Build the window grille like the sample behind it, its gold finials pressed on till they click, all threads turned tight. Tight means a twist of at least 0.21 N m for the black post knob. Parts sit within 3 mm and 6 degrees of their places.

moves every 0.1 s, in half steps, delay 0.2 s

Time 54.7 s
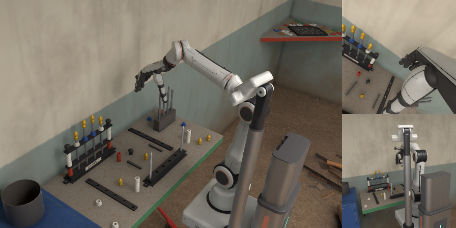C533 R487724643500600499417500556137t521485675i530648677m506649678r482650673l460647646e590688562

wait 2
Ri501500500m501500500r500485502l500497502
Ri503500500m502500500r501441491l502469509
Ri503500500m503500500r502417458l509424494
Rr503431425l510415454
Rr502470436l506447436
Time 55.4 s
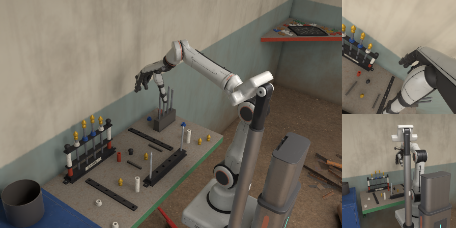C533 R487724643500600499417500556137t521485675i532648677m507649678r483606670l462625654e590688562

Rl501486452
Rr501500492l500500482
Rr501500497l501500496
Rl501500497 B498497500
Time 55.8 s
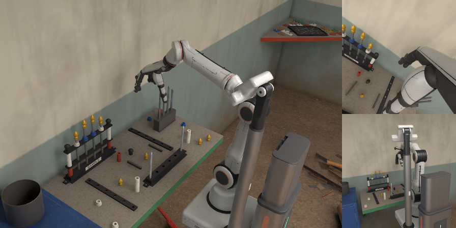C533 R487724643500600499417500556137t521484675i533648677m509649678r485557596l469554591e590688562

B492489500
R504498501 B485478500
Ri501500500l501501498 B477467500
B472459500
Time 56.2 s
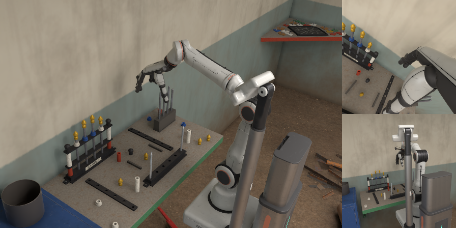C533 R490724644500600499417501556137t521484675i533648677m509649678r486557594l470554587e592688563

B467453500
Rl500501499 B465450500
B465449500
B466451500
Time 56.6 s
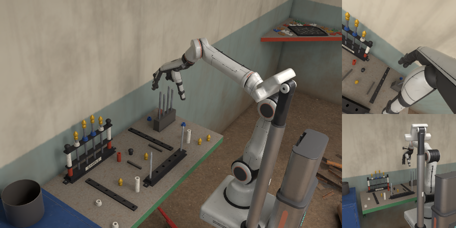C533 R515724654500600499417500556137t521484675i534648677m509649678r486557594l470555585e618688573

B469455500
B473462501
B479470501
B486480500
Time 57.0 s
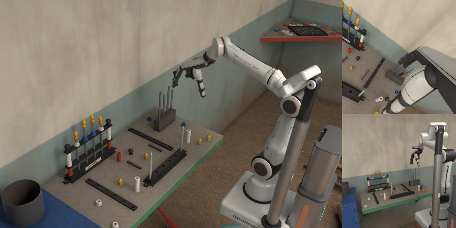C533 R538724663500600499417500556137t521484675i534648677m509649678r486557594l470556585e640688581

B494491499
hold
hold
R499500499
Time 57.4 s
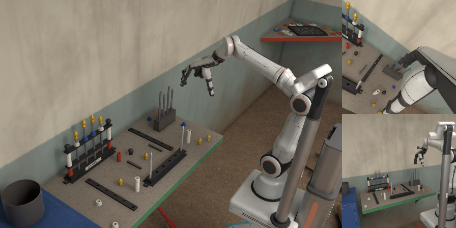C533 R544724665499600499417500556137t521484675i534648677m509649678r486557594l470556585e647688584

hold
hold
R484510493500504500500t500504501i500493501m500496500
R469522486500508500500t500510501i500487501m500490500
R460530484500510500500t500511501i500486500m500488500
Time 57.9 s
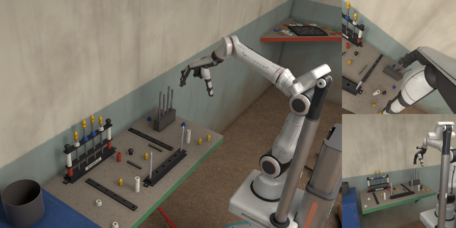C533 R543724665500600499417500556137t521484675i534648677m509649678r486557594l470556585e646688584

R459530482500512500500t500513500i500489500m500488500
R457532481501512501500t500512500i500488500m500488500
R456532479501510501500t500512500i500487500m500488500
R457530481501510501500t500513500i500488500m500488500
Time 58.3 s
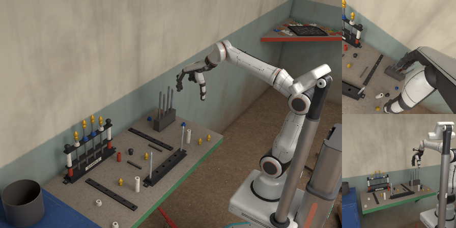C533 R536730661500600499422501562116t522497677i534632678m509636678r486557594l470556585e645687586

R457530481499512501500t500512500i500488500m500488500
R457530481499512501500t500511500i500488500m500488500
R456532482501510501500t500510500i500488500m500488500
R459532482501510501500t500510500i500488500m500488500
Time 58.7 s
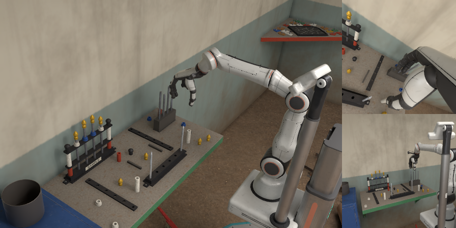C533 R526737657500600499427501569084t522514677i534616678m509620678r486557594l470556585e642687589

R459530482500510500500t500509500i500488500m500488500
R457530481499510501500t500509500i500489500m500488500
R457532481499512501500t500510500i500495500m500489500
R459530482501512501500t500510500i500497500m500495500
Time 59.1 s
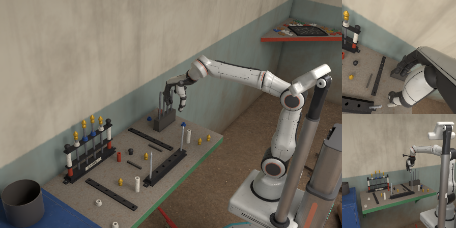C533 R515745653500600499434501575052t522527677i534598678m509603678r486557594l470556585e635687593

R457530481501510501500t500499500i500498500m500499500
R457532481499510501500t501510498i499493499m500494498r500500498l500500498
R459532482499510501500t500502500i500499500m500498500r499500500l501500500
R459532482500512500500t500504500i500502500l500500501
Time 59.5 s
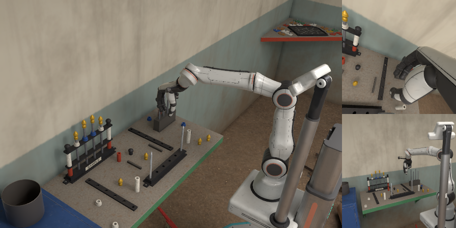C533 R505752648500600499441501581039t522534677i534593678m509595678r486557594l470556585e626688595

R460532481500512500500t500506499i500498499m500497499r500500499l500500499
R459532482501510501500t499501500i500501500m500501500r501500500l500499500
R459532482500510503500m500501500r501500500l501500500
R460532481499510501500r500500501
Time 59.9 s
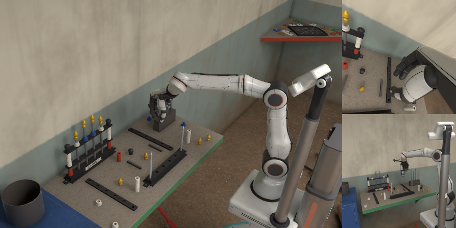C533 R497758645501600499448501585030t522541676i534592678m509592678r486557594l470556585e619689597

R459532482500512500500
R459532482501512501500
R459532482501510501500
R460532481499510501500
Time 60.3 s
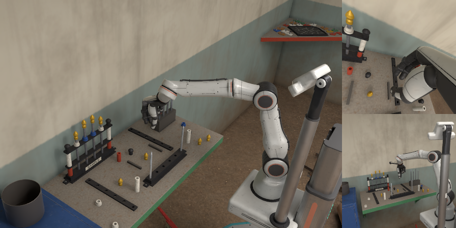C533 R486767640500600499456501590032t521540676i534592678m509593677r486557594l470555585e605693597

R462532482499510501500
R460532484500510500500
R460532484501510501500
R460534481499512501500
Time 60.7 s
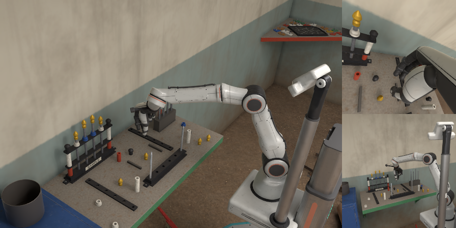C533 R478773637500600499463501593032t521540676i534592678m509593677r486557594l470556585e597697597

R460532481499512501500
R460532484501510501500
R462532485501510501500
R462532482499510501500
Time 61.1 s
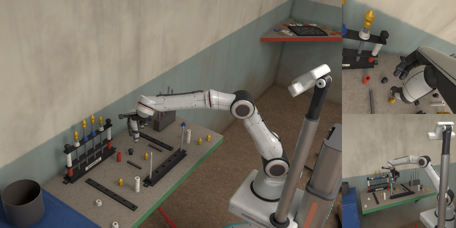C533 R469781633500600499471501596032t521540676i534592678m509593677r486557594l470556585e585704596

R459532482499510501500
R460532484500510500500
R462532482500512500500
R466528484500510503500
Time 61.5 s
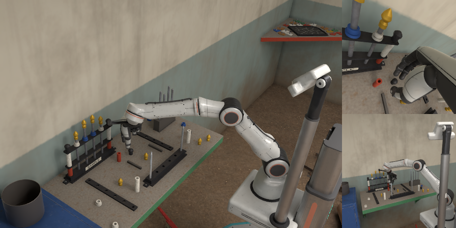C533 R458789628500600499480501598032t521540676i534592678m509593677r486557594l470556585e571717594

R473522488500506503500
R487510496500504500500
hold
R503498500
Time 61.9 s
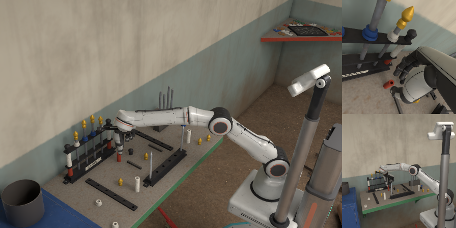C533 R451795625500600499486501599032t521540676i534592678m509593677r486557594l470556585e564726593

hold
hold
hold
R501494501
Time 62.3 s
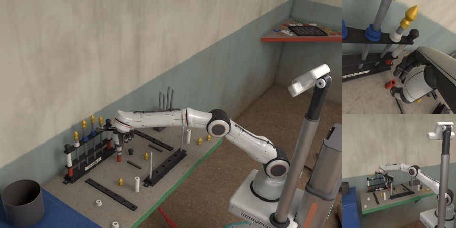C533 R451795625500600499487501599032t521540676i534592678m509593677r486557594l470556585e563727593

hold
R504496501
hold
hold
hold
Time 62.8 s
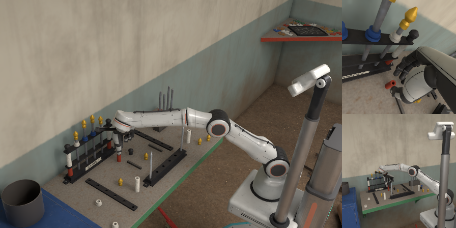C533 R451795625500600499487501599032t521540676i534592678m509593677r486557594l470556585e563727593

R501516501499500501500
R501534501
R504540501
R504528501
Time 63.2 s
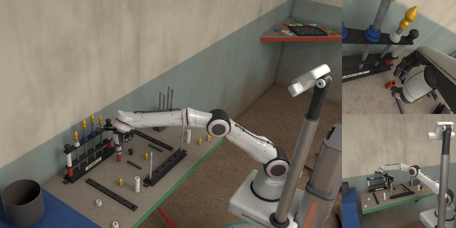C533 R451796625500600499487501599032t521540676i534592678m509593677r486557594l470556585e564726593

R503514500
hold
hold
Rt500502500i500498500m500498500
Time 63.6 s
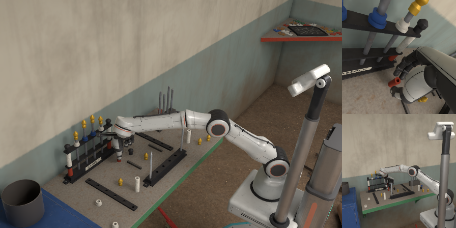C533 R451803625500600499487501599032t521540676i534592678m509593677r486557594l470556585e563727593

Rt500505500i500495500m500496500
hold
Rt500504500i500495500m500496500
Rt500503500i500495500m500496500
Rt500503500i500495500m500496500
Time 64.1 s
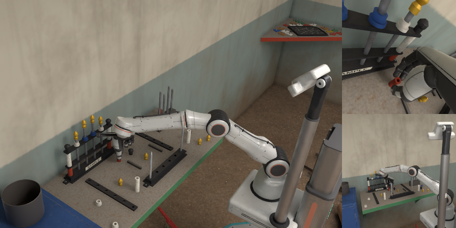C533 R451803625500600499487501599023t521545676i534588678m509589677r486557594l470556585e563727593

Rt500503500i500495500m500496500
Rt500504500i500495500m500496500
Rt500501500i500500499m500496500
Ri500498499m501500500
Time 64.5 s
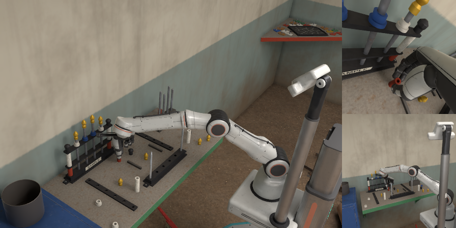C533 R451803625500600499487501599014t521548677i534582679m509584678r486557594l470556585e563727593

Rt501506498i499496499m500499499r500500498l500500499
Rt501511497i499493499m500497498r500500496l500500496
Rr500500496l501500496
Rm500496498r500500496l501501496
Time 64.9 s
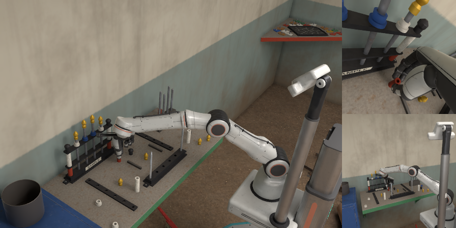C533 R451803625500600499487501599013t521549676i534582678m509583678r486557593l470556584e563727593

Rt502510498i498494498m500495499r500500496l501501496
Rt502510497m500495498r500500496
Rr499501496l500501497
R504494501m500496498r499501496l500501497
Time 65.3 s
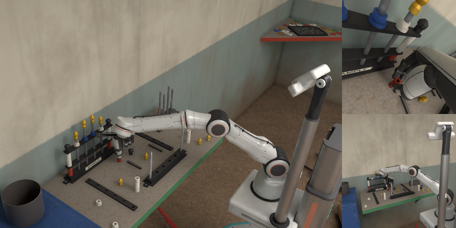C533 R451803625500600499487501599011t521549676i534581678m509583678r486557587l470557578e563727593

R504476501
R504450499r500501497l500501497
R510420493t502511497i499493497r500501497
R520404486t502510497r500502498l500501498
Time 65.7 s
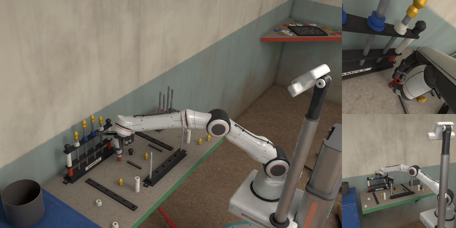C533 R451800625500600499487501599011t521549676i534581678m509582677r486557583l470558575e564726593

R535402473t503512497m499495498r500502498
R550408460500500500500t503513496i498492498l500501499
R563422450t503514496m499494498r499502499
R571432441i498491497
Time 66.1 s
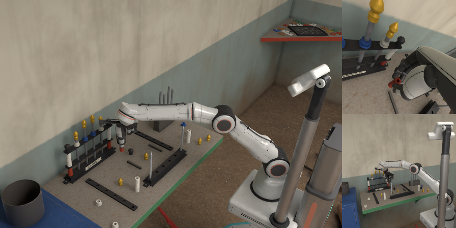C533 R456781621499600499487501599011t521550676i534581678m509582677r486559580l469559573e568720592

R575440437
R578444434
R580446435
R580448435500502497500
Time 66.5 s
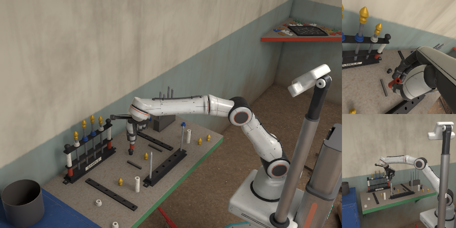C533 R471766608498600499487501599010t521550676i534581678m508581677r485561579l469560572e582706587

R574450438
R566456444
R552466458
R536476471
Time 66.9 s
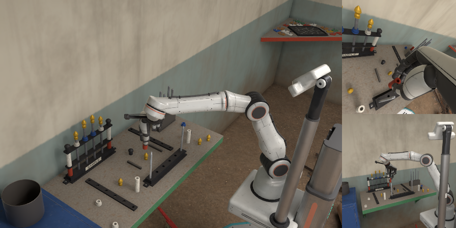C533 R487756595498600499488500599010t521550676i534581678m508581677r485561579l469560572e597697584

R518488487
hold
hold
hold
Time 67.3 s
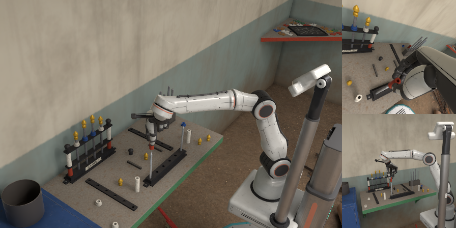C533 R493752590499600499488501599010t521550676i534581678m508581677r485561579l469560572e603694583

hold
hold
R504498501
hold
R503498500
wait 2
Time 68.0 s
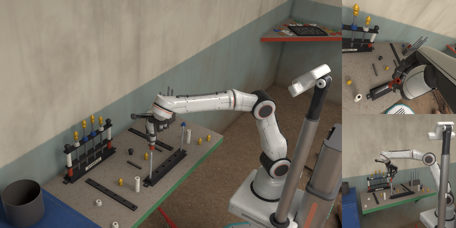C533 R493752590500600499488501599010t521550676i534581678m508581677r485561579l469560572e602695583

hold
R503510500503500503500
R504522499507500504500
R504526499
R503522500
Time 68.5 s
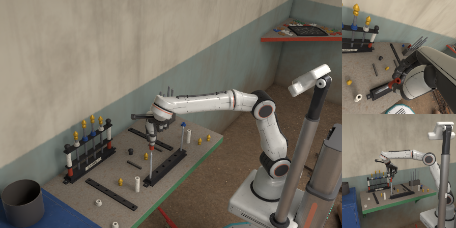C533 R493754589499600500488499599010t521550676i534581678m508581677r485561579l469560572e603694583

R501522501
R501524501
R503522503
R503518503
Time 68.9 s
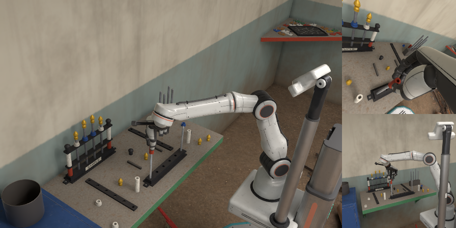C533 R493759589498600502488498599010t521550676i534581678m508581677r485561579l469560572e603694583

R503508500
hold
hold
hold
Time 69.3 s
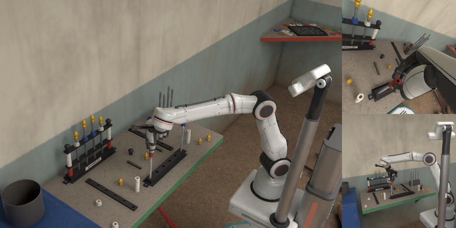C533 R493763589498600502488498599010t521550676i534581678m508581677r485561579l469560572e603694583

R501520501
R501544501
R501566501
R504576501
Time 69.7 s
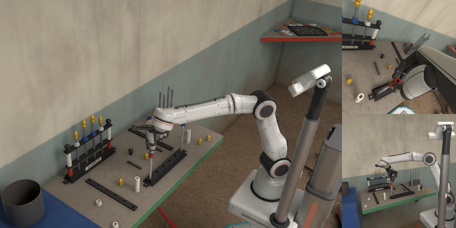C533 R493766589498600502488498599010t521550676i534581678m508581677r485561579l469560572e602695583

R504584501
R501582501
R501572501
R503556500
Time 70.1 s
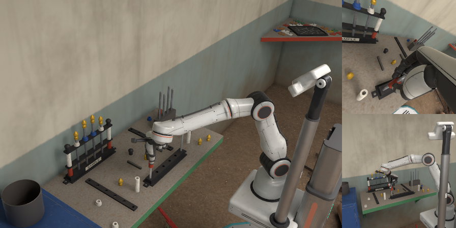C533 R493784590498600502488497599010t521550676i534581678m508581677r485561579l469560572e599696582

R504538501
R503524500
R501510501
hold
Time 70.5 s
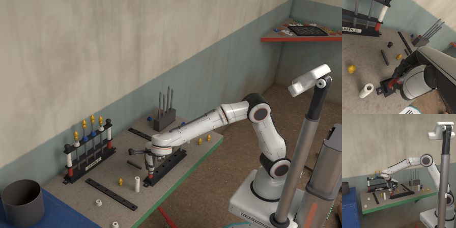C533 R493795590498600502488497599010t521550676i534581678m508581677r485561579l469560572e597697581

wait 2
Rt501507498i499495498m500498499
Rt500501500i500499500m500499500
Rt500499500i500501500m500501500
Rt500498500i500502500m500502500
Rt500498500i500502500m500503500
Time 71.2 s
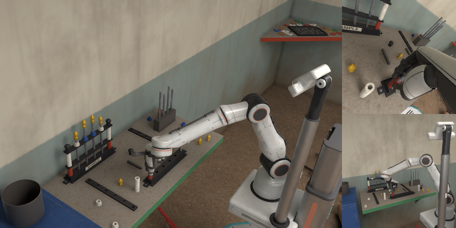C533 R493796590498600502488497599012t521549676i535582679m508582678r485561579l469560572e597697581

Rt500497500i500503500m500503500
Rt500494500i499509500m500507500r500500504l501497503
Rt500495500i499507499r500499506l500498504
Rr501495507l501497508
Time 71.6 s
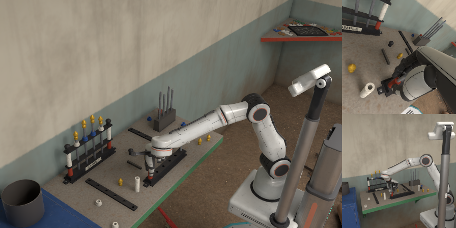C533 R493796590498600502488497599021t521545676i534587678m508587677r486561580l469559573e597697581

Ri500501500m501502500r500498508l501499505
R503486500r500501505
R503466500r500501505l501500502
R503438500r500500503l500500502
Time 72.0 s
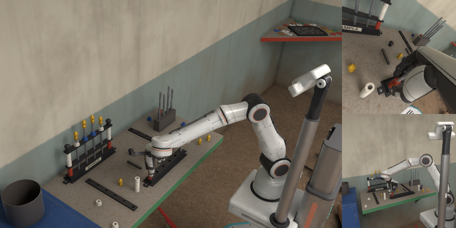C533 R493796590498600502488497599028t521542676i534591678m509591678r486558590l469556580e597697581

R501416501l500500502
R501402501r500499502l500500503
R501394501r500499501
R503398511497502500500t500498500i500502500m500502500
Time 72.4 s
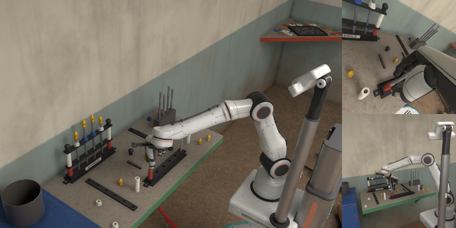C533 R493782590498600502488498599029t521542676i534591678m509591678r486558593l469556582e600696582

R505404532494508503500l501499501
R508414558490518504500
R511426575486524506500
R511434589486526506500
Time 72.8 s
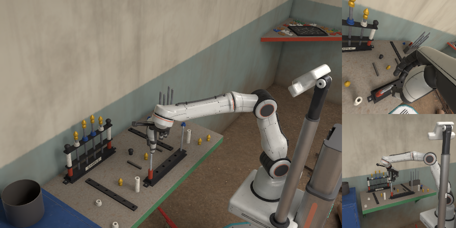C533 R494758596496600498494502600032t521540676i534593678m509593678r486557594l470555585e604694585

R511440592489526506500
R508446595492524506500
R504456596496518501500
R501466602503514497500
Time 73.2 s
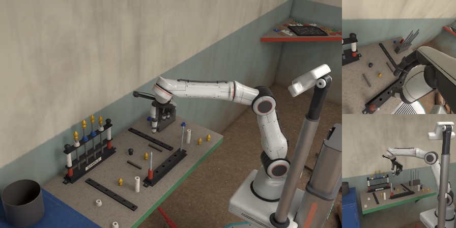C533 R495746612490599490511511599032t521540676i534593678m509593678r486557594l470555585e605693590

R496478605508510494500
R493488605511504491500
R490494605514498491500
R489498603514494491500
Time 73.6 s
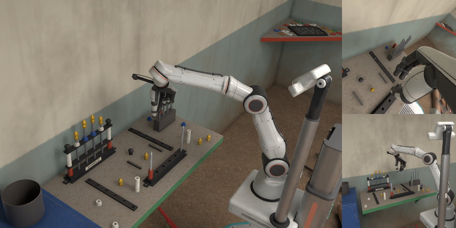C533 R494740637493600493520508598032t521540676i534593678m509593678r486557594l470555585e596697597

R490498605511490494500
R490500605508486497500
R490498608507482501500
R490498608506478503500
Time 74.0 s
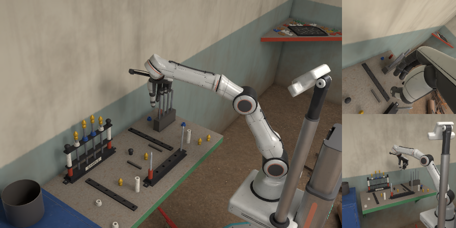C533 R492740657498600500515501599032t521540676i534593678m509593678r486557594l470555585e591701602

R492498606503476503500
R490502608501476504500
R492506609500476506500
R496516605497476509500
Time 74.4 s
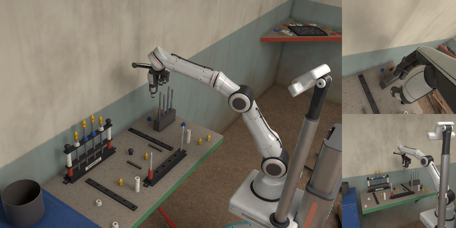C533 R489740681499600501499499600033t521540676i534593678m509593678r486557594l470555585e588704610

R500528603495478511500
R507542599492480511500
R511554592489482514500
R518568585487486516500
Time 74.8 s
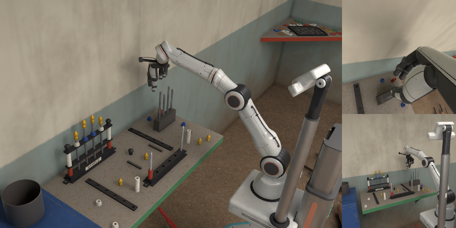C533 R488746706494600494479504598033t521540676i534593678m509593678r486557594l470555585e587710624

R524578573485490516500
R526586562482492516500
R529588556480494517500
R530592552480494517500
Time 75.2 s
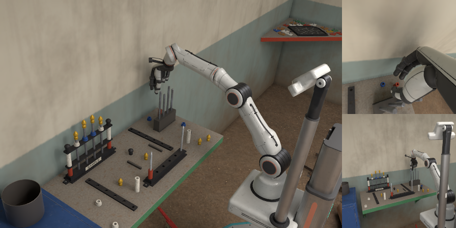C533 R491760720487598483470513595033t521540676i534593678m509593678r486557594l470555585e590712633

R530594549480494517500
R529594545479496516500
R526586542480496514500
R519570529486498512500
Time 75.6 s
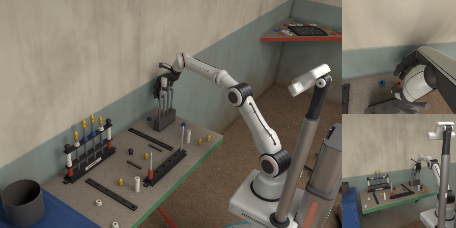C533 R498783732477591465463525589033t521540676i534593678m509593678r486557594l470555585e594720646

R510552515
R503530503499500504500
R501512499
hold
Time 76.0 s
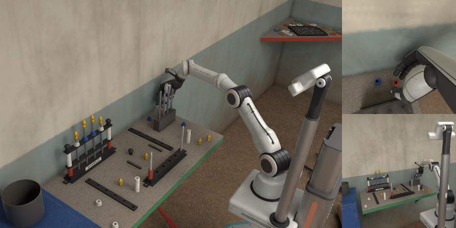C533 R500794736473587459460529587033t521540676i534593678m509593678r486557594l470555585e595725652

hold
hold
hold
R500498497
R499498496
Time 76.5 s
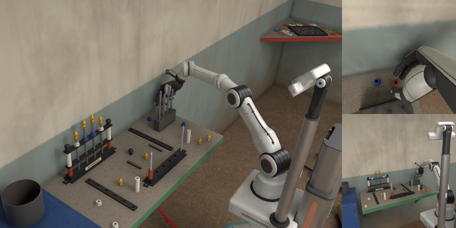C533 R500795736473587459460529587033t521540676i534593678m509593678r486557594l470555585e595725652

hold
hold
hold
R500514497501502499500
R500532497
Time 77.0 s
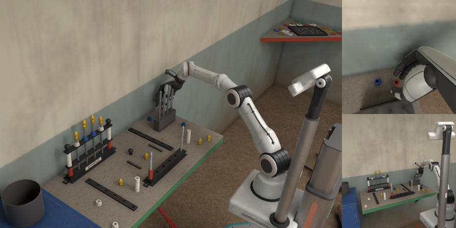C533 R500795736473587459460529587033t521540676i534593678m509593678r486557594l470555585e595725651

R500538497
R501530499
R503516497
hold
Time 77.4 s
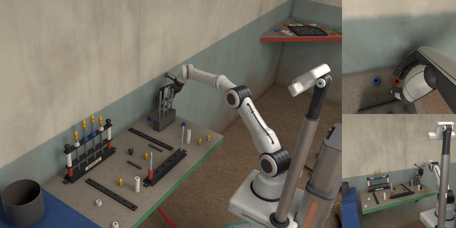C533 R499801736473587459461529587033t521540676i534593678m509593678r486557594l470555585e595726652

R501498499
Rt500503500i500497500m500498500
Rt500505500i500495500m500496500
Ri500495500m500496500
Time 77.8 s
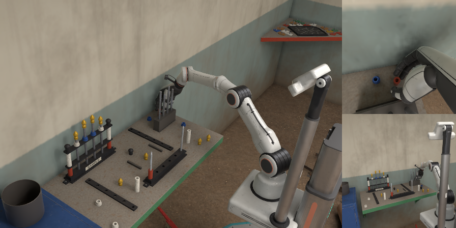C533 R500803736473587459461529588033t521540676i534593678m509593678r486557594l470555585e595725652

Rt500504500i500494500m500496500
Rt500503500i500494500m500496500
Rt500503500i500494500m500496500
Rt500504500i500494499m500495500
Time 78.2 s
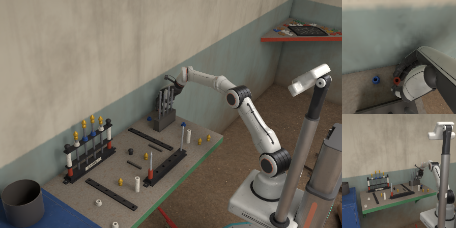C533 R500803736473587459461529588022t521545676i534587678m509589678r486557594l470555585e595725652

Rt500499500i500499499m500499500
Rt501505499i499498499m500499499r500500499l500500499
Rt501511497i498496499m499497498r500500496l501500496
Rt502515495i498493498m499494497
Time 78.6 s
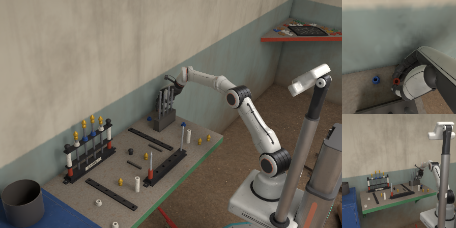C533 R500803736473587459461529588017t521546677i534582678m509585678r486557594l470555585e595725652

Rt501513496r500500496l501501496
Ri499491497m500493497r500500496l501501496
Rr500500496
Rr500501496l500501497
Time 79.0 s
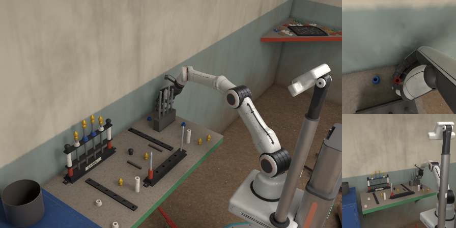C533 R500803736473587460461528588013t521550675i533582678m508585677r486557589l470556580e595725652

R501494499r500501496l500501497
R503476500
R507454501500502500500r499501496l500501497
R520428511499508501500
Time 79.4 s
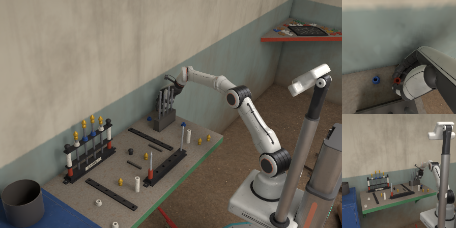C533 R500802736473587459461529588012t521550675i534581678m509584677r487557584l470557576e595725651

R534412522496514501500
R547404529493518499500m500494498r500502498l500501498
R548406528493518499500
R548404525493518499500
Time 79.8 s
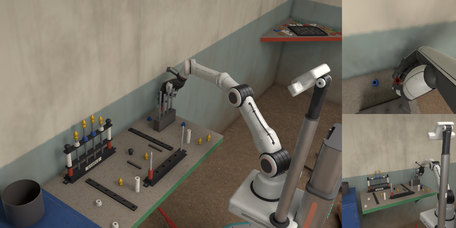C533 R503789739470586460466530589012t521550675i534581678m509584677r486558581l469558573e597723651

R550402521494516497500r499502499
R550402506
R549404487500500497500
R546410461504492496500
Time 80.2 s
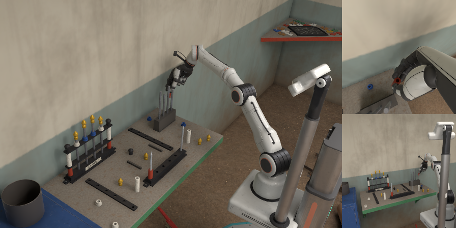C533 R515766745465585461480534592012t520550675i534581678m509584677r486560579l469559572e602722653

R542418437508484494500
R536428420511476494500
R531438410513470493500
R520454402510470493500
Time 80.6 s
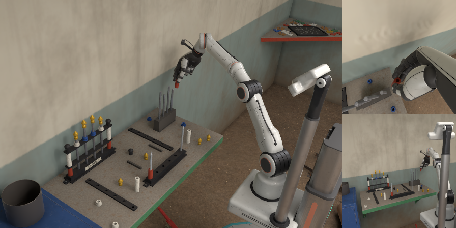C533 R524748736470588462474530592012t520550675i534581678m509584677r485561579l469559572e609708642

R511466394508470491500
R503482391505472489500
R493492390501474487500
R484506393498478487500
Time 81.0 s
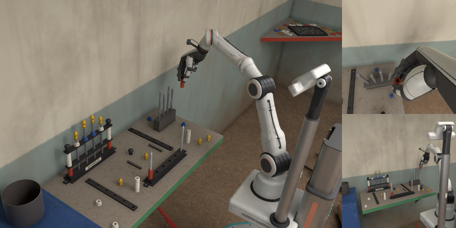C533 R529740715482592465456525587012t520550675i534581678m509584677r485561579l469559572e616696625

R482516393497480489500
R483520391494484492500
R489516394494488494500
R497516391494494500500
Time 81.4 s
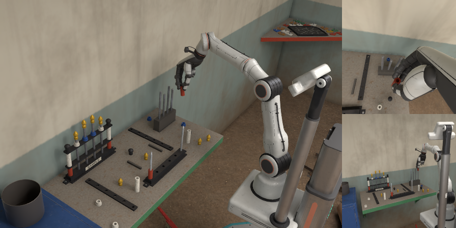C533 R527742691495593463446529579012t520550675i534581678m509584677r485561579l469559572e619691613

R507514390494500506500
R518512392493508513500t503511497
R521510398493512516500
R524510403493514516500
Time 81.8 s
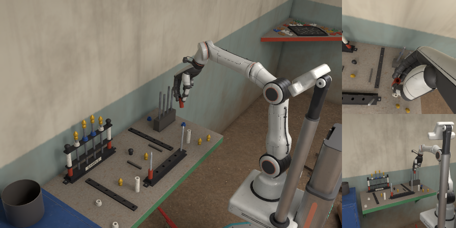C533 R526745671496592460443531576012t520550675i534581678m509584677r485561579l469559572e626688603

R524510415492514514500
R516518443493508510500
R509524470496504504500
R503518491
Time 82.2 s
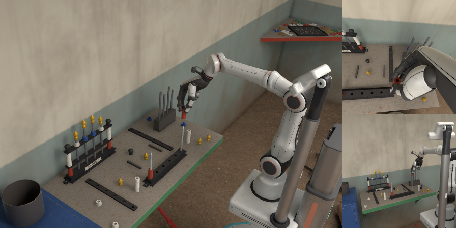C533 R531749648480588457448528581012t521550676i534581678m509584677r485561579l469559572e646687585

hold
hold
hold
hold
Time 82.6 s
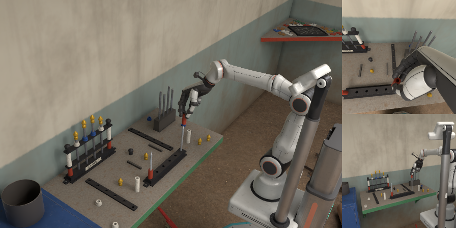C533 R531752646478587456449528581012t521550676i534581678m509584677r485561579l469559572e647688585

hold
hold
R501500501
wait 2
R501498501
hold
R503498500504500501500
R501500499510500501500
R501502496513500501500
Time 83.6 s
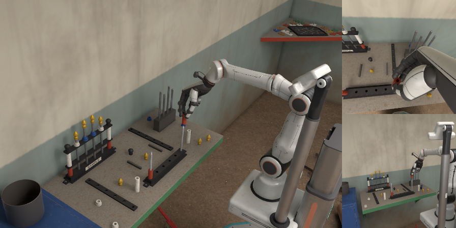C533 R531752646479587456449528581012t521550676i534581678m509584677r485561579l469559572e647688585

R501502496514500500500
R501502496516500501500
R500504497516500501500
R500502497516500501500
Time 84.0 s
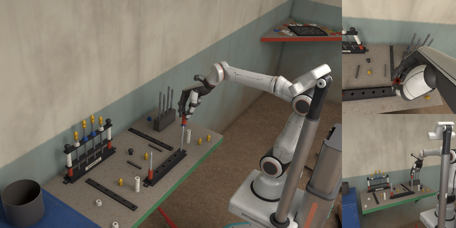C533 R531753646478591464449521583012t521550676i534581678m509584677r485561579l469559572e650688583

R501504496516500501500
R501508496513500501500
R500516497507500501500
R500522500
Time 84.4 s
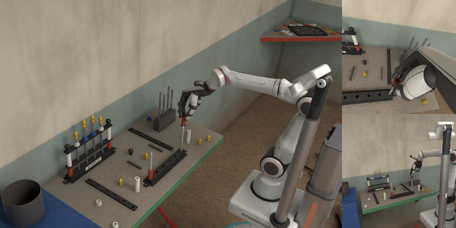C533 R531754646478594475449510585012t521550676i534581678m509584677r485561579l469559572e654689582

R501528501
R501526501
R503524500
R501516499
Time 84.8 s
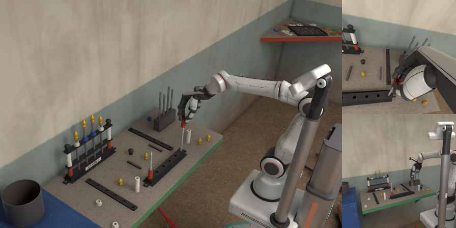C533 R531760646477595478449508585012t521550676i534581678m509584677r485561579l469559572e655689582

hold
hold
R501498501
hold
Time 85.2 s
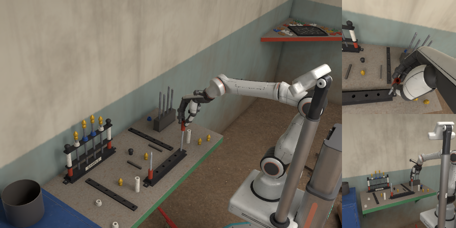C533 R531763645477595478449508585012t521550676i534581678m509584677r485561579l469559572e655689582

R501510501
R500532500
R500556500
R501574501501500499500
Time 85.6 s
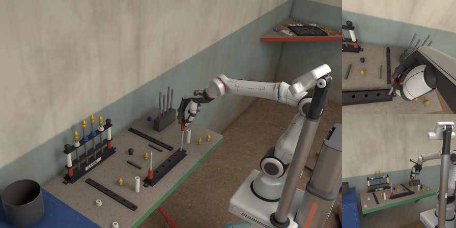C533 R531764646477595478449507585012t521550676i534581678m509584677r485561579l469559572e655689582

R501584501
R503584500
R503578500
R501566501
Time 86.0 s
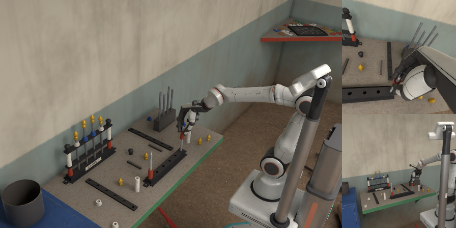C533 R531781646478595478449508585012t521550676i534581678m509584677r485561579l469559572e650688585

R501552501
R503534500
R503518500
hold
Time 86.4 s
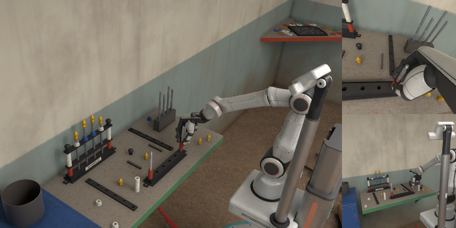C533 R531795646478595478449508586012t521550676i534581678m509584677r485561579l469559572e646687587

hold
hold
R500500500t501506499i499496499m500497499
Rt500499500i500499500m500499500
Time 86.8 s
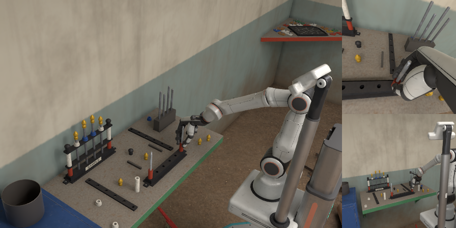C533 R531797646478595479449507586012t521550676i534581678m509584677r485561579l469559572e645687587

Ri500501500m500501500
Rt500499500i500502500m500502500
Rt500499500i500503500m500503500
Rt500498500i500503500m500504500
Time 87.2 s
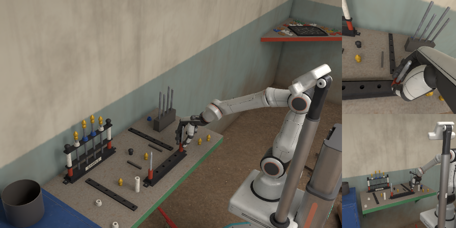C533 R531797646478595479449507586015t521548676i534582678m509584677r485561579l469559572e645687588

Rt500494500i500507500m500505500r500498505l501498505
Rl500498504
Rt500497501i499505500r500498510l501498508
Rr500498507l501499504
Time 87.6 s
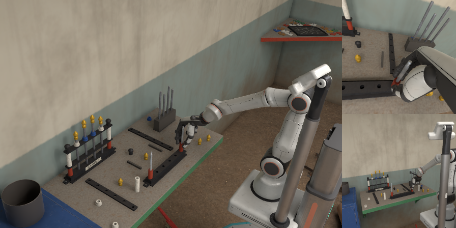C533 R531797646478595479449507586026t521543676i534589678m509590677r486559583l469557575e645687588

R503486500m500501500r500500505
R501464501r500500503l500500502
R501438501r500500503
R500416500l500500502
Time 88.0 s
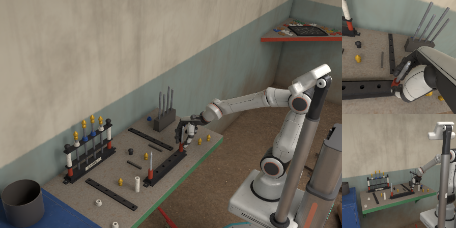C533 R531795646478595479449507586028t521542677i533591678m509591677r486558590l469556580e646687587

R500404500r500499502l501500502
R500404500l501500502
R500420500r500500501l501500502
R500440500l500499502
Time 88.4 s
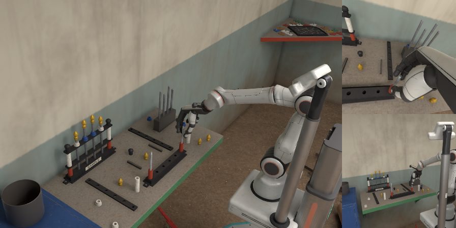C533 R531774646477595479449507586028t521542677i533591678m509591677r486557593l470556583e653689583

R500464500
R500486500
Rl501500500
hold
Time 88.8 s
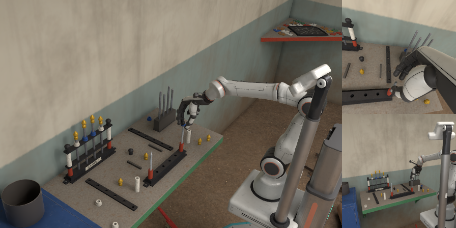C533 R531765646478595479449507586028t521542677i533591678m509591677r486557594l469555585e654689582

hold
R501500501t500498500i500503501m500499500
Rt500486502i499517503m499490494
Rt500466503i496537503m498474468
Rt501456500i492544499m499472445
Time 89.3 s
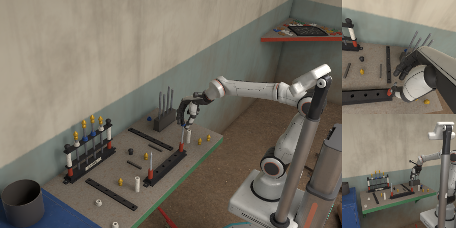C533 R531766646478595479449507586030t521541677i533594679m509590677r486557594l470555585e654689582

Rt501458496i493538495m501485442
Ri492520495m502496467
Rm501499488
Rm500501495
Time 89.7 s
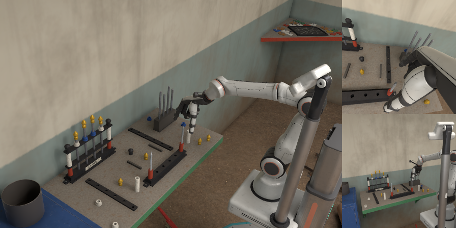C533 R531766646478595479449507586091t522491677i526645678m508561614r486557594l470555585e654689582

hold
R500488500500498500500t500509501i500495501
R499470501501494501500t500515501i500490502m500500499
R497468503501488501500t500515501i500489501
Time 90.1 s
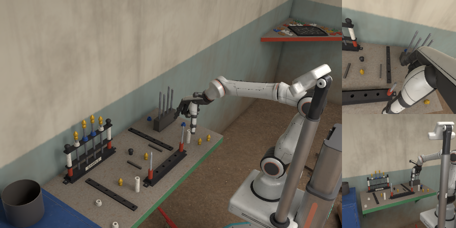C533 R531765646478595478449507585099t522485675i521648676m509562606r486557594l470555585e654689582

R496486504504480501500t500512500i500488500
R494504506504474501500t500512500i500488500
R493510507504472501500t500513500i500488500
R492510509504472504500t500513500i500487500
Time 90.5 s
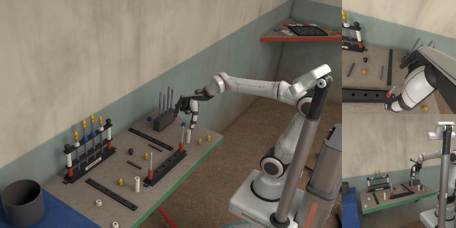C533 R530761646480596478439505579072t522504677i522632678m509562606r486557594l470555585e654689582

R493512507504472504500t500510499i500488500
R493514507506472503500t500509495i500488494
R493512507506472503500t500509489i500488486
R494512506504472504500t501509483i502488480
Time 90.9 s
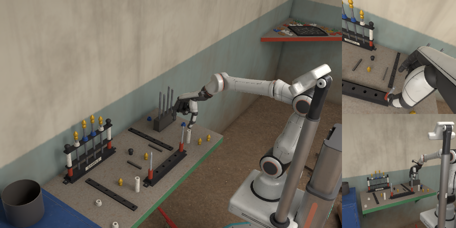C533 R528764648483596478423501563049t522519676i522616678m509562606r486557594l470555585e650688583

R494512506504472504500t500504490i502490485
R493512504504472501500t501504490i501497493
R493512504504472501500t501508494i500497499
R494512506506472503500t500502498i500498499
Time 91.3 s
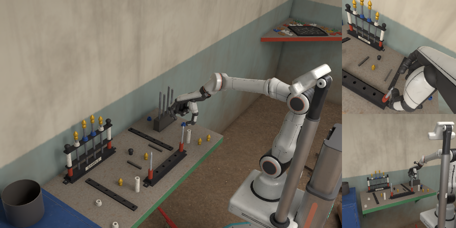C533 R526767649486597478410497543030t523529660i524599656m509562606r486557594l470555585e643687587

R494514506506472503500t500502501i501495499m500500497r500500498l500500498
R494512506503472503500t500501499i500498500m500501500r500500499l501500500
R493512504503472503500m500500501r500500501l500500501
R493512504506472503500r500500501l500500501
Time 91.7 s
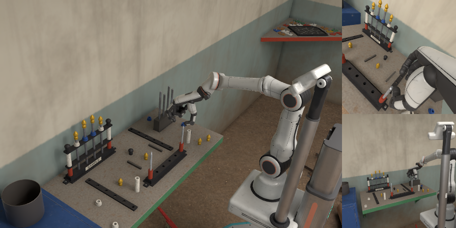C533 R525769650489597480403494525025t523533657i524596656m509562604r486557593l470555584e639687591

R493512504506474503500t500501499
R494514506504474501500t501501500
R494512506504472501500
R493512504504472501500
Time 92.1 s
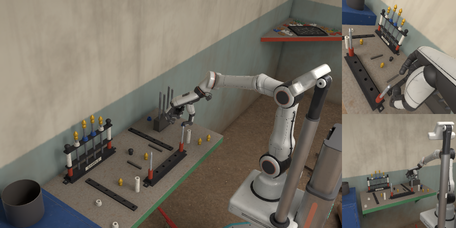C533 R523772651491598482400492503022t523536655i524596656m509562606r486557594l470555585e633687596

R493512504504472501500
R493514504504472501500
R494512506503472503500
R493512504503472503500
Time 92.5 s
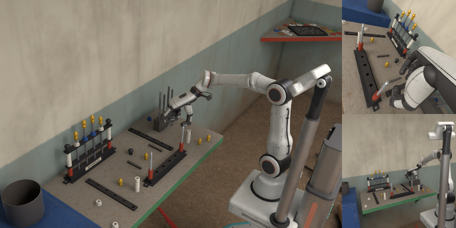C533 R521775652494599484403491479022t524536655i524596656m509562606r486557594l470555585e626688604

R493512504506472503500
R494512503506472503500
R494512503504472501500
R494512506504472501500
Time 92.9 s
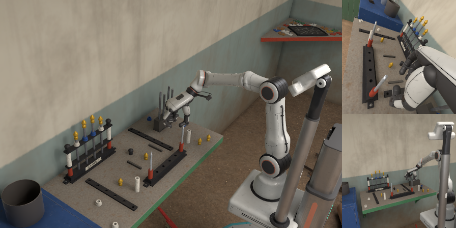C533 R520778653495599487409490460022t524536655i524596656m509562606r486557594l470555585e621690609

R493512504504472501500
R494512503504472501500
R494516503504472501500
R494522503504472501500
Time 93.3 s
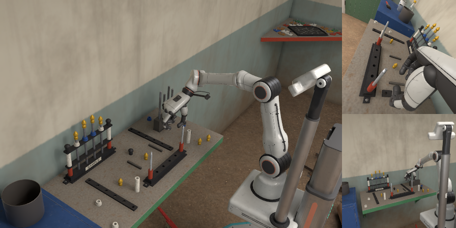C533 R518781655496599490421491439022t524536655i524596656m509562606r486557594l470555585e614693616

R494534503504472501500
R496550504504474501500
R496568504504478501500
R497578503504484501500
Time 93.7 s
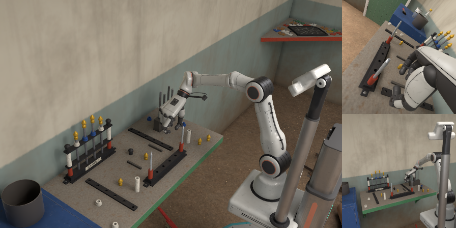C533 R516787656497600493434492425022t524536655i524596656m509562606r486557594l470555585e609696620

R500580500503490500500
R501568499501494501500
R501552499
R500530500
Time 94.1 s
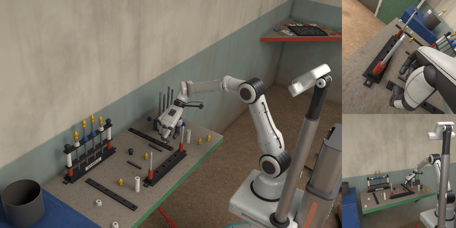C533 R516806656497600495443494418022t524536655i524596656m509562606r486557594l470555585e601702626

R503512500
hold
R503496500500500500500
hold
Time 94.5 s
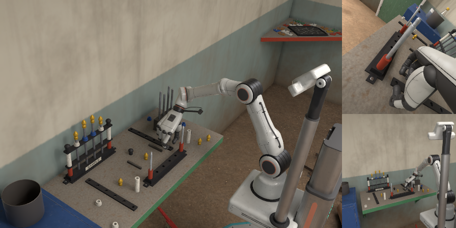C533 R515811656497600495443494418022t524536655i524596656m509562606r486557594l470555585e600703627

hold
R500512500
R499524501
R499528501
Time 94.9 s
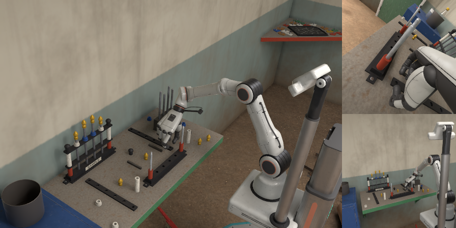C533 R515810657497600495443494418022t524536655i524596656m509562606r486557594l470555585e600703627

R500522500
R501518499
R501514499
R501514499500498500500
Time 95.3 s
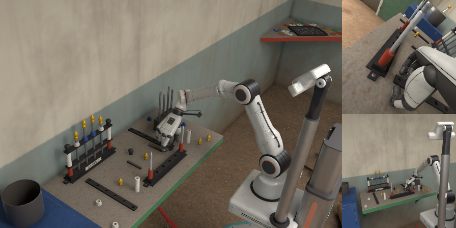C533 R515816657497600495443494418022t524536654i524596656m509562606r486557594l470555585e598705629

Rt500504501i501495500
hold
hold
Ri500496500
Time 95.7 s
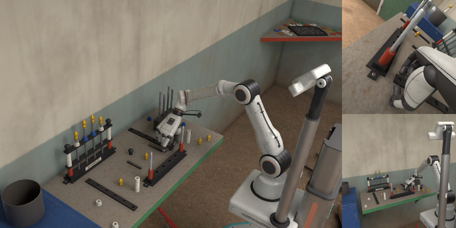C533 R515816657497600496444495417017t525539653i525593656m509562606r486557594l470555585e597706629

Rt500502501i500496500
Rt500502501i500496501
Rt500503502i500501501
hold
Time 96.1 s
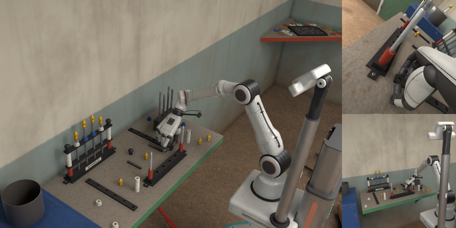C533 R515816657497600495444495417013t525541653i525589656m509562605r486557594l470555585e597706629

Rt500503501
Rt500503501
Rt500503501
Rt500503501
Rt500501500i500498499
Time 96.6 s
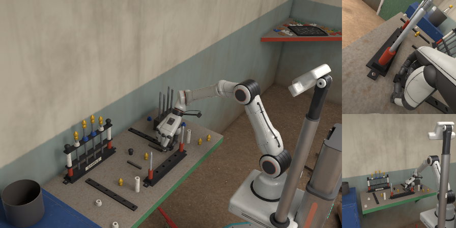C533 R515816657497600495444495417011t525544653i525590656m509562606r486557594l470555585e597706629

Rt501508497i501490496m500500496r500501496l500501497
Rt502515494i503484493m500499495r500500496l501501496
Rt502517494i503483493m500500495r500500496
Rm500500495r500500496l501501496
Rt502518494m500500496r500500496
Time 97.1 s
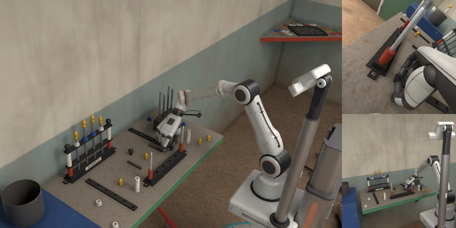C533 R515817657497600495444495417008t525545652i526588655m509561601r486557590l470556581e597706629

Ri503483492m500500496r500501496l501501497
Rm500500496r500501496l500501497
Rm500500496r500501496l500501497
R504506496m500500496r500501496l500501497
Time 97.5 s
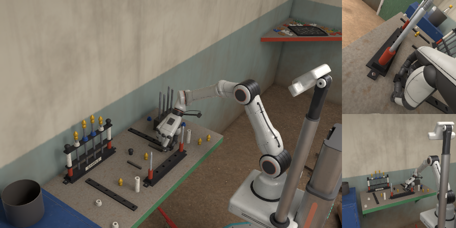C533 R515817657497600496444495417008t525545653i526588655m509562595r486558585l470558577e597706629

R504500496m500501496r499501497l500501497
R504496493
R503494486m500502498r499502498
R501494482
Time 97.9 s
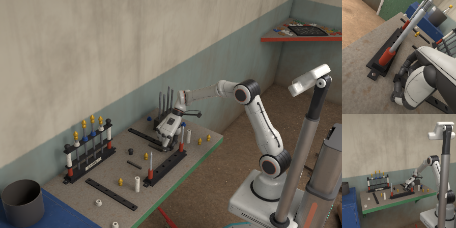C533 R515816657497600495444495417008t525546654i526588656m509562591r486559581l469559573e598706629

R501498482
R503498489
R503498494
hold
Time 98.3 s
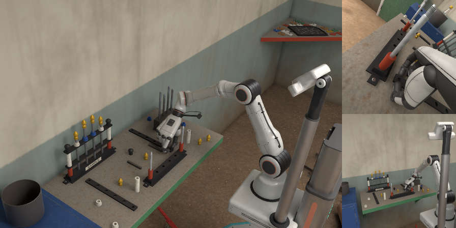C533 R515816654497600495444494417009t525546654i526588656m509564589r485560580l469559573e598704627

hold
Rt500509496i501491496
Rt499500500i500499500
Rt500499500i500501500
Rt500498500i500502500
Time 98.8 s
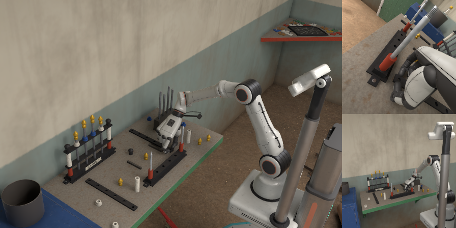C533 R515816653497600495444494417009t525546654i525588656m509564589r485560580l469559573e598704627

Rt500498500i500503500
R501500499t500497500i500503500
Rt499492500i499507500m500499506r500499502l501498503
Rm500499508r500497509l501497505
Rt499493501m500500508l501497508
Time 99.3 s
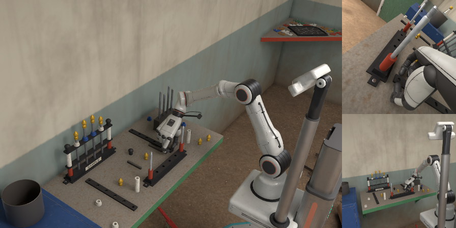C533 R515816653497600495444494417014t525543654i525591656m509564589r485560580l469559573e598704627

Rm500500508r500499504
Rt499497500m500499507r500500503l501499505
Rm500499506r500500503
R501488501l500500503
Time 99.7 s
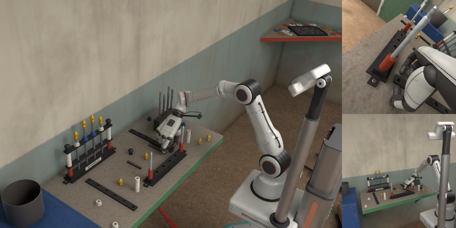C533 R515816653497600495444494417023t524536655i524597656m509563599r486557588l469556580e598704627

R501466501r500500503
R500448500500506500500t500503500i499499500
R499444501500516500500t501507499i500496499m500500498r500500499l501501498
R496456504500526500500t501503500i500499500m500500501r500500501l501500500
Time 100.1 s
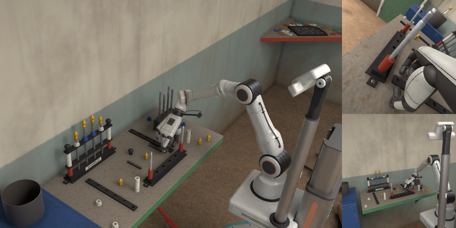C533 R515813653497600495444494417025t523534654i524597656m509562605r486557592l469555584e599703626

R493478507500532500500m500500501
R492494509500534500500t500498501
R492498509501536501500
R492498506501538501500
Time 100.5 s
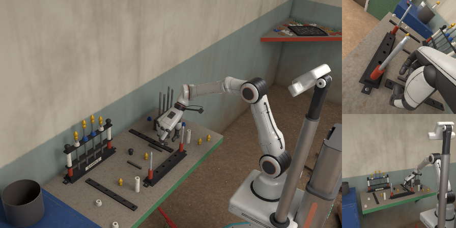C533 R513804654497600496430494428020t524538654i524596656m509562605r486557593l470555584e604699622

R492496506501536501500
R490498507501536501500
R490498507501538501500
R492498506501536501500
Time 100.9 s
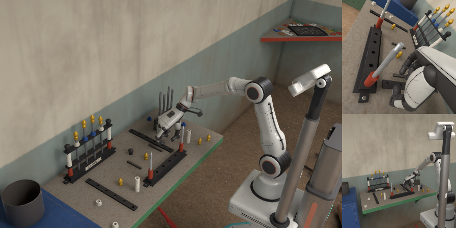C533 R511804656496600496412495453021t524537655i524596656m509562605r486557594l470555584e609695617

R492496506503536503500
R492498509503536503500
R493498507501536501500
R492498506501536501500
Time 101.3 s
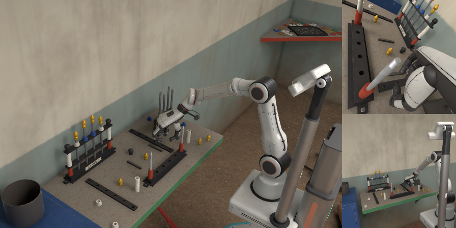C533 R509804658495600497403495476021t524537655i524596656m509562605r486557594l470555584e612694614

R490496504503536500500
R490496507503536500500
R490498507503536500500
R492498506501536501500
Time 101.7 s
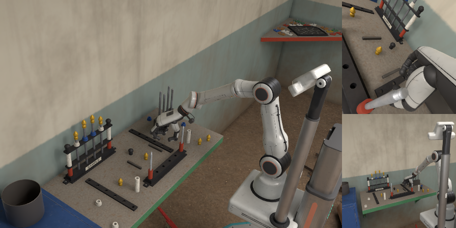C533 R506804660495600499400495504021t524537655i524596656m509562605r486557594l470555584e614692610

R490498504501532501500
R493498504503530500500
R493498504503526500500
R493496504503524500500
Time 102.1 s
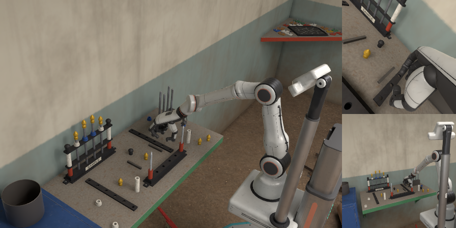C533 R504804661495600500406495533021t524537655i524596656m509562605r486557594l470555584e615691606

R493498504501524499500
R494498503500524500500
R494498503500524500500
R494498506501526501500
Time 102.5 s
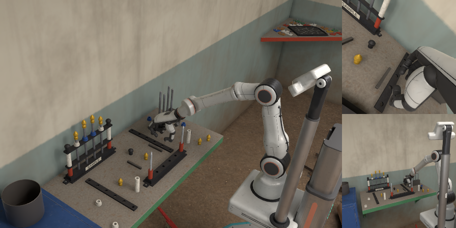C533 R503804662496600502412496548021t524537655i524596656m509562605r486557594l470555584e614691605

R492498506503528500500
R492498506501532499500
R490498507500534500500
R490498510500536500500
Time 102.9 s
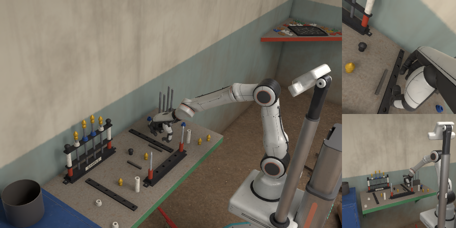C533 R501804664496600503423495564021t524537655i524596656m509562605r486557594l470555584e613691605

R490498507501538499500
R490496507503538500500
R490496507503538500500
R490498507500536500500
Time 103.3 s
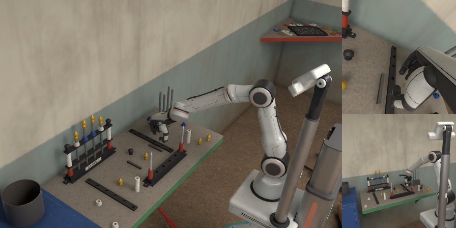C533 R499804665497600503443496582021t524537655i524596656m509562605r486557594l470555584e608693605

R489500506500536500500
R489498506500536500500
R490498507501538499500
R490498507500536497500
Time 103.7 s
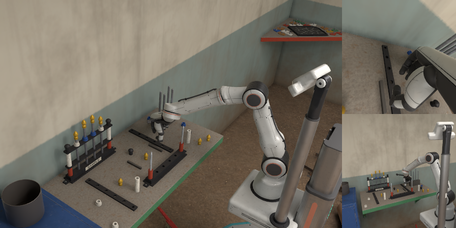C533 R496804667498600504468495595021t524537655i524596656m509562605r486557594l470555584e600696605

R490500507499536499500
R489498509500536500500
R489498509500536500500
R490498507500536500500
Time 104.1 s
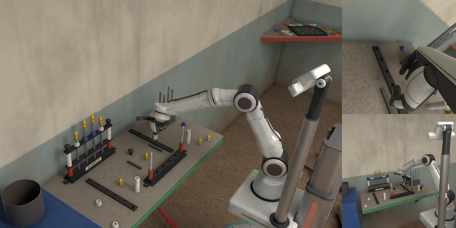C533 R493803669499600504496496600021t524537655i524596656m509562605r486557594l470555584e591701606

R490500507500536500500
R489498509500536500500
R489500509499536499500
R490500510499536499500
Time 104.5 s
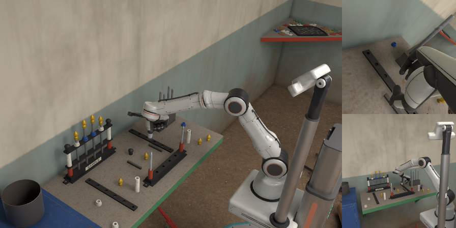C533 R491803670500600504524496597021t524537655i524596656m509562605r486557594l470555584e582708608

R492510509500532500500
R493522507500528500500
R496532504500520500500
R499534504500510500500
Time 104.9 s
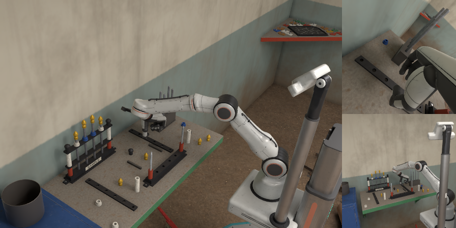C533 R488804672501600504549496587021t524537655i524596656m509562605r486557594l470555584e572718611

R501522501
R503508500
hold
hold
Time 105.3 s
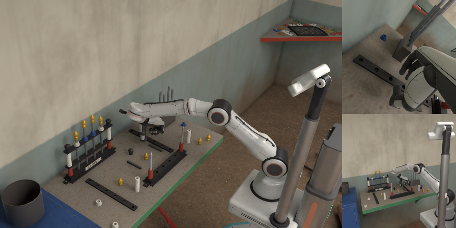C533 R487811672502600504557496582021t524537655i524596656m509562605r486557594l470555584e568725612

hold
hold
R503496500
hold
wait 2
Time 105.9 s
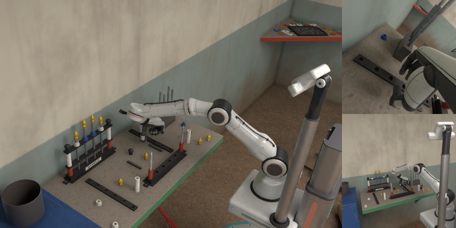C533 R487811672502600504557496582021t524537655i524596656m509562605r486557594l470555584e568724612

R506510503499502499500
R509522503499504499500
R506528503
R504524501
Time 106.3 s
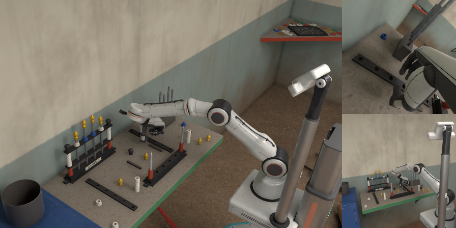C533 R488812673503600503558496582021t524537655i524596656m509562605r486557594l470555584e567725612

R503520500
R503516500
R503514500
R504512501t501503501i500498500
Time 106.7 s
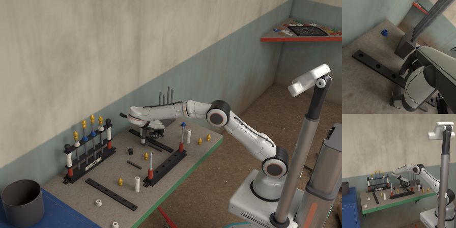C533 R488817673502600503558496581020t523538653i524596656m509562605r486557594l470555584e566726613

Rt501505502i500496501
Rt501505501
Rt501503501i501496501
Ri500496501
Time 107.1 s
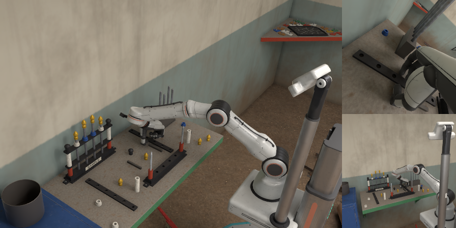C533 R487817673502600503558497581016t524540654i524594656m509562605r486557594l470555584e567726613

Ri500496501
Rt500501501i500496501
Rt500502501i500496501
Rt500503501i500496501
Ri500501500
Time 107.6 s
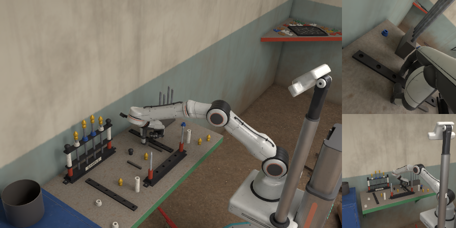C533 R488817673502600503558496581011t524543654i525588656m509562605r486557594l470555584e567727613

Rt501502500i501497499m500500499
Rt502509497i502490496m500500496r500500496l500501497
Rt502515494i503482492m500499495l501500496
Rt502517494i503482492m500500495r500500496l501501496
Rt502518494i503482492m500500495r500500496l501501496
Rm500500496r500501496
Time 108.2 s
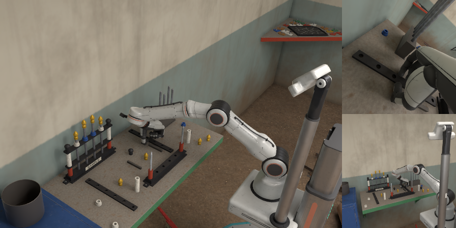C533 R488817673502600503558496581009t524545653i525588655m509561601r486557590l470556581e566727613

Rt502518493m500500496r500501496l500501497
Rm500500496r500501496l500501497
Rm500500496r500501496l500501497
R504510499t503518493m500500496r500501496l500501497
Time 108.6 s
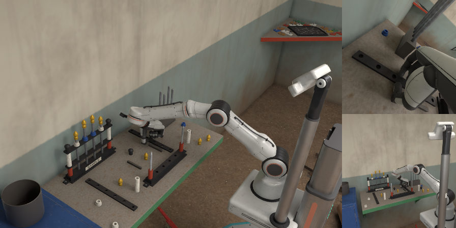C533 R487817673502600503558497581009t524545653i525587656m509561596r486558586l470557577e566727613

R504502499
R506494500m500502498r499502498l500501498
R506484500
R503474500
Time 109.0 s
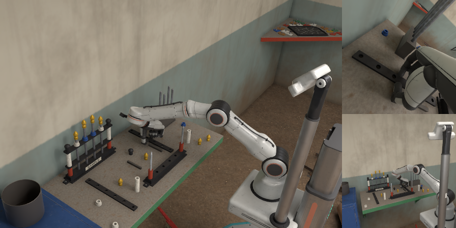C533 R488817673502600503558496581009t524545654i525587656m509562591r486559581l469559573e567727613

R500454500t502519491m500501499r500501499
R503438500
R503412500
R503396500
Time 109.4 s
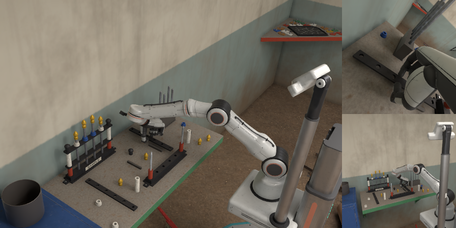C533 R488811673503600503558496581010t525544655i525587656m509564590r486560580l469559573e568724613

R503388500
R503386497
R506386491500494500500
R510390484500486500500
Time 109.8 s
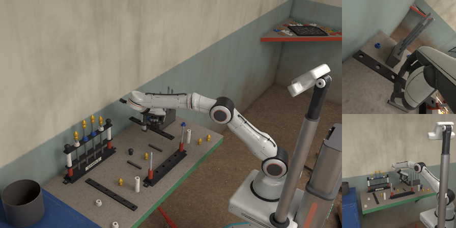C533 R488792673502600503558496581010t525544655i525587656m509564589r486561580l469559572e570721612

R517406471499476499500
R519424460499468499500
R521452456500464500500
R522472454500462500500
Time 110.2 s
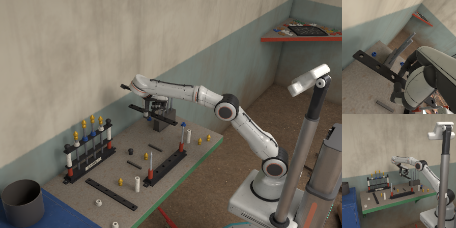C533 R490768668502600502546497589010t525544655i525587656m509564589r486561580l469559572e579710607

R522486454499464499500
R522488454497464500500
R522490454499464501500
R523488456499462501500
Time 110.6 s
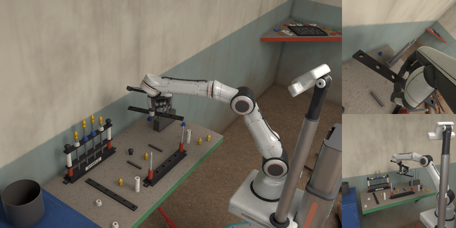C533 R494763659502600503523497597010t525545655i525587656m509564589r486561580l469559572e590701602

R523488453497462500500
R522488454497464500500
R522488454499464501500
R522488454499464501500
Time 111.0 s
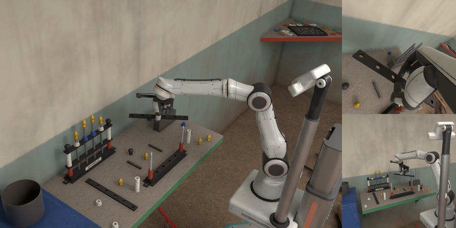C533 R498762649501600502495498600010t525545655i525587656m509564589r486561580l469559572e606693598

R522488454497464500500
R522488457497464500500
R523488456497462500500
R522488454497462500500
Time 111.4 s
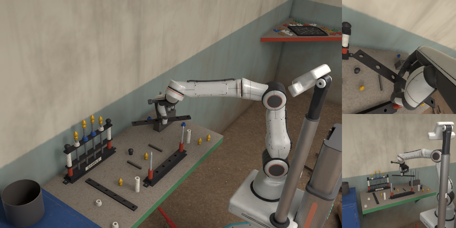C533 R502761639501600502467498595010t525544655i525587656m509564589r486561580l469559572e619689595

R522488454497462500500
R521488456497464500500
R521488456497464500500
R519492457497464500500
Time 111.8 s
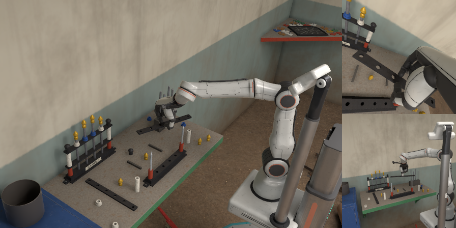C533 R506759629501600501441500581010t525545655i525587656m509564589r486561580l469559572e632687593

R519510463497468500500
R517528469497474500500
R510538481497484500500
R504534496
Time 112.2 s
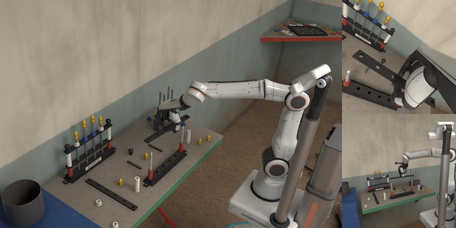C533 R511761619501600500421500561010t525545655i525587656m509564589r486561580l469559572e642687592

R503520503
hold
hold
hold
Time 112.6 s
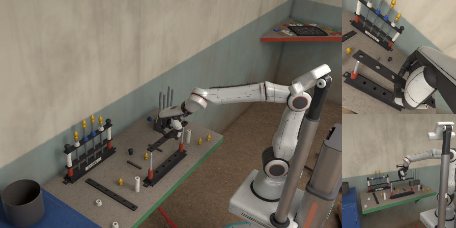C533 R511767617501600500418501557010t525545655i525587656m509564589r486561580l469559572e642687592

R500502500499498501500
R500510500499496501500
R501514501499496501500
R500512500
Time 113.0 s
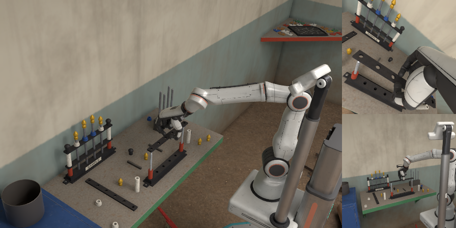C533 R511768617500600499417501556010t525545655i525587656m509564589r486561580l469559572e642687591

R501508499
R503508500
hold
hold
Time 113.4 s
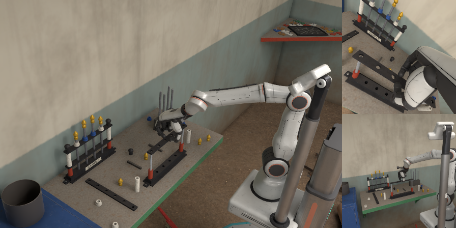C533 R511771617500600498417501555010t525545655i525587656m509564589r486561580l469559572e642687592

Rt501519490i503483492
hold
R501498501
R501504501501500501500
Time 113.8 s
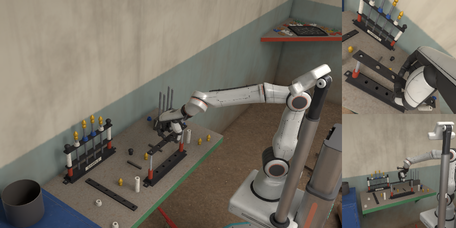C533 R511772617500600498417501555010t524545655i525587657m509564589r486561580l469559572e642687592

R501512501
R501512499
R503512500
R503506500
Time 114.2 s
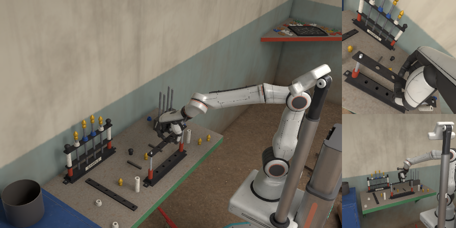C533 R511774617499600499417500555010t524545655i525587657m509564589r486561580l469559572e642687592

hold
hold
hold
R501498501499500504500
R501502501497500506500
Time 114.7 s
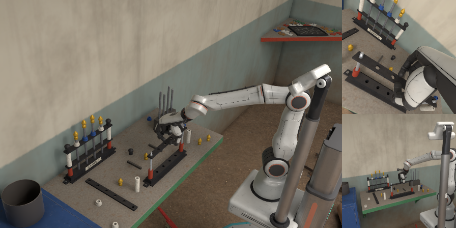C533 R511776617499600499417500555010t524545655i525587657m509564589r486561580l469559572e641687592

R504508501
R504514501499500501500
R501518501500500503500
R501520501
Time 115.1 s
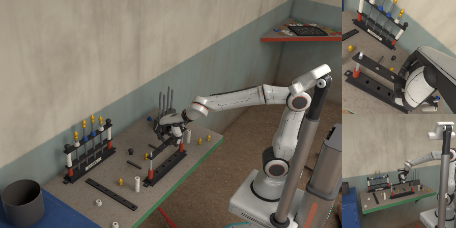C533 R511778617497600498417499556010t524545655i525587657m509564589r486561580l469559572e642687591

R503520500
R503520500
R501518501
R503516500
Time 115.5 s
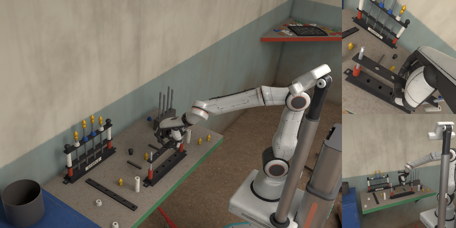C533 R511783617496600498417498556010t524545655i525587657m509564589r486561580l469559572e641687592

R503506500
hold
R501496501
hold
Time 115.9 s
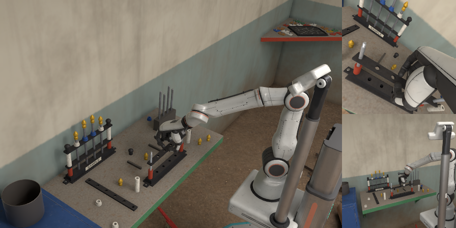C533 R511786617496600498417498556010t524545655i525587657m509564589r486561580l469559572e640687592

hold
R501502501497500500500
R501510501
R501516501497500500500
R503516500
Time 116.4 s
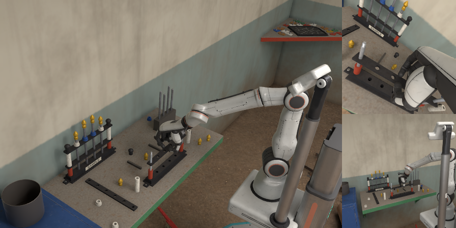C533 R511787617496600497417498556010t524545655i525587657m509564589r486561580l469559572e639687592

R503518500
R503518500
R501520501
R501518501
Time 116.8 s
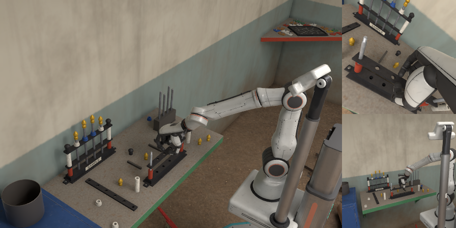C533 R511792617496600496417499556010t524545655i525587657m509564589r486561580l469559572e637687592

R503516500
R503512500
R501506501
hold
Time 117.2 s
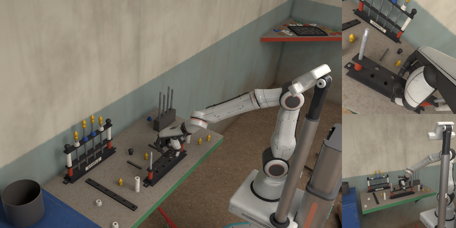C533 R511796617496600496417499556010t524545655i525587657m509564589r486561580l469559572e635687592

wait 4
R501498501
hold
hold
R501500501t501510495i502491496
Rt499500500i500499500
Rt500499500i500501500
Rt500498500i500502500
R503502500t500498500i499503500
Rt500497500i499503500
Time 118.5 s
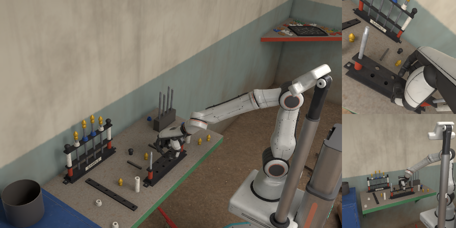C533 R511797617496600496417499556011t524543655i525588657m509564589r486561580l469559572e634687593

Rt500492500i499509500m500498506r500500504l501498503
Rt500493500i499508499m500499508r500498505l501497505
Rt500496500m500500508r500497510l501497508
Rm500500508
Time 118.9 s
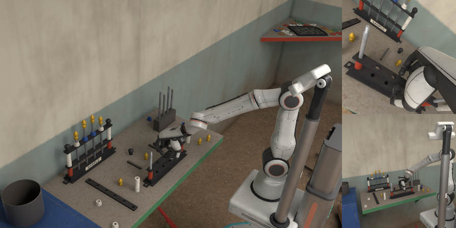C533 R511798617496600496417499556020t524538654i524595657m509563593r486560582l469558574e634687593

Rm500499507r500500505l500500504
Rm500499506r500500503l501500502
R501490501r500500503l501500503
R501476501
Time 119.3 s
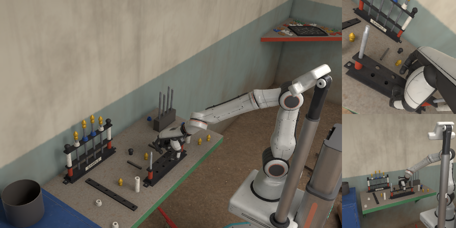C533 R511798617496600496417499556024t524535654i524598656m509562603r486558591l469556581e634687593

R501464501r500499502l500500502
R503458500
R501460499
R500466500
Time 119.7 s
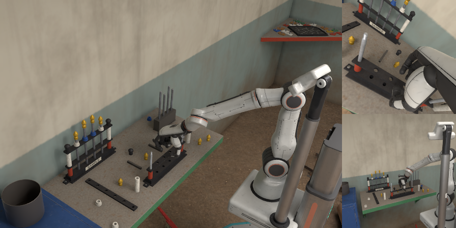C533 R511791617496600496417499556023t524535654i524598656m509562605r486557594l470556584e637687592

R501480501
R501490501
hold
hold
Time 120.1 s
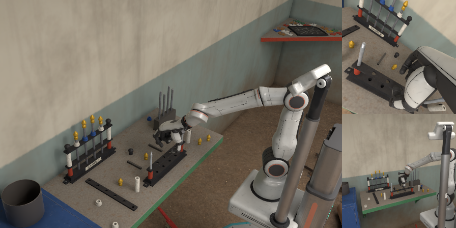C533 R511786617496600496417499556023t524535654i524598656m509562605r486557594l470556585e639687592

hold
Rt500497505i500505507m499500506
Rt500484517i501521519m498503529
Rt501466522i506538521m498532559
Rt501459515i508540511m500576562
Rt498467503i508525501m502572538
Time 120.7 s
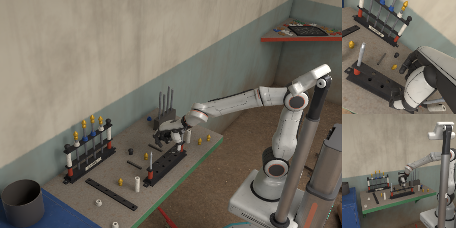C533 R511786617496600496417499556042t524525667i524614672m507562626r486557594l470556585e639687592

Rt497483498i505510498m502550511
Rt497493498m501522500
Ri501503499
hold
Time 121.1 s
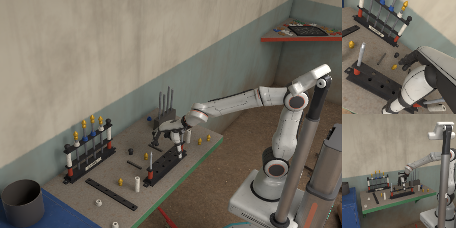C533 R511786617496600496417499556137t522486676i533645678m509642678r486557594l470556585e639687592

hold
R503482503t500510501i500495500m500494500
R504466504t500516501i500489500m500488500
R506456508t500515501i500490500m500488500
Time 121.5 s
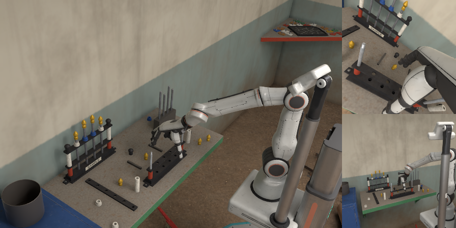C533 R511786617496600496417499556137t521484675i533647678m509649678r486557594l470556585e639687592

R507458513t500512500m500488500
R510460518t500513500i501494499m500488500
R514464522t500513500i500490500m500488500
R517468528501500499500t500512500i500489500m500488500
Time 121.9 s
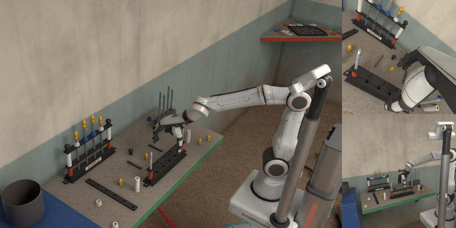C533 R511778619496600496417499556112t521502677i533635678m509635678r486557594l470556585e642687591

R519474532t500511500i500489500m500488500
R520478536t500509500i500489500m500488500
R520482536t500509500i500489500m500488500
R522484538501498499500t500508500i500488500m500488500
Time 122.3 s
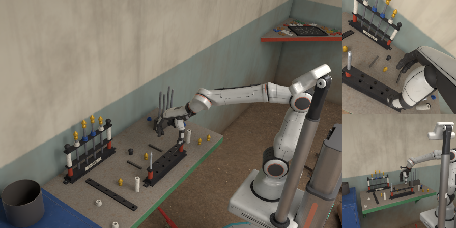C533 R515771625496600496417499556082t521518677i533622678m509619678r486557594l470556585e646687590

R522486538t500508500i500488500m500488500
R522486538t500509500i500488500m500488500
R522486535501500499500t500509500i500487500m500490500
R523484536t500509500i500494500m500495500
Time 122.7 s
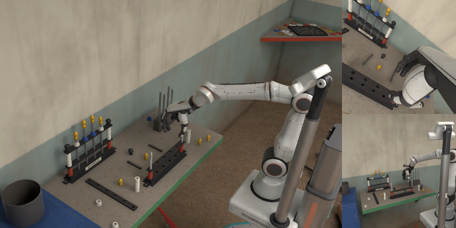C533 R519768632497600496416499555055t521528677i533607678m509603678r486557594l470556585e648688588

R522484538501498499500t500503500i500494500m500497500
R522484538t500499500i500499500m501500500
R522486538t500506498i500494499m500496499r500501498l501500499
R522488538501500499500t500502500i500499500m500499500r500501500l501500500
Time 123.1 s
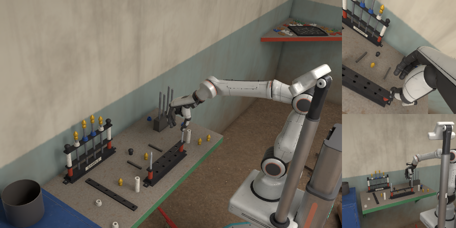C533 R524764641497600497416499554035t521538677i534594678m509594678r486557594l470556585e649688586

R522488538t500506499i500497499m500497499r500500499l500500499
R522488538t500499501i500502500m500502501r500500501l500500501
R522490538501498499500
R523494539
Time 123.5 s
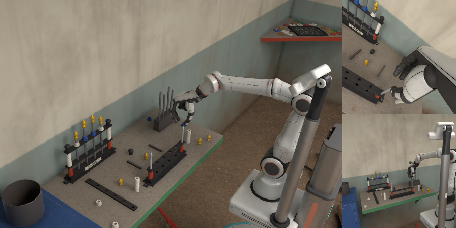C533 R528762649498600497415500553030t521541676i533592678m509592677r486557593l470556584e649688586

R523496539
R523500539501500499500
R522504538
R520510536
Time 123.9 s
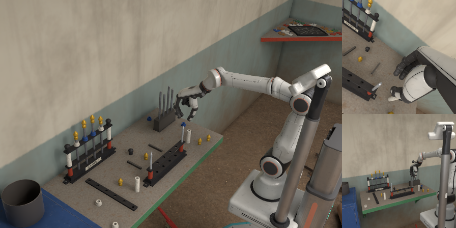C533 R532761657498600497415500552032t521540677i534593678m509593678r486557594l470556585e647688585

R520514536501498499500
R520522534
R519526529
R517532525
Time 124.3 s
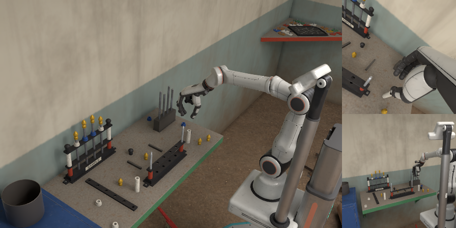C533 R537763665499600498414500552032t521540677i534593678m509593678r486557594l470556585e645687586

R513536521
R510540518503500500500
R509540514
R509542508
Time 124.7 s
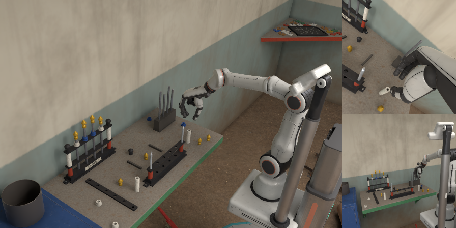C533 R540771671499600498414500551032t521540677i534593678m509593678r486557594l470556585e642687588

R506542506500500500500
R504540504
R501536504
R501534501
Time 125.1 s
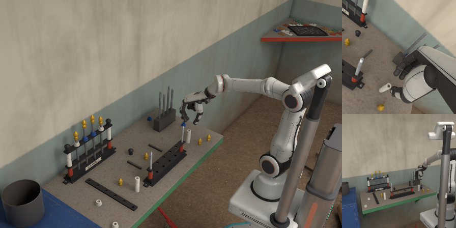C533 R541779673499600499414500551032t521540677i534593678m509593678r486557594l470556585e640687589

R503530500
R503516500
hold
hold
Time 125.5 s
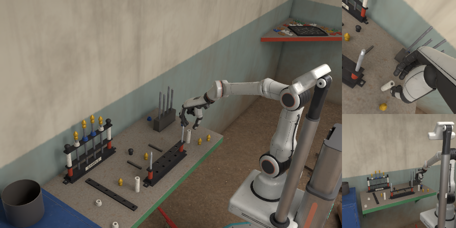C533 R541787674499600499414500551032t521540677i534593678m509593678r486557594l470556585e638687591

hold
R500500500
R500502500
R500518500
R501536499
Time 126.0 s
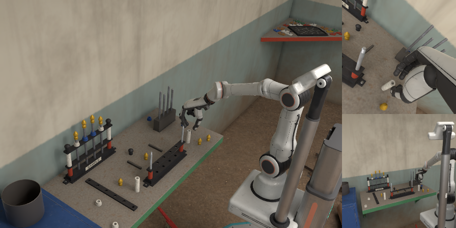C533 R542787674499600499414500551032t521540677i534593678m509593678r486557594l470556585e638687591

R501552499500498500500
R500556497
R500548500
R501534499501500499500
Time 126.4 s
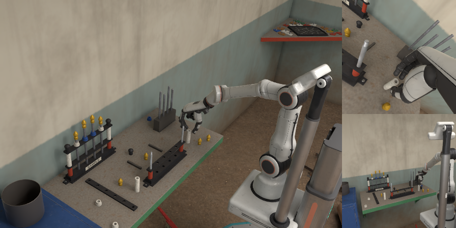C533 R541796674499600499414500551032t521540677i534593678m509593678r486557594l470556585e635687595

R501516499
R500504500
hold
Rt500503500i500498500m500496500
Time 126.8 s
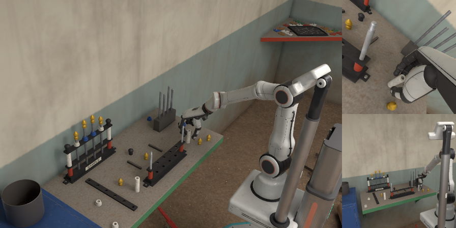C533 R541803674500600499414501551032t521540677i534593678m509593678r486557594l470556585e633687597

Rt500506500i500496500m500494500
Ri500496500m500494500
Rt500505500i500496500m500494500
Rt500504500i500496500m500494500
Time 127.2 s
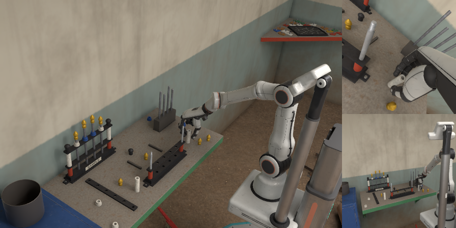C533 R541803674500600499414500551025t521544677i534590678m509589678r486557594l470556585e633687597

Rt500504500i500496500m500494500
Rt500505500i500496500m500494499
Rt499500500i500495500m500499499
Rt500502499i500499500m500498499
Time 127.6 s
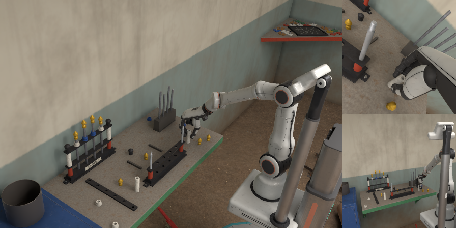C533 R541803674500600499414500551015t522548677i534586678m509582679r486557594l470556585e633687597

Rt500508497i499498499m500496498r500500498l500500498
Rt501513496i499497498m500494497r500500496l501500496
Rm500494498r500500496
Ri499496499r500500496l501501496
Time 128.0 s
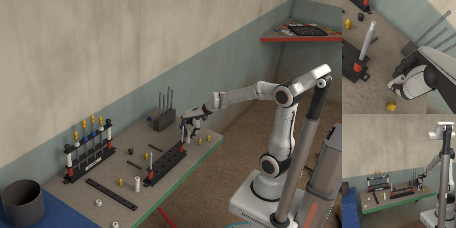C533 R541803674500600499414500551013t522549676i533585678m509581678r486557593l470556584e633687597

Rr500500496l501501496
Rr500500496
Rr499501496l500501497
Rr499501496l500501497
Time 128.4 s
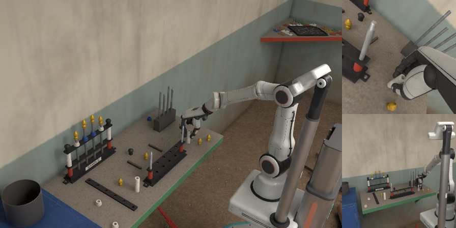C533 R541803674500600499414500551012t522550676i533585678m509581678r486557587l470557578e633687597

hold
Ri500495498r500501496l500501497
R501498499
R500498497
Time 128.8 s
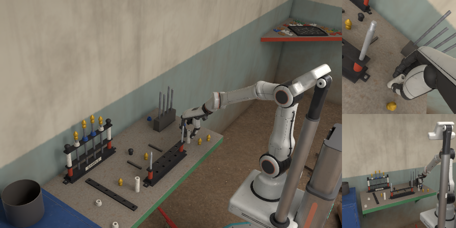C533 R541803674500600499414500551012t522550676i533585678m509581678r486558583l470558575e633687597

Ri499496499r499502498l500501499
hold
hold
R501478499
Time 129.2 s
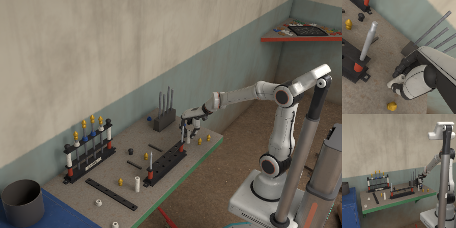C533 R541803673500600499414500551011t522550676i534584678m509581678r485560580l469560573e633687597

R501456499
R500434497m499494497r500501499
R497420492t500512497i499495499m499493497
R494408483t500514496i499494498m499492496
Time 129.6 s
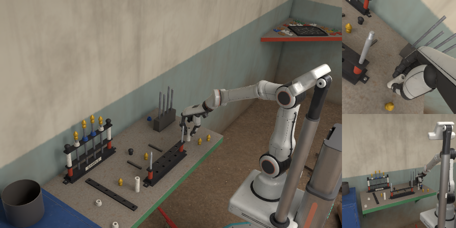C533 R541795673500600500414500551011t522550676i534584678m509581678r485560580l469560573e636687593

R491404475499498501500r500501500
R487404465
R484408456499498499500
R482416449499498499500
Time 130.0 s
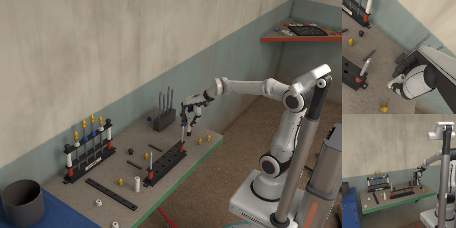C533 R539777669499600499413499550010t522551676i534584678m508581678r486561579l469560572e641687588

R481418445
R479420441497496500500
R478422442
R479436444
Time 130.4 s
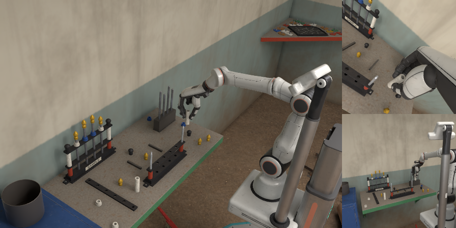C533 R536759658499600499413500549010t522551676i534584678m508581678r486561580l469560572e648688584

R482456449499496501500
R488490466
R494516486
R499520499
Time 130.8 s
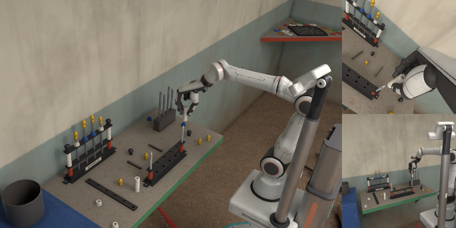C533 R532748646499600499412500547010t522551676i534584678m508581678r486561579l469560572e652688583

R500506500
hold
hold
R503512500503500503500
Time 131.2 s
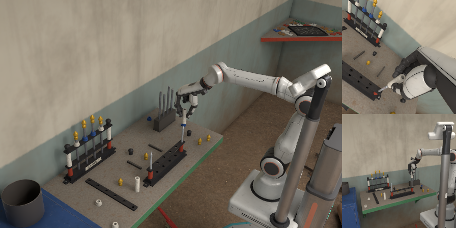C533 R531751645499600498412500547010t522551676i534584678m508581678r486561580l469560572e652688584

R503526500503500506500
R503530500501500504500
R503524500
R503524500
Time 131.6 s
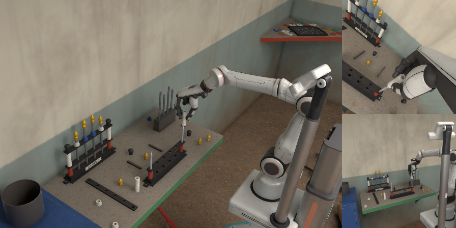C533 R531755645497600500412498547010t522551676i534584678m508581678r486561580l469560572e653689583

R503524500
R501522501
R500518500
R500510500
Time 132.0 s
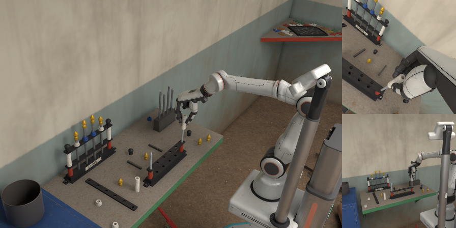C533 R531760645497600500412497547010t522551676i534584678m508581678r486561580l469560572e653689583

hold
R503498500501500501500
hold
hold
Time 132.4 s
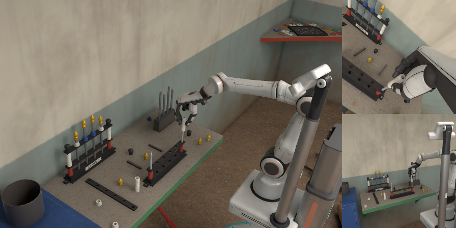C533 R531763645497600500412497547010t522551676i534584678m508581678r486561580l469560572e653689583

R501514501
R501534501
R500554500
R500562500
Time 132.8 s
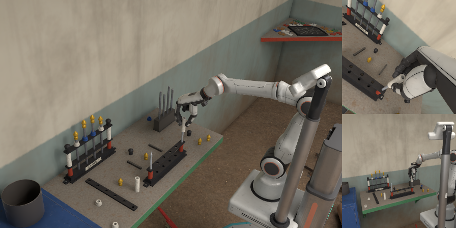C533 R531766645496600500412497547010t522551676i534584678m508581678r486561580l469560572e653689583

R501556501t499513496i498494498m500493497
R501542501
R501530501
R501520499
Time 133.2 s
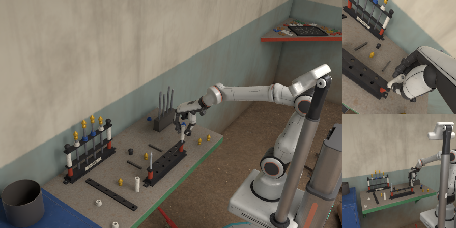C533 R531778646497600500412497547011t522551676i533584678m509581678r486561580l469560572e651688584

R503508500
hold
R501498501
hold
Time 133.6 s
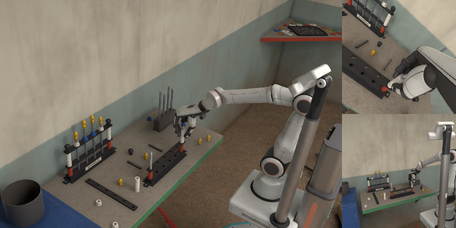C533 R531781646496600501412496547011t522551676i533584678m509581678r486561580l469560572e650688585

Rt499510497i499495498m500495498
Rt500503499i500498499m500498499
Rt500499500i500501500m500501500
Rt500499500i500501500m500501500
Rt500498500i500502500m500502500
Rt500498500i500502500m500502500
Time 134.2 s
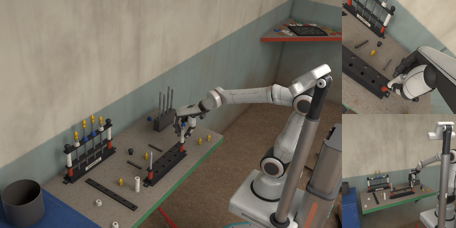C533 R531781646496600501412496547014t522549677i534585678m509582678r486561580l469560572e650688585

Rt500495500i500506500m500507500r500499502l500499502
Rt500494500i500507500m500509499r500500505l500500504
Ri500504500m500506499r500498505l500498505
Ri500500501m500502500r500497509l501497508
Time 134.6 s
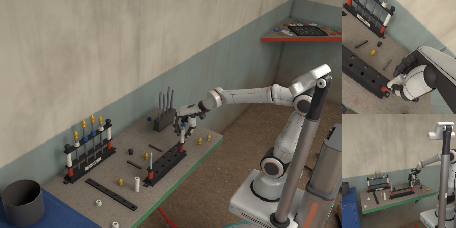C533 R531781646496600501412496547025t522544677i534591678m509589678r486560582l468559575e650688585

R500496500l502497505
R500478500i500499500r500499507l501498504
R501452501r500500503l501500502
R503424500r500500503l500500503
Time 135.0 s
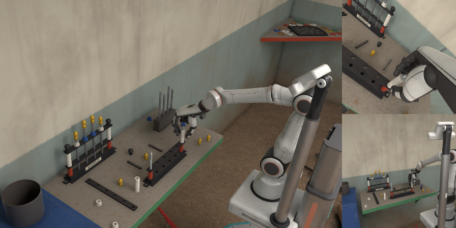C533 R531781646496600500412497547028t522542676i534591679m509591678r486557590l469556582e650688585

R500406497
R493396490499496499500
R484400479499492499500t500498500i500502500m500502500l501500500
R467416457499484499500
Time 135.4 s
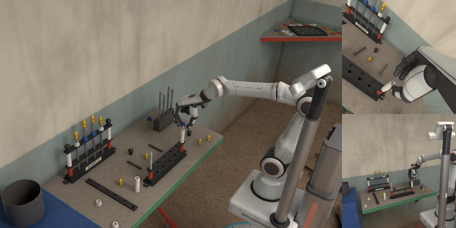C533 R531761645496600500411496546028t522542677i534591678m509591678r486557594l469556585e654689583

R452442434499476499500
R439470419499470499500t500499500
R435492415499468499500
R432506412499468499500
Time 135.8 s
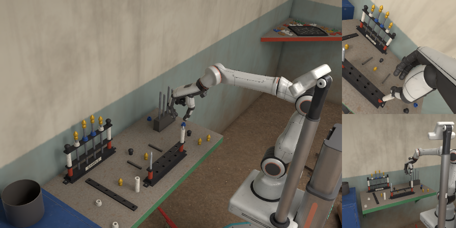C533 R523748634497600500406497534032t522540677i534593678m509593678r486557594l470556584e652688585

R435508412497468500500
R435510412497468500500
R434510410497468503500
R434512410497468503500
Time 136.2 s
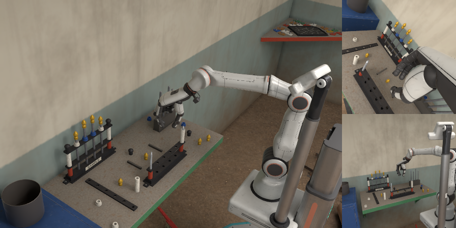C533 R509748615499600500401499510032t522540676i534593678m509593678r486557594l470556584e644687590

R437514410497468500500
R438524415497470500500
R439536419496470501500
R444552423496472501500
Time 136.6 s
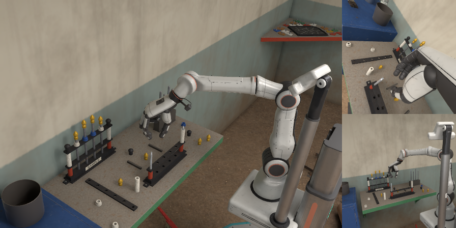C533 R493752594500600500401500484032t521540676i534593678m509593678r486557594l470556584e627687593

R450566431499476501500
R461582445499480501500
R471594458497486503500
R483594472497490503500
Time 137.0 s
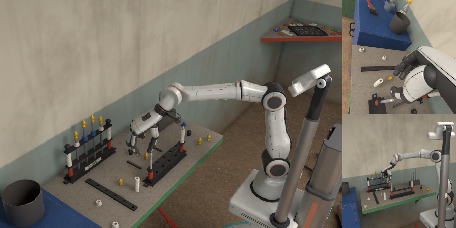C533 R482765579501600500406501466032t521540676i534593678m509593678r486557594l470556584e613690593

R490584485
R496570493497498503500
R500552497
R503528500499500501500
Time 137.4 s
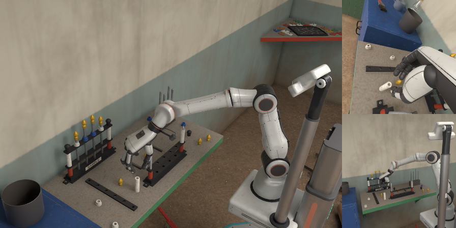C533 R479783574501600499408500461032t522540676i534593678m509593678r486557594l470556584e606693592

R503508500
hold
hold
hold
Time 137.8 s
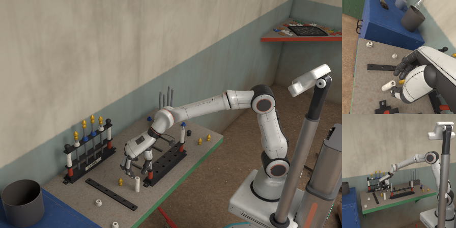C533 R479787574500600499408500461032t521540676i534593678m509593678r486557594l470556584e605693592

hold
R503498503
hold
hold
R503496500
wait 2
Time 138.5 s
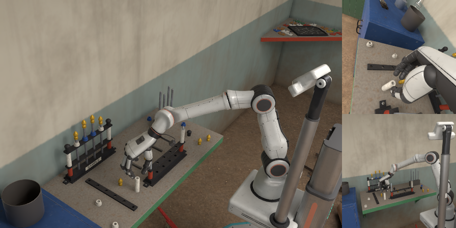C533 R479787574500600498408500461032t521540676i534593678m509593678r486557594l470556584e605693592

R503518500
R503538500
R501552501
R501554501
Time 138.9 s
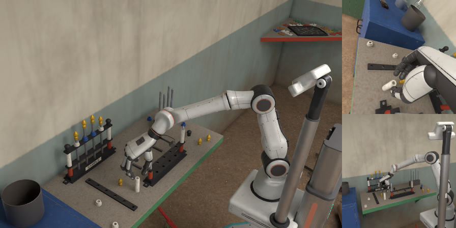C533 R479791574500600499408500461032t521540676i534593678m509593678r486557594l470556584e604693592

R504546501
R504532501
R504516501501500501500
hold
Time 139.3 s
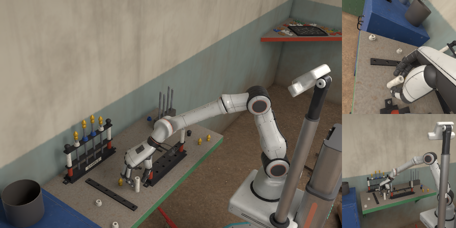C533 R479801574501600499408500461032t521540676i534593678m509593678r486557594l470556584e601695592

hold
Rt500503500i500497500m500497500
Rt500505500i500495500m500495500
Ri500495500m500495500
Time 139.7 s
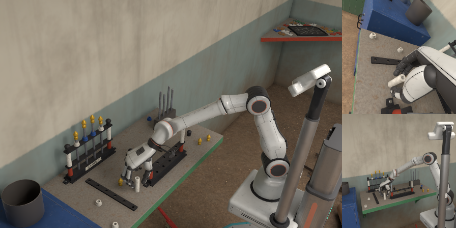C533 R479802574500600499408500461031t522540676i534592678m509592678r486557594l470556584e601695592

Rt500504500i500495500m500495500
Rt500504500i500495500m500495500
Rt500504500i500495500m500495500
Rt500504500i500498500m500495500
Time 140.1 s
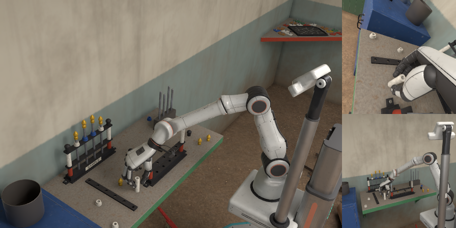C533 R479802574500600499408500461019t522546677i534586678m509586678r486557594l470556584e601695592

Rt499504500i500501500m500495500
Rt500501499i500498499m500499499
Rt500506498i499494499m500497498r500500497l500500498
Rt501510497i499493498m500496497r500500496l501500496
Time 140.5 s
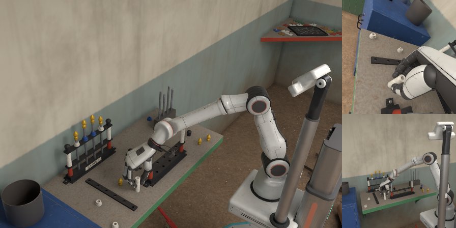C533 R479802574500600499408500461014t522549677i534585678m509582679r486557594l470556584e601695592

Ri499495499r500500496
Rt501510497m500495498r500500496l501501496
Rr500500496l501501496
Rr500500496
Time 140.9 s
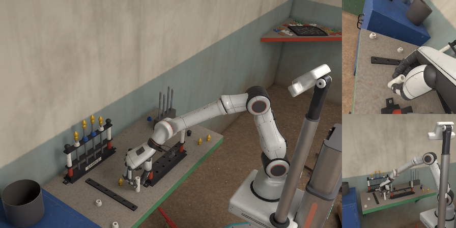C533 R479802574500600499408500461011t522550676i534583678m509581677r486557589l470556580e601695592

Ri499495498r500501496l500501497
Rr500501496l500501497
R501494501
R501476501r499501497l500501497
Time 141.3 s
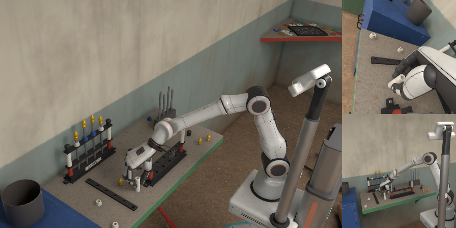C533 R479802574500600499408500461011t522550676i534583678m509581678r486557585l470557576e601695592

R501452501500500500500
R504424504t501511497i499494498r499502498l500501498
R510406507t501512497i499493498m499494498r500502498l500501499
R514396514500502500500t501514496m499493497
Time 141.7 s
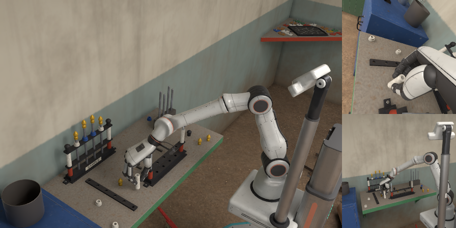C533 R479796575500600499408500461011t522550676i534583678m509581678r486558581l469559573e602694592

R520394520500504500500t501513496i498493498r500502499
R526396528500504497500t501513496i498492498
R530400532500506497500
R534402536501506499500
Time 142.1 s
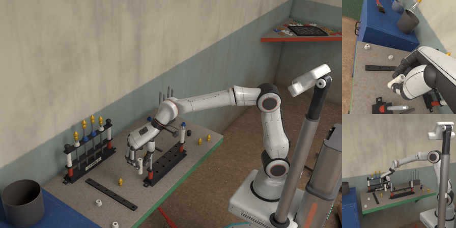C533 R482774578500600499407499463010t522550676i534583678m508581678r486561580l469560572e611691593

R537404539500506500500
R537414539499506499500
R536432538500506497500
R526474525
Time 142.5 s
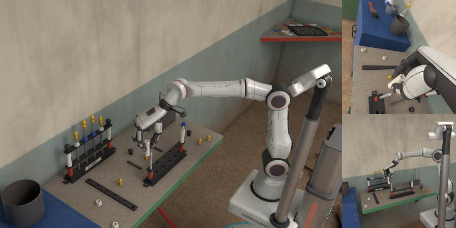C533 R490752587500600499405499468010t522550676i534582678m508581678r486561580l469560572e623688594

R513510513501502499500
R504520504
hold
hold
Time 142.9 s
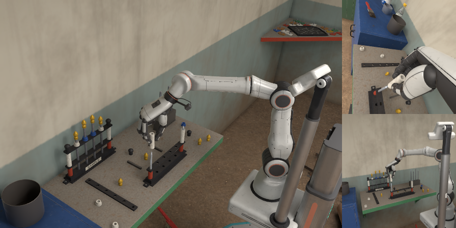C533 R493750590500600499405500470010t522550676i534582678m508581678r486561580l469560572e625688594

hold
R503506503494500503500
R504514504490500504500
R504522504492500506500
R503524503494500506500
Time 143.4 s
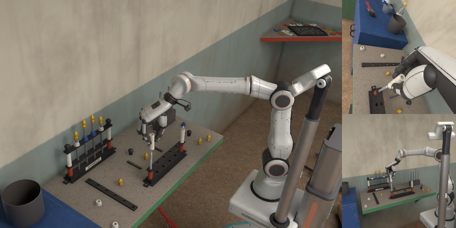C533 R493752590500600497405498469010t522550676i534582678m508581678r486561580l469560572e626688594

R504528501
R504528501
R503524500
R501520501
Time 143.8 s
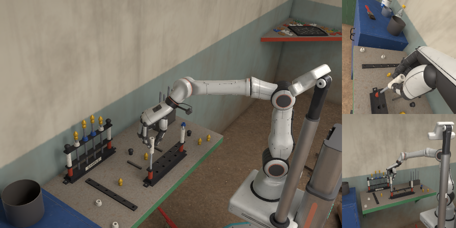C533 R493758590497600493405495470010t522550676i534582678m508581678r486561580l469560572e627688594

R503510500
hold
hold
hold
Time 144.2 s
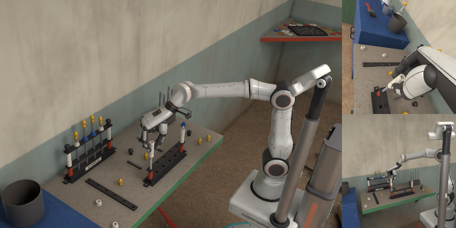C533 R493762590497600493405495470010t522550676i534582678m508581678r486561580l469560572e626688594

R501516501i498491497m500494498
R501536501
R501554501
R501558501
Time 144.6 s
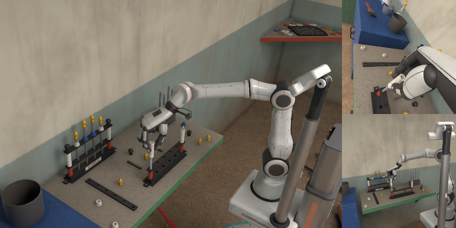C533 R493763590497600493405495470010t522550676i534582678m508581678r486561580l469560572e626688594

R501554501
R503544503
R504530501
R501518501
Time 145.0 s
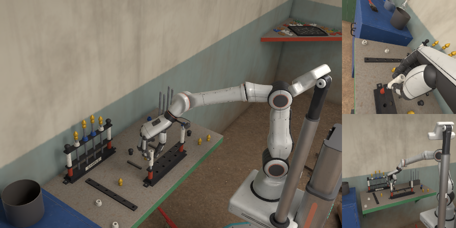C533 R493776590497600493405495470010t522550676i534582678m508581678r486561580l469560572e623688594

R503508500
hold
hold
hold
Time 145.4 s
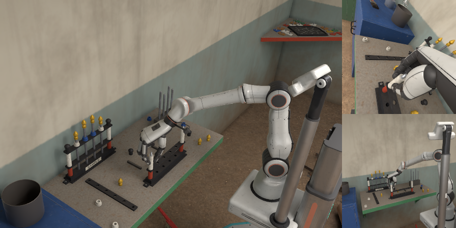C533 R493781590497600493405495470010t522550676i534582678m508581678r486561580l469560572e622688595

Rt500507498i499496498m500497499
Rt500499500i500499500m500499500
R501500501i500501500m500501500
Rt500499500i500502500m500502500
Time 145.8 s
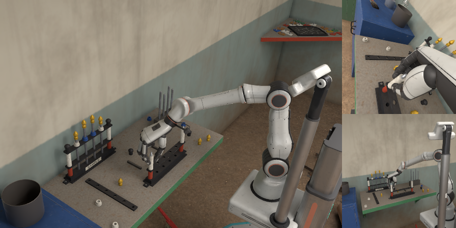C533 R493781590497600493405495470011t522550676i534582678m508581678r486561580l469560572e622688595

Rt500499500i500502500m500503500
Rt500498500i500503500m500503500
Rt500492500i499508500m500509500r500497504l501498504
Rt500493500i499507500r500496505l500498504
Rt500497500i500504500m500505500r500498509l501497508
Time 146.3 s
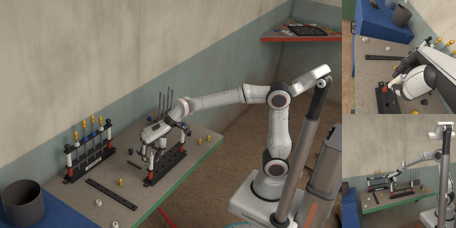C533 R493781590497600493405495470018t522547676i534586678m508585678r486561580l469559572e622688595

Rr500499505l500499505
R501486501m501500500r500500503l500500504
R501464501r500500503l500500502
R503440500r500500503l501500502
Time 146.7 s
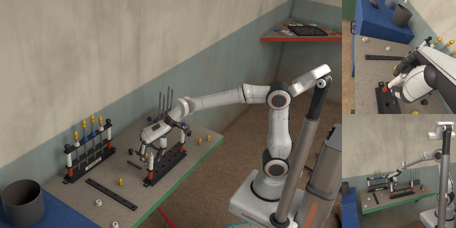C533 R493781590497600493405495470029t522542676i534592678m508591678r486558588l469556580e622688595

R504424501499500499500r500500503l501500502
R503426500r500500503l501500502
R501442501
R503464500l500499501
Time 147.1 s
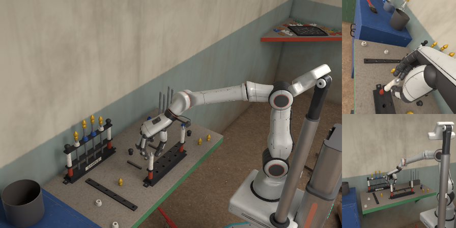C533 R493768590497600493405495470028t522542676i534592678m509591678r486557592l470556583e625688594

Rl500499501
hold
R501500501
hold
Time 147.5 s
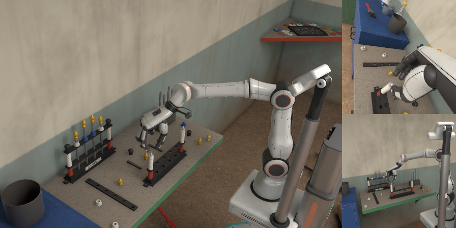C533 R493761590497600493405495470028t522542676i534592678m509591678r486557593l469556584e626688594

Rt500498501i500502501m500499499
Rt499486503i498516503m499489492
Rt499466503i494536503m498474467
Rt500455500i490547498m499473445
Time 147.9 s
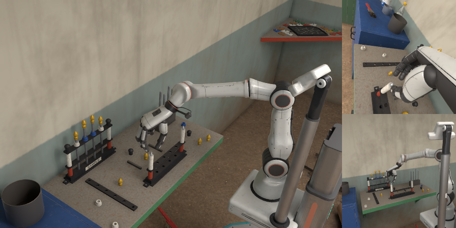C533 R493762590497600493405495470030t521541677i534593679m509590677r486557594l470555585e626688594

Rt501458496i491538494m501485443
Ri494520494m501496468
Rm501499489
Rm500501495
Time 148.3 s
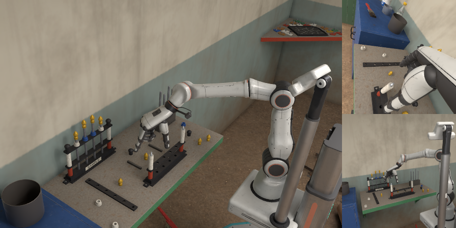C533 R493762590497600493405495470090t521491677i524643678m508561614r486557594l470555585e626688594

hold
Ri499506498
R501494501t499508501i499499500
R500480500t499513501i499492500
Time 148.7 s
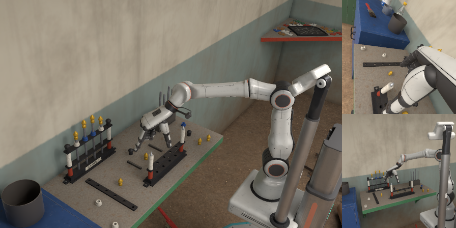C533 R493762590497600493405495470096t522485675i522643678m508562606r486557594l470555585e626688594

R499466499500498500500t500515501i500490500
R493462493501496501500t500512500i500492499
R487468490501492501500t500512500i500492499
R481478485500490500500t500512500i500488500
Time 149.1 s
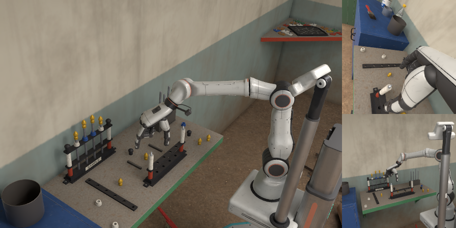C533 R493757590497600493405495469077t521500677i521633678m508562606r486557594l470555585e626688594

R476490482500488500500t500512500i500488500
R473504482500486500500t500511500i500487500
R473510482500486503500t500509497i500488493
R473514482500486503500t500508492i500488486
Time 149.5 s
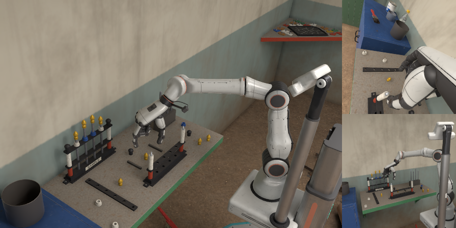C533 R487754586498600494409496460053t521516677i521618678m508562606r486557594l470555585e618689595

R474516481500486503500t501509484i502488480
R474516481499488501500i502490486
R474516481499488501500t500503491i501497493
R474518483501486501500t501507493i500497499
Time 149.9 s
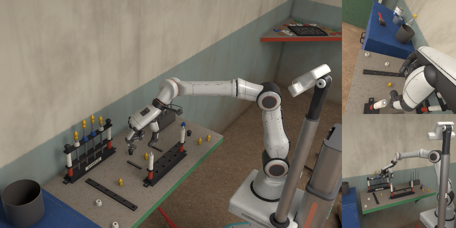C533 R481757582498600494413495451033t522528665i523601660m508562606r486557594l470555585e612691595

R474518483501486501500t501506494i500497500
R474516481499488501500t501504496
R474516481499488501500
R474518481500486503500t500501500
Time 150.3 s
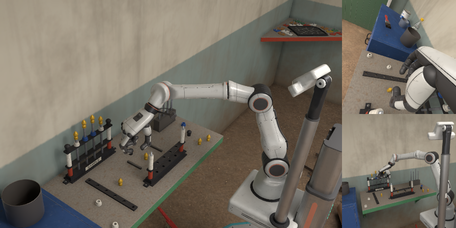C533 R475761578498600494418495442024t523534655i524597657m508562606r486557594l470555585e604694595

R474520481500486503500t500502500
R476520482500488503500
R477520483500488503500
R477522483500488500500t501501500
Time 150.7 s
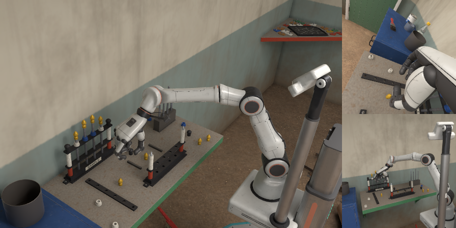C533 R469766573498600494425495434023t523536655i524597657m508562606r486557594l470555585e595698595

R477526483500490500500
R480528483500490503500
R481526485500490503500
R481526488499490501500
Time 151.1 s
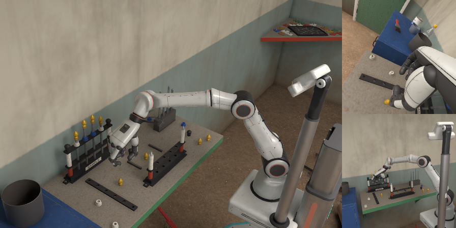C533 R462772569498600495432495427022t524537655i524597657m508562606r486557594l470555585e586704595

R483530489500490500500
R486532489501492501500
R487532487500494503500
R489532489499494501500
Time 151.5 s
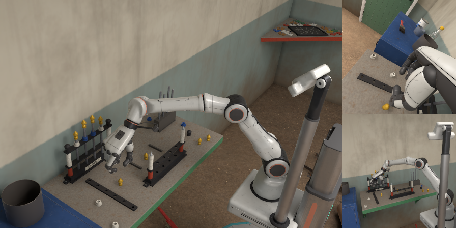C533 R459778566498600495437495423022t524537655i524597657m508562606r486557594l470555585e580708595

R489534492499494501500
R490534493499494501500
R493534493501494501500
R494536494
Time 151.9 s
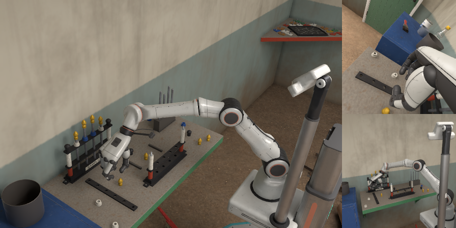C533 R455787564498600495441494419022t524537655i524597657m508562606r486557594l470555585e574713594

R494536494500498500500
R497538497499498501500
R497538497499498501500
R500536500
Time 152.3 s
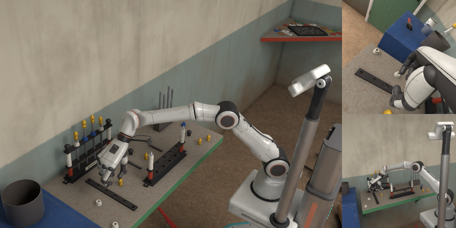C533 R453794563498600495443495418022t524537655i524597657m508562606r486557594l470555585e572716594

R501538499
R503538500
R501534501501498501500
R503532500
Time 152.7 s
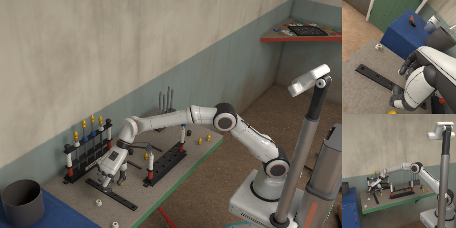C533 R453803562498600495443494418022t524537655i524597657m508562606r486557594l470555585e570718594

R503528500
R503514500
hold
hold
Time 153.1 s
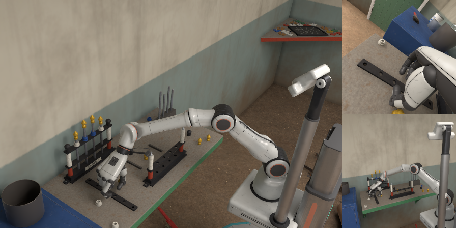C533 R453810562498600495444495417022t524537655i524597657m508562606r486557594l470555585e568720594

hold
R501510501
R501524501499502501500
R503528503
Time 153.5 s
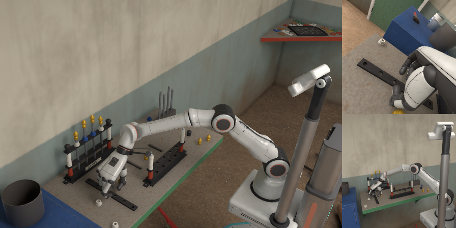C533 R453811562497600495444495417022t524537655i524597657m508562606r486557594l470555585e568721594

R504522501
R503518500
R503514500
R503512500
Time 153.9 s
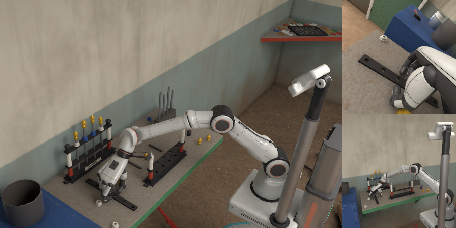C533 R453816563497600495443494418021t524537654i524597657m508562606r486557594l470555585e567722594

Rt500504501i501495500
R503512500
Ri501495500
Rt500502501i500495500
Ri500495500
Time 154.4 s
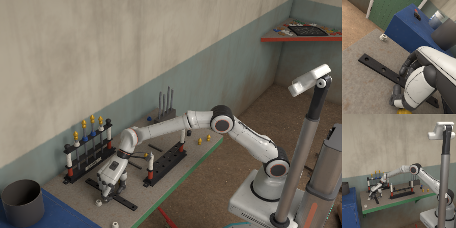C533 R452816563497600495443494418017t524539653i525593656m508562606r486557594l470555585e567722594

Rt500502501
Rt500503501i500501500
Rt500503501
Rt500503501
Rt500503502
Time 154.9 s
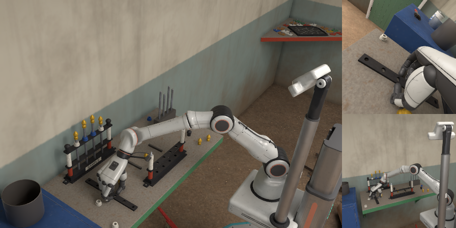C533 R452816563497600495443494418013t524542653i525590656m508562606r486557594l470555585e567722594

hold
Rt500502502
Rt500500501i500498500m500500499
Rt501507498i501491497m500500496r500500497l501501497
Rt502514494i503484493m501499495r500500496l501501496
Rt502517493i503483492m501500495r500500496
Rt502518493i503483492m500500495r500500496l501501496
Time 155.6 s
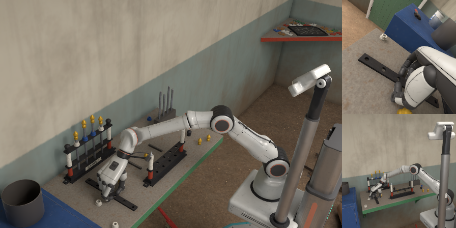C533 R452816563497600495443494418009t524546653i525589655m509562602r486557591l470556582e567722594

Rm500500495r500500496
Rm500500496r500501496l501501497
Rm500500496r500501496l500501497
Rm500500496r499501496l500500497
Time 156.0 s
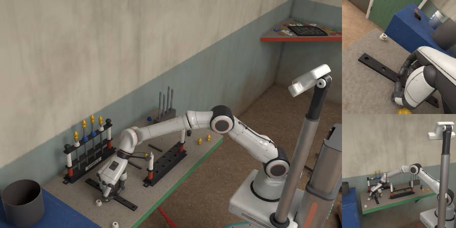C533 R452816563497600495443494418008t525546653i525589655m509562596r486557586l470557578e567722594

R504506499m500500496r499501496l500501497
R506498497m500501496r499501497l500501497
R510494493
R521492487m500502498r500502498l500501498
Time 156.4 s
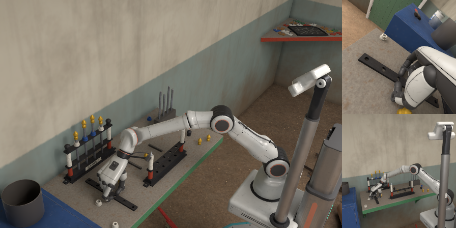C533 R452816563497600495443494418008t524546653i525589656m509562592r486558582l470558574e567722594

R527494484
R525496486
R517498491
R510498496
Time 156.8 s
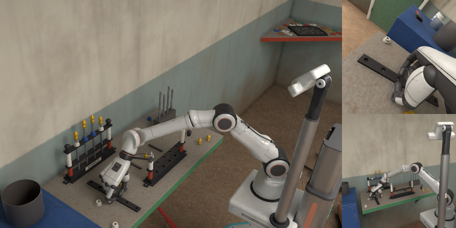C533 R456816560497600495443494418009t524546654i526588656m509564589r486560580l469560572e569719593

hold
hold
hold
Rt501509496i501491496
Rt499500500i500499500
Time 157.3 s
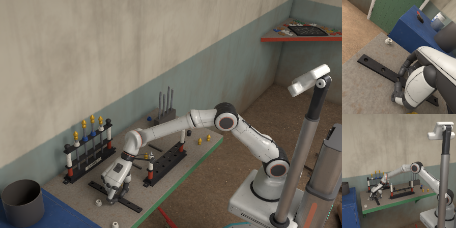C533 R458816559497600495443494418009t524546654i526589656m509564589r486560580l469560572e571717593

Rt500499500i500501500
Rt500498500i500502500
Rt500498500i500502500
Rt500497500i500503500
Rt500491501i499507500m500498506r500500504l501498504
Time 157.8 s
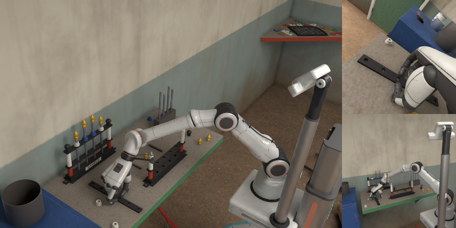C533 R458816559497600495443494418012t524544654i525590656m509564589r486560580l469560572e571717593

Rt500489501i499506500m500499508r500498505l500498504
Rt500490501m500499508r500496506l501497508
Rt500493501m500500509r500498507l500499505
R501488501t501497501i500499500m500499508r500499506l500500504
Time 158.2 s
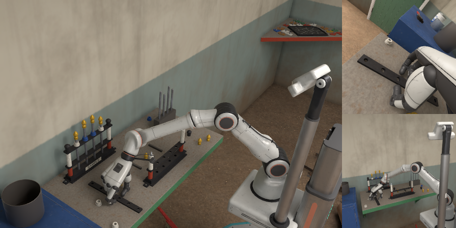C533 R458816559497600495443494418023t523536654i524597656m509562596r486559584l469558576e571717593

R499468501t501499501r500501505l500500502
R490460507500498500500t500503500m500500503r500500503l501500502
R480472514t500504500r500500503l501500502
R480492514t500504500l501500502
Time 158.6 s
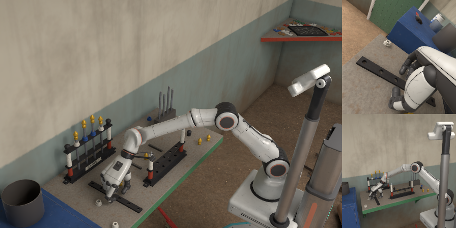C533 R457812559497600495443494418026t524532655i524596656m509562604r486557591l469557581e571717593

R490496510499500499500l500499502
R500496503
Rl500499501
hold
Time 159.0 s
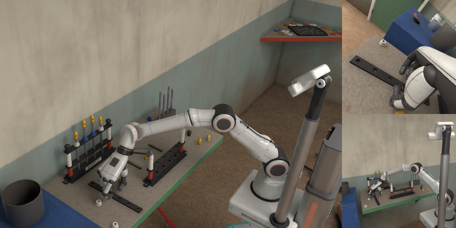C533 R454810562498600494444494417022t524536655i524596656m509562605r486557594l469556584e568720594

hold
R503510500501498501500
R504522499501494501500
R504526499
R503520500
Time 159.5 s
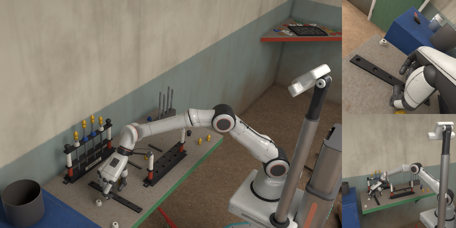C533 R454812562498600495445495417021t524537655i524596656m509562605r486557594l469555585e568720594

R503520500
R503518500
R503512500
Rt500504501i500495500
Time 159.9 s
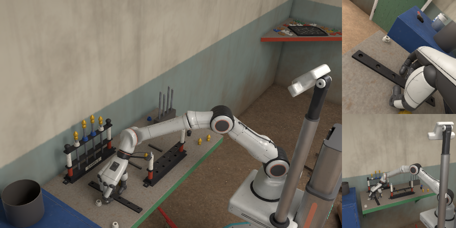C533 R454816561498600495446495416021t524537654i524596656m509562605r486557594l469555585e567722594

hold
R503512500499500501500
Ri500496501
Rt500502501i501496501
Rt500502501i500496500
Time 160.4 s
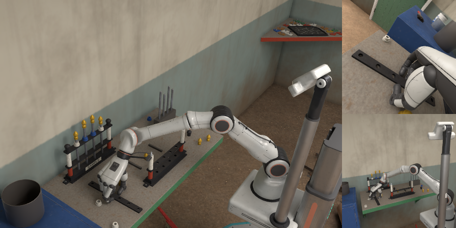C533 R454816562497600495446495416016t524540653i524592656m509562605r486557594l469555585e567722594

Rt500503501i500495500
Rt500503501i500500501
Rt500503501
Rt500501500i500497499
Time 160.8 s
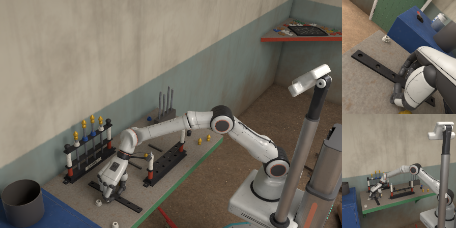C533 R454816561497600495446494416011t524542653i525588656m509562605r486557594l469555585e567722594

Rt501508498i502490496m500500496r500501497l501501497
Rt502515494i503483492m500499495r500500496l501501496
Rt502517494i503482492m500500495r500500496
Rt502518494m500500495r500500496l501501496
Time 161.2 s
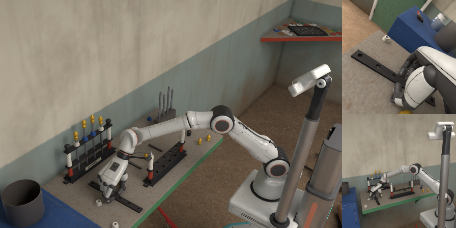C533 R454816561497600495446494416009t525544653i526587655m509562602r486557591l470556582e567722594

Rm500500495r500500496
R503510500m500500496r500500496l501501497
Rm500500496r499501496l500501497
R503506500m500500496r499501496l500501497
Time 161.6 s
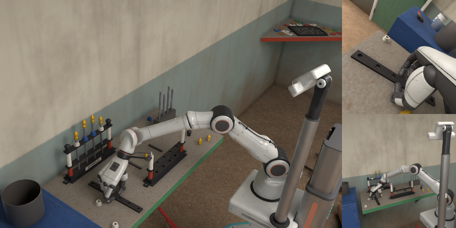C533 R454816561497600495446494416009t524544653i525586656m509562596r486557586l470557578e567722594

R503498500m500500496r500501496l500501497
R503490500m500501497r500501497l500501497
R503480500
R503464500t502519491m500502498r499502498
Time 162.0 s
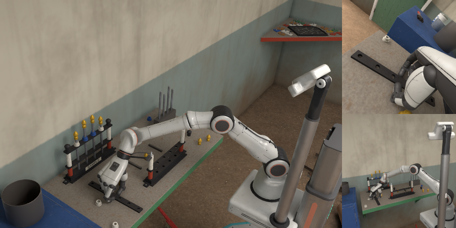C533 R454816561498600495446495416009t524544654i525586656m509562591r486558582l470559574e567722594

R503446500
R501426501t502521490i504480490r499502499l500500499
R503406503
R507394507500504500500
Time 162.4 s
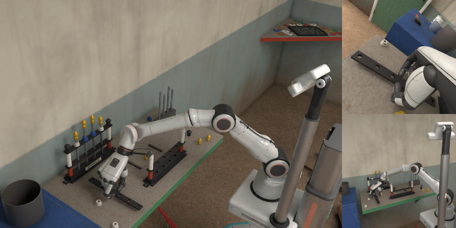C533 R454806561497600495446494416010t524544655i525586657m509564589r485560580l469559573e569719594

R516392513500510500500
R526402522500518500500
R537420533500528497500
R546438542500534497500
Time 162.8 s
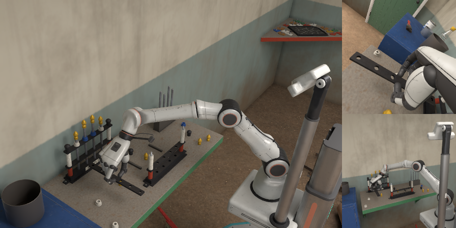C533 R457785564497600495440494420010t524544655i526586657m509564589r485561580l469559572e577710594

R549450545501536499500
R549458545501536499500
R549460545501536499500
R549460545501536499500
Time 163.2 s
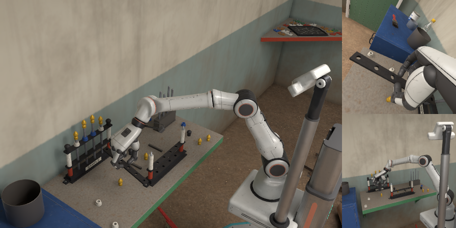C533 R465775572497600495423495437010t524544655i526586657m509564589r485561580l469559572e589701595

R549460542501536499500
R547460543503536497500
R547460543503534497500
R547460546503534497500
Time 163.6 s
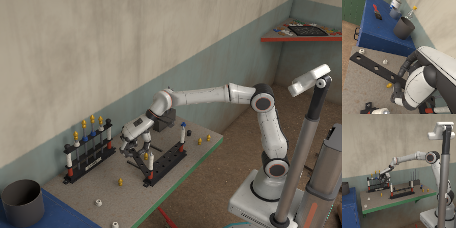C533 R475768582497600496408495461010t524544655i526586657m509564589r485561580l469559572e606693595

R549458545503536497500
R549458545501536499500
R547458543501536499500
R546460545503536497500
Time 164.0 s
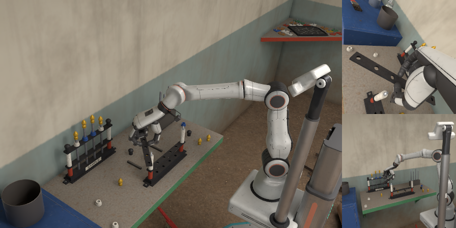C533 R487759593497600497401497490010t524544655i526586657m509564589r485561580l469559572e623688594

R546460545503536497500
R547460546503536497500
R547458546501536496500
R546464545501536496500
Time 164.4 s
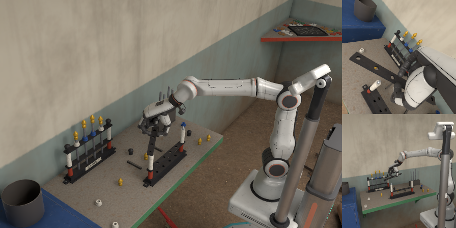C533 R495753601497600497401497515010t524544655i526586657m509564589r485561580l469559572e632687593

R547472546504536496500
R546496545504536496500t503522490r500501499
R542530540501534496500
R533560532501526496500
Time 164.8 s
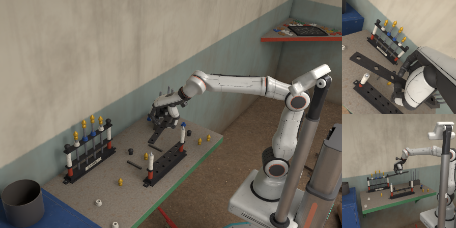C533 R505747611498600498409499541010t524544655i526586657m509564589r485561580l469559572e640687592

R520574520503514497500
R510572510503506497500
R504556504501502499500
R501532501
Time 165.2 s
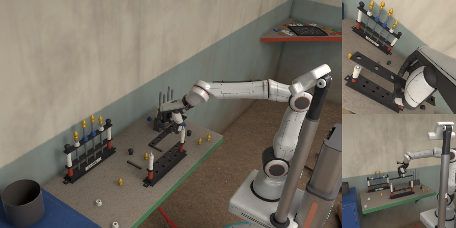C533 R511760617499600498417500556010t524544655i526586657m509564589r485561579l469559572e644687591

R503510500
hold
hold
hold
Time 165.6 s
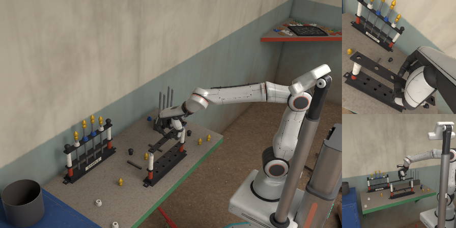C533 R511767617499600499417500556010t524544655i526586657m509564589r485561579l469559572e643687591

R500496503501502501500
R500496503501504504500
R500498503500506506500
hold
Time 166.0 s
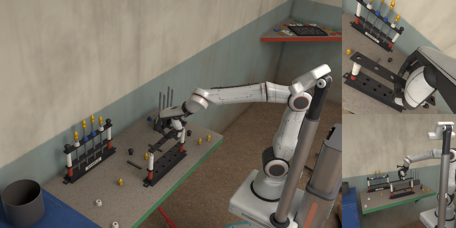C533 R511767617499600499418499557010t524544655i526586657m509564589r485561579l469559572e643687591

hold
hold
R504502501
R504508501
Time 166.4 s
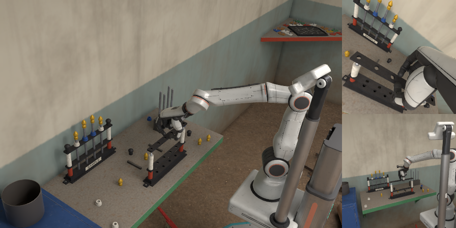C533 R511767617496600499419498559010t524544655i526586657m509564589r485561579l469559572e644687591

R503512503
R501510501501500501500
R503508500t504521489
R503506500
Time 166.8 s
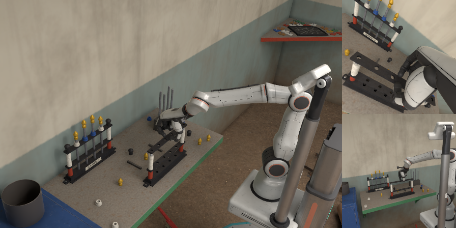C533 R511770618497600499419497559010t524544655i526586657m509564589r485561579l469559572e644687591

hold
hold
hold
R501502501499500499500
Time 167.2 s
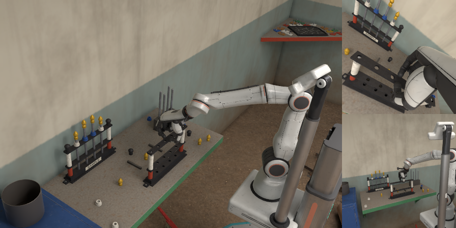C533 R511772618496600500419497559010t525544655i526586657m509564589r485561579l469559572e643687591

R501510501
R501512501499498499500
R503510500
R503504500
hold
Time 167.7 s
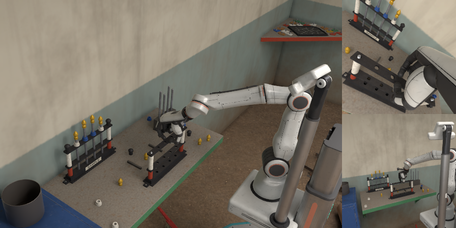C533 R511774618497600499419498558010t525544655i526586657m509564589r485561579l469559572e642687591

hold
R501498501t502517492i502485492
Rt501506498i501495498
Rt500499500i500501500
Rt500498500
R503500500t500498500i500502500
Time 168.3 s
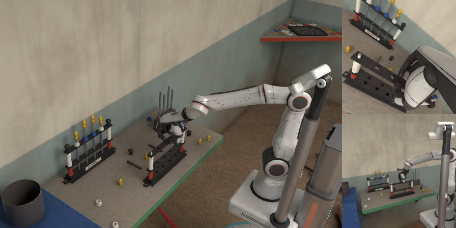C533 R511775618497600499418498558010t525544655i526586657m509564589r485561579l469559572e642687591

Rt500497500i500502500
Rt500494500i499507500m500499502r500499502l500499502
Rt499491500i498510499m500499508
Rt499495500m500497511r500497508l500499506
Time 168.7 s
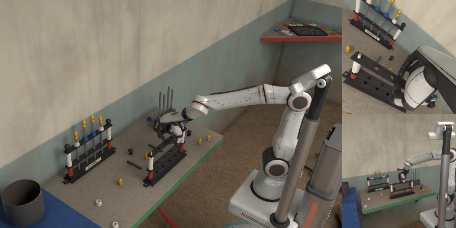C533 R511775618497600499418498558014t525541655i526589658m509564589r485561579l469559572e642687591

Rm500498510r500498505l502496506
Rt500501500m499500508r501496506l502498508
Rr500497505
R501496501i500499500m500501503r500498504l500501504
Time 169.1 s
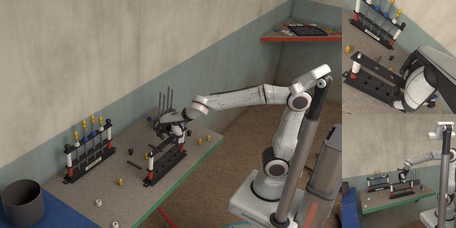C533 R511775618497600499418498558024t524535655i524598657m509561601r486558586l469556579e642687591

R501484501r500500503l500500503
R501470501r500501502
R503460500r500501502
R503456500r500501502
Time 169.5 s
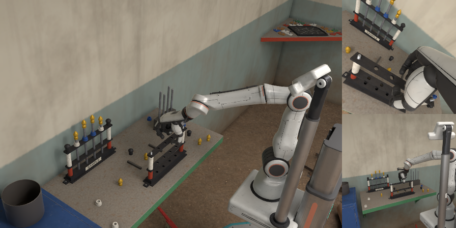C533 R511773618497600499419498558023t524535655i524597657m509562605r486555592l469556584e642687591

R500462500
R500472500
R501486501
hold
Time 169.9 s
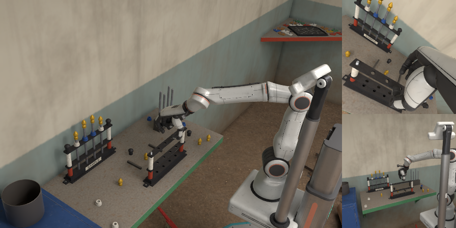C533 R511765618497600499418498558023t524536655i524597657m509562605r486557594l469556585e644687591

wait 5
R501500501
hold
hold
hold
Rt500499501i500502502m500500501
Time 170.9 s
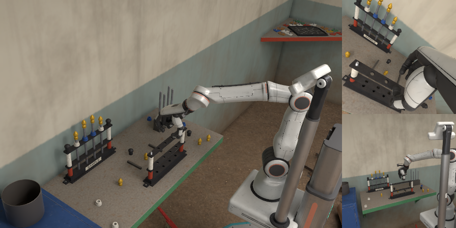C533 R511764618497600499418498558023t524535655i524597657m509562605r486557594l469556585e644687591

Rt500492510i500513513m499501516
Rt499474520i501531521m498518547
Rt501463519i506542516m499561566
Rt499462509i508530507m501580552
Rt498476501i505514500m502557521
Ri505507499m501531502
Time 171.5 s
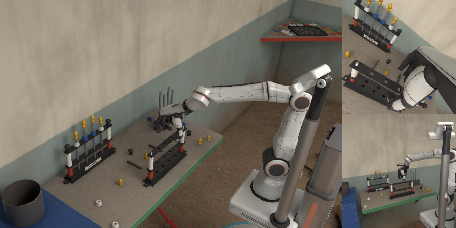C533 R511764618497600499418498558095t524503677i527638678m507600669r486557594l469556585e644687591

Rt498495499m501512499
Rm500508500
hold
R501496501t500506501i500495501m500497500
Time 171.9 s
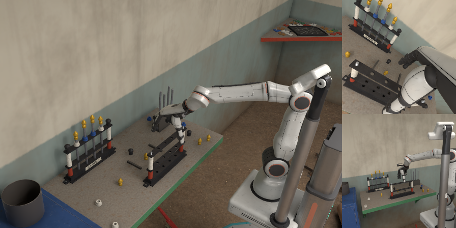C533 R511764618497600499418498558137t522486676i533648677m509647678r486557594l469556585e644687591

R500486500t500512501i500489501m500491500
R499472501t500515501i500486501m500488500
R496464504t500512500i500488500m500488500
R489464509t500512500i500489500m500488500
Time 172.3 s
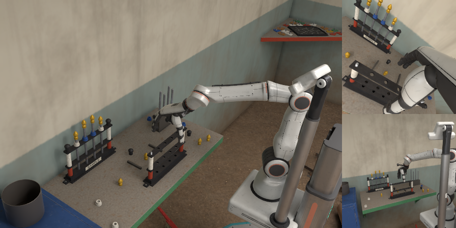C533 R511761618497600499418498558121t522496677i534637678m509640678r486557594l469556585e644687591

R480474512t500513500i500489500m500488500
R473484516501502499500t500513500i500489500m500488500
R469494517t500512500i500489500m500488500
R469502517t500510500i500489500m500488500
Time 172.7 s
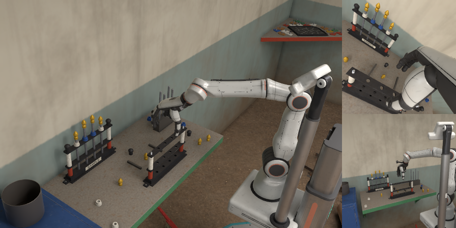C533 R508756619497600499418498558094t522510677i534624678m509627678r486557594l469556585e642687591

R469510517t500509500i500488500m500488500
R469512517t500509500i500488500m500488500
R471514516500502500500t500509500i500488500m500488500
R472512517t500509500i500488500m500488500
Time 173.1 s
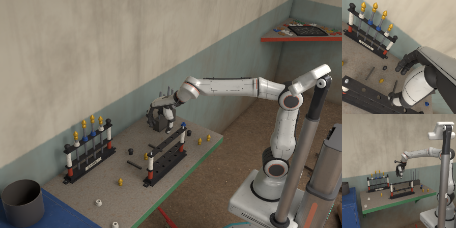C533 R499757624498600499419499558062t521525677i534607678m509609678r486557594l469556585e632687593

R472514517t500509500i500494500m500495500
R472514517t500503500i500496500m500495500
R471514516t500503500
R471512516t500502499i500497499m500498499
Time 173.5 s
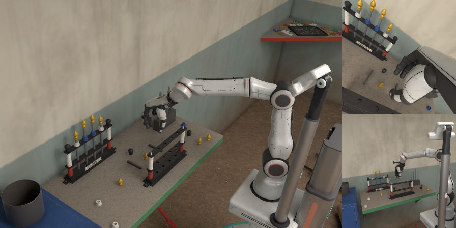C533 R493760627499600499419500559043t521534677i534597678m509599678r486557594l469556585e626688594

R472514517500502500500t501512497i499494498m500494498r500501497l501500497
R472514517t500501500i500499500m500499500r500501500l501500500
R472514517t500507499i500497500m500496499r500501498l501500498
R473514516t499496502i501504501m500502501r500500502l500500501
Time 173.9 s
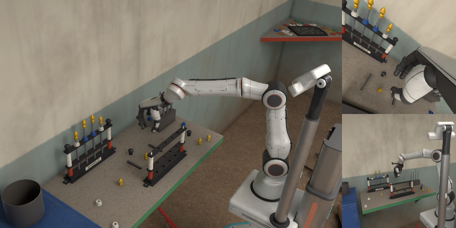C533 R486764631499600499420500560030t522542675i533592677m509593677r486557592l470556583e616690596

R472516515m500502501
R472518515500502500500
R475518514t500498500i500501500
R476520516
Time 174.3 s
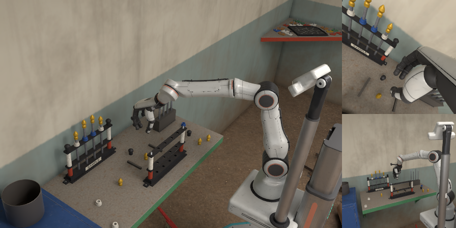C533 R479768634500600499420501560036t521538677i534596678m509595678r486557594l470556584e609692598

R478522514
R479524513
R480526512
R480528512
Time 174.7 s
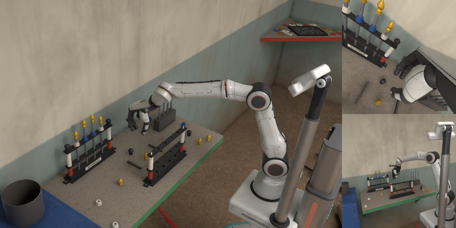C533 R474772636500600499420501560037t521537677i534596678m509595678r486557594l470556584e604694599

R482528510
R486530509500502500500
R489530509
R490532507
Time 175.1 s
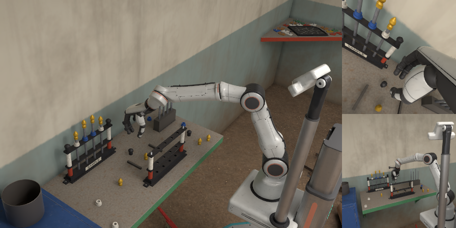C533 R469779639500600499420501561037t521537677i534596678m509595678r486557594l470556584e598697601

R492534506
R492534506
R494534506
R496534504
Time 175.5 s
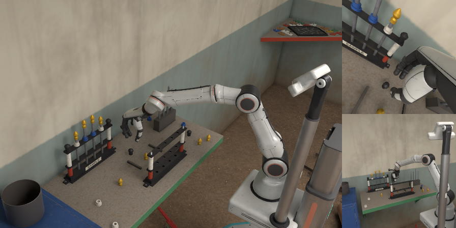C533 R466787640501600499421501561037t521537677i534596678m509595678r486557594l470556584e594699602

R499532501
R501528501
R501526501
R501522501
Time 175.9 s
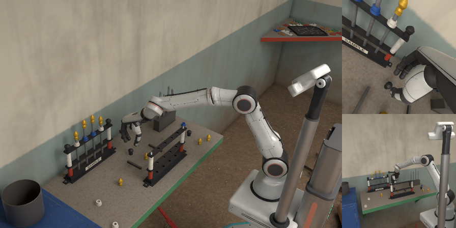C533 R465794641501600499421501561037t521537677i534596678m509595678r486557594l470556584e591701603

R501514501
hold
hold
hold
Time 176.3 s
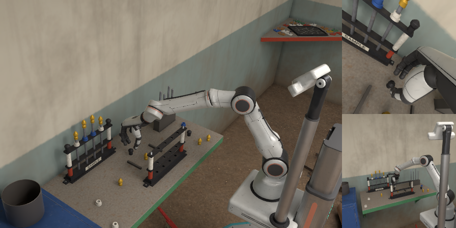C533 R465799641500600499421501561037t521537677i534596678m509595678r486557594l470556584e589702603

hold
hold
R503496500
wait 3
R504518499
R504540499
R504548501
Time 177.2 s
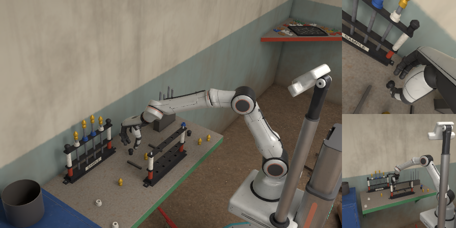C533 R465799641500600499421501561037t521537677i534596678m509595678r486557594l470556584e589702603

R501536501
R503518500
hold
hold
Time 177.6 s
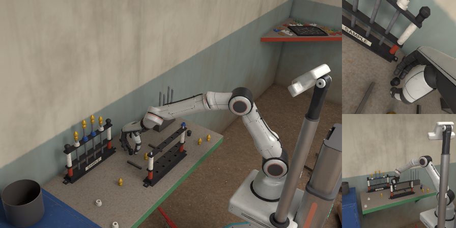C533 R465808641500600499421501561037t521537677i534596678m509595678r486557594l470556584e587704604

Rt500503500i500498500m500497500
Rt500505500i500495500m500495500
Rt500505500m500495500
Rt500505500i500495500m500495500
Rt500504500i500495500m500495500
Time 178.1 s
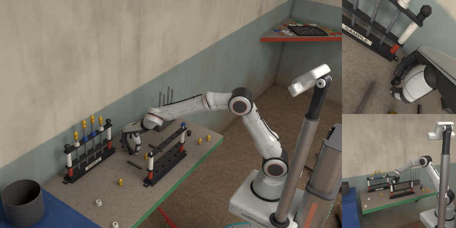C533 R465808641500600499421501561030t521541677i534592678m509592678r486557594l470556584e587704604

Rt500504500i500495500m500495500
Rt500504500i500495500m500494500
Rt500505498i499498499m500497498r500500499
Rt501517494i498493497m500493496r499500496l500500497
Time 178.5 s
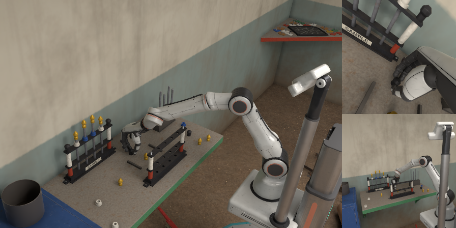C533 R465808641500600499421501561022t521544677i534588678m509587678r486557594l470556584e587704604

Rt503528490i498488496m499489494l501500496
Rt503530489i498486495m499487494r500500496l501501496
Rt503528490m499486494r500500496l501501496
Ri497485495r500501496
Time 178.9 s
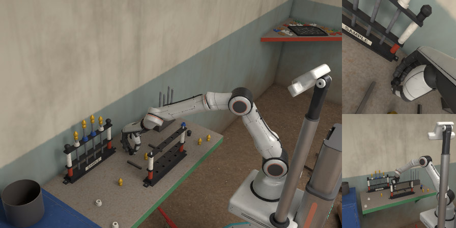C533 R465808641500600499421501561018t522547676i534587678m508585677r486557590l470556581e587704604

Rr500501496l500501497
Rt502528490r500501496l500501497
R503494500
R503476500r500501496l500501497
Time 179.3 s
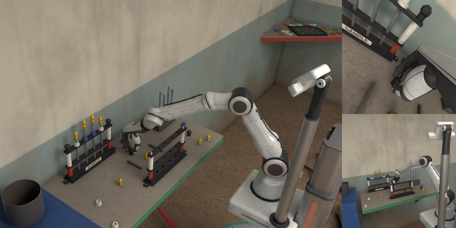C533 R465808641500600499421501561017t522548676i534587678m508584677r486558586l470557577e587704604

R504452499
R508426489
R515414476500496500500r499502498l500501498
R526412456500494500500
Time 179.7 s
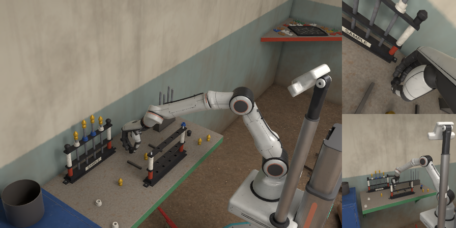C533 R465802641500600499421501561017t522548676i534587678m508585677r486559581l469559574e590701603

R536420440500492500500
R541428432500490500500
R543434427499488499500
R544434426497488497500
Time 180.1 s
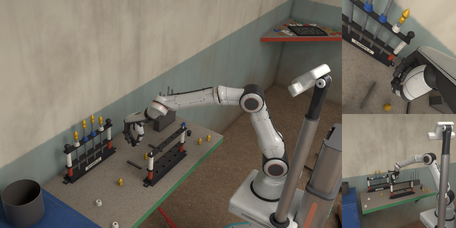C533 R471784630499600500418500557017t522548676i534587678m508585677r486560579l469560572e602694598

R544434423499488499500
R544436423499488499500
R546436424499488499500
R544434426499488499500
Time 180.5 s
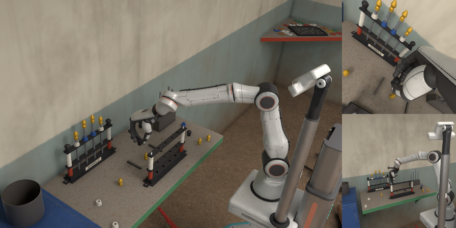C533 R479772616499600499414500551017t522548676i534587678m508585677r486560579l469560572e612691595

R544438426497490497500
R541450429497490497500
R536466437499490499500
R525496460499492499500
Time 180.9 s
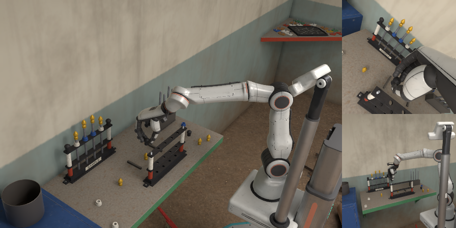C533 R488759599499600499410500544017t522548676i534587678m508585677r486560579l469560572e624688592

R512522481t501527490i497484494r500501500
R504522496
hold
hold
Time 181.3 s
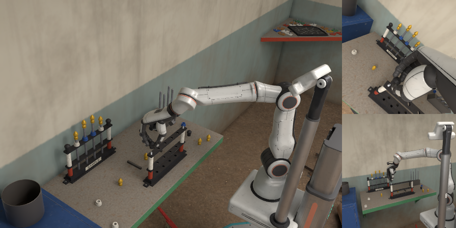C533 R494757590499600499408500539017t522548676i534587678m508585677r486560579l469560572e629687591

R501506504499500501500
R501516504499500504500
R501520504499500504500
R503516503
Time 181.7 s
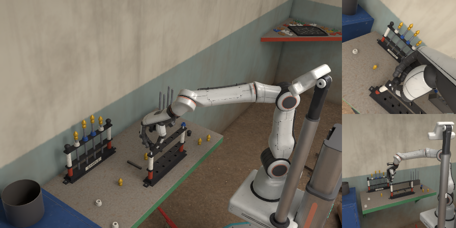C533 R494759590500600499408500539017t521548676i534586678m508585677r486561580l469560572e629687591

R503512503
R503510500
R503506500500506500500
R501502501500514500500m500488495
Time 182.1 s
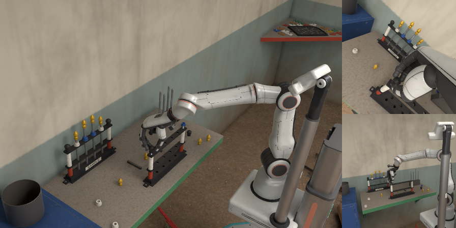C533 R493763590498600498408499539017t521548676i534586678m508585677r486561580l469560572e629687591

R503498503499518501500
R503498503501520501500
R501498501501524501500
R501498501500526500500
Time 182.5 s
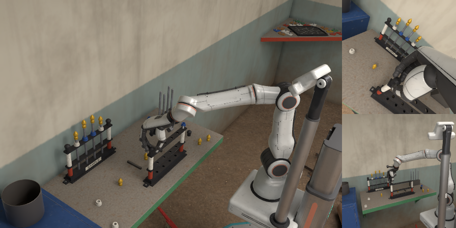C533 R494764590497600498412499548017t521548676i534586678m508584677r486561580l469560572e628687591

R501498501500526500500
R501498501500528500500
R503498500500530500500
R503498500500532500500
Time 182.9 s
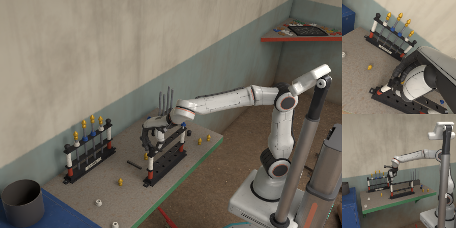C533 R494764590497600499422498562017t521548676i534586678m508584677r486561580l469560572e626688590

R501498501500532500500
R501498501500530500500
R501498501501530499500
R501498501501530499500
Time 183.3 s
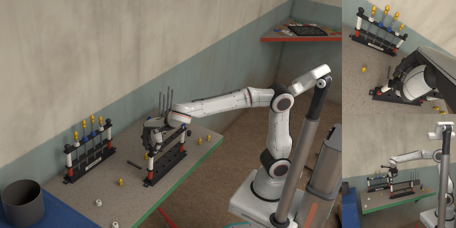C533 R494764590496600499439498579017t521548676i534586678m508584677r486561580l469560572e621689589

R501498501500530500500
R501498501500530500500
R501498501500528500500
R501498501500526500500
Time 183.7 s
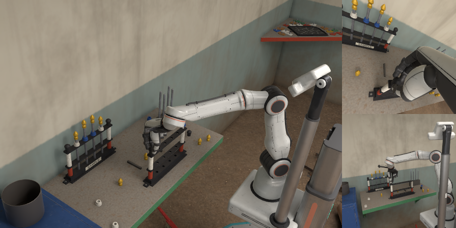C533 R493764590496600500459498591017t521548676i534586677m508584677r486561580l469560572e614690586

R501498501500522500500
R501498501500520500500
R501498501500518500500
R501500501500514500500
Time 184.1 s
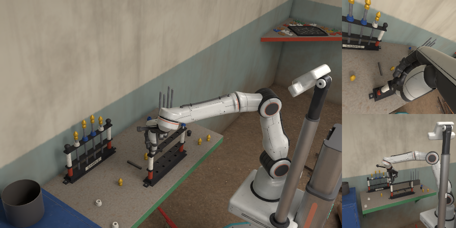C533 R493764590496600501477498597017t520548676i534586677m508585677r486561580l469560572e608692584

R501500501500508500500
hold
hold
Rt502521493i498488496m500491496
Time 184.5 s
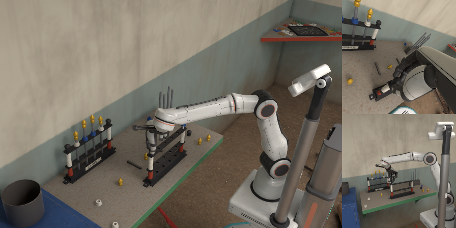C533 R493764589496600502488498599017t520548676i534586677m508585677r486561580l469560572e604694583

Rt501507498i499496499m500497499
Rt500499500i500501500m500501500
Rt500499500i500501500m500501500
Rt500499500i500502500m500502500
Rt500498500i500502500m500503500
Rt500495500i500506500m500507500r500499502l500499502
Rt501491500i500507500m501510500r500498506
Rt501494500m501507500r500498505l501497507
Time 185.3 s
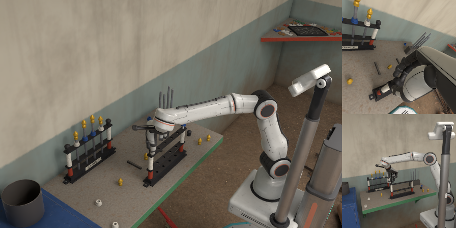C533 R493764590496600502488498599023t520544676i534589678m508587677r486561580l469560572e604694583

Rr500498509l502496506
R503498503l501498507
R502498516r500499507l501499505
R499498527r500500503l500501504
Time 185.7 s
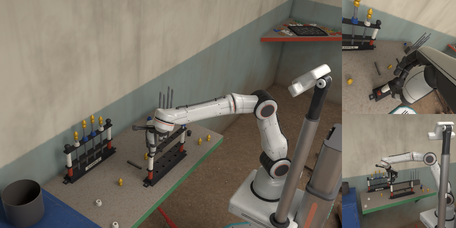C533 R493764590496600502488498599038t521537676i534596678m509596677r486558588l469555579e604694583

R492496526500496500500r500500502l501500503
R485498516500492500500t501502500r500500501
R482500516500492500500t502506500
R483500517500492500500t503509500m500500501
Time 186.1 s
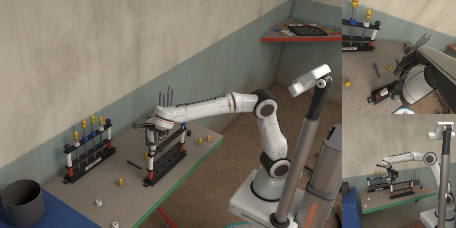C533 R492764593496600501486498599045t519530677i534596678m509596677r486557593l470556584e604694584

R488500521501490501500t503512499
R493500524501490501500t502516498
R500500525501490501500t499518498
R507502524501490501500t494518497
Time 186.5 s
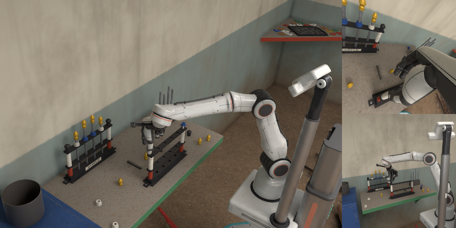C533 R489764595497600501480499598049t524526678i534596678m509596678r486557594l470555585e603694585

R516500521501490501500t491514497
R520500514500490500500t489506498
R523500505500490500500t490498500
R521500498501490499500t493494501
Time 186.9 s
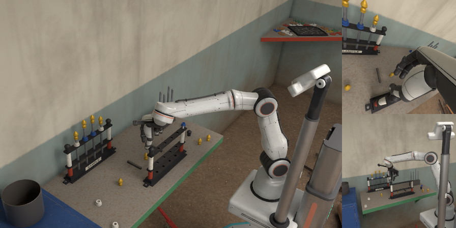C533 R488764600496600501474498597028t527547675i534596678m509596678r486557594l470555585e606693587

R520500494500490500500t496491501
R517500488500490500500t499490502
R513498484500490500500t501489502
R508498480501490501500t503490502
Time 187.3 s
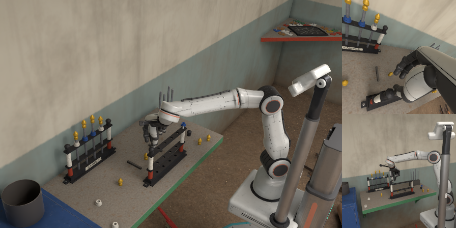C533 R493764600496600500466498594029t516546674i534596678m509596678r486557594l470555585e613690588

R503500480500492500500t504491502
R497498480500492500500t506492502
R490498482500490500500t508495501
R486498483500490500500t509498501
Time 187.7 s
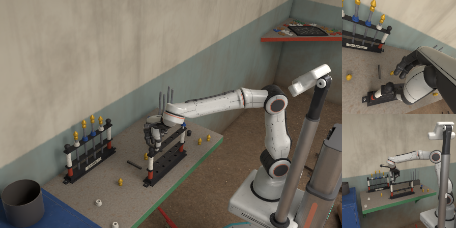C533 R494764597496600501459498591039t515536676i534596678m509596678r486557594l470555585e615690588

R480498489499492501500t507502500
R479498496499492501500t505505500
R480498503499492501500t503507499
R480498509501492501500t502508499
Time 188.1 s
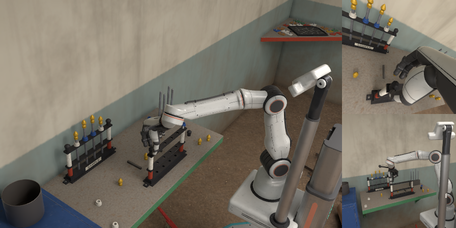C533 R491765593496600500453498588046t523529678i534596678m509596678r486557594l470555585e613690587

R483496514501492501500t501510498
R486496520499490501500t499511498
R493496524499490501500t496513498
R500496525501490501500t493513498
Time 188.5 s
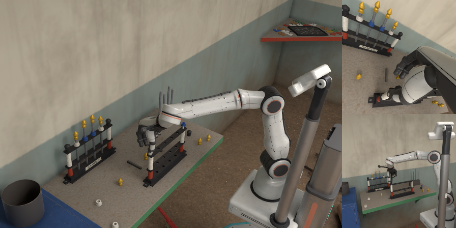C533 R487765594496600500448498585046t527529678i534596678m509596678r486557594l470555585e612691587

R507496524501490501500t490511498
R516498521500490500500t487506498
R521500515500490500500t486499499
R523502508500490500500t488493501
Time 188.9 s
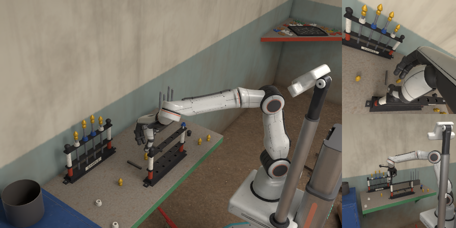C533 R486764598496600500442498581028t529547675i534596678m509596678r486557594l470555585e614690589

R521502501500490500500t493489502
R520500494500490500500t497488502
R517498488500490500500t501489502
R514498486501490501500t503492502
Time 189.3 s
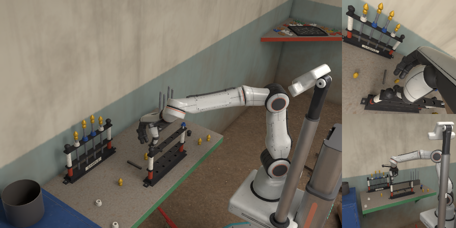C533 R490765600496600499436498577032t515543675i534596678m509596678r486557594l470555585e619689590

R510498484500490500500t504495502
R505498480500492500500t506497501
R497498480500492500500t506499501
R493498482499492501500t506501500
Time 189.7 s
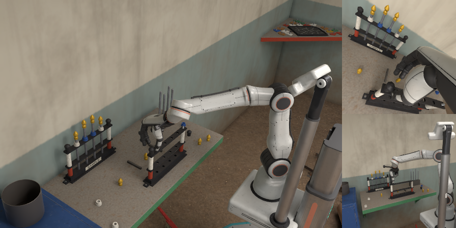C533 R492765596496600500430498572042t516533677i534596678m509596678r486557594l470555585e622688590

R487498485499492501500t506503500
R483498489500490500500t506506499
R480498497500490500500t505508499
R480498503499492501500t503509499
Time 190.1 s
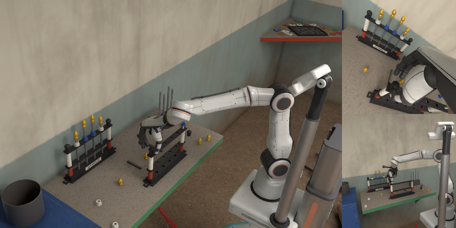C533 R490765592496600499426498567045t521530678i534596678m509596678r486557594l470555585e621688590

R480496509499492501500t502511498
R480496514500492500500t499512498
R485496521500490500500t497513498
R493498524501490501500t494513498
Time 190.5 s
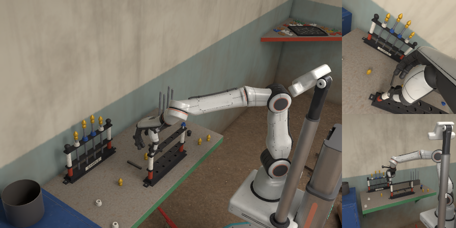C533 R486765591497600499422498562045t526530678i534596678m509596678r486557594l470555585e619689590

R500498525501490501500t491510498
R506498525500490500500t488505499
R513500524500490500500t487498500
R519502518500490500500t489493501
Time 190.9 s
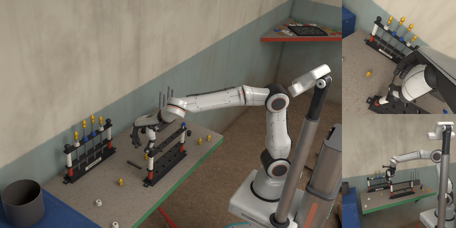C533 R483764595497600499417498556028t528547675i534596678m509596678r486557594l470555585e618689591

R523502508499490501500t493489502
R523502503499490501500t496487502
R521500495500492500500t500487502
R520500491500492500500t502489502
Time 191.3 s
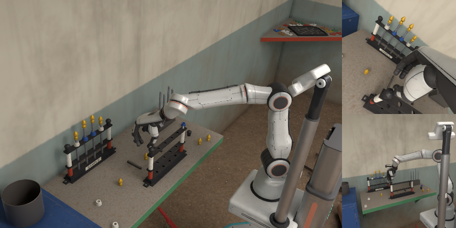C533 R486765598496600498413498550029t515546675i534596678m509596678r486557594l470555585e623688592

R520498488500490500500t504493501
R521498484500490500500t506495501
R517496477500492500500t505499500
R515500473500492500500t503503500
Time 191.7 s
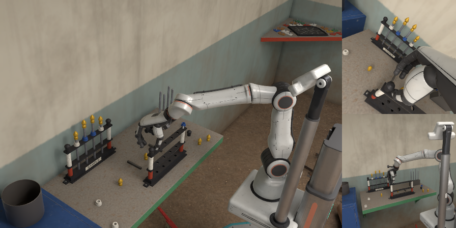C533 R490765595497600498410498543043t517532677i534596678m509596678r486557594l470555585e627687592

R508498483t502505500
R503498494
hold
hold
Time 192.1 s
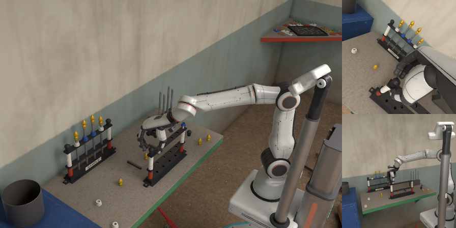C533 R493765591496600498408497539041t521534677i534596678m509596678r486557594l470555585e629687591

R494498506
R485498507
R482498502500496500500
R482498493500492500500
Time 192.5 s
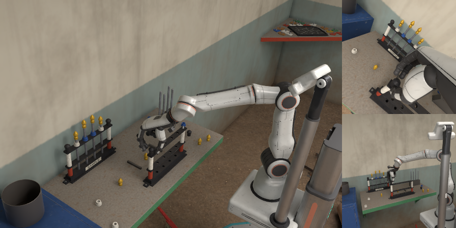C533 R492765591497600498408498539038t521537677i534596678m509596678r486557594l470555585e628687591

R480500489500492500500t502507499
R477500492500492500500t502510498
R479500499500490503500t502513498
R479500507500490503500t501516497
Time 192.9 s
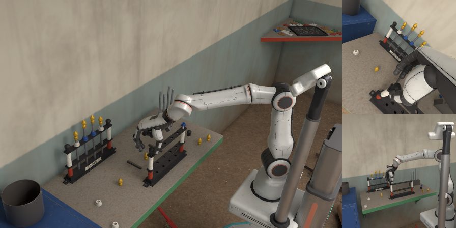C533 R488765590498600498406499535047t520528678i534596678m509596678r486557594l470555585e624688591

R483498514500492503500t498517497
R486498520501490501500t494517497
R492498523501490501500t491512498
R498498525501490501500t489506499
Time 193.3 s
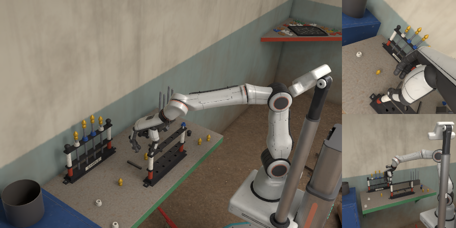C533 R483765589498600497404498529037t529538676i534596678m509596678r486557594l470555585e620689591

R506502523501490501500t489498500
R513502518499490501500t492493501
R519500512499490501500t496490502
R520500508500490500500t498488502
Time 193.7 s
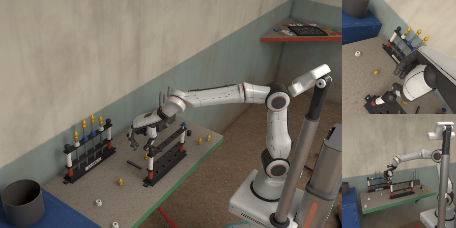C533 R482765594497600498402498522025t519550674i534596678m509596678r486557594l470555585e620689592

R521500501500490500500t501488502
R524500495500492500500t503490502
R523498491500492500500t505492502
R518498484500492500500t506493502
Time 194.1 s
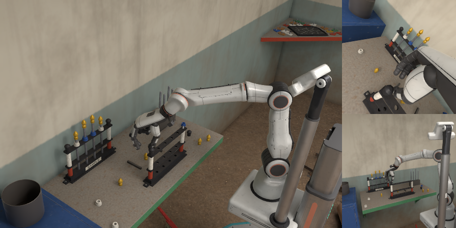C533 R486765595497600497401498514035t515540675i534596678m509596678r486557594l470555585e624688593

R514498480500492500500t507495501
R507496479500492500500t507499501
R503496477500492500500t506502500
R500498477500492500500t505505500
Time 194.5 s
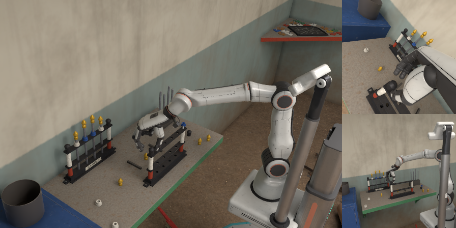C533 R489765592497600498400498508045t519530677i534596678m509596678r486557594l470555585e626688592

R494498480500490500500t504507499
R488498486500490500500t502507499
R483498492497492500500t500507499
R482498496499492501500t498508499
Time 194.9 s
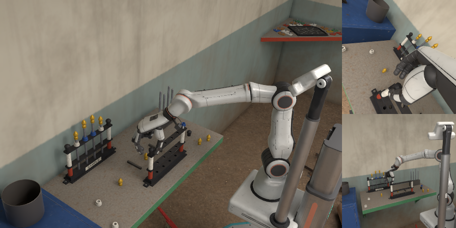C533 R489765587498600498400498502044t524531678i534596678m509596678r486557594l470555585e625688592

R480498503500492500500t497509499
R480498509500490500500t495509498
R483498514499490501500t493507498
R488498521500492503500t492504499
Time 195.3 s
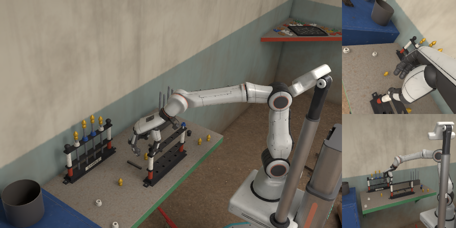C533 R485765585498600498400498496040t527535677i534596678m509596678r486557594l470555585e621688592

R493498524501490501500t491500500
R499502524500490500500t490496501
R506504525500490500500t490491501
R512502522500490500500t492488502
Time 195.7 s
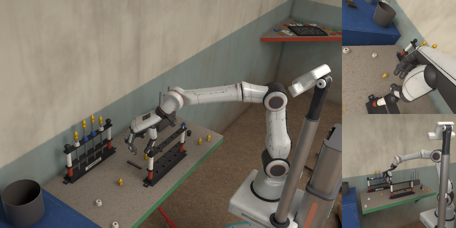C533 R481764588498600497401498489028t526547675i534596678m509596678r486557594l470555585e617689593

R517500517500490500500t496486502
R521500510499492501500t500488502
R523498505499492501500t502492501
R524498504500492500500t504497501
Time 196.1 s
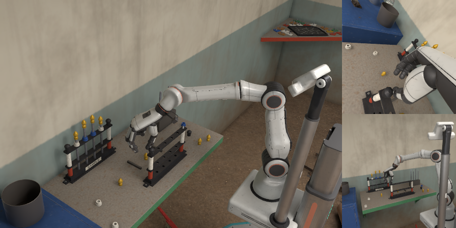C533 R483765592499600497402498482036t515539676i534596678m509596678r486557594l470555585e617689594

R524500498500492500500t505499500
R525498494500492500500t504502500
R527498490501490499500t504503500
R528498488500492497500t503504500
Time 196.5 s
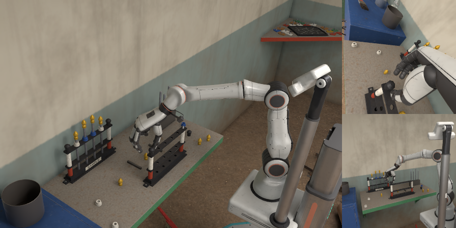C533 R487765592498600497403497476043t518532677i534596678m509596678r486557594l470555585e621689594

R520498491499496499500t501503499
hold
Rt499501500
hold
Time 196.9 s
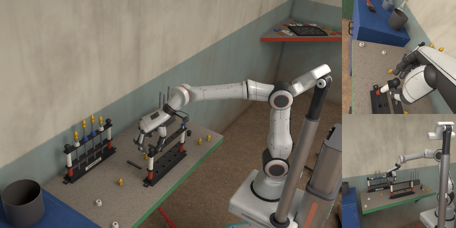C533 R492765590498600497404498471039t522536677i534596678m509596678r486557594l470555585e624688594

hold
hold
R504498501501500499500
R509498503504500496500t500503500i499498500m500496500
Rt500506500i499496500m500494500
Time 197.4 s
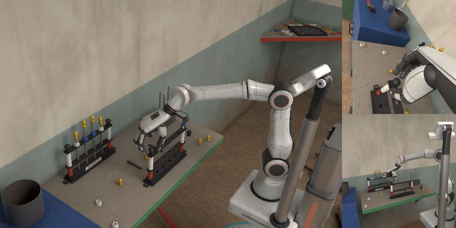C533 R492765590499600497404498471038t521537677i534596678m509596678r486557594l470555585e624688594

Ri500496500m500494500
Rt500505500i500496500m500494500
Rt500504500i500496500m500494500
Rt500505500i500496500m500494499
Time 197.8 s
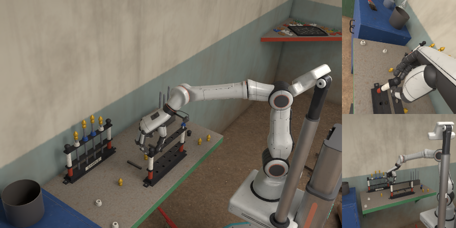C533 R493765590501600499404500471029t521541677i533592678m509591678r486557594l470555585e624688594

Rt500505500i500496500m500494499
Rt500502499i500499500m500498499
Rt501517495i499493498m500492497r500500498l500500498
Rt503533488i498485495m499485493r500500496l501500496
R503496500500502500500t505543481i497480492m499479489r500500496
R503496500500512500500r500500496l501501496
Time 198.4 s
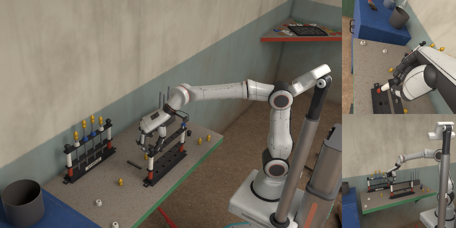C533 R493765590501600499404500471019t521546677i534588678m509585678r486557593l470555584e624688594

R503496497499524501500t505542482i496479492m499479490r500500496l501501496
R503496497500536503500r500500496
R504496496501544501500r500501496l500501497
R504496496500548503500r500501496l500501497
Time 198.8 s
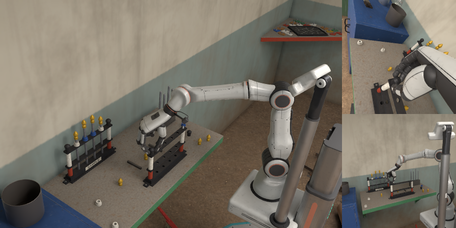C533 R493765591501600498402501479017t521548676i534587677m510584678r486557588l470556579e625688593

R504496496500550503500
R503496494501552501500r499501497l500501497
R503496494501554501500
R501496496500556503500m498478489r499502498l500501498
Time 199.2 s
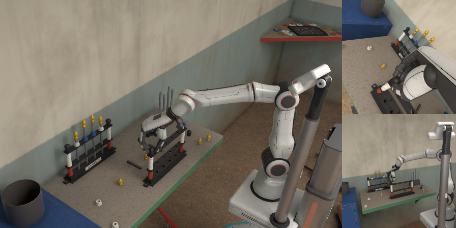C533 R494765591500600498401500515017t521548676i534587678m510584678r487558583l470557575e629687592

R501496496500556503500
R500496494501552501500
R500496494500548500500t506542482r500502498l500501499
R499496496500542500500
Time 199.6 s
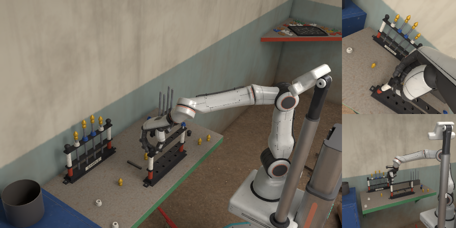C533 R494766590498600498415500553017t521548676i534587678m509584678r486559581l469559573e627688591

R500496497501534501500
R500496497501522501500
R500496497500510500500
hold
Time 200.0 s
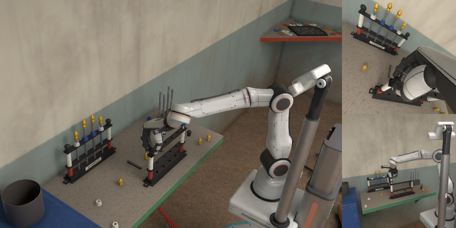C533 R494766590498600499438499579016t521548676i534587678m509584678r486561579l469560572e620689588

hold
R500496497501510501500
R499496496500522503500t507541482i496478492
R499496496499532501500
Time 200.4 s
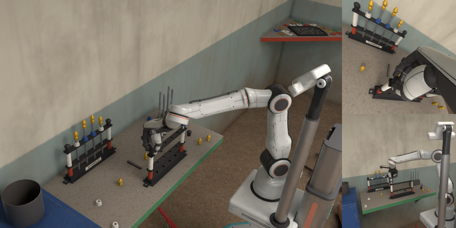C533 R494766590498600499440500580016t521548676i534587678m509584678r486561579l469560572e619689588

R499496496500538500500
R497496494501544501500
R496496496501546501500
R496496496500546500500
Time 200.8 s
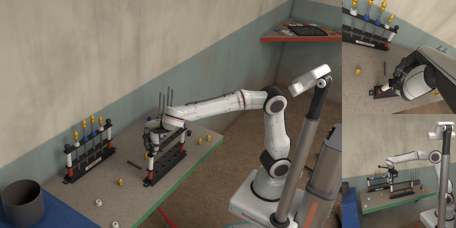C533 R494766590498600499460500591016t521548676i534587678m509584678r486561579l469560572e613691586

R494496494500548500500
R493496496501544501500
R494496497501540501500
R494496497499534501500t506541482i496479492
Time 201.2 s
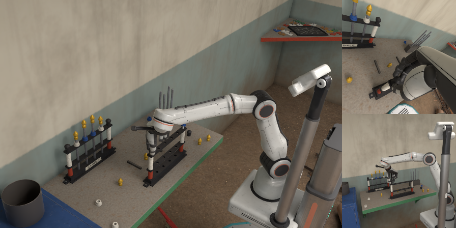C533 R494765589498600500498499600016t521549676i534587678m509585678r486561579l469560572e599696582

R494496497499528501500
R494496497500516500500
hold
hold
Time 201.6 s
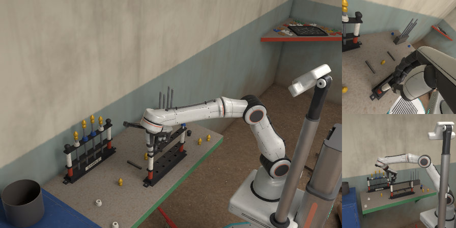C533 R493765589498600501521500598016t520549676i534588678m509585678r486561579l469560572e593700581

Rt505531488i497484494m499482492
Rt501511497i499494499m500494498
Rt500499500i500501500m500501500
Rt500499500i500501500
Rt501498500i500501500m500500499
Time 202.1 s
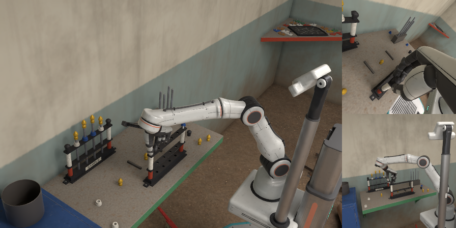C533 R493765589498600501523500597017t520549676i535588678m509586679r486561579l469560572e591701580

Rt501497500i500501499m500500499
Rt501494500i499505499m500504499r500499502l500499502
Rt501491500i499509499m500508498l501496504
Rm500507498r500497509l500498506
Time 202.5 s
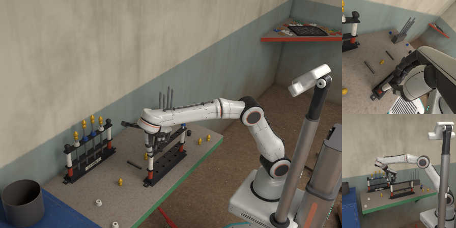C533 R493765588498600501523499597023t520546676i535591678m509590679r486561579l469560572e591701580

Ri500502500m500504499r500498506l502497505
Rt500498501i500497501m500500501r500496506l501499507
Rm500498501r500498505
Rl500501504
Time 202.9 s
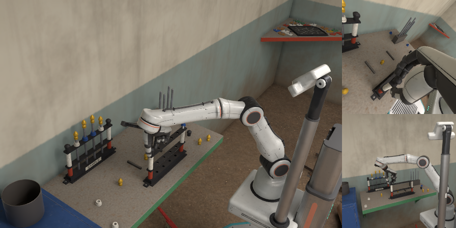C533 R492765588498600501522500597040t521538676i534599677m509598677r486558587l469556578e591701580

Rl501500503
Rr500501502
R504496501500498500500r500501502
R504494504497488497500
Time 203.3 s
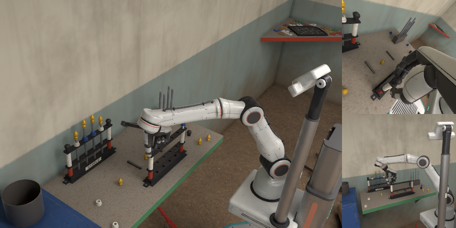C533 R492765588498600501522500597038t521537677i534596678m509596678r486556592l470556584e591701580

R506494506496476496500
R507496504497468497500t501500500
R507496501499462499500
R506496500500454500500
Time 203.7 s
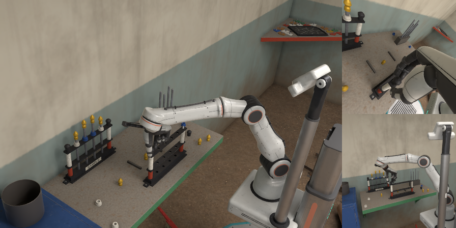C533 R493765589500600499513501599038t521537677i534596678m509596678r486557593l470555585e594699581

R504496501500450503500
R504496501500446503500
R504498501499444501500
R504498501500442500500
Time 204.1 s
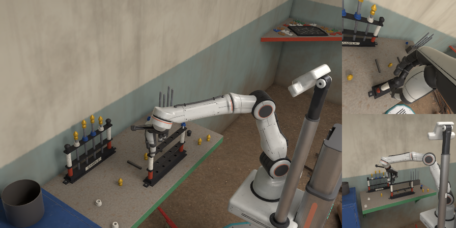C533 R493765589501600499476501597038t521537677i534596678m509596678r486557593l470555585e607693585

R504496504499442501500
R503496503499444501500
R504496501500444503500
R503498503500446503500
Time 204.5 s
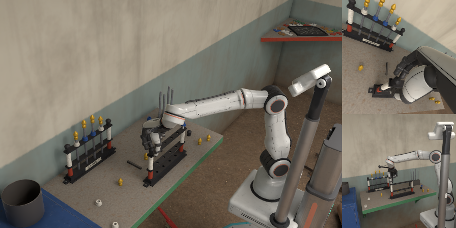C533 R494765590502600499441502581038t521537677i534596678m509596678r486557593l470555585e616690588

R504496504499450501500
R503496503499454501500
R503496503499458501500
R501498504499464501500
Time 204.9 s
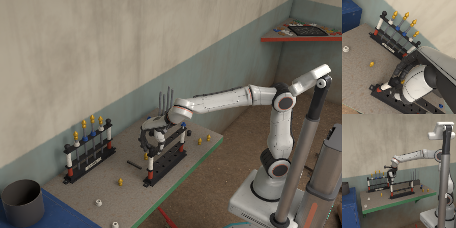C533 R494765590503600500414502550038t521537677i534596678m509596678r486557593l470555585e625688590

R501498504499472501500
R503498503499484501500
hold
hold
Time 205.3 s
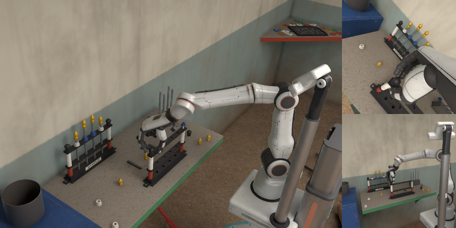C533 R494765590502600501403502523038t521537677i534596678m509596678r486557593l470555585e628687592

R501498501
hold
R503500503499500501500
R501502504496500501500
R501500504496500501500t500506500i500494500m500495500
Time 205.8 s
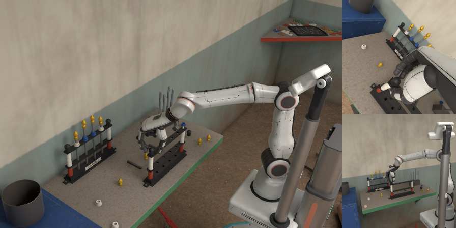C533 R494765590502600500403502523038t521537677i534596678m509596678r486557593l470555585e628687592

hold
Rt500506500i500493500m500495500
Rt500505500i500494500m500495500
Rt500505500i500497500m500495500
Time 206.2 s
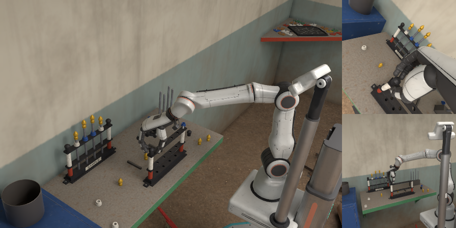C533 R494765590501600498403501522030t522541677i534591678m509592678r486557593l470555585e628687592

Rt500505500i500499500m500495500
R503500500t500501500i499500499m500495500
Rt500508497i499493498m500496498
Rt502524492i498485496m499490495r500501497l500501497
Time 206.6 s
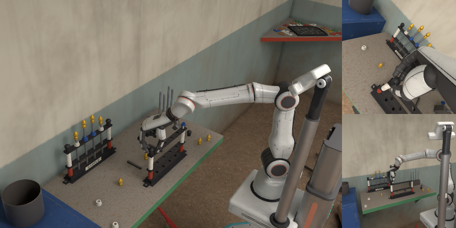C533 R493765590501600498403501523021t522546677i534589679m509587678r486557593l470555585e628687592

Rt504538485i497479493m499484492r500500496l501500496
R503498500500506500500t503533488i497482494m499486494r500500496l501501496
R501498501500516500500t503531488r500500496l501501496
R503498500500526500500t504532487m500486493r500500496l501501496
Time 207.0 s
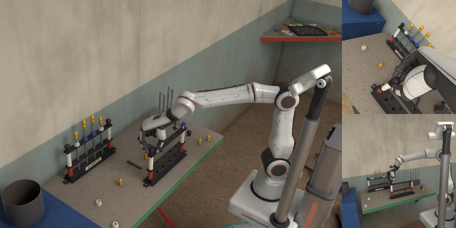C533 R494765590501600498403501523017t521548676i535587678m508585677r486557590l470556582e628687592

R503498500501536501500t505537485i496480493m500484493r500501496l500501497
R501498499501542501500t506540483i495478492m500482492r500501496l500501497
R501498499500544500500t506542481i495477491m499481491r499501496l500501497
R501498499500546500500t507542481r499501496l500501497
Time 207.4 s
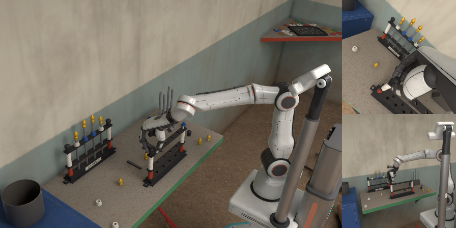C533 R494765590500600498412500548016t520548676i535586678m509585677r486558584l470558577e627687591

R501498499500548500500l500501497
R500498500500548500500
R500498500501544499500r500502499
R500498500501538499500
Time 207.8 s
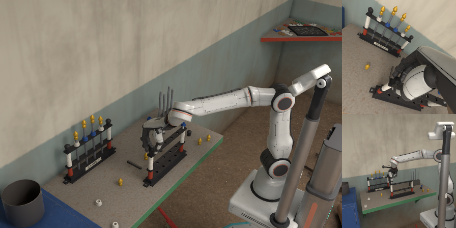C533 R494765590498600498431500572016t520549676i535586678m508585677r486558581l469559573e623688590

R500498500499532499500
R500498500499522499500r499502499
hold
hold
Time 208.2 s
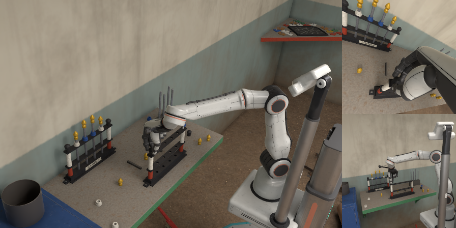C533 R494765590498600498454501589016t520549676i535586678m508585677r486560580l469559573e614690587

R500498500500512500500
R500498500500524500500
R500498500500532500500
R499498501500538500500
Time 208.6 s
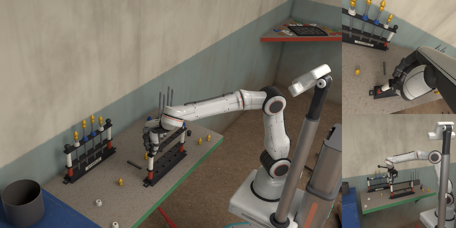C533 R494765590498600499463500593016t520549676i535586678m508585677r485561580l469559572e611691586

R499498501500542500500
R497498500500546500500t508542481i495476490
R497498500499548499500
R497498500497548500500
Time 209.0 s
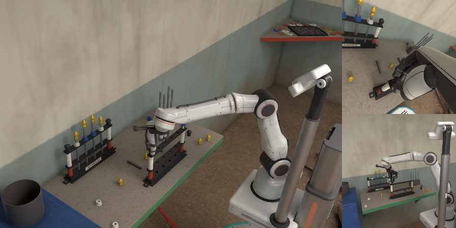C533 R493765589498600500489500599016t520549676i535586678m508585677r485561580l469559572e605694584

R496498501499544501500
R496498501500540500500
R496498501500534500500t510542482
R497498503500528500500
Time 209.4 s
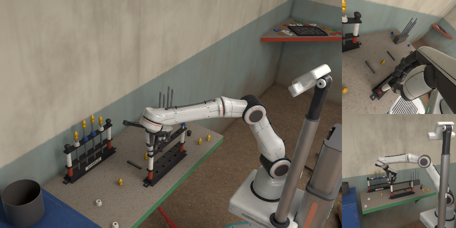C533 R493765589497600500523501597015t520549676i536586678m508585677r485561580l469559572e593700581

R497498503500516500500
hold
hold
R497498503499508501500
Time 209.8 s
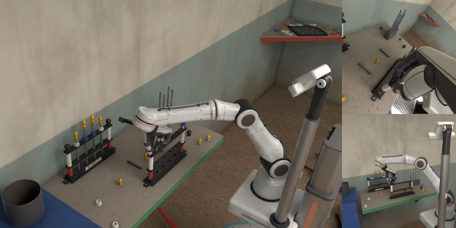C533 R493765589498600501540500592015t520549676i536586678m508585678r485561580l469559572e586704580

R497498503499518501500
R496498504499522501500
R496498504500522500500
R496498504500514500500
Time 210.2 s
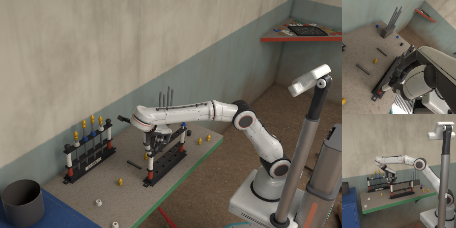C533 R493765589498600500547501588015t520549676i536586678m508585677r485561580l469559572e584706580

hold
Rt511541481i494476490m499480490
R497498503
Rt509532487i495481493m500485493
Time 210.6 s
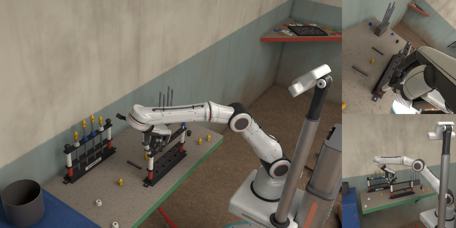C533 R493765589498600501555501584015t520549676i536586678m508585677r485561580l469559572e580709580

Rt503511497i499493498m501495498
Rt500499500i501500500m501501500l500500501
Rt500499500i501501500m500501500l500500501
Rt500498500i500501500m500501500l501500500
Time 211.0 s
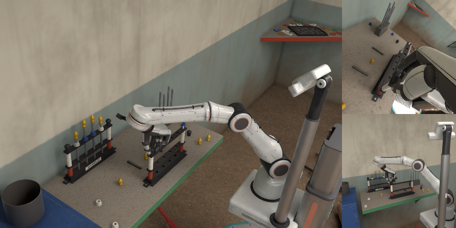C533 R493765589498600501555501584017t520548676i536587678m508586678r485561580l469559573e580709580

Rt500498500i500502500m500501500l501500500
Rt501494500i499505500m500505500r500499502l501499501
R500500503t501490500i499509499m501511499r500500505l501497504
Rt501492500i498506499m501511499r500499506l501496505
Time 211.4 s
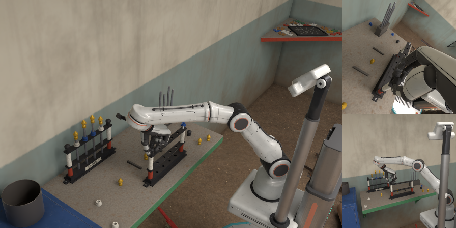C533 R492765589498600501555501584023t520545676i536589679m508589678r485561580l469559573e580709580

Rm501505500r500499504l501498507
Rm500499500r501496506
Rr500498507l501500505
Rm500498500r500498505
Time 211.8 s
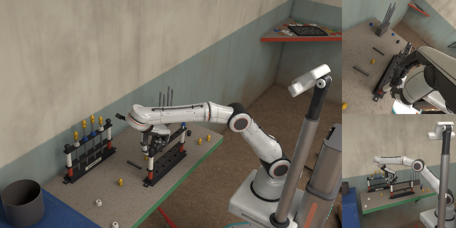C533 R492765589498600501555501584040t521537676i534596678m509599677r486560586l469555580e580709580

Rr500500503l501500502
Rr500500502l500500501
R503498500500498500500
R506496500497488497500
R508494500496474496500
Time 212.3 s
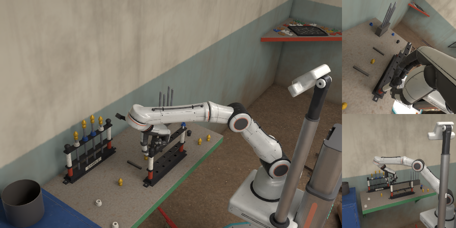C533 R492765589498600501555501584039t521536676i534596678m509597677r486557593l470555584e580709580

R508494500497464497500
R506494500500458500500
R503496500501452501500
R504496499500448500500
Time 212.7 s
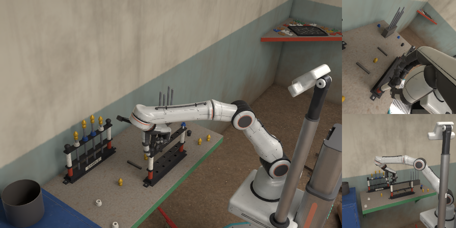C533 R493765589501600498540501592039t521536676i534596678m509597677r486557594l469555584e585705580

R506496500500444500500
R504496501500440503500
R504496501500440503500
R504496501499438501500
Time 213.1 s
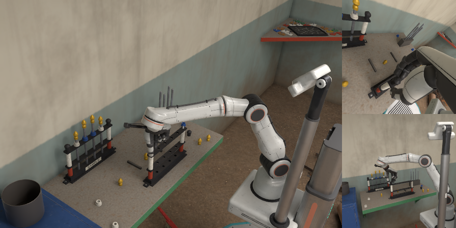C533 R493765589502600499501501600039t521536676i534596678m509597677r486557594l469555584e597697582

R504496501499436501500
R504496501500436503500
R504496504500438503500
R503496503499440501500
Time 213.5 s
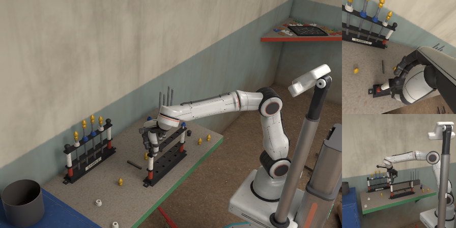C533 R494765589503600499456502590039t521536676i534596678m509597677r486557594l469555584e611691586

R503496503499442501500
R503496503499444501500
R504496504499450501500
R503496506500456503500
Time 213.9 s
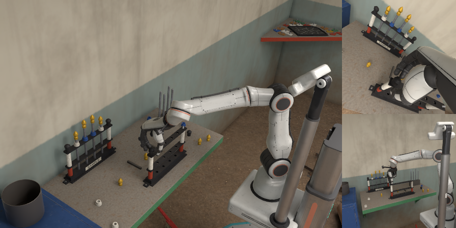C533 R494765589503600500417502556039t521536676i534596678m509597677r486557594l469555584e624688590

R501496504500462503500
R503498503499470501500
R503498503497482500500
hold
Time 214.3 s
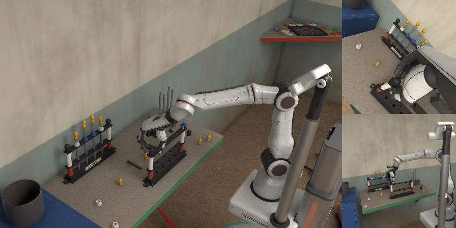C533 R494765590502600501405502530039t521536676i534596678m509597677r486557594l469555584e627687591

hold
hold
R500500506497502503500
R499500507496502504500t501502500i500499500m500498500
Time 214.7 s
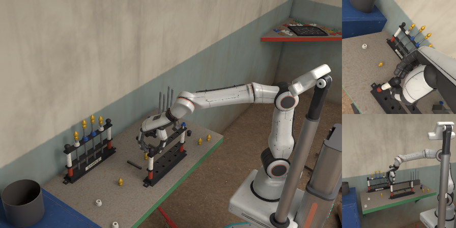C533 R494765590502600500402502522039t521536676i534596678m509597677r486557594l469555584e628687592

Rt501504500i500497500m500496500
hold
Rt500503500i500497500m500496500
Rt500503500i500496500m500496500
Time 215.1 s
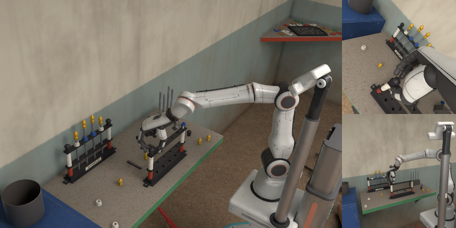C533 R493765590501600499403501523035t521538676i534595678m509595677r486557594l469555584e628687592

Rt500503500m500496500
Rt500503500i500496500m500496500
Rt500503500i500496500m500496500
Rt500503500m500496500
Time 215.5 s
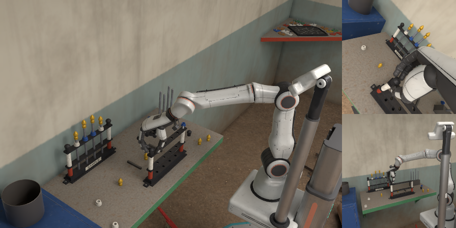C533 R493765590501600499403501523026t522543676i534590678m509589677r486557594l469555584e628687592

Rt500503500i500501500m500496500
Rt499500500i499500500m500501500
Rt501515496i498492498m500494497r500500498l501501499
Rt503528490i498485496m499488494r500500496l501501496
Rt503529489i498485495m499486494r500500496
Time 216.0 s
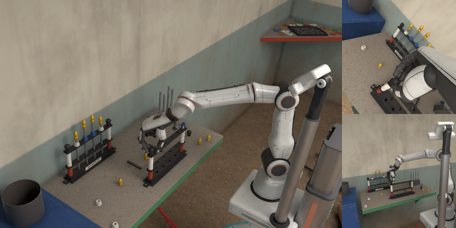C533 R493765590501600499403501523022t522544677i534589678m509586678r486557594l469555584e628687592

Rt503530489i498485495m499486494r500500496l501501496
R501498501499510501500i497484495r500500496l501501497
R503498500499522501500t503531489r500501496l501501497
R503498500501532501500t504533487i497483494m500486494r500501496l500501497
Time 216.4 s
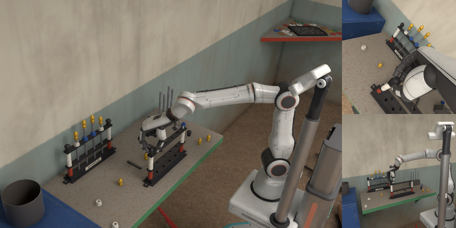C533 R493765590501600499403501523017t522547676i534587678m508584677r486557589l470556580e629687592

R503500500501540501500t504537485i497481493m500484493r500501496l500501497
R501500499500544500500t505540483i496479492m499482492r500501496l500501497
R501500499500546500500r499501496l500501497
R501500499500548500500i496479492r499501497
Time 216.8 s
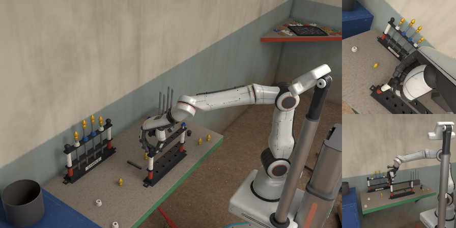C533 R494765590499600498412500548016t521548676i534586678m509584677r486558583l470558575e627688591

R500500500501548499500
R500500500501544499500r500502499l500501499
R500500500500540500500
R500500500500534500500
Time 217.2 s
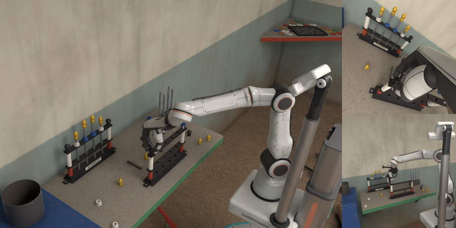C533 R494765590498600499435500576016t521548676i534586678m508583677r486559580l469559573e620689588

R500500500499528499500
R500500500499516499500
hold
hold
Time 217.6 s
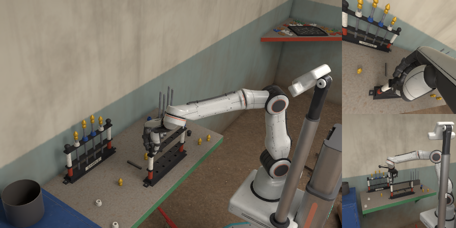C533 R494765590498600499453500588016t521548676i534586678m508583677r486560580l469560572e615690587

R500500500500512500500
R500500500500524500500
R499500499500532500500
R497500500500538500500
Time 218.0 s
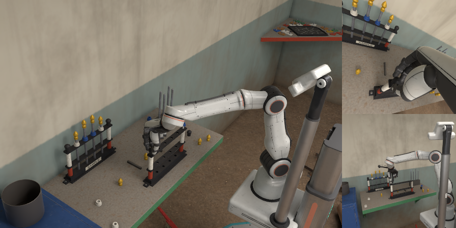C533 R494765590498600499458500591016t521548676i534586678m508583677r486560580l469560572e613690586

R497500500500544500500
R497500500500546500500
R497500500500548500500
R496500501499548499500
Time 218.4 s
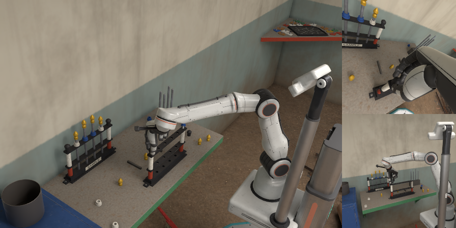C533 R493765590497600500489500599016t520548676i534586678m507583677r486560580l469560572e602695583

R496500501499544499500i496478491
R496500501500540500500
R496500501500536500500
R496500501499528501500
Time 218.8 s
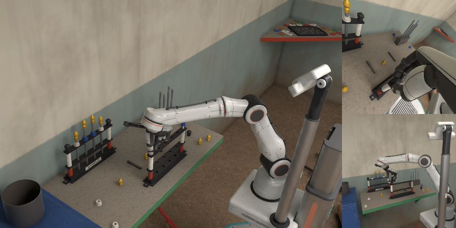C533 R493765589498600500520500598016t520548676i534586678m507583677r486560580l469560572e593700581

R496500501499516501500
Rt508540482
hold
hold
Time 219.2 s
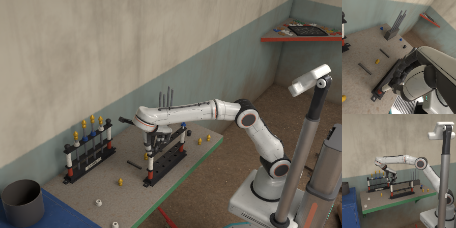C533 R493765589498600501539500592016t519548676i534586678m507584677r486560580l469560572e586704580

R497500503500508500500
R497500503500518500500
R494498503499522501500
R494498503499522501500
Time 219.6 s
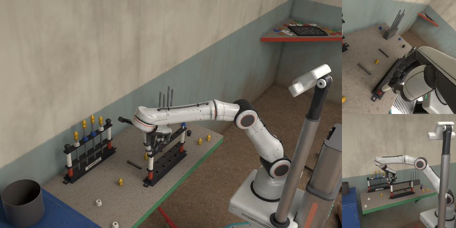C533 R493765589498600501542500591016t520548676i534586678m507584677r486560580l469560572e585705580

Rt509539483
R497500503499504501500
R497500503
hold
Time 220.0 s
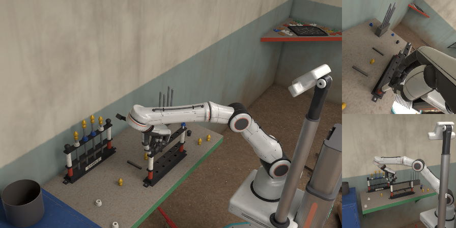C533 R492765589498600501554500584016t519549675i534586678m507585677r486560580l469560572e580709580

Rt507530489i497483494m500485494
Rt502510497i499494498m500495498
Rt500499500i500501500m500501500
Rt500499500i500501500m500501500
Rt501498500i500502500m500501500
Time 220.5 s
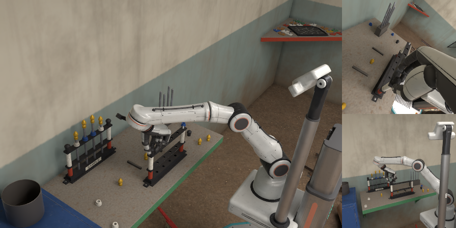C533 R492765589498600501555500584017t519548676i534587678m507585677r486560580l469560572e580709580

Rt501498500i500502500m500501500
Rt501494500i500505500m501505500r500499502l500499502
Rt501491501i500507500m501509500r500498506l500500504
R501498501500500500500t501493501m502509500r500498505l500498505
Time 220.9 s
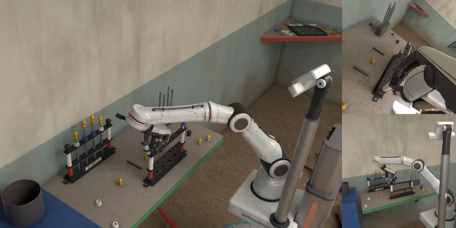C533 R492765589498600501555501584023t519545676i534590678m507589678r486560580l469560572e580709580

Rr500498509l501497508
Rt501499500m501500500l501498505
Rr500499506
Rr500500503l501500502
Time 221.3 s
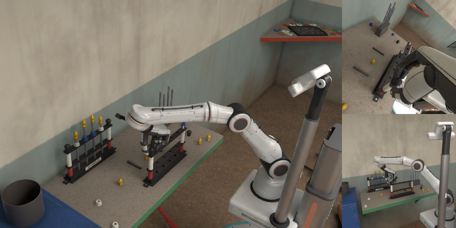C533 R492765589498600501555501584039t520537677i534596678m509598678r486558587l469557578e580709580

Rr500500502
hold
R503498500500498500500r500500501l500499502
R506498500497486497500
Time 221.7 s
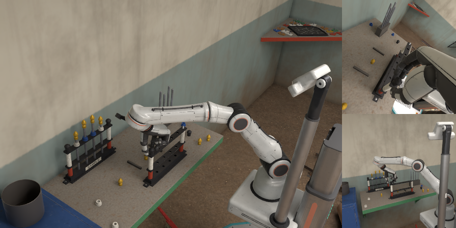C533 R492765589498600501555501584038t521537676i534596678m509596678r486557593l470556583e580709580

R508496500496474496500
R508494500497466497500
R507496498500458500500l501500500
R504496499500452500500
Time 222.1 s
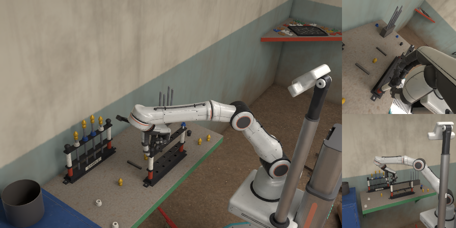C533 R493765589500600499543501590038t521537676i534596678m509596678r486557594l469556584e582707580

R506496500500448500500
R504496501501444501500
R504496501500442503500
R504496501499438501500
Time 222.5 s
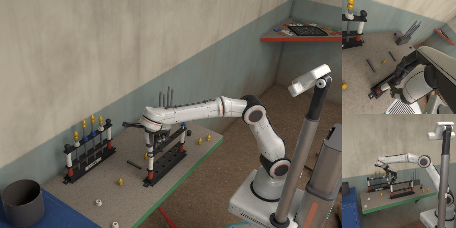C533 R493765589502600499502501600038t521537676i534596678m509596678r486557594l470556584e597697582

R504496501499436501500
R504496501500436503500
R504496501500436503500
R506496503499438501500
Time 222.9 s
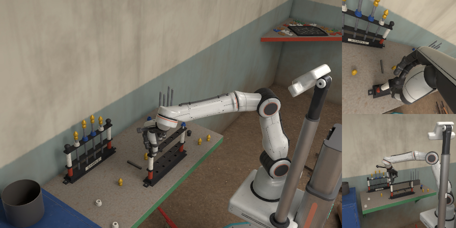C533 R493765589502600499455501590038t521537676i534596678m509596678r486557594l470556584e611691586

R504496504499440501500
R504496504500442503500
R503496503500446503500
R503496503499450501500
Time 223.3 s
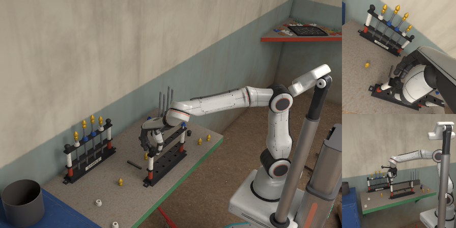C533 R494765590502600500420502560038t521537676i534596678m509596678r486557594l470556584e623688590

R501498504499456501500
R503498506499462501500
R501498504499470501500
R503496503499484501500
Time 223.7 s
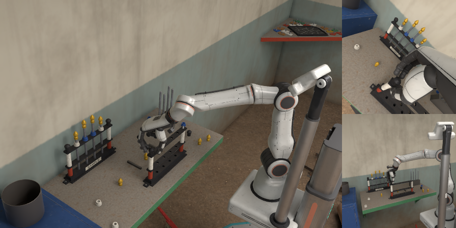C533 R494765590502600501405502530038t521537676i534596678m509596678r486557594l470556584e628687591

hold
R503498503
R503498503500500500500
hold
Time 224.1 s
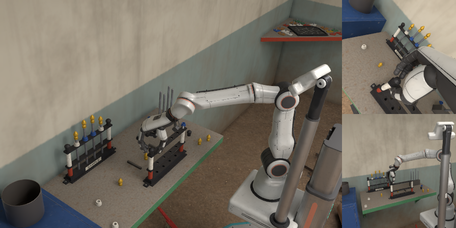C533 R494765590502600501403501523038t521537676i534596678m509596678r486557594l470556584e628687592

R501498501
hold
R500500503497500500500
R501502504496500501500t500502500i499497500m500498500
R501502504t500504500i499495500m500495500
R503498503499500501500t500504500i500495500
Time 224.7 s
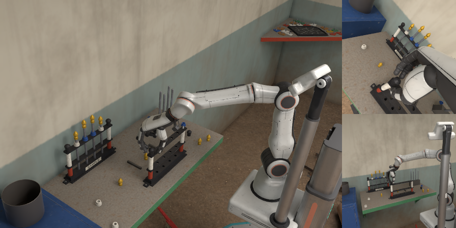C533 R494765590502600500403502522038t521537676i534596678m509596678r486557594l470556584e628687592

Rt500504500i500495500m500495500
Rt500504500i500495500m500495500
Ri500495500m500495500
Rt500504500i500500499m500495500
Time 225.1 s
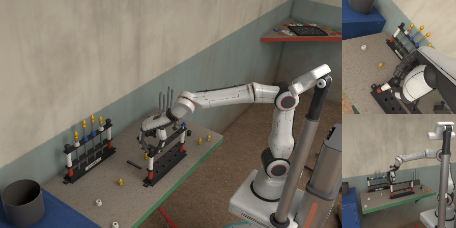C533 R493765590501600499403501522028t521542676i534590678m509591678r486557594l470556584e628687592

Rt500504500i500500499m500495500
R503500500t500499500i500498500m500499500
Rt501514496i499489498m499493497r500500498l500500498
Rt503529489i497483495m499487493r500500496l500500496
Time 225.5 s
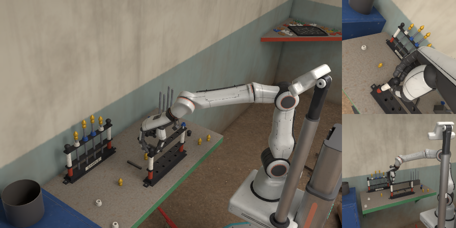C533 R493765590501600499403501522021t521545677i534589678m509586679r486557594l470556584e628687592

Rt505542482i496478492m499480490r500500496l501500496
R503498500500502500500t505538484i496480492m499483491r500500496l501501496
R501498501499512501500t504534486i497481493m499484492r500500496l501501496
R501498501499522501500r500500496
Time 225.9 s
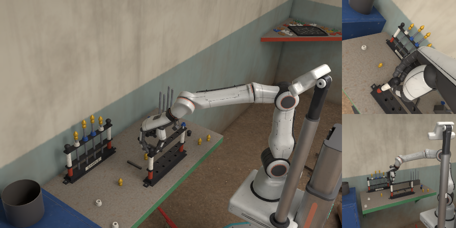C533 R493765590501600499403501522017t521547676i534587678m509584677r486557590l470556581e628687592

R503498500500532500500t505536485i497480493m500483492r500501496l500501497
R503498500501538499500t506540483i496478492m500481491r500501496l500501497
R501498499501544501500r499501496l500501497
R501498499501548501500r499501497l500501497
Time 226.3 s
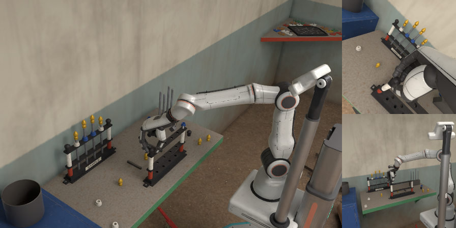C533 R494765590500600498407501537016t520548676i535586678m508584677r486557585l470557577e628687591

R501498499500548500500t507540483r499501497
R501498499500548500500
R501500499501544499500t508540483r500502499l500501499
R500500500500540497500
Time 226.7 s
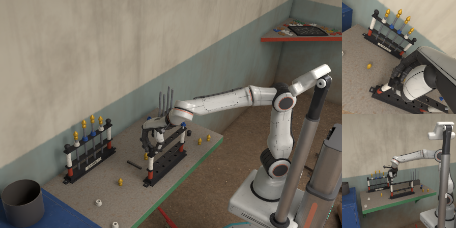C533 R494765590499600498425500566016t519548676i536585678m509584677r486558581l469558573e624688590

R500498500499534499500
R500500500500528500500t509540483r499502499
R500500500500516500500
hold
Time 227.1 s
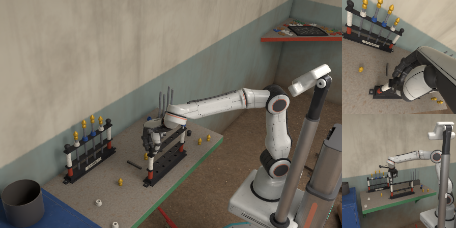C533 R494765590498600498451501587016t519548676i536585678m509584677r486560580l469559572e615690587

hold
R500500500500512500500
R500500500500524500500t510540482i494478491
R499500499500532500500
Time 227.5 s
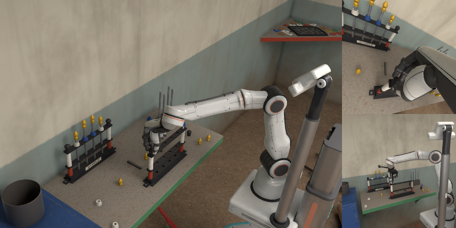C533 R494765590498600498456501590016t519548676i536585678m509584677r485561579l469560572e613690586

R499500499500540500500
R499498499500544500500
R499500499500548500500t512540483
R497500500499548499500
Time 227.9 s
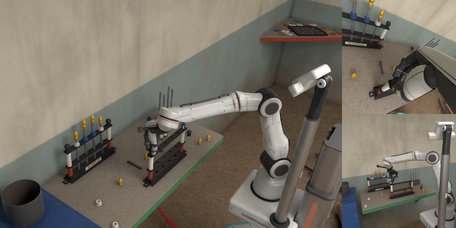C533 R493765590498600499476500597016t519548675i535585678m509584677r485561579l469560572e607693584

R497500500499548499500
R497500500500546500500
R497500500500542500500t515540482
R497500500497536500500
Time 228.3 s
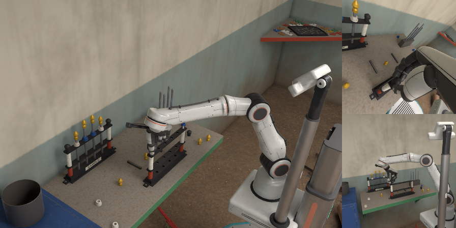C533 R493765589498600500511501599016t517548675i535585678m509585677r485561579l469560572e596698581

R499500501497530500500
R500500500499518501500t518540483m498478490
hold
Rt520540482
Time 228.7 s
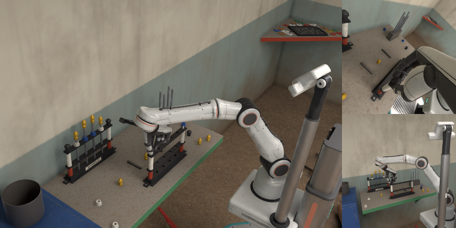C533 R493765589498600500536501593015t515549675i534584678m510586677r485561579l469560572e587704580

hold
R500498500499504499500
R500498500499512499500t521540482i495478491
R499498501499522501500
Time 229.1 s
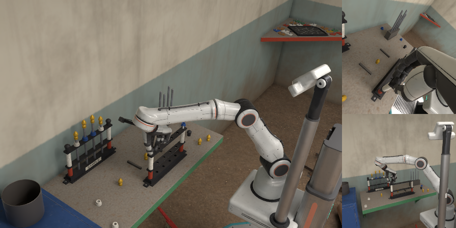C533 R493765589497600500538501592015t515549675i534584678m509586677r485561579l469560572e586704580

R499498501499526501500t522540482
R499498501499524501500
R497500500499516501500
Rt524540482
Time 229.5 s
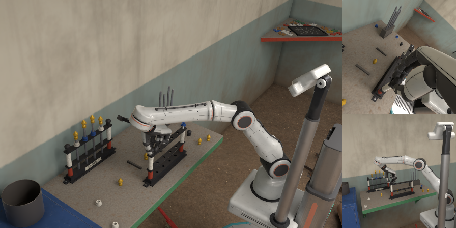C533 R492765589498600501549501587015t515549675i534584678m508586677r485561579l469560572e582707580

hold
hold
Rt514521493i497488496m499488495
Rt499500500i500499500m500499500
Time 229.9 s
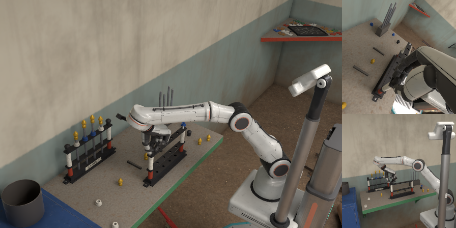C533 R492765589498600501554501584015t515549675i534584678m508586677r485561579l469560572e581709580

Rt500499500i500501500m500501500
Rt501498500i500501500m500501500
Rt501498500i500502500m500501500
R501500501t501497500i500502500m500501500
Rt503491501i499509500m501507500r500498505l501498504
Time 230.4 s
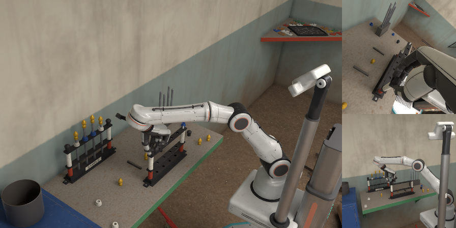C533 R492765589497600500555501584021t514547675i535587678m508590678r485561579l469560572e580709580

Rt505491501i499510499m501509499l500498504
Rt505493501i499506500m501509499r500498509l501497508
Rm500501500r500498507l500499505
Rt502499500r500500505l501500504
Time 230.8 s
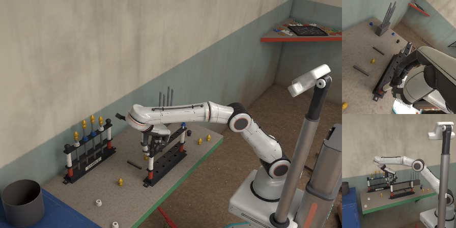C533 R492765589498600500555501584037t518538676i534596678m509597677r485559584l469558576e580709580

Rr500500503l501500502
Rm500498500r500500503l501500502
Rm500499500l500500502
Rr500499502l500500502
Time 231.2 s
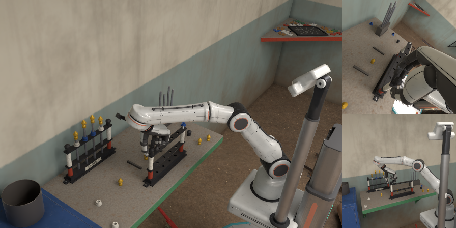C533 R492765589497600500555501584039t521537676i534596678m509597678r486558592l469556582e580709580

hold
R503494500l501499501
R504476501l501499501
R506458506i500499500
R514448525t501503500i500497500m500498500
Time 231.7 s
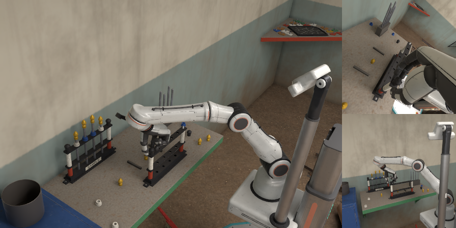C533 R492763589498600500555501584038t521537676i534596678m509596678r486557594l470556584e580709580

R528452549t501500501i500499500m500499500
R541472573t501504499i500498499m500498499r500500499l500500499
R548496588500502497500t500499500i500501500m500501500r500501500l501500500
R551508594
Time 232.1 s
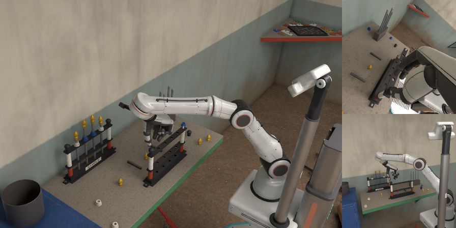C533 R495755596497600500555502584036t521538677i534594678m509595678r486557594l470555584e583706582

R552508595r500500501l500500501
R554508594
R551508594501502499500
R551508594
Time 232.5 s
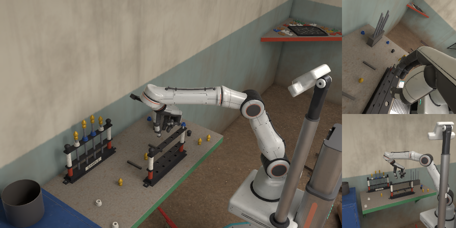C533 R506756617498600499555502583037t521538676i534595678m509596678r486557594l470555585e594698590

R551506594501502499500
R551506594
R551508594503502500500
R552508595503504500500
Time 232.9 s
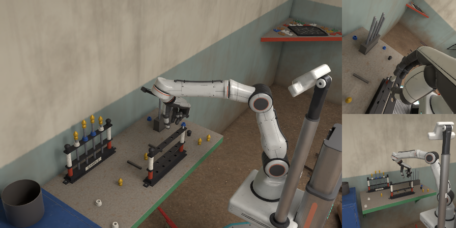C533 R518759640499600499556502583037t521538676i534595678m509596678r486557594l469555585e606693596

R551506594
R551510594501502499500
R551516594
R549526593501502499500
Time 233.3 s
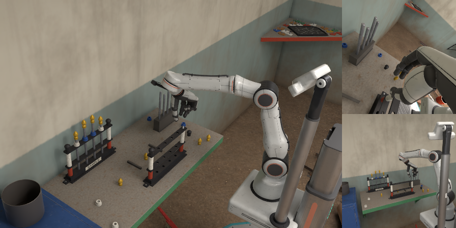C533 R527761658498600499558502582037t521538676i534595678m509596678r486557594l469555585e611691599

R548536588
R542552577
R538566567
R530582555
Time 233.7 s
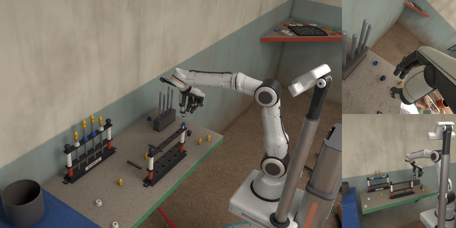C533 R537768677499600498558502581037t521538676i534595678m509596678r486557594l469555585e614691603

R522590541503502500500
R516588527
R509576514
R504562507
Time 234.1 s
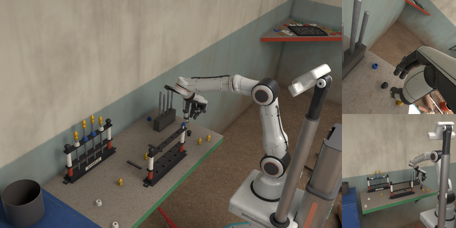C533 R543788689499600499559502581037t521538676i534595678m509596678r486557594l469555585e611692608

R503546503501500499500
R503526500
hold
hold
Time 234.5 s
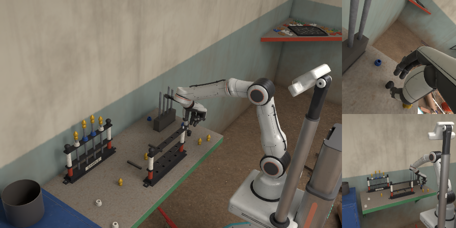C533 R543799690500600499559501581037t521538676i534595678m509596678r486557594l469555585e608694610

hold
R500518497
R500540497500500503500
R500546497
R501536499
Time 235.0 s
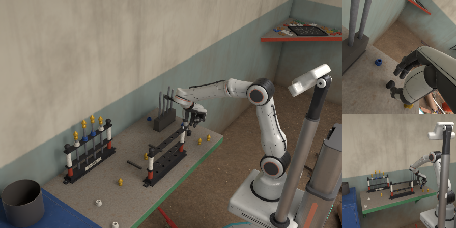C533 R543802690500600499559500581037t521538676i534595678m509596678r486557594l469555585e607695611

R501518499
hold
hold
Rt500502500i500497500m500498500
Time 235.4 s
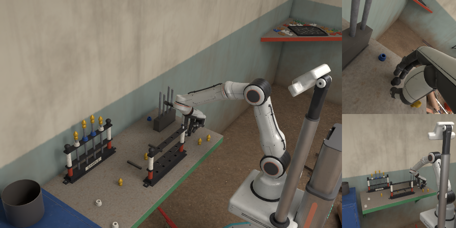C533 R543808690499600499559501581037t521538676i534595678m509596678r486557594l469555585e605696612

Rt500504500i500494500m500496500
Rm500496500
Rt500503500i500494500m500496500
Rt500503500i500494499m500496500
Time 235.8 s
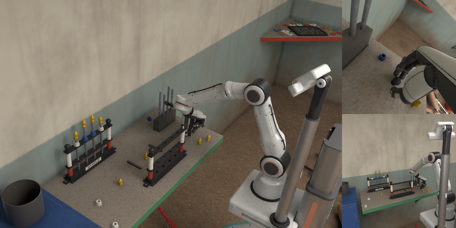C533 R543808690499600500559501581033t522539676i534592678m509594678r486557594l469555585e605695612

Rt500503500i500499499m500496500
Rt500503500i500501500m500496500
Rt500498500m500496500
Rm500495500
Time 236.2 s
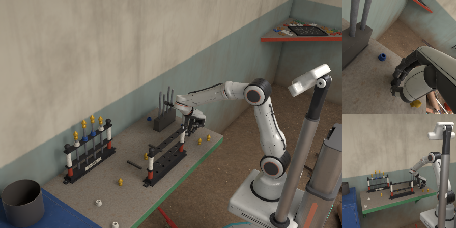C533 R543808690499600500559501581023t522543676i534587678m509588678r486557594l469555585e605695612

Rt500504499i499498499m500498499r500500499
Rt501513497i499494498m500496498r500500496l501501497
Rt501516496i499494498m500496497l501501496
Ri499494499m500494497r500500496
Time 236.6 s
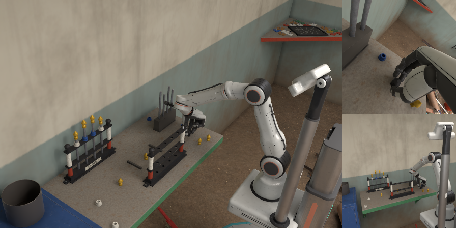C533 R543808690499600500559501581022t522543676i533587678m509585678r486557594l469555585e605695612

Rt501515496i499492498m500492496r500500496l501501496
Rt501518495i498491497m499490496r500500496
Rm499491496r500501496l501501497
Rt501519494i498491497m499490496r500501496l500501497
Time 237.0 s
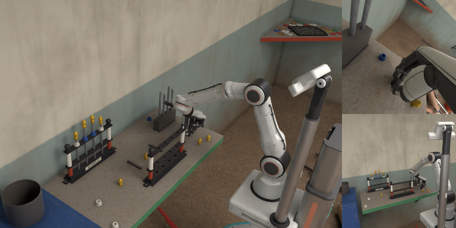C533 R543808690499600500559501581018t522546676i534586678m509585677r486557588l470557579e605695612

R503494500r500501496l500501497
R501476499
R500454497500498500500r500501497l500501497
R498428490500494500500t501520494i499490497l500501497
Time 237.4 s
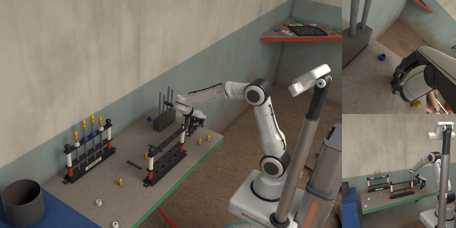C533 R543808690499600499559501581018t522546676i533586677m508584677r486558584l470558576e605695612

R497412480500488500500r499502498
R491414463500476500500t501523492i498488496m500489495r499502498
R488428449500468500500t502526491i498487495m500487494
R487438445500464500500t502528490i498486495m500486494r500502499
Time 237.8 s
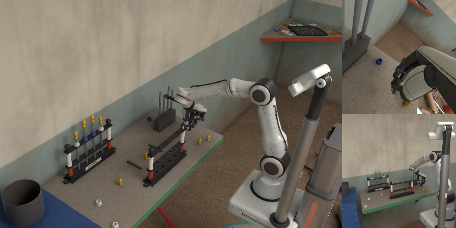C533 R542794688499600500555501583018t522546676i533585677m508585677r486559581l469559573e611692608

R487442445500464500500
R487446445499464499500
R488446444497464500500
R488444444499464501500
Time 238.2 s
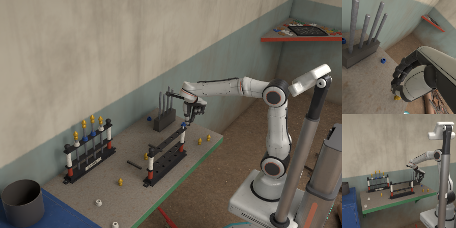C533 R539780676499600500532500595017t522547676i534585677m509584677r486561580l469559572e623688599

R488446446499464501500
R487446445499464501500
R485444444499464501500
R487444445499464499500
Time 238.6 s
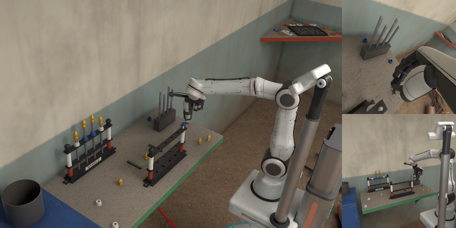C533 R536769664500600499505501600017t522547676i534585677m509585677r486561580l469559572e634687593

R487448445499464499500
R487462451499468501500
R488478458499472501500
R493504473497482500500
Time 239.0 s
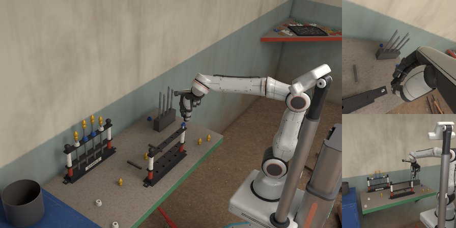C533 R533757652501600500477500597017t522547676i534585677m509585677r486561580l469559572e643687590

R497524489497492500500
R501520499
hold
hold
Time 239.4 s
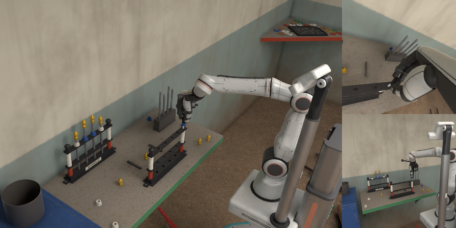C533 R531757645501600499463501593017t522547676i534585677m509585677r486561580l469559572e647687590

R501500501499500501500
hold
hold
hold
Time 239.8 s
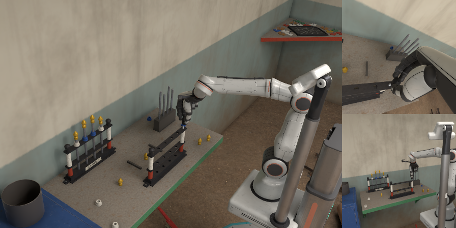C533 R531758645500600499463501593017t522547676i534585677m509585677r486561580l469559572e647687589

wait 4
R500508500501500504500
R501518501502500507500
R501520501
R501516501501500501500
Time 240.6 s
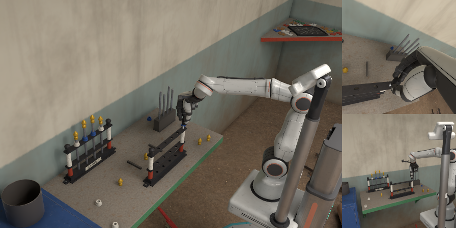C533 R531759645499600499463501593017t522547676i534585677m509585677r486561580l469559572e647687589

R501514501t503528490
R501512501
R501506501500506500500
R500502500501512501500
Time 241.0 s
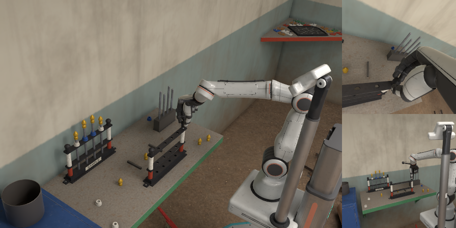C533 R531763645497600500463499593017t522547676i534585677m509585677r486561580l469559572e648688589

R500502500500518500500
R500502500500522500500
R500502500500524500500
R500502500500524500500
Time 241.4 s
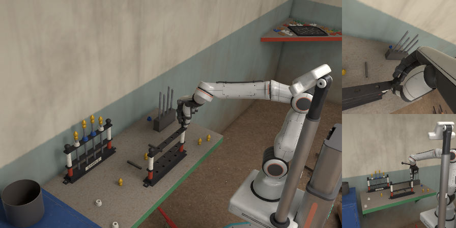C533 R531764645497600500471499596017t522547676i534585677m509584677r486561580l469559572e646687590

R500502500500526500500
R500502500500528500500
R500502500500532500500
R500502500499532499500
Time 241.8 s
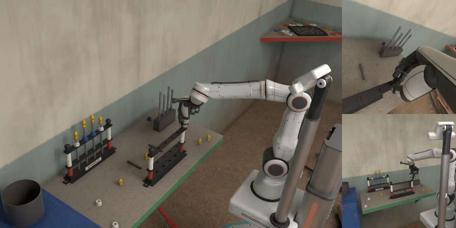C533 R531764645496600501489499599017t522547676i534585677m509584677r486561580l469559572e642687591

R500502500499532499500
R500502500500532500500
R500502500500532500500
R500502500500532500500
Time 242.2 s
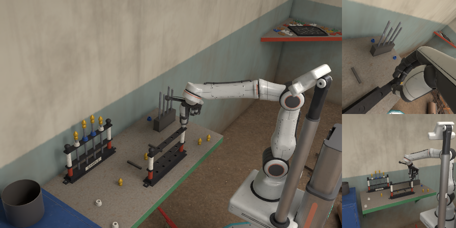C533 R531764645497600501512499599017t522547676i534585677m509584677r486561580l469559572e634687593

R500502500499532499500
R500502500499530499500
R500502500500528500500
R500502500500526500500
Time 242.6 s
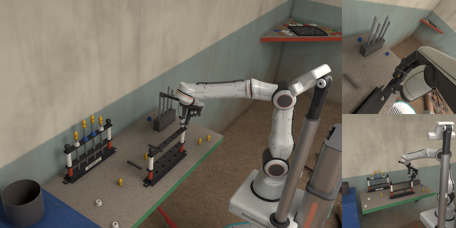C533 R531764645497600502535499593017t522547676i534585677m509584677r486561580l469559572e626688594

R500502500500524500500t504528490i497486495m499487494
R500502500500522500500
R500502500499518499500
R500502500499516499500
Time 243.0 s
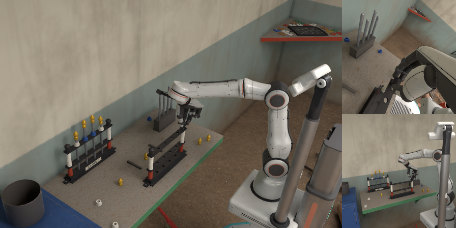C533 R531764645497600503553499585017t522547676i534585677m509585677r486561580l469559572e620689595

hold
hold
Rt503521493i498489496m499490496
Rt501507498i499496499m500497499
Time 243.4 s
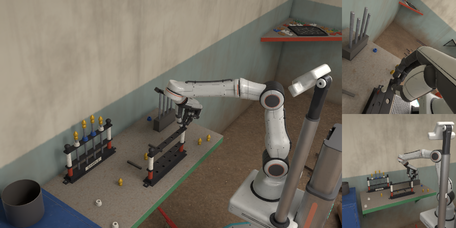C533 R531764645498600503562499578017t522547676i534585677m509585677r486561580l469559572e616690596

Rt500499500i500501500m500501500
Rt500499500i500501500
Rt500498500i500502500m500502500
Rt500498500i500502500m500502500
Rt500494500i500506500m500507500r500499502l500499502
Rt500493500i500509500m500510500r500500505
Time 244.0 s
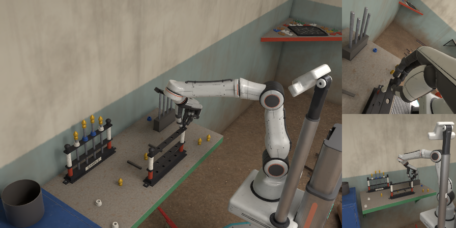C533 R530764645498600503562499579021t521545676i534587678m509587677r486561580l469559572e616690596

Ri500506500r500499506l501497507
Rt500497501m500503501r500499504l501498504
R503498503r500496506l501498507
R511498511r500498506l501499506
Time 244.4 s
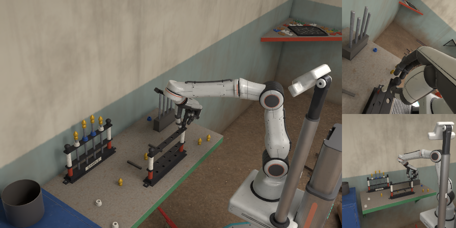C533 R530764645498600503562499579037t521538676i534596678m509596677r486561584l469558575e616690596

R517500520r500498506
R512500522500496500500r500500503
R500498523500492500500r500500502l500500501
R496498524501492501500t501505499
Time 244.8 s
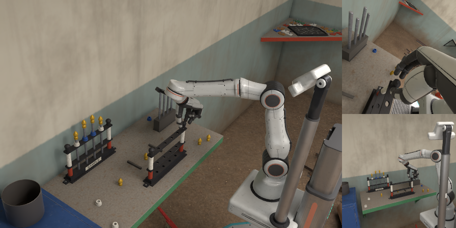C533 R532764648498600502562499579042t521533677i534596678m509596678r486557592l470555584e617689596

R499500527501492501500t502508499
R506500525500492500500t502511498
R512498522501490499500t501514498
R519498518503490500500t498515498
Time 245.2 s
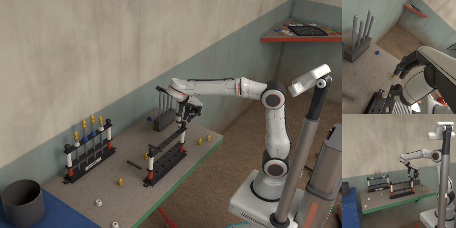C533 R531764651498600502557500582047t521528678i534596678m509596678r486557593l469555584e618689597

R523498511501490501500t495516497
R526498505500490500500t492513497
R525498497500488500500t489507498
R521500490500488500500t489499500
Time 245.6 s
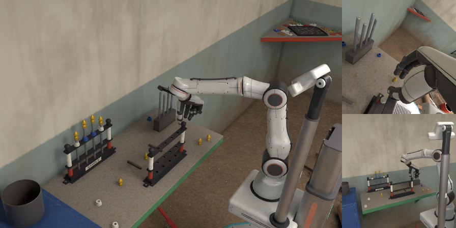C533 R533764656497600502551499586032t529543676i534596678m509596678r486557593l470555584e622688596

R515502484500490500500t491494501
R510502481501490499500t493490502
R504500479501490499500t496488503
R498500479500490500500t499486503
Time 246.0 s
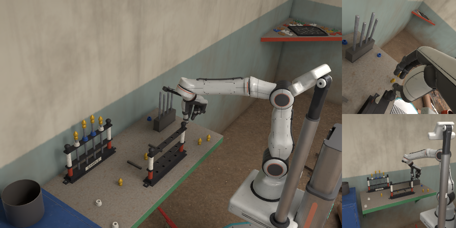C533 R537764654497600502545500589025t520550674i534596678m509596678r486557593l470555584e627688595

R491500480500490500500t502486503
R487500485500490500500t504489502
R483500489500490500500t507492501
R480500495500492500500t508496501
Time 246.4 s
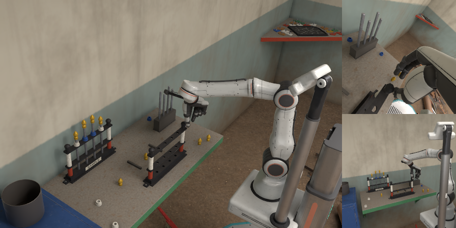C533 R537764650497600502538499592036t514539676i534596678m509596678r486557593l470555584e630687594

R479500502500492500500t507500500
R479498507500492500500t505503500
R483498512499490501500t503505499
R489498517499490501500t502507499
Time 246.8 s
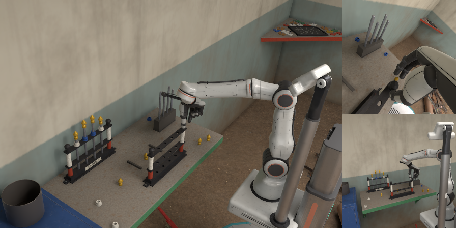C533 R532765649498600502532499595046t521529678i534596678m509596678r486557593l470555584e628687594

R495498520501492501500t501508499
R499498521501492501500t500510499
R505500521501490501500t499511499
R512500522500490500500t497513498
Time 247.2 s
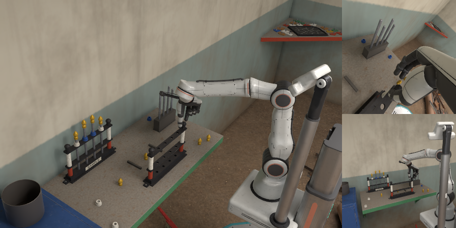C533 R529765651497600501525499597046t524529677i534596678m509596678r486557593l470555584e627688594

R517500520500490500500t494512498
R521500512500490500500t491511498
R526498505500490500500t489506499
R525500497500490500500t488500499
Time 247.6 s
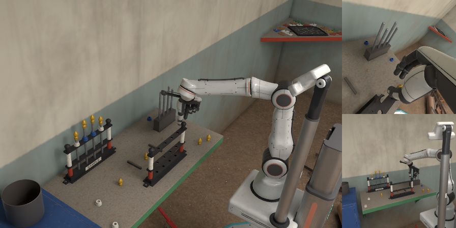C533 R529765656497600501519499598036t530539677i534596678m509596678r486557593l470555584e629687594

R524502490500490500500t489494500
R518502484500490500500t492490501
R512502481500490500500t495487502
R504502479500490500500t499487503
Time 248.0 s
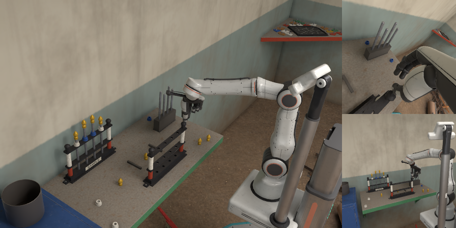C533 R533764656497600501512500599025t520550674i534596678m509596678r486557593l470555584e634687593

R498500479500490500500t502488503
R494500480500490500500t505492502
R488500483500492500500t507494501
R484500487500492500500t508498501
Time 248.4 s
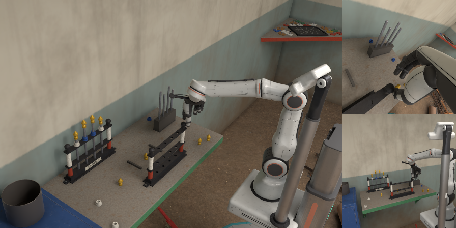C533 R535765652497600501504500600038t513537676i534596678m509596678r486557593l470555584e639687592

R482498493500490500500t507501500
R480498500500490500500t506504500
R480500506500492500500t504505499
R483500512500492500500t502507499
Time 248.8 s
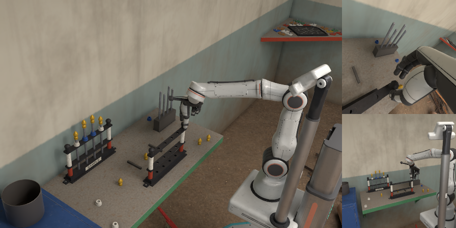C533 R531765649497600501496499600045t521530678i534596678m509596678r486557593l470555584e638687592

R486498517500492503500t501509499
R492498520500492503500t500510499
R497498523501490501500t499512498
R503500523501490501500t497512498
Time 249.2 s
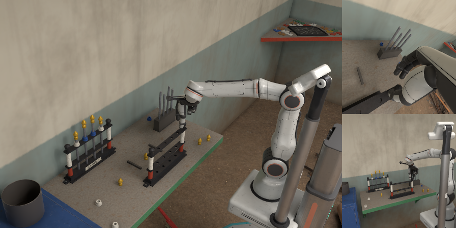C533 R527765651497600500491500600046t524529678i534596678m509596678r486557593l470555584e636687592

R512500522500492500500t494512498
R519498518500490500500t492509498
R521498512500490500500t489505499
R526500505500490500500t487499500
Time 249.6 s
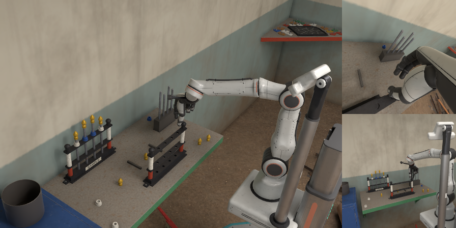C533 R526765655497600500483499599033t530542676i534596678m509596678r486557593l470555584e637687592

R524504498500490500500t489493501
R523504491500490500500t492489502
R518502487500490500500t495487502
R512502481500490500500t498485503
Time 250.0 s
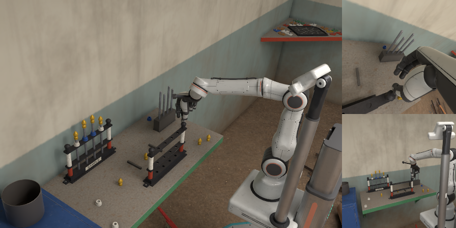C533 R530765656497600500476499597026t518549674i534596678m509596678r486557593l470555584e642687591

R508502477500490500500t502486502
R505500474500490500500t505491502
R502498475500492500500t507494501
R495500473500492500500t506498501
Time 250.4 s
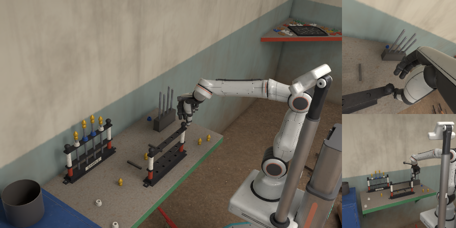C533 R532765653497600500470499595039t513536676i534596678m509596678r486557593l470555584e645687589

R490500473500492500500t503504500
R491500483t501506499
R497500494
hold
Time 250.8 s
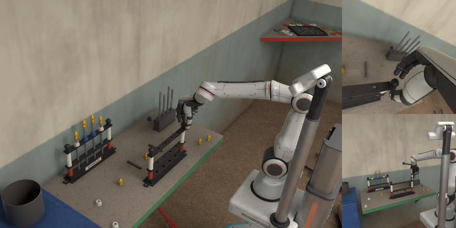C533 R531765647497600500463499593042t521533677i534596678m509596678r486557593l470555584e648687589

Rt500501500
R501498501
R500498508
R496498516499498501500
R489500511499496501500
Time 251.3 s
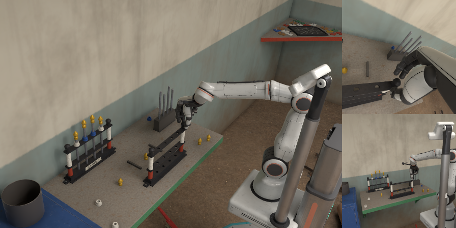C533 R531765646497600500463499593038t521537677i534596678m509596678r486557593l470555584e647687589

R482500507500494500500
R477500506501492499500t502505500
R477500509501492501500t503507499
R482500516501492501500t503510499
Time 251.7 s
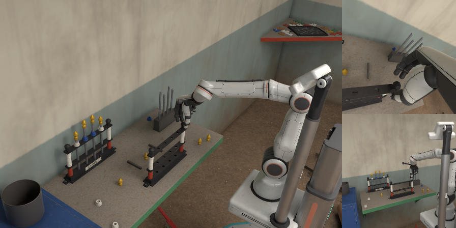C533 R528765648497600499461500592044t519531677i534596678m509596678r486557593l470555584e645687590

R486502520501490501500t501512498
R492502523501490501500t499514498
R498500525501492501500t496513498
R505500524501492501500t493510498
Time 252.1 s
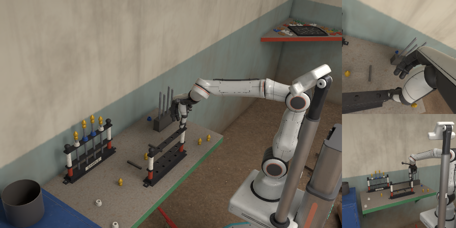C533 R524765650497600499455500589044t526531678i534596678m509596678r486557593l470555584e642687591

R512500520500490500500t492505498
R517500517500490500500t491500499
R521500512501490501500t492495501
R523500505501490501500t494492502
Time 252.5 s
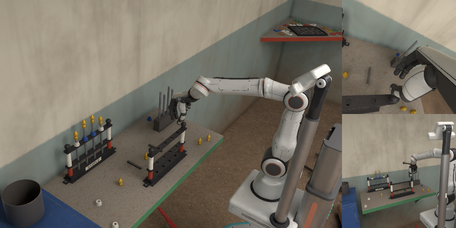C533 R524765655497600498449500586027t524548674i534596678m509596678r486557593l470555584e641687590

R523500500500492500500t497490502
R521502493500492500500t499490502
R518502487500492500500t501490501
R515500484501492499500t503492501
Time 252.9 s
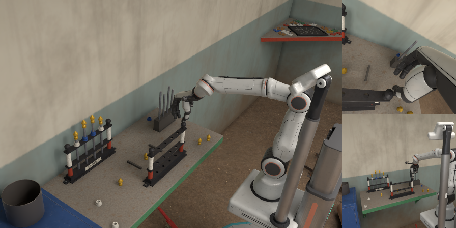C533 R527765656496600499444499583031t517544675i534596678m509596678r486557593l470555584e644687589

R511498483500492500500t504494501
R505500480500492500500t505497501
R500500477500492500500t505499501
R494498477500492500500t504501500
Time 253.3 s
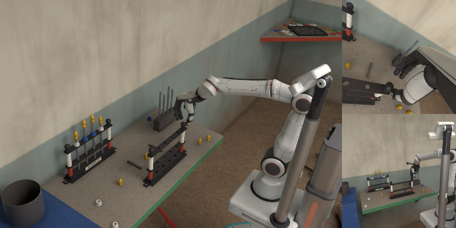C533 R530765653497600499439499579041t517534676i534596678m509596678r486557593l470555584e649688587

R490498482500492500500t504503500
R484500487499492499500
R481500490497492500500t503505499
R477500495499492501500
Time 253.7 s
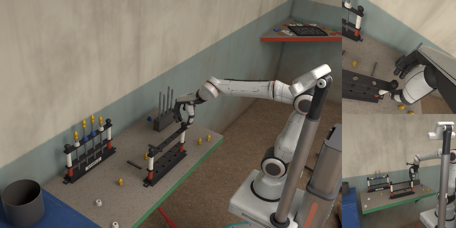C533 R529765649497600499434498575043t521532677i534596678m509596678r486557593l470555584e650688586

R477498500501492501500t502507499
R479498507501492501500t500508499
R482500513499492501500t499510499
R485500519500490500500t498511498
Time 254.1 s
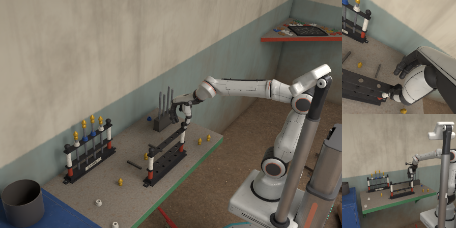C533 R525765647497600499429499571044t524531677i534596678m509596678r486557593l470555584e647688588

R490500521501490501500t495511498
R496498524501492501500t493509498
R503498525500492500500t492504499
R512500522500490500500t491500500
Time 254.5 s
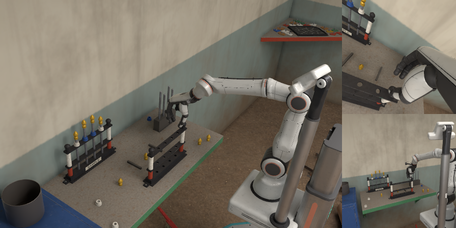C533 R521765649497600498425499566036t527539676i534596678m509596678r486557593l470555584e644687589

R517502520500490500500t491496501
R520502514501490501500t492492502
R523502508501492501500t494489502
R524502501500492500500t497488502
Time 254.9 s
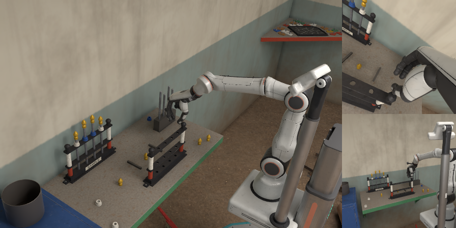C533 R522765654497600498420499560027t520548675i534596678m509596678r486557593l470555584e643687589

R524502495500492500500t500488502
R520500491500492500500t502491501
R517498486500492500500t504496500
R514498483500492500500t505498500
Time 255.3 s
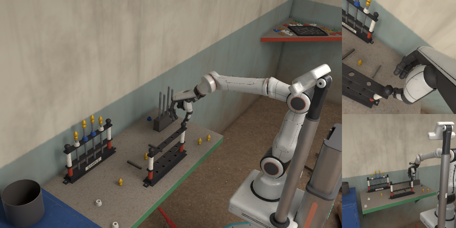C533 R526765654497600498417499556038t515537677i534596678m509596678r486557593l470555584e645687587

R514498480500492500500t505501500
R511500474499492499500t504502500
R508500472499492499500t502503500
R505500483t500503500
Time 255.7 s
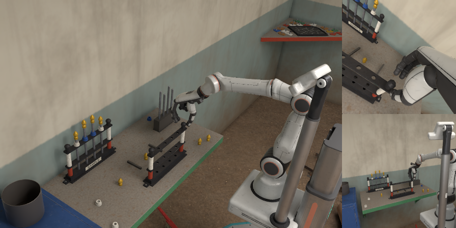C533 R529765649497600498413498550042t521533677i534596678m509596678r486557593l470555584e649688585

Rt499503500
R500498500
hold
hold
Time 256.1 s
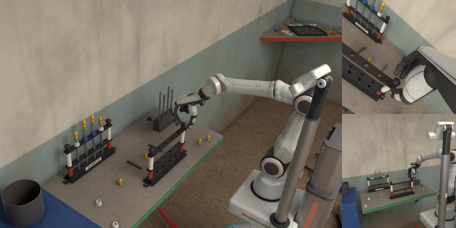C533 R530765646498600498412499547039t522536677i534596678m509596678r486557593l470555584e651688584

R504498499500500497500
R507498496501500496500t500503500i500499501m500496500
Rt500505500i500496501m500494500
Rt500506500m500494500
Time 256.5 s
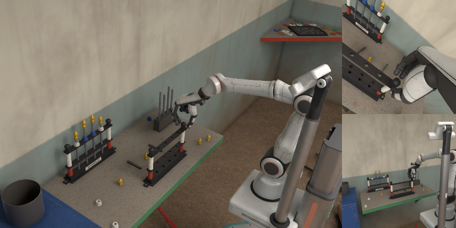C533 R530765646499600498412500547038t521537677i534596678m509596678r486557593l470555584e651688584

Rt500505500i500493500m500494500
Rt500505500i500493500m500494500
Rt500505500i500493500m500494500
Rt500500499m500498500
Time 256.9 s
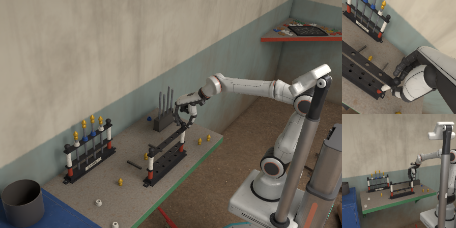C533 R531765646500600498412500547026t521543677i534591679m509589678r486557593l470555584e651688584

Rt501516495i498491497m500493496r500500498l501500499
Rt503532488i497484493m499485492r500500496l501501496
Rt505544482i496478491m499480490r500500496
Rt505542482r500500496l501501496
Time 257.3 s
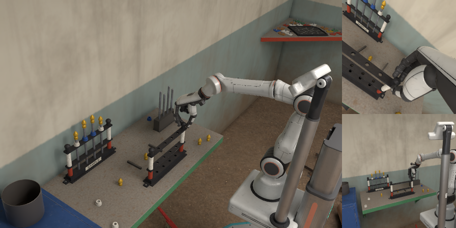C533 R531765646500600498412501547019t521546676i534586679m509585678r486557592l470555584e651688584

R501498499500512500500r500500496l501501497
R501498499500526500500i495478491r500500496l501501497
R501498499500536500500r500501496l500501497
R500498497500544500500r499501496l500501497
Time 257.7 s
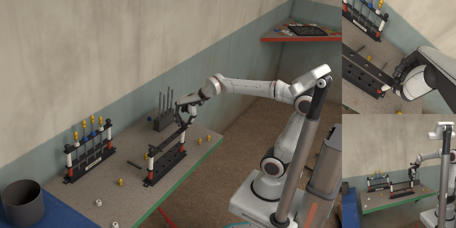C533 R531765646500600498417501555016t521548676i534586678m508584677r486557586l470557578e652688584

R500498497500550500500
R500498497500554500500i496477491r499501496l500501497
R500498497500556500500
R500498497500558500500
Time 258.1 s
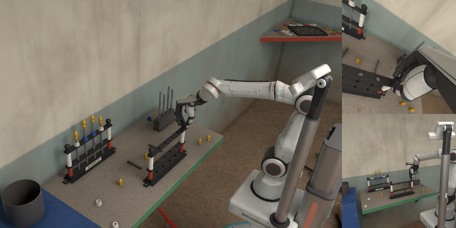C533 R531765645499600498438501578016t521548676i534587678m508584677r486558583l470558575e652688586

R499498499500556500500r500502499l500501499
R499498499500556500500
R499498499500552500500
R499498499499546499500
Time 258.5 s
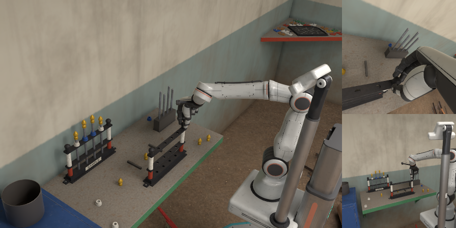C533 R531765645497600499476500597016t521548676i534586678m508584677r486560580l469560573e646687590

R499498499499540499500
R499498499499532499500
R499498499500518500500
hold
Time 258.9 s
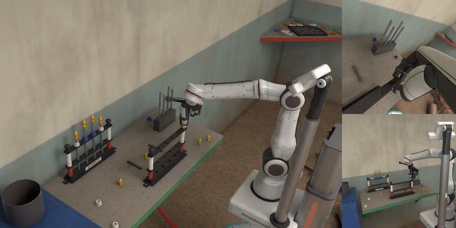C533 R531765645497600500510500600016t521548676i534586678m508584677r486560580l469560573e636687592

hold
R499498499499510499500
R497498500499522499500
R497498500500532500500
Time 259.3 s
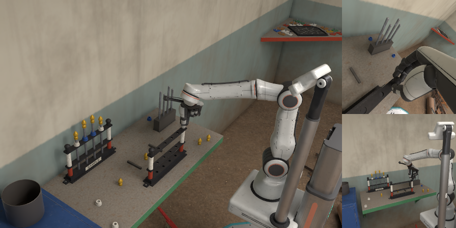C533 R531765645497600500516500599016t521548676i534587678m508584677r486560580l469560573e633687593

R497498500499538501500
R497498500499544501500
R496498499500546500500
R494498500500548500500
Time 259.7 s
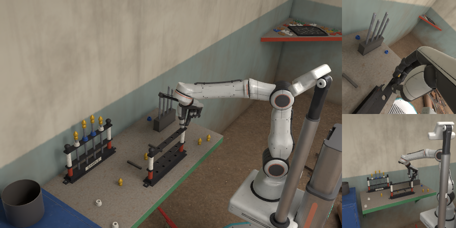C533 R531765645497600500540501592016t521548676i534586678m508584677r486560580l469560573e625688594

R494498500500548500500
R496498501499544501500
R496498501499540501500
R496498501499534501500
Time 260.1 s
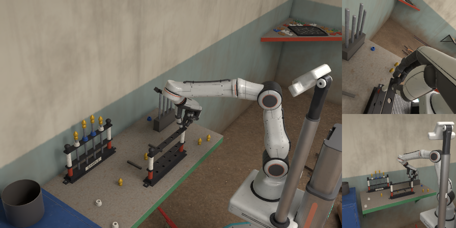C533 R530765645498600502570500572016t520548676i534587678m508585677r486560580l469560573e614690597

R496498501500528500500
R496498501500516500500
Rt507540483i496476491r500501499
R496498501499500501500
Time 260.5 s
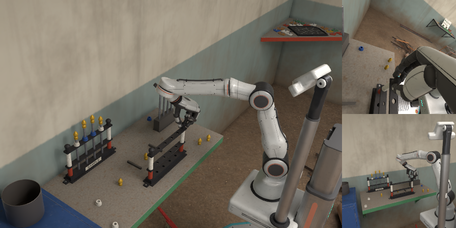C533 R530765645499600502585500553016t520548676i534587678m508585677r486560580l469560573e606693599

hold
R496498501499500501500
R496498501499510501500
R496498501500522503500
R494498503501530501500
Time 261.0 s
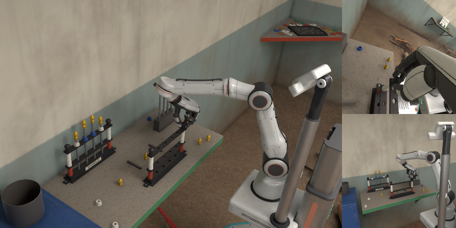C533 R530765645499600502585500552016t520549676i534587678m508585677r486561579l469560572e605693599

R493498504500534500500
R494498506499534501500
R494498506500528503500t508538483i495475489
R496498504500516503500
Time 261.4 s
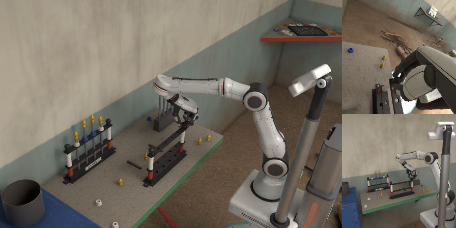C533 R530765645500600502595500530016t520549676i535587679m508586678r486561579l469560572e598697603

hold
hold
Rt506529489i496480493m500484493
Rt502510497i499493498m500494498
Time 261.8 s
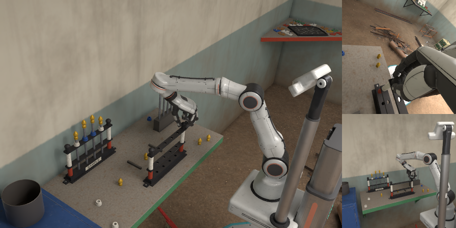C533 R529765645499600502598500520017t521549676i534588678m509586678r486561579l469560572e597697604

Rt500499500i500501500m500501500
Rt500499500i500501500
Rt500498500i500501500m500501500
Rt500497500i500501499m500500499
Rt500493500i499504499m500503499r500499502l500499502
Rt501491500i499508499m501508499l500500504
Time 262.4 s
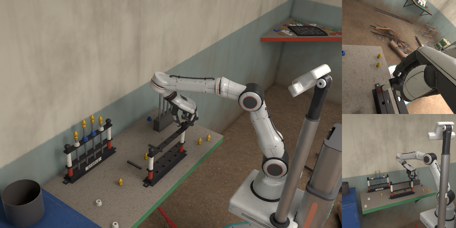C533 R529765645499600502598501520021t520548676i535591679m508589678r486561579l469560572e597698604

Rt501492501i499506500m501508500r500497509l500498505
Ri500502500m501506500r500498506l501497508
Ri500499500m500500501
Rm500498500r500500503l501500503
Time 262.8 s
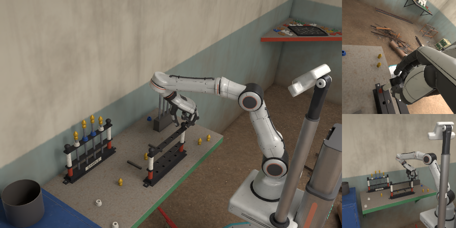C533 R529765645499600503598501520038t521539676i534597678m509597677r486559583l468559576e597698604

Rl501500502
Rr500500503l501500502
Rr500500503
Rr500500503l500499501
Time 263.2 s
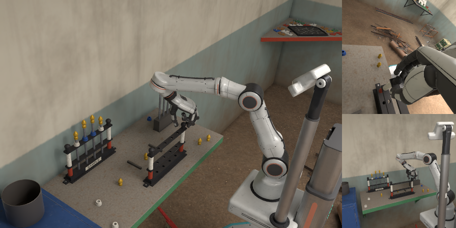C533 R529765645499600502598501521039t521536677i534597678m509597678r486558589l469557582e597698604

Rr500500503l500499501
Rr500499502
R504496501
hold
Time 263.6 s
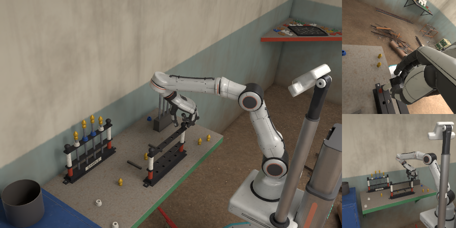C533 R529765645499600502598501521039t521536677i534597678m509597678r486558593l469555584e597698604

R503498500
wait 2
R507498498496488499500
R508496497494474497500
R508496497496464499500
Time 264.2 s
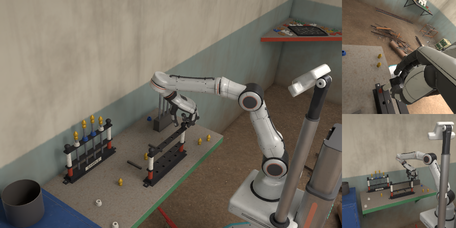C533 R529765645499600502598501521039t521536677i534597678m509597678r486557594l469555584e597698604

R504496499499458499500
R504496499500452500500
R504496499500448500500
R506496500501444501500
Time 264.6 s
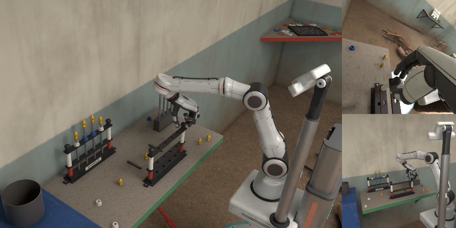C533 R530765645500600499590500545039t521536677i534597678m509597678r486557594l469555584e602695601

R504498499501442501500
R504498499499438501500
R504496499499438501500
R506496500501438501500
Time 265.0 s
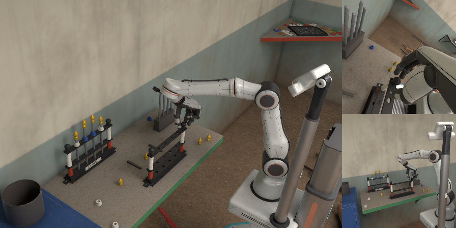C533 R530765645501600499563500577039t521536677i534597678m509597678r486557594l469555584e613690597

R506496500501436501500
R504496501500438503500
R504496501500440503500
R504498501500442503500
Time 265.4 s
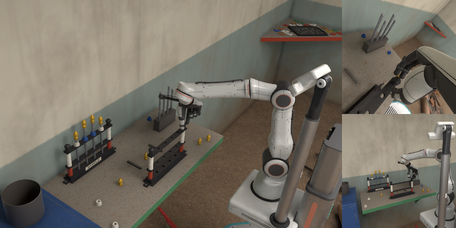C533 R531765645502600499520501598039t521536677i534597678m509597678r486557594l469555584e629687594

R504498501500448503500
R504498501501452501500
R503496503501456501500
R503496503500462503500
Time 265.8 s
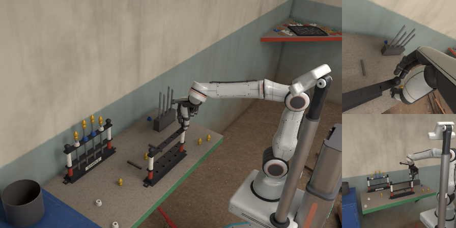C533 R531765645502600499476502597039t521536677i534597678m509597678r486557594l469555584e642687591

R503498503500470503500
R504498501499484501500
R503498503
hold
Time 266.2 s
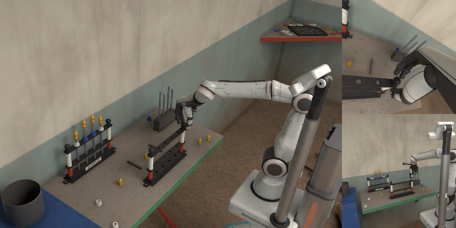C533 R531765645501600500448501585039t521536677i534597678m509597678r486557594l469555584e649688588

R501498501501500501500
hold
hold
hold
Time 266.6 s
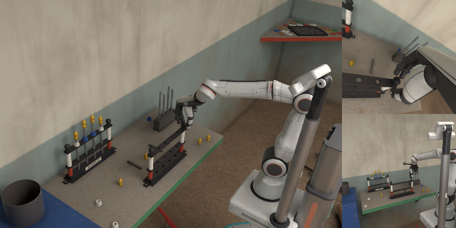C533 R531765645501600499447501585039t521536677i534597678m509597678r486557594l469555584e650688588

hold
R500502500
hold
R500500500499500499500
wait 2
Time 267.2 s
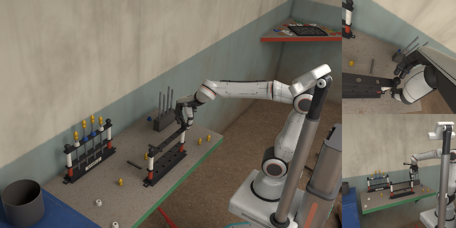C533 R531765645501600500447501585039t521536677i534597678m509597678r486557594l469555584e650688588

hold
R503502503500500503500
Rt500503500i500498500m500498500
R503502503499500501500t500505500i500496500m500495500
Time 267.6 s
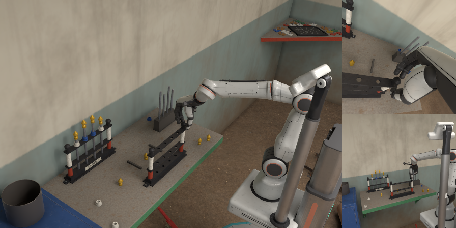C533 R531765645501600499447501585039t521536677i534597678m509597678r486557594l469555584e649688588

R501500501i500496500
Rt500504500i500496500m500495500
Rt500504500i500496500m500495500
Rt500504500i500496500m500495500
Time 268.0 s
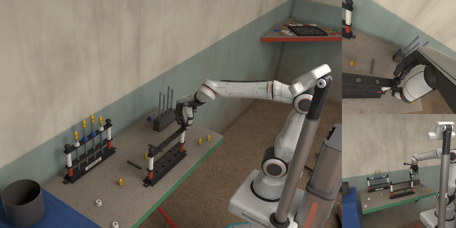C533 R531765645500600499447501585030t521541677i534593678m509592678r486557594l469555584e650688588

Rt500504500i500496500m500495500
Rt500504500i500495500m500495500
Rt500506498i499497499m500497498
Rt502522492i498490496m499490495r500501497l501501497
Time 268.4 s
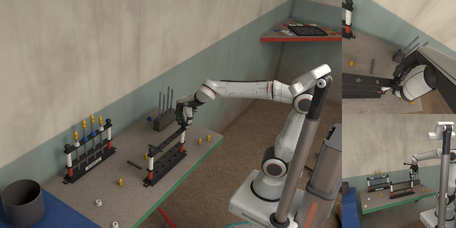C533 R531765645500600499447501585021t521545677i534588678m509586679r486557594l469555584e650688588

Rt504537484i497483493m499483491r500500496l501501496
Rt505541482i497480493m499481491r500500496
R501498501500502500500t504537485i497481494m499482492r500500496l501501496
R501498501500512500500t503530489i497485495m499486494r500500496
R500498500500522500500t503527490i497486495m499487494r500500496l501501497
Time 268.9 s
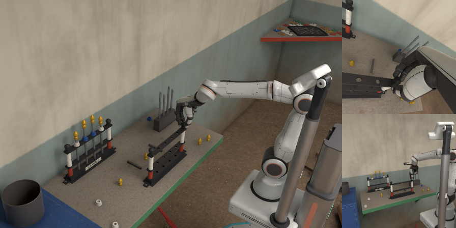C533 R531766645500600499447501585017t522548676i534587677m509585677r486557590l470556581e650688588

R500498500500530500500t503530489i497485495m500487494r499501496l500501497
R501498499500538500500t504534486i497483494m500485493r499501496l500501497
R501498499500544500500t505538484i496481493m499483492r500501496l500501497
R500498500500546500500t505540482i496480492m499482491r500501497l500501497
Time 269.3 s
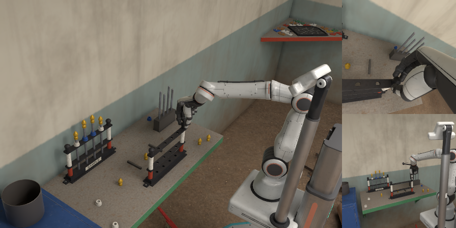C533 R531765645500600499460501592017t521548676i534587678m508585677r486557585l470558577e647687589

R500498500500546500500t505540483
R500498500500546500500r499502498
R500498500500546500500
R500498500499540499500
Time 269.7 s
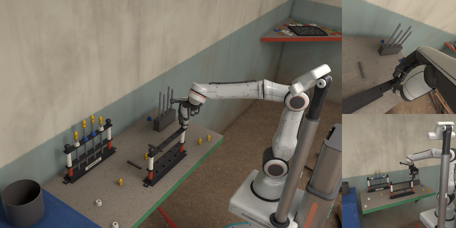C533 R531765645498600499498501600016t521548676i535587677m509585677r486558581l469559573e637687592

R500498500499534499500r500502499
R500498500499528499500
R500498500500516500500
hold
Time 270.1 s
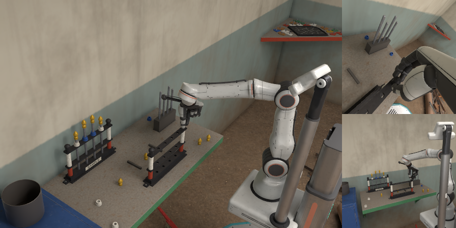C533 R531765645498600500524501597016t521548676i535587677m509585677r486560580l469559573e629687594

R501498501
hold
R501498501500500500500
R501498501500510500500
R500498500500522500500
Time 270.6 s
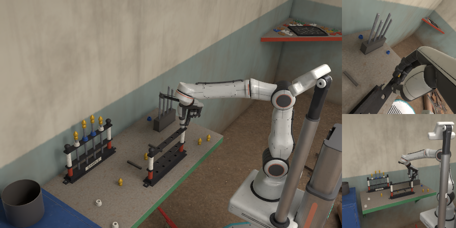C533 R531765645498600500531501595016t521548676i535587677m509585677r486561580l469559573e627688594

R499498501500532500500
R499498501500540500500
R499498501500544500500
R499498501500546500500
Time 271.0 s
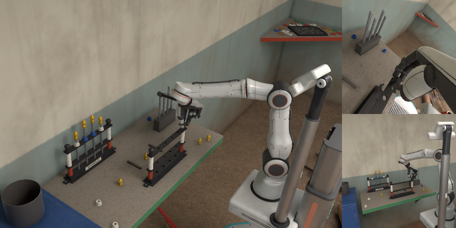C533 R531765645498600500545501589016t521548676i535587677m509585677r486561580l469559573e622688595

R497498503500548500500
R499498504499546501500
R499498504499544501500
R499498504500542500500
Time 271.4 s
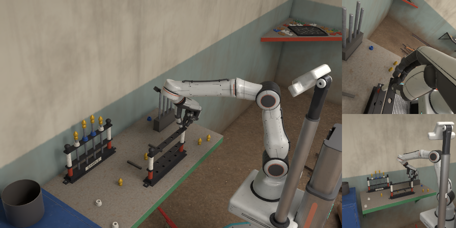C533 R530765645499600501573501569016t521549676i535587677m509585677r486561580l469559573e611691597

R499498504500536500500
R499498504500528500500
Rt508539483i495479492
R499498504501504501500
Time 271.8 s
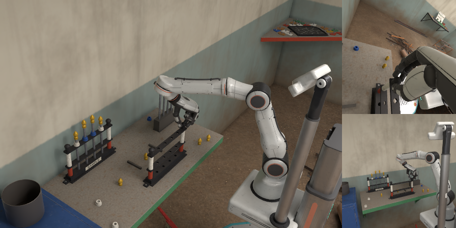C533 R530765645499600501590501544016t520549676i535587677m509586677r486561580l469559573e603694601

hold
hold
R499498504500510500500
R499498504500518500500
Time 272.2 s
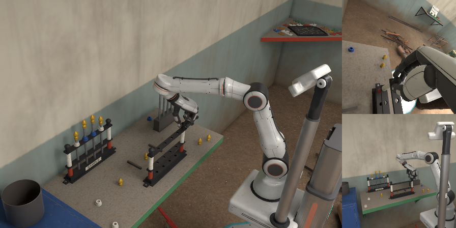C533 R530765645499600501593501537017t520549676i534587678m509586677r486561580l469559573e601695601

R500498506500522500500
R500498506500522503500
hold
R500498506500504500500
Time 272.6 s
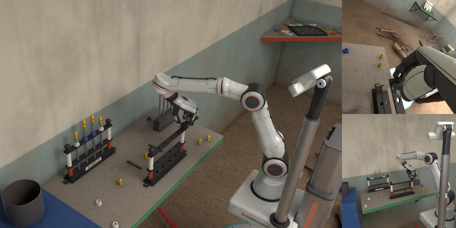C533 R530765645499600501597501524017t520549676i534587678m509586677r486561580l469559573e598697604

hold
hold
Rt506530488i497484494m499486494
Rt502510497i499494498m500495498
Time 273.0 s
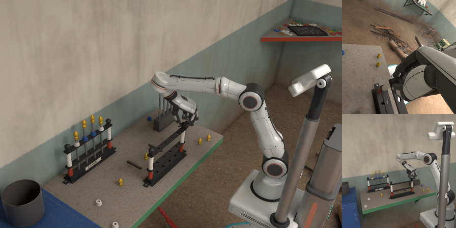C533 R530765645499600501598501520017t520549676i534587678m509586677r486561580l469559573e597697604

Rt500499500i500501500m500501500
Rt500499500i500501500
Rt500498500i500501500m500501500
Rt500498500i500502500m500501500
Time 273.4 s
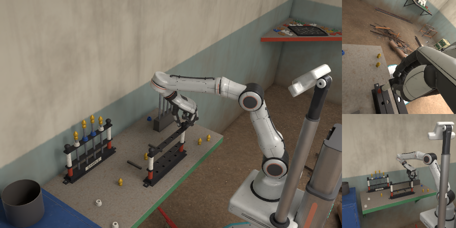C533 R529765645499600501598501520019t520548676i534588678m508587677r486561580l469559573e597697604

Rt501493500i500505500m501505500r500499502l500499502
Rt501491500i500508500m501509500r500500505l500500504
Rt501493501i500505500m501509500r500498505l500498504
Rm500504500r500497509l502496505
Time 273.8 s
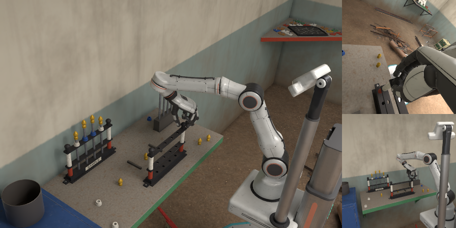C533 R529765646499600501598501520029t520542676i534593678m509592677r486560581l469559574e597698604

Rm500499500l501497505
Rr500501505
Rr500500503l500500502
Rr500500503l501500503
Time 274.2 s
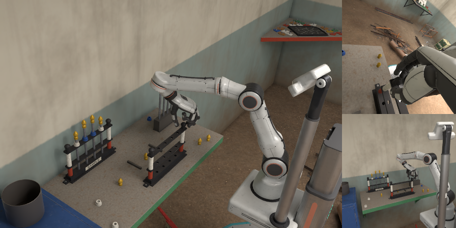C533 R529765646499600501598501520039t521537677i534597678m509598677r486557590l470555580e597698604

hold
Rr500499501l500500502
Rl500500501
R503496500l500500501
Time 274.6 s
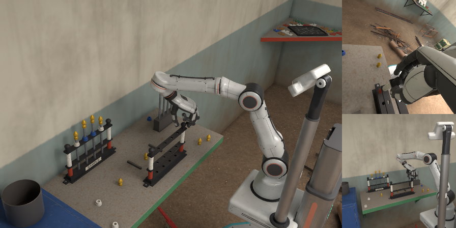C533 R529765646499600501598501521038t521537677i534597678m509596677r486558594l470555584e597697604

hold
hold
hold
R504498499497486500500
R506496497496472499500
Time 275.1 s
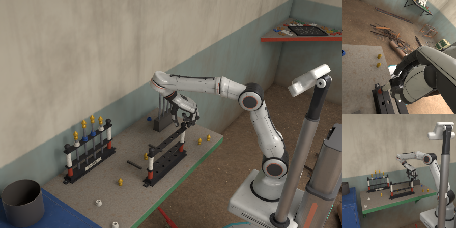C533 R529765646499600501598501521038t521537677i534597678m509596677r486557594l470555584e597697604

R507494496497464500500
R504496499499458501500
R504498499500452500500
R503498497500448500500
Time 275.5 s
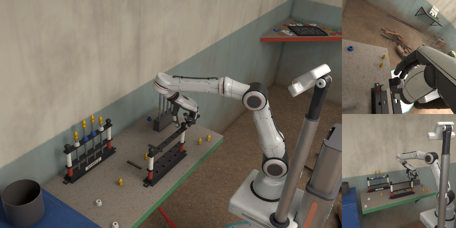C533 R530765645499600499591501541038t521537677i534597678m509596677r486557594l470555584e601695602

R504496499500446500500
R504496499501442501500
R504496501501438501500
R506496500501436501500
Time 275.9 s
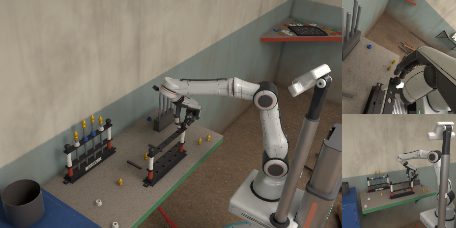C533 R530765645500600498568501574038t521537677i534597678m509596677r486557594l470555584e610691598

R504498499500438500500
R504498499499436501500
R504498501500438503500
R506496503500440503500
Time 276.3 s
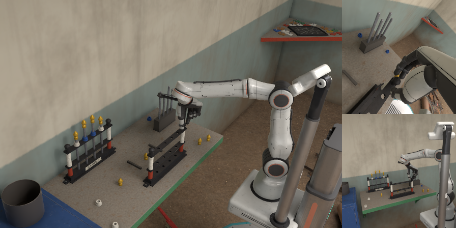C533 R531765645502600498526501597038t521537677i534597678m509596677r486557594l470555584e625688594

R504496501501444501500
R504496501501448501500
R504498501500452503500
R504498501500454503500
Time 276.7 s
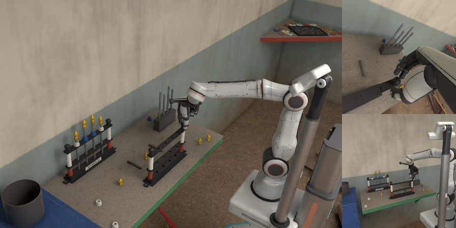C533 R531765645502600499481502598038t521537677i534597678m509596677r486557594l470555584e639687592

R503496503500462503500
R503496503500470503500
R503498503500484500500
R503498503500494500500
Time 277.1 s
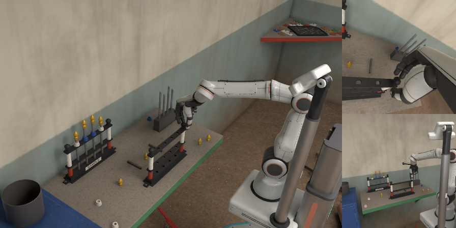C533 R531765645501600499449502586038t521537677i534597678m509596677r486557594l470555584e649688588

R501498501
hold
hold
hold
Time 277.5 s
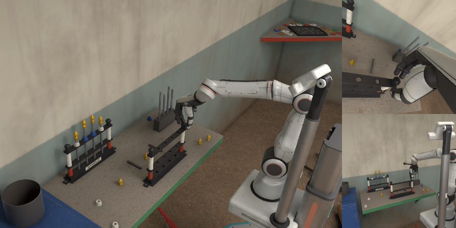C533 R531765645501600499447502585038t521537677i534597678m509596677r486557594l470555584e649688588

R500500500
R500502500
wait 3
R501500501499500501500
R503500503497500503500t501503500i500498500m500498500
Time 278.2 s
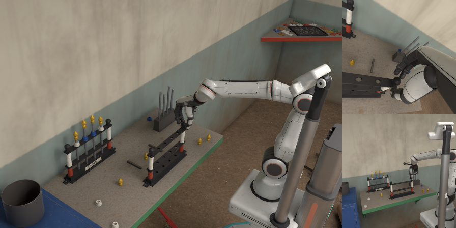C533 R531765645501600499447502585038t521537677i534597678m509596677r486557594l470555584e649688588

R503500503t501506500i500495500m500496500
Rm500496500
Rt500505500i500495500m500496500
Rt500504500i500495500m500496500
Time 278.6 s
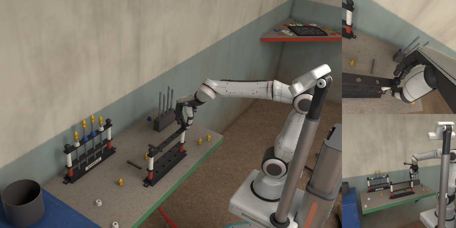C533 R531765645500600498447502585030t522542677i534592678m509593677r486557594l470555584e649688588

Rt500504500i500495500m500496500
Rt500505500i500495500m500496500
Rt499500500i499500500m500496501
Rm500496500
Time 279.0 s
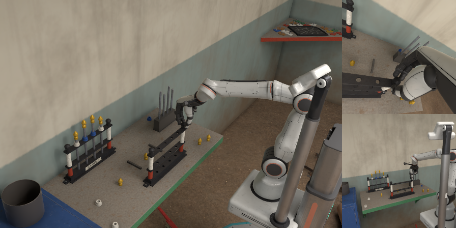C533 R531765645500600498447502585022t522545677i534589678m509588678r486557594l470555584e649688588

Rt501510497i499494498m500497498
Rt502526492i498486496m499491495r500501497l501501497
Rt504536487i498481494m499486493r500500496l501501496
R501500501501502501500t503532488i497483494m499487494r500500496
R501500501501512501500r500500496l501501496
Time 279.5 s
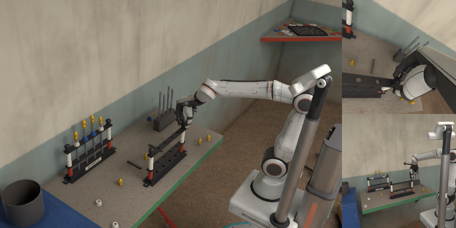C533 R531765645500600498447502585017t521548677i534587678m509586677r486557591l470556582e649688588

R500500500500522500500t504533487i497482494r500500496
R500500500500532500500t504536485i497480493m500485493r500500496l500501497
R500500500500538500500t505540482i496478492m500483492r499501496l500501497
R500498500500544500500t506542481i495477491r499501496l500501497
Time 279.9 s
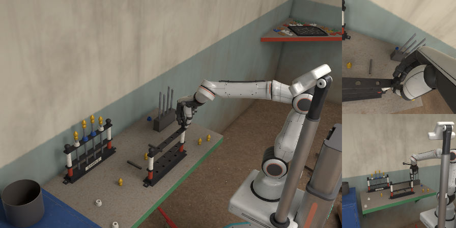C533 R531765645499600498460501592016t521549676i535587678m508585677r486557586l470557578e648687589

R500498500500546500500m499482491r500501496l500501497
R500498500500548500500r500501497l500501497
R499498501499548499500
R499498501499544499500r499502498
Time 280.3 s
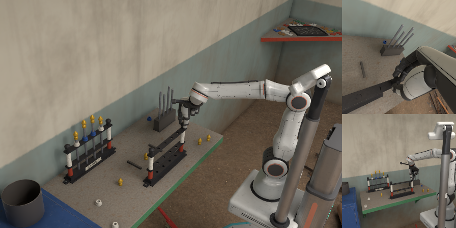C533 R531765645498600499489501599016t521549676i534587678m509585677r486558582l469558574e642687591

R499498501500540500500
R499498501500536500500
R499498501499528499500r500502499
R500498503499516499500
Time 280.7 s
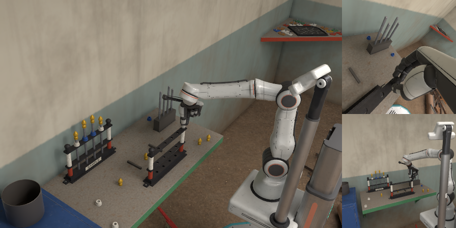C533 R531765645498600500524501597016t521549676i534587678m509585677r486560580l469559573e630687593

R501498501
hold
Rt507539483i496478492m499483492
Rt506532487i496481493m499487494r499501499l500501499
Rt505529489i496483494m499488495
R501498501500506500500t505531488i496482494
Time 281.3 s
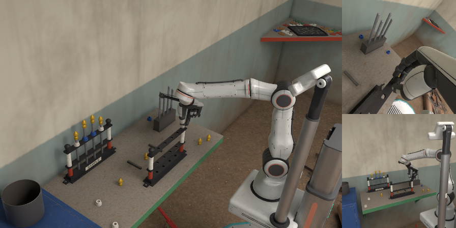C533 R531765645498600499531501595016t521549676i534587678m509585677r486561579l469559572e627688594

R501498501500516500500t505530489i497483494
R499500501500528500500
R499500501500536500500t506534486i496480493m500486494
R499498501500540500500t507538484i496478492m499484493
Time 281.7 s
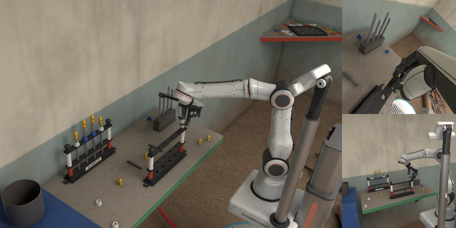C533 R531765645498600499536501593017t521549676i534587678m508585677r485562579l468560572e625688594

R499500501500546500500t507542481i495476491m499482492
R499500504500548500500
R499498504499548501500
R499498504499546501500t508542481m500483492
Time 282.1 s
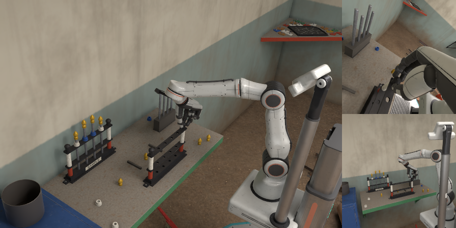C533 R530765645498600501566501575016t520549676i534587678m508585677r485562579l468560572e613691597

R499500504500544500500
R499500504500538500500
R499498504500530500500
R499498504499522501500
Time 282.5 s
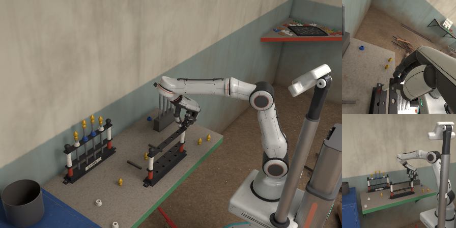C533 R530765645498600501585501552016t520549676i534587678m508585677r485562579l468560572e605693599

hold
hold
R500498503500510500500
R501498504500520500500
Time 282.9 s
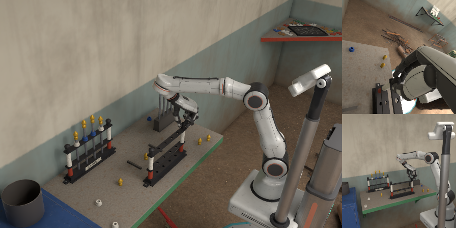C533 R530765645498600501593501538016t519550676i534587678m508585677r485562579l468560572e601695601

R500498506501524501500
R500498506500522503500
R500498506499512501500t510541482
hold
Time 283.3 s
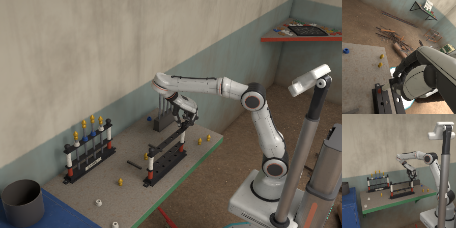C533 R529765645499600502596501526016t519550676i534587678m508586677r485562579l468560572e599697603

hold
Rt508531488i497481493m500486494
Rt503511497i499494498m500495498
Rt500499500i500501500m500501500
Rt500499500i499501500m500501500
Rt500498500i499502500m500501500
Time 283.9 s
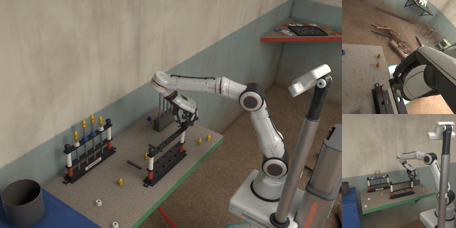C533 R529765645499600501598501521017t519549676i534588678m507586677r485562579l468560572e597697604

Ri500502500m500502500
R501500501t501493500i500505500m500505500r500499502l500499502
Rt502489500i500508500m501510500l501496504
Rt502491500i500505500m502511500r500497508l500498505
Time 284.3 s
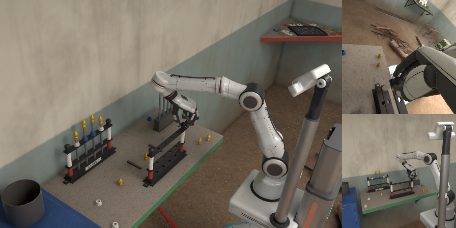C533 R529765646498600501598501521023t518546676i534590678m507590677r485562579l468560572e597697604

Rt502496500m501504500r500498505l501499506
Rm501498500r500498509l501499504
Rr500499507l501500502
Rr500499506l501500502
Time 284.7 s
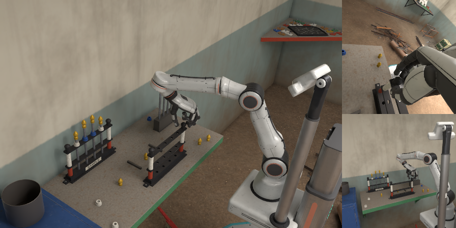C533 R529765646498600501598501521040t521537676i534597678m509599677r485558586l469557578e597697604

Rl501500502
Rr500500502l500500502
Rl500500502
Rl501500502
hold
R504496501l501499501
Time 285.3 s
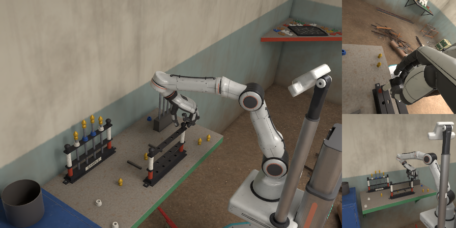C533 R529765645498600501598501521039t521537676i534596678m509597677r486557594l469557583e597697604

Rl500499501
Rl500499501
hold
Rl501500501
R504498499500494500500
R504498496497482497500
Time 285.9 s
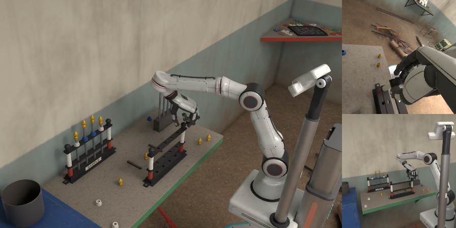C533 R529765646498600501598501521039t521537676i534596678m509597677r486557594l469555584e598697604

R504498496497470497500
R503498497499462499500
R504498499500456500500
R504496499500450500500
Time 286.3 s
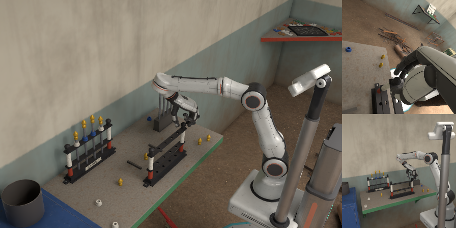C533 R530765645500600499593500537039t521537676i534596678m509597677r486557594l470556585e599696602

R504496499500446500500
R504496499499442501500
R504496499500438503500
R506496500501438501500
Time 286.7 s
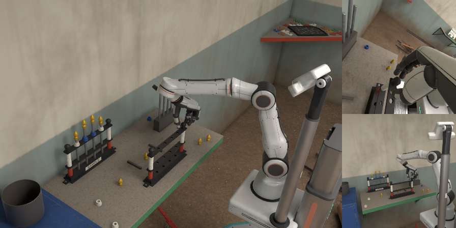C533 R530765645501600499572500570039t521537676i534596678m509597677r486557594l470556585e608692598

R504498499501438501500
R503498500501436501500
R504496501500436500500
R507496501499440501500
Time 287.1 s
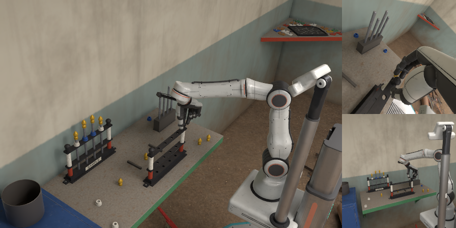C533 R530765645501600499532501595039t521537676i534596678m509597677r486557594l470556585e623688595

R504498501500442503500
R504498501500444503500
R504496501500448503500
R504496501500454503500
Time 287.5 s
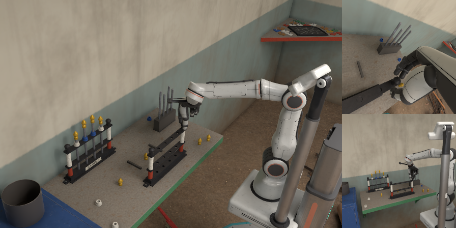C533 R531765645502600499486501599039t521537676i534596678m509597677r486557594l470556585e638687592

R503498503501460501500
R503498503501466501500
R503498503500476503500
hold
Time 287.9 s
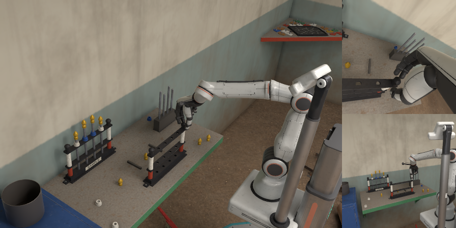C533 R531765645502600500454501589039t521537676i534596678m509597677r486557594l470556585e647687589

R501498501499498501500
hold
hold
R503502503
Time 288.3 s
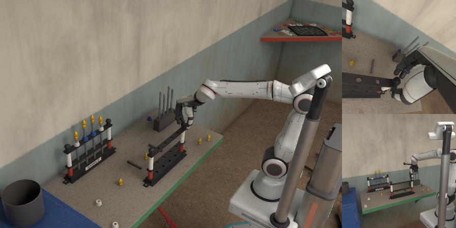C533 R531765645501600499447501585039t521537676i534596678m509597677r486557594l470556585e650688588

R503504503499500501500t500502500i500496499m500498500
Rt500504500i500493499m500496500
Ri500494500
Rt500503500i500496500m500496500
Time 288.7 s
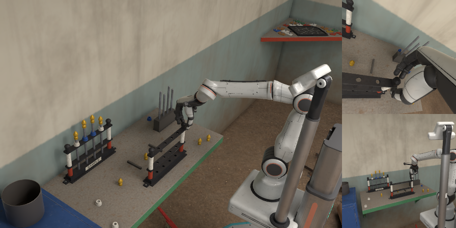C533 R531765645500600499447501585034t521539676i534593678m509595677r486557594l470556585e650688588

Rt500503500i500496500m500496500
Rt500503500i500495500m500496500
Rt500503500i499500500m500496500
Rt500504500i500501499m500496500
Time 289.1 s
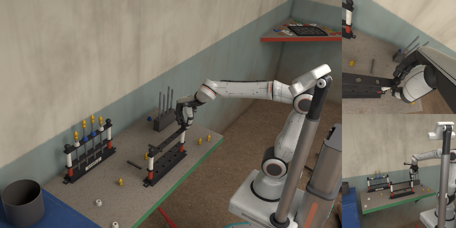C533 R531765645500600499447501585026t521542676i534589678m509590677r486557594l470556585e650688588

Ri500501499m500496500
Rt500504500m500501500
Rt501506498i499497499m500497498r500500499l500500499
Rt502522492i498489497m499489495r500500496l500500497
Rt504535486i497482494m499482492l501500496
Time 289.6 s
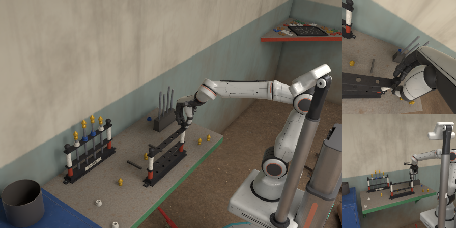C533 R531765645500600499447501585022t521546677i534590678m509588678r486557594l470556585e650688588

Rt503527490i498486496m499486494r500500496l501501496
R501498501500502500500r500500496l501501496
R501498501500512500500m499487495r500500496
R500498500500522500500r500501496l501501497
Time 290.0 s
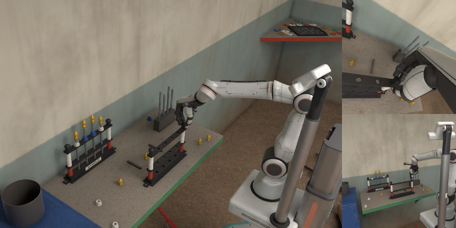C533 R531765645500600499447501585017t522548676i534588677m509585677r486557589l470556580e650688588

R500498500500532500500t503527490r500501496l500501497
R500498500500538500500r500501496l500501497
R501498499500544500500t504529489i497486495m500487494r500501496l500501497
R501498499500548500500t506533487i497484494m499485493r500501497l500501497
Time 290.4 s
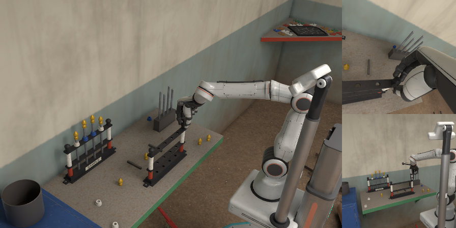C533 R531765645499600499464501593017t520548676i534587677m508585677r486558584l470558576e647687589

R500498500499548499500t506532487r500501497l500501498
R500498500499548499500t506527491i498487496m499488495r499502498
R501498501499544499500
R503498500499540499500t509531488i497486495m500485493r499502499
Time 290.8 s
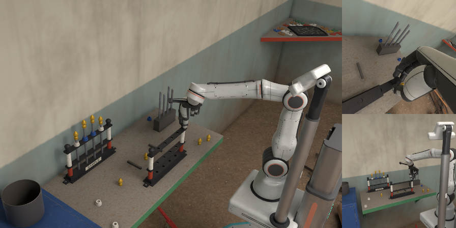C533 R531765645499600499503501600016t518548675i534586677m508585677r486559580l469559572e636687592

R503498500500536500500t510535485i496484494m500483492
R501498501500528500500t511539483i496482493m500481491
R501498501499516499500t512538483
hold
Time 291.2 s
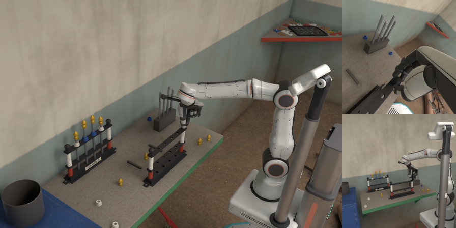C533 R531765645498600500527501596015t516549675i535586677m508585677r485561579l469559572e629687594

Rt514538483i495482493
hold
R503498500499504501500
R503498500499512501500
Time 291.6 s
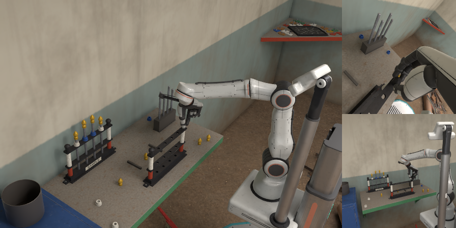C533 R531765645499600499530501595015t516550675i535585677m509585677r485561579l469559572e627688594

R501498501500520500500t515538483
R501498501500528500500
R501498501499534501500
R501498501499536501500t516538483
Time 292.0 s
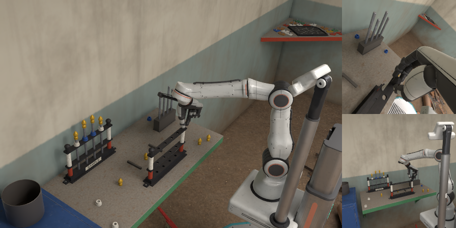C533 R531765645498600500542501591015t516550675i535586677m509586677r485561579l469559572e623688595

R501498501500536500500
R501498501499532499500t518538483i495481493
R501498501497526500500
R501498501499516501500
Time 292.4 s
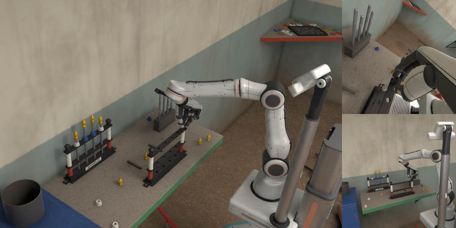C533 R530765645498600500563501578015t515550675i535585677m509585677r485561579l469559572e615690596

Rt521539483
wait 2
Rt512520494i497490497m499490496
Rt499500500i500499500m500499500
Rt500499500i500501500m500501500
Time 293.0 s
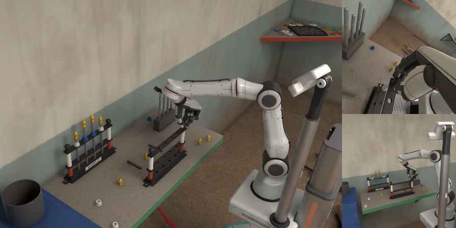C533 R530765645498600500567501574015t514550675i535585677m509586677r485561579l469559572e613690597

R500500500t501499500i500502500m500502500
Rt501499500i500502500m500502500
Rt501498500i500502500m500502500
Rt504489500i499509500m500509500r500498505l501498504
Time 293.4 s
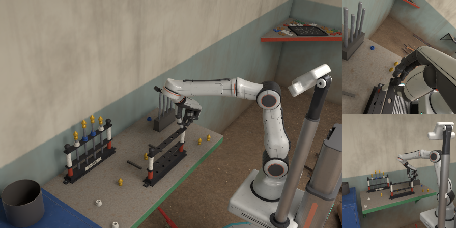C533 R530765645498600500568502573020t513547675i535588677m509588677r485561579l469559572e613690597

Rt506490501i499512500m500511500l500498504
Ri499508500m500507500r501496506l501497508
Rt503498501i500500501m500500501r500499507l500499505
Rt502500500m500498500r500499506l501500504
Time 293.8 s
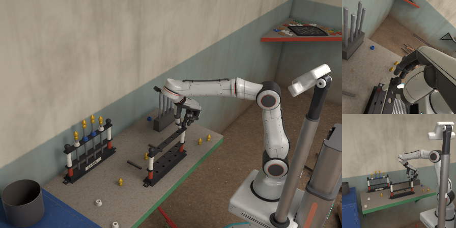C533 R530765645498600500568502573041t519537676i534599677m509599678r486558585l469557577e613691597

Rt502500500i500498500m500498500r500501505l501500502
Rr500500503l501500502
Rr500500503l500500502
Rl500500502
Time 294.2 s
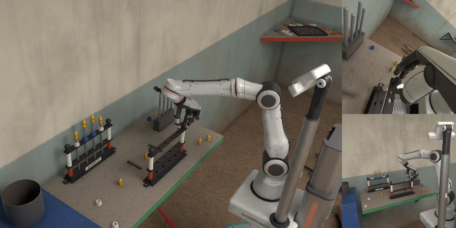C533 R530765645498600500568502573038t521537676i534596678m509596678r486557591l469556582e613691597

R503486500
R503466500l501499501
R499448507500496500500t500504500i500496500m500495500
R492438520501486499500
R485446536503476500500t500504500i500496500m500495500
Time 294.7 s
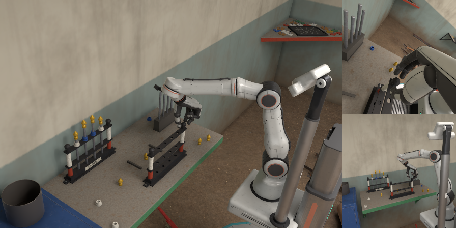C533 R530762645498600500568502573038t521537676i534596678m509596678r486557594l469556584e613690597

R479466547503470500500t500503500i500496500m500497500
R474480553504466499500t500503500
R472484554506464500500t501509498i499496499m500496498r500500499l500500499
R474484553506464500500t500501500i500499500m500499500r499500500l500500501
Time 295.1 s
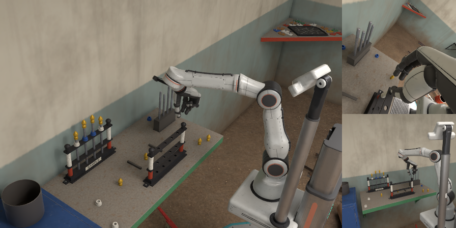C533 R527751652498600501556500583028t521541676i534591678m509590678r486557594l470555584e614690598

R474482553506464503500t500506498i499497499m500497499r500500499l500500499
R474482553506464503500t501515496i499492498m500493498r500500496l501501497
R475482554506464503500t499500500i500500501m501500500r501500500l501500500
R475484554506462503500t500504499i500498499m500498499r500501498l501500499
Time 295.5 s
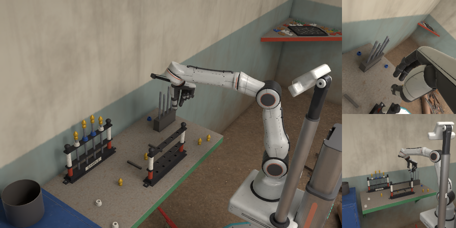C533 R520748663499600503532497595021t522546675i533588677m509588677r486557593l469555584e614690599

R474484553506464503500t499489503i501505501m500506502r500500503l500500502
R474482553506464503500l500500502
R474482553506464503500
R474482556506464503500t500497501
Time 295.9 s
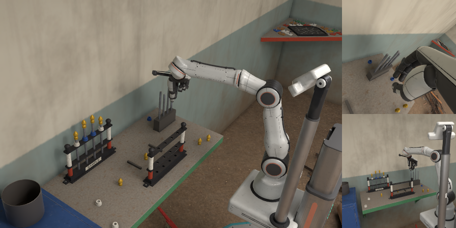C533 R514744675498600506504495600013t522551674i533585677m509585676r486557592l470556583e615690601

R472482554506464503500
R474484553506464503500
R475482554506464503500
R477490553506466503500
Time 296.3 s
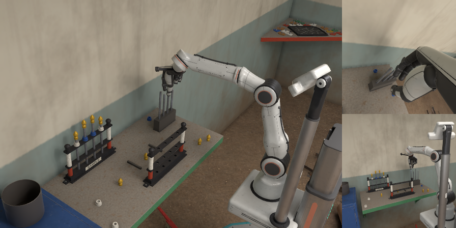C533 R507740688496600508474491596024t521544677i534588678m509589678r486557594l470555585e613691606

R478504546506470503500
R484520534504476504500
R493528518
R500526506501496504500
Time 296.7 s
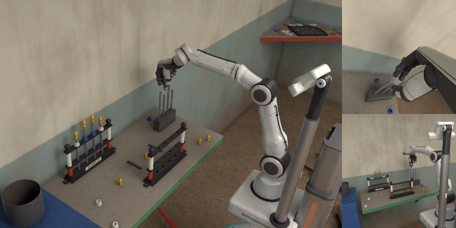C533 R501740699495599510451489587024t521544677i534588678m509589678r486557594l470555585e611693610

R500514500
hold
hold
hold
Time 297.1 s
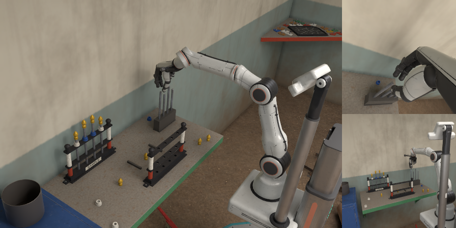C533 R500744701493599510448487585024t521544677i534588678m509589678r486557594l470555585e611693610

R501512499
R500526497
R500538497
R503538497
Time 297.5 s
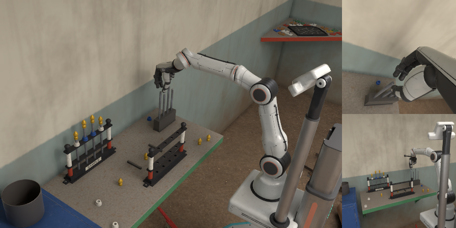C533 R500747700492599510448487585024t521544677i534588678m509589678r486557594l470555585e611693610

R503532497
R503522497
R501512499
hold
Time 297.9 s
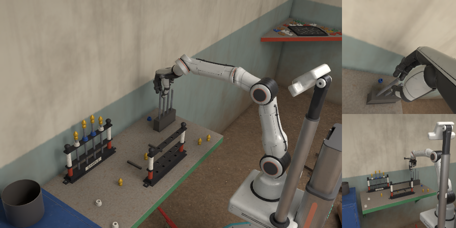C533 R500754700492599510449487585024t521544677i534588678m509589678r486557594l470555585e611693610

hold
Rt500503500i500499500m500498500
Rt500506500i500497500m500495500
hold
Rt500505500i500497500m500495500
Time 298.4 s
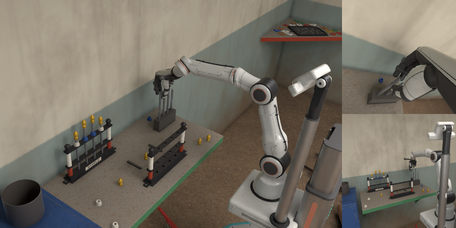C533 R500755700492599510449487585020t521546677i534587678m509587678r486557594l470555585e611693610

Rt500504500i500497500m500495500
Rt500504500i500497500m500495500
Rt500504500i500496500m500495500
Rt500504500i500496500m500495500
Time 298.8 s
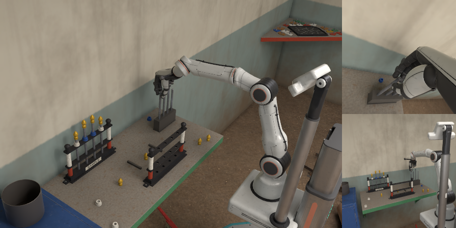C533 R500755700492599510449487585009t522552677i534583678m509581678r486557594l470555585e611693610

Rt500504500i500496500m500495500
Rt499500500i500498500m500495500
Rt500505498m500499499r500500499l500500499
Rt501510497i499497499m500498498r500500496l501500496
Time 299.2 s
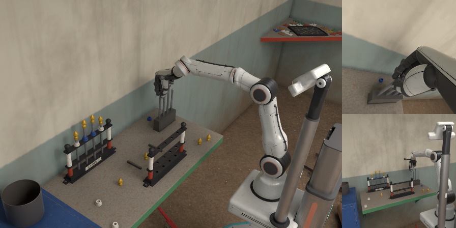C533 R500755700492599510449487585002t522555677i534580678m509576678r486557594l470555585e611693610

Rt501512496i499496498
Rt501509497m500497498r500500496l501501496
Rt500509497i498494498m499496498r500500496l501501496
Rt500506498m500497499r500500496
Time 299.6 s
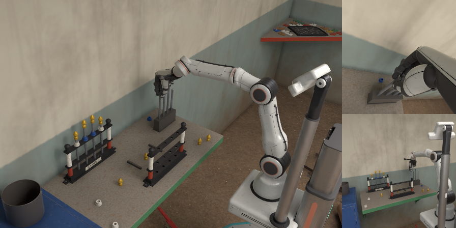C533 R500755700492599510449487585000t522558676i534581678m509575677r486557590l470556581e611693610

Rr500501496l500501497
Rt501507498i499494498m500499500r499501496l500501497
Rr499501496l500501497
R503486500
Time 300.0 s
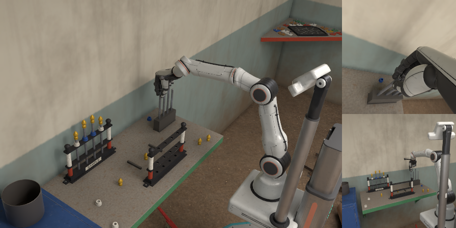C533 R500755700492599510449487585000t521557676i534581678m509574677r486557586l470557577e611693610

R503464500r500501497l500501497
R503434500
R503408500t501509497i498493498m500498499r500502498l500501498
R503394500t501510497
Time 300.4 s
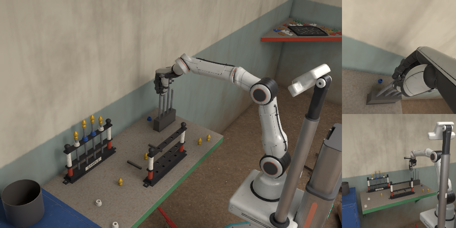C533 R500751700492599510449487585000t521557676i534581678m509574677r486558581l469558573e612693610

R501390499t501511497i498492498r499502499
R501402496i498492497m500497499r499502499
R503422491i498491497
R505440486
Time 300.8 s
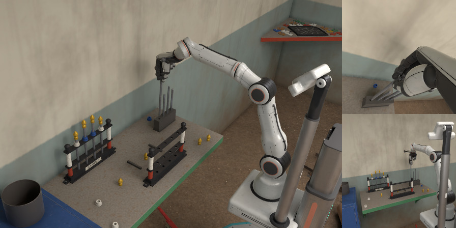C533 R500729700492599510448487585000t521558676i534581678m509574677r486560580l469559572e610693611

R507458479
R509466467500498500500
R512466453
R516468440
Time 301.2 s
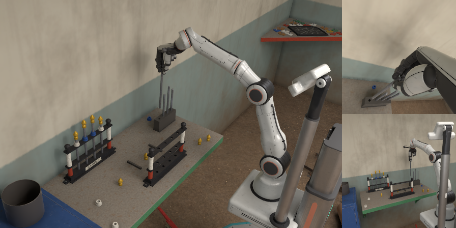C533 R501717696492599510448487585000t521558676i533580678m509574677r485561580l469559572e608694612

R517474428
R520480419
R521480409499498499500
R523480402
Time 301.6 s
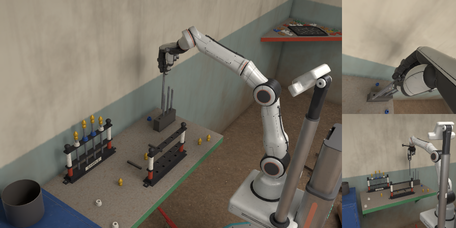C533 R504712683492599511448487584000t521558676i533580678m509574677r485561580l469559572e614691606

R523482399
R523482396
R524482398
R523482399
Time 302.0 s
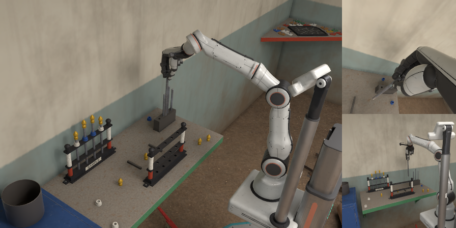C533 R508708661492599511447486584000t521558676i533580678m509574677r485561580l469559572e624688597

R523482402499498499500
R520482411
R519482421
R516488432
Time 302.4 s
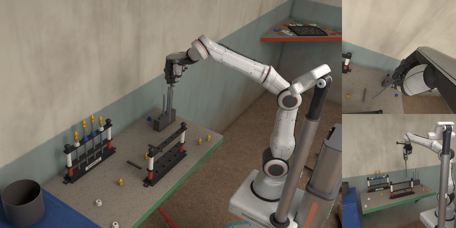C533 R514704638492599511447486583000t521558676i533580678m509574677r485561580l469559572e634687592

R512498445
R509506459
R508508472
R505510483
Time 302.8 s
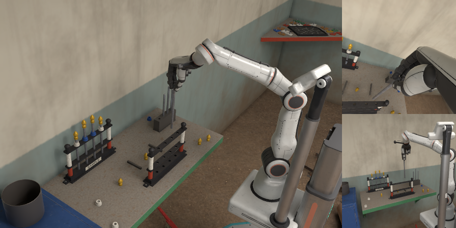C533 R516704625492599511447486583000t521558676i533580678m509574677r485561580l469559572e638687592

R504514490499498499500
R503518497t502511496i498490496m500498499
R503518500
R503512500
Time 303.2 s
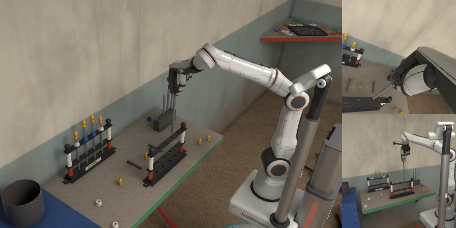C533 R517707622493599511446487583000t521558676i533580678m509574677r485561580l469559572e639687592

hold
hold
hold
R501498501
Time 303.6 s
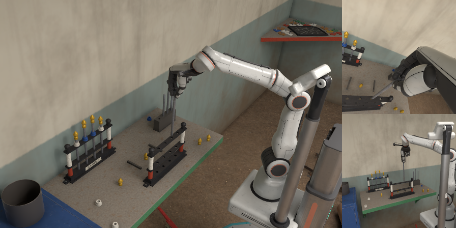C533 R517709622493599510446487583000t521558676i534580678m509573677r485561580l469559572e640687592

hold
R500498503
hold
hold
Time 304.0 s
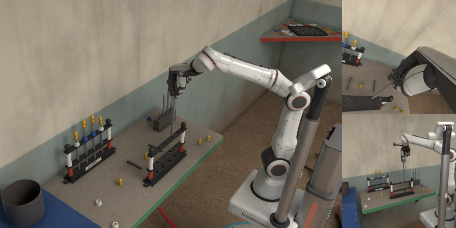C533 R517709622493599510446487583000t521558676i534580678m509573677r485561580l469559572e640687592

hold
R504502499
R504506499
R504504499
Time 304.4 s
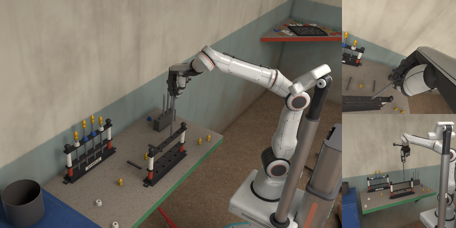C533 R517709622493599510446487583000t521558676i534580678m509573677r485561580l469559572e640687592

R504502499
R504500499
R504502499
R504504499
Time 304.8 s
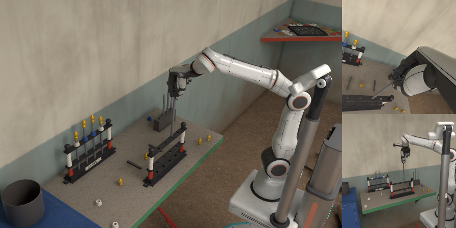C533 R517711622493599510446487583000t521558676i534580678m509573677r485561580l469559572e641687592

R503504500
R501504501
R501506501
R503508500
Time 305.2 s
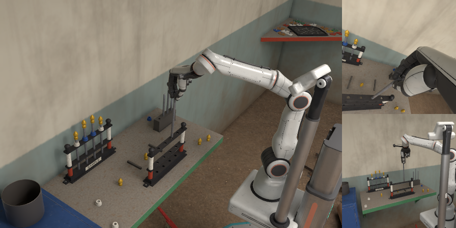C533 R517712621493599510446487583000t521558676i534580678m509573677r485561580l469559572e641687592

R503508500t503511497m500499500
hold
R501500501
hold
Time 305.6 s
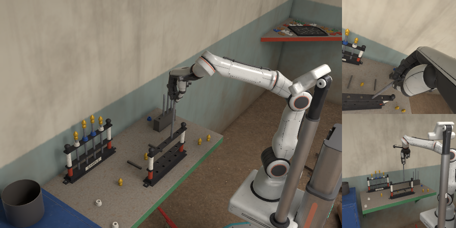C533 R517714621493599510446487583000t521557676i534580678m509574677r485561580l469559572e642687592

hold
hold
hold
hold
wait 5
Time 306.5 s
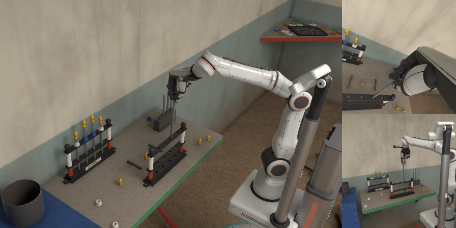C533 R517714621493599510446487583000t521558677i534580678m509574678r485561580l469559572e642687592

hold
hold
hold
hold
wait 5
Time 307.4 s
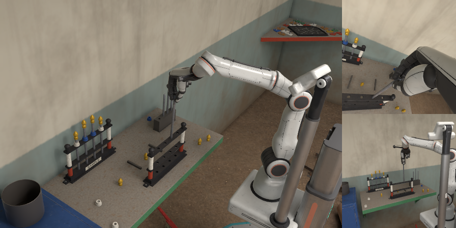C533 R517714621493599510446487583000t521558677i534580678m509574678r485561580l469559572e642687592

hold
hold
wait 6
R503512503494500497500
R503532503489500492500
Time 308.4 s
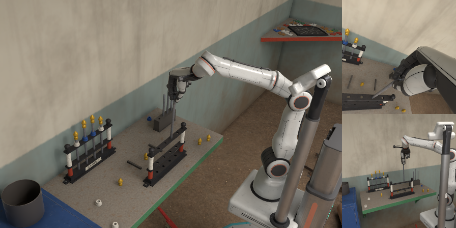C533 R517714621493599510446487583000t521558677i534580678m509574678r485561580l469559572e642687592

R501552504489500492500
R501564501491500494500
R501564501
R503556500
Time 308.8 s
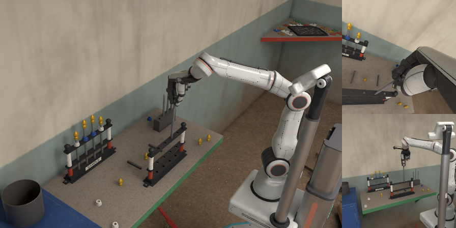C533 R518721621497600504445495584000t521557677i534580678m509574678r485561580l469559572e641687592

R503540500
R503524500503500503500
R501512501504500504500
R501506501504500504500
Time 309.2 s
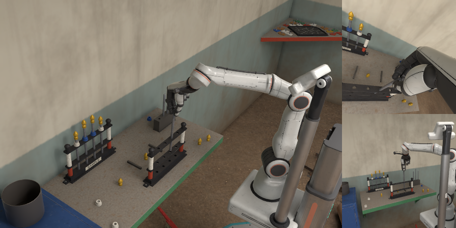C533 R518734621498600503446497584000t521557677i534579678m509573678r485561580l469559572e643687592

hold
R501498501
hold
hold
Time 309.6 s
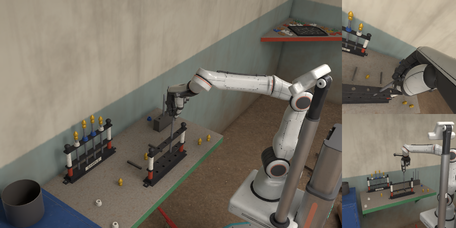C533 R517736621496600505446493584000t521557677i534580678m509573678r485561580l469559572e644687592

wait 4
R500518503496500499500
R497542506493500496500
R497552506493500496500
R500550503
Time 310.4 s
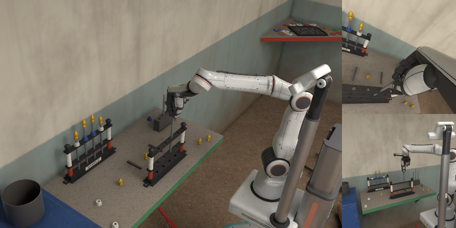C533 R517738621497600504446495584000t521557677i534579678m509573678r485561580l469559572e644687592

R503540503
R501530501
R503526500501500501500
R503528500504500501500
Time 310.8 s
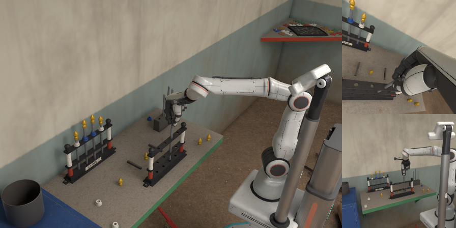C533 R517750622499600501446499584000t521557677i534579678m509573678r485561580l469559572e643687592

R503516500
hold
R501496501t504512496m501500500
hold
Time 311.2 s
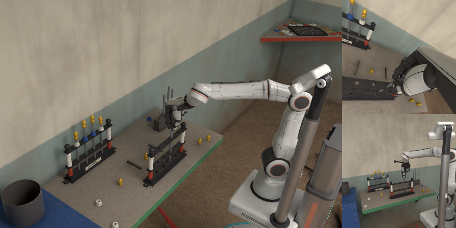C533 R517755622498600503446497584000t521557677i534579678m509573678r485561580l469559572e643687592

hold
hold
R503498500t501506498i499495498
Rt500501500i500499500
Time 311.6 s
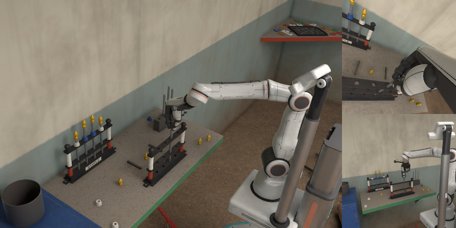C533 R517754622498600503446497584000t522558677i534580678m509574678r485561580l469559572e643687592

Rt500499500i500501500m500501500
Rt500498500i499501500m500502500
Rt500498500i499501500m500503500
R501498501t500497500i499502499m500504500
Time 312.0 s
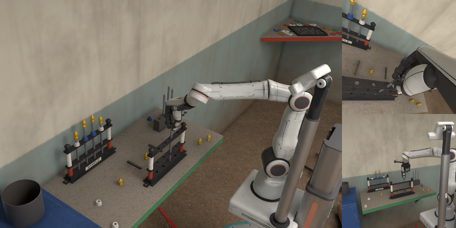C533 R517755622498600503446497584000t522556677i535582679m509574678r485561580l469559572e643687592

Rt500492500i500507499m500512500r500499502l500499502
Rt500491500i500510499m500514500r500499505l501497508
Ri500506500m500510500r500498505l500499506
Ri500500501m500502501r500498509l501499503
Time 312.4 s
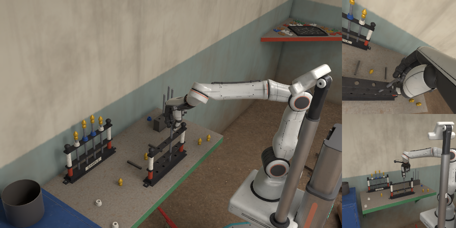C533 R517754622498600503446497584013t522551677i534587677m509583677r486560581l469558573e643687592

R501490501i500496501l502498504
R501470501i500496500r500499507l502498504
R502450513t500498500i500499500m500501500r500500503l501499504
R502442535r500500502
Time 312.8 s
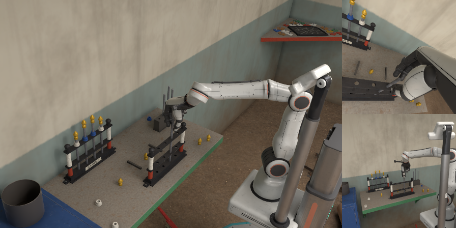C533 R517753622498600503446497584022t522546677i534589678m509588678r486558591l470555580e643687592

R502452564l500500502
R504472588501502501500i500501500
R503488603503502503500
R504494607
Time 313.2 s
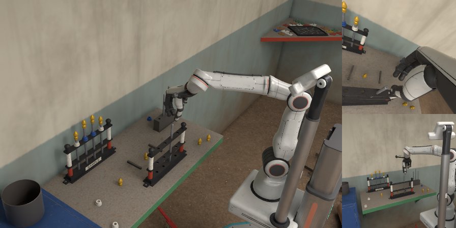C533 R517742632498600503446497584024t522544677i534588678m509589678r486557593l470555584e642687592

R504496607503500503500
R503496606504500504500
R503494606
R504494607506502503500
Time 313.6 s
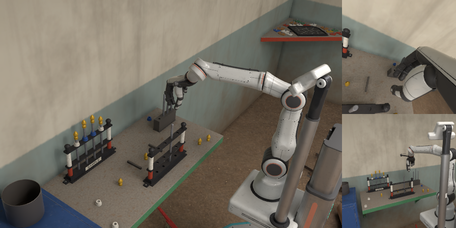C533 R517741655497600503446496584024t522544677i534589678m509589678r486557594l470555584e638687592

R504494607506502503500
R503496606506502503500
R504496605
R504496607506500503500
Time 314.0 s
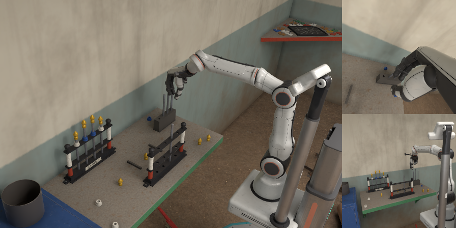C533 R517740678496600505446493584024t522544677i534589678m509589678r486557594l470555584e631687596

R504494605
R501494605504502504500
R501500605504502504500
R503512603506502503500
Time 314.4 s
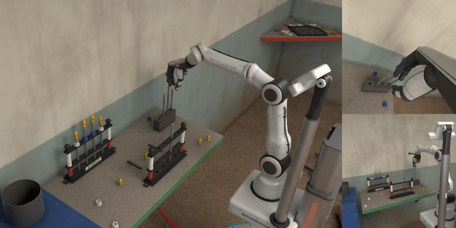C533 R517739701495600507446491584024t522544677i534589678m509589678r486557594l470555584e622689604

R504528588506500503500
R504550565
R502558538
R500552517503502503500
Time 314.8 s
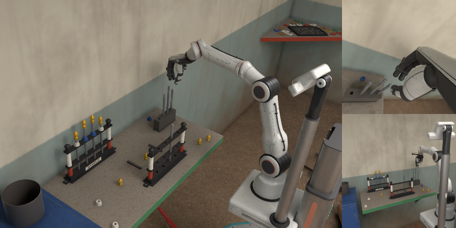C533 R517743721493599509446489584024t522544677i534589678m509589678r486557594l470555584e615693616

R500534503
R501514499
hold
hold
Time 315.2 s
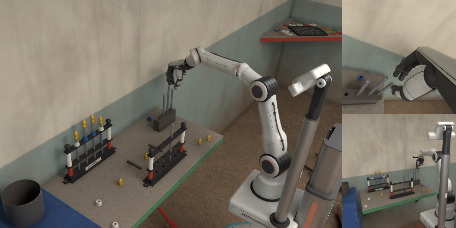C533 R517753726492599510447488584024t522544677i534589678m509589678r486557594l470555584e613694618

hold
R501500499
hold
R501500496
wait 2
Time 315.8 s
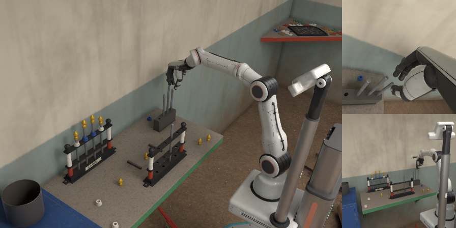C533 R517753725492599510447487584024t522544677i534589678m509589678r486557594l470555584e613694618

hold
R501510499
R501526499
R501536499
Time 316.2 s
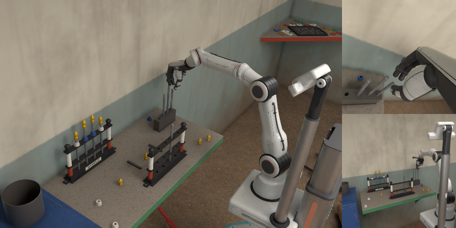C533 R517753725492599510447487584024t522544677i534589678m509589678r486557594l470555584e614694618

R503538500503500500500
R503532500
R503524497
R503512497
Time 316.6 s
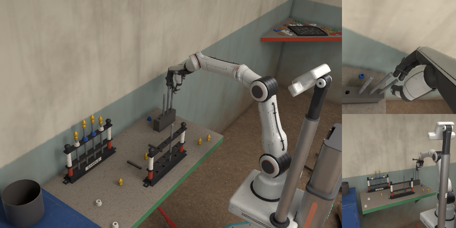C533 R517760725492599511447487584024t522544677i534589678m509589678r486557594l470555584e613694618

R501502499
hold
Rt500503500i500496500m500496500
Rt500506500i500494500m500494500
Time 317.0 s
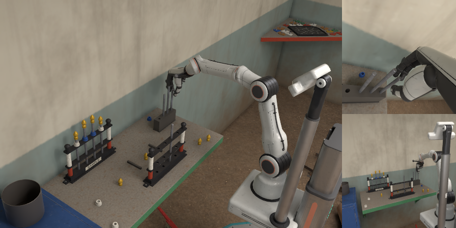C533 R517764725492599511447486584024t522544677i534589678m509589678r486557594l470555584e613694618

Ri500494500m500494500
Rt500505500i500494500m500494500
Rt500505500i500494500m500494500
Rt499505500i500494500m500494500
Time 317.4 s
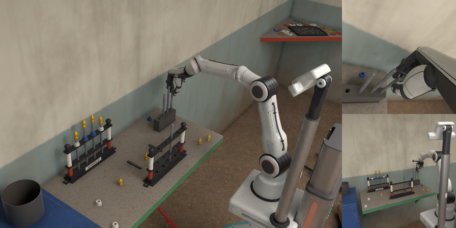C533 R517764725492599511447487584013t522549677i534583678m509583678r486557594l470555584e613694618

Rt499505500i500493500m500494500
Rt500501499i500498499m500498499
Rt501506498i499497498m499497498r500500499l501501499
Rt501510496i498496497m499496496r500500496l501501497
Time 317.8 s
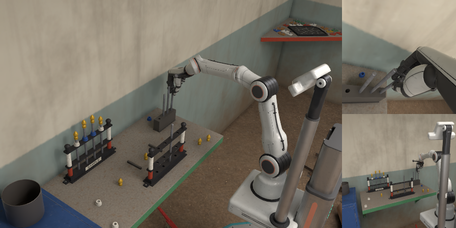C533 R517764725492599511447486584002t521553677i534577679m510577679r486557594l470555584e613694618

Rt501513496i498494498m499494497l501501496
R501496499m500495498r500500496l501501496
Rm500496499r500500496l501501496
Ri498492498r500500496
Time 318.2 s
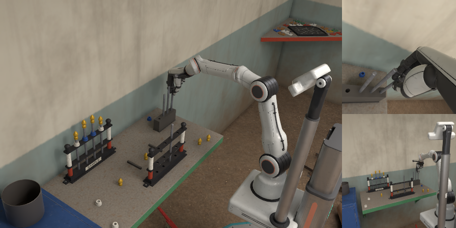C533 R517764725492599511447487584000t521556676i534577678m509575677r486557590l470556581e613694618

Ri498492497r500501496l500501497
Rm500496498r500501496l500501497
hold
R501496499r500501496l500501497
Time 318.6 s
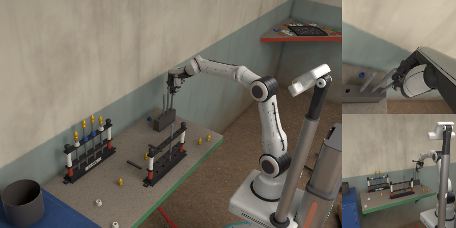C533 R517764725492599511447487584000t521555676i534577678m509575677r486558585l470557576e613694618

R501494499
hold
Rr499502498l500501499
hold
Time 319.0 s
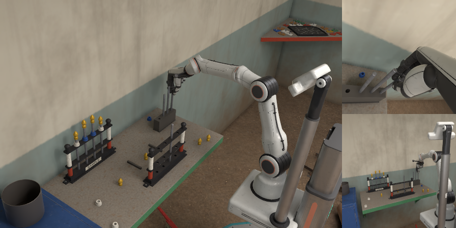C533 R517764725492599511447487584000t521555676i534577678m509575677r486559581l469559573e613694618

hold
R503474500
R503448500
R501422499
R503406497
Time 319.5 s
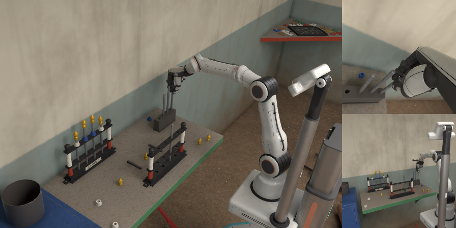C533 R517760725492599511447486584000t521555676i534577678m509575677r486560580l469560572e613694618

R503398497
R501406496500498500500
R501432493
R503454486499496499500
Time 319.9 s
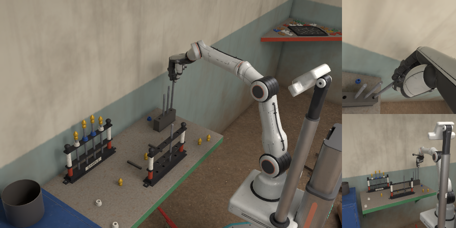C533 R517741725492599511447486584000t521555676i534577678m509575677r486560580l469560572e614694618

R504464476
R504464465500498500500
R506464450499498501500
R506464439500496500500
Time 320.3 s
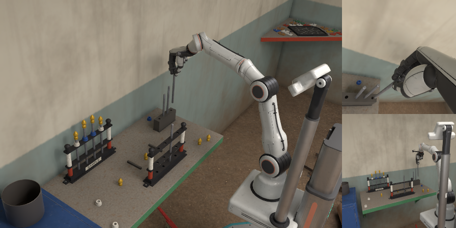C533 R517731721492599511445487583000t521555676i534577678m509575677r486560580l469560572e614694618

R507466426500496500500
R507470415
R509474408t502512496i498492497m500497499
R510478404499498499500
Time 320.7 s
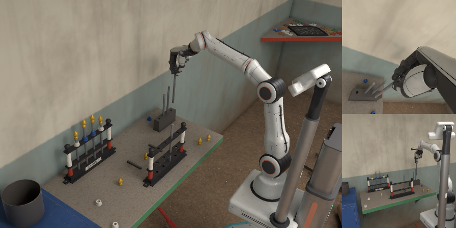C533 R518724707491599511443486581000t521555676i534577678m509575677r486560580l469560572e619691610

R509480399499496499500
R510480395
R510480395
R510480395497498500500
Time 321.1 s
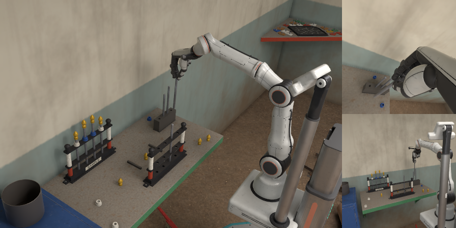C533 R520720683491599511442486580000t521556676i534577678m509575677r486560580l469560572e631687596

R510480398
R509480399
R509482402497498497500
R507482407497496497500
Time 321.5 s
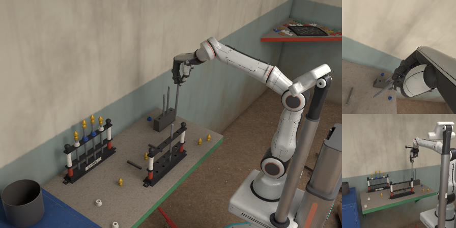C533 R522716664491599511442486580000t521556676i534577678m509575677r486560580l469560572e639687591

R507482418
R507482426
R505490441
R504498453499498499500
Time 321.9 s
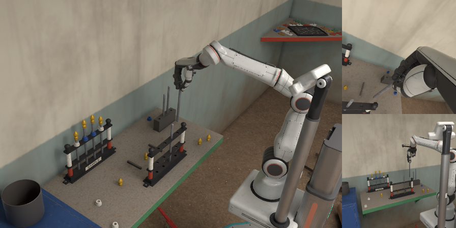C533 R524712642491599511441486579000t521556676i534577678m509575678r486560580l469560572e648687590

R502506466
R503508477497498500500
R501512487497498500500
R501516493
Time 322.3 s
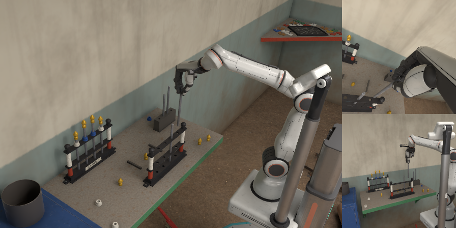C533 R524713635492599511440487579000t521556676i534577678m509575678r486560580l469560572e650688590

R503518497
R503516500
R501510501
hold
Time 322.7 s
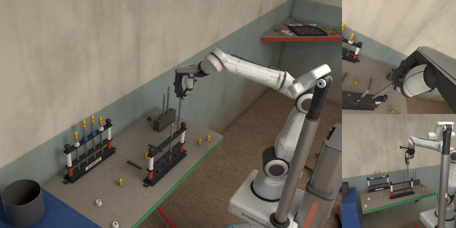C533 R525717633492599510439487578000t521556676i534577678m509575678r486560580l469560572e651688590

hold
hold
hold
hold
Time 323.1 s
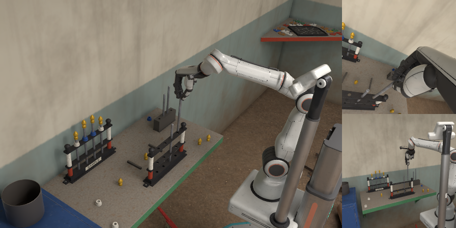C533 R525718633492599509439487578000t521556676i534577678m509575678r486560580l469560572e652688590

R501498501
hold
hold
R501504504
R501510504
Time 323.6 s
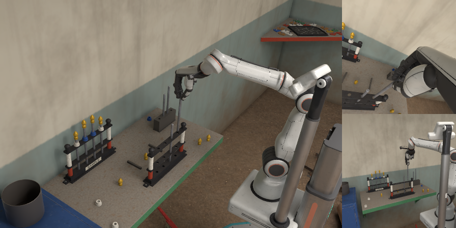C533 R524718633492599509439487578000t521556676i534577678m509575678r486560580l469560572e652688590

R503508503
R501502501
R501502501
R501502504
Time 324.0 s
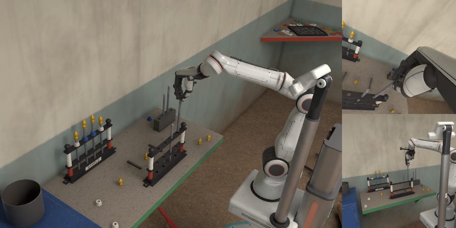C533 R524720634492599509439487578000t521556676i534577678m509575678r486560580l469560572e652688590

R501504504
R501506501
R501506499
R503506500
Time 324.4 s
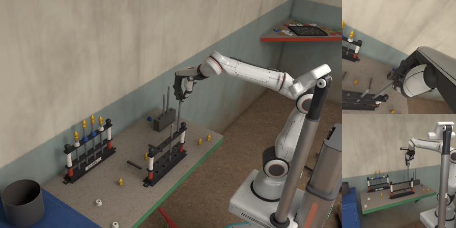C533 R524721634492599509439488578000t521556676i534577678m509575678r486560580l469560572e652688590

R503508500
R501508501
R501504501
hold
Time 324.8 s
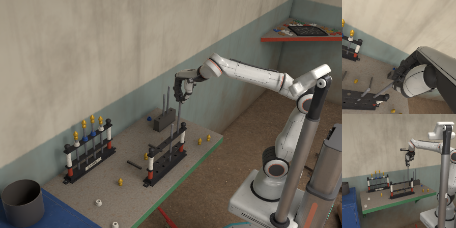C533 R524723634492599509439487579000t521556676i534577678m509575678r486560580l469560572e653688590

hold
hold
R500516494497500494500
R501538490494500492500
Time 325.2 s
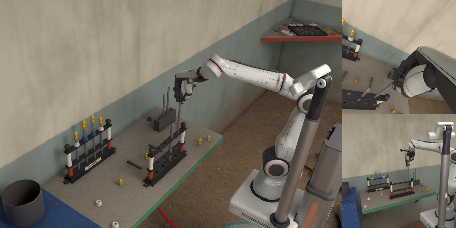C533 R524724634492599509439487579000t521556676i534577678m509575678r486560580l469560572e653688590

R500558492494500492500
R501566496
R501564499499500499500
R501550499
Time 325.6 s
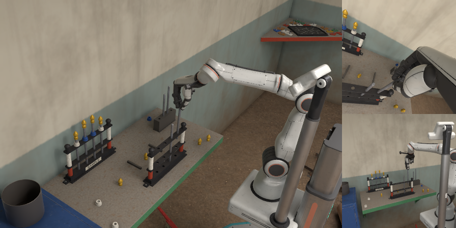C533 R524733632497600506439493579000t521556676i534577678m509575677r486560580l469560572e651688590

R501534501
R501522501501500501500
R501512501504500504500i498491497m500498500
R503506500504500504500
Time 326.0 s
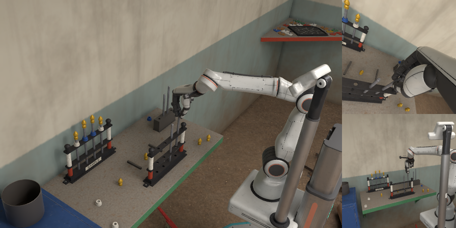C533 R524744632497600507439493579000t521556676i534577678m509575677r486560580l469560572e652688590

R503502500503500503500
R501498501
hold
hold
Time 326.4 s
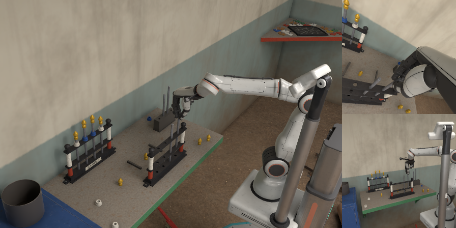C533 R524745633495599509439490579000t521556676i534576678m509575678r486560580l469560572e654688590

R500520506493500499500
R499542507489500497500
R499554507490500496500i498493498m499495497
R500550503494500500500
R501542501499500501500
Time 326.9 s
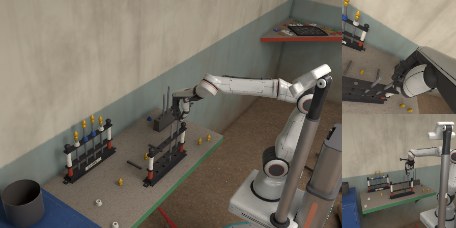C533 R524750633496600505439494579000t521556676i534576678m509575678r486560580l469560572e652688589

R503532500
R503528500503500500500
R503528500503500500500
R500516500
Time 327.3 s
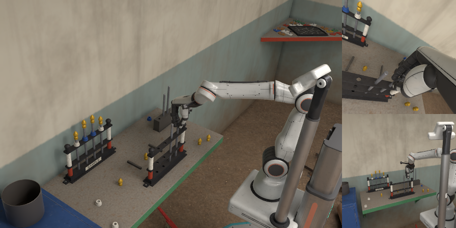C533 R524760633496600503439496579000t521556676i534577679m508574677r486560580l469560572e651688589

hold
hold
hold
R503498500t501511497
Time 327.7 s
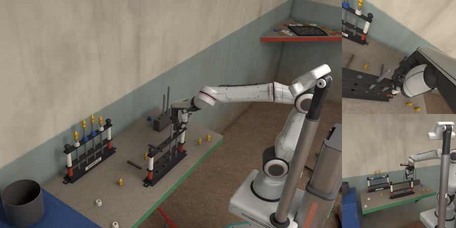C533 R524764633497600504439495579000t521556676i534577679m508574677r486560580l469560572e651688590

Rt501506498i499497498m500500499r500499502l501499502
Rt500497500i500506500m501507500r500499505l501497507
R501498501t500491501i501512501m501512501r500497512l502495509
Rt500489501i500509500m501512501l501498509
Ri500505499
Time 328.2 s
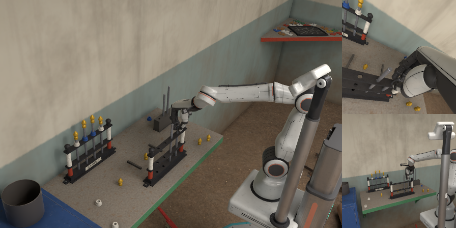C533 R524764633496600504439495579008t521553676i534583679m509581677r486558586l469556579e651688590

Rt500497500m500502500r500500503l500500502
Rr500500502l500500502
R501496501t500501500
R501478501
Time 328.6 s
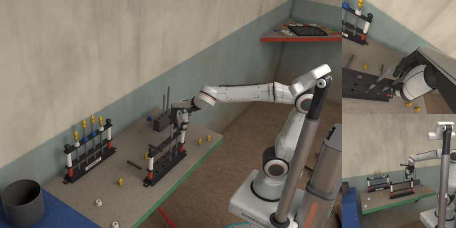C533 R524764633496600504439495579022t521545677i534587678m509588678r486557593l470555584e651688590

R501456504t500499500i500501500m500501500l501500500
R499442524501500501500
R494438550
R490454577501502501500
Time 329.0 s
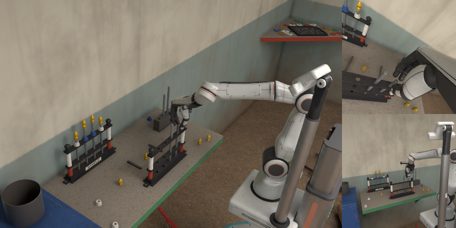C533 R524756636496600505439494579023t521545677i534588678m509588678r486557594l470556585e651688589

R487472596
R487482608501502501500
R489482606503502503500
R489480603504502504500
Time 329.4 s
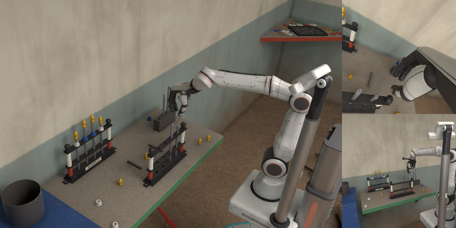C533 R521748655496600504439494579023t521544677i534588678m509589678r486557594l470556585e643687590

R489480603506502503500
R487482605506504503500
R486482606
R487480605504502504500
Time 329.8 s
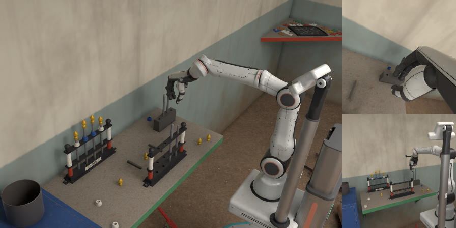C533 R518744674495600506440492580023t521544677i534589678m509589678r486557594l470556585e635687594

R489480603504502504500
R487480602506502503500
R487484602506502503500
R489496592504502504500
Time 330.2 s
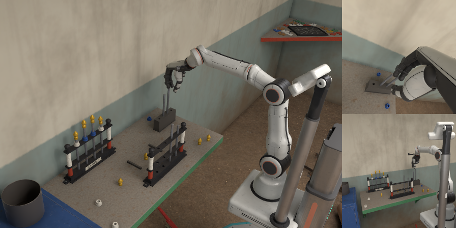C533 R514740697493600507441490580023t521544677i534589678m509589678r486557594l470556585e624689603

R493512576504502504500
R495524548
R499528518
R501518501
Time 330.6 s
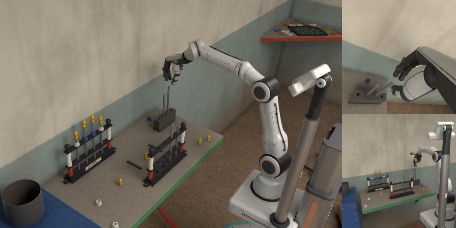C533 R512741716492599509442488581023t521544677i534589678m509589678r486557594l470556585e614693614

R501506499
hold
hold
hold
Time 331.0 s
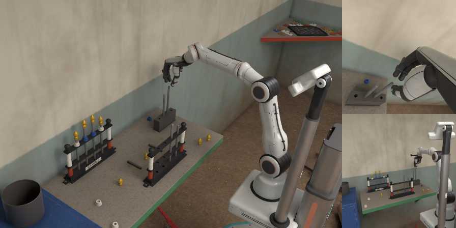C533 R511744717491599510442487581023t521544677i534589678m509589678r486557594l470556585e614693615

hold
R501498496
hold
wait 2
R501512499
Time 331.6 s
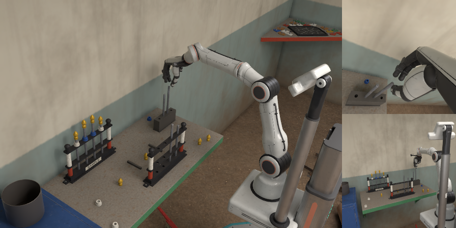C533 R511744717491599510442487581023t521544677i534589678m509589678r486557594l470556585e614693615

R501528499
R501538499500502500500
R503538500
R503532500
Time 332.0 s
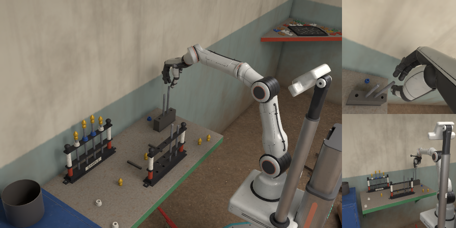C533 R511747717492599510443487581023t521544677i534589678m509589678r486557594l470556585e614693615

R504524499
R501512499
hold
R501498499
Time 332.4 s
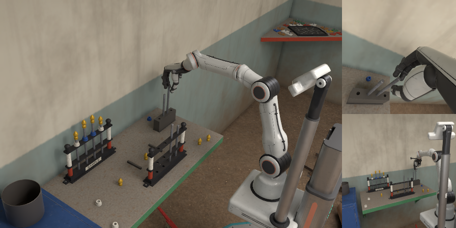C533 R511755717492599510443487581023t521544677i534589678m509589678r486557594l470556585e614693615

Rt500504500i500498500m500497500
Rt500506500i500496500m500495500
Rt500506500i500495500m500495500
Rt500506500i500495500m500495500
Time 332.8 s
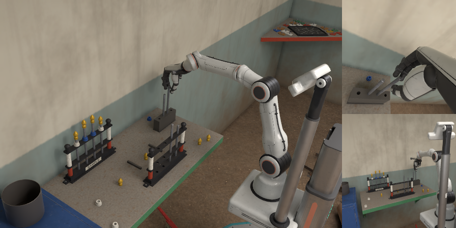C533 R511755717492599510443487581020t521546677i534588678m509587678r486557594l470556585e614693615

Rt500505500i500495500m500495500
Rt500505500i500495500m500495500
Rt500505500i500495500m500494500
Rt500503500i499495500m500494500
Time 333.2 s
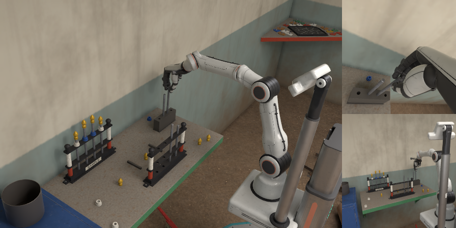C533 R511755717492599510443487581006t521553677i534581678m509580678r486557594l470556585e614693615

Rt500503498i499499499m499499499
Rt501508497i499497499m499498498r500500498l500500498
Rt501514495i499496498m499497497r500500496l501500496
Ri499494498m500495498r500500496
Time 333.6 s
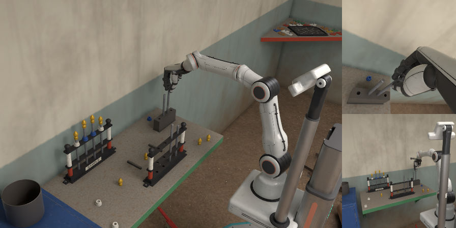C533 R511755717492599510443487581002t521554677i534579678m509577678r486557594l470556585e614693615

Ri498493497m500495498r500500496l501501496
Rr500500496l501501496
Rr500501496
Rt501511496r500501496l500501497
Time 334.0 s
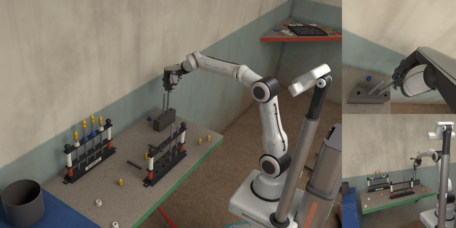C533 R511756717492599510443487581000t521558676i534579678m509576677r486557588l470556580e614693615

Rr500501496l500501497
hold
Rr499501496l500501497
hold
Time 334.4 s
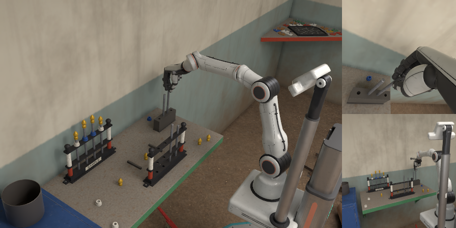C533 R511756717492599510443487581000t521558676i534579678m509576677r486558583l470558576e614693615

R503494500
Rr500502499l500501499
R501496499
hold
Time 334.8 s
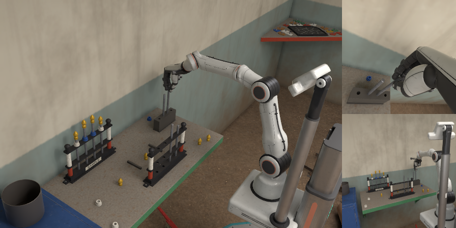C533 R511755717492599510443487581000t521558676i534579678m509576677r486559580l469559573e614693615

hold
R503476500
R503452500
R501424499
R501408499
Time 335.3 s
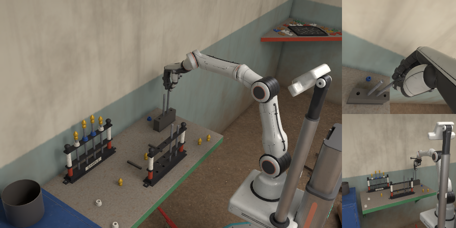C533 R511751717492599510443487581000t521558676i534579678m509575677r486560580l469559573e614693615

R501396499
R504396499500498500500
R504408499500490500500
R506426497500482500500
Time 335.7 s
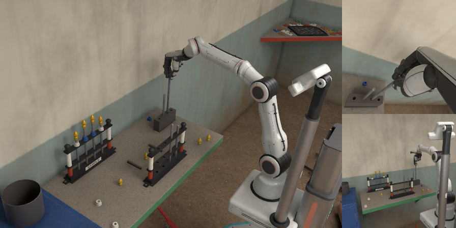C533 R511730717491599510443487581000t521558676i534579678m509575677r486560580l469559573e612694617

R506456491497476500500
R507474484499472501500
R510486476500478500500
R511484463500486500500
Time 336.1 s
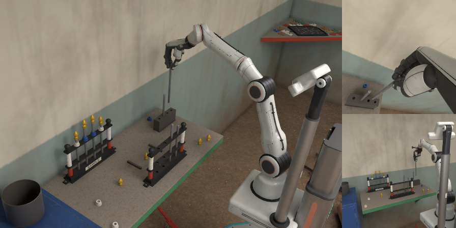C533 R512719715490599508430487570000t521558676i534579678m509575677r486560580l469559573e612695620

R508480446499498501500
R506480433499506501500
R505480421500510500500
R503482414500512500500
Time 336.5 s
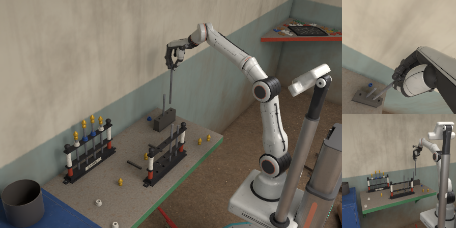C533 R513716704489599508427487567000t521558676i534579678m509575677r486560580l469559573e617692613

R500482405500510500500
R499484401499508499500
R497486397499508499500
R499486395499508499500
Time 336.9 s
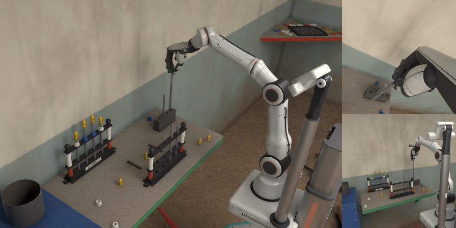C533 R513713684490599509433486573000t521558676i534579678m509575677r486560580l469559573e625688601

R497486394499506499500
R497486397499506499500
R494488397499506499500
R494486397499506499500
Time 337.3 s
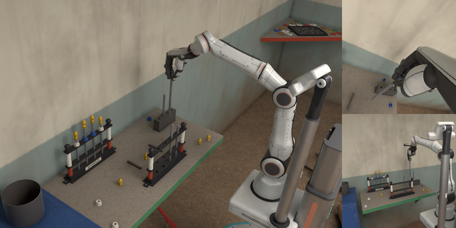C533 R513711665490599510437486576000t521558676i534579678m509575677r486560580l469559573e631687596

R494486397
R494488397496502499500
R493490401
R493488407
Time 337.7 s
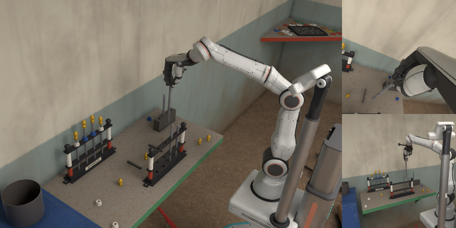C533 R512709640491599510440486579000t521558676i534579678m509575677r486560580l469559573e636687592

R495488414
R493488424499498499500
R493490438
R495494451497496497500
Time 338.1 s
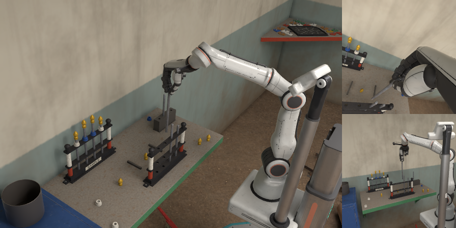C533 R510706621491599510440486579000t521558676i534579678m509575677r486560580l469559573e635687592

R498496465
R500496477497496500500
R500502486
R501508493
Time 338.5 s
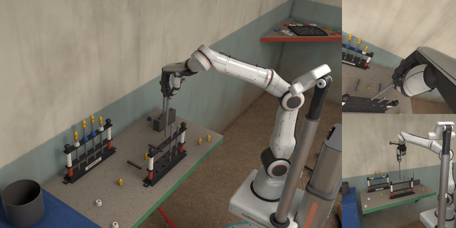C533 R509706612491599509439487578000t521558676i534579678m509575677r486560580l469559573e633687592

R503514497
R503514500
R503510500
R501502501
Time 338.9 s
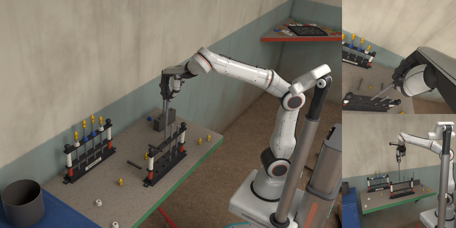C533 R509708611491599509438488578000t521558676i534579678m509575677r486560580l469559573e634687592

hold
hold
hold
hold
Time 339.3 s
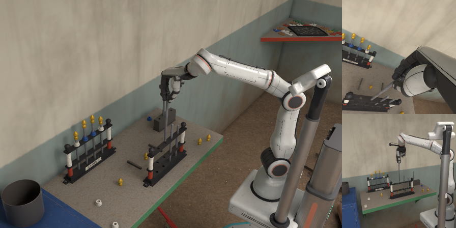C533 R509709611491599509438488578000t521558676i534579678m509575677r486560580l469559573e635687592

R503498503
hold
R503498503
hold
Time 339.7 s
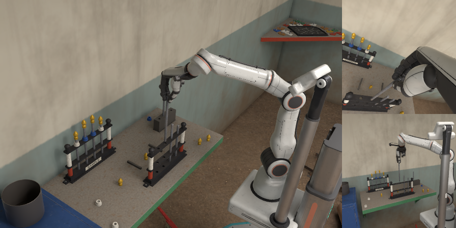C533 R509709611491599509438488578000t521558676i534579678m509575677r486560580l469559573e635687592

hold
R503508503
R503516503
R503516503
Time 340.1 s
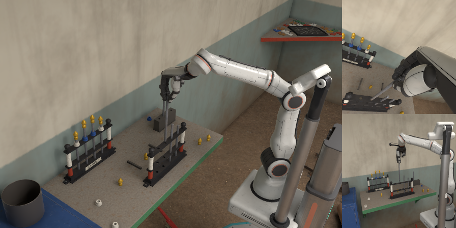C533 R509710611491599509438488578000t521558676i534579678m509575677r486560580l469559573e635687592

R501508501
R501506501
R501506501
R504506501
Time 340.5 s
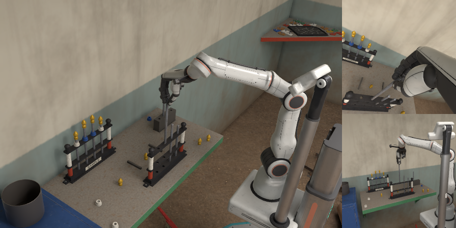C533 R509714611491599509438488578000t521558676i534579678m509575677r486560580l469559573e636687592

R504508501
R501510501
hold
hold
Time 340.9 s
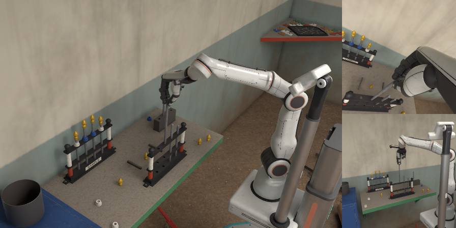C533 R509714612491599509438487578000t521559675i534579678m509575677r486560580l469559573e637687592

R503502500
R503496500
R501492501
R501486501
hold
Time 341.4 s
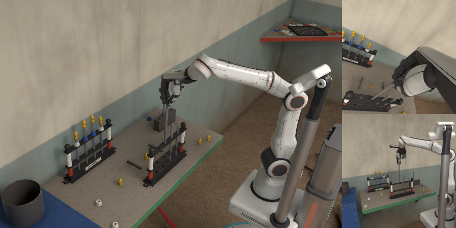C533 R509714611491599509438488578000t521559675i534580678m509575677r486560580l469559573e637687592

hold
hold
hold
hold
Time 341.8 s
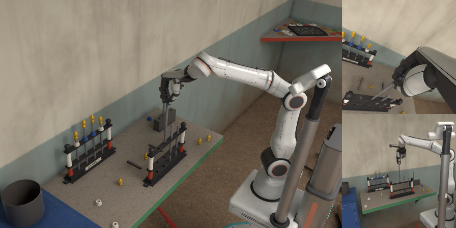C533 R509712611491599509438488578000t521559675i534580678m509575677r486560580l469559573e636687592

hold
hold
hold
hold
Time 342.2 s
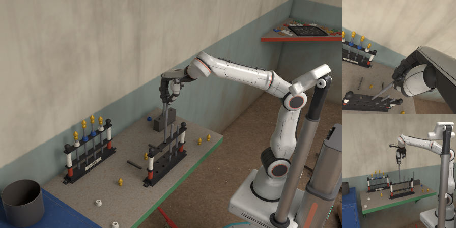C533 R509713611491599509438488578000t521559675i534580678m509575677r486560580l469559573e636687592

hold
R500496503
hold
R503498503
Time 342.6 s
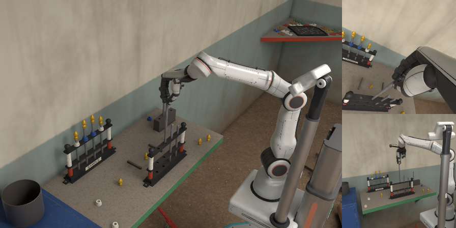C533 R509712611491599509438488578000t521559675i534580678m509575677r486560580l469559573e636687592

hold
R503498503
R501502501
R501506501
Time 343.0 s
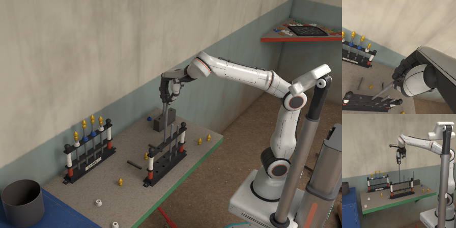C533 R509712612491599509438488578000t521559675i534580678m509575677r486560580l469559573e636687592

R501510501
R503510503
R504506501
hold
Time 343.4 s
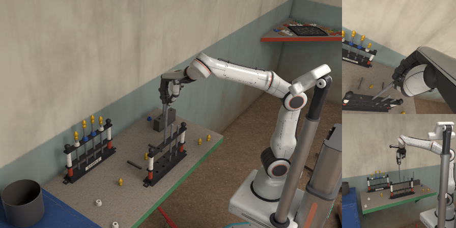C533 R509714612491599509438488578000t521559675i534580678m509575677r486560580l469559573e636687592

hold
hold
R503516494497500497500
R505538489496500493500
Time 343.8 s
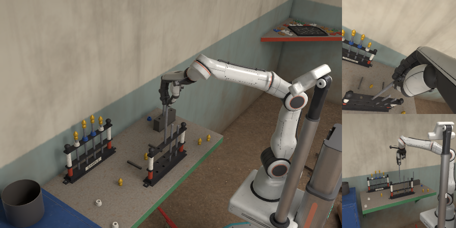C533 R509715612491599509438488578000t521559675i534580678m509575677r486560580l469559573e637687592

R504558490496500493500
R504564496496500496500
R504560499
R504552501
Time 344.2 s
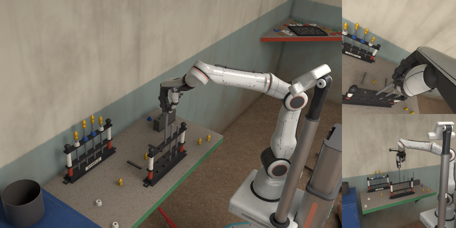C533 R510727610496600506438493578000t521559675i534580678m509575677r486560580l469559573e637687592

R504536501501500501500
R501522501
R501510501503500503500
R503506503504500504500
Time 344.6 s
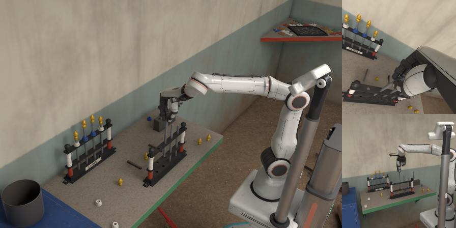C533 R510736610495600506438492578000t521559675i534580678m509575677r486560580l469559573e639687592

hold
hold
R501498501
hold
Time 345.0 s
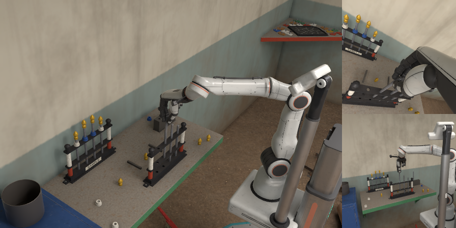C533 R510737610493599508438490578000t521559675i534580678m509575677r486560580l469559573e640687592

hold
R501520504496500499500
R502542507493500499500
R500554506493500499500
R503550503
R503540503
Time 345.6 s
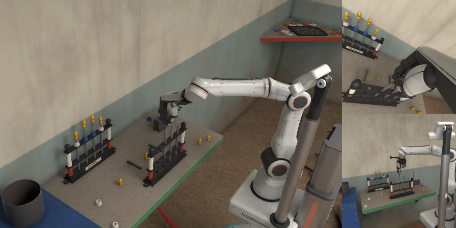C533 R509742610494600506438492578000t521559675i534580678m509575677r486560580l469559573e640687592

R503530500
R503528500501500501500
R503528500
R501516501501500501500
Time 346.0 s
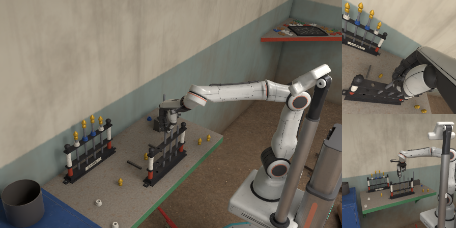C533 R509751611495600504438494578000t521559675i534580678m509575677r486560580l469559573e640687592

hold
hold
Rt501510497r500501499
Rt501505498i499497498m500501499r500500502l501499502
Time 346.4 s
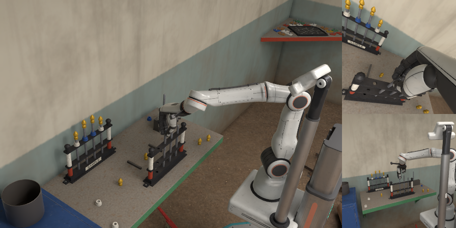C533 R509756611494600505438492578000t521559675i534580678m509575677r486560580l469559573e640687592

R503498500t500495500i499503499m500507500r500499505l501498503
Rt500488501i500507500m500511501r500499509l501497510
Rt500487502m501511502r500498506
Ri500504500m501508501r500499503
Rt500497500m500502500r500500503l500500503
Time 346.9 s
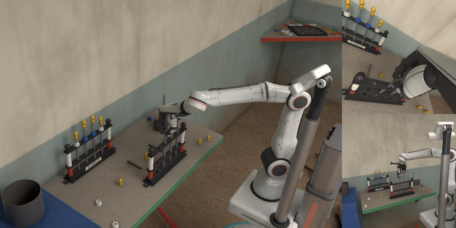C533 R509756611494600505438492578012t521551676i534585678m509583677r486559587l469556580e640687592

Rr500500503
R503496503i500500501
R503476503r500500503l501499501
R501452504t500498500i500501500m500502500r500499502
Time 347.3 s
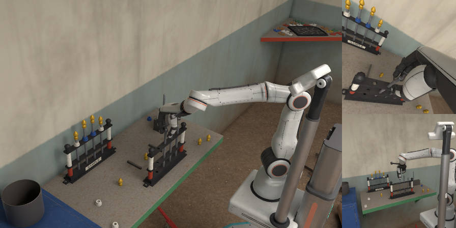C533 R509756611494600505438492578021t522546676i534588678m509587678r486558591l469556584e640687592

R500430517r500499502
R501424540
R501444571
R500474598501500501500
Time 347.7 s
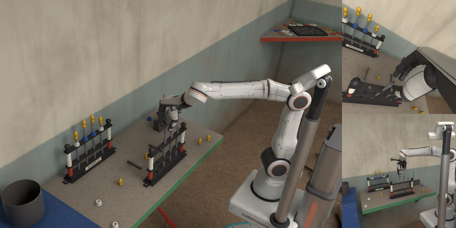C533 R509744613494600505438492578024t521544676i534589678m509589678r486557593l470555585e641687592

R497498609
R497506612504500501500
R500510612
R500510612503502503500
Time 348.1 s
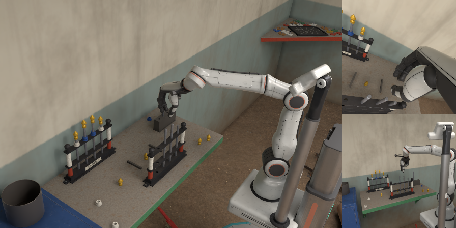C533 R508739634494600505438492578024t521544676i534589678m509589678r486557594l470555585e639687592

R500508612503502503500
R500508612
R500510612506502503500
R499510613
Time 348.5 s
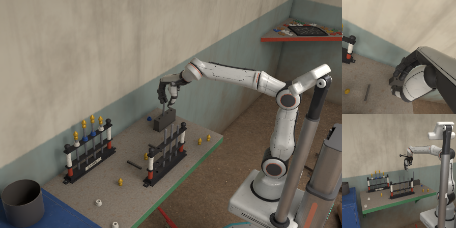C533 R508741660493600506438491578024t521544676i534589678m509589678r486557594l470555585e631687595

R499510610
R500510612
R500510609504500504500
R500512606
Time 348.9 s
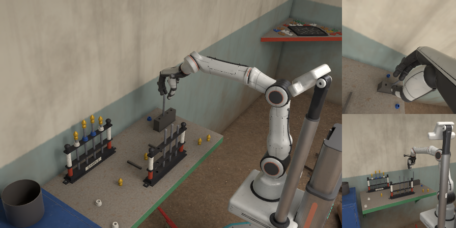C533 R507744685493599507438490578024t521544676i534589678m509589678r486557594l470555585e622689602

R500520598
R500532583504502501500
R501538551
R500536520
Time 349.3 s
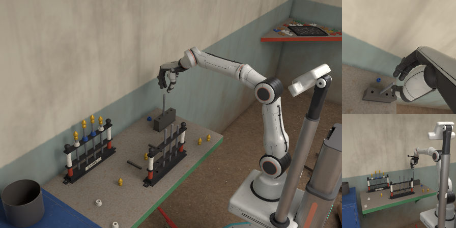C533 R506747704492599508438488578024t521544676i534589678m509589678r486557594l470555585e616691610

R503520503
R501506499
hold
hold
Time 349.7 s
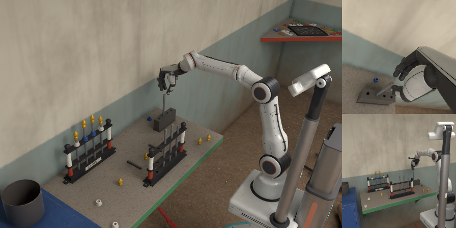C533 R506753709491599510439487578024t521544676i534589678m509589678r486557594l470555585e614693613

hold
hold
R503498497
R501498496
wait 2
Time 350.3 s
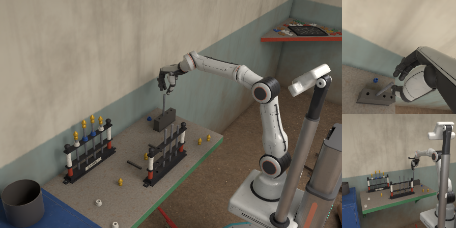C533 R506753709491599510439487578024t521544676i534589678m509589678r486557594l470555585e614693613

hold
R503512500
R503526500
R501538501
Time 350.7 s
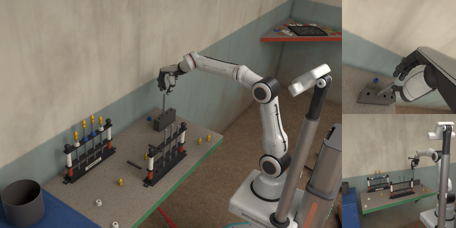C533 R506753708491599510439487578024t521544676i534589678m509589678r486557594l470555585e614693613

R503538500499500501500
R503532500
R503524500
R501512499
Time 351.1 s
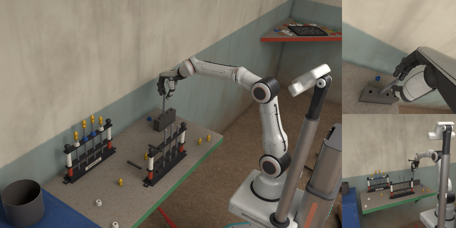C533 R506762709491599509439487578024t521544676i534589678m509589678r486557594l470555585e613693613

hold
hold
Rt500503500i500498500m500498500
Rt500505500i500495500m500495500
hold
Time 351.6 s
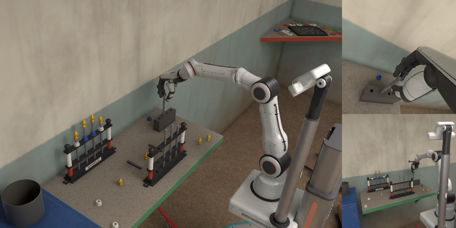C533 R506764709491599509439487578023t521544676i534588678m509589678r486557594l470555585e613693613

Rt500504500i500495500m500495500
Rt500504500i500495500m500495500
Rt500504500i500495500m500495500
Rt500504500i500495500m500495500
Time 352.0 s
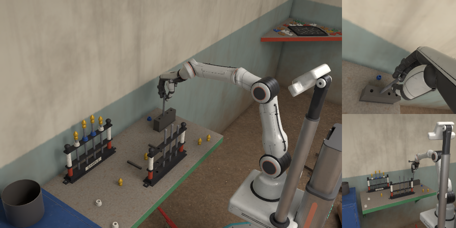C533 R506764709491599509439487578011t522550677i534582678m509582678r486557594l470555585e613693613

Rt500504500i500495500m500495500
Rt500504500i500494500m500495500
Rt500501499i499499499m500499499
Rt500506498i499497498m500498498r500500498l500501498
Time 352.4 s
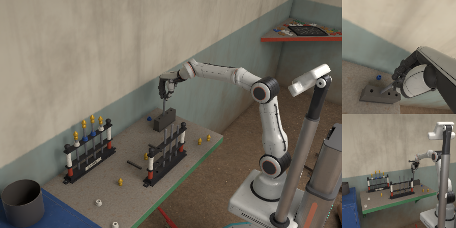C533 R506764709491599509439487578003t522553677i534577679m509578678r486557594l470555585e613693613

Rt501510496i498496497m500496497r500500496l501500496
Rt501512496i499494498r500500496l501501496
Rm500495498r500500496l501501496
Rr500500496l501501496
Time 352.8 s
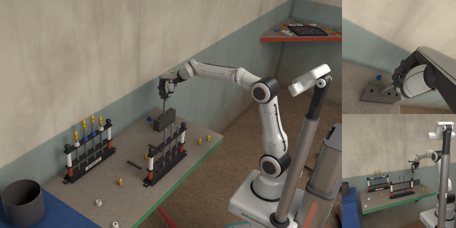C533 R506764709491599509439487578000t522555676i534577678m509577677r486557590l470556581e613693613

Rr500500496
Rm499495498r499501496l500501497
Rr499501496l500501497
hold
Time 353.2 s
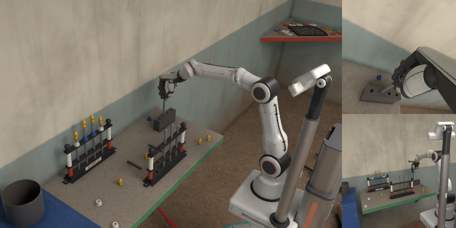C533 R506764709491599509439487578000t522555676i534576678m509577677r486557586l470557578e613693613

Rr500501497l500501497
R503496500
hold
Rr499502498l500501499
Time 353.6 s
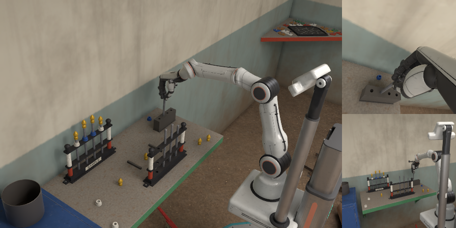C533 R506764709491599509439487578000t522556676i534576678m508576677r486558582l469558574e613693613

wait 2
R501474499
R501446499
R501418499
R503402500500498500500
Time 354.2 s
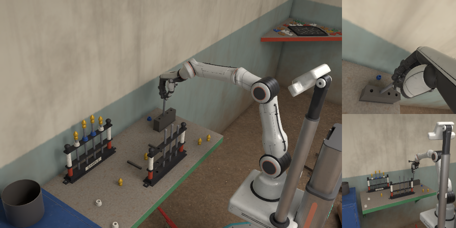C533 R506761709491599509439487578000t522556676i534576678m508576677r485560580l469559573e614693613

R503398497500494500500
R504410496500488500500
R503436491500480500500
R500458486500476500500
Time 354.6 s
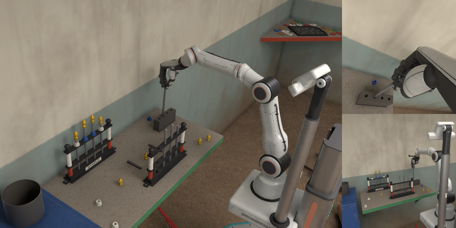C533 R506743709490599509437487577000t522556676i534576678m508576677r485560580l469559573e614693613

R501468476500474500500
R501468465500472500500
R502466449499472501500
R501468436499474501500
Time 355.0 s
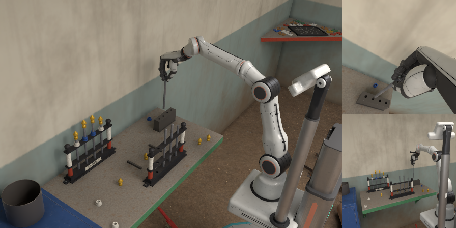C533 R505733705490599508425487565000t522556676i534576678m508576677r485560580l469559573e615693614

R500468422499474501500
R499468412500474500500
R499472404499476499500
R497478400497480500500
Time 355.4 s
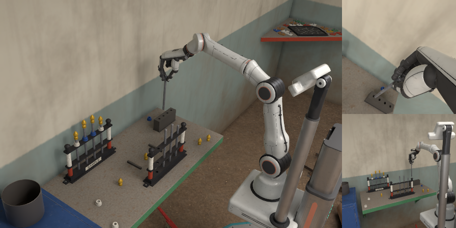C533 R505726692487599506413486548000t522556676i534576678m508576677r485560580l469559573e619691609

R497482394497484500500
R497482394497486500500
R499480393499486499500
R497482394499486499500
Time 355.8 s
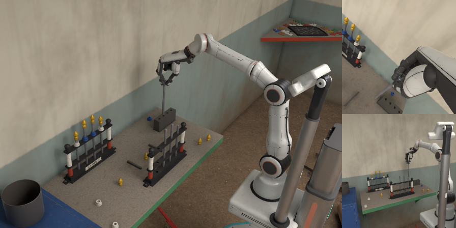C533 R504721670487599504407486534000t522556676i534576678m508576677r485560580l469559573e625688601

R497482394497486500500
R497482394497484500500
R499480395499484501500
R499480395497484500500
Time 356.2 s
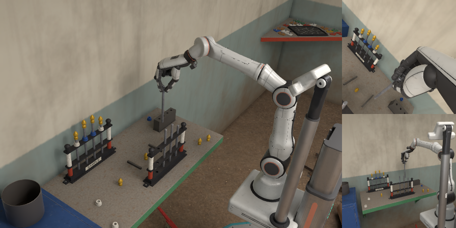C533 R503718647487599503404486524000t522556676i534576678m508576677r485560580l469559573e632687595

R499482401497486500500
R497482405499486499500
R497482414499484499500
R499482426497484500500
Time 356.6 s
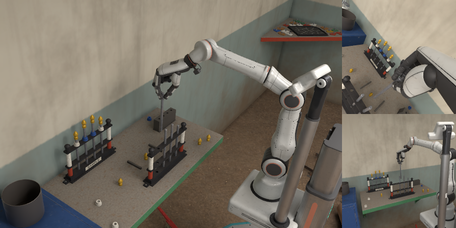C533 R503715624487599501402486513000t522556676i534576678m508576677r485560580l469559573e637687592

R501490439497486500500
R499496452499488501500
R498504465499488501500
R500506477497490500500
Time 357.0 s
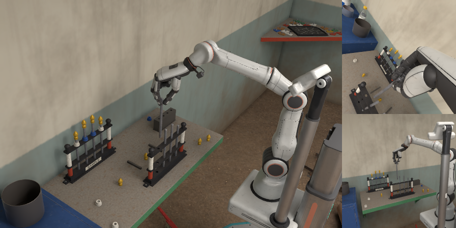C533 R503712607487599500401487502000t522556676i534576678m508576677r485560580l469559573e639687592

R501512487497492500500
R503516494
R504518499
R503518500
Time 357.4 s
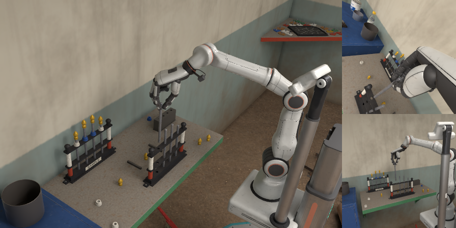C533 R502714601487599499401487494000t522556676i534576678m508576677r485560580l469559573e639687592

R501510501
hold
hold
hold
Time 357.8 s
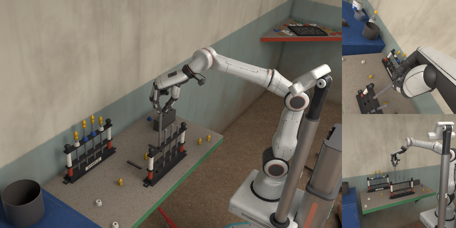C533 R502718601487599498401487494000t522556676i534576678m508576677r485560580l469559573e640687592

hold
hold
hold
R503498503
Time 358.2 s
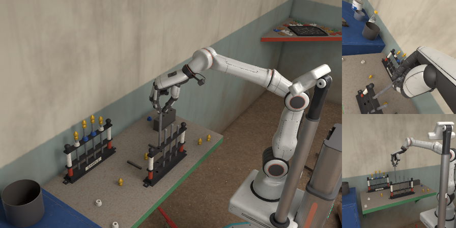C533 R502718601487599498401487494000t522556676i534576678m508576677r485560580l469559573e640687592

hold
hold
hold
R501504501
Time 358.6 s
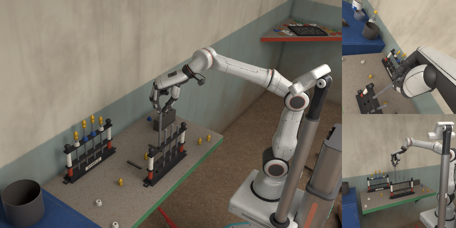C533 R502718601487599498401487494000t522556676i534576678m508576677r485560580l469559573e640687592

R500510500
R500508500
R501504499
R500502500
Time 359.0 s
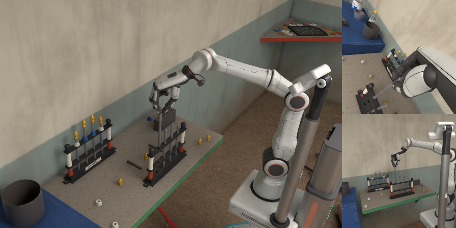C533 R502719601487599498401487494000t522556676i534576678m508576677r485560580l469559573e640687592

hold
R500500500
R500500500
R501504501
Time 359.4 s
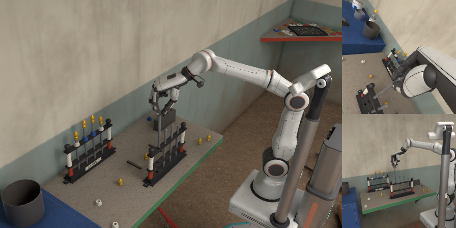C533 R501720601487599498401487494000t522556676i534576678m508576677r485560580l469559573e640687592

R501506501
R503506500
R503506500
R504506501
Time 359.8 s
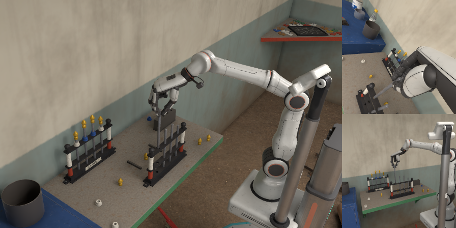C533 R501721601487599498401487494000t522556676i534576678m508576677r485560580l469559573e640687592

R503508503
hold
hold
hold
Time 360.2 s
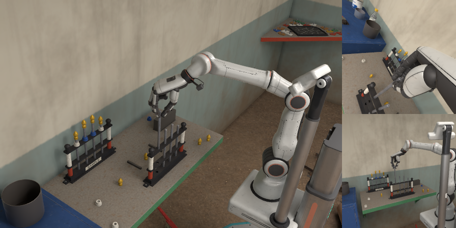C533 R501723601487599498401487494000t522556676i534576678m508576677r485560580l469559573e641687591

R504518499500500494500
R506540497501500490500
R504558499500500492500
R506566500500500494500
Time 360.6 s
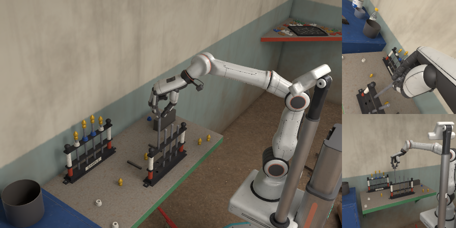C533 R501725601488599498401488494000t522556676i534576678m508576677r485560580l469559573e640687592

R506562500
R503550500
R504534501
R504522501500500503500
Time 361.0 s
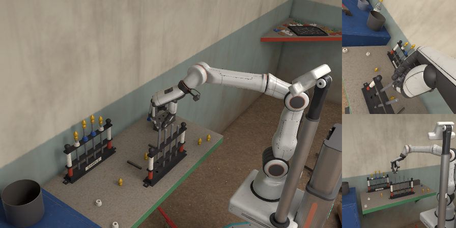C533 R502740600493600498400493494000t522556676i534576678m508575677r485560580l469559573e640687592

R503510503500500506500
R503506503499500507500
hold
hold
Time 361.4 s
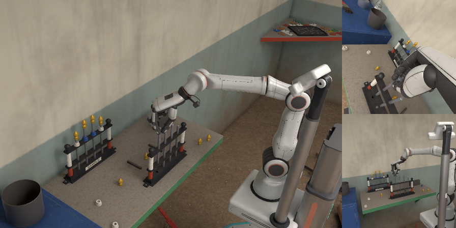C533 R502745600491600498401491494000t522556676i534576678m508575677r485560580l469559573e642687591

hold
hold
R500520503496500499500
R499542504491500497500
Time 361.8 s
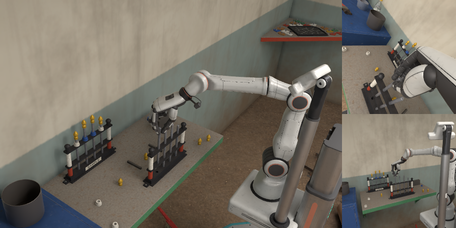C533 R502745600490599498401489494000t522556676i534576678m508575677r485560580l469559573e643687591

R499554504
R500550503497500500500
R503540500
R504530501
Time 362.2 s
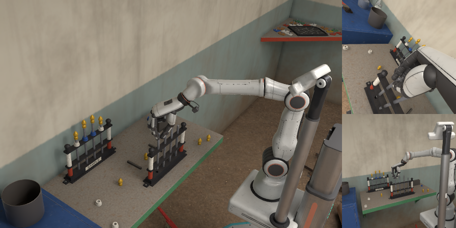C533 R501755601491599494401491494000t522556676i534576678m508575677r485560580l469559573e641687591

R501526501501500501500
R501528501
R503516500501500501500
hold
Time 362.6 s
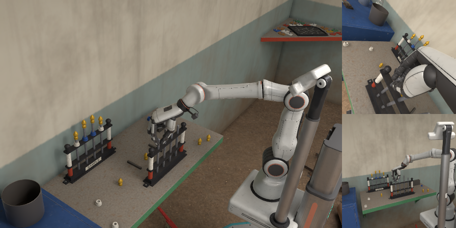C533 R501763601491599494401490494000t522556676i534576678m508575677r485560580l469559573e639687592

R503498500
R501498501
R501498501r500501500
Rt500505498i499498499m500500499r500500502l501499502
Rt500496500i500505500m501507500r500498509l501498504
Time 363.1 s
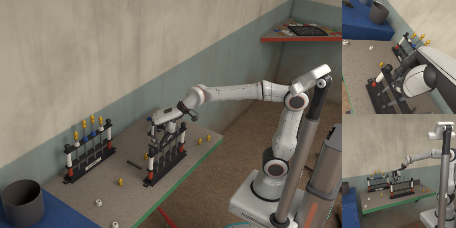C533 R501764601490599495401490494000t522556676i534576678m508575677r485560580l469559573e640687592

Rt499490501i500510500m501511501r500498507l501497510
Rt499489501i500510500m500511501r500498510
Rt500493501m500506501r500499507
Rr500499504l500500502
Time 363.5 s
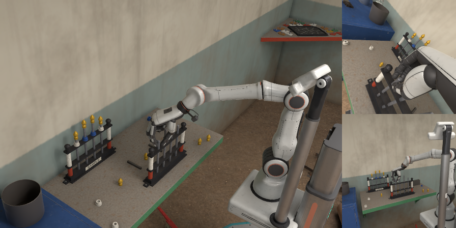C533 R501764601490599495401490494013t521550676i534583678m509584678r486558587l469556580e640687592

Ri499500500r500500502l501499502
R503496500m500499500
R503476500t500501500i500499500
R499452499t500497500i500503500m500503500
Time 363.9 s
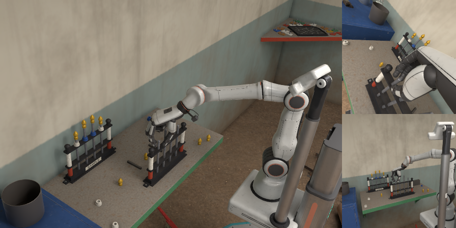C533 R501764601490599495401490494022t521545677i534588678m509588678r486557594l470556584e640687592

R486434489500498500500t500495500i500506500m500506500
R467432474t500495500
R443468456501498499500
R426508442501496499500
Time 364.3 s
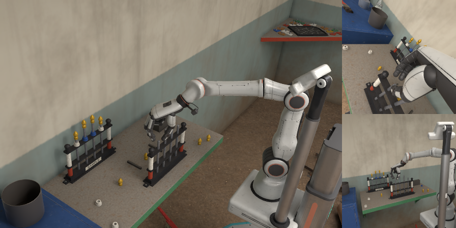C533 R498751598490599495401490494030t521541677i533592678m509592678r486557594l470555585e638687592

R418536435501496501500
R420540436500496503500
R420540436
R420540436500496503500
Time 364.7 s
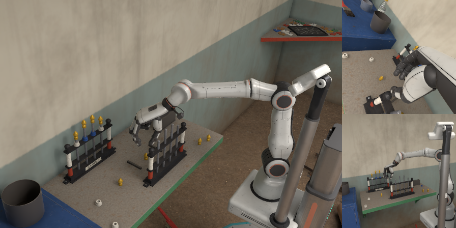C533 R483755586492600496401492491032t521540677i533593678m509593678r486557594l470555585e626688593

R420540436
R420542436500496503500
R420542436
R423544436500498506500
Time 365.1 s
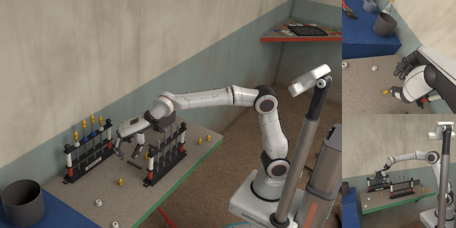C533 R463765571493600497401492488032t521540677i533593678m509593678r486557594l470555585e602694590

R427552440500496506500
R431562444
R440578453500498503500
R454588461499498504500
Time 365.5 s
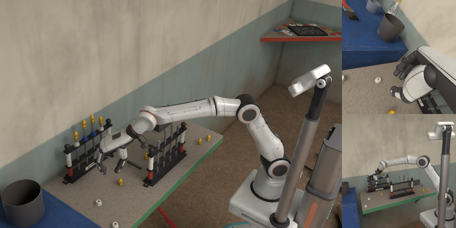C533 R446776557492600497401492486032t521540677i533593678m509593678r486557594l470555585e585705584

R468594472499498504500
R481588485
R491568494
R499548499
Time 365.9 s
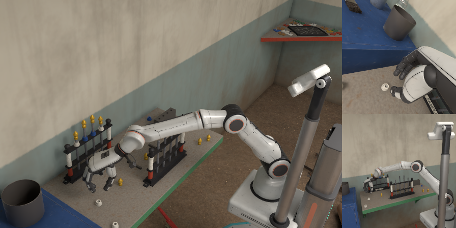C533 R438795551492600497402492485032t521540677i533593678m509593678r486557594l470555585e575714581

R503524500
R504508501
hold
hold
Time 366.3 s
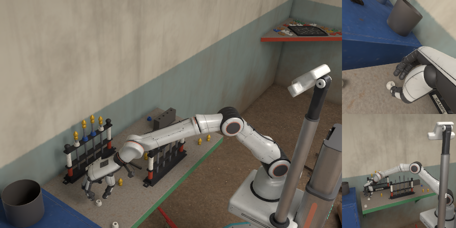C533 R438802550491600497402491485032t521540677i533593678m509593678r486557594l470555585e574715581

R504516501
R504534501501500501500
R503540500
R503528500
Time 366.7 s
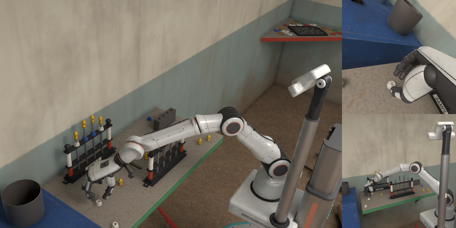C533 R438806551491600498402491485032t521540677i533593678m509593678r486557594l470555585e573716581

R503512500
hold
hold
Rt500503500i500498500m500497500
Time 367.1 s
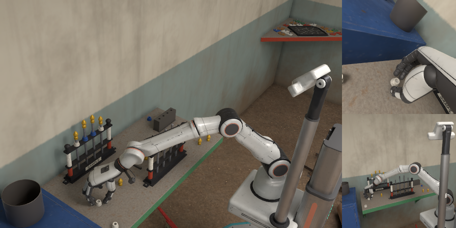C533 R438810551490600498402490485032t521540677i533593678m509593678r486557594l470555585e572717580

Rt500506500i500496500m500495500
Ri500496500m500495500
R501500501t500505500i500496500m500495500
Rt500504500i500496500m500495500
Rt500504500i500496500m500495500
Rt500504500i500495500m500494500
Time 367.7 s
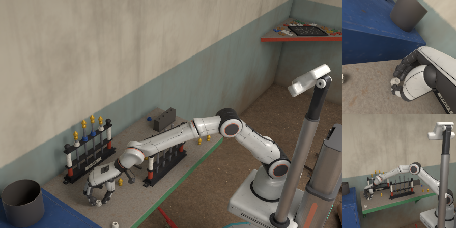C533 R438810551491600498402490485020t521546677i533588678m509587678r486557594l470555585e572717580

Rt499500500i500495500m500494500
Rt500503499i500499500m500498499
Rt501510497i499498499m500497497r500501497l500501497
Rt502516495i499496498m499495496r500500496l501500496
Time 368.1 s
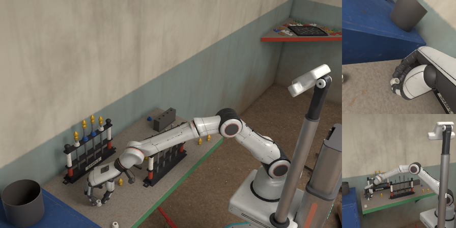C533 R438810551491600498402490485014t521548677i534584678m509582679r486557594l470555585e572717580

Rt501516495m499493496r500500496l501501496
Rt501514496i499493498m499491497r500500496l501501496
Rm500491496r500500496l501501496
Rr500501496
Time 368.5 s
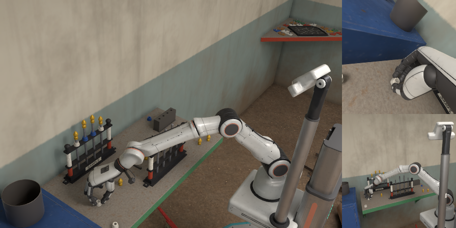C533 R438810551490600498402490485012t522551676i534585678m509583678r486557590l470556580e572717580

Rr500501496l500501497
hold
R503494500r500501496l500501497
R504476501
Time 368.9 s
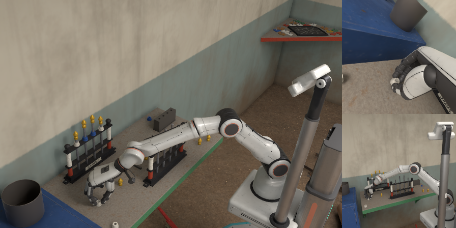C533 R438810551490600498402490485012t522550676i534584678m509583678r486558585l470557577e572717580

R504450501r499501497l500501497
R510420507
R519404515r499502498l500501499
R533400526500502500500
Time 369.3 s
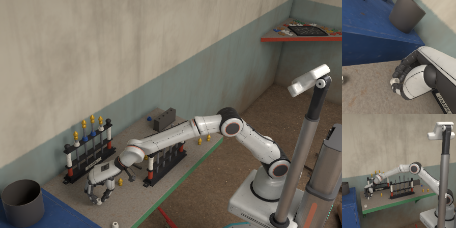C533 R438806551490600498402490485012t522550676i534584678m509583678r486558581l469558573e574715581

R546408536
R559416546500502500500
R569428553499504499500
R576436557
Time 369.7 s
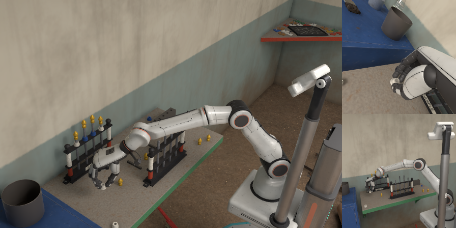C533 R444786556490599498402489486012t522550676i534584678m509583678r485560580l469559572e583706584

R576442560500502497500
R577444561501504499500
R577442561
R579442560500504497500
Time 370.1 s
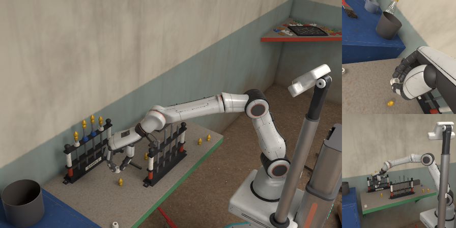C533 R460772568489599497401489488012t522550676i534584678m509583678r485560580l469559572e600695589

R579442560
R577444561501502496500
R577442561501504496500
R579442563
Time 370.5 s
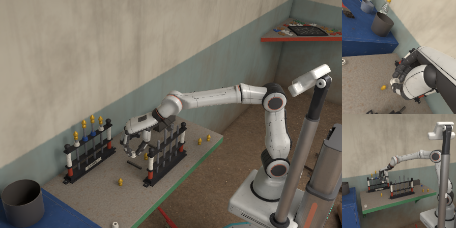C533 R476760581488599497401488491012t522550676i534584678m509583678r485560580l469559572e618689592

R577444561501504499500
R573458557
R566474550500502497500
R543502533
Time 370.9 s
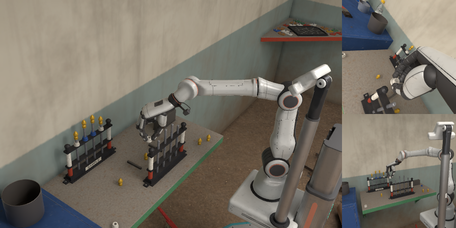C533 R492748594488599497401488494012t522550676i534584678m509583678r485560580l469559572e634687592

R520524517
R504522507
hold
R501498501501500499500
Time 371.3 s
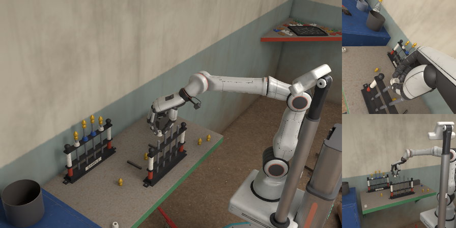C533 R502747601489599497401488494012t522550676i534584678m509583678r485560580l469559572e642687591

hold
hold
R501512501501500499500
R501524501
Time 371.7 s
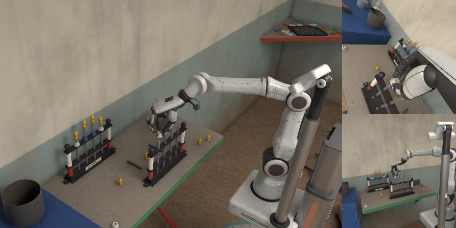C533 R502748601490599498401490494012t522550676i534584678m509583678r485560580l469559572e642687591

R499528501503500500500
R501524501
R501522501501502499500
R501518501
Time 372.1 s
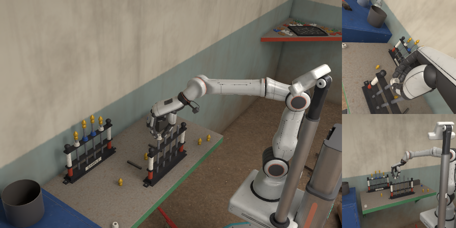C533 R501752601490600499401490494012t522550676i534584678m509583678r485560580l469559572e641687591

R501520501500500500500
R501526501
R501534501
R503540500
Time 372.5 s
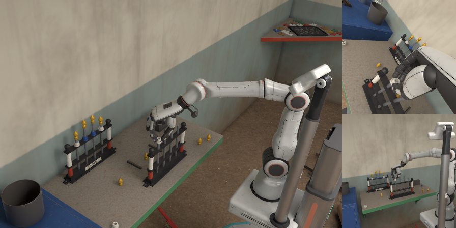C533 R501757601491600500401491495012t522550676i534584678m509583678r485560580l469559572e641687592

R503536500
R501524501t500513496r500501499
R501510501
hold
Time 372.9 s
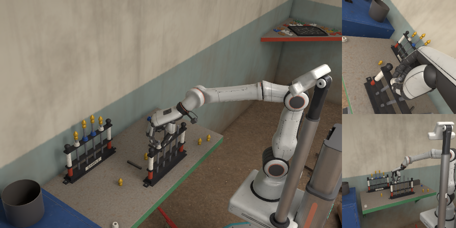C533 R501766601491600499401491495012t522550676i534584678m509583678r485560580l469559572e639687592

hold
Rt500510497i499495498m500493497
Rt500503499i500498499m500498499
Rt500499500i500501500m500501500
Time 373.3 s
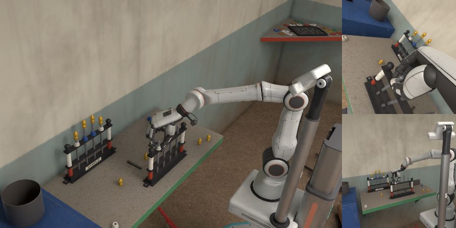C533 R501767601491600500401491495012t521550676i534584678m509583678r486561579l469559572e639687592

Rt500499500i500502500m500502500
Rt500498500i500502500m500502500
Rt500498500i500502500m500503500
Rt500494500i500505500m500507500r500499502l500499502
Rt500494500r500496504l500500504
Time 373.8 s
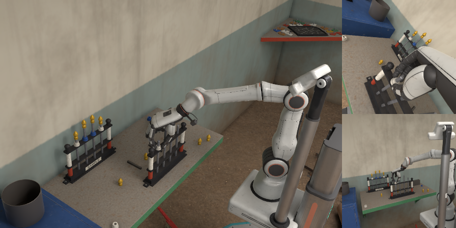C533 R501767601491600500401491495017t521548676i534586678m509585678r486561579l469559572e639687592

Rr500498508l501497507
Rr500499506l501499504
R501496501r500500504l501498506
R501476501r500500503l501498504
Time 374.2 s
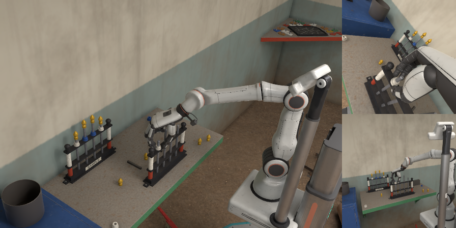C533 R501767601491600500401491495028t521542676i534591678m509592678r486558586l469557578e639687592

R503452500r500500503l501498504
R501424499r500500503l500500502
R497414492t500498500i500502500m500501499r500500503l500500502
R481440462500498500500r500500503
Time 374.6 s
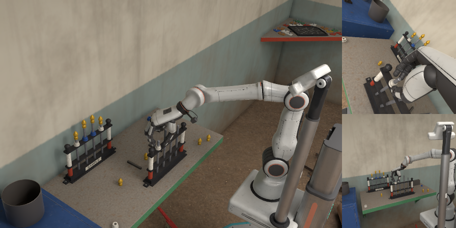C533 R501760601491600499401491495029t521542676i534591678m509592678r486557590l470555583e641687592

R467480431l501500501
R459518416500496500500m500501500
R459540413
R459554416499496501500
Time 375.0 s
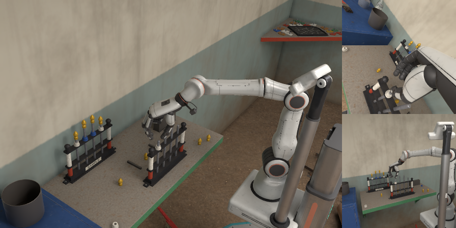C533 R496750591491600500401491494032t521540676i534593678m509593677r486557593l470555585e636687592

R459556416
R459554416497496503500
R461552414
R461552417497498503500
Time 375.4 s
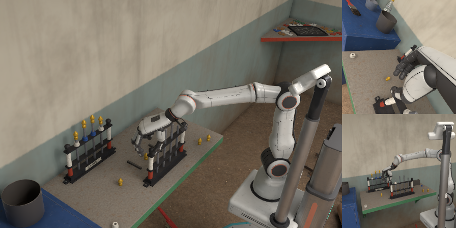C533 R488760575492600500401492492032t521540676i534593678m509593678r486557593l470556585e628687591

R461556414499496501500
R459554416499496501500
R459554416497496503500
R461552417
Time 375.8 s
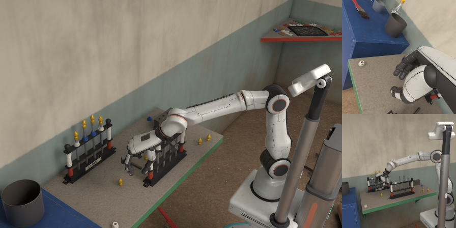C533 R478773554492600499401492489032t521540676i534593678m509593678r486557593l470556585e611691586

R461552417497498503500
R458554414497496503500
R459556419
R468560430
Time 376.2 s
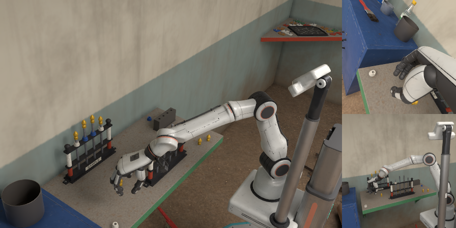C533 R469785535492600499401492487032t521540676i534593678m509593678r486557593l470556585e598697578

R475562445497498503500
R485552469
R494540489
R500522497
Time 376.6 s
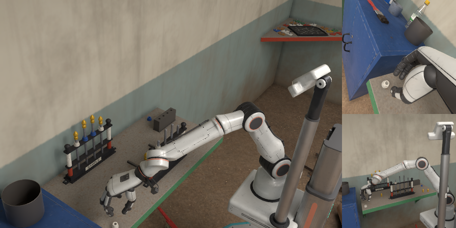C533 R462796522492600498401491486032t521540676i534593678m509593678r486557593l470556585e590704572

hold
hold
hold
R501516501501500501500
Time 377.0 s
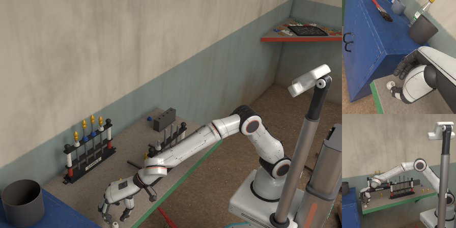C533 R461802520491600497401490486032t521540676i534593678m509593678r486557593l470556585e588705571

R503532503
R503538503
R501528501
R501514501
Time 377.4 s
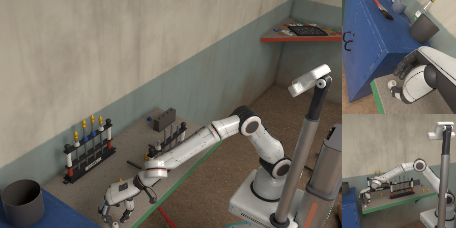C533 R461806521490600498402490486032t521540676i534593678m509593678r486557593l470556585e587706570

R503504500
hold
Rt501504500i500495500m500496500
hold
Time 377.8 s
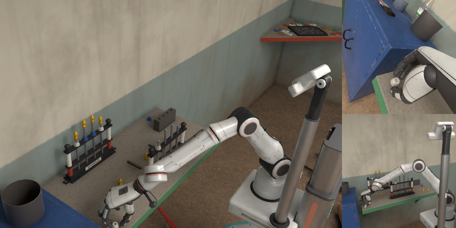C533 R461810521490599498402490486032t521540676i534593678m509593678r486557593l470556585e585707570

Ri500495500m500495500
Rt500503500i500495500m500495500
Ri500495500m500495500
Rt500503500i500495500m500495500
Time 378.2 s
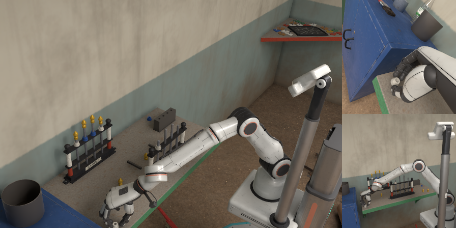C533 R461810521490599498402490486022t521544676i534587678m509587678r486557593l470556585e585707570

Rt500503500i500495500m500495500
Rt500503500i500495500m500495500
Rt500499500i499499500m499500500
Rt500505499i499497499m499499499r500500499l500500499
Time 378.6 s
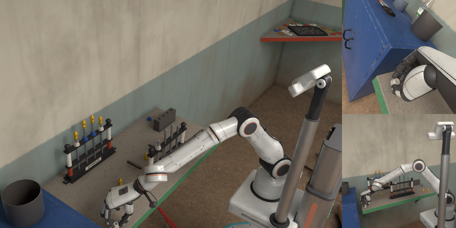C533 R461810521490599498402490486015t521546676i534582678m509582678r486557593l470556585e585707570

Rt501511497i499495498m500496498r500500496l501500496
Rt501513497i499494498m500495498
R501498501t501508498i499496498m500496498r500500496l501501496
Rt501509498i499495498m500494498r500500496l501501496
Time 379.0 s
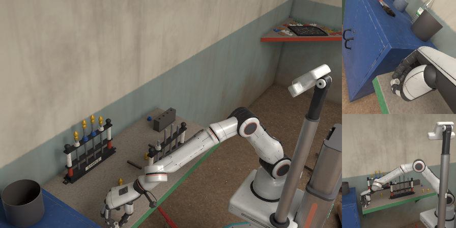C533 R461810521490599498402490486012t521548676i534581678m509582678r486557590l470556582e585707570

Rr500501496
Rr500501496l500501497
Rr500501496l500501497
R501484501
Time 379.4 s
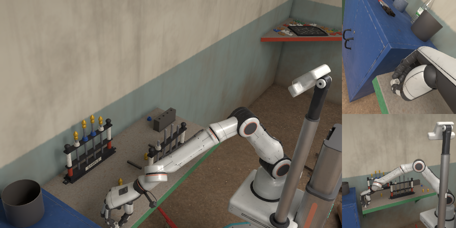C533 R461810521490599498402490486012t521548676i534580678m509582678r486558586l470557578e585707570

R501460501m499494497r499501496l500501497
R504430504t502510497l500501497
R507410507r499502498
R509400514t502511497i499495499m500493497r500502499l500501499
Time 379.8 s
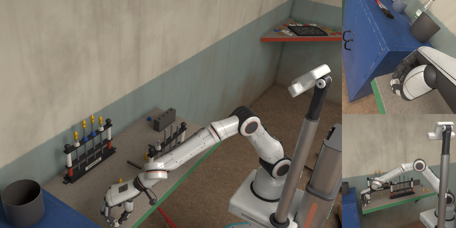C533 R461802521490599498402490486012t521548676i534580678m509582678r486559581l469558573e588705571

R512396520t502512496i498494498r500502499
R517394528t502514496i498493498m499492496
R523394539501502499500
R529404553
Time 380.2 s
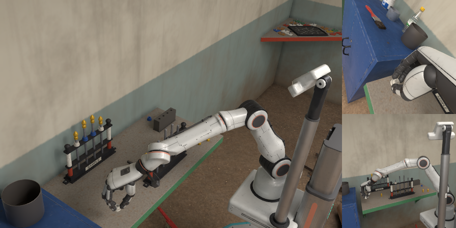C533 R463780525490599498402489486012t521548676i534580678m509582678r486561580l469559572e595699575

R535410562500502500500
R541422570499504499500
R545430577500504497500
R546442584501504499500
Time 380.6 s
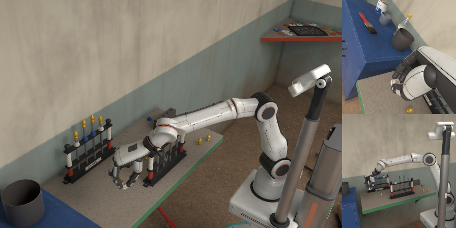C533 R469763536489599498401489487011t521549676i534581678m508582678r486561580l469559572e604695580

R551450591501504499500
R554460594501506499500
R555468595
R555474598501504499500
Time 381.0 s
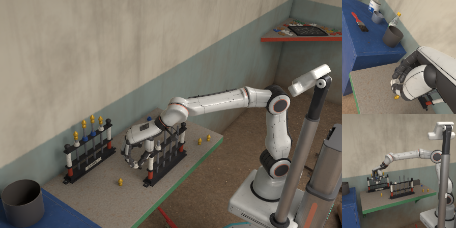C533 R481750556489599498401489491011t521549676i534581678m508582678r486561580l469559572e621689588

R555478598500506497500
R555480598501506496500
R555480598503504497500
R555480601501504499500
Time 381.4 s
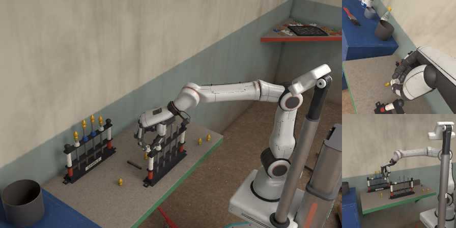C533 R492746577489599497401489494011t521549676i534581678m508582678r486561580l469559572e635687592

R557480600501506499500
R557480600503506497500
R555478601503506497500
R555478601501506499500
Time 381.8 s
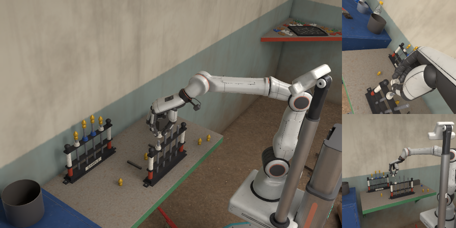C533 R503742595489599498401489497011t521549676i534581678m508582678r486561580l469559572e643687592

R557480600
R557484600501504496500
R555490601501506496500
R548512588501506499500t501513496
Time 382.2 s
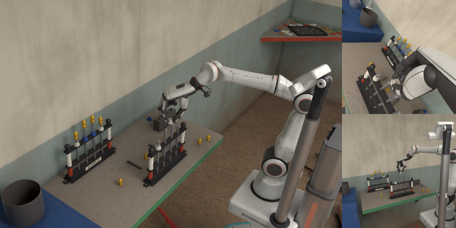C533 R514737616488599498401488500011t521549676i534581678m508582678r486561580l469559572e650688588

R539544572501504499500
R525560546
R512554522
R504534507503502497500
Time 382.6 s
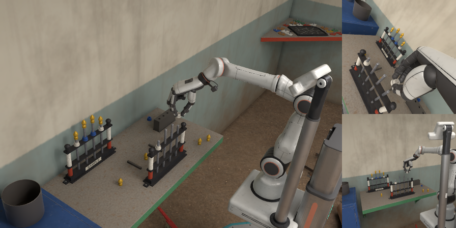C533 R523742633488599498401488503011t521549676i534580678m508582678r486561580l469559572e651688584

R504514501501502499500
hold
Rt502508498i499496498m500493497
hold
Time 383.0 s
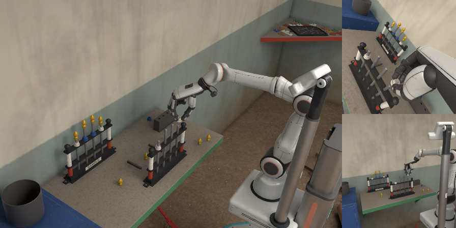C533 R524748634489599499401489504011t521549676i534580678m508582678r486561580l469559572e650688584

R500506500
R499518499503500503500m500494497
R497526497504500504500
R500526497
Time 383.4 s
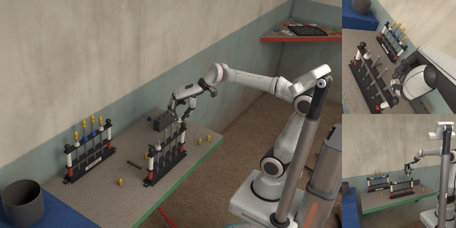C533 R524750634489599500401489503012t521548676i534581678m508581678r486561580l469559572e651688584

R501524499503500500500t501510497
R500520500501500501500
R500520500m500493497
R501522501
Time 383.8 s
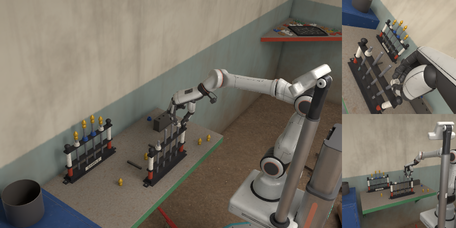C533 R523756634488599502401487503012t521548676i534581678m509582678r486561580l469559572e651688583

R501530501
R501538501
R501538501
R503530500
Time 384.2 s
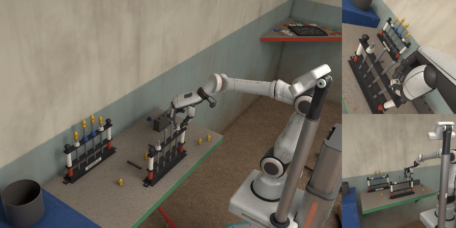C533 R523761634487599502401487503012t521548676i534581678m509582678r486561580l469559572e651688584

R501518499
hold
hold
R501500501
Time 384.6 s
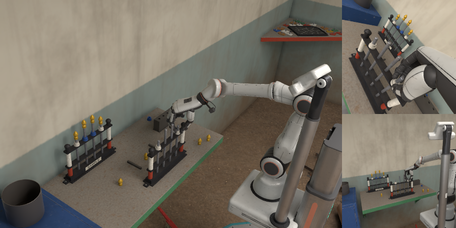C533 R523767634487599502401487503012t521548676i534581678m509582678r486561580l469559572e650688584

hold
Rt501505499i500498499m500496498
Rt500499500i500499500m500499500
Ri500501500m500501500
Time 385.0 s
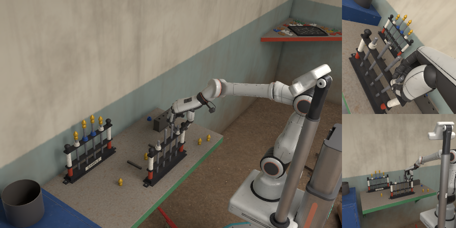C533 R523767634487599502401487503012t521548676i534581678m509582678r486561580l469559572e650688584

Rt500498500i500502500m500502500
Rt500498500i500502500m500503500
Rt500497500i500503500m500503500
Rt500493500i500508500m500508500r500499502l501497503
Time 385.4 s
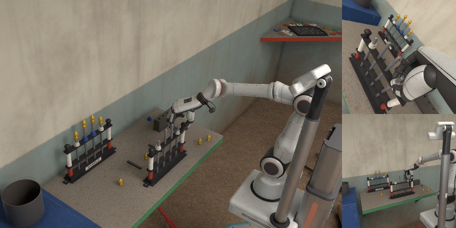C533 R523767634487599502401487503016t521546676i534583678m509583678r486561580l469559572e650688584

Rr500497509l500498504
Rt500498500r500499507l501497508
Rt500502500m500501500r500499504l500500505
R500486500r500500503l501500503
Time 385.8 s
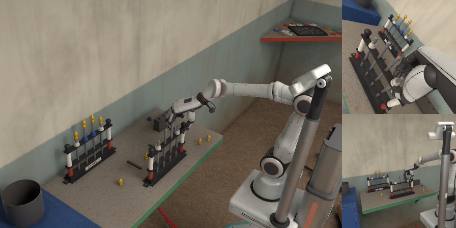C533 R523767634487599502401487503030t521540676i534590678m509591678r486558585l469557576e650688584

R500466500l501500502
R501438501r500500503l501500502
R503414506500502500500r500500503l500500502
R506420525500510500500t500498500i500502500m500502499r500500503l500500502
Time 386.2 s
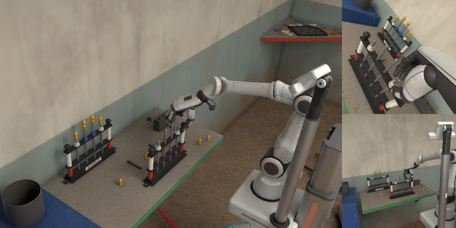C533 R523762634487599502401487503028t521542676i534591678m509591678r486558589l470556581e651688584

R511454555499524499500
R514496578499532499500m500502500r500499502l501499502
R515528587500536500500
R515546590500538500500
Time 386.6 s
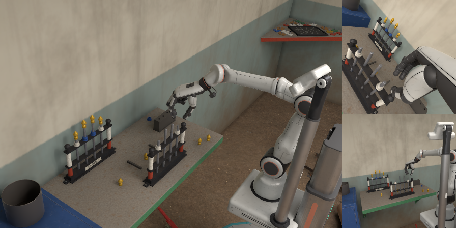C533 R525749644488599503403487518032t521540676i534593678m509593677r486558593l470556584e650688583

R515550590500538500500
R517552589501538499500
R517552589501538499500
R515552587501538499500
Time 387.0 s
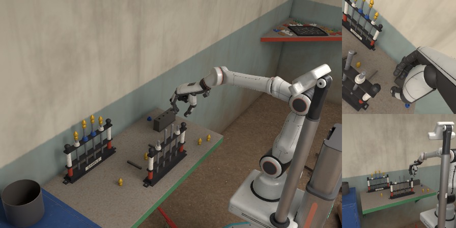C533 R528760664489599504412488545032t521540676i534593678m509594678r486557594l470555585e645687586

R515552587503538500500
R515550587503538500500
R515550590501538499500
R515550590501538499500
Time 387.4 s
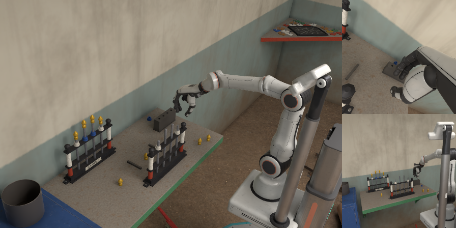C533 R531770683491599506428490568032t521540676i534593678m509594678r486557594l470555585e637687592

R515552590503540500500
R515556585504538499500
R514566580504534499500
R512576568503528500500
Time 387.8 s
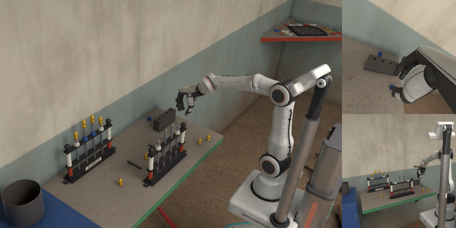C533 R534782702494600507450491586032t521540676i534593678m509594678r486557594l470555585e627688602

R511582547503520500500
R506574525503512500500
R502556510503506500500
R501536501
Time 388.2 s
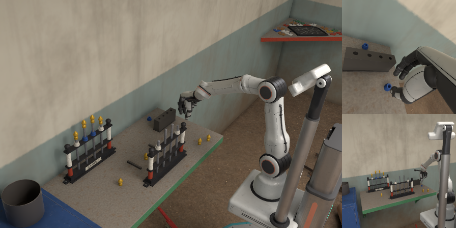C533 R536796713496600508464491593032t521540676i534593678m509594678r486557594l470555585e620691611

hold
R501502499
hold
hold
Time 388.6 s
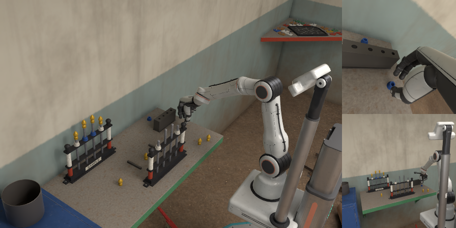C533 R536803714496599509466490594032t521540676i534593678m509594678r486557594l470555585e617692614

hold
hold
R503498497
hold
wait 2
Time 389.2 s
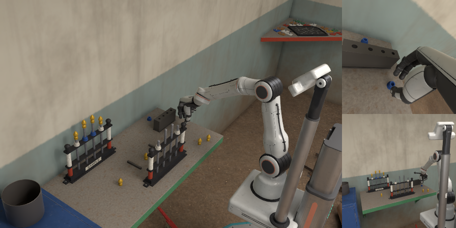C533 R536803714496599509466490593032t521540676i534593678m509594678r486557594l470555585e617692614

R501516499
R501532499
R501538499499500499500
R503528500
R501514499
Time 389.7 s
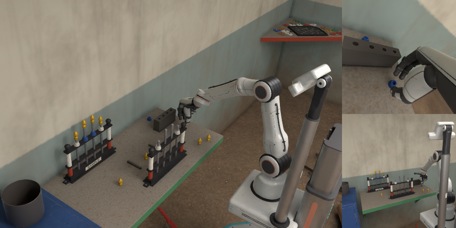C533 R536806714496599509466490593032t521540676i534593678m509594678r486557594l470555585e616693615

R501502499
hold
Rt501501501i500498500m500497500
Rt501503501i500495500m500495500
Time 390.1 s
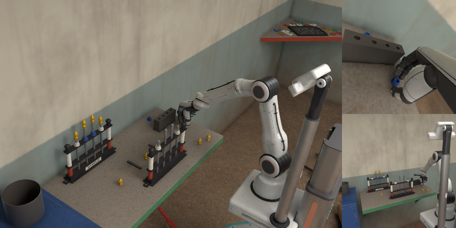C533 R536810714496600509466491594032t521540676i534593678m509594678r486557594l470555585e614694617

Rt500504500m500495500
Rt500505500i500495500m500495500
Rt500505500i500495500m500495500
Rt500504500i500495500m500495500
Rt500505500i500495500m500495500
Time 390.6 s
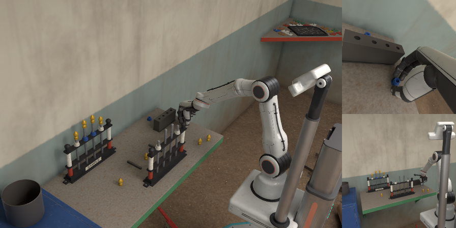C533 R536810714496600509466491594023t521543677i534588678m509588678r486557594l470555585e614694617

Rt500505500i500495500m500495500
Rt500502500i500495500m500498500
Rt500504499i499498499m500498499
Rt501510497i498497498m500496498r500500497l500501497
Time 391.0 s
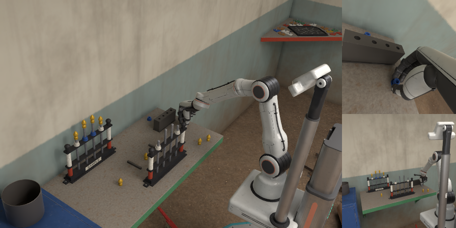C533 R536810714496600509466491594013t521548677i534581678m509582679r486557594l470555585e614694617

Rt502515495i498495498m499494497r500500496l501500496
Rt502516495i499494498m499493496r500500496l501501496
Rm500492496r500500496l501501496
Rt501513496i498492497r500500496
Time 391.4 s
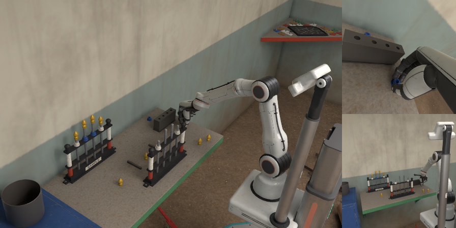C533 R536810714496600509466491594011t521549677i534581678m509582678r486557591l470556582e614694617

Rr500501496l500501497
Rr500501496l500501497
R501496499
R501478499i499493498r499501496l500501497
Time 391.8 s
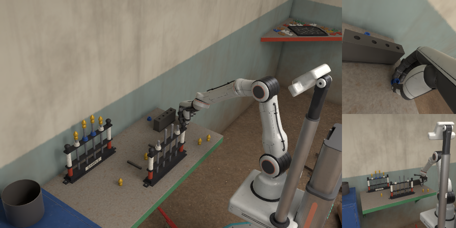C533 R536810714497600509466491594011t521550676i534581678m509582678r486558586l470557577e614694617

R500456497
R500430492r499501497l500501497
R498416482500498500500
R495406468500496500500t501513496r500502498
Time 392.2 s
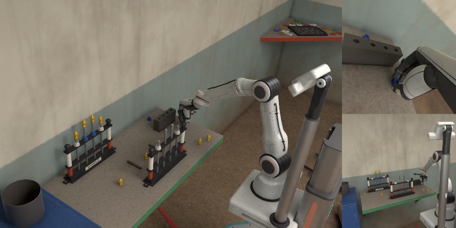C533 R536806714496600509466490593010t521550676i534581678m509582678r486558582l469559574e616693615

R492410453500494500500
R488418438500492500500
R483426425499490499500
R482438418499490499500
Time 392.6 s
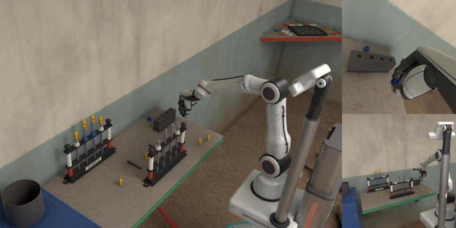C533 R535787708496599509463490592010t521550676i534581678m509582678r486560580l469559572e623689606

R482444413499490499500
R482444410497488500500
R482446413497488500500
R482446413497488500500
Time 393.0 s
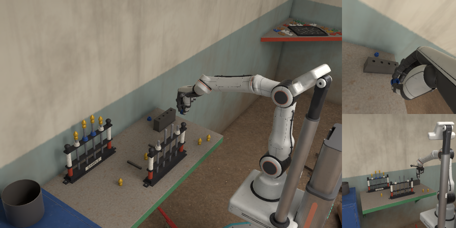C533 R531773690495599510457489590010t521550676i534581678m509582678r486560579l469559572e632687596

R482446413497488500500
R482444413497488500500
R482446413497488500500
R480446414497488500500
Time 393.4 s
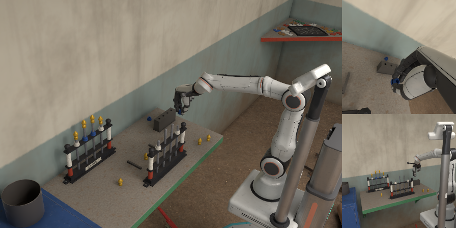C533 R527762671494599509449489586010t521550676i534581678m509582678r486560579l469559572e641687590

R480446411497490500500
R480446411499488499500
R482444413499488499500
R480444414497488500500
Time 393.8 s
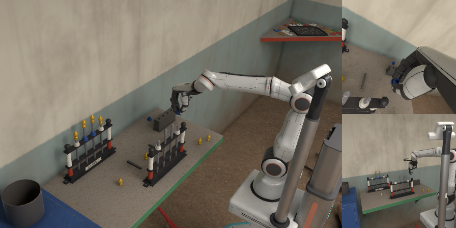C533 R522749650493599509442489581010t521550676i534581678m509582678r486560579l469559572e648688589

R480448414497488500500
R482462418497490500500
R485480429497490500500
R489504456
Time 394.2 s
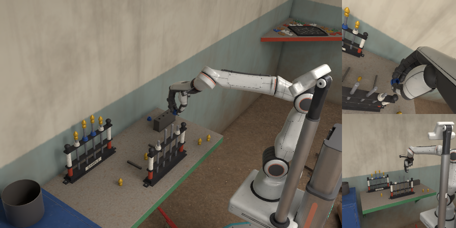C533 R519739633493599508436489576010t521550676i534581678m509582678r486560579l469559572e650688590

R496522482
R499520496
R501506499
hold
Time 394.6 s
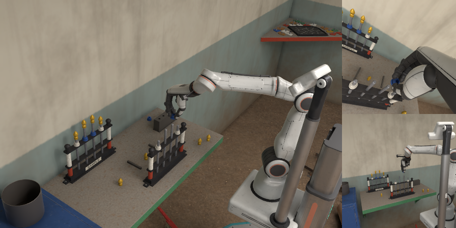C533 R517739623493599507433490573010t521550676i534581678m509582678r486560579l469559572e650688591

hold
hold
hold
R501500504
hold
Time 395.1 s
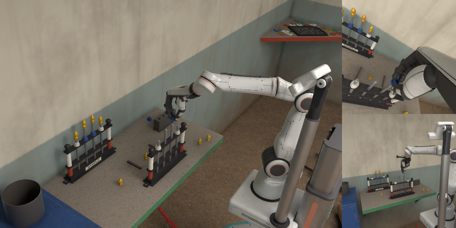C533 R517740623493600507432490573010t521550676i534581678m509582678r486560579l469559572e650688591

hold
hold
R500506500503500497500
R499514499507500493500
R497520497508500491500
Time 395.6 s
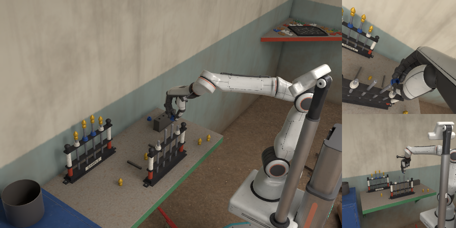C533 R517740623493600507432490573010t521550676i534581678m509582678r486560579l469559572e650688591

R499520499507500493500
R500520500506500494500
R500518500504498496500
R500518500503500497500
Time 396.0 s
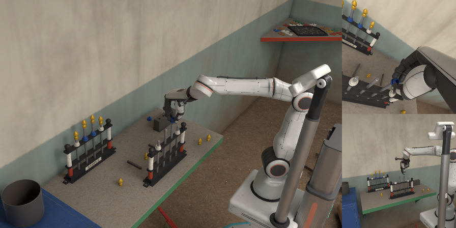C533 R516744623498599512432490573010t521550676i534581678m509582678r486560579l469559572e646687592

R501518501
R503524500500500500500
R503530500t502512497m499491496r499501500
R503544500
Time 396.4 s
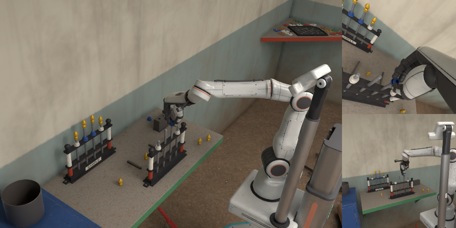C533 R516749623501599514432490572010t521550676i534581678m509582678r486560579l469559572e645687592

R503556500
R501560501
R501552501
R503538500
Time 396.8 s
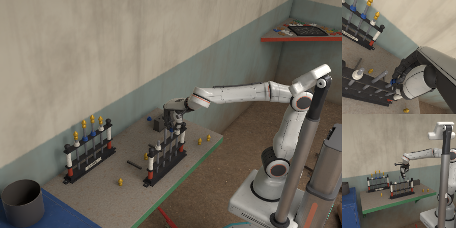C533 R516758623501599514432490572010t522550677i534581678m509581678r485561580l469559572e645687592

R503524500
R503512500
hold
hold
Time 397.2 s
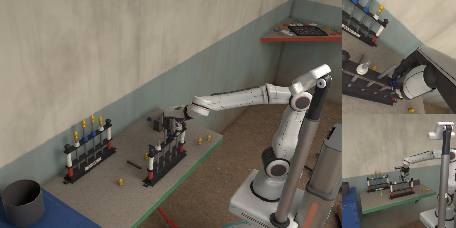C533 R516767623501599514432490572010t522550677i534581678m509581678r485561580l469559572e643687592

Rt500510497i499495498m500495497
Rt500503499i500498499m500498499
Rt500499500i500501500m500501500
Rt500498500i500501500m500501500
Rt500498500i500502500m500502500
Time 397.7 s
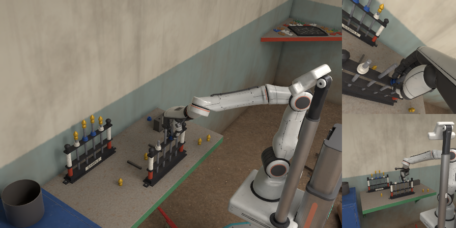C533 R516767623500599514432490572011t521549677i535581678m509581678r485561580l469559572e643687592

Rt500498500i500502500m500503500
Rt500494500i499507500m500507500r500499502l500499502
Rt500492500i499509500m500508500r500498506
Rt500495500i499506500r500498505l501497507
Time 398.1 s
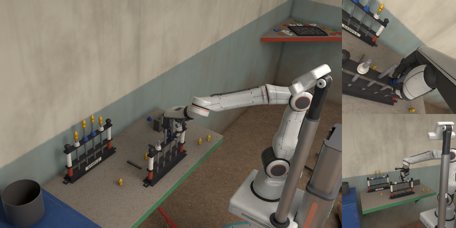C533 R516767623501599514432490572015t521547677i535584678m509584678r485561580l469559572e643687592

Rt500499500i500502500m500502500r500498509l501499505
R501494501l501499503
R501476501r500499507l501498504
R501450501r500500503l501498504
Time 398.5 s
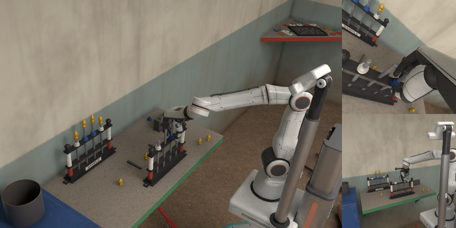C533 R516767623501599514432490572029t521541677i534591678m509591678r486558589l469557579e643687592

R501422501r500500502
R500404503t500498500i500502500m500502500r500500501l501500502
R497398514499502501500l501501502
R493410530499504501500l500501502
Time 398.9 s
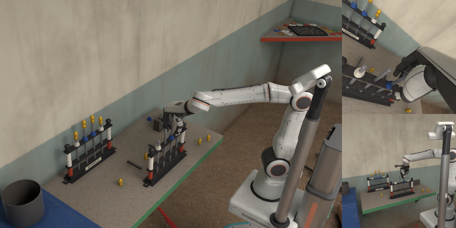C533 R516755623500599514432490572029t521542677i534591678m509591678r486557593l470555583e645687592

R485458561497508503500
R477510587497514506500
R473544599497516509500
R473554597497516509500
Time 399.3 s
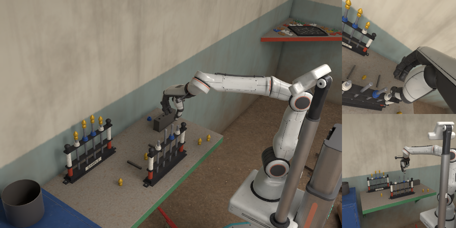C533 R514741632499599513435490575032t521540677i534593678m509593678r486557594l469555585e641687592

R474558595497516509500
R474558595499516510500
R476558597499516510500
R476558597499516510500
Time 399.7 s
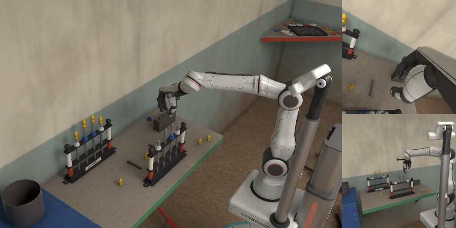C533 R508751650496599510444490582033t521540677i534593678m509593678r486557594l469555585e633687593

R476556594499516510500
R476556594499514510500
R476556594499514510500
R477558595499516510500
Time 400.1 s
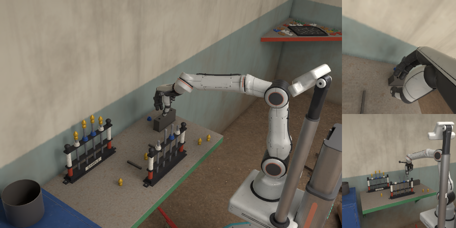C533 R501764672490599507455489589033t521540677i534593678m509593678r486557594l469555585e618689601

R476558594499516510500
R474558595499516510500
R474558592499516510500
R476556594499516510500
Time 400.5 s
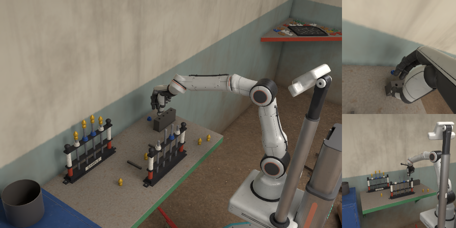C533 R495775690486599506465489593033t521540677i534593678m509593678r486557594l469555585e609693608

R476556594499516510500
R476558591499516507500
R480562578499514507500
R484564562500512508500
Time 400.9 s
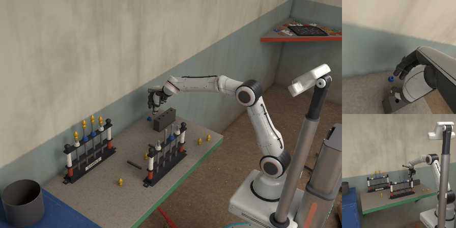C533 R489787710481598505476491597033t521540677i534593678m509593678r486557594l469555585e596702620

R492556537
R497544514
R500524503
hold
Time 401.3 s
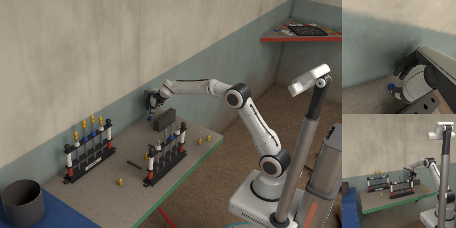C533 R485800724478597505484492598033t521540677i534593678m509593678r486557594l469555585e588712630

hold
hold
hold
hold
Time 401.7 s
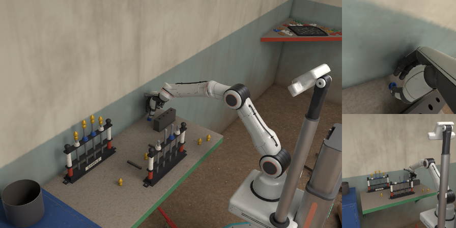C533 R485803725477597506484491598033t521540677i534593678m509593678r486557594l469555585e588713630

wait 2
R503514497
R503532497500502500500
R503538497
R503528500
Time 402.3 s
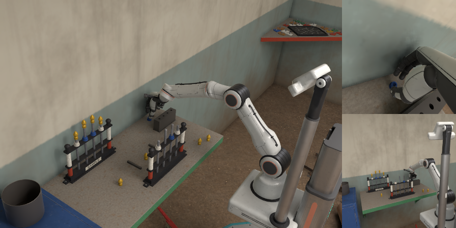C533 R485806724478597506485491598033t521540677i534593678m509593678r486557594l469555585e587714630

R503512500
hold
R501502499
Rt500503500i500497500m500497500
Rt500505500i500495500m500495500
Ri500495500
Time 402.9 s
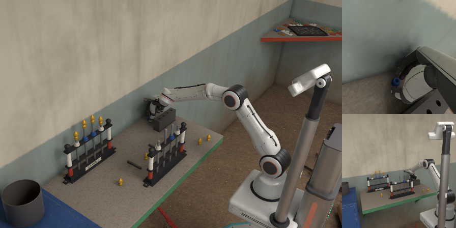C533 R485810724477597506485491598032t521540676i534593678m509593678r486557594l469555585e586715631

Rt500504500i500495500m500495500
Rt500504500i500495500m500495500
Rt500504500i500495500m500495500
Rt500504500i500495500m500495500
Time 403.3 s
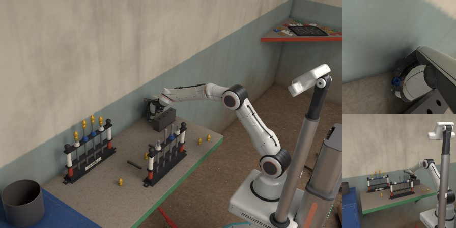C533 R485810724478597506485491598022t522544677i534587678m509588678r486557594l469555585e586715631

Rt500504500i500495500m500499500
Rt499499500i500497500m500501500
Rt500506499i499498499m500497499r500500499l501500499
Rt501511497i498495498m500494498r500500496l501501496
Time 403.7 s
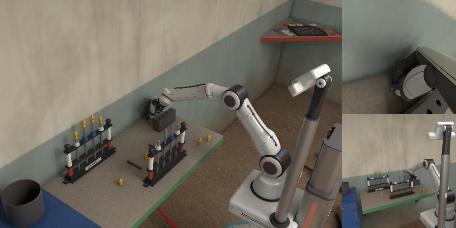C533 R485810724478597506485491598014t522547677i534582679m509583678r486557594l469555585e586715631

Rt501516495i498493497m500492497
Rr500500496l501501496
Rt501515495i499492497m499491496r500500496l501501496
Rr500501496
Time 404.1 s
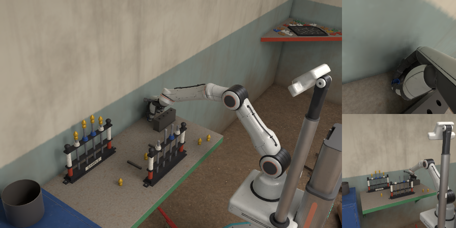C533 R485810724478597506485490598012t522549676i533581678m509583678r486557590l470556581e586715631

Rr500501496l500501497
Ri498493498r500501496l500501497
R503496500
R503478500t501514496m500490496r500501496l500501497
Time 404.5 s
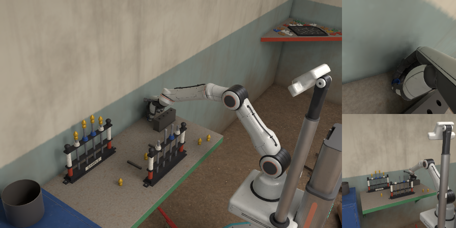C533 R485810724478597506485490598011t522550676i534581678m508583678r486558585l470558576e586715631

R503454497500498500500
R505428483500494500500
R509414467500486500500r499502498l500501499
R513418446500478500500
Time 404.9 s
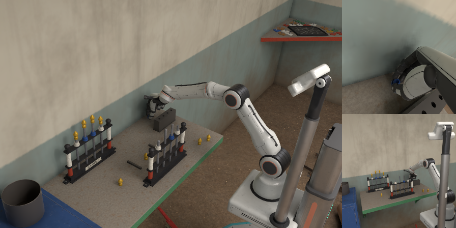C533 R485802723478597506483490598011t521550676i533580678m509583679r486559581l469559573e589711629

R517430428500470500500
R520440413497464500500
R520444411497464500500
R520446411497464500500
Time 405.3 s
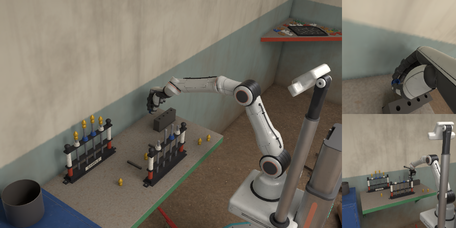C533 R488786708477597501463490592011t521550676i533580678m509583679r485560580l469560573e600700620

R520446408497462500500
R521446409497462500500
R521446409497462500500
R519446409497460500500
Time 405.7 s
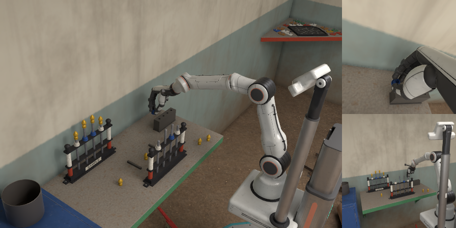C533 R492776691477597496442490581011t521550676i533580678m509583679r485560580l469560573e610694612

R519446409497462500500
R519446409497462500500
R520446408496462499500
R519446409496462499500
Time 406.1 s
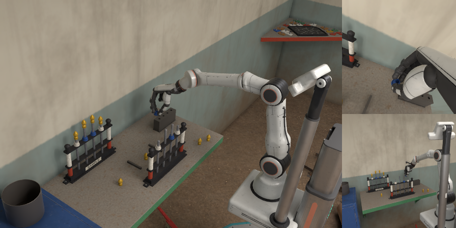C533 R497764668479597490420489559011t521550676i533580678m509583679r485560580l469560573e623689602

R519446409497462500500
R520446408497462500500
R520446408496462499500
R519446409496462499500
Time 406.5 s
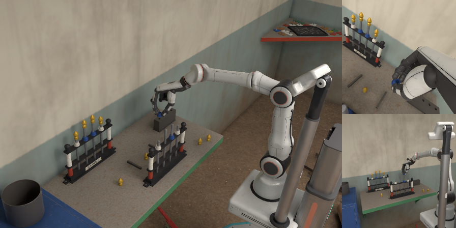C533 R500754651482597485408489538011t521550676i533580678m509583679r485560580l469560573e629687598

R519446409497460500500
R519446409497462500500
R519448409496462499500
R517462416497464497500
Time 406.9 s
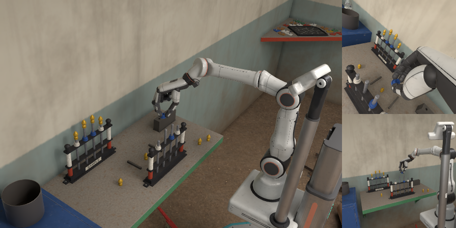C533 R505741629487597480401489507011t521550676i533580678m509583679r485560580l469560573e636687593

R515480428497468497500
R509506453497480500500
R504524479497492500500
R503520494
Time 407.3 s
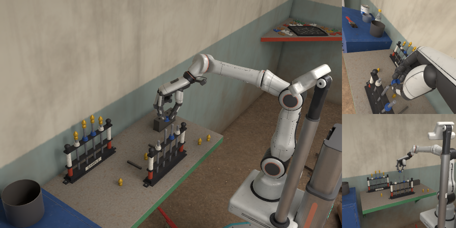C533 R508737613493597478402489486011t521550676i533580678m509583679r485560580l469560573e637687592

R503508500t503514496i499494498m499489495r500501499
hold
hold
R501506499503500503500
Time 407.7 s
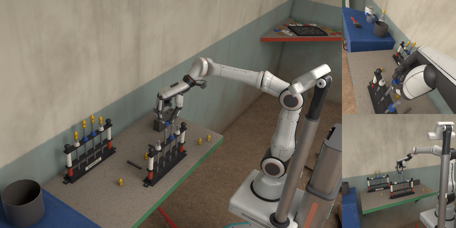C533 R509739612493597477402490485011t522549676i533580678m508583678r486560580l469560573e637687592

R501516496507500504500
R503520494511500505500
R501520496511500505500
R503520497507500504500
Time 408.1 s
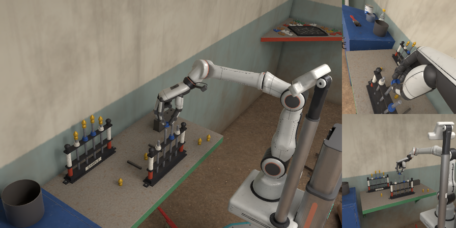C533 R508742612491598480402488485011t523549676i534580678m508582678r486561579l469560572e638687592

R501522499503500503500
R503520500t500514496m500490495
R503524500
R501540501
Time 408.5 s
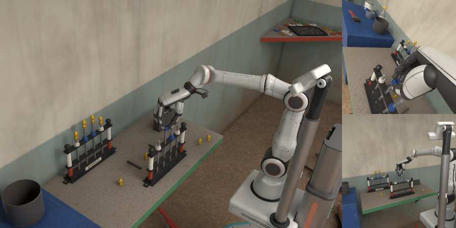C533 R508747612489598485402486484011t523549676i534580678m508582678r486561579l469560572e641687590

R501558501
R500564500
R501560499
R503548500
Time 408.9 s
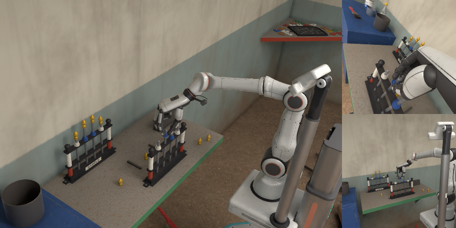C533 R508757612489598485402486484011t522549676i534580678m508582678r486561579l469560572e640687591

R503530500
R503514500
R501502501
hold
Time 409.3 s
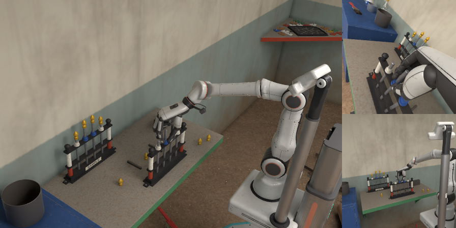C533 R508766612488598485402486484011t522549676i534580678m508582678r486561579l469560572e639687591

hold
Rt501511497i499496499m500492496
Rt500504499i500499500m500497499
Rt500499500i500501500m500501500
Rt500499500m500501500
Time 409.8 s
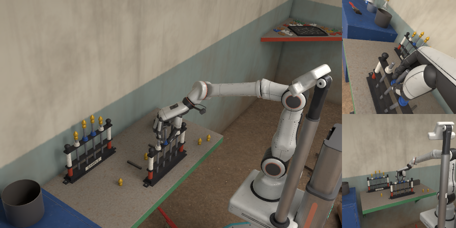C533 R508766612488598485402486484011t522549676i534580678m509582678r486561579l469560572e639687591

Rt500498500i500502500m500502500
Rt500497500i500502500m500503500
Rt500494500i500507500m500507500r500499502l500499502
Rt500494500i500508500m500507500r500496504l500500504
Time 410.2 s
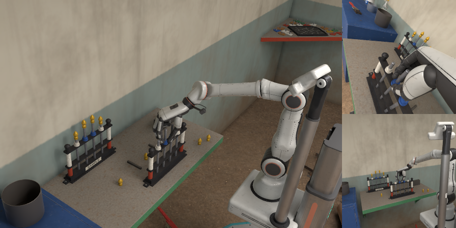C533 R508766612488598485402486484015t522547677i534582678m509584679r486561579l469560572e639687591

Rt500497500r500498508l500498505
Rr500499506l502497508
R503494500m500500499r500500504l502496505
R503476500r500500503l501499503
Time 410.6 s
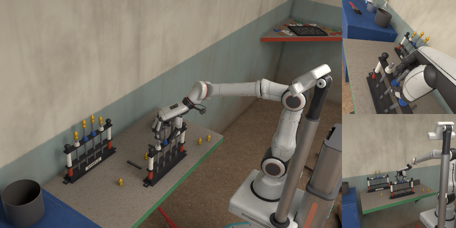C533 R508767612488598485402486484028t521541677i534590678m509591679r486557584l468559576e639687591

R501454501r500500503l500500503
R501426501r500500503
R501408501500498500500t500498500i500502500m500502500r500500503
R499398504500494500500r500500503l501499501
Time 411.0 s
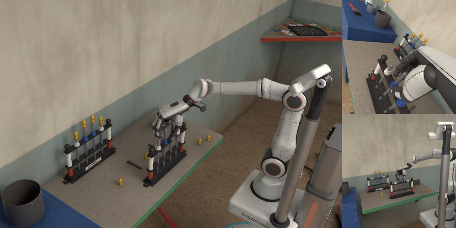C533 R508762612488598485402486484028t522542677i534591678m509591678r486558590l470556582e640687591

R494408509500490500500
R485456516501480501500
R475510523504468501500
R471548527503462500500
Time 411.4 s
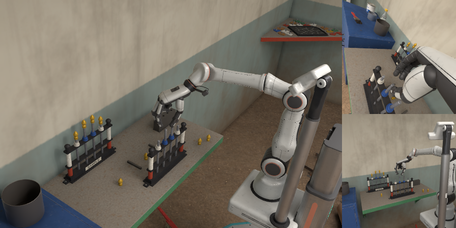C533 R507740613488598485403485479032t521540677i534593678m509593678r486557593l470555585e637687592

R472562526501464501500
R475566526503464503500
R475564526503464503500
R475564526503464500500
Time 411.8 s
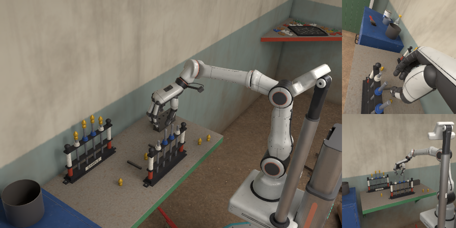C533 R502748618491599485411486456032t521540677i534593678m509593678r486557594l470555585e626688598

R475564523504464501500
R475562523503464503500
R476560524503464503500
R475562526504466501500
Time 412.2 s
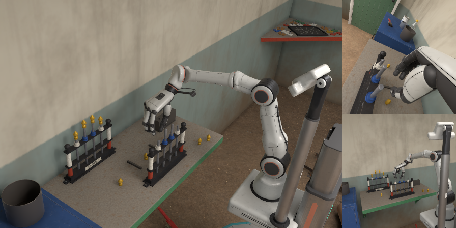C533 R495764623494599487430486430032t521540677i534593678m509593678r486557594l470555585e606695610

R475562523504466501500
R475562523503464503500
R476562522503466503500
R479568522503470500500
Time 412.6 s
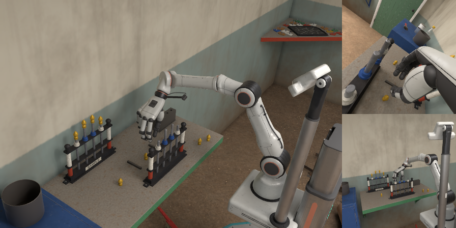C533 R489777629496599488451487414032t521540677i534593678m509593678r486557594l470555585e590705619

R485570516503476500500
R492556509501486501500
R497538503501494501500
R501520501
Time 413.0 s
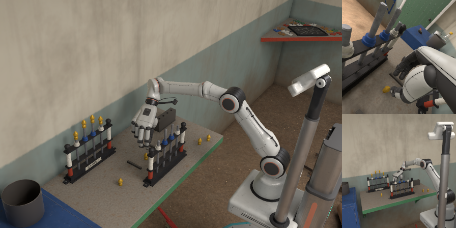C533 R485792633497599489470489405032t521540677i534593678m509593678r486557594l470555585e580716624

hold
hold
hold
hold
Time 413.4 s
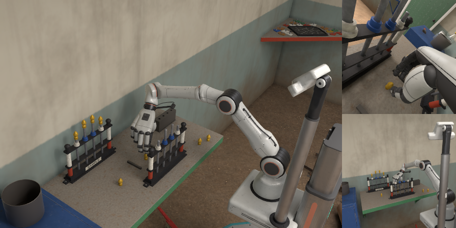C533 R484797633497599489472489405032t521540677i534593678m509593678r486557594l470555585e579717625

R501514499
R503532497
R503546497
R503546500500502500500
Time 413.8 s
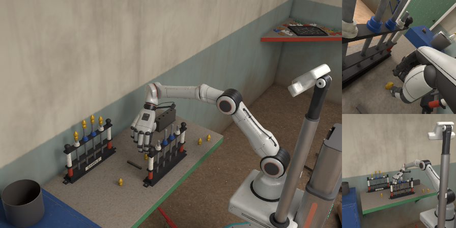C533 R484797633497599489472489405032t521540677i534593678m509593678r486557594l470555585e579717625

R503540500
R503528500
R503516500
hold
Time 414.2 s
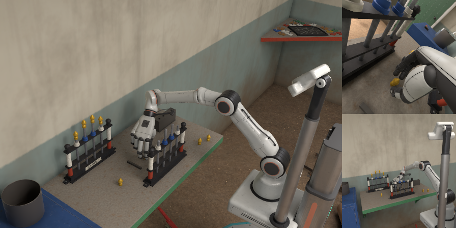C533 R484807633498599489471489405032t521540677i534593678m509593678r486557594l470555585e577719625

R503500500
Rt500503500i500496499m500498500
Rt500505500i500494499m500496500
Ri500495500m500496500
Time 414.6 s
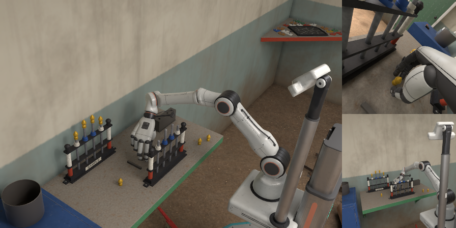C533 R484809633497599489471489405031t521540676i534592678m509593678r486557594l470555585e577720626

Rt500504500i500496500m500496500
Rt500504500i500496500m500496500
Rt500504500i500495500m500496500
Rt500504500i500496500m500496500
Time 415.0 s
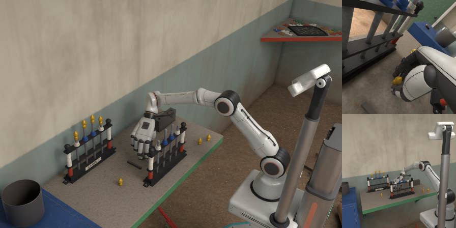C533 R484809633497599489471489405020t522546677i534585678m509587678r486557594l470555585e577720626

Rt500504500i500495500m500496500
Rt500504500i500495500m500496500
Rt500505500i500495500m500495500
Rt500499500i499501500m500495500
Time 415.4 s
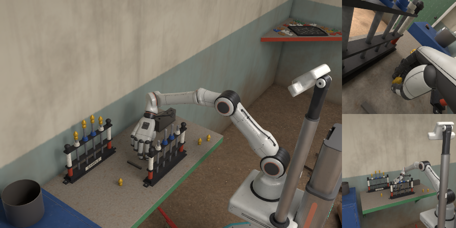C533 R484810633497599489471489405012t522549677i534581678m509583678r486557594l470555585e577720626

Rm500499500
Rt501508498i499495499m500498499r500500499l500500499
Rt501514496i499491497m500497497r500500496l501500496
Rt501515496i499491497m500496497
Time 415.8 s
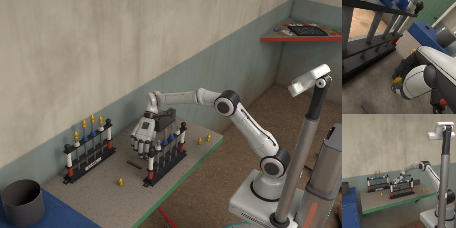C533 R484809633497599489471489405010t521549677i534581678m509580678r486557594l470555585e577720626

Rt501513496m500495498r500500496l501501496
Rr500500496l501501496
Rt502513496i498492498r500500496
Rr500501496l500501497
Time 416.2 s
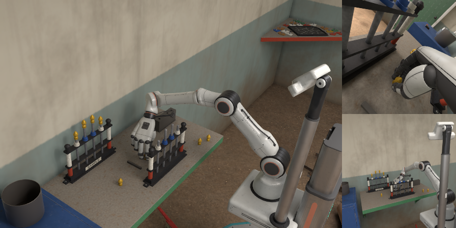C533 R484810633497599489471489405007t521552676i534579678m509580677r486557589l470556580e577720626

R503494500r500501496l500501497
R503476500
R501452499r499501496l500501497
R503422497499504501500t502514496i498491497m499495497
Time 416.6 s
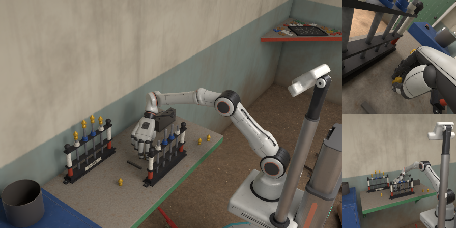C533 R484808633497599489471489405007t521552676i535579679m509579678r486558583l470557575e578719625

R507404493500510500500m499494497r499502498l500501498
R511396486500518500500t502516495i497490496r500502498l500501499
R514400477500528500500t502517494m500494497l500501499
R515416473500534500500i497490496r500502499
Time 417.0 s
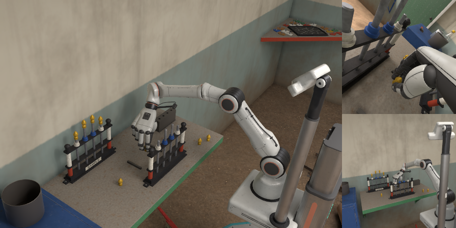C533 R485792632496599489466489407006t521552676i535579679m508579677r486559580l469558573e581714623

R518432470499536501500
R518444470499536501500
R519448471500536500500
R518448470500538500500
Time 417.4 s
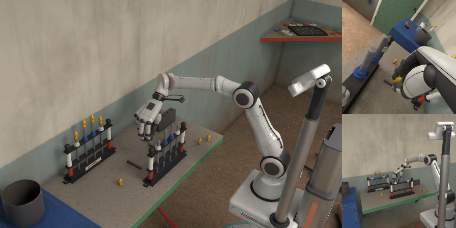C533 R488775626494599490443489418006t521552676i534579678m509579677r486561579l469559572e594702615

R519446469499536501500
R519446469500536503500
R518446470501538501500
R518448470500536500500
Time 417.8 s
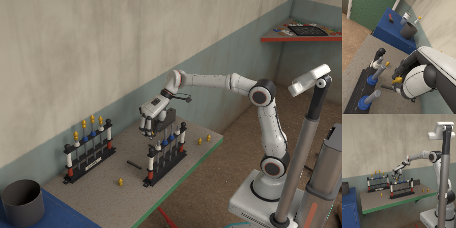C533 R492765619492599491423488437006t521552676i534579678m509579677r486561579l469559572e609693606

R519448469500536500500
R519446469500538500500
R518444467501538501500
R517446469501536501500
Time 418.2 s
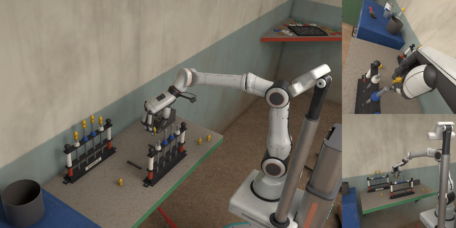C533 R495754613490599494408489462006t521552676i534579678m509579677r486561579l469559572e623688598

R517448469500536500500
R518452467500538500500
R518464470500536500500
R514496474500530500500
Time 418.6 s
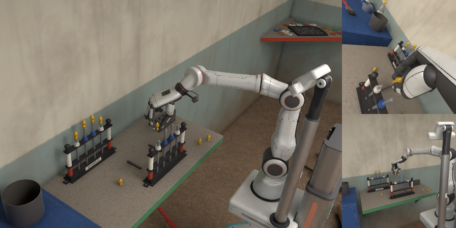C533 R499743606489599497401489489006t521552676i534579678m509579677r486561579l469559572e636687592

R511530480500524500500
R507548487500516500500
R504540496
R503522500
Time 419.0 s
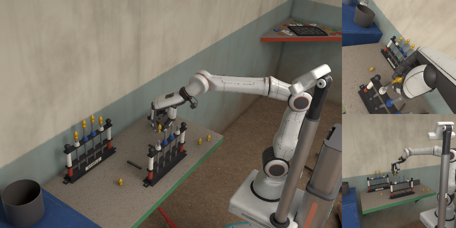C533 R501745601489599500401489510006t521552676i534579678m509579677r486561579l469559572e643687591

Rt503515496
Rt503511497i498491497m500496498
R501498501
hold
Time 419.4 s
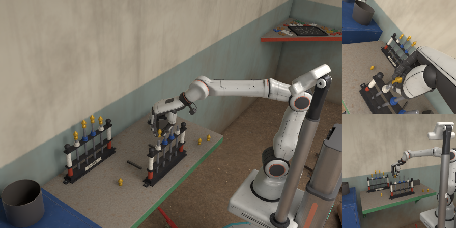C533 R501749601489599500401489512006t521552676i534579678m509579677r486561579l469559572e644687591

hold
R503498503
hold
hold
hold
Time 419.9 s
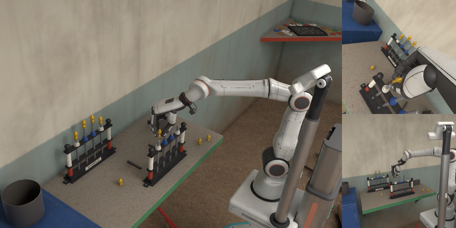C533 R501749601489599500401489512006t521552676i534579678m509579677r486561579l469559572e644687591

R501512501500500494500
R499524501498500490500
R497528500497500492500
R499522501497500494500
R501518501
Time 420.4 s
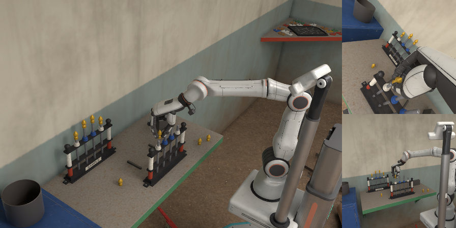C533 R501752601493600499401493512006t521552676i534579678m509579677r486561579l469559572e641687592

R501514501t502513496
R503506500t502514496i498490497m500495498
Rt502516495i497489496m500494497
Rt502517495
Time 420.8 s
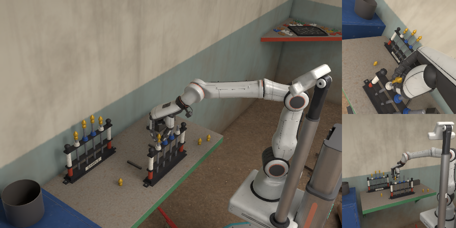C533 R501757601496600498401496512006t521552676i534579678m509579677r486561579l469559572e639687592

R501498501
R501500501t503520493i497487495m499492496
R501508501t504530488i496482493m499487494
R501516501t505532487m499487493
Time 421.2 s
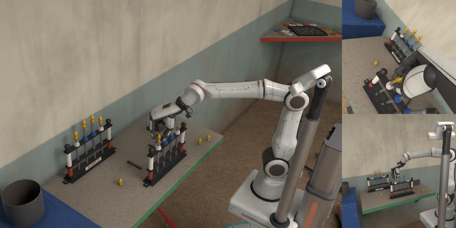C533 R501757601495600498401496512006t521552676i534579679m509579677r486561579l469559572e639687592

R503520500i496481492m499486493
R503528500
R501534501
R501538501t504531487i495483493
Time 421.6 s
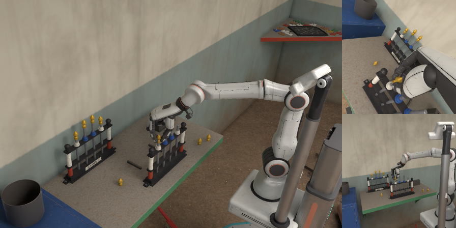C533 R501758601494600499401494512004t521554676i535578678m508579677r486561579l469559572e640687592

hold
R501534501
R500524503
R500512503
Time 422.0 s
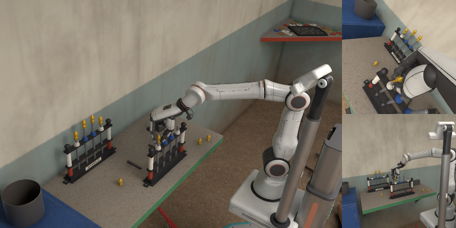C533 R501758601494600499401494512002t521554675i535578678m507577676r486561579l469559572e640687592

R500504503
R501496501
R501490501
R501486501
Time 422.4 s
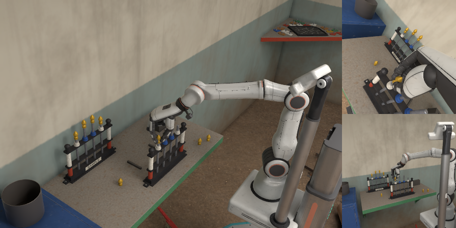C533 R501758601495600498401496512002t521555676i535578678m507578677r486561579l469559572e639687592

hold
hold
hold
R503502503
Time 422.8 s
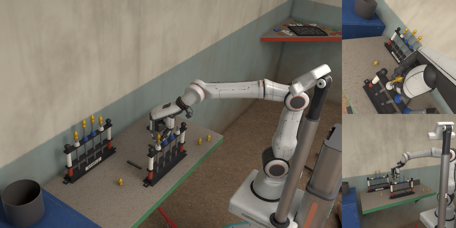C533 R501757601495600498401496512002t521555676i535578678m507578677r486561579l469559572e640687592

R504508504t503523491i496487495m500490495
Rt501508498i499496499m500497499
Rt500499500i500501500m500501500
Rt500499500i500501500m500502500
Rt500499500i500502500m500502500
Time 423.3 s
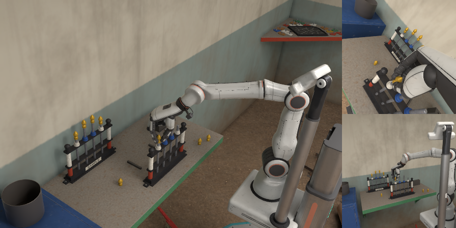C533 R501758601495600498401495512004t521553676i536579679m507578677r486561579l469559572e640687592

R501500501t500498500i500502500m500503500
Rt500495499i500507499m500506500r500499502l500499502
Rt501489500i500512499m501513501r500500505
Rt501491501i498509500m501509501r500498505l501497507
Rt500495501i498504500m501505501r500497509l501499504
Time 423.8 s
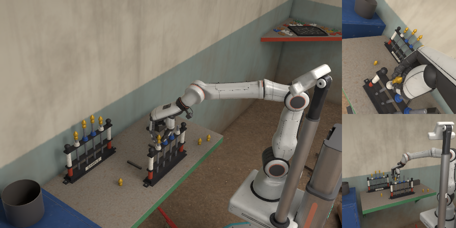C533 R501758601495600498401496512012t521550676i536583678m507582677r486561580l469559573e640687592

R503496500m501500500l501498507
R503476500r500501505l501499506
R503452503r500500503l501499505
R506424508r500500503
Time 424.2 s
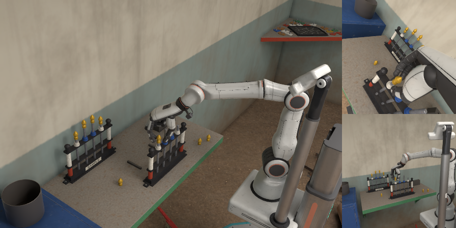C533 R501757601496600498401496512029t521542677i534592678m508591678r486558590l469556581e640687592

R516414518t500498500i500501500m500502500r500499502
R537432542501500501500r500499501l500500501
R556464569i500501500
R568490583499498501500
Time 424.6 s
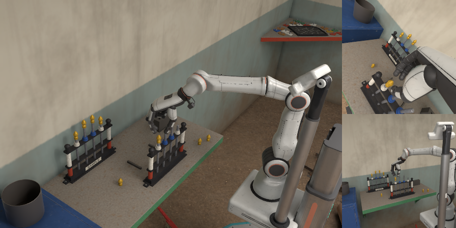C533 R504742604495600498401495512030t521541677i534592678m509592678r486558593l470555584e643687591

R572508587
R572516587501498501500
R570516585
R570516585
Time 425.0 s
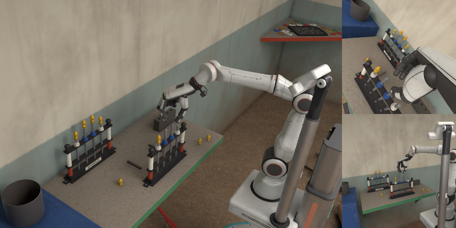C533 R518740621493600498401493510032t521540677i534593678m509593678r486557594l470555585e652688586

R570518585501500499500
R570522585503498500500
R569528584
R565540580501500499500
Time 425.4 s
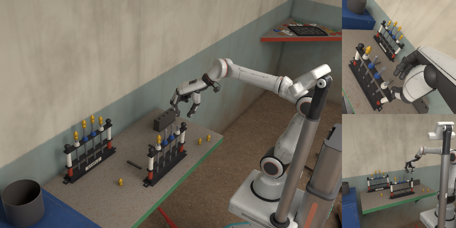C533 R530743637491600498401491509032t521540677i534593678m509593678r486557594l470555585e653689581

R565552577
R559564571501498499500
R553574566
R545584555
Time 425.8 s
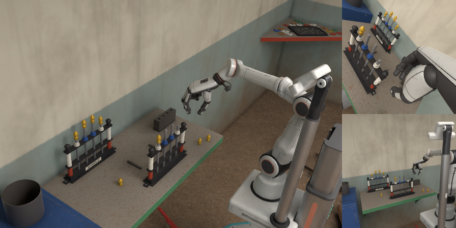C533 R546753657489599499401489508032t521540677i534593678m509593678r486557594l470555585e647688578

R539594546501500499500
R529600534
R522602524
R514594514
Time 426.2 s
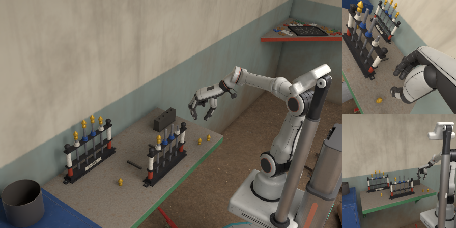C533 R554769667489599499401489507032t521540677i534593678m509593678r486557594l470555585e643688583

R509586508
R504568504
R503550500
R501526499
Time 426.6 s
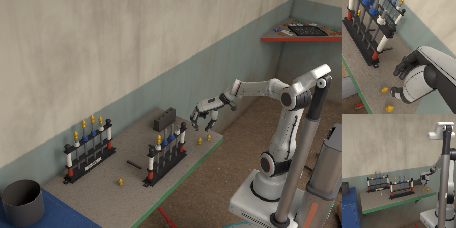C533 R557790671489599499401489507032t521540677i534593678m509593678r486557594l470555585e638687591

hold
hold
hold
R501500499
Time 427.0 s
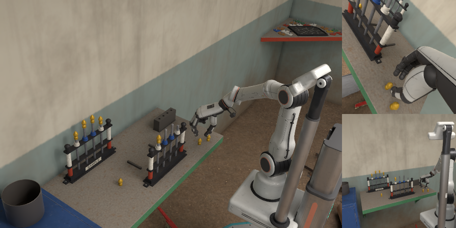C533 R557797672489599500401489507032t521540677i534593678m509593678r486557594l470555585e637687594

hold
R500508500
R500524500
R500542497
R500550497
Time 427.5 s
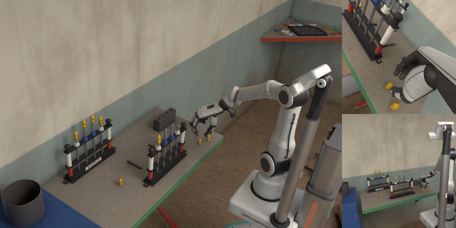C533 R557798672489599500401489508032t521540677i534593678m509593678r486557594l470555585e636687595

R501548499
R501538499
R501524499501500501500
hold
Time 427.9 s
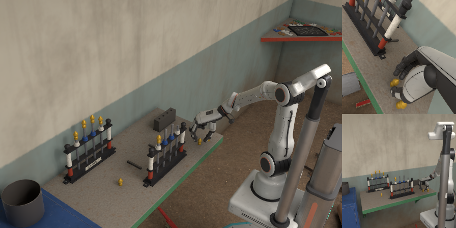C533 R557808671489599500401489508032t521540677i534593678m509593678r486557594l470555585e634687600

Rt500503500i500498500m500497500
Rt500504500i500496500m500495500
Rt500504500i500496500
Rt500504500i500496500m500495500
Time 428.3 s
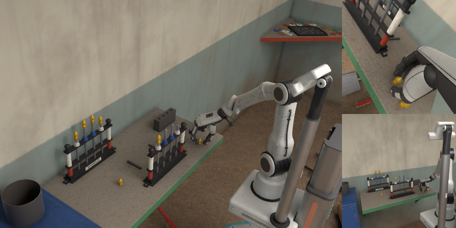C533 R557810671489599500401489508031t521540676i534592678m509592678r486557594l470555585e633687601

Rt500504500i500496500m500495500
Rt500504500i500496500m500495500
R500502500t500504500i500496500m500495500
Rt500504500i500495500m500495500
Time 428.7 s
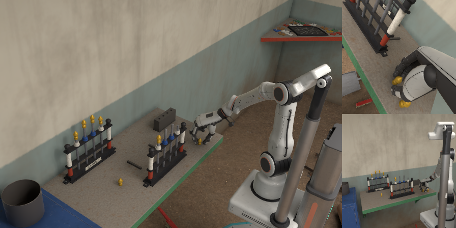C533 R557810671489599500401489507019t521545677i534586678m509585678r486557594l470555585e633687601

Rt500504500i500495500m500495500
Rt500505500i500495500m500495500
Rt500501500i500495500m500495500
Rt500502500i499499500m500499500
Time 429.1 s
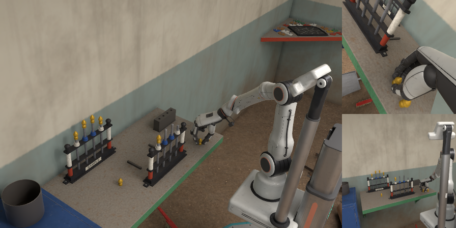C533 R557810671489599500401489507011t521548677i534581678m509580678r486557594l470555585e633687601

Rt500508498i499497499m500497498r500500499l501500498
Rt501515495i498494497m500495496r500500496l501501496
Rt502519494i498491497m500492496
Rr500500496l501501496
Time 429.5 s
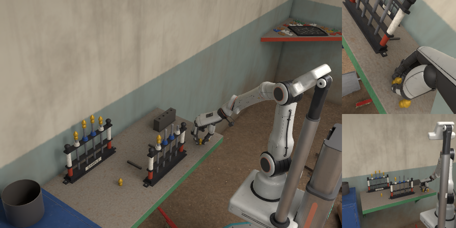C533 R557810671489599500401489507009t521549677i534580679m509578678r486557593l470555584e633687601

Ri498491497r500500496l501501496
Rm499492496r500500496
Rr500501496l500501497
R501498499r500501496l500501497
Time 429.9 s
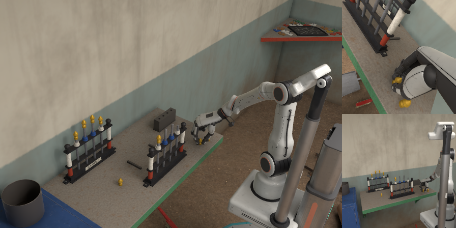C533 R557810671489599501401489507006t521551676i534579678m509577678r486557588l470557579e633687601

R501480499
R499454499r499501496l500501497
R500424500
R500404500
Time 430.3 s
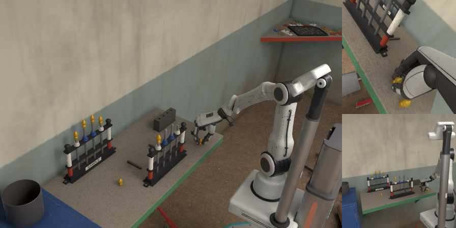C533 R557807671489599500401489507006t521551676i534579678m509577678r486558583l470558575e635687598

R500394500r500502499l500501499
R499390499
R494390494
R487390487r499502499
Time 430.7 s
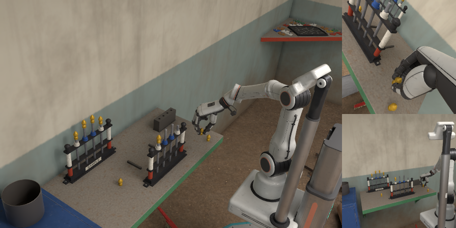C533 R557790671488599501401488507006t521551676i534579678m509577678r486559580l469559573e639687590

R477396475497498500500
R466404464
R453416451
R444430440500498500500
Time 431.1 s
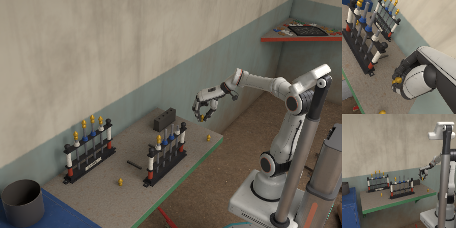C533 R554764667489599500401489507006t521551676i534579678m509577678r485561579l469560572e644688581

R438446432
R434456427499496501500
R430462426
R431468427
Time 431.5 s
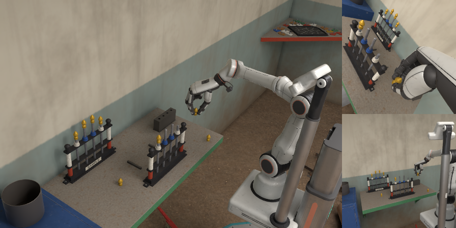C533 R541751653490599500401490506006t521551676i534579678m509577678r485561579l469560572e649688580

R435480432499498501500
R444496440
R464518462
R486528483
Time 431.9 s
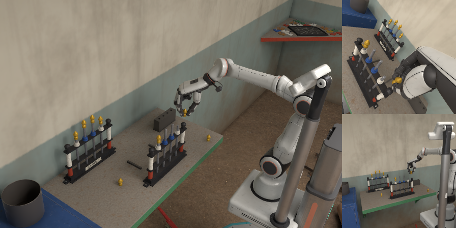C533 R527745638491600499401491504006t521551676i534579678m509577678r485561579l469560572e650688584

R500522497
R501508501
hold
hold
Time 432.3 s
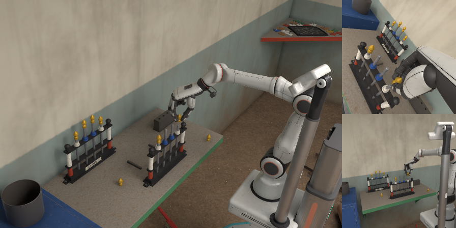C533 R524749634490600499401490504006t521551676i534579678m509577678r485561579l469560572e650688584

R500512500501500499500
R499524501501500496500
R499528501500500494500
R499520501501500496500
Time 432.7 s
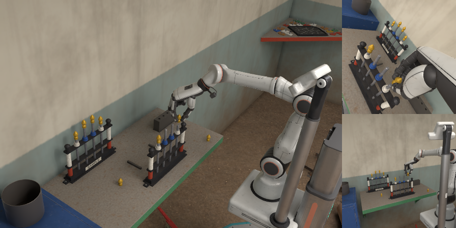C533 R523750634490600499401490504006t521551676i534579678m509577678r485561579l469560572e650688584

R500516500
R500512500
R501508501
hold
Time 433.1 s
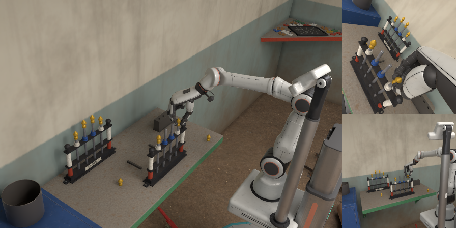C533 R523756634493600500400493504006t521551676i534579678m509577678r485561579l469560572e648688585

hold
hold
R503508500t503526491i497487495m499489495
R503518500t503532487i497484493m499486493
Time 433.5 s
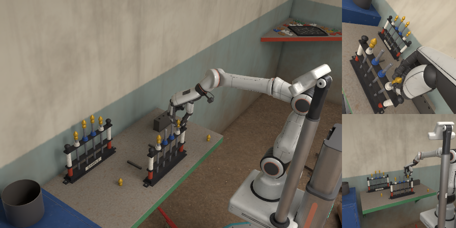C533 R523757634493600500400493504006t521551676i534579678m509577678r485561579l469560572e648688585

R501522501t504533487i496483493
R500528500m499485493
R501532499i496484494m499484492
R500538500
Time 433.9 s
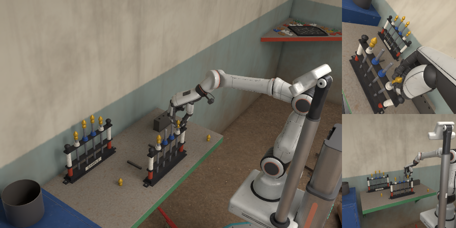C533 R523758634492600500400492504005t521552676i534579678m509577678r485561579l469560572e649688585

hold
hold
R501526499
R503516500
R501506499
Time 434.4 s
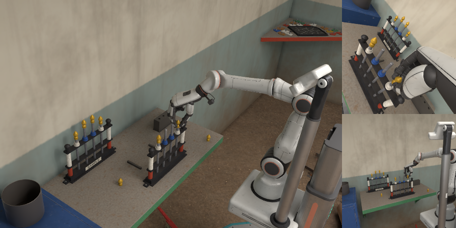C533 R523758634492600501400491504005t522552676i535579678m510577678r485561579l469560572e649688585

R501498499
R500494500
R500490500
R501488499
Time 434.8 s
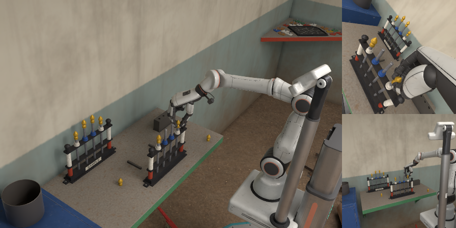C533 R523758634493600500400493504005t522552676i535579678m510577678r485561579l469560572e649688585

R503492500
hold
hold
R503504500
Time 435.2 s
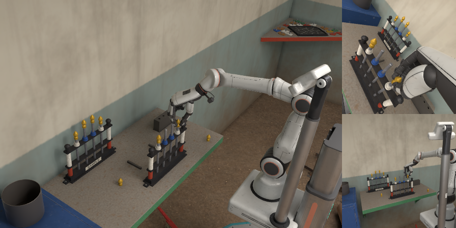C533 R523756634493600500400493504005t522552676i535579678m510577678r485561579l469560572e649688585

R504510501t502524491i496487495m498488494
R504510501t500508498i499496499m499496498
Rt500499500i500501500m500501500
Rt500499500i500501500m501502500
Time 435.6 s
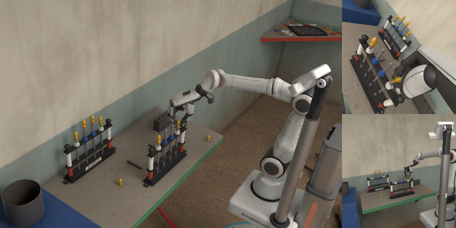C533 R523758635493600500400493504005t522552676i534580678m510577678r485561579l469560572e649688585

Rt500499500i500502500m501502500
Rt500498500i500502500m500503500
Rt500495499i500505499m500508500r500499502l500499502
Rt500489500i500510499m500515500r500500505l499500504
Rt500492500i499510499m499513500r500498505l500498505
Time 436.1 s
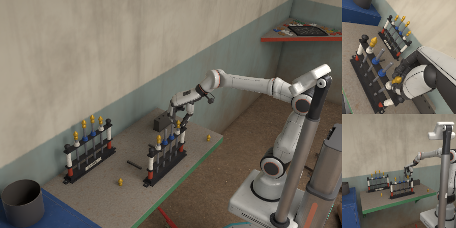C533 R523758634493600500400493504012t522549677i535583679m510580678r485561580l469560572e649688585

Rt499497500i499505500m499505500r500497509l502497508
R500494500i499500500m499499500l502496505
R500476500t500501500r500501505l501499503
R503456503t500498500i500501500m500501500r500500503l500500503
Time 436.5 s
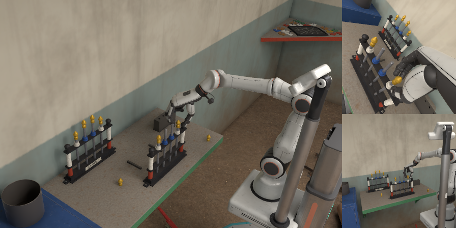C533 R523758634493600500400493504031t521541676i534593678m509593678r486558588l469557580e648688585

R516442515r500500503
R532446531l501500502
R553482549499498501500r500499501
R567524563
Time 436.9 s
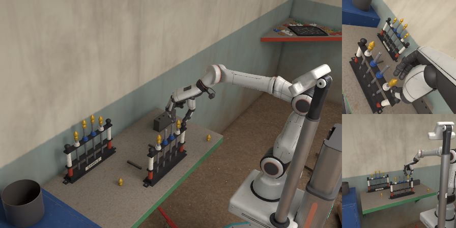C533 R524750636493600500400493504032t521540676i534593678m509593678r486558593l469556584e649688585

R575544570l500499500
R573544571
R573544571499500499500
R575548573
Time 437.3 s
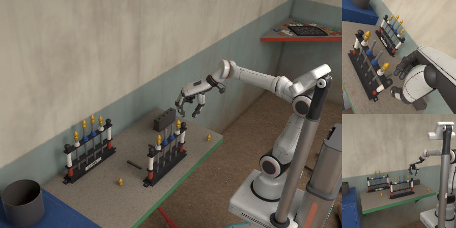C533 R539753650491600500400491503033t521540676i534593678m509593678r486557594l469555584e648688580

R576548571500500500500
R573550568
R569560564
R564572560500500497500
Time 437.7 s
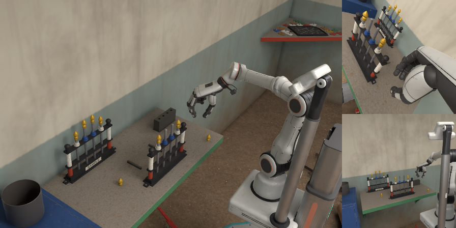C533 R555762665489599499401489503033t521540676i534593678m509593678r486557594l469555584e643688582

R554582550
R543592539500500500500
R529592525
R519586515
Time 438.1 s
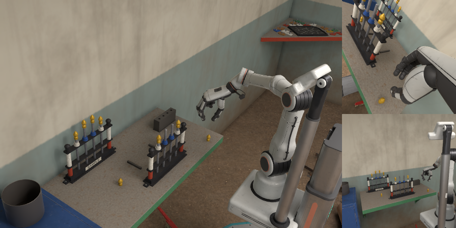C533 R566775677489599499401489503033t521540676i534593678m509593678r486557594l469555584e639687589

R510568507
R504548501
R501524499
hold
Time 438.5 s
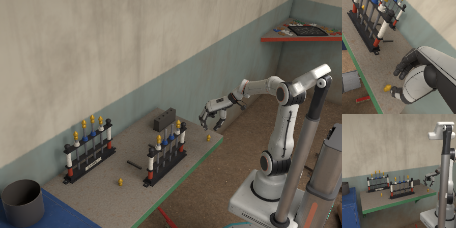C533 R570795681489599498401489503033t521540676i534593678m509593678r486557594l469555584e635687600

hold
hold
hold
hold
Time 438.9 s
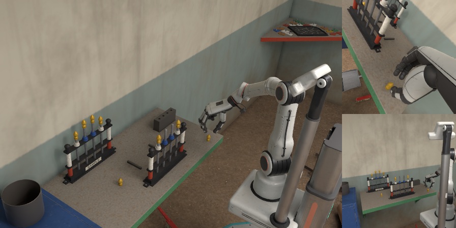C533 R570797681489599499401489503033t521540676i534593678m509593678r486557594l469555584e635687600

R499500499
hold
R500500497
hold
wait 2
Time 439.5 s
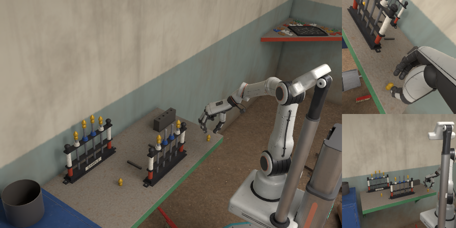C533 R570797681489599499401489503033t521540676i534593678m509593678r486557594l469555584e635687600

R500516500
R501534501
R501546501503500500500
R501548501
R501542499
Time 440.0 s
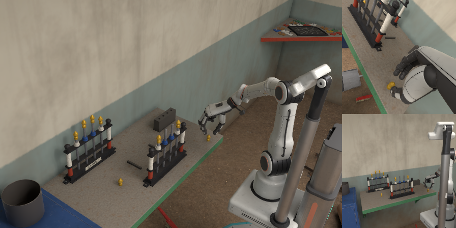C533 R570800681489599499401489503033t521540676i534593678m509593678r486557594l469555584e635687602

R501532499
R501516499
R500504500
Rt500500501
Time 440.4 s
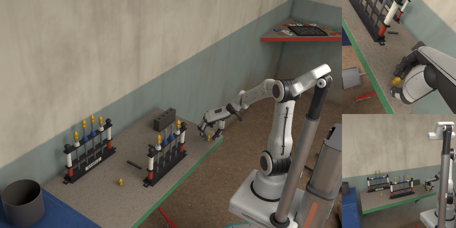C533 R570810681489599500401489503033t521540676i534593678m509593678r486557594l469555584e633688607

Ri500498500m500497500
Rt500503500i500496500m500495500
Rt500505500
Ri500496500m500495500
Rt500504500i500496500m500495500
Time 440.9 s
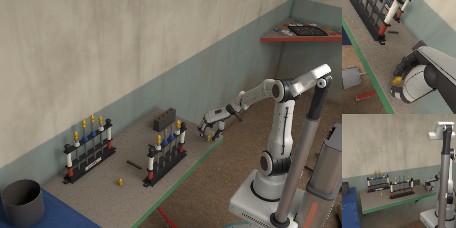C533 R570810681490599500401490503028t522541677i534591678m509590678r486557594l469555584e633688607

Rt500504500i500496500m500495500
Rt500504500i500496500m500495500
Rt500504500i500496500m500495500
Rt500504500i500496500m500495500
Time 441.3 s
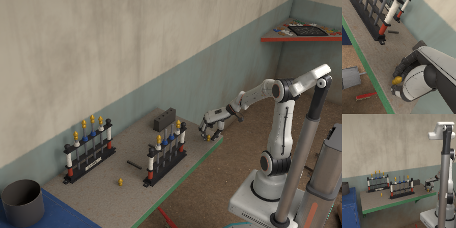C533 R570810681490599500401490503019t522545677i534586678m509584678r486557594l469555584e633688607

Rt500505500i500496500m500495500
Rt500505500i500495500m500495500
Rt499500500i500498500m500499500
Rt500507498i499498499m499497498r500500499
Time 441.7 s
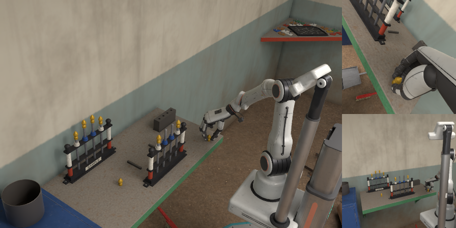C533 R570810681489599500401489503010t522549677i534582678m509579678r486557594l469555584e633688607

Rt501514495i498495497m499494496r500500496l501501497
Rt501519494i498493497m499492496l502501496
Ri498492497r500500496
Rr500500496l501501496
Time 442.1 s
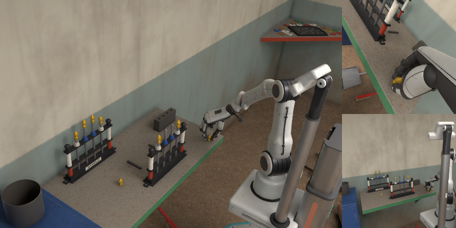C533 R570810681489599500401489503007t522551677i534581678m509577678r486557592l469555583e633688607

Ri498491497r500500496
Rr500501496l500501497
R500496500r500501496l500501497
R499476499
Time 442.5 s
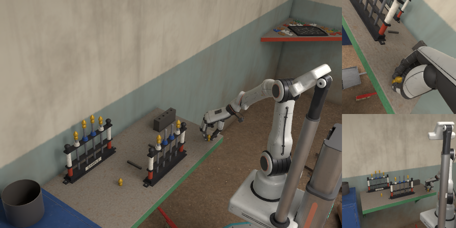C533 R570810681489599500401489503005t522552676i534581678m508576677r486557586l470557578e633688607

R499450499r500501496l500501497
R497426494
R494414492
R487404487r499502498l500501498
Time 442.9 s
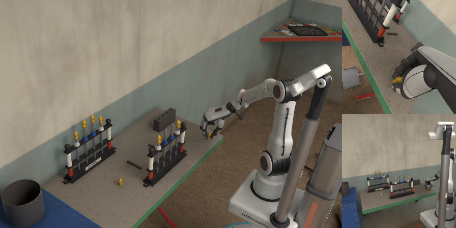C533 R570803681489599500401489503005t522552676i534581678m508576677r486558582l469558574e635687601

R481398482
R474398472
R468404464r500502499
R460412458497502500500
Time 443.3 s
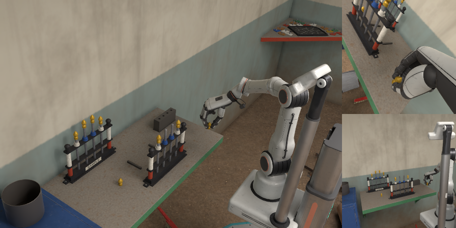C533 R568785678489599501401489503005t522552676i534581678m508576677r486559580l469559572e638687592

R453416451
R448426444499502501500
R443432439499502501500
R437440436499504501500
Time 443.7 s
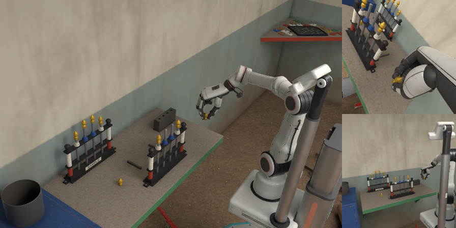C533 R558763667490599500401490504005t522552676i534581678m508576677r486561579l469559572e644688580

R435448432
R434452430500502503500
R434454430500502503500
R433456429500504503500
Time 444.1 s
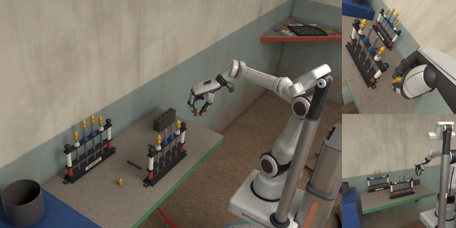C533 R546752655490600500401490506005t522552676i534581678m508576677r486561579l469559572e649689578

R434458430
R433456429497502503500
R433458429497502503500
R437472436t500515495i498490497m500495498
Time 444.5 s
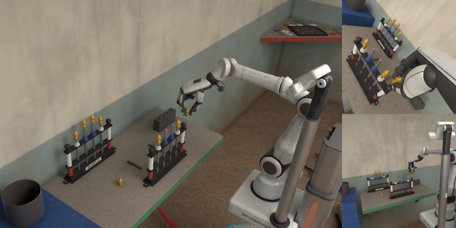C533 R532743639491600501401491508005t522552676i534581678m508576677r486561579l469559572e653689580

R445488444500502503500
R467512465
R487526485
R499522499
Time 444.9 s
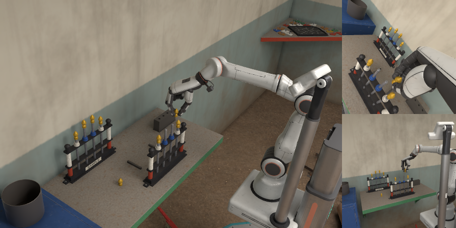C533 R517737624491600500401491510005t521552676i534581678m508576677r486561579l469559572e651688587

hold
hold
hold
hold
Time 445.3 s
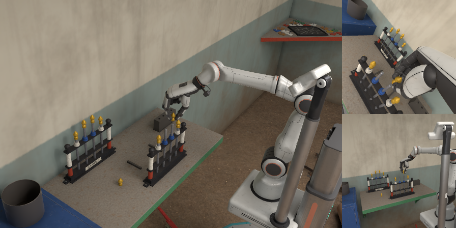C533 R516741623490599500401490510005t521552676i534581678m508576677r486561579l469559572e651688586

hold
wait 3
R501512501501502499500
R501526501504502496500
R501528501504500496500
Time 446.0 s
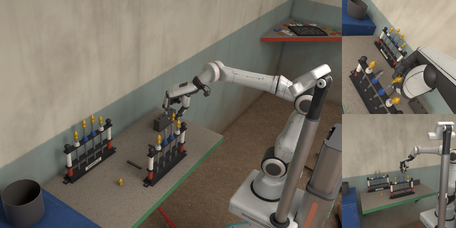C533 R516742623490600500401490511005t521552676i534581678m508576677r486561579l469559572e651688587

R501522501
R501518501
R503514500
R503508500
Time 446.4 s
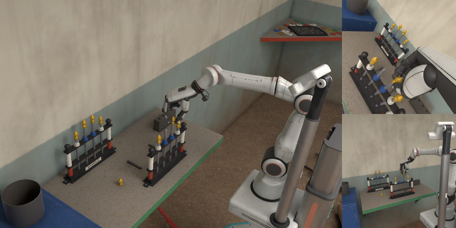C533 R516747623492600502401492511005t521552676i534581678m508576677r486561579l469559572e651688587

hold
hold
hold
R501508501t502524491i497485494m500492496r499500501l501500501
R501518501t503530488i496482493m500489495
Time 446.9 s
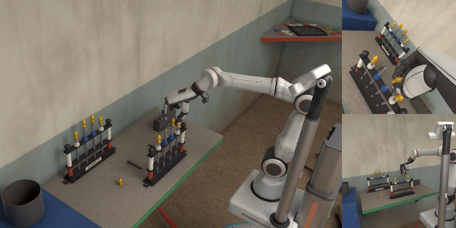C533 R517748623492600502401492511005t521552676i534581678m508576677r486561579l469559572e651688587

R501522501t503531487i496481492m499488494
R500528500m499488495r500500499
R501534499500500497500t504531487i496484494m499486493
R503540500
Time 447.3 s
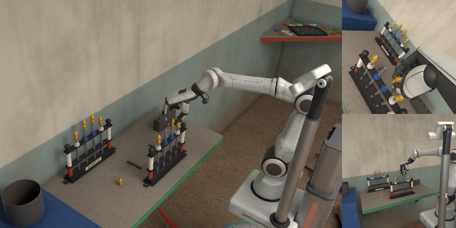C533 R516749624491600503401491511003t521554676i535580678m508575677r485561580l469559573e651688587

hold
R501536501
R501526501
R501514501
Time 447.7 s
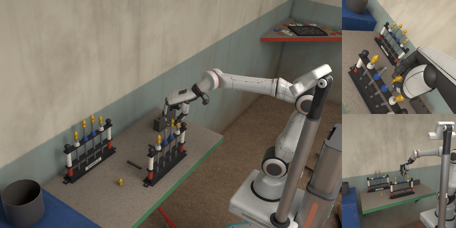C533 R516749623490599503401490511000t522555675i535582678m509572675r486561580l469559573e652688587

R501506501
R501498501
R501492501
R501488501
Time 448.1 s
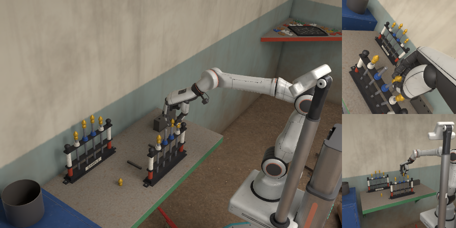C533 R516749623492600502401492511001t522555675i535582678m509572675r486561580l469559573e651688587

R501488501
hold
hold
hold
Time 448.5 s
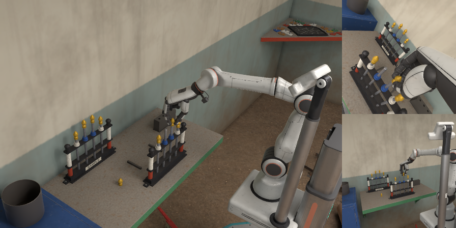C533 R516748623492600502401492511001t522555675i535582678m509572676r486561580l469559573e651688587

R503504503
R503510503t502522492i496487496m499492496
R503508503t500508498i499495499m500497499l500500499
Rt500499500i500501500m500501500l500500501
Rt500499500l500500501
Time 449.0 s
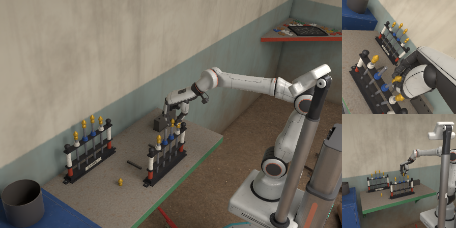C533 R517749624492600502401492511002t522555676i535583679m508572676r486561579l469559572e651688587

Rt500498499i499501499m500502499
Rt500498500i499501500m500503500l501500500
R501500501t500494500i499504499m500509500r500499502l501499501
Rt499489501i499509499m501519502r501496505l500500504
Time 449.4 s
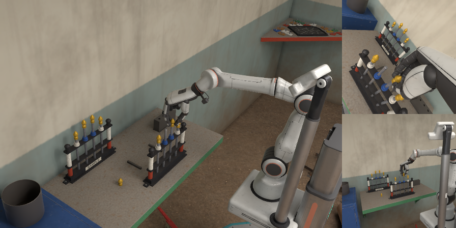C533 R517749624492600502401492511007t522552675i536586679m508574675r486561579l468559573e651688587

Rt499490501i499508499m501517502r500497509l500499505
Rt499495500i499503500m500509501r500499506l502496506
R501496501t500499500i499498500m500501500r500500503l502496505
R501478501m500499500r500500503l501498504
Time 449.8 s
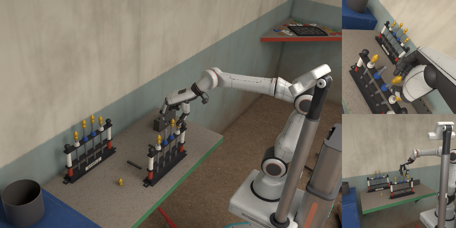C533 R517749624492600503401492511031t521542676i534594678m509593677r486557587l469557578e651688587

R500456500l500501504
R496432496r500500503l500500503
R487422490500504500500t500498500i500502500m500501500r500500503
R460446472500512500500r500500503
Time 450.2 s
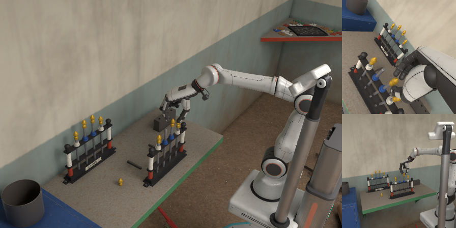C533 R516743624492600503401492511029t522542676i534591678m509592677r486557590l470556583e651688587

R434484453499518501500
R423520445499522501500
R421538443499522501500
R424546443500522503500
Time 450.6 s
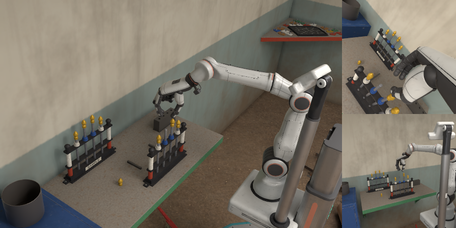C533 R506734617492600503403492521032t521540676i534593678m509593677r486557593l470555584e645687590

R424546443500522503500
R424546443500522503500
R424548446500520503500
R427552446499520504500
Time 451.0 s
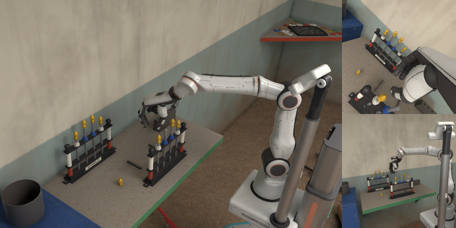C533 R489744605493600504408492538032t521540676i534593678m509593677r486557594l470555584e631687592

R430556449499520504500
R436564451500518503500
R441572457500516503500
R450580463500514503500
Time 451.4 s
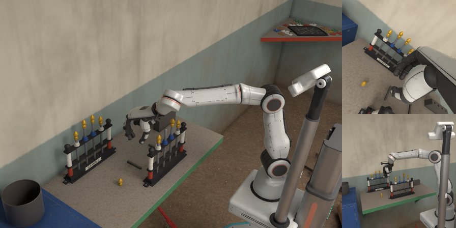C533 R473756593493600505415492552032t521540676i534593678m509593677r486557594l470555584e613690590

R457586469500514503500
R467592474500510503500
R474596481500508503500
R484586487
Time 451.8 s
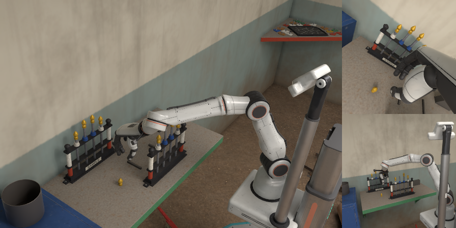C533 R461776585493600506422491562032t521540676i534593678m509593677r486557594l470555584e595698584

R493574493499502501500
R500560497
R501544499
R503522500
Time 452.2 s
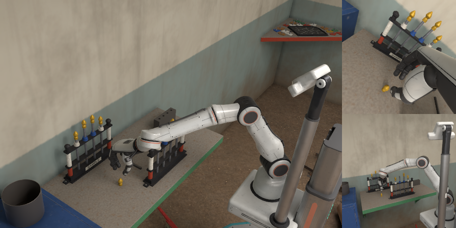C533 R459792583493600506424491564032t521540676i534593678m509593677r486557594l470555584e589702582

hold
hold
hold
R501498501
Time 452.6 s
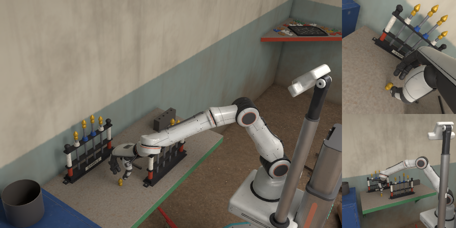C533 R459797583493600506424491564032t521540676i534593678m509593677r486557594l470555584e587703582

R501508501
R503524500
R504540501500502503500
R504548501
R503546500
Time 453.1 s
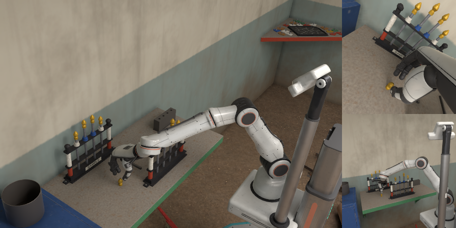C533 R458799583493600506424491564032t521540676i534593678m509593677r486557594l470555584e587704582

R503536500
R503522500
R503508500
Rt500500501
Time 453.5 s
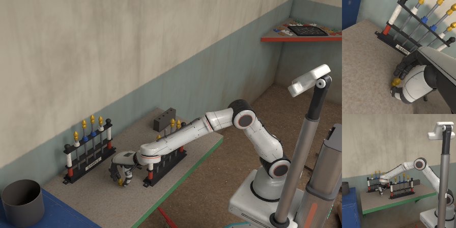C533 R459810583492599506424490565032t521540676i534593678m509593677r486557594l470555584e584706581

Rt500501501i500499501m500498501
Rt500504500i500497500m500496500
Rt500505500i500495500m500495500
Rt500505500i500494500m500495500
Rt500504500m500495500
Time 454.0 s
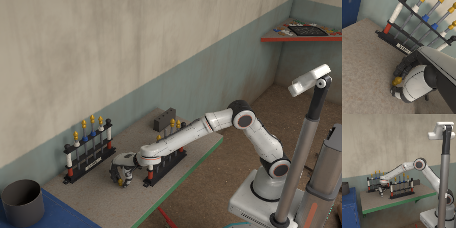C533 R458810583492599506424490565029t521541677i534592678m509591678r486557594l470555584e584706581

Rt500504500i500495500m500495500
Rt500505500i500494500m500495500
Rt500505500i500494500m500495500
Rt500505500i500494500m500495500
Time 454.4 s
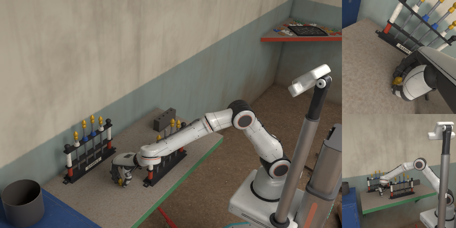C533 R458810583492599506424490565018t521546677i534586678m509584678r486557594l470555584e584706581

Rt500502500i500494500m500495500
Rt501504499i499498499m500498499
Rt501511496i499495497m500496497r500500497l501501498
Rt502518494i498493496m499494496r500500496l501501496
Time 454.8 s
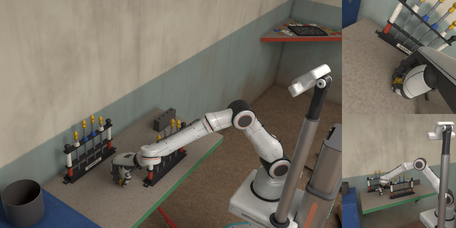C533 R458810583492599506424490565009t521549677i534580679m509579679r486557594l470555584e584706581

Rt502518494i498492497m499493496r500500496
Ri498491497r500500496l501501496
Rm500493497r500500496l501501497
Rr500501496l501501497
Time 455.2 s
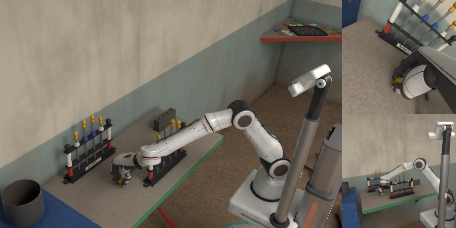C533 R458810583492599506424490565006t521552676i534580678m508579677r486557589l470556580e584706581

Rr500501496l500501497
hold
R503496500t501515495r499501496l500501497
R503478500
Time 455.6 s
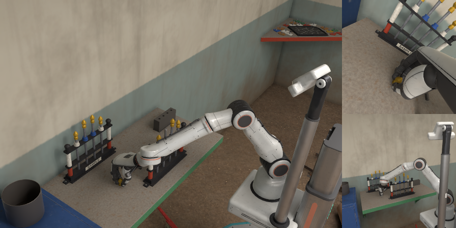C533 R458810583492599506424490565006t521552676i534580678m509579677r486558585l470557577e584706581

R501454501r499501497l500501497
R503428503
R506414503r500502498l500501499
R511400505
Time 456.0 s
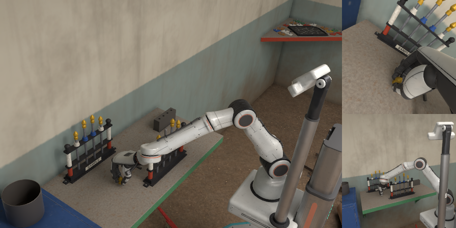C533 R459804583492599506424489565006t521552676i534579678m509579677r486559581l469559573e586704581

R517396508
R526396514
R533402518
R543408525
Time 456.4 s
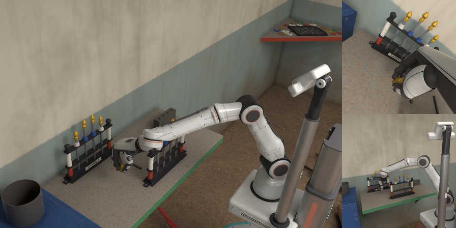C533 R460786584491599506424489565006t521552676i534579678m509579677r486560580l469560572e592700583

R550412529499502499500
R557418533
R563424536
R570432540
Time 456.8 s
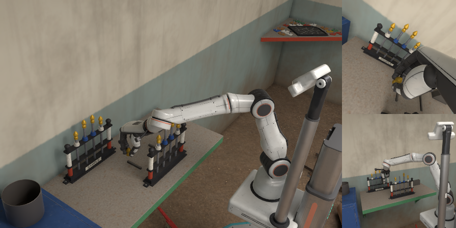C533 R469766589491599506425490565006t521552676i534579678m509579677r486560580l469560572e604694586

R574436544
R577442544500502497500
R578444546
R578446546
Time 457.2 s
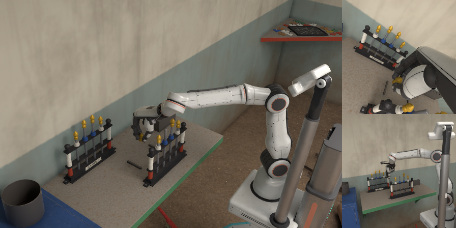C533 R483751597491599505425490565006t521552676i534579678m509579677r486560580l469560572e619689590

R578448546500502497500
R573462543
R564482537
R541506523
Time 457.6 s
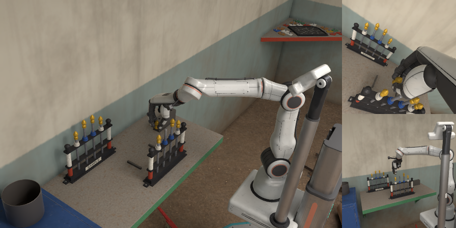C533 R500740606492600505425490566006t521552676i534579678m509579677r486560580l469560572e636687592

R517522511501502499500
R504520504
R501508501
hold
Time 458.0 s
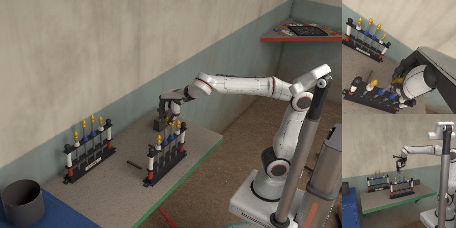C533 R509741612492600505426491566006t521552676i534579678m509579677r486560580l469560572e645687592

hold
R499510501500500497500
R499524501500500494500
R499528501500500494500
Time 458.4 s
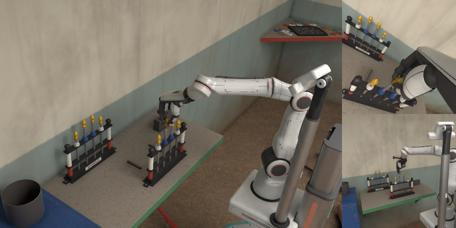C533 R509741612493600505426491567006t521552676i534579678m509579677r486560580l469560572e644687592

R499522501
R501516501
R501514501
R501506501500500500500
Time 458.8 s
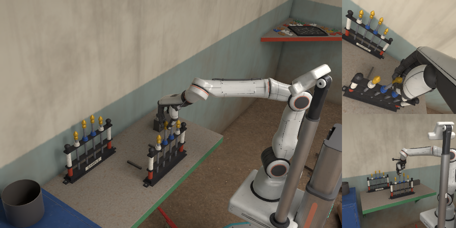C533 R508746612496600505426493567006t521552676i534579678m509579677r486560580l469560572e642687592

hold
hold
R503508500t502519494i497489496m499491496
R503518500t504529489i496484494m499486493
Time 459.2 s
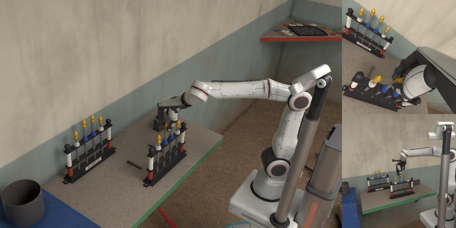C533 R508748612496600505426494567006t521552676i534579678m509579677r486560580l469560572e642687592

R501520501t504530488i496483493r499501500
R503528503t504530488m499485493
R504534501t504531488i497484494
R501536501
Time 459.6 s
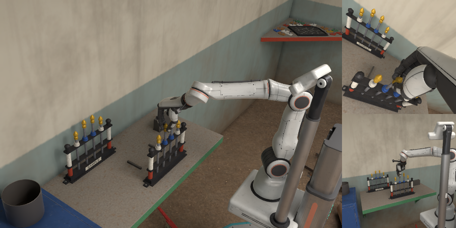C533 R508749612495600506426493566005t521553676i534579678m509579677r486560580l469560572e642687592

R501536501
R501534501
R501524501
R501512501
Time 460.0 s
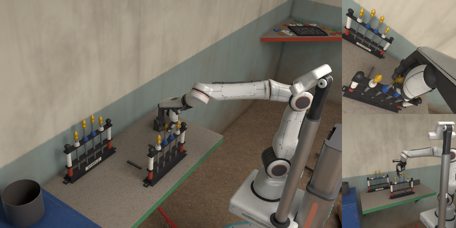C533 R509750612494600506426492566004t521553676i534578678m508579677r485561580l469560572e643687592

R501504501
R501496501
R501492501
R501488501
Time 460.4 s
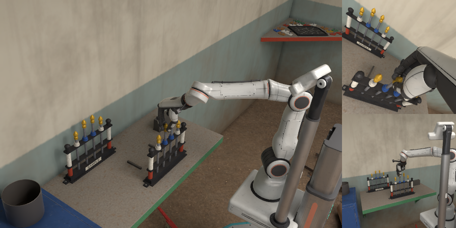C533 R509749612496600506426493567003t521554676i535579678m508579678r485561580l469560572e642687592

R501486501
hold
hold
hold
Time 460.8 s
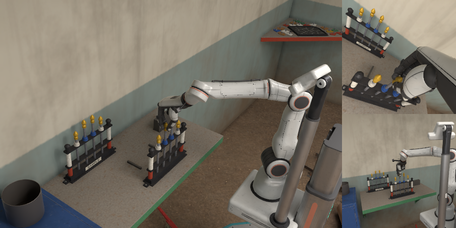C533 R509748612496600506426493567003t521554676i535579678m508577677r485561580l469560572e642687592

R500504500
R501510499t502523491i496488495m500491495
Rt501508498i499496499m500497499
Rt500499500i500501500m500501500
Rt500499500
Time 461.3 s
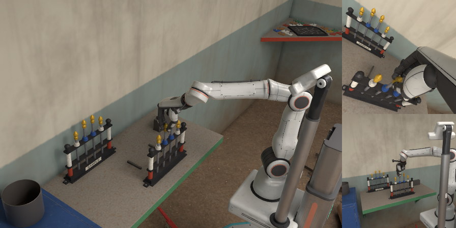C533 R509749612496600506426493567004t521554676i534580678m508577677r485561580l469560572e642687592

Rt500498500i500501500m500502500
Rt500498500i500502500m500503500
Rt500494500i500506499m500508500r500499502l500499502
Rt500490500i500511499m501514500r500498506l500500504
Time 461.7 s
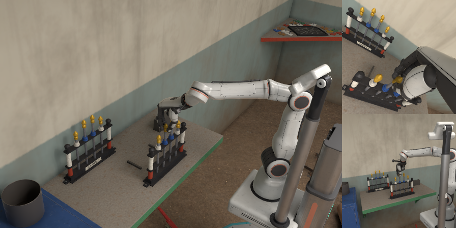C533 R509749612496600506426493567008t521551676i535582679m508579677r485561580l469560572e642687592

Ri499509500m501511501r500498505l500498505
Rt500496501i499504501m501505501r500498509l501497508
R501496501i499500500
R501476501r500499506l501498504
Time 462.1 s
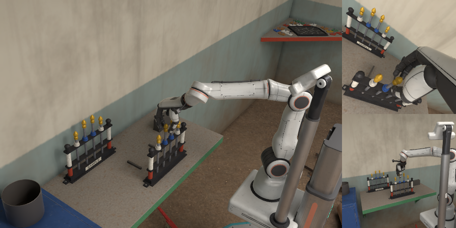C533 R509749612496600505426493567030t521542676i534592678m509592678r486558587l469557579e642687592

R504452501t501498500i500501500m500501500l501500502
R514426500t500492500i500507500m500507500r500500502l501500502
R525414497t500489500i500511500m500510500
R556424491r500500501
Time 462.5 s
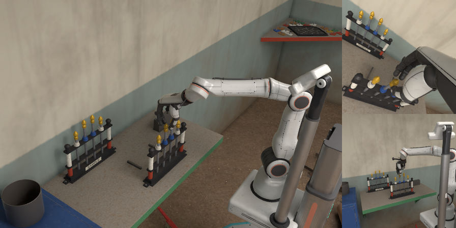C533 R509743612496600505426493567030t521541677i534592678m509592678r486557593l469556583e642687592

R585444485i500504500
R596460482
R589470483
R566480486
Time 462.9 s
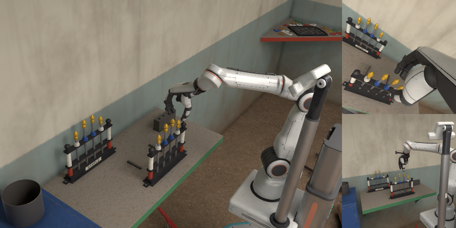C533 R525727609495600506426492566050t521531677i534602678m509602678r486557594l470556584e656689593

R544486492
R523494497
hold
hold
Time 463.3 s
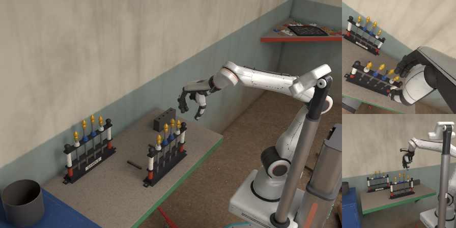C533 R535724606495600505426493566050t521531677i534602678m509602678r486557594l470556584e664691595

hold
hold
hold
hold
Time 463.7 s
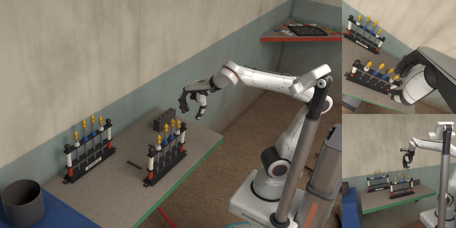C533 R536724606496600505425493566050t521531677i534602678m509602678r486557594l470556584e664691595

hold
hold
hold
hold
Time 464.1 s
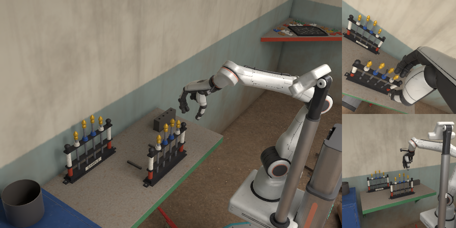C533 R536724606496600505425494566050t521531677i534602678m509602678r486557594l470556584e664691595

hold
R501500501
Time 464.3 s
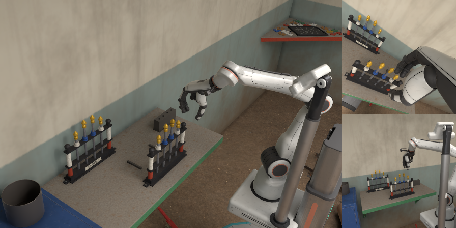C533 R536724606496600505425494566050t521531677i534602678m509602678r486557594l470556584e664691595

done
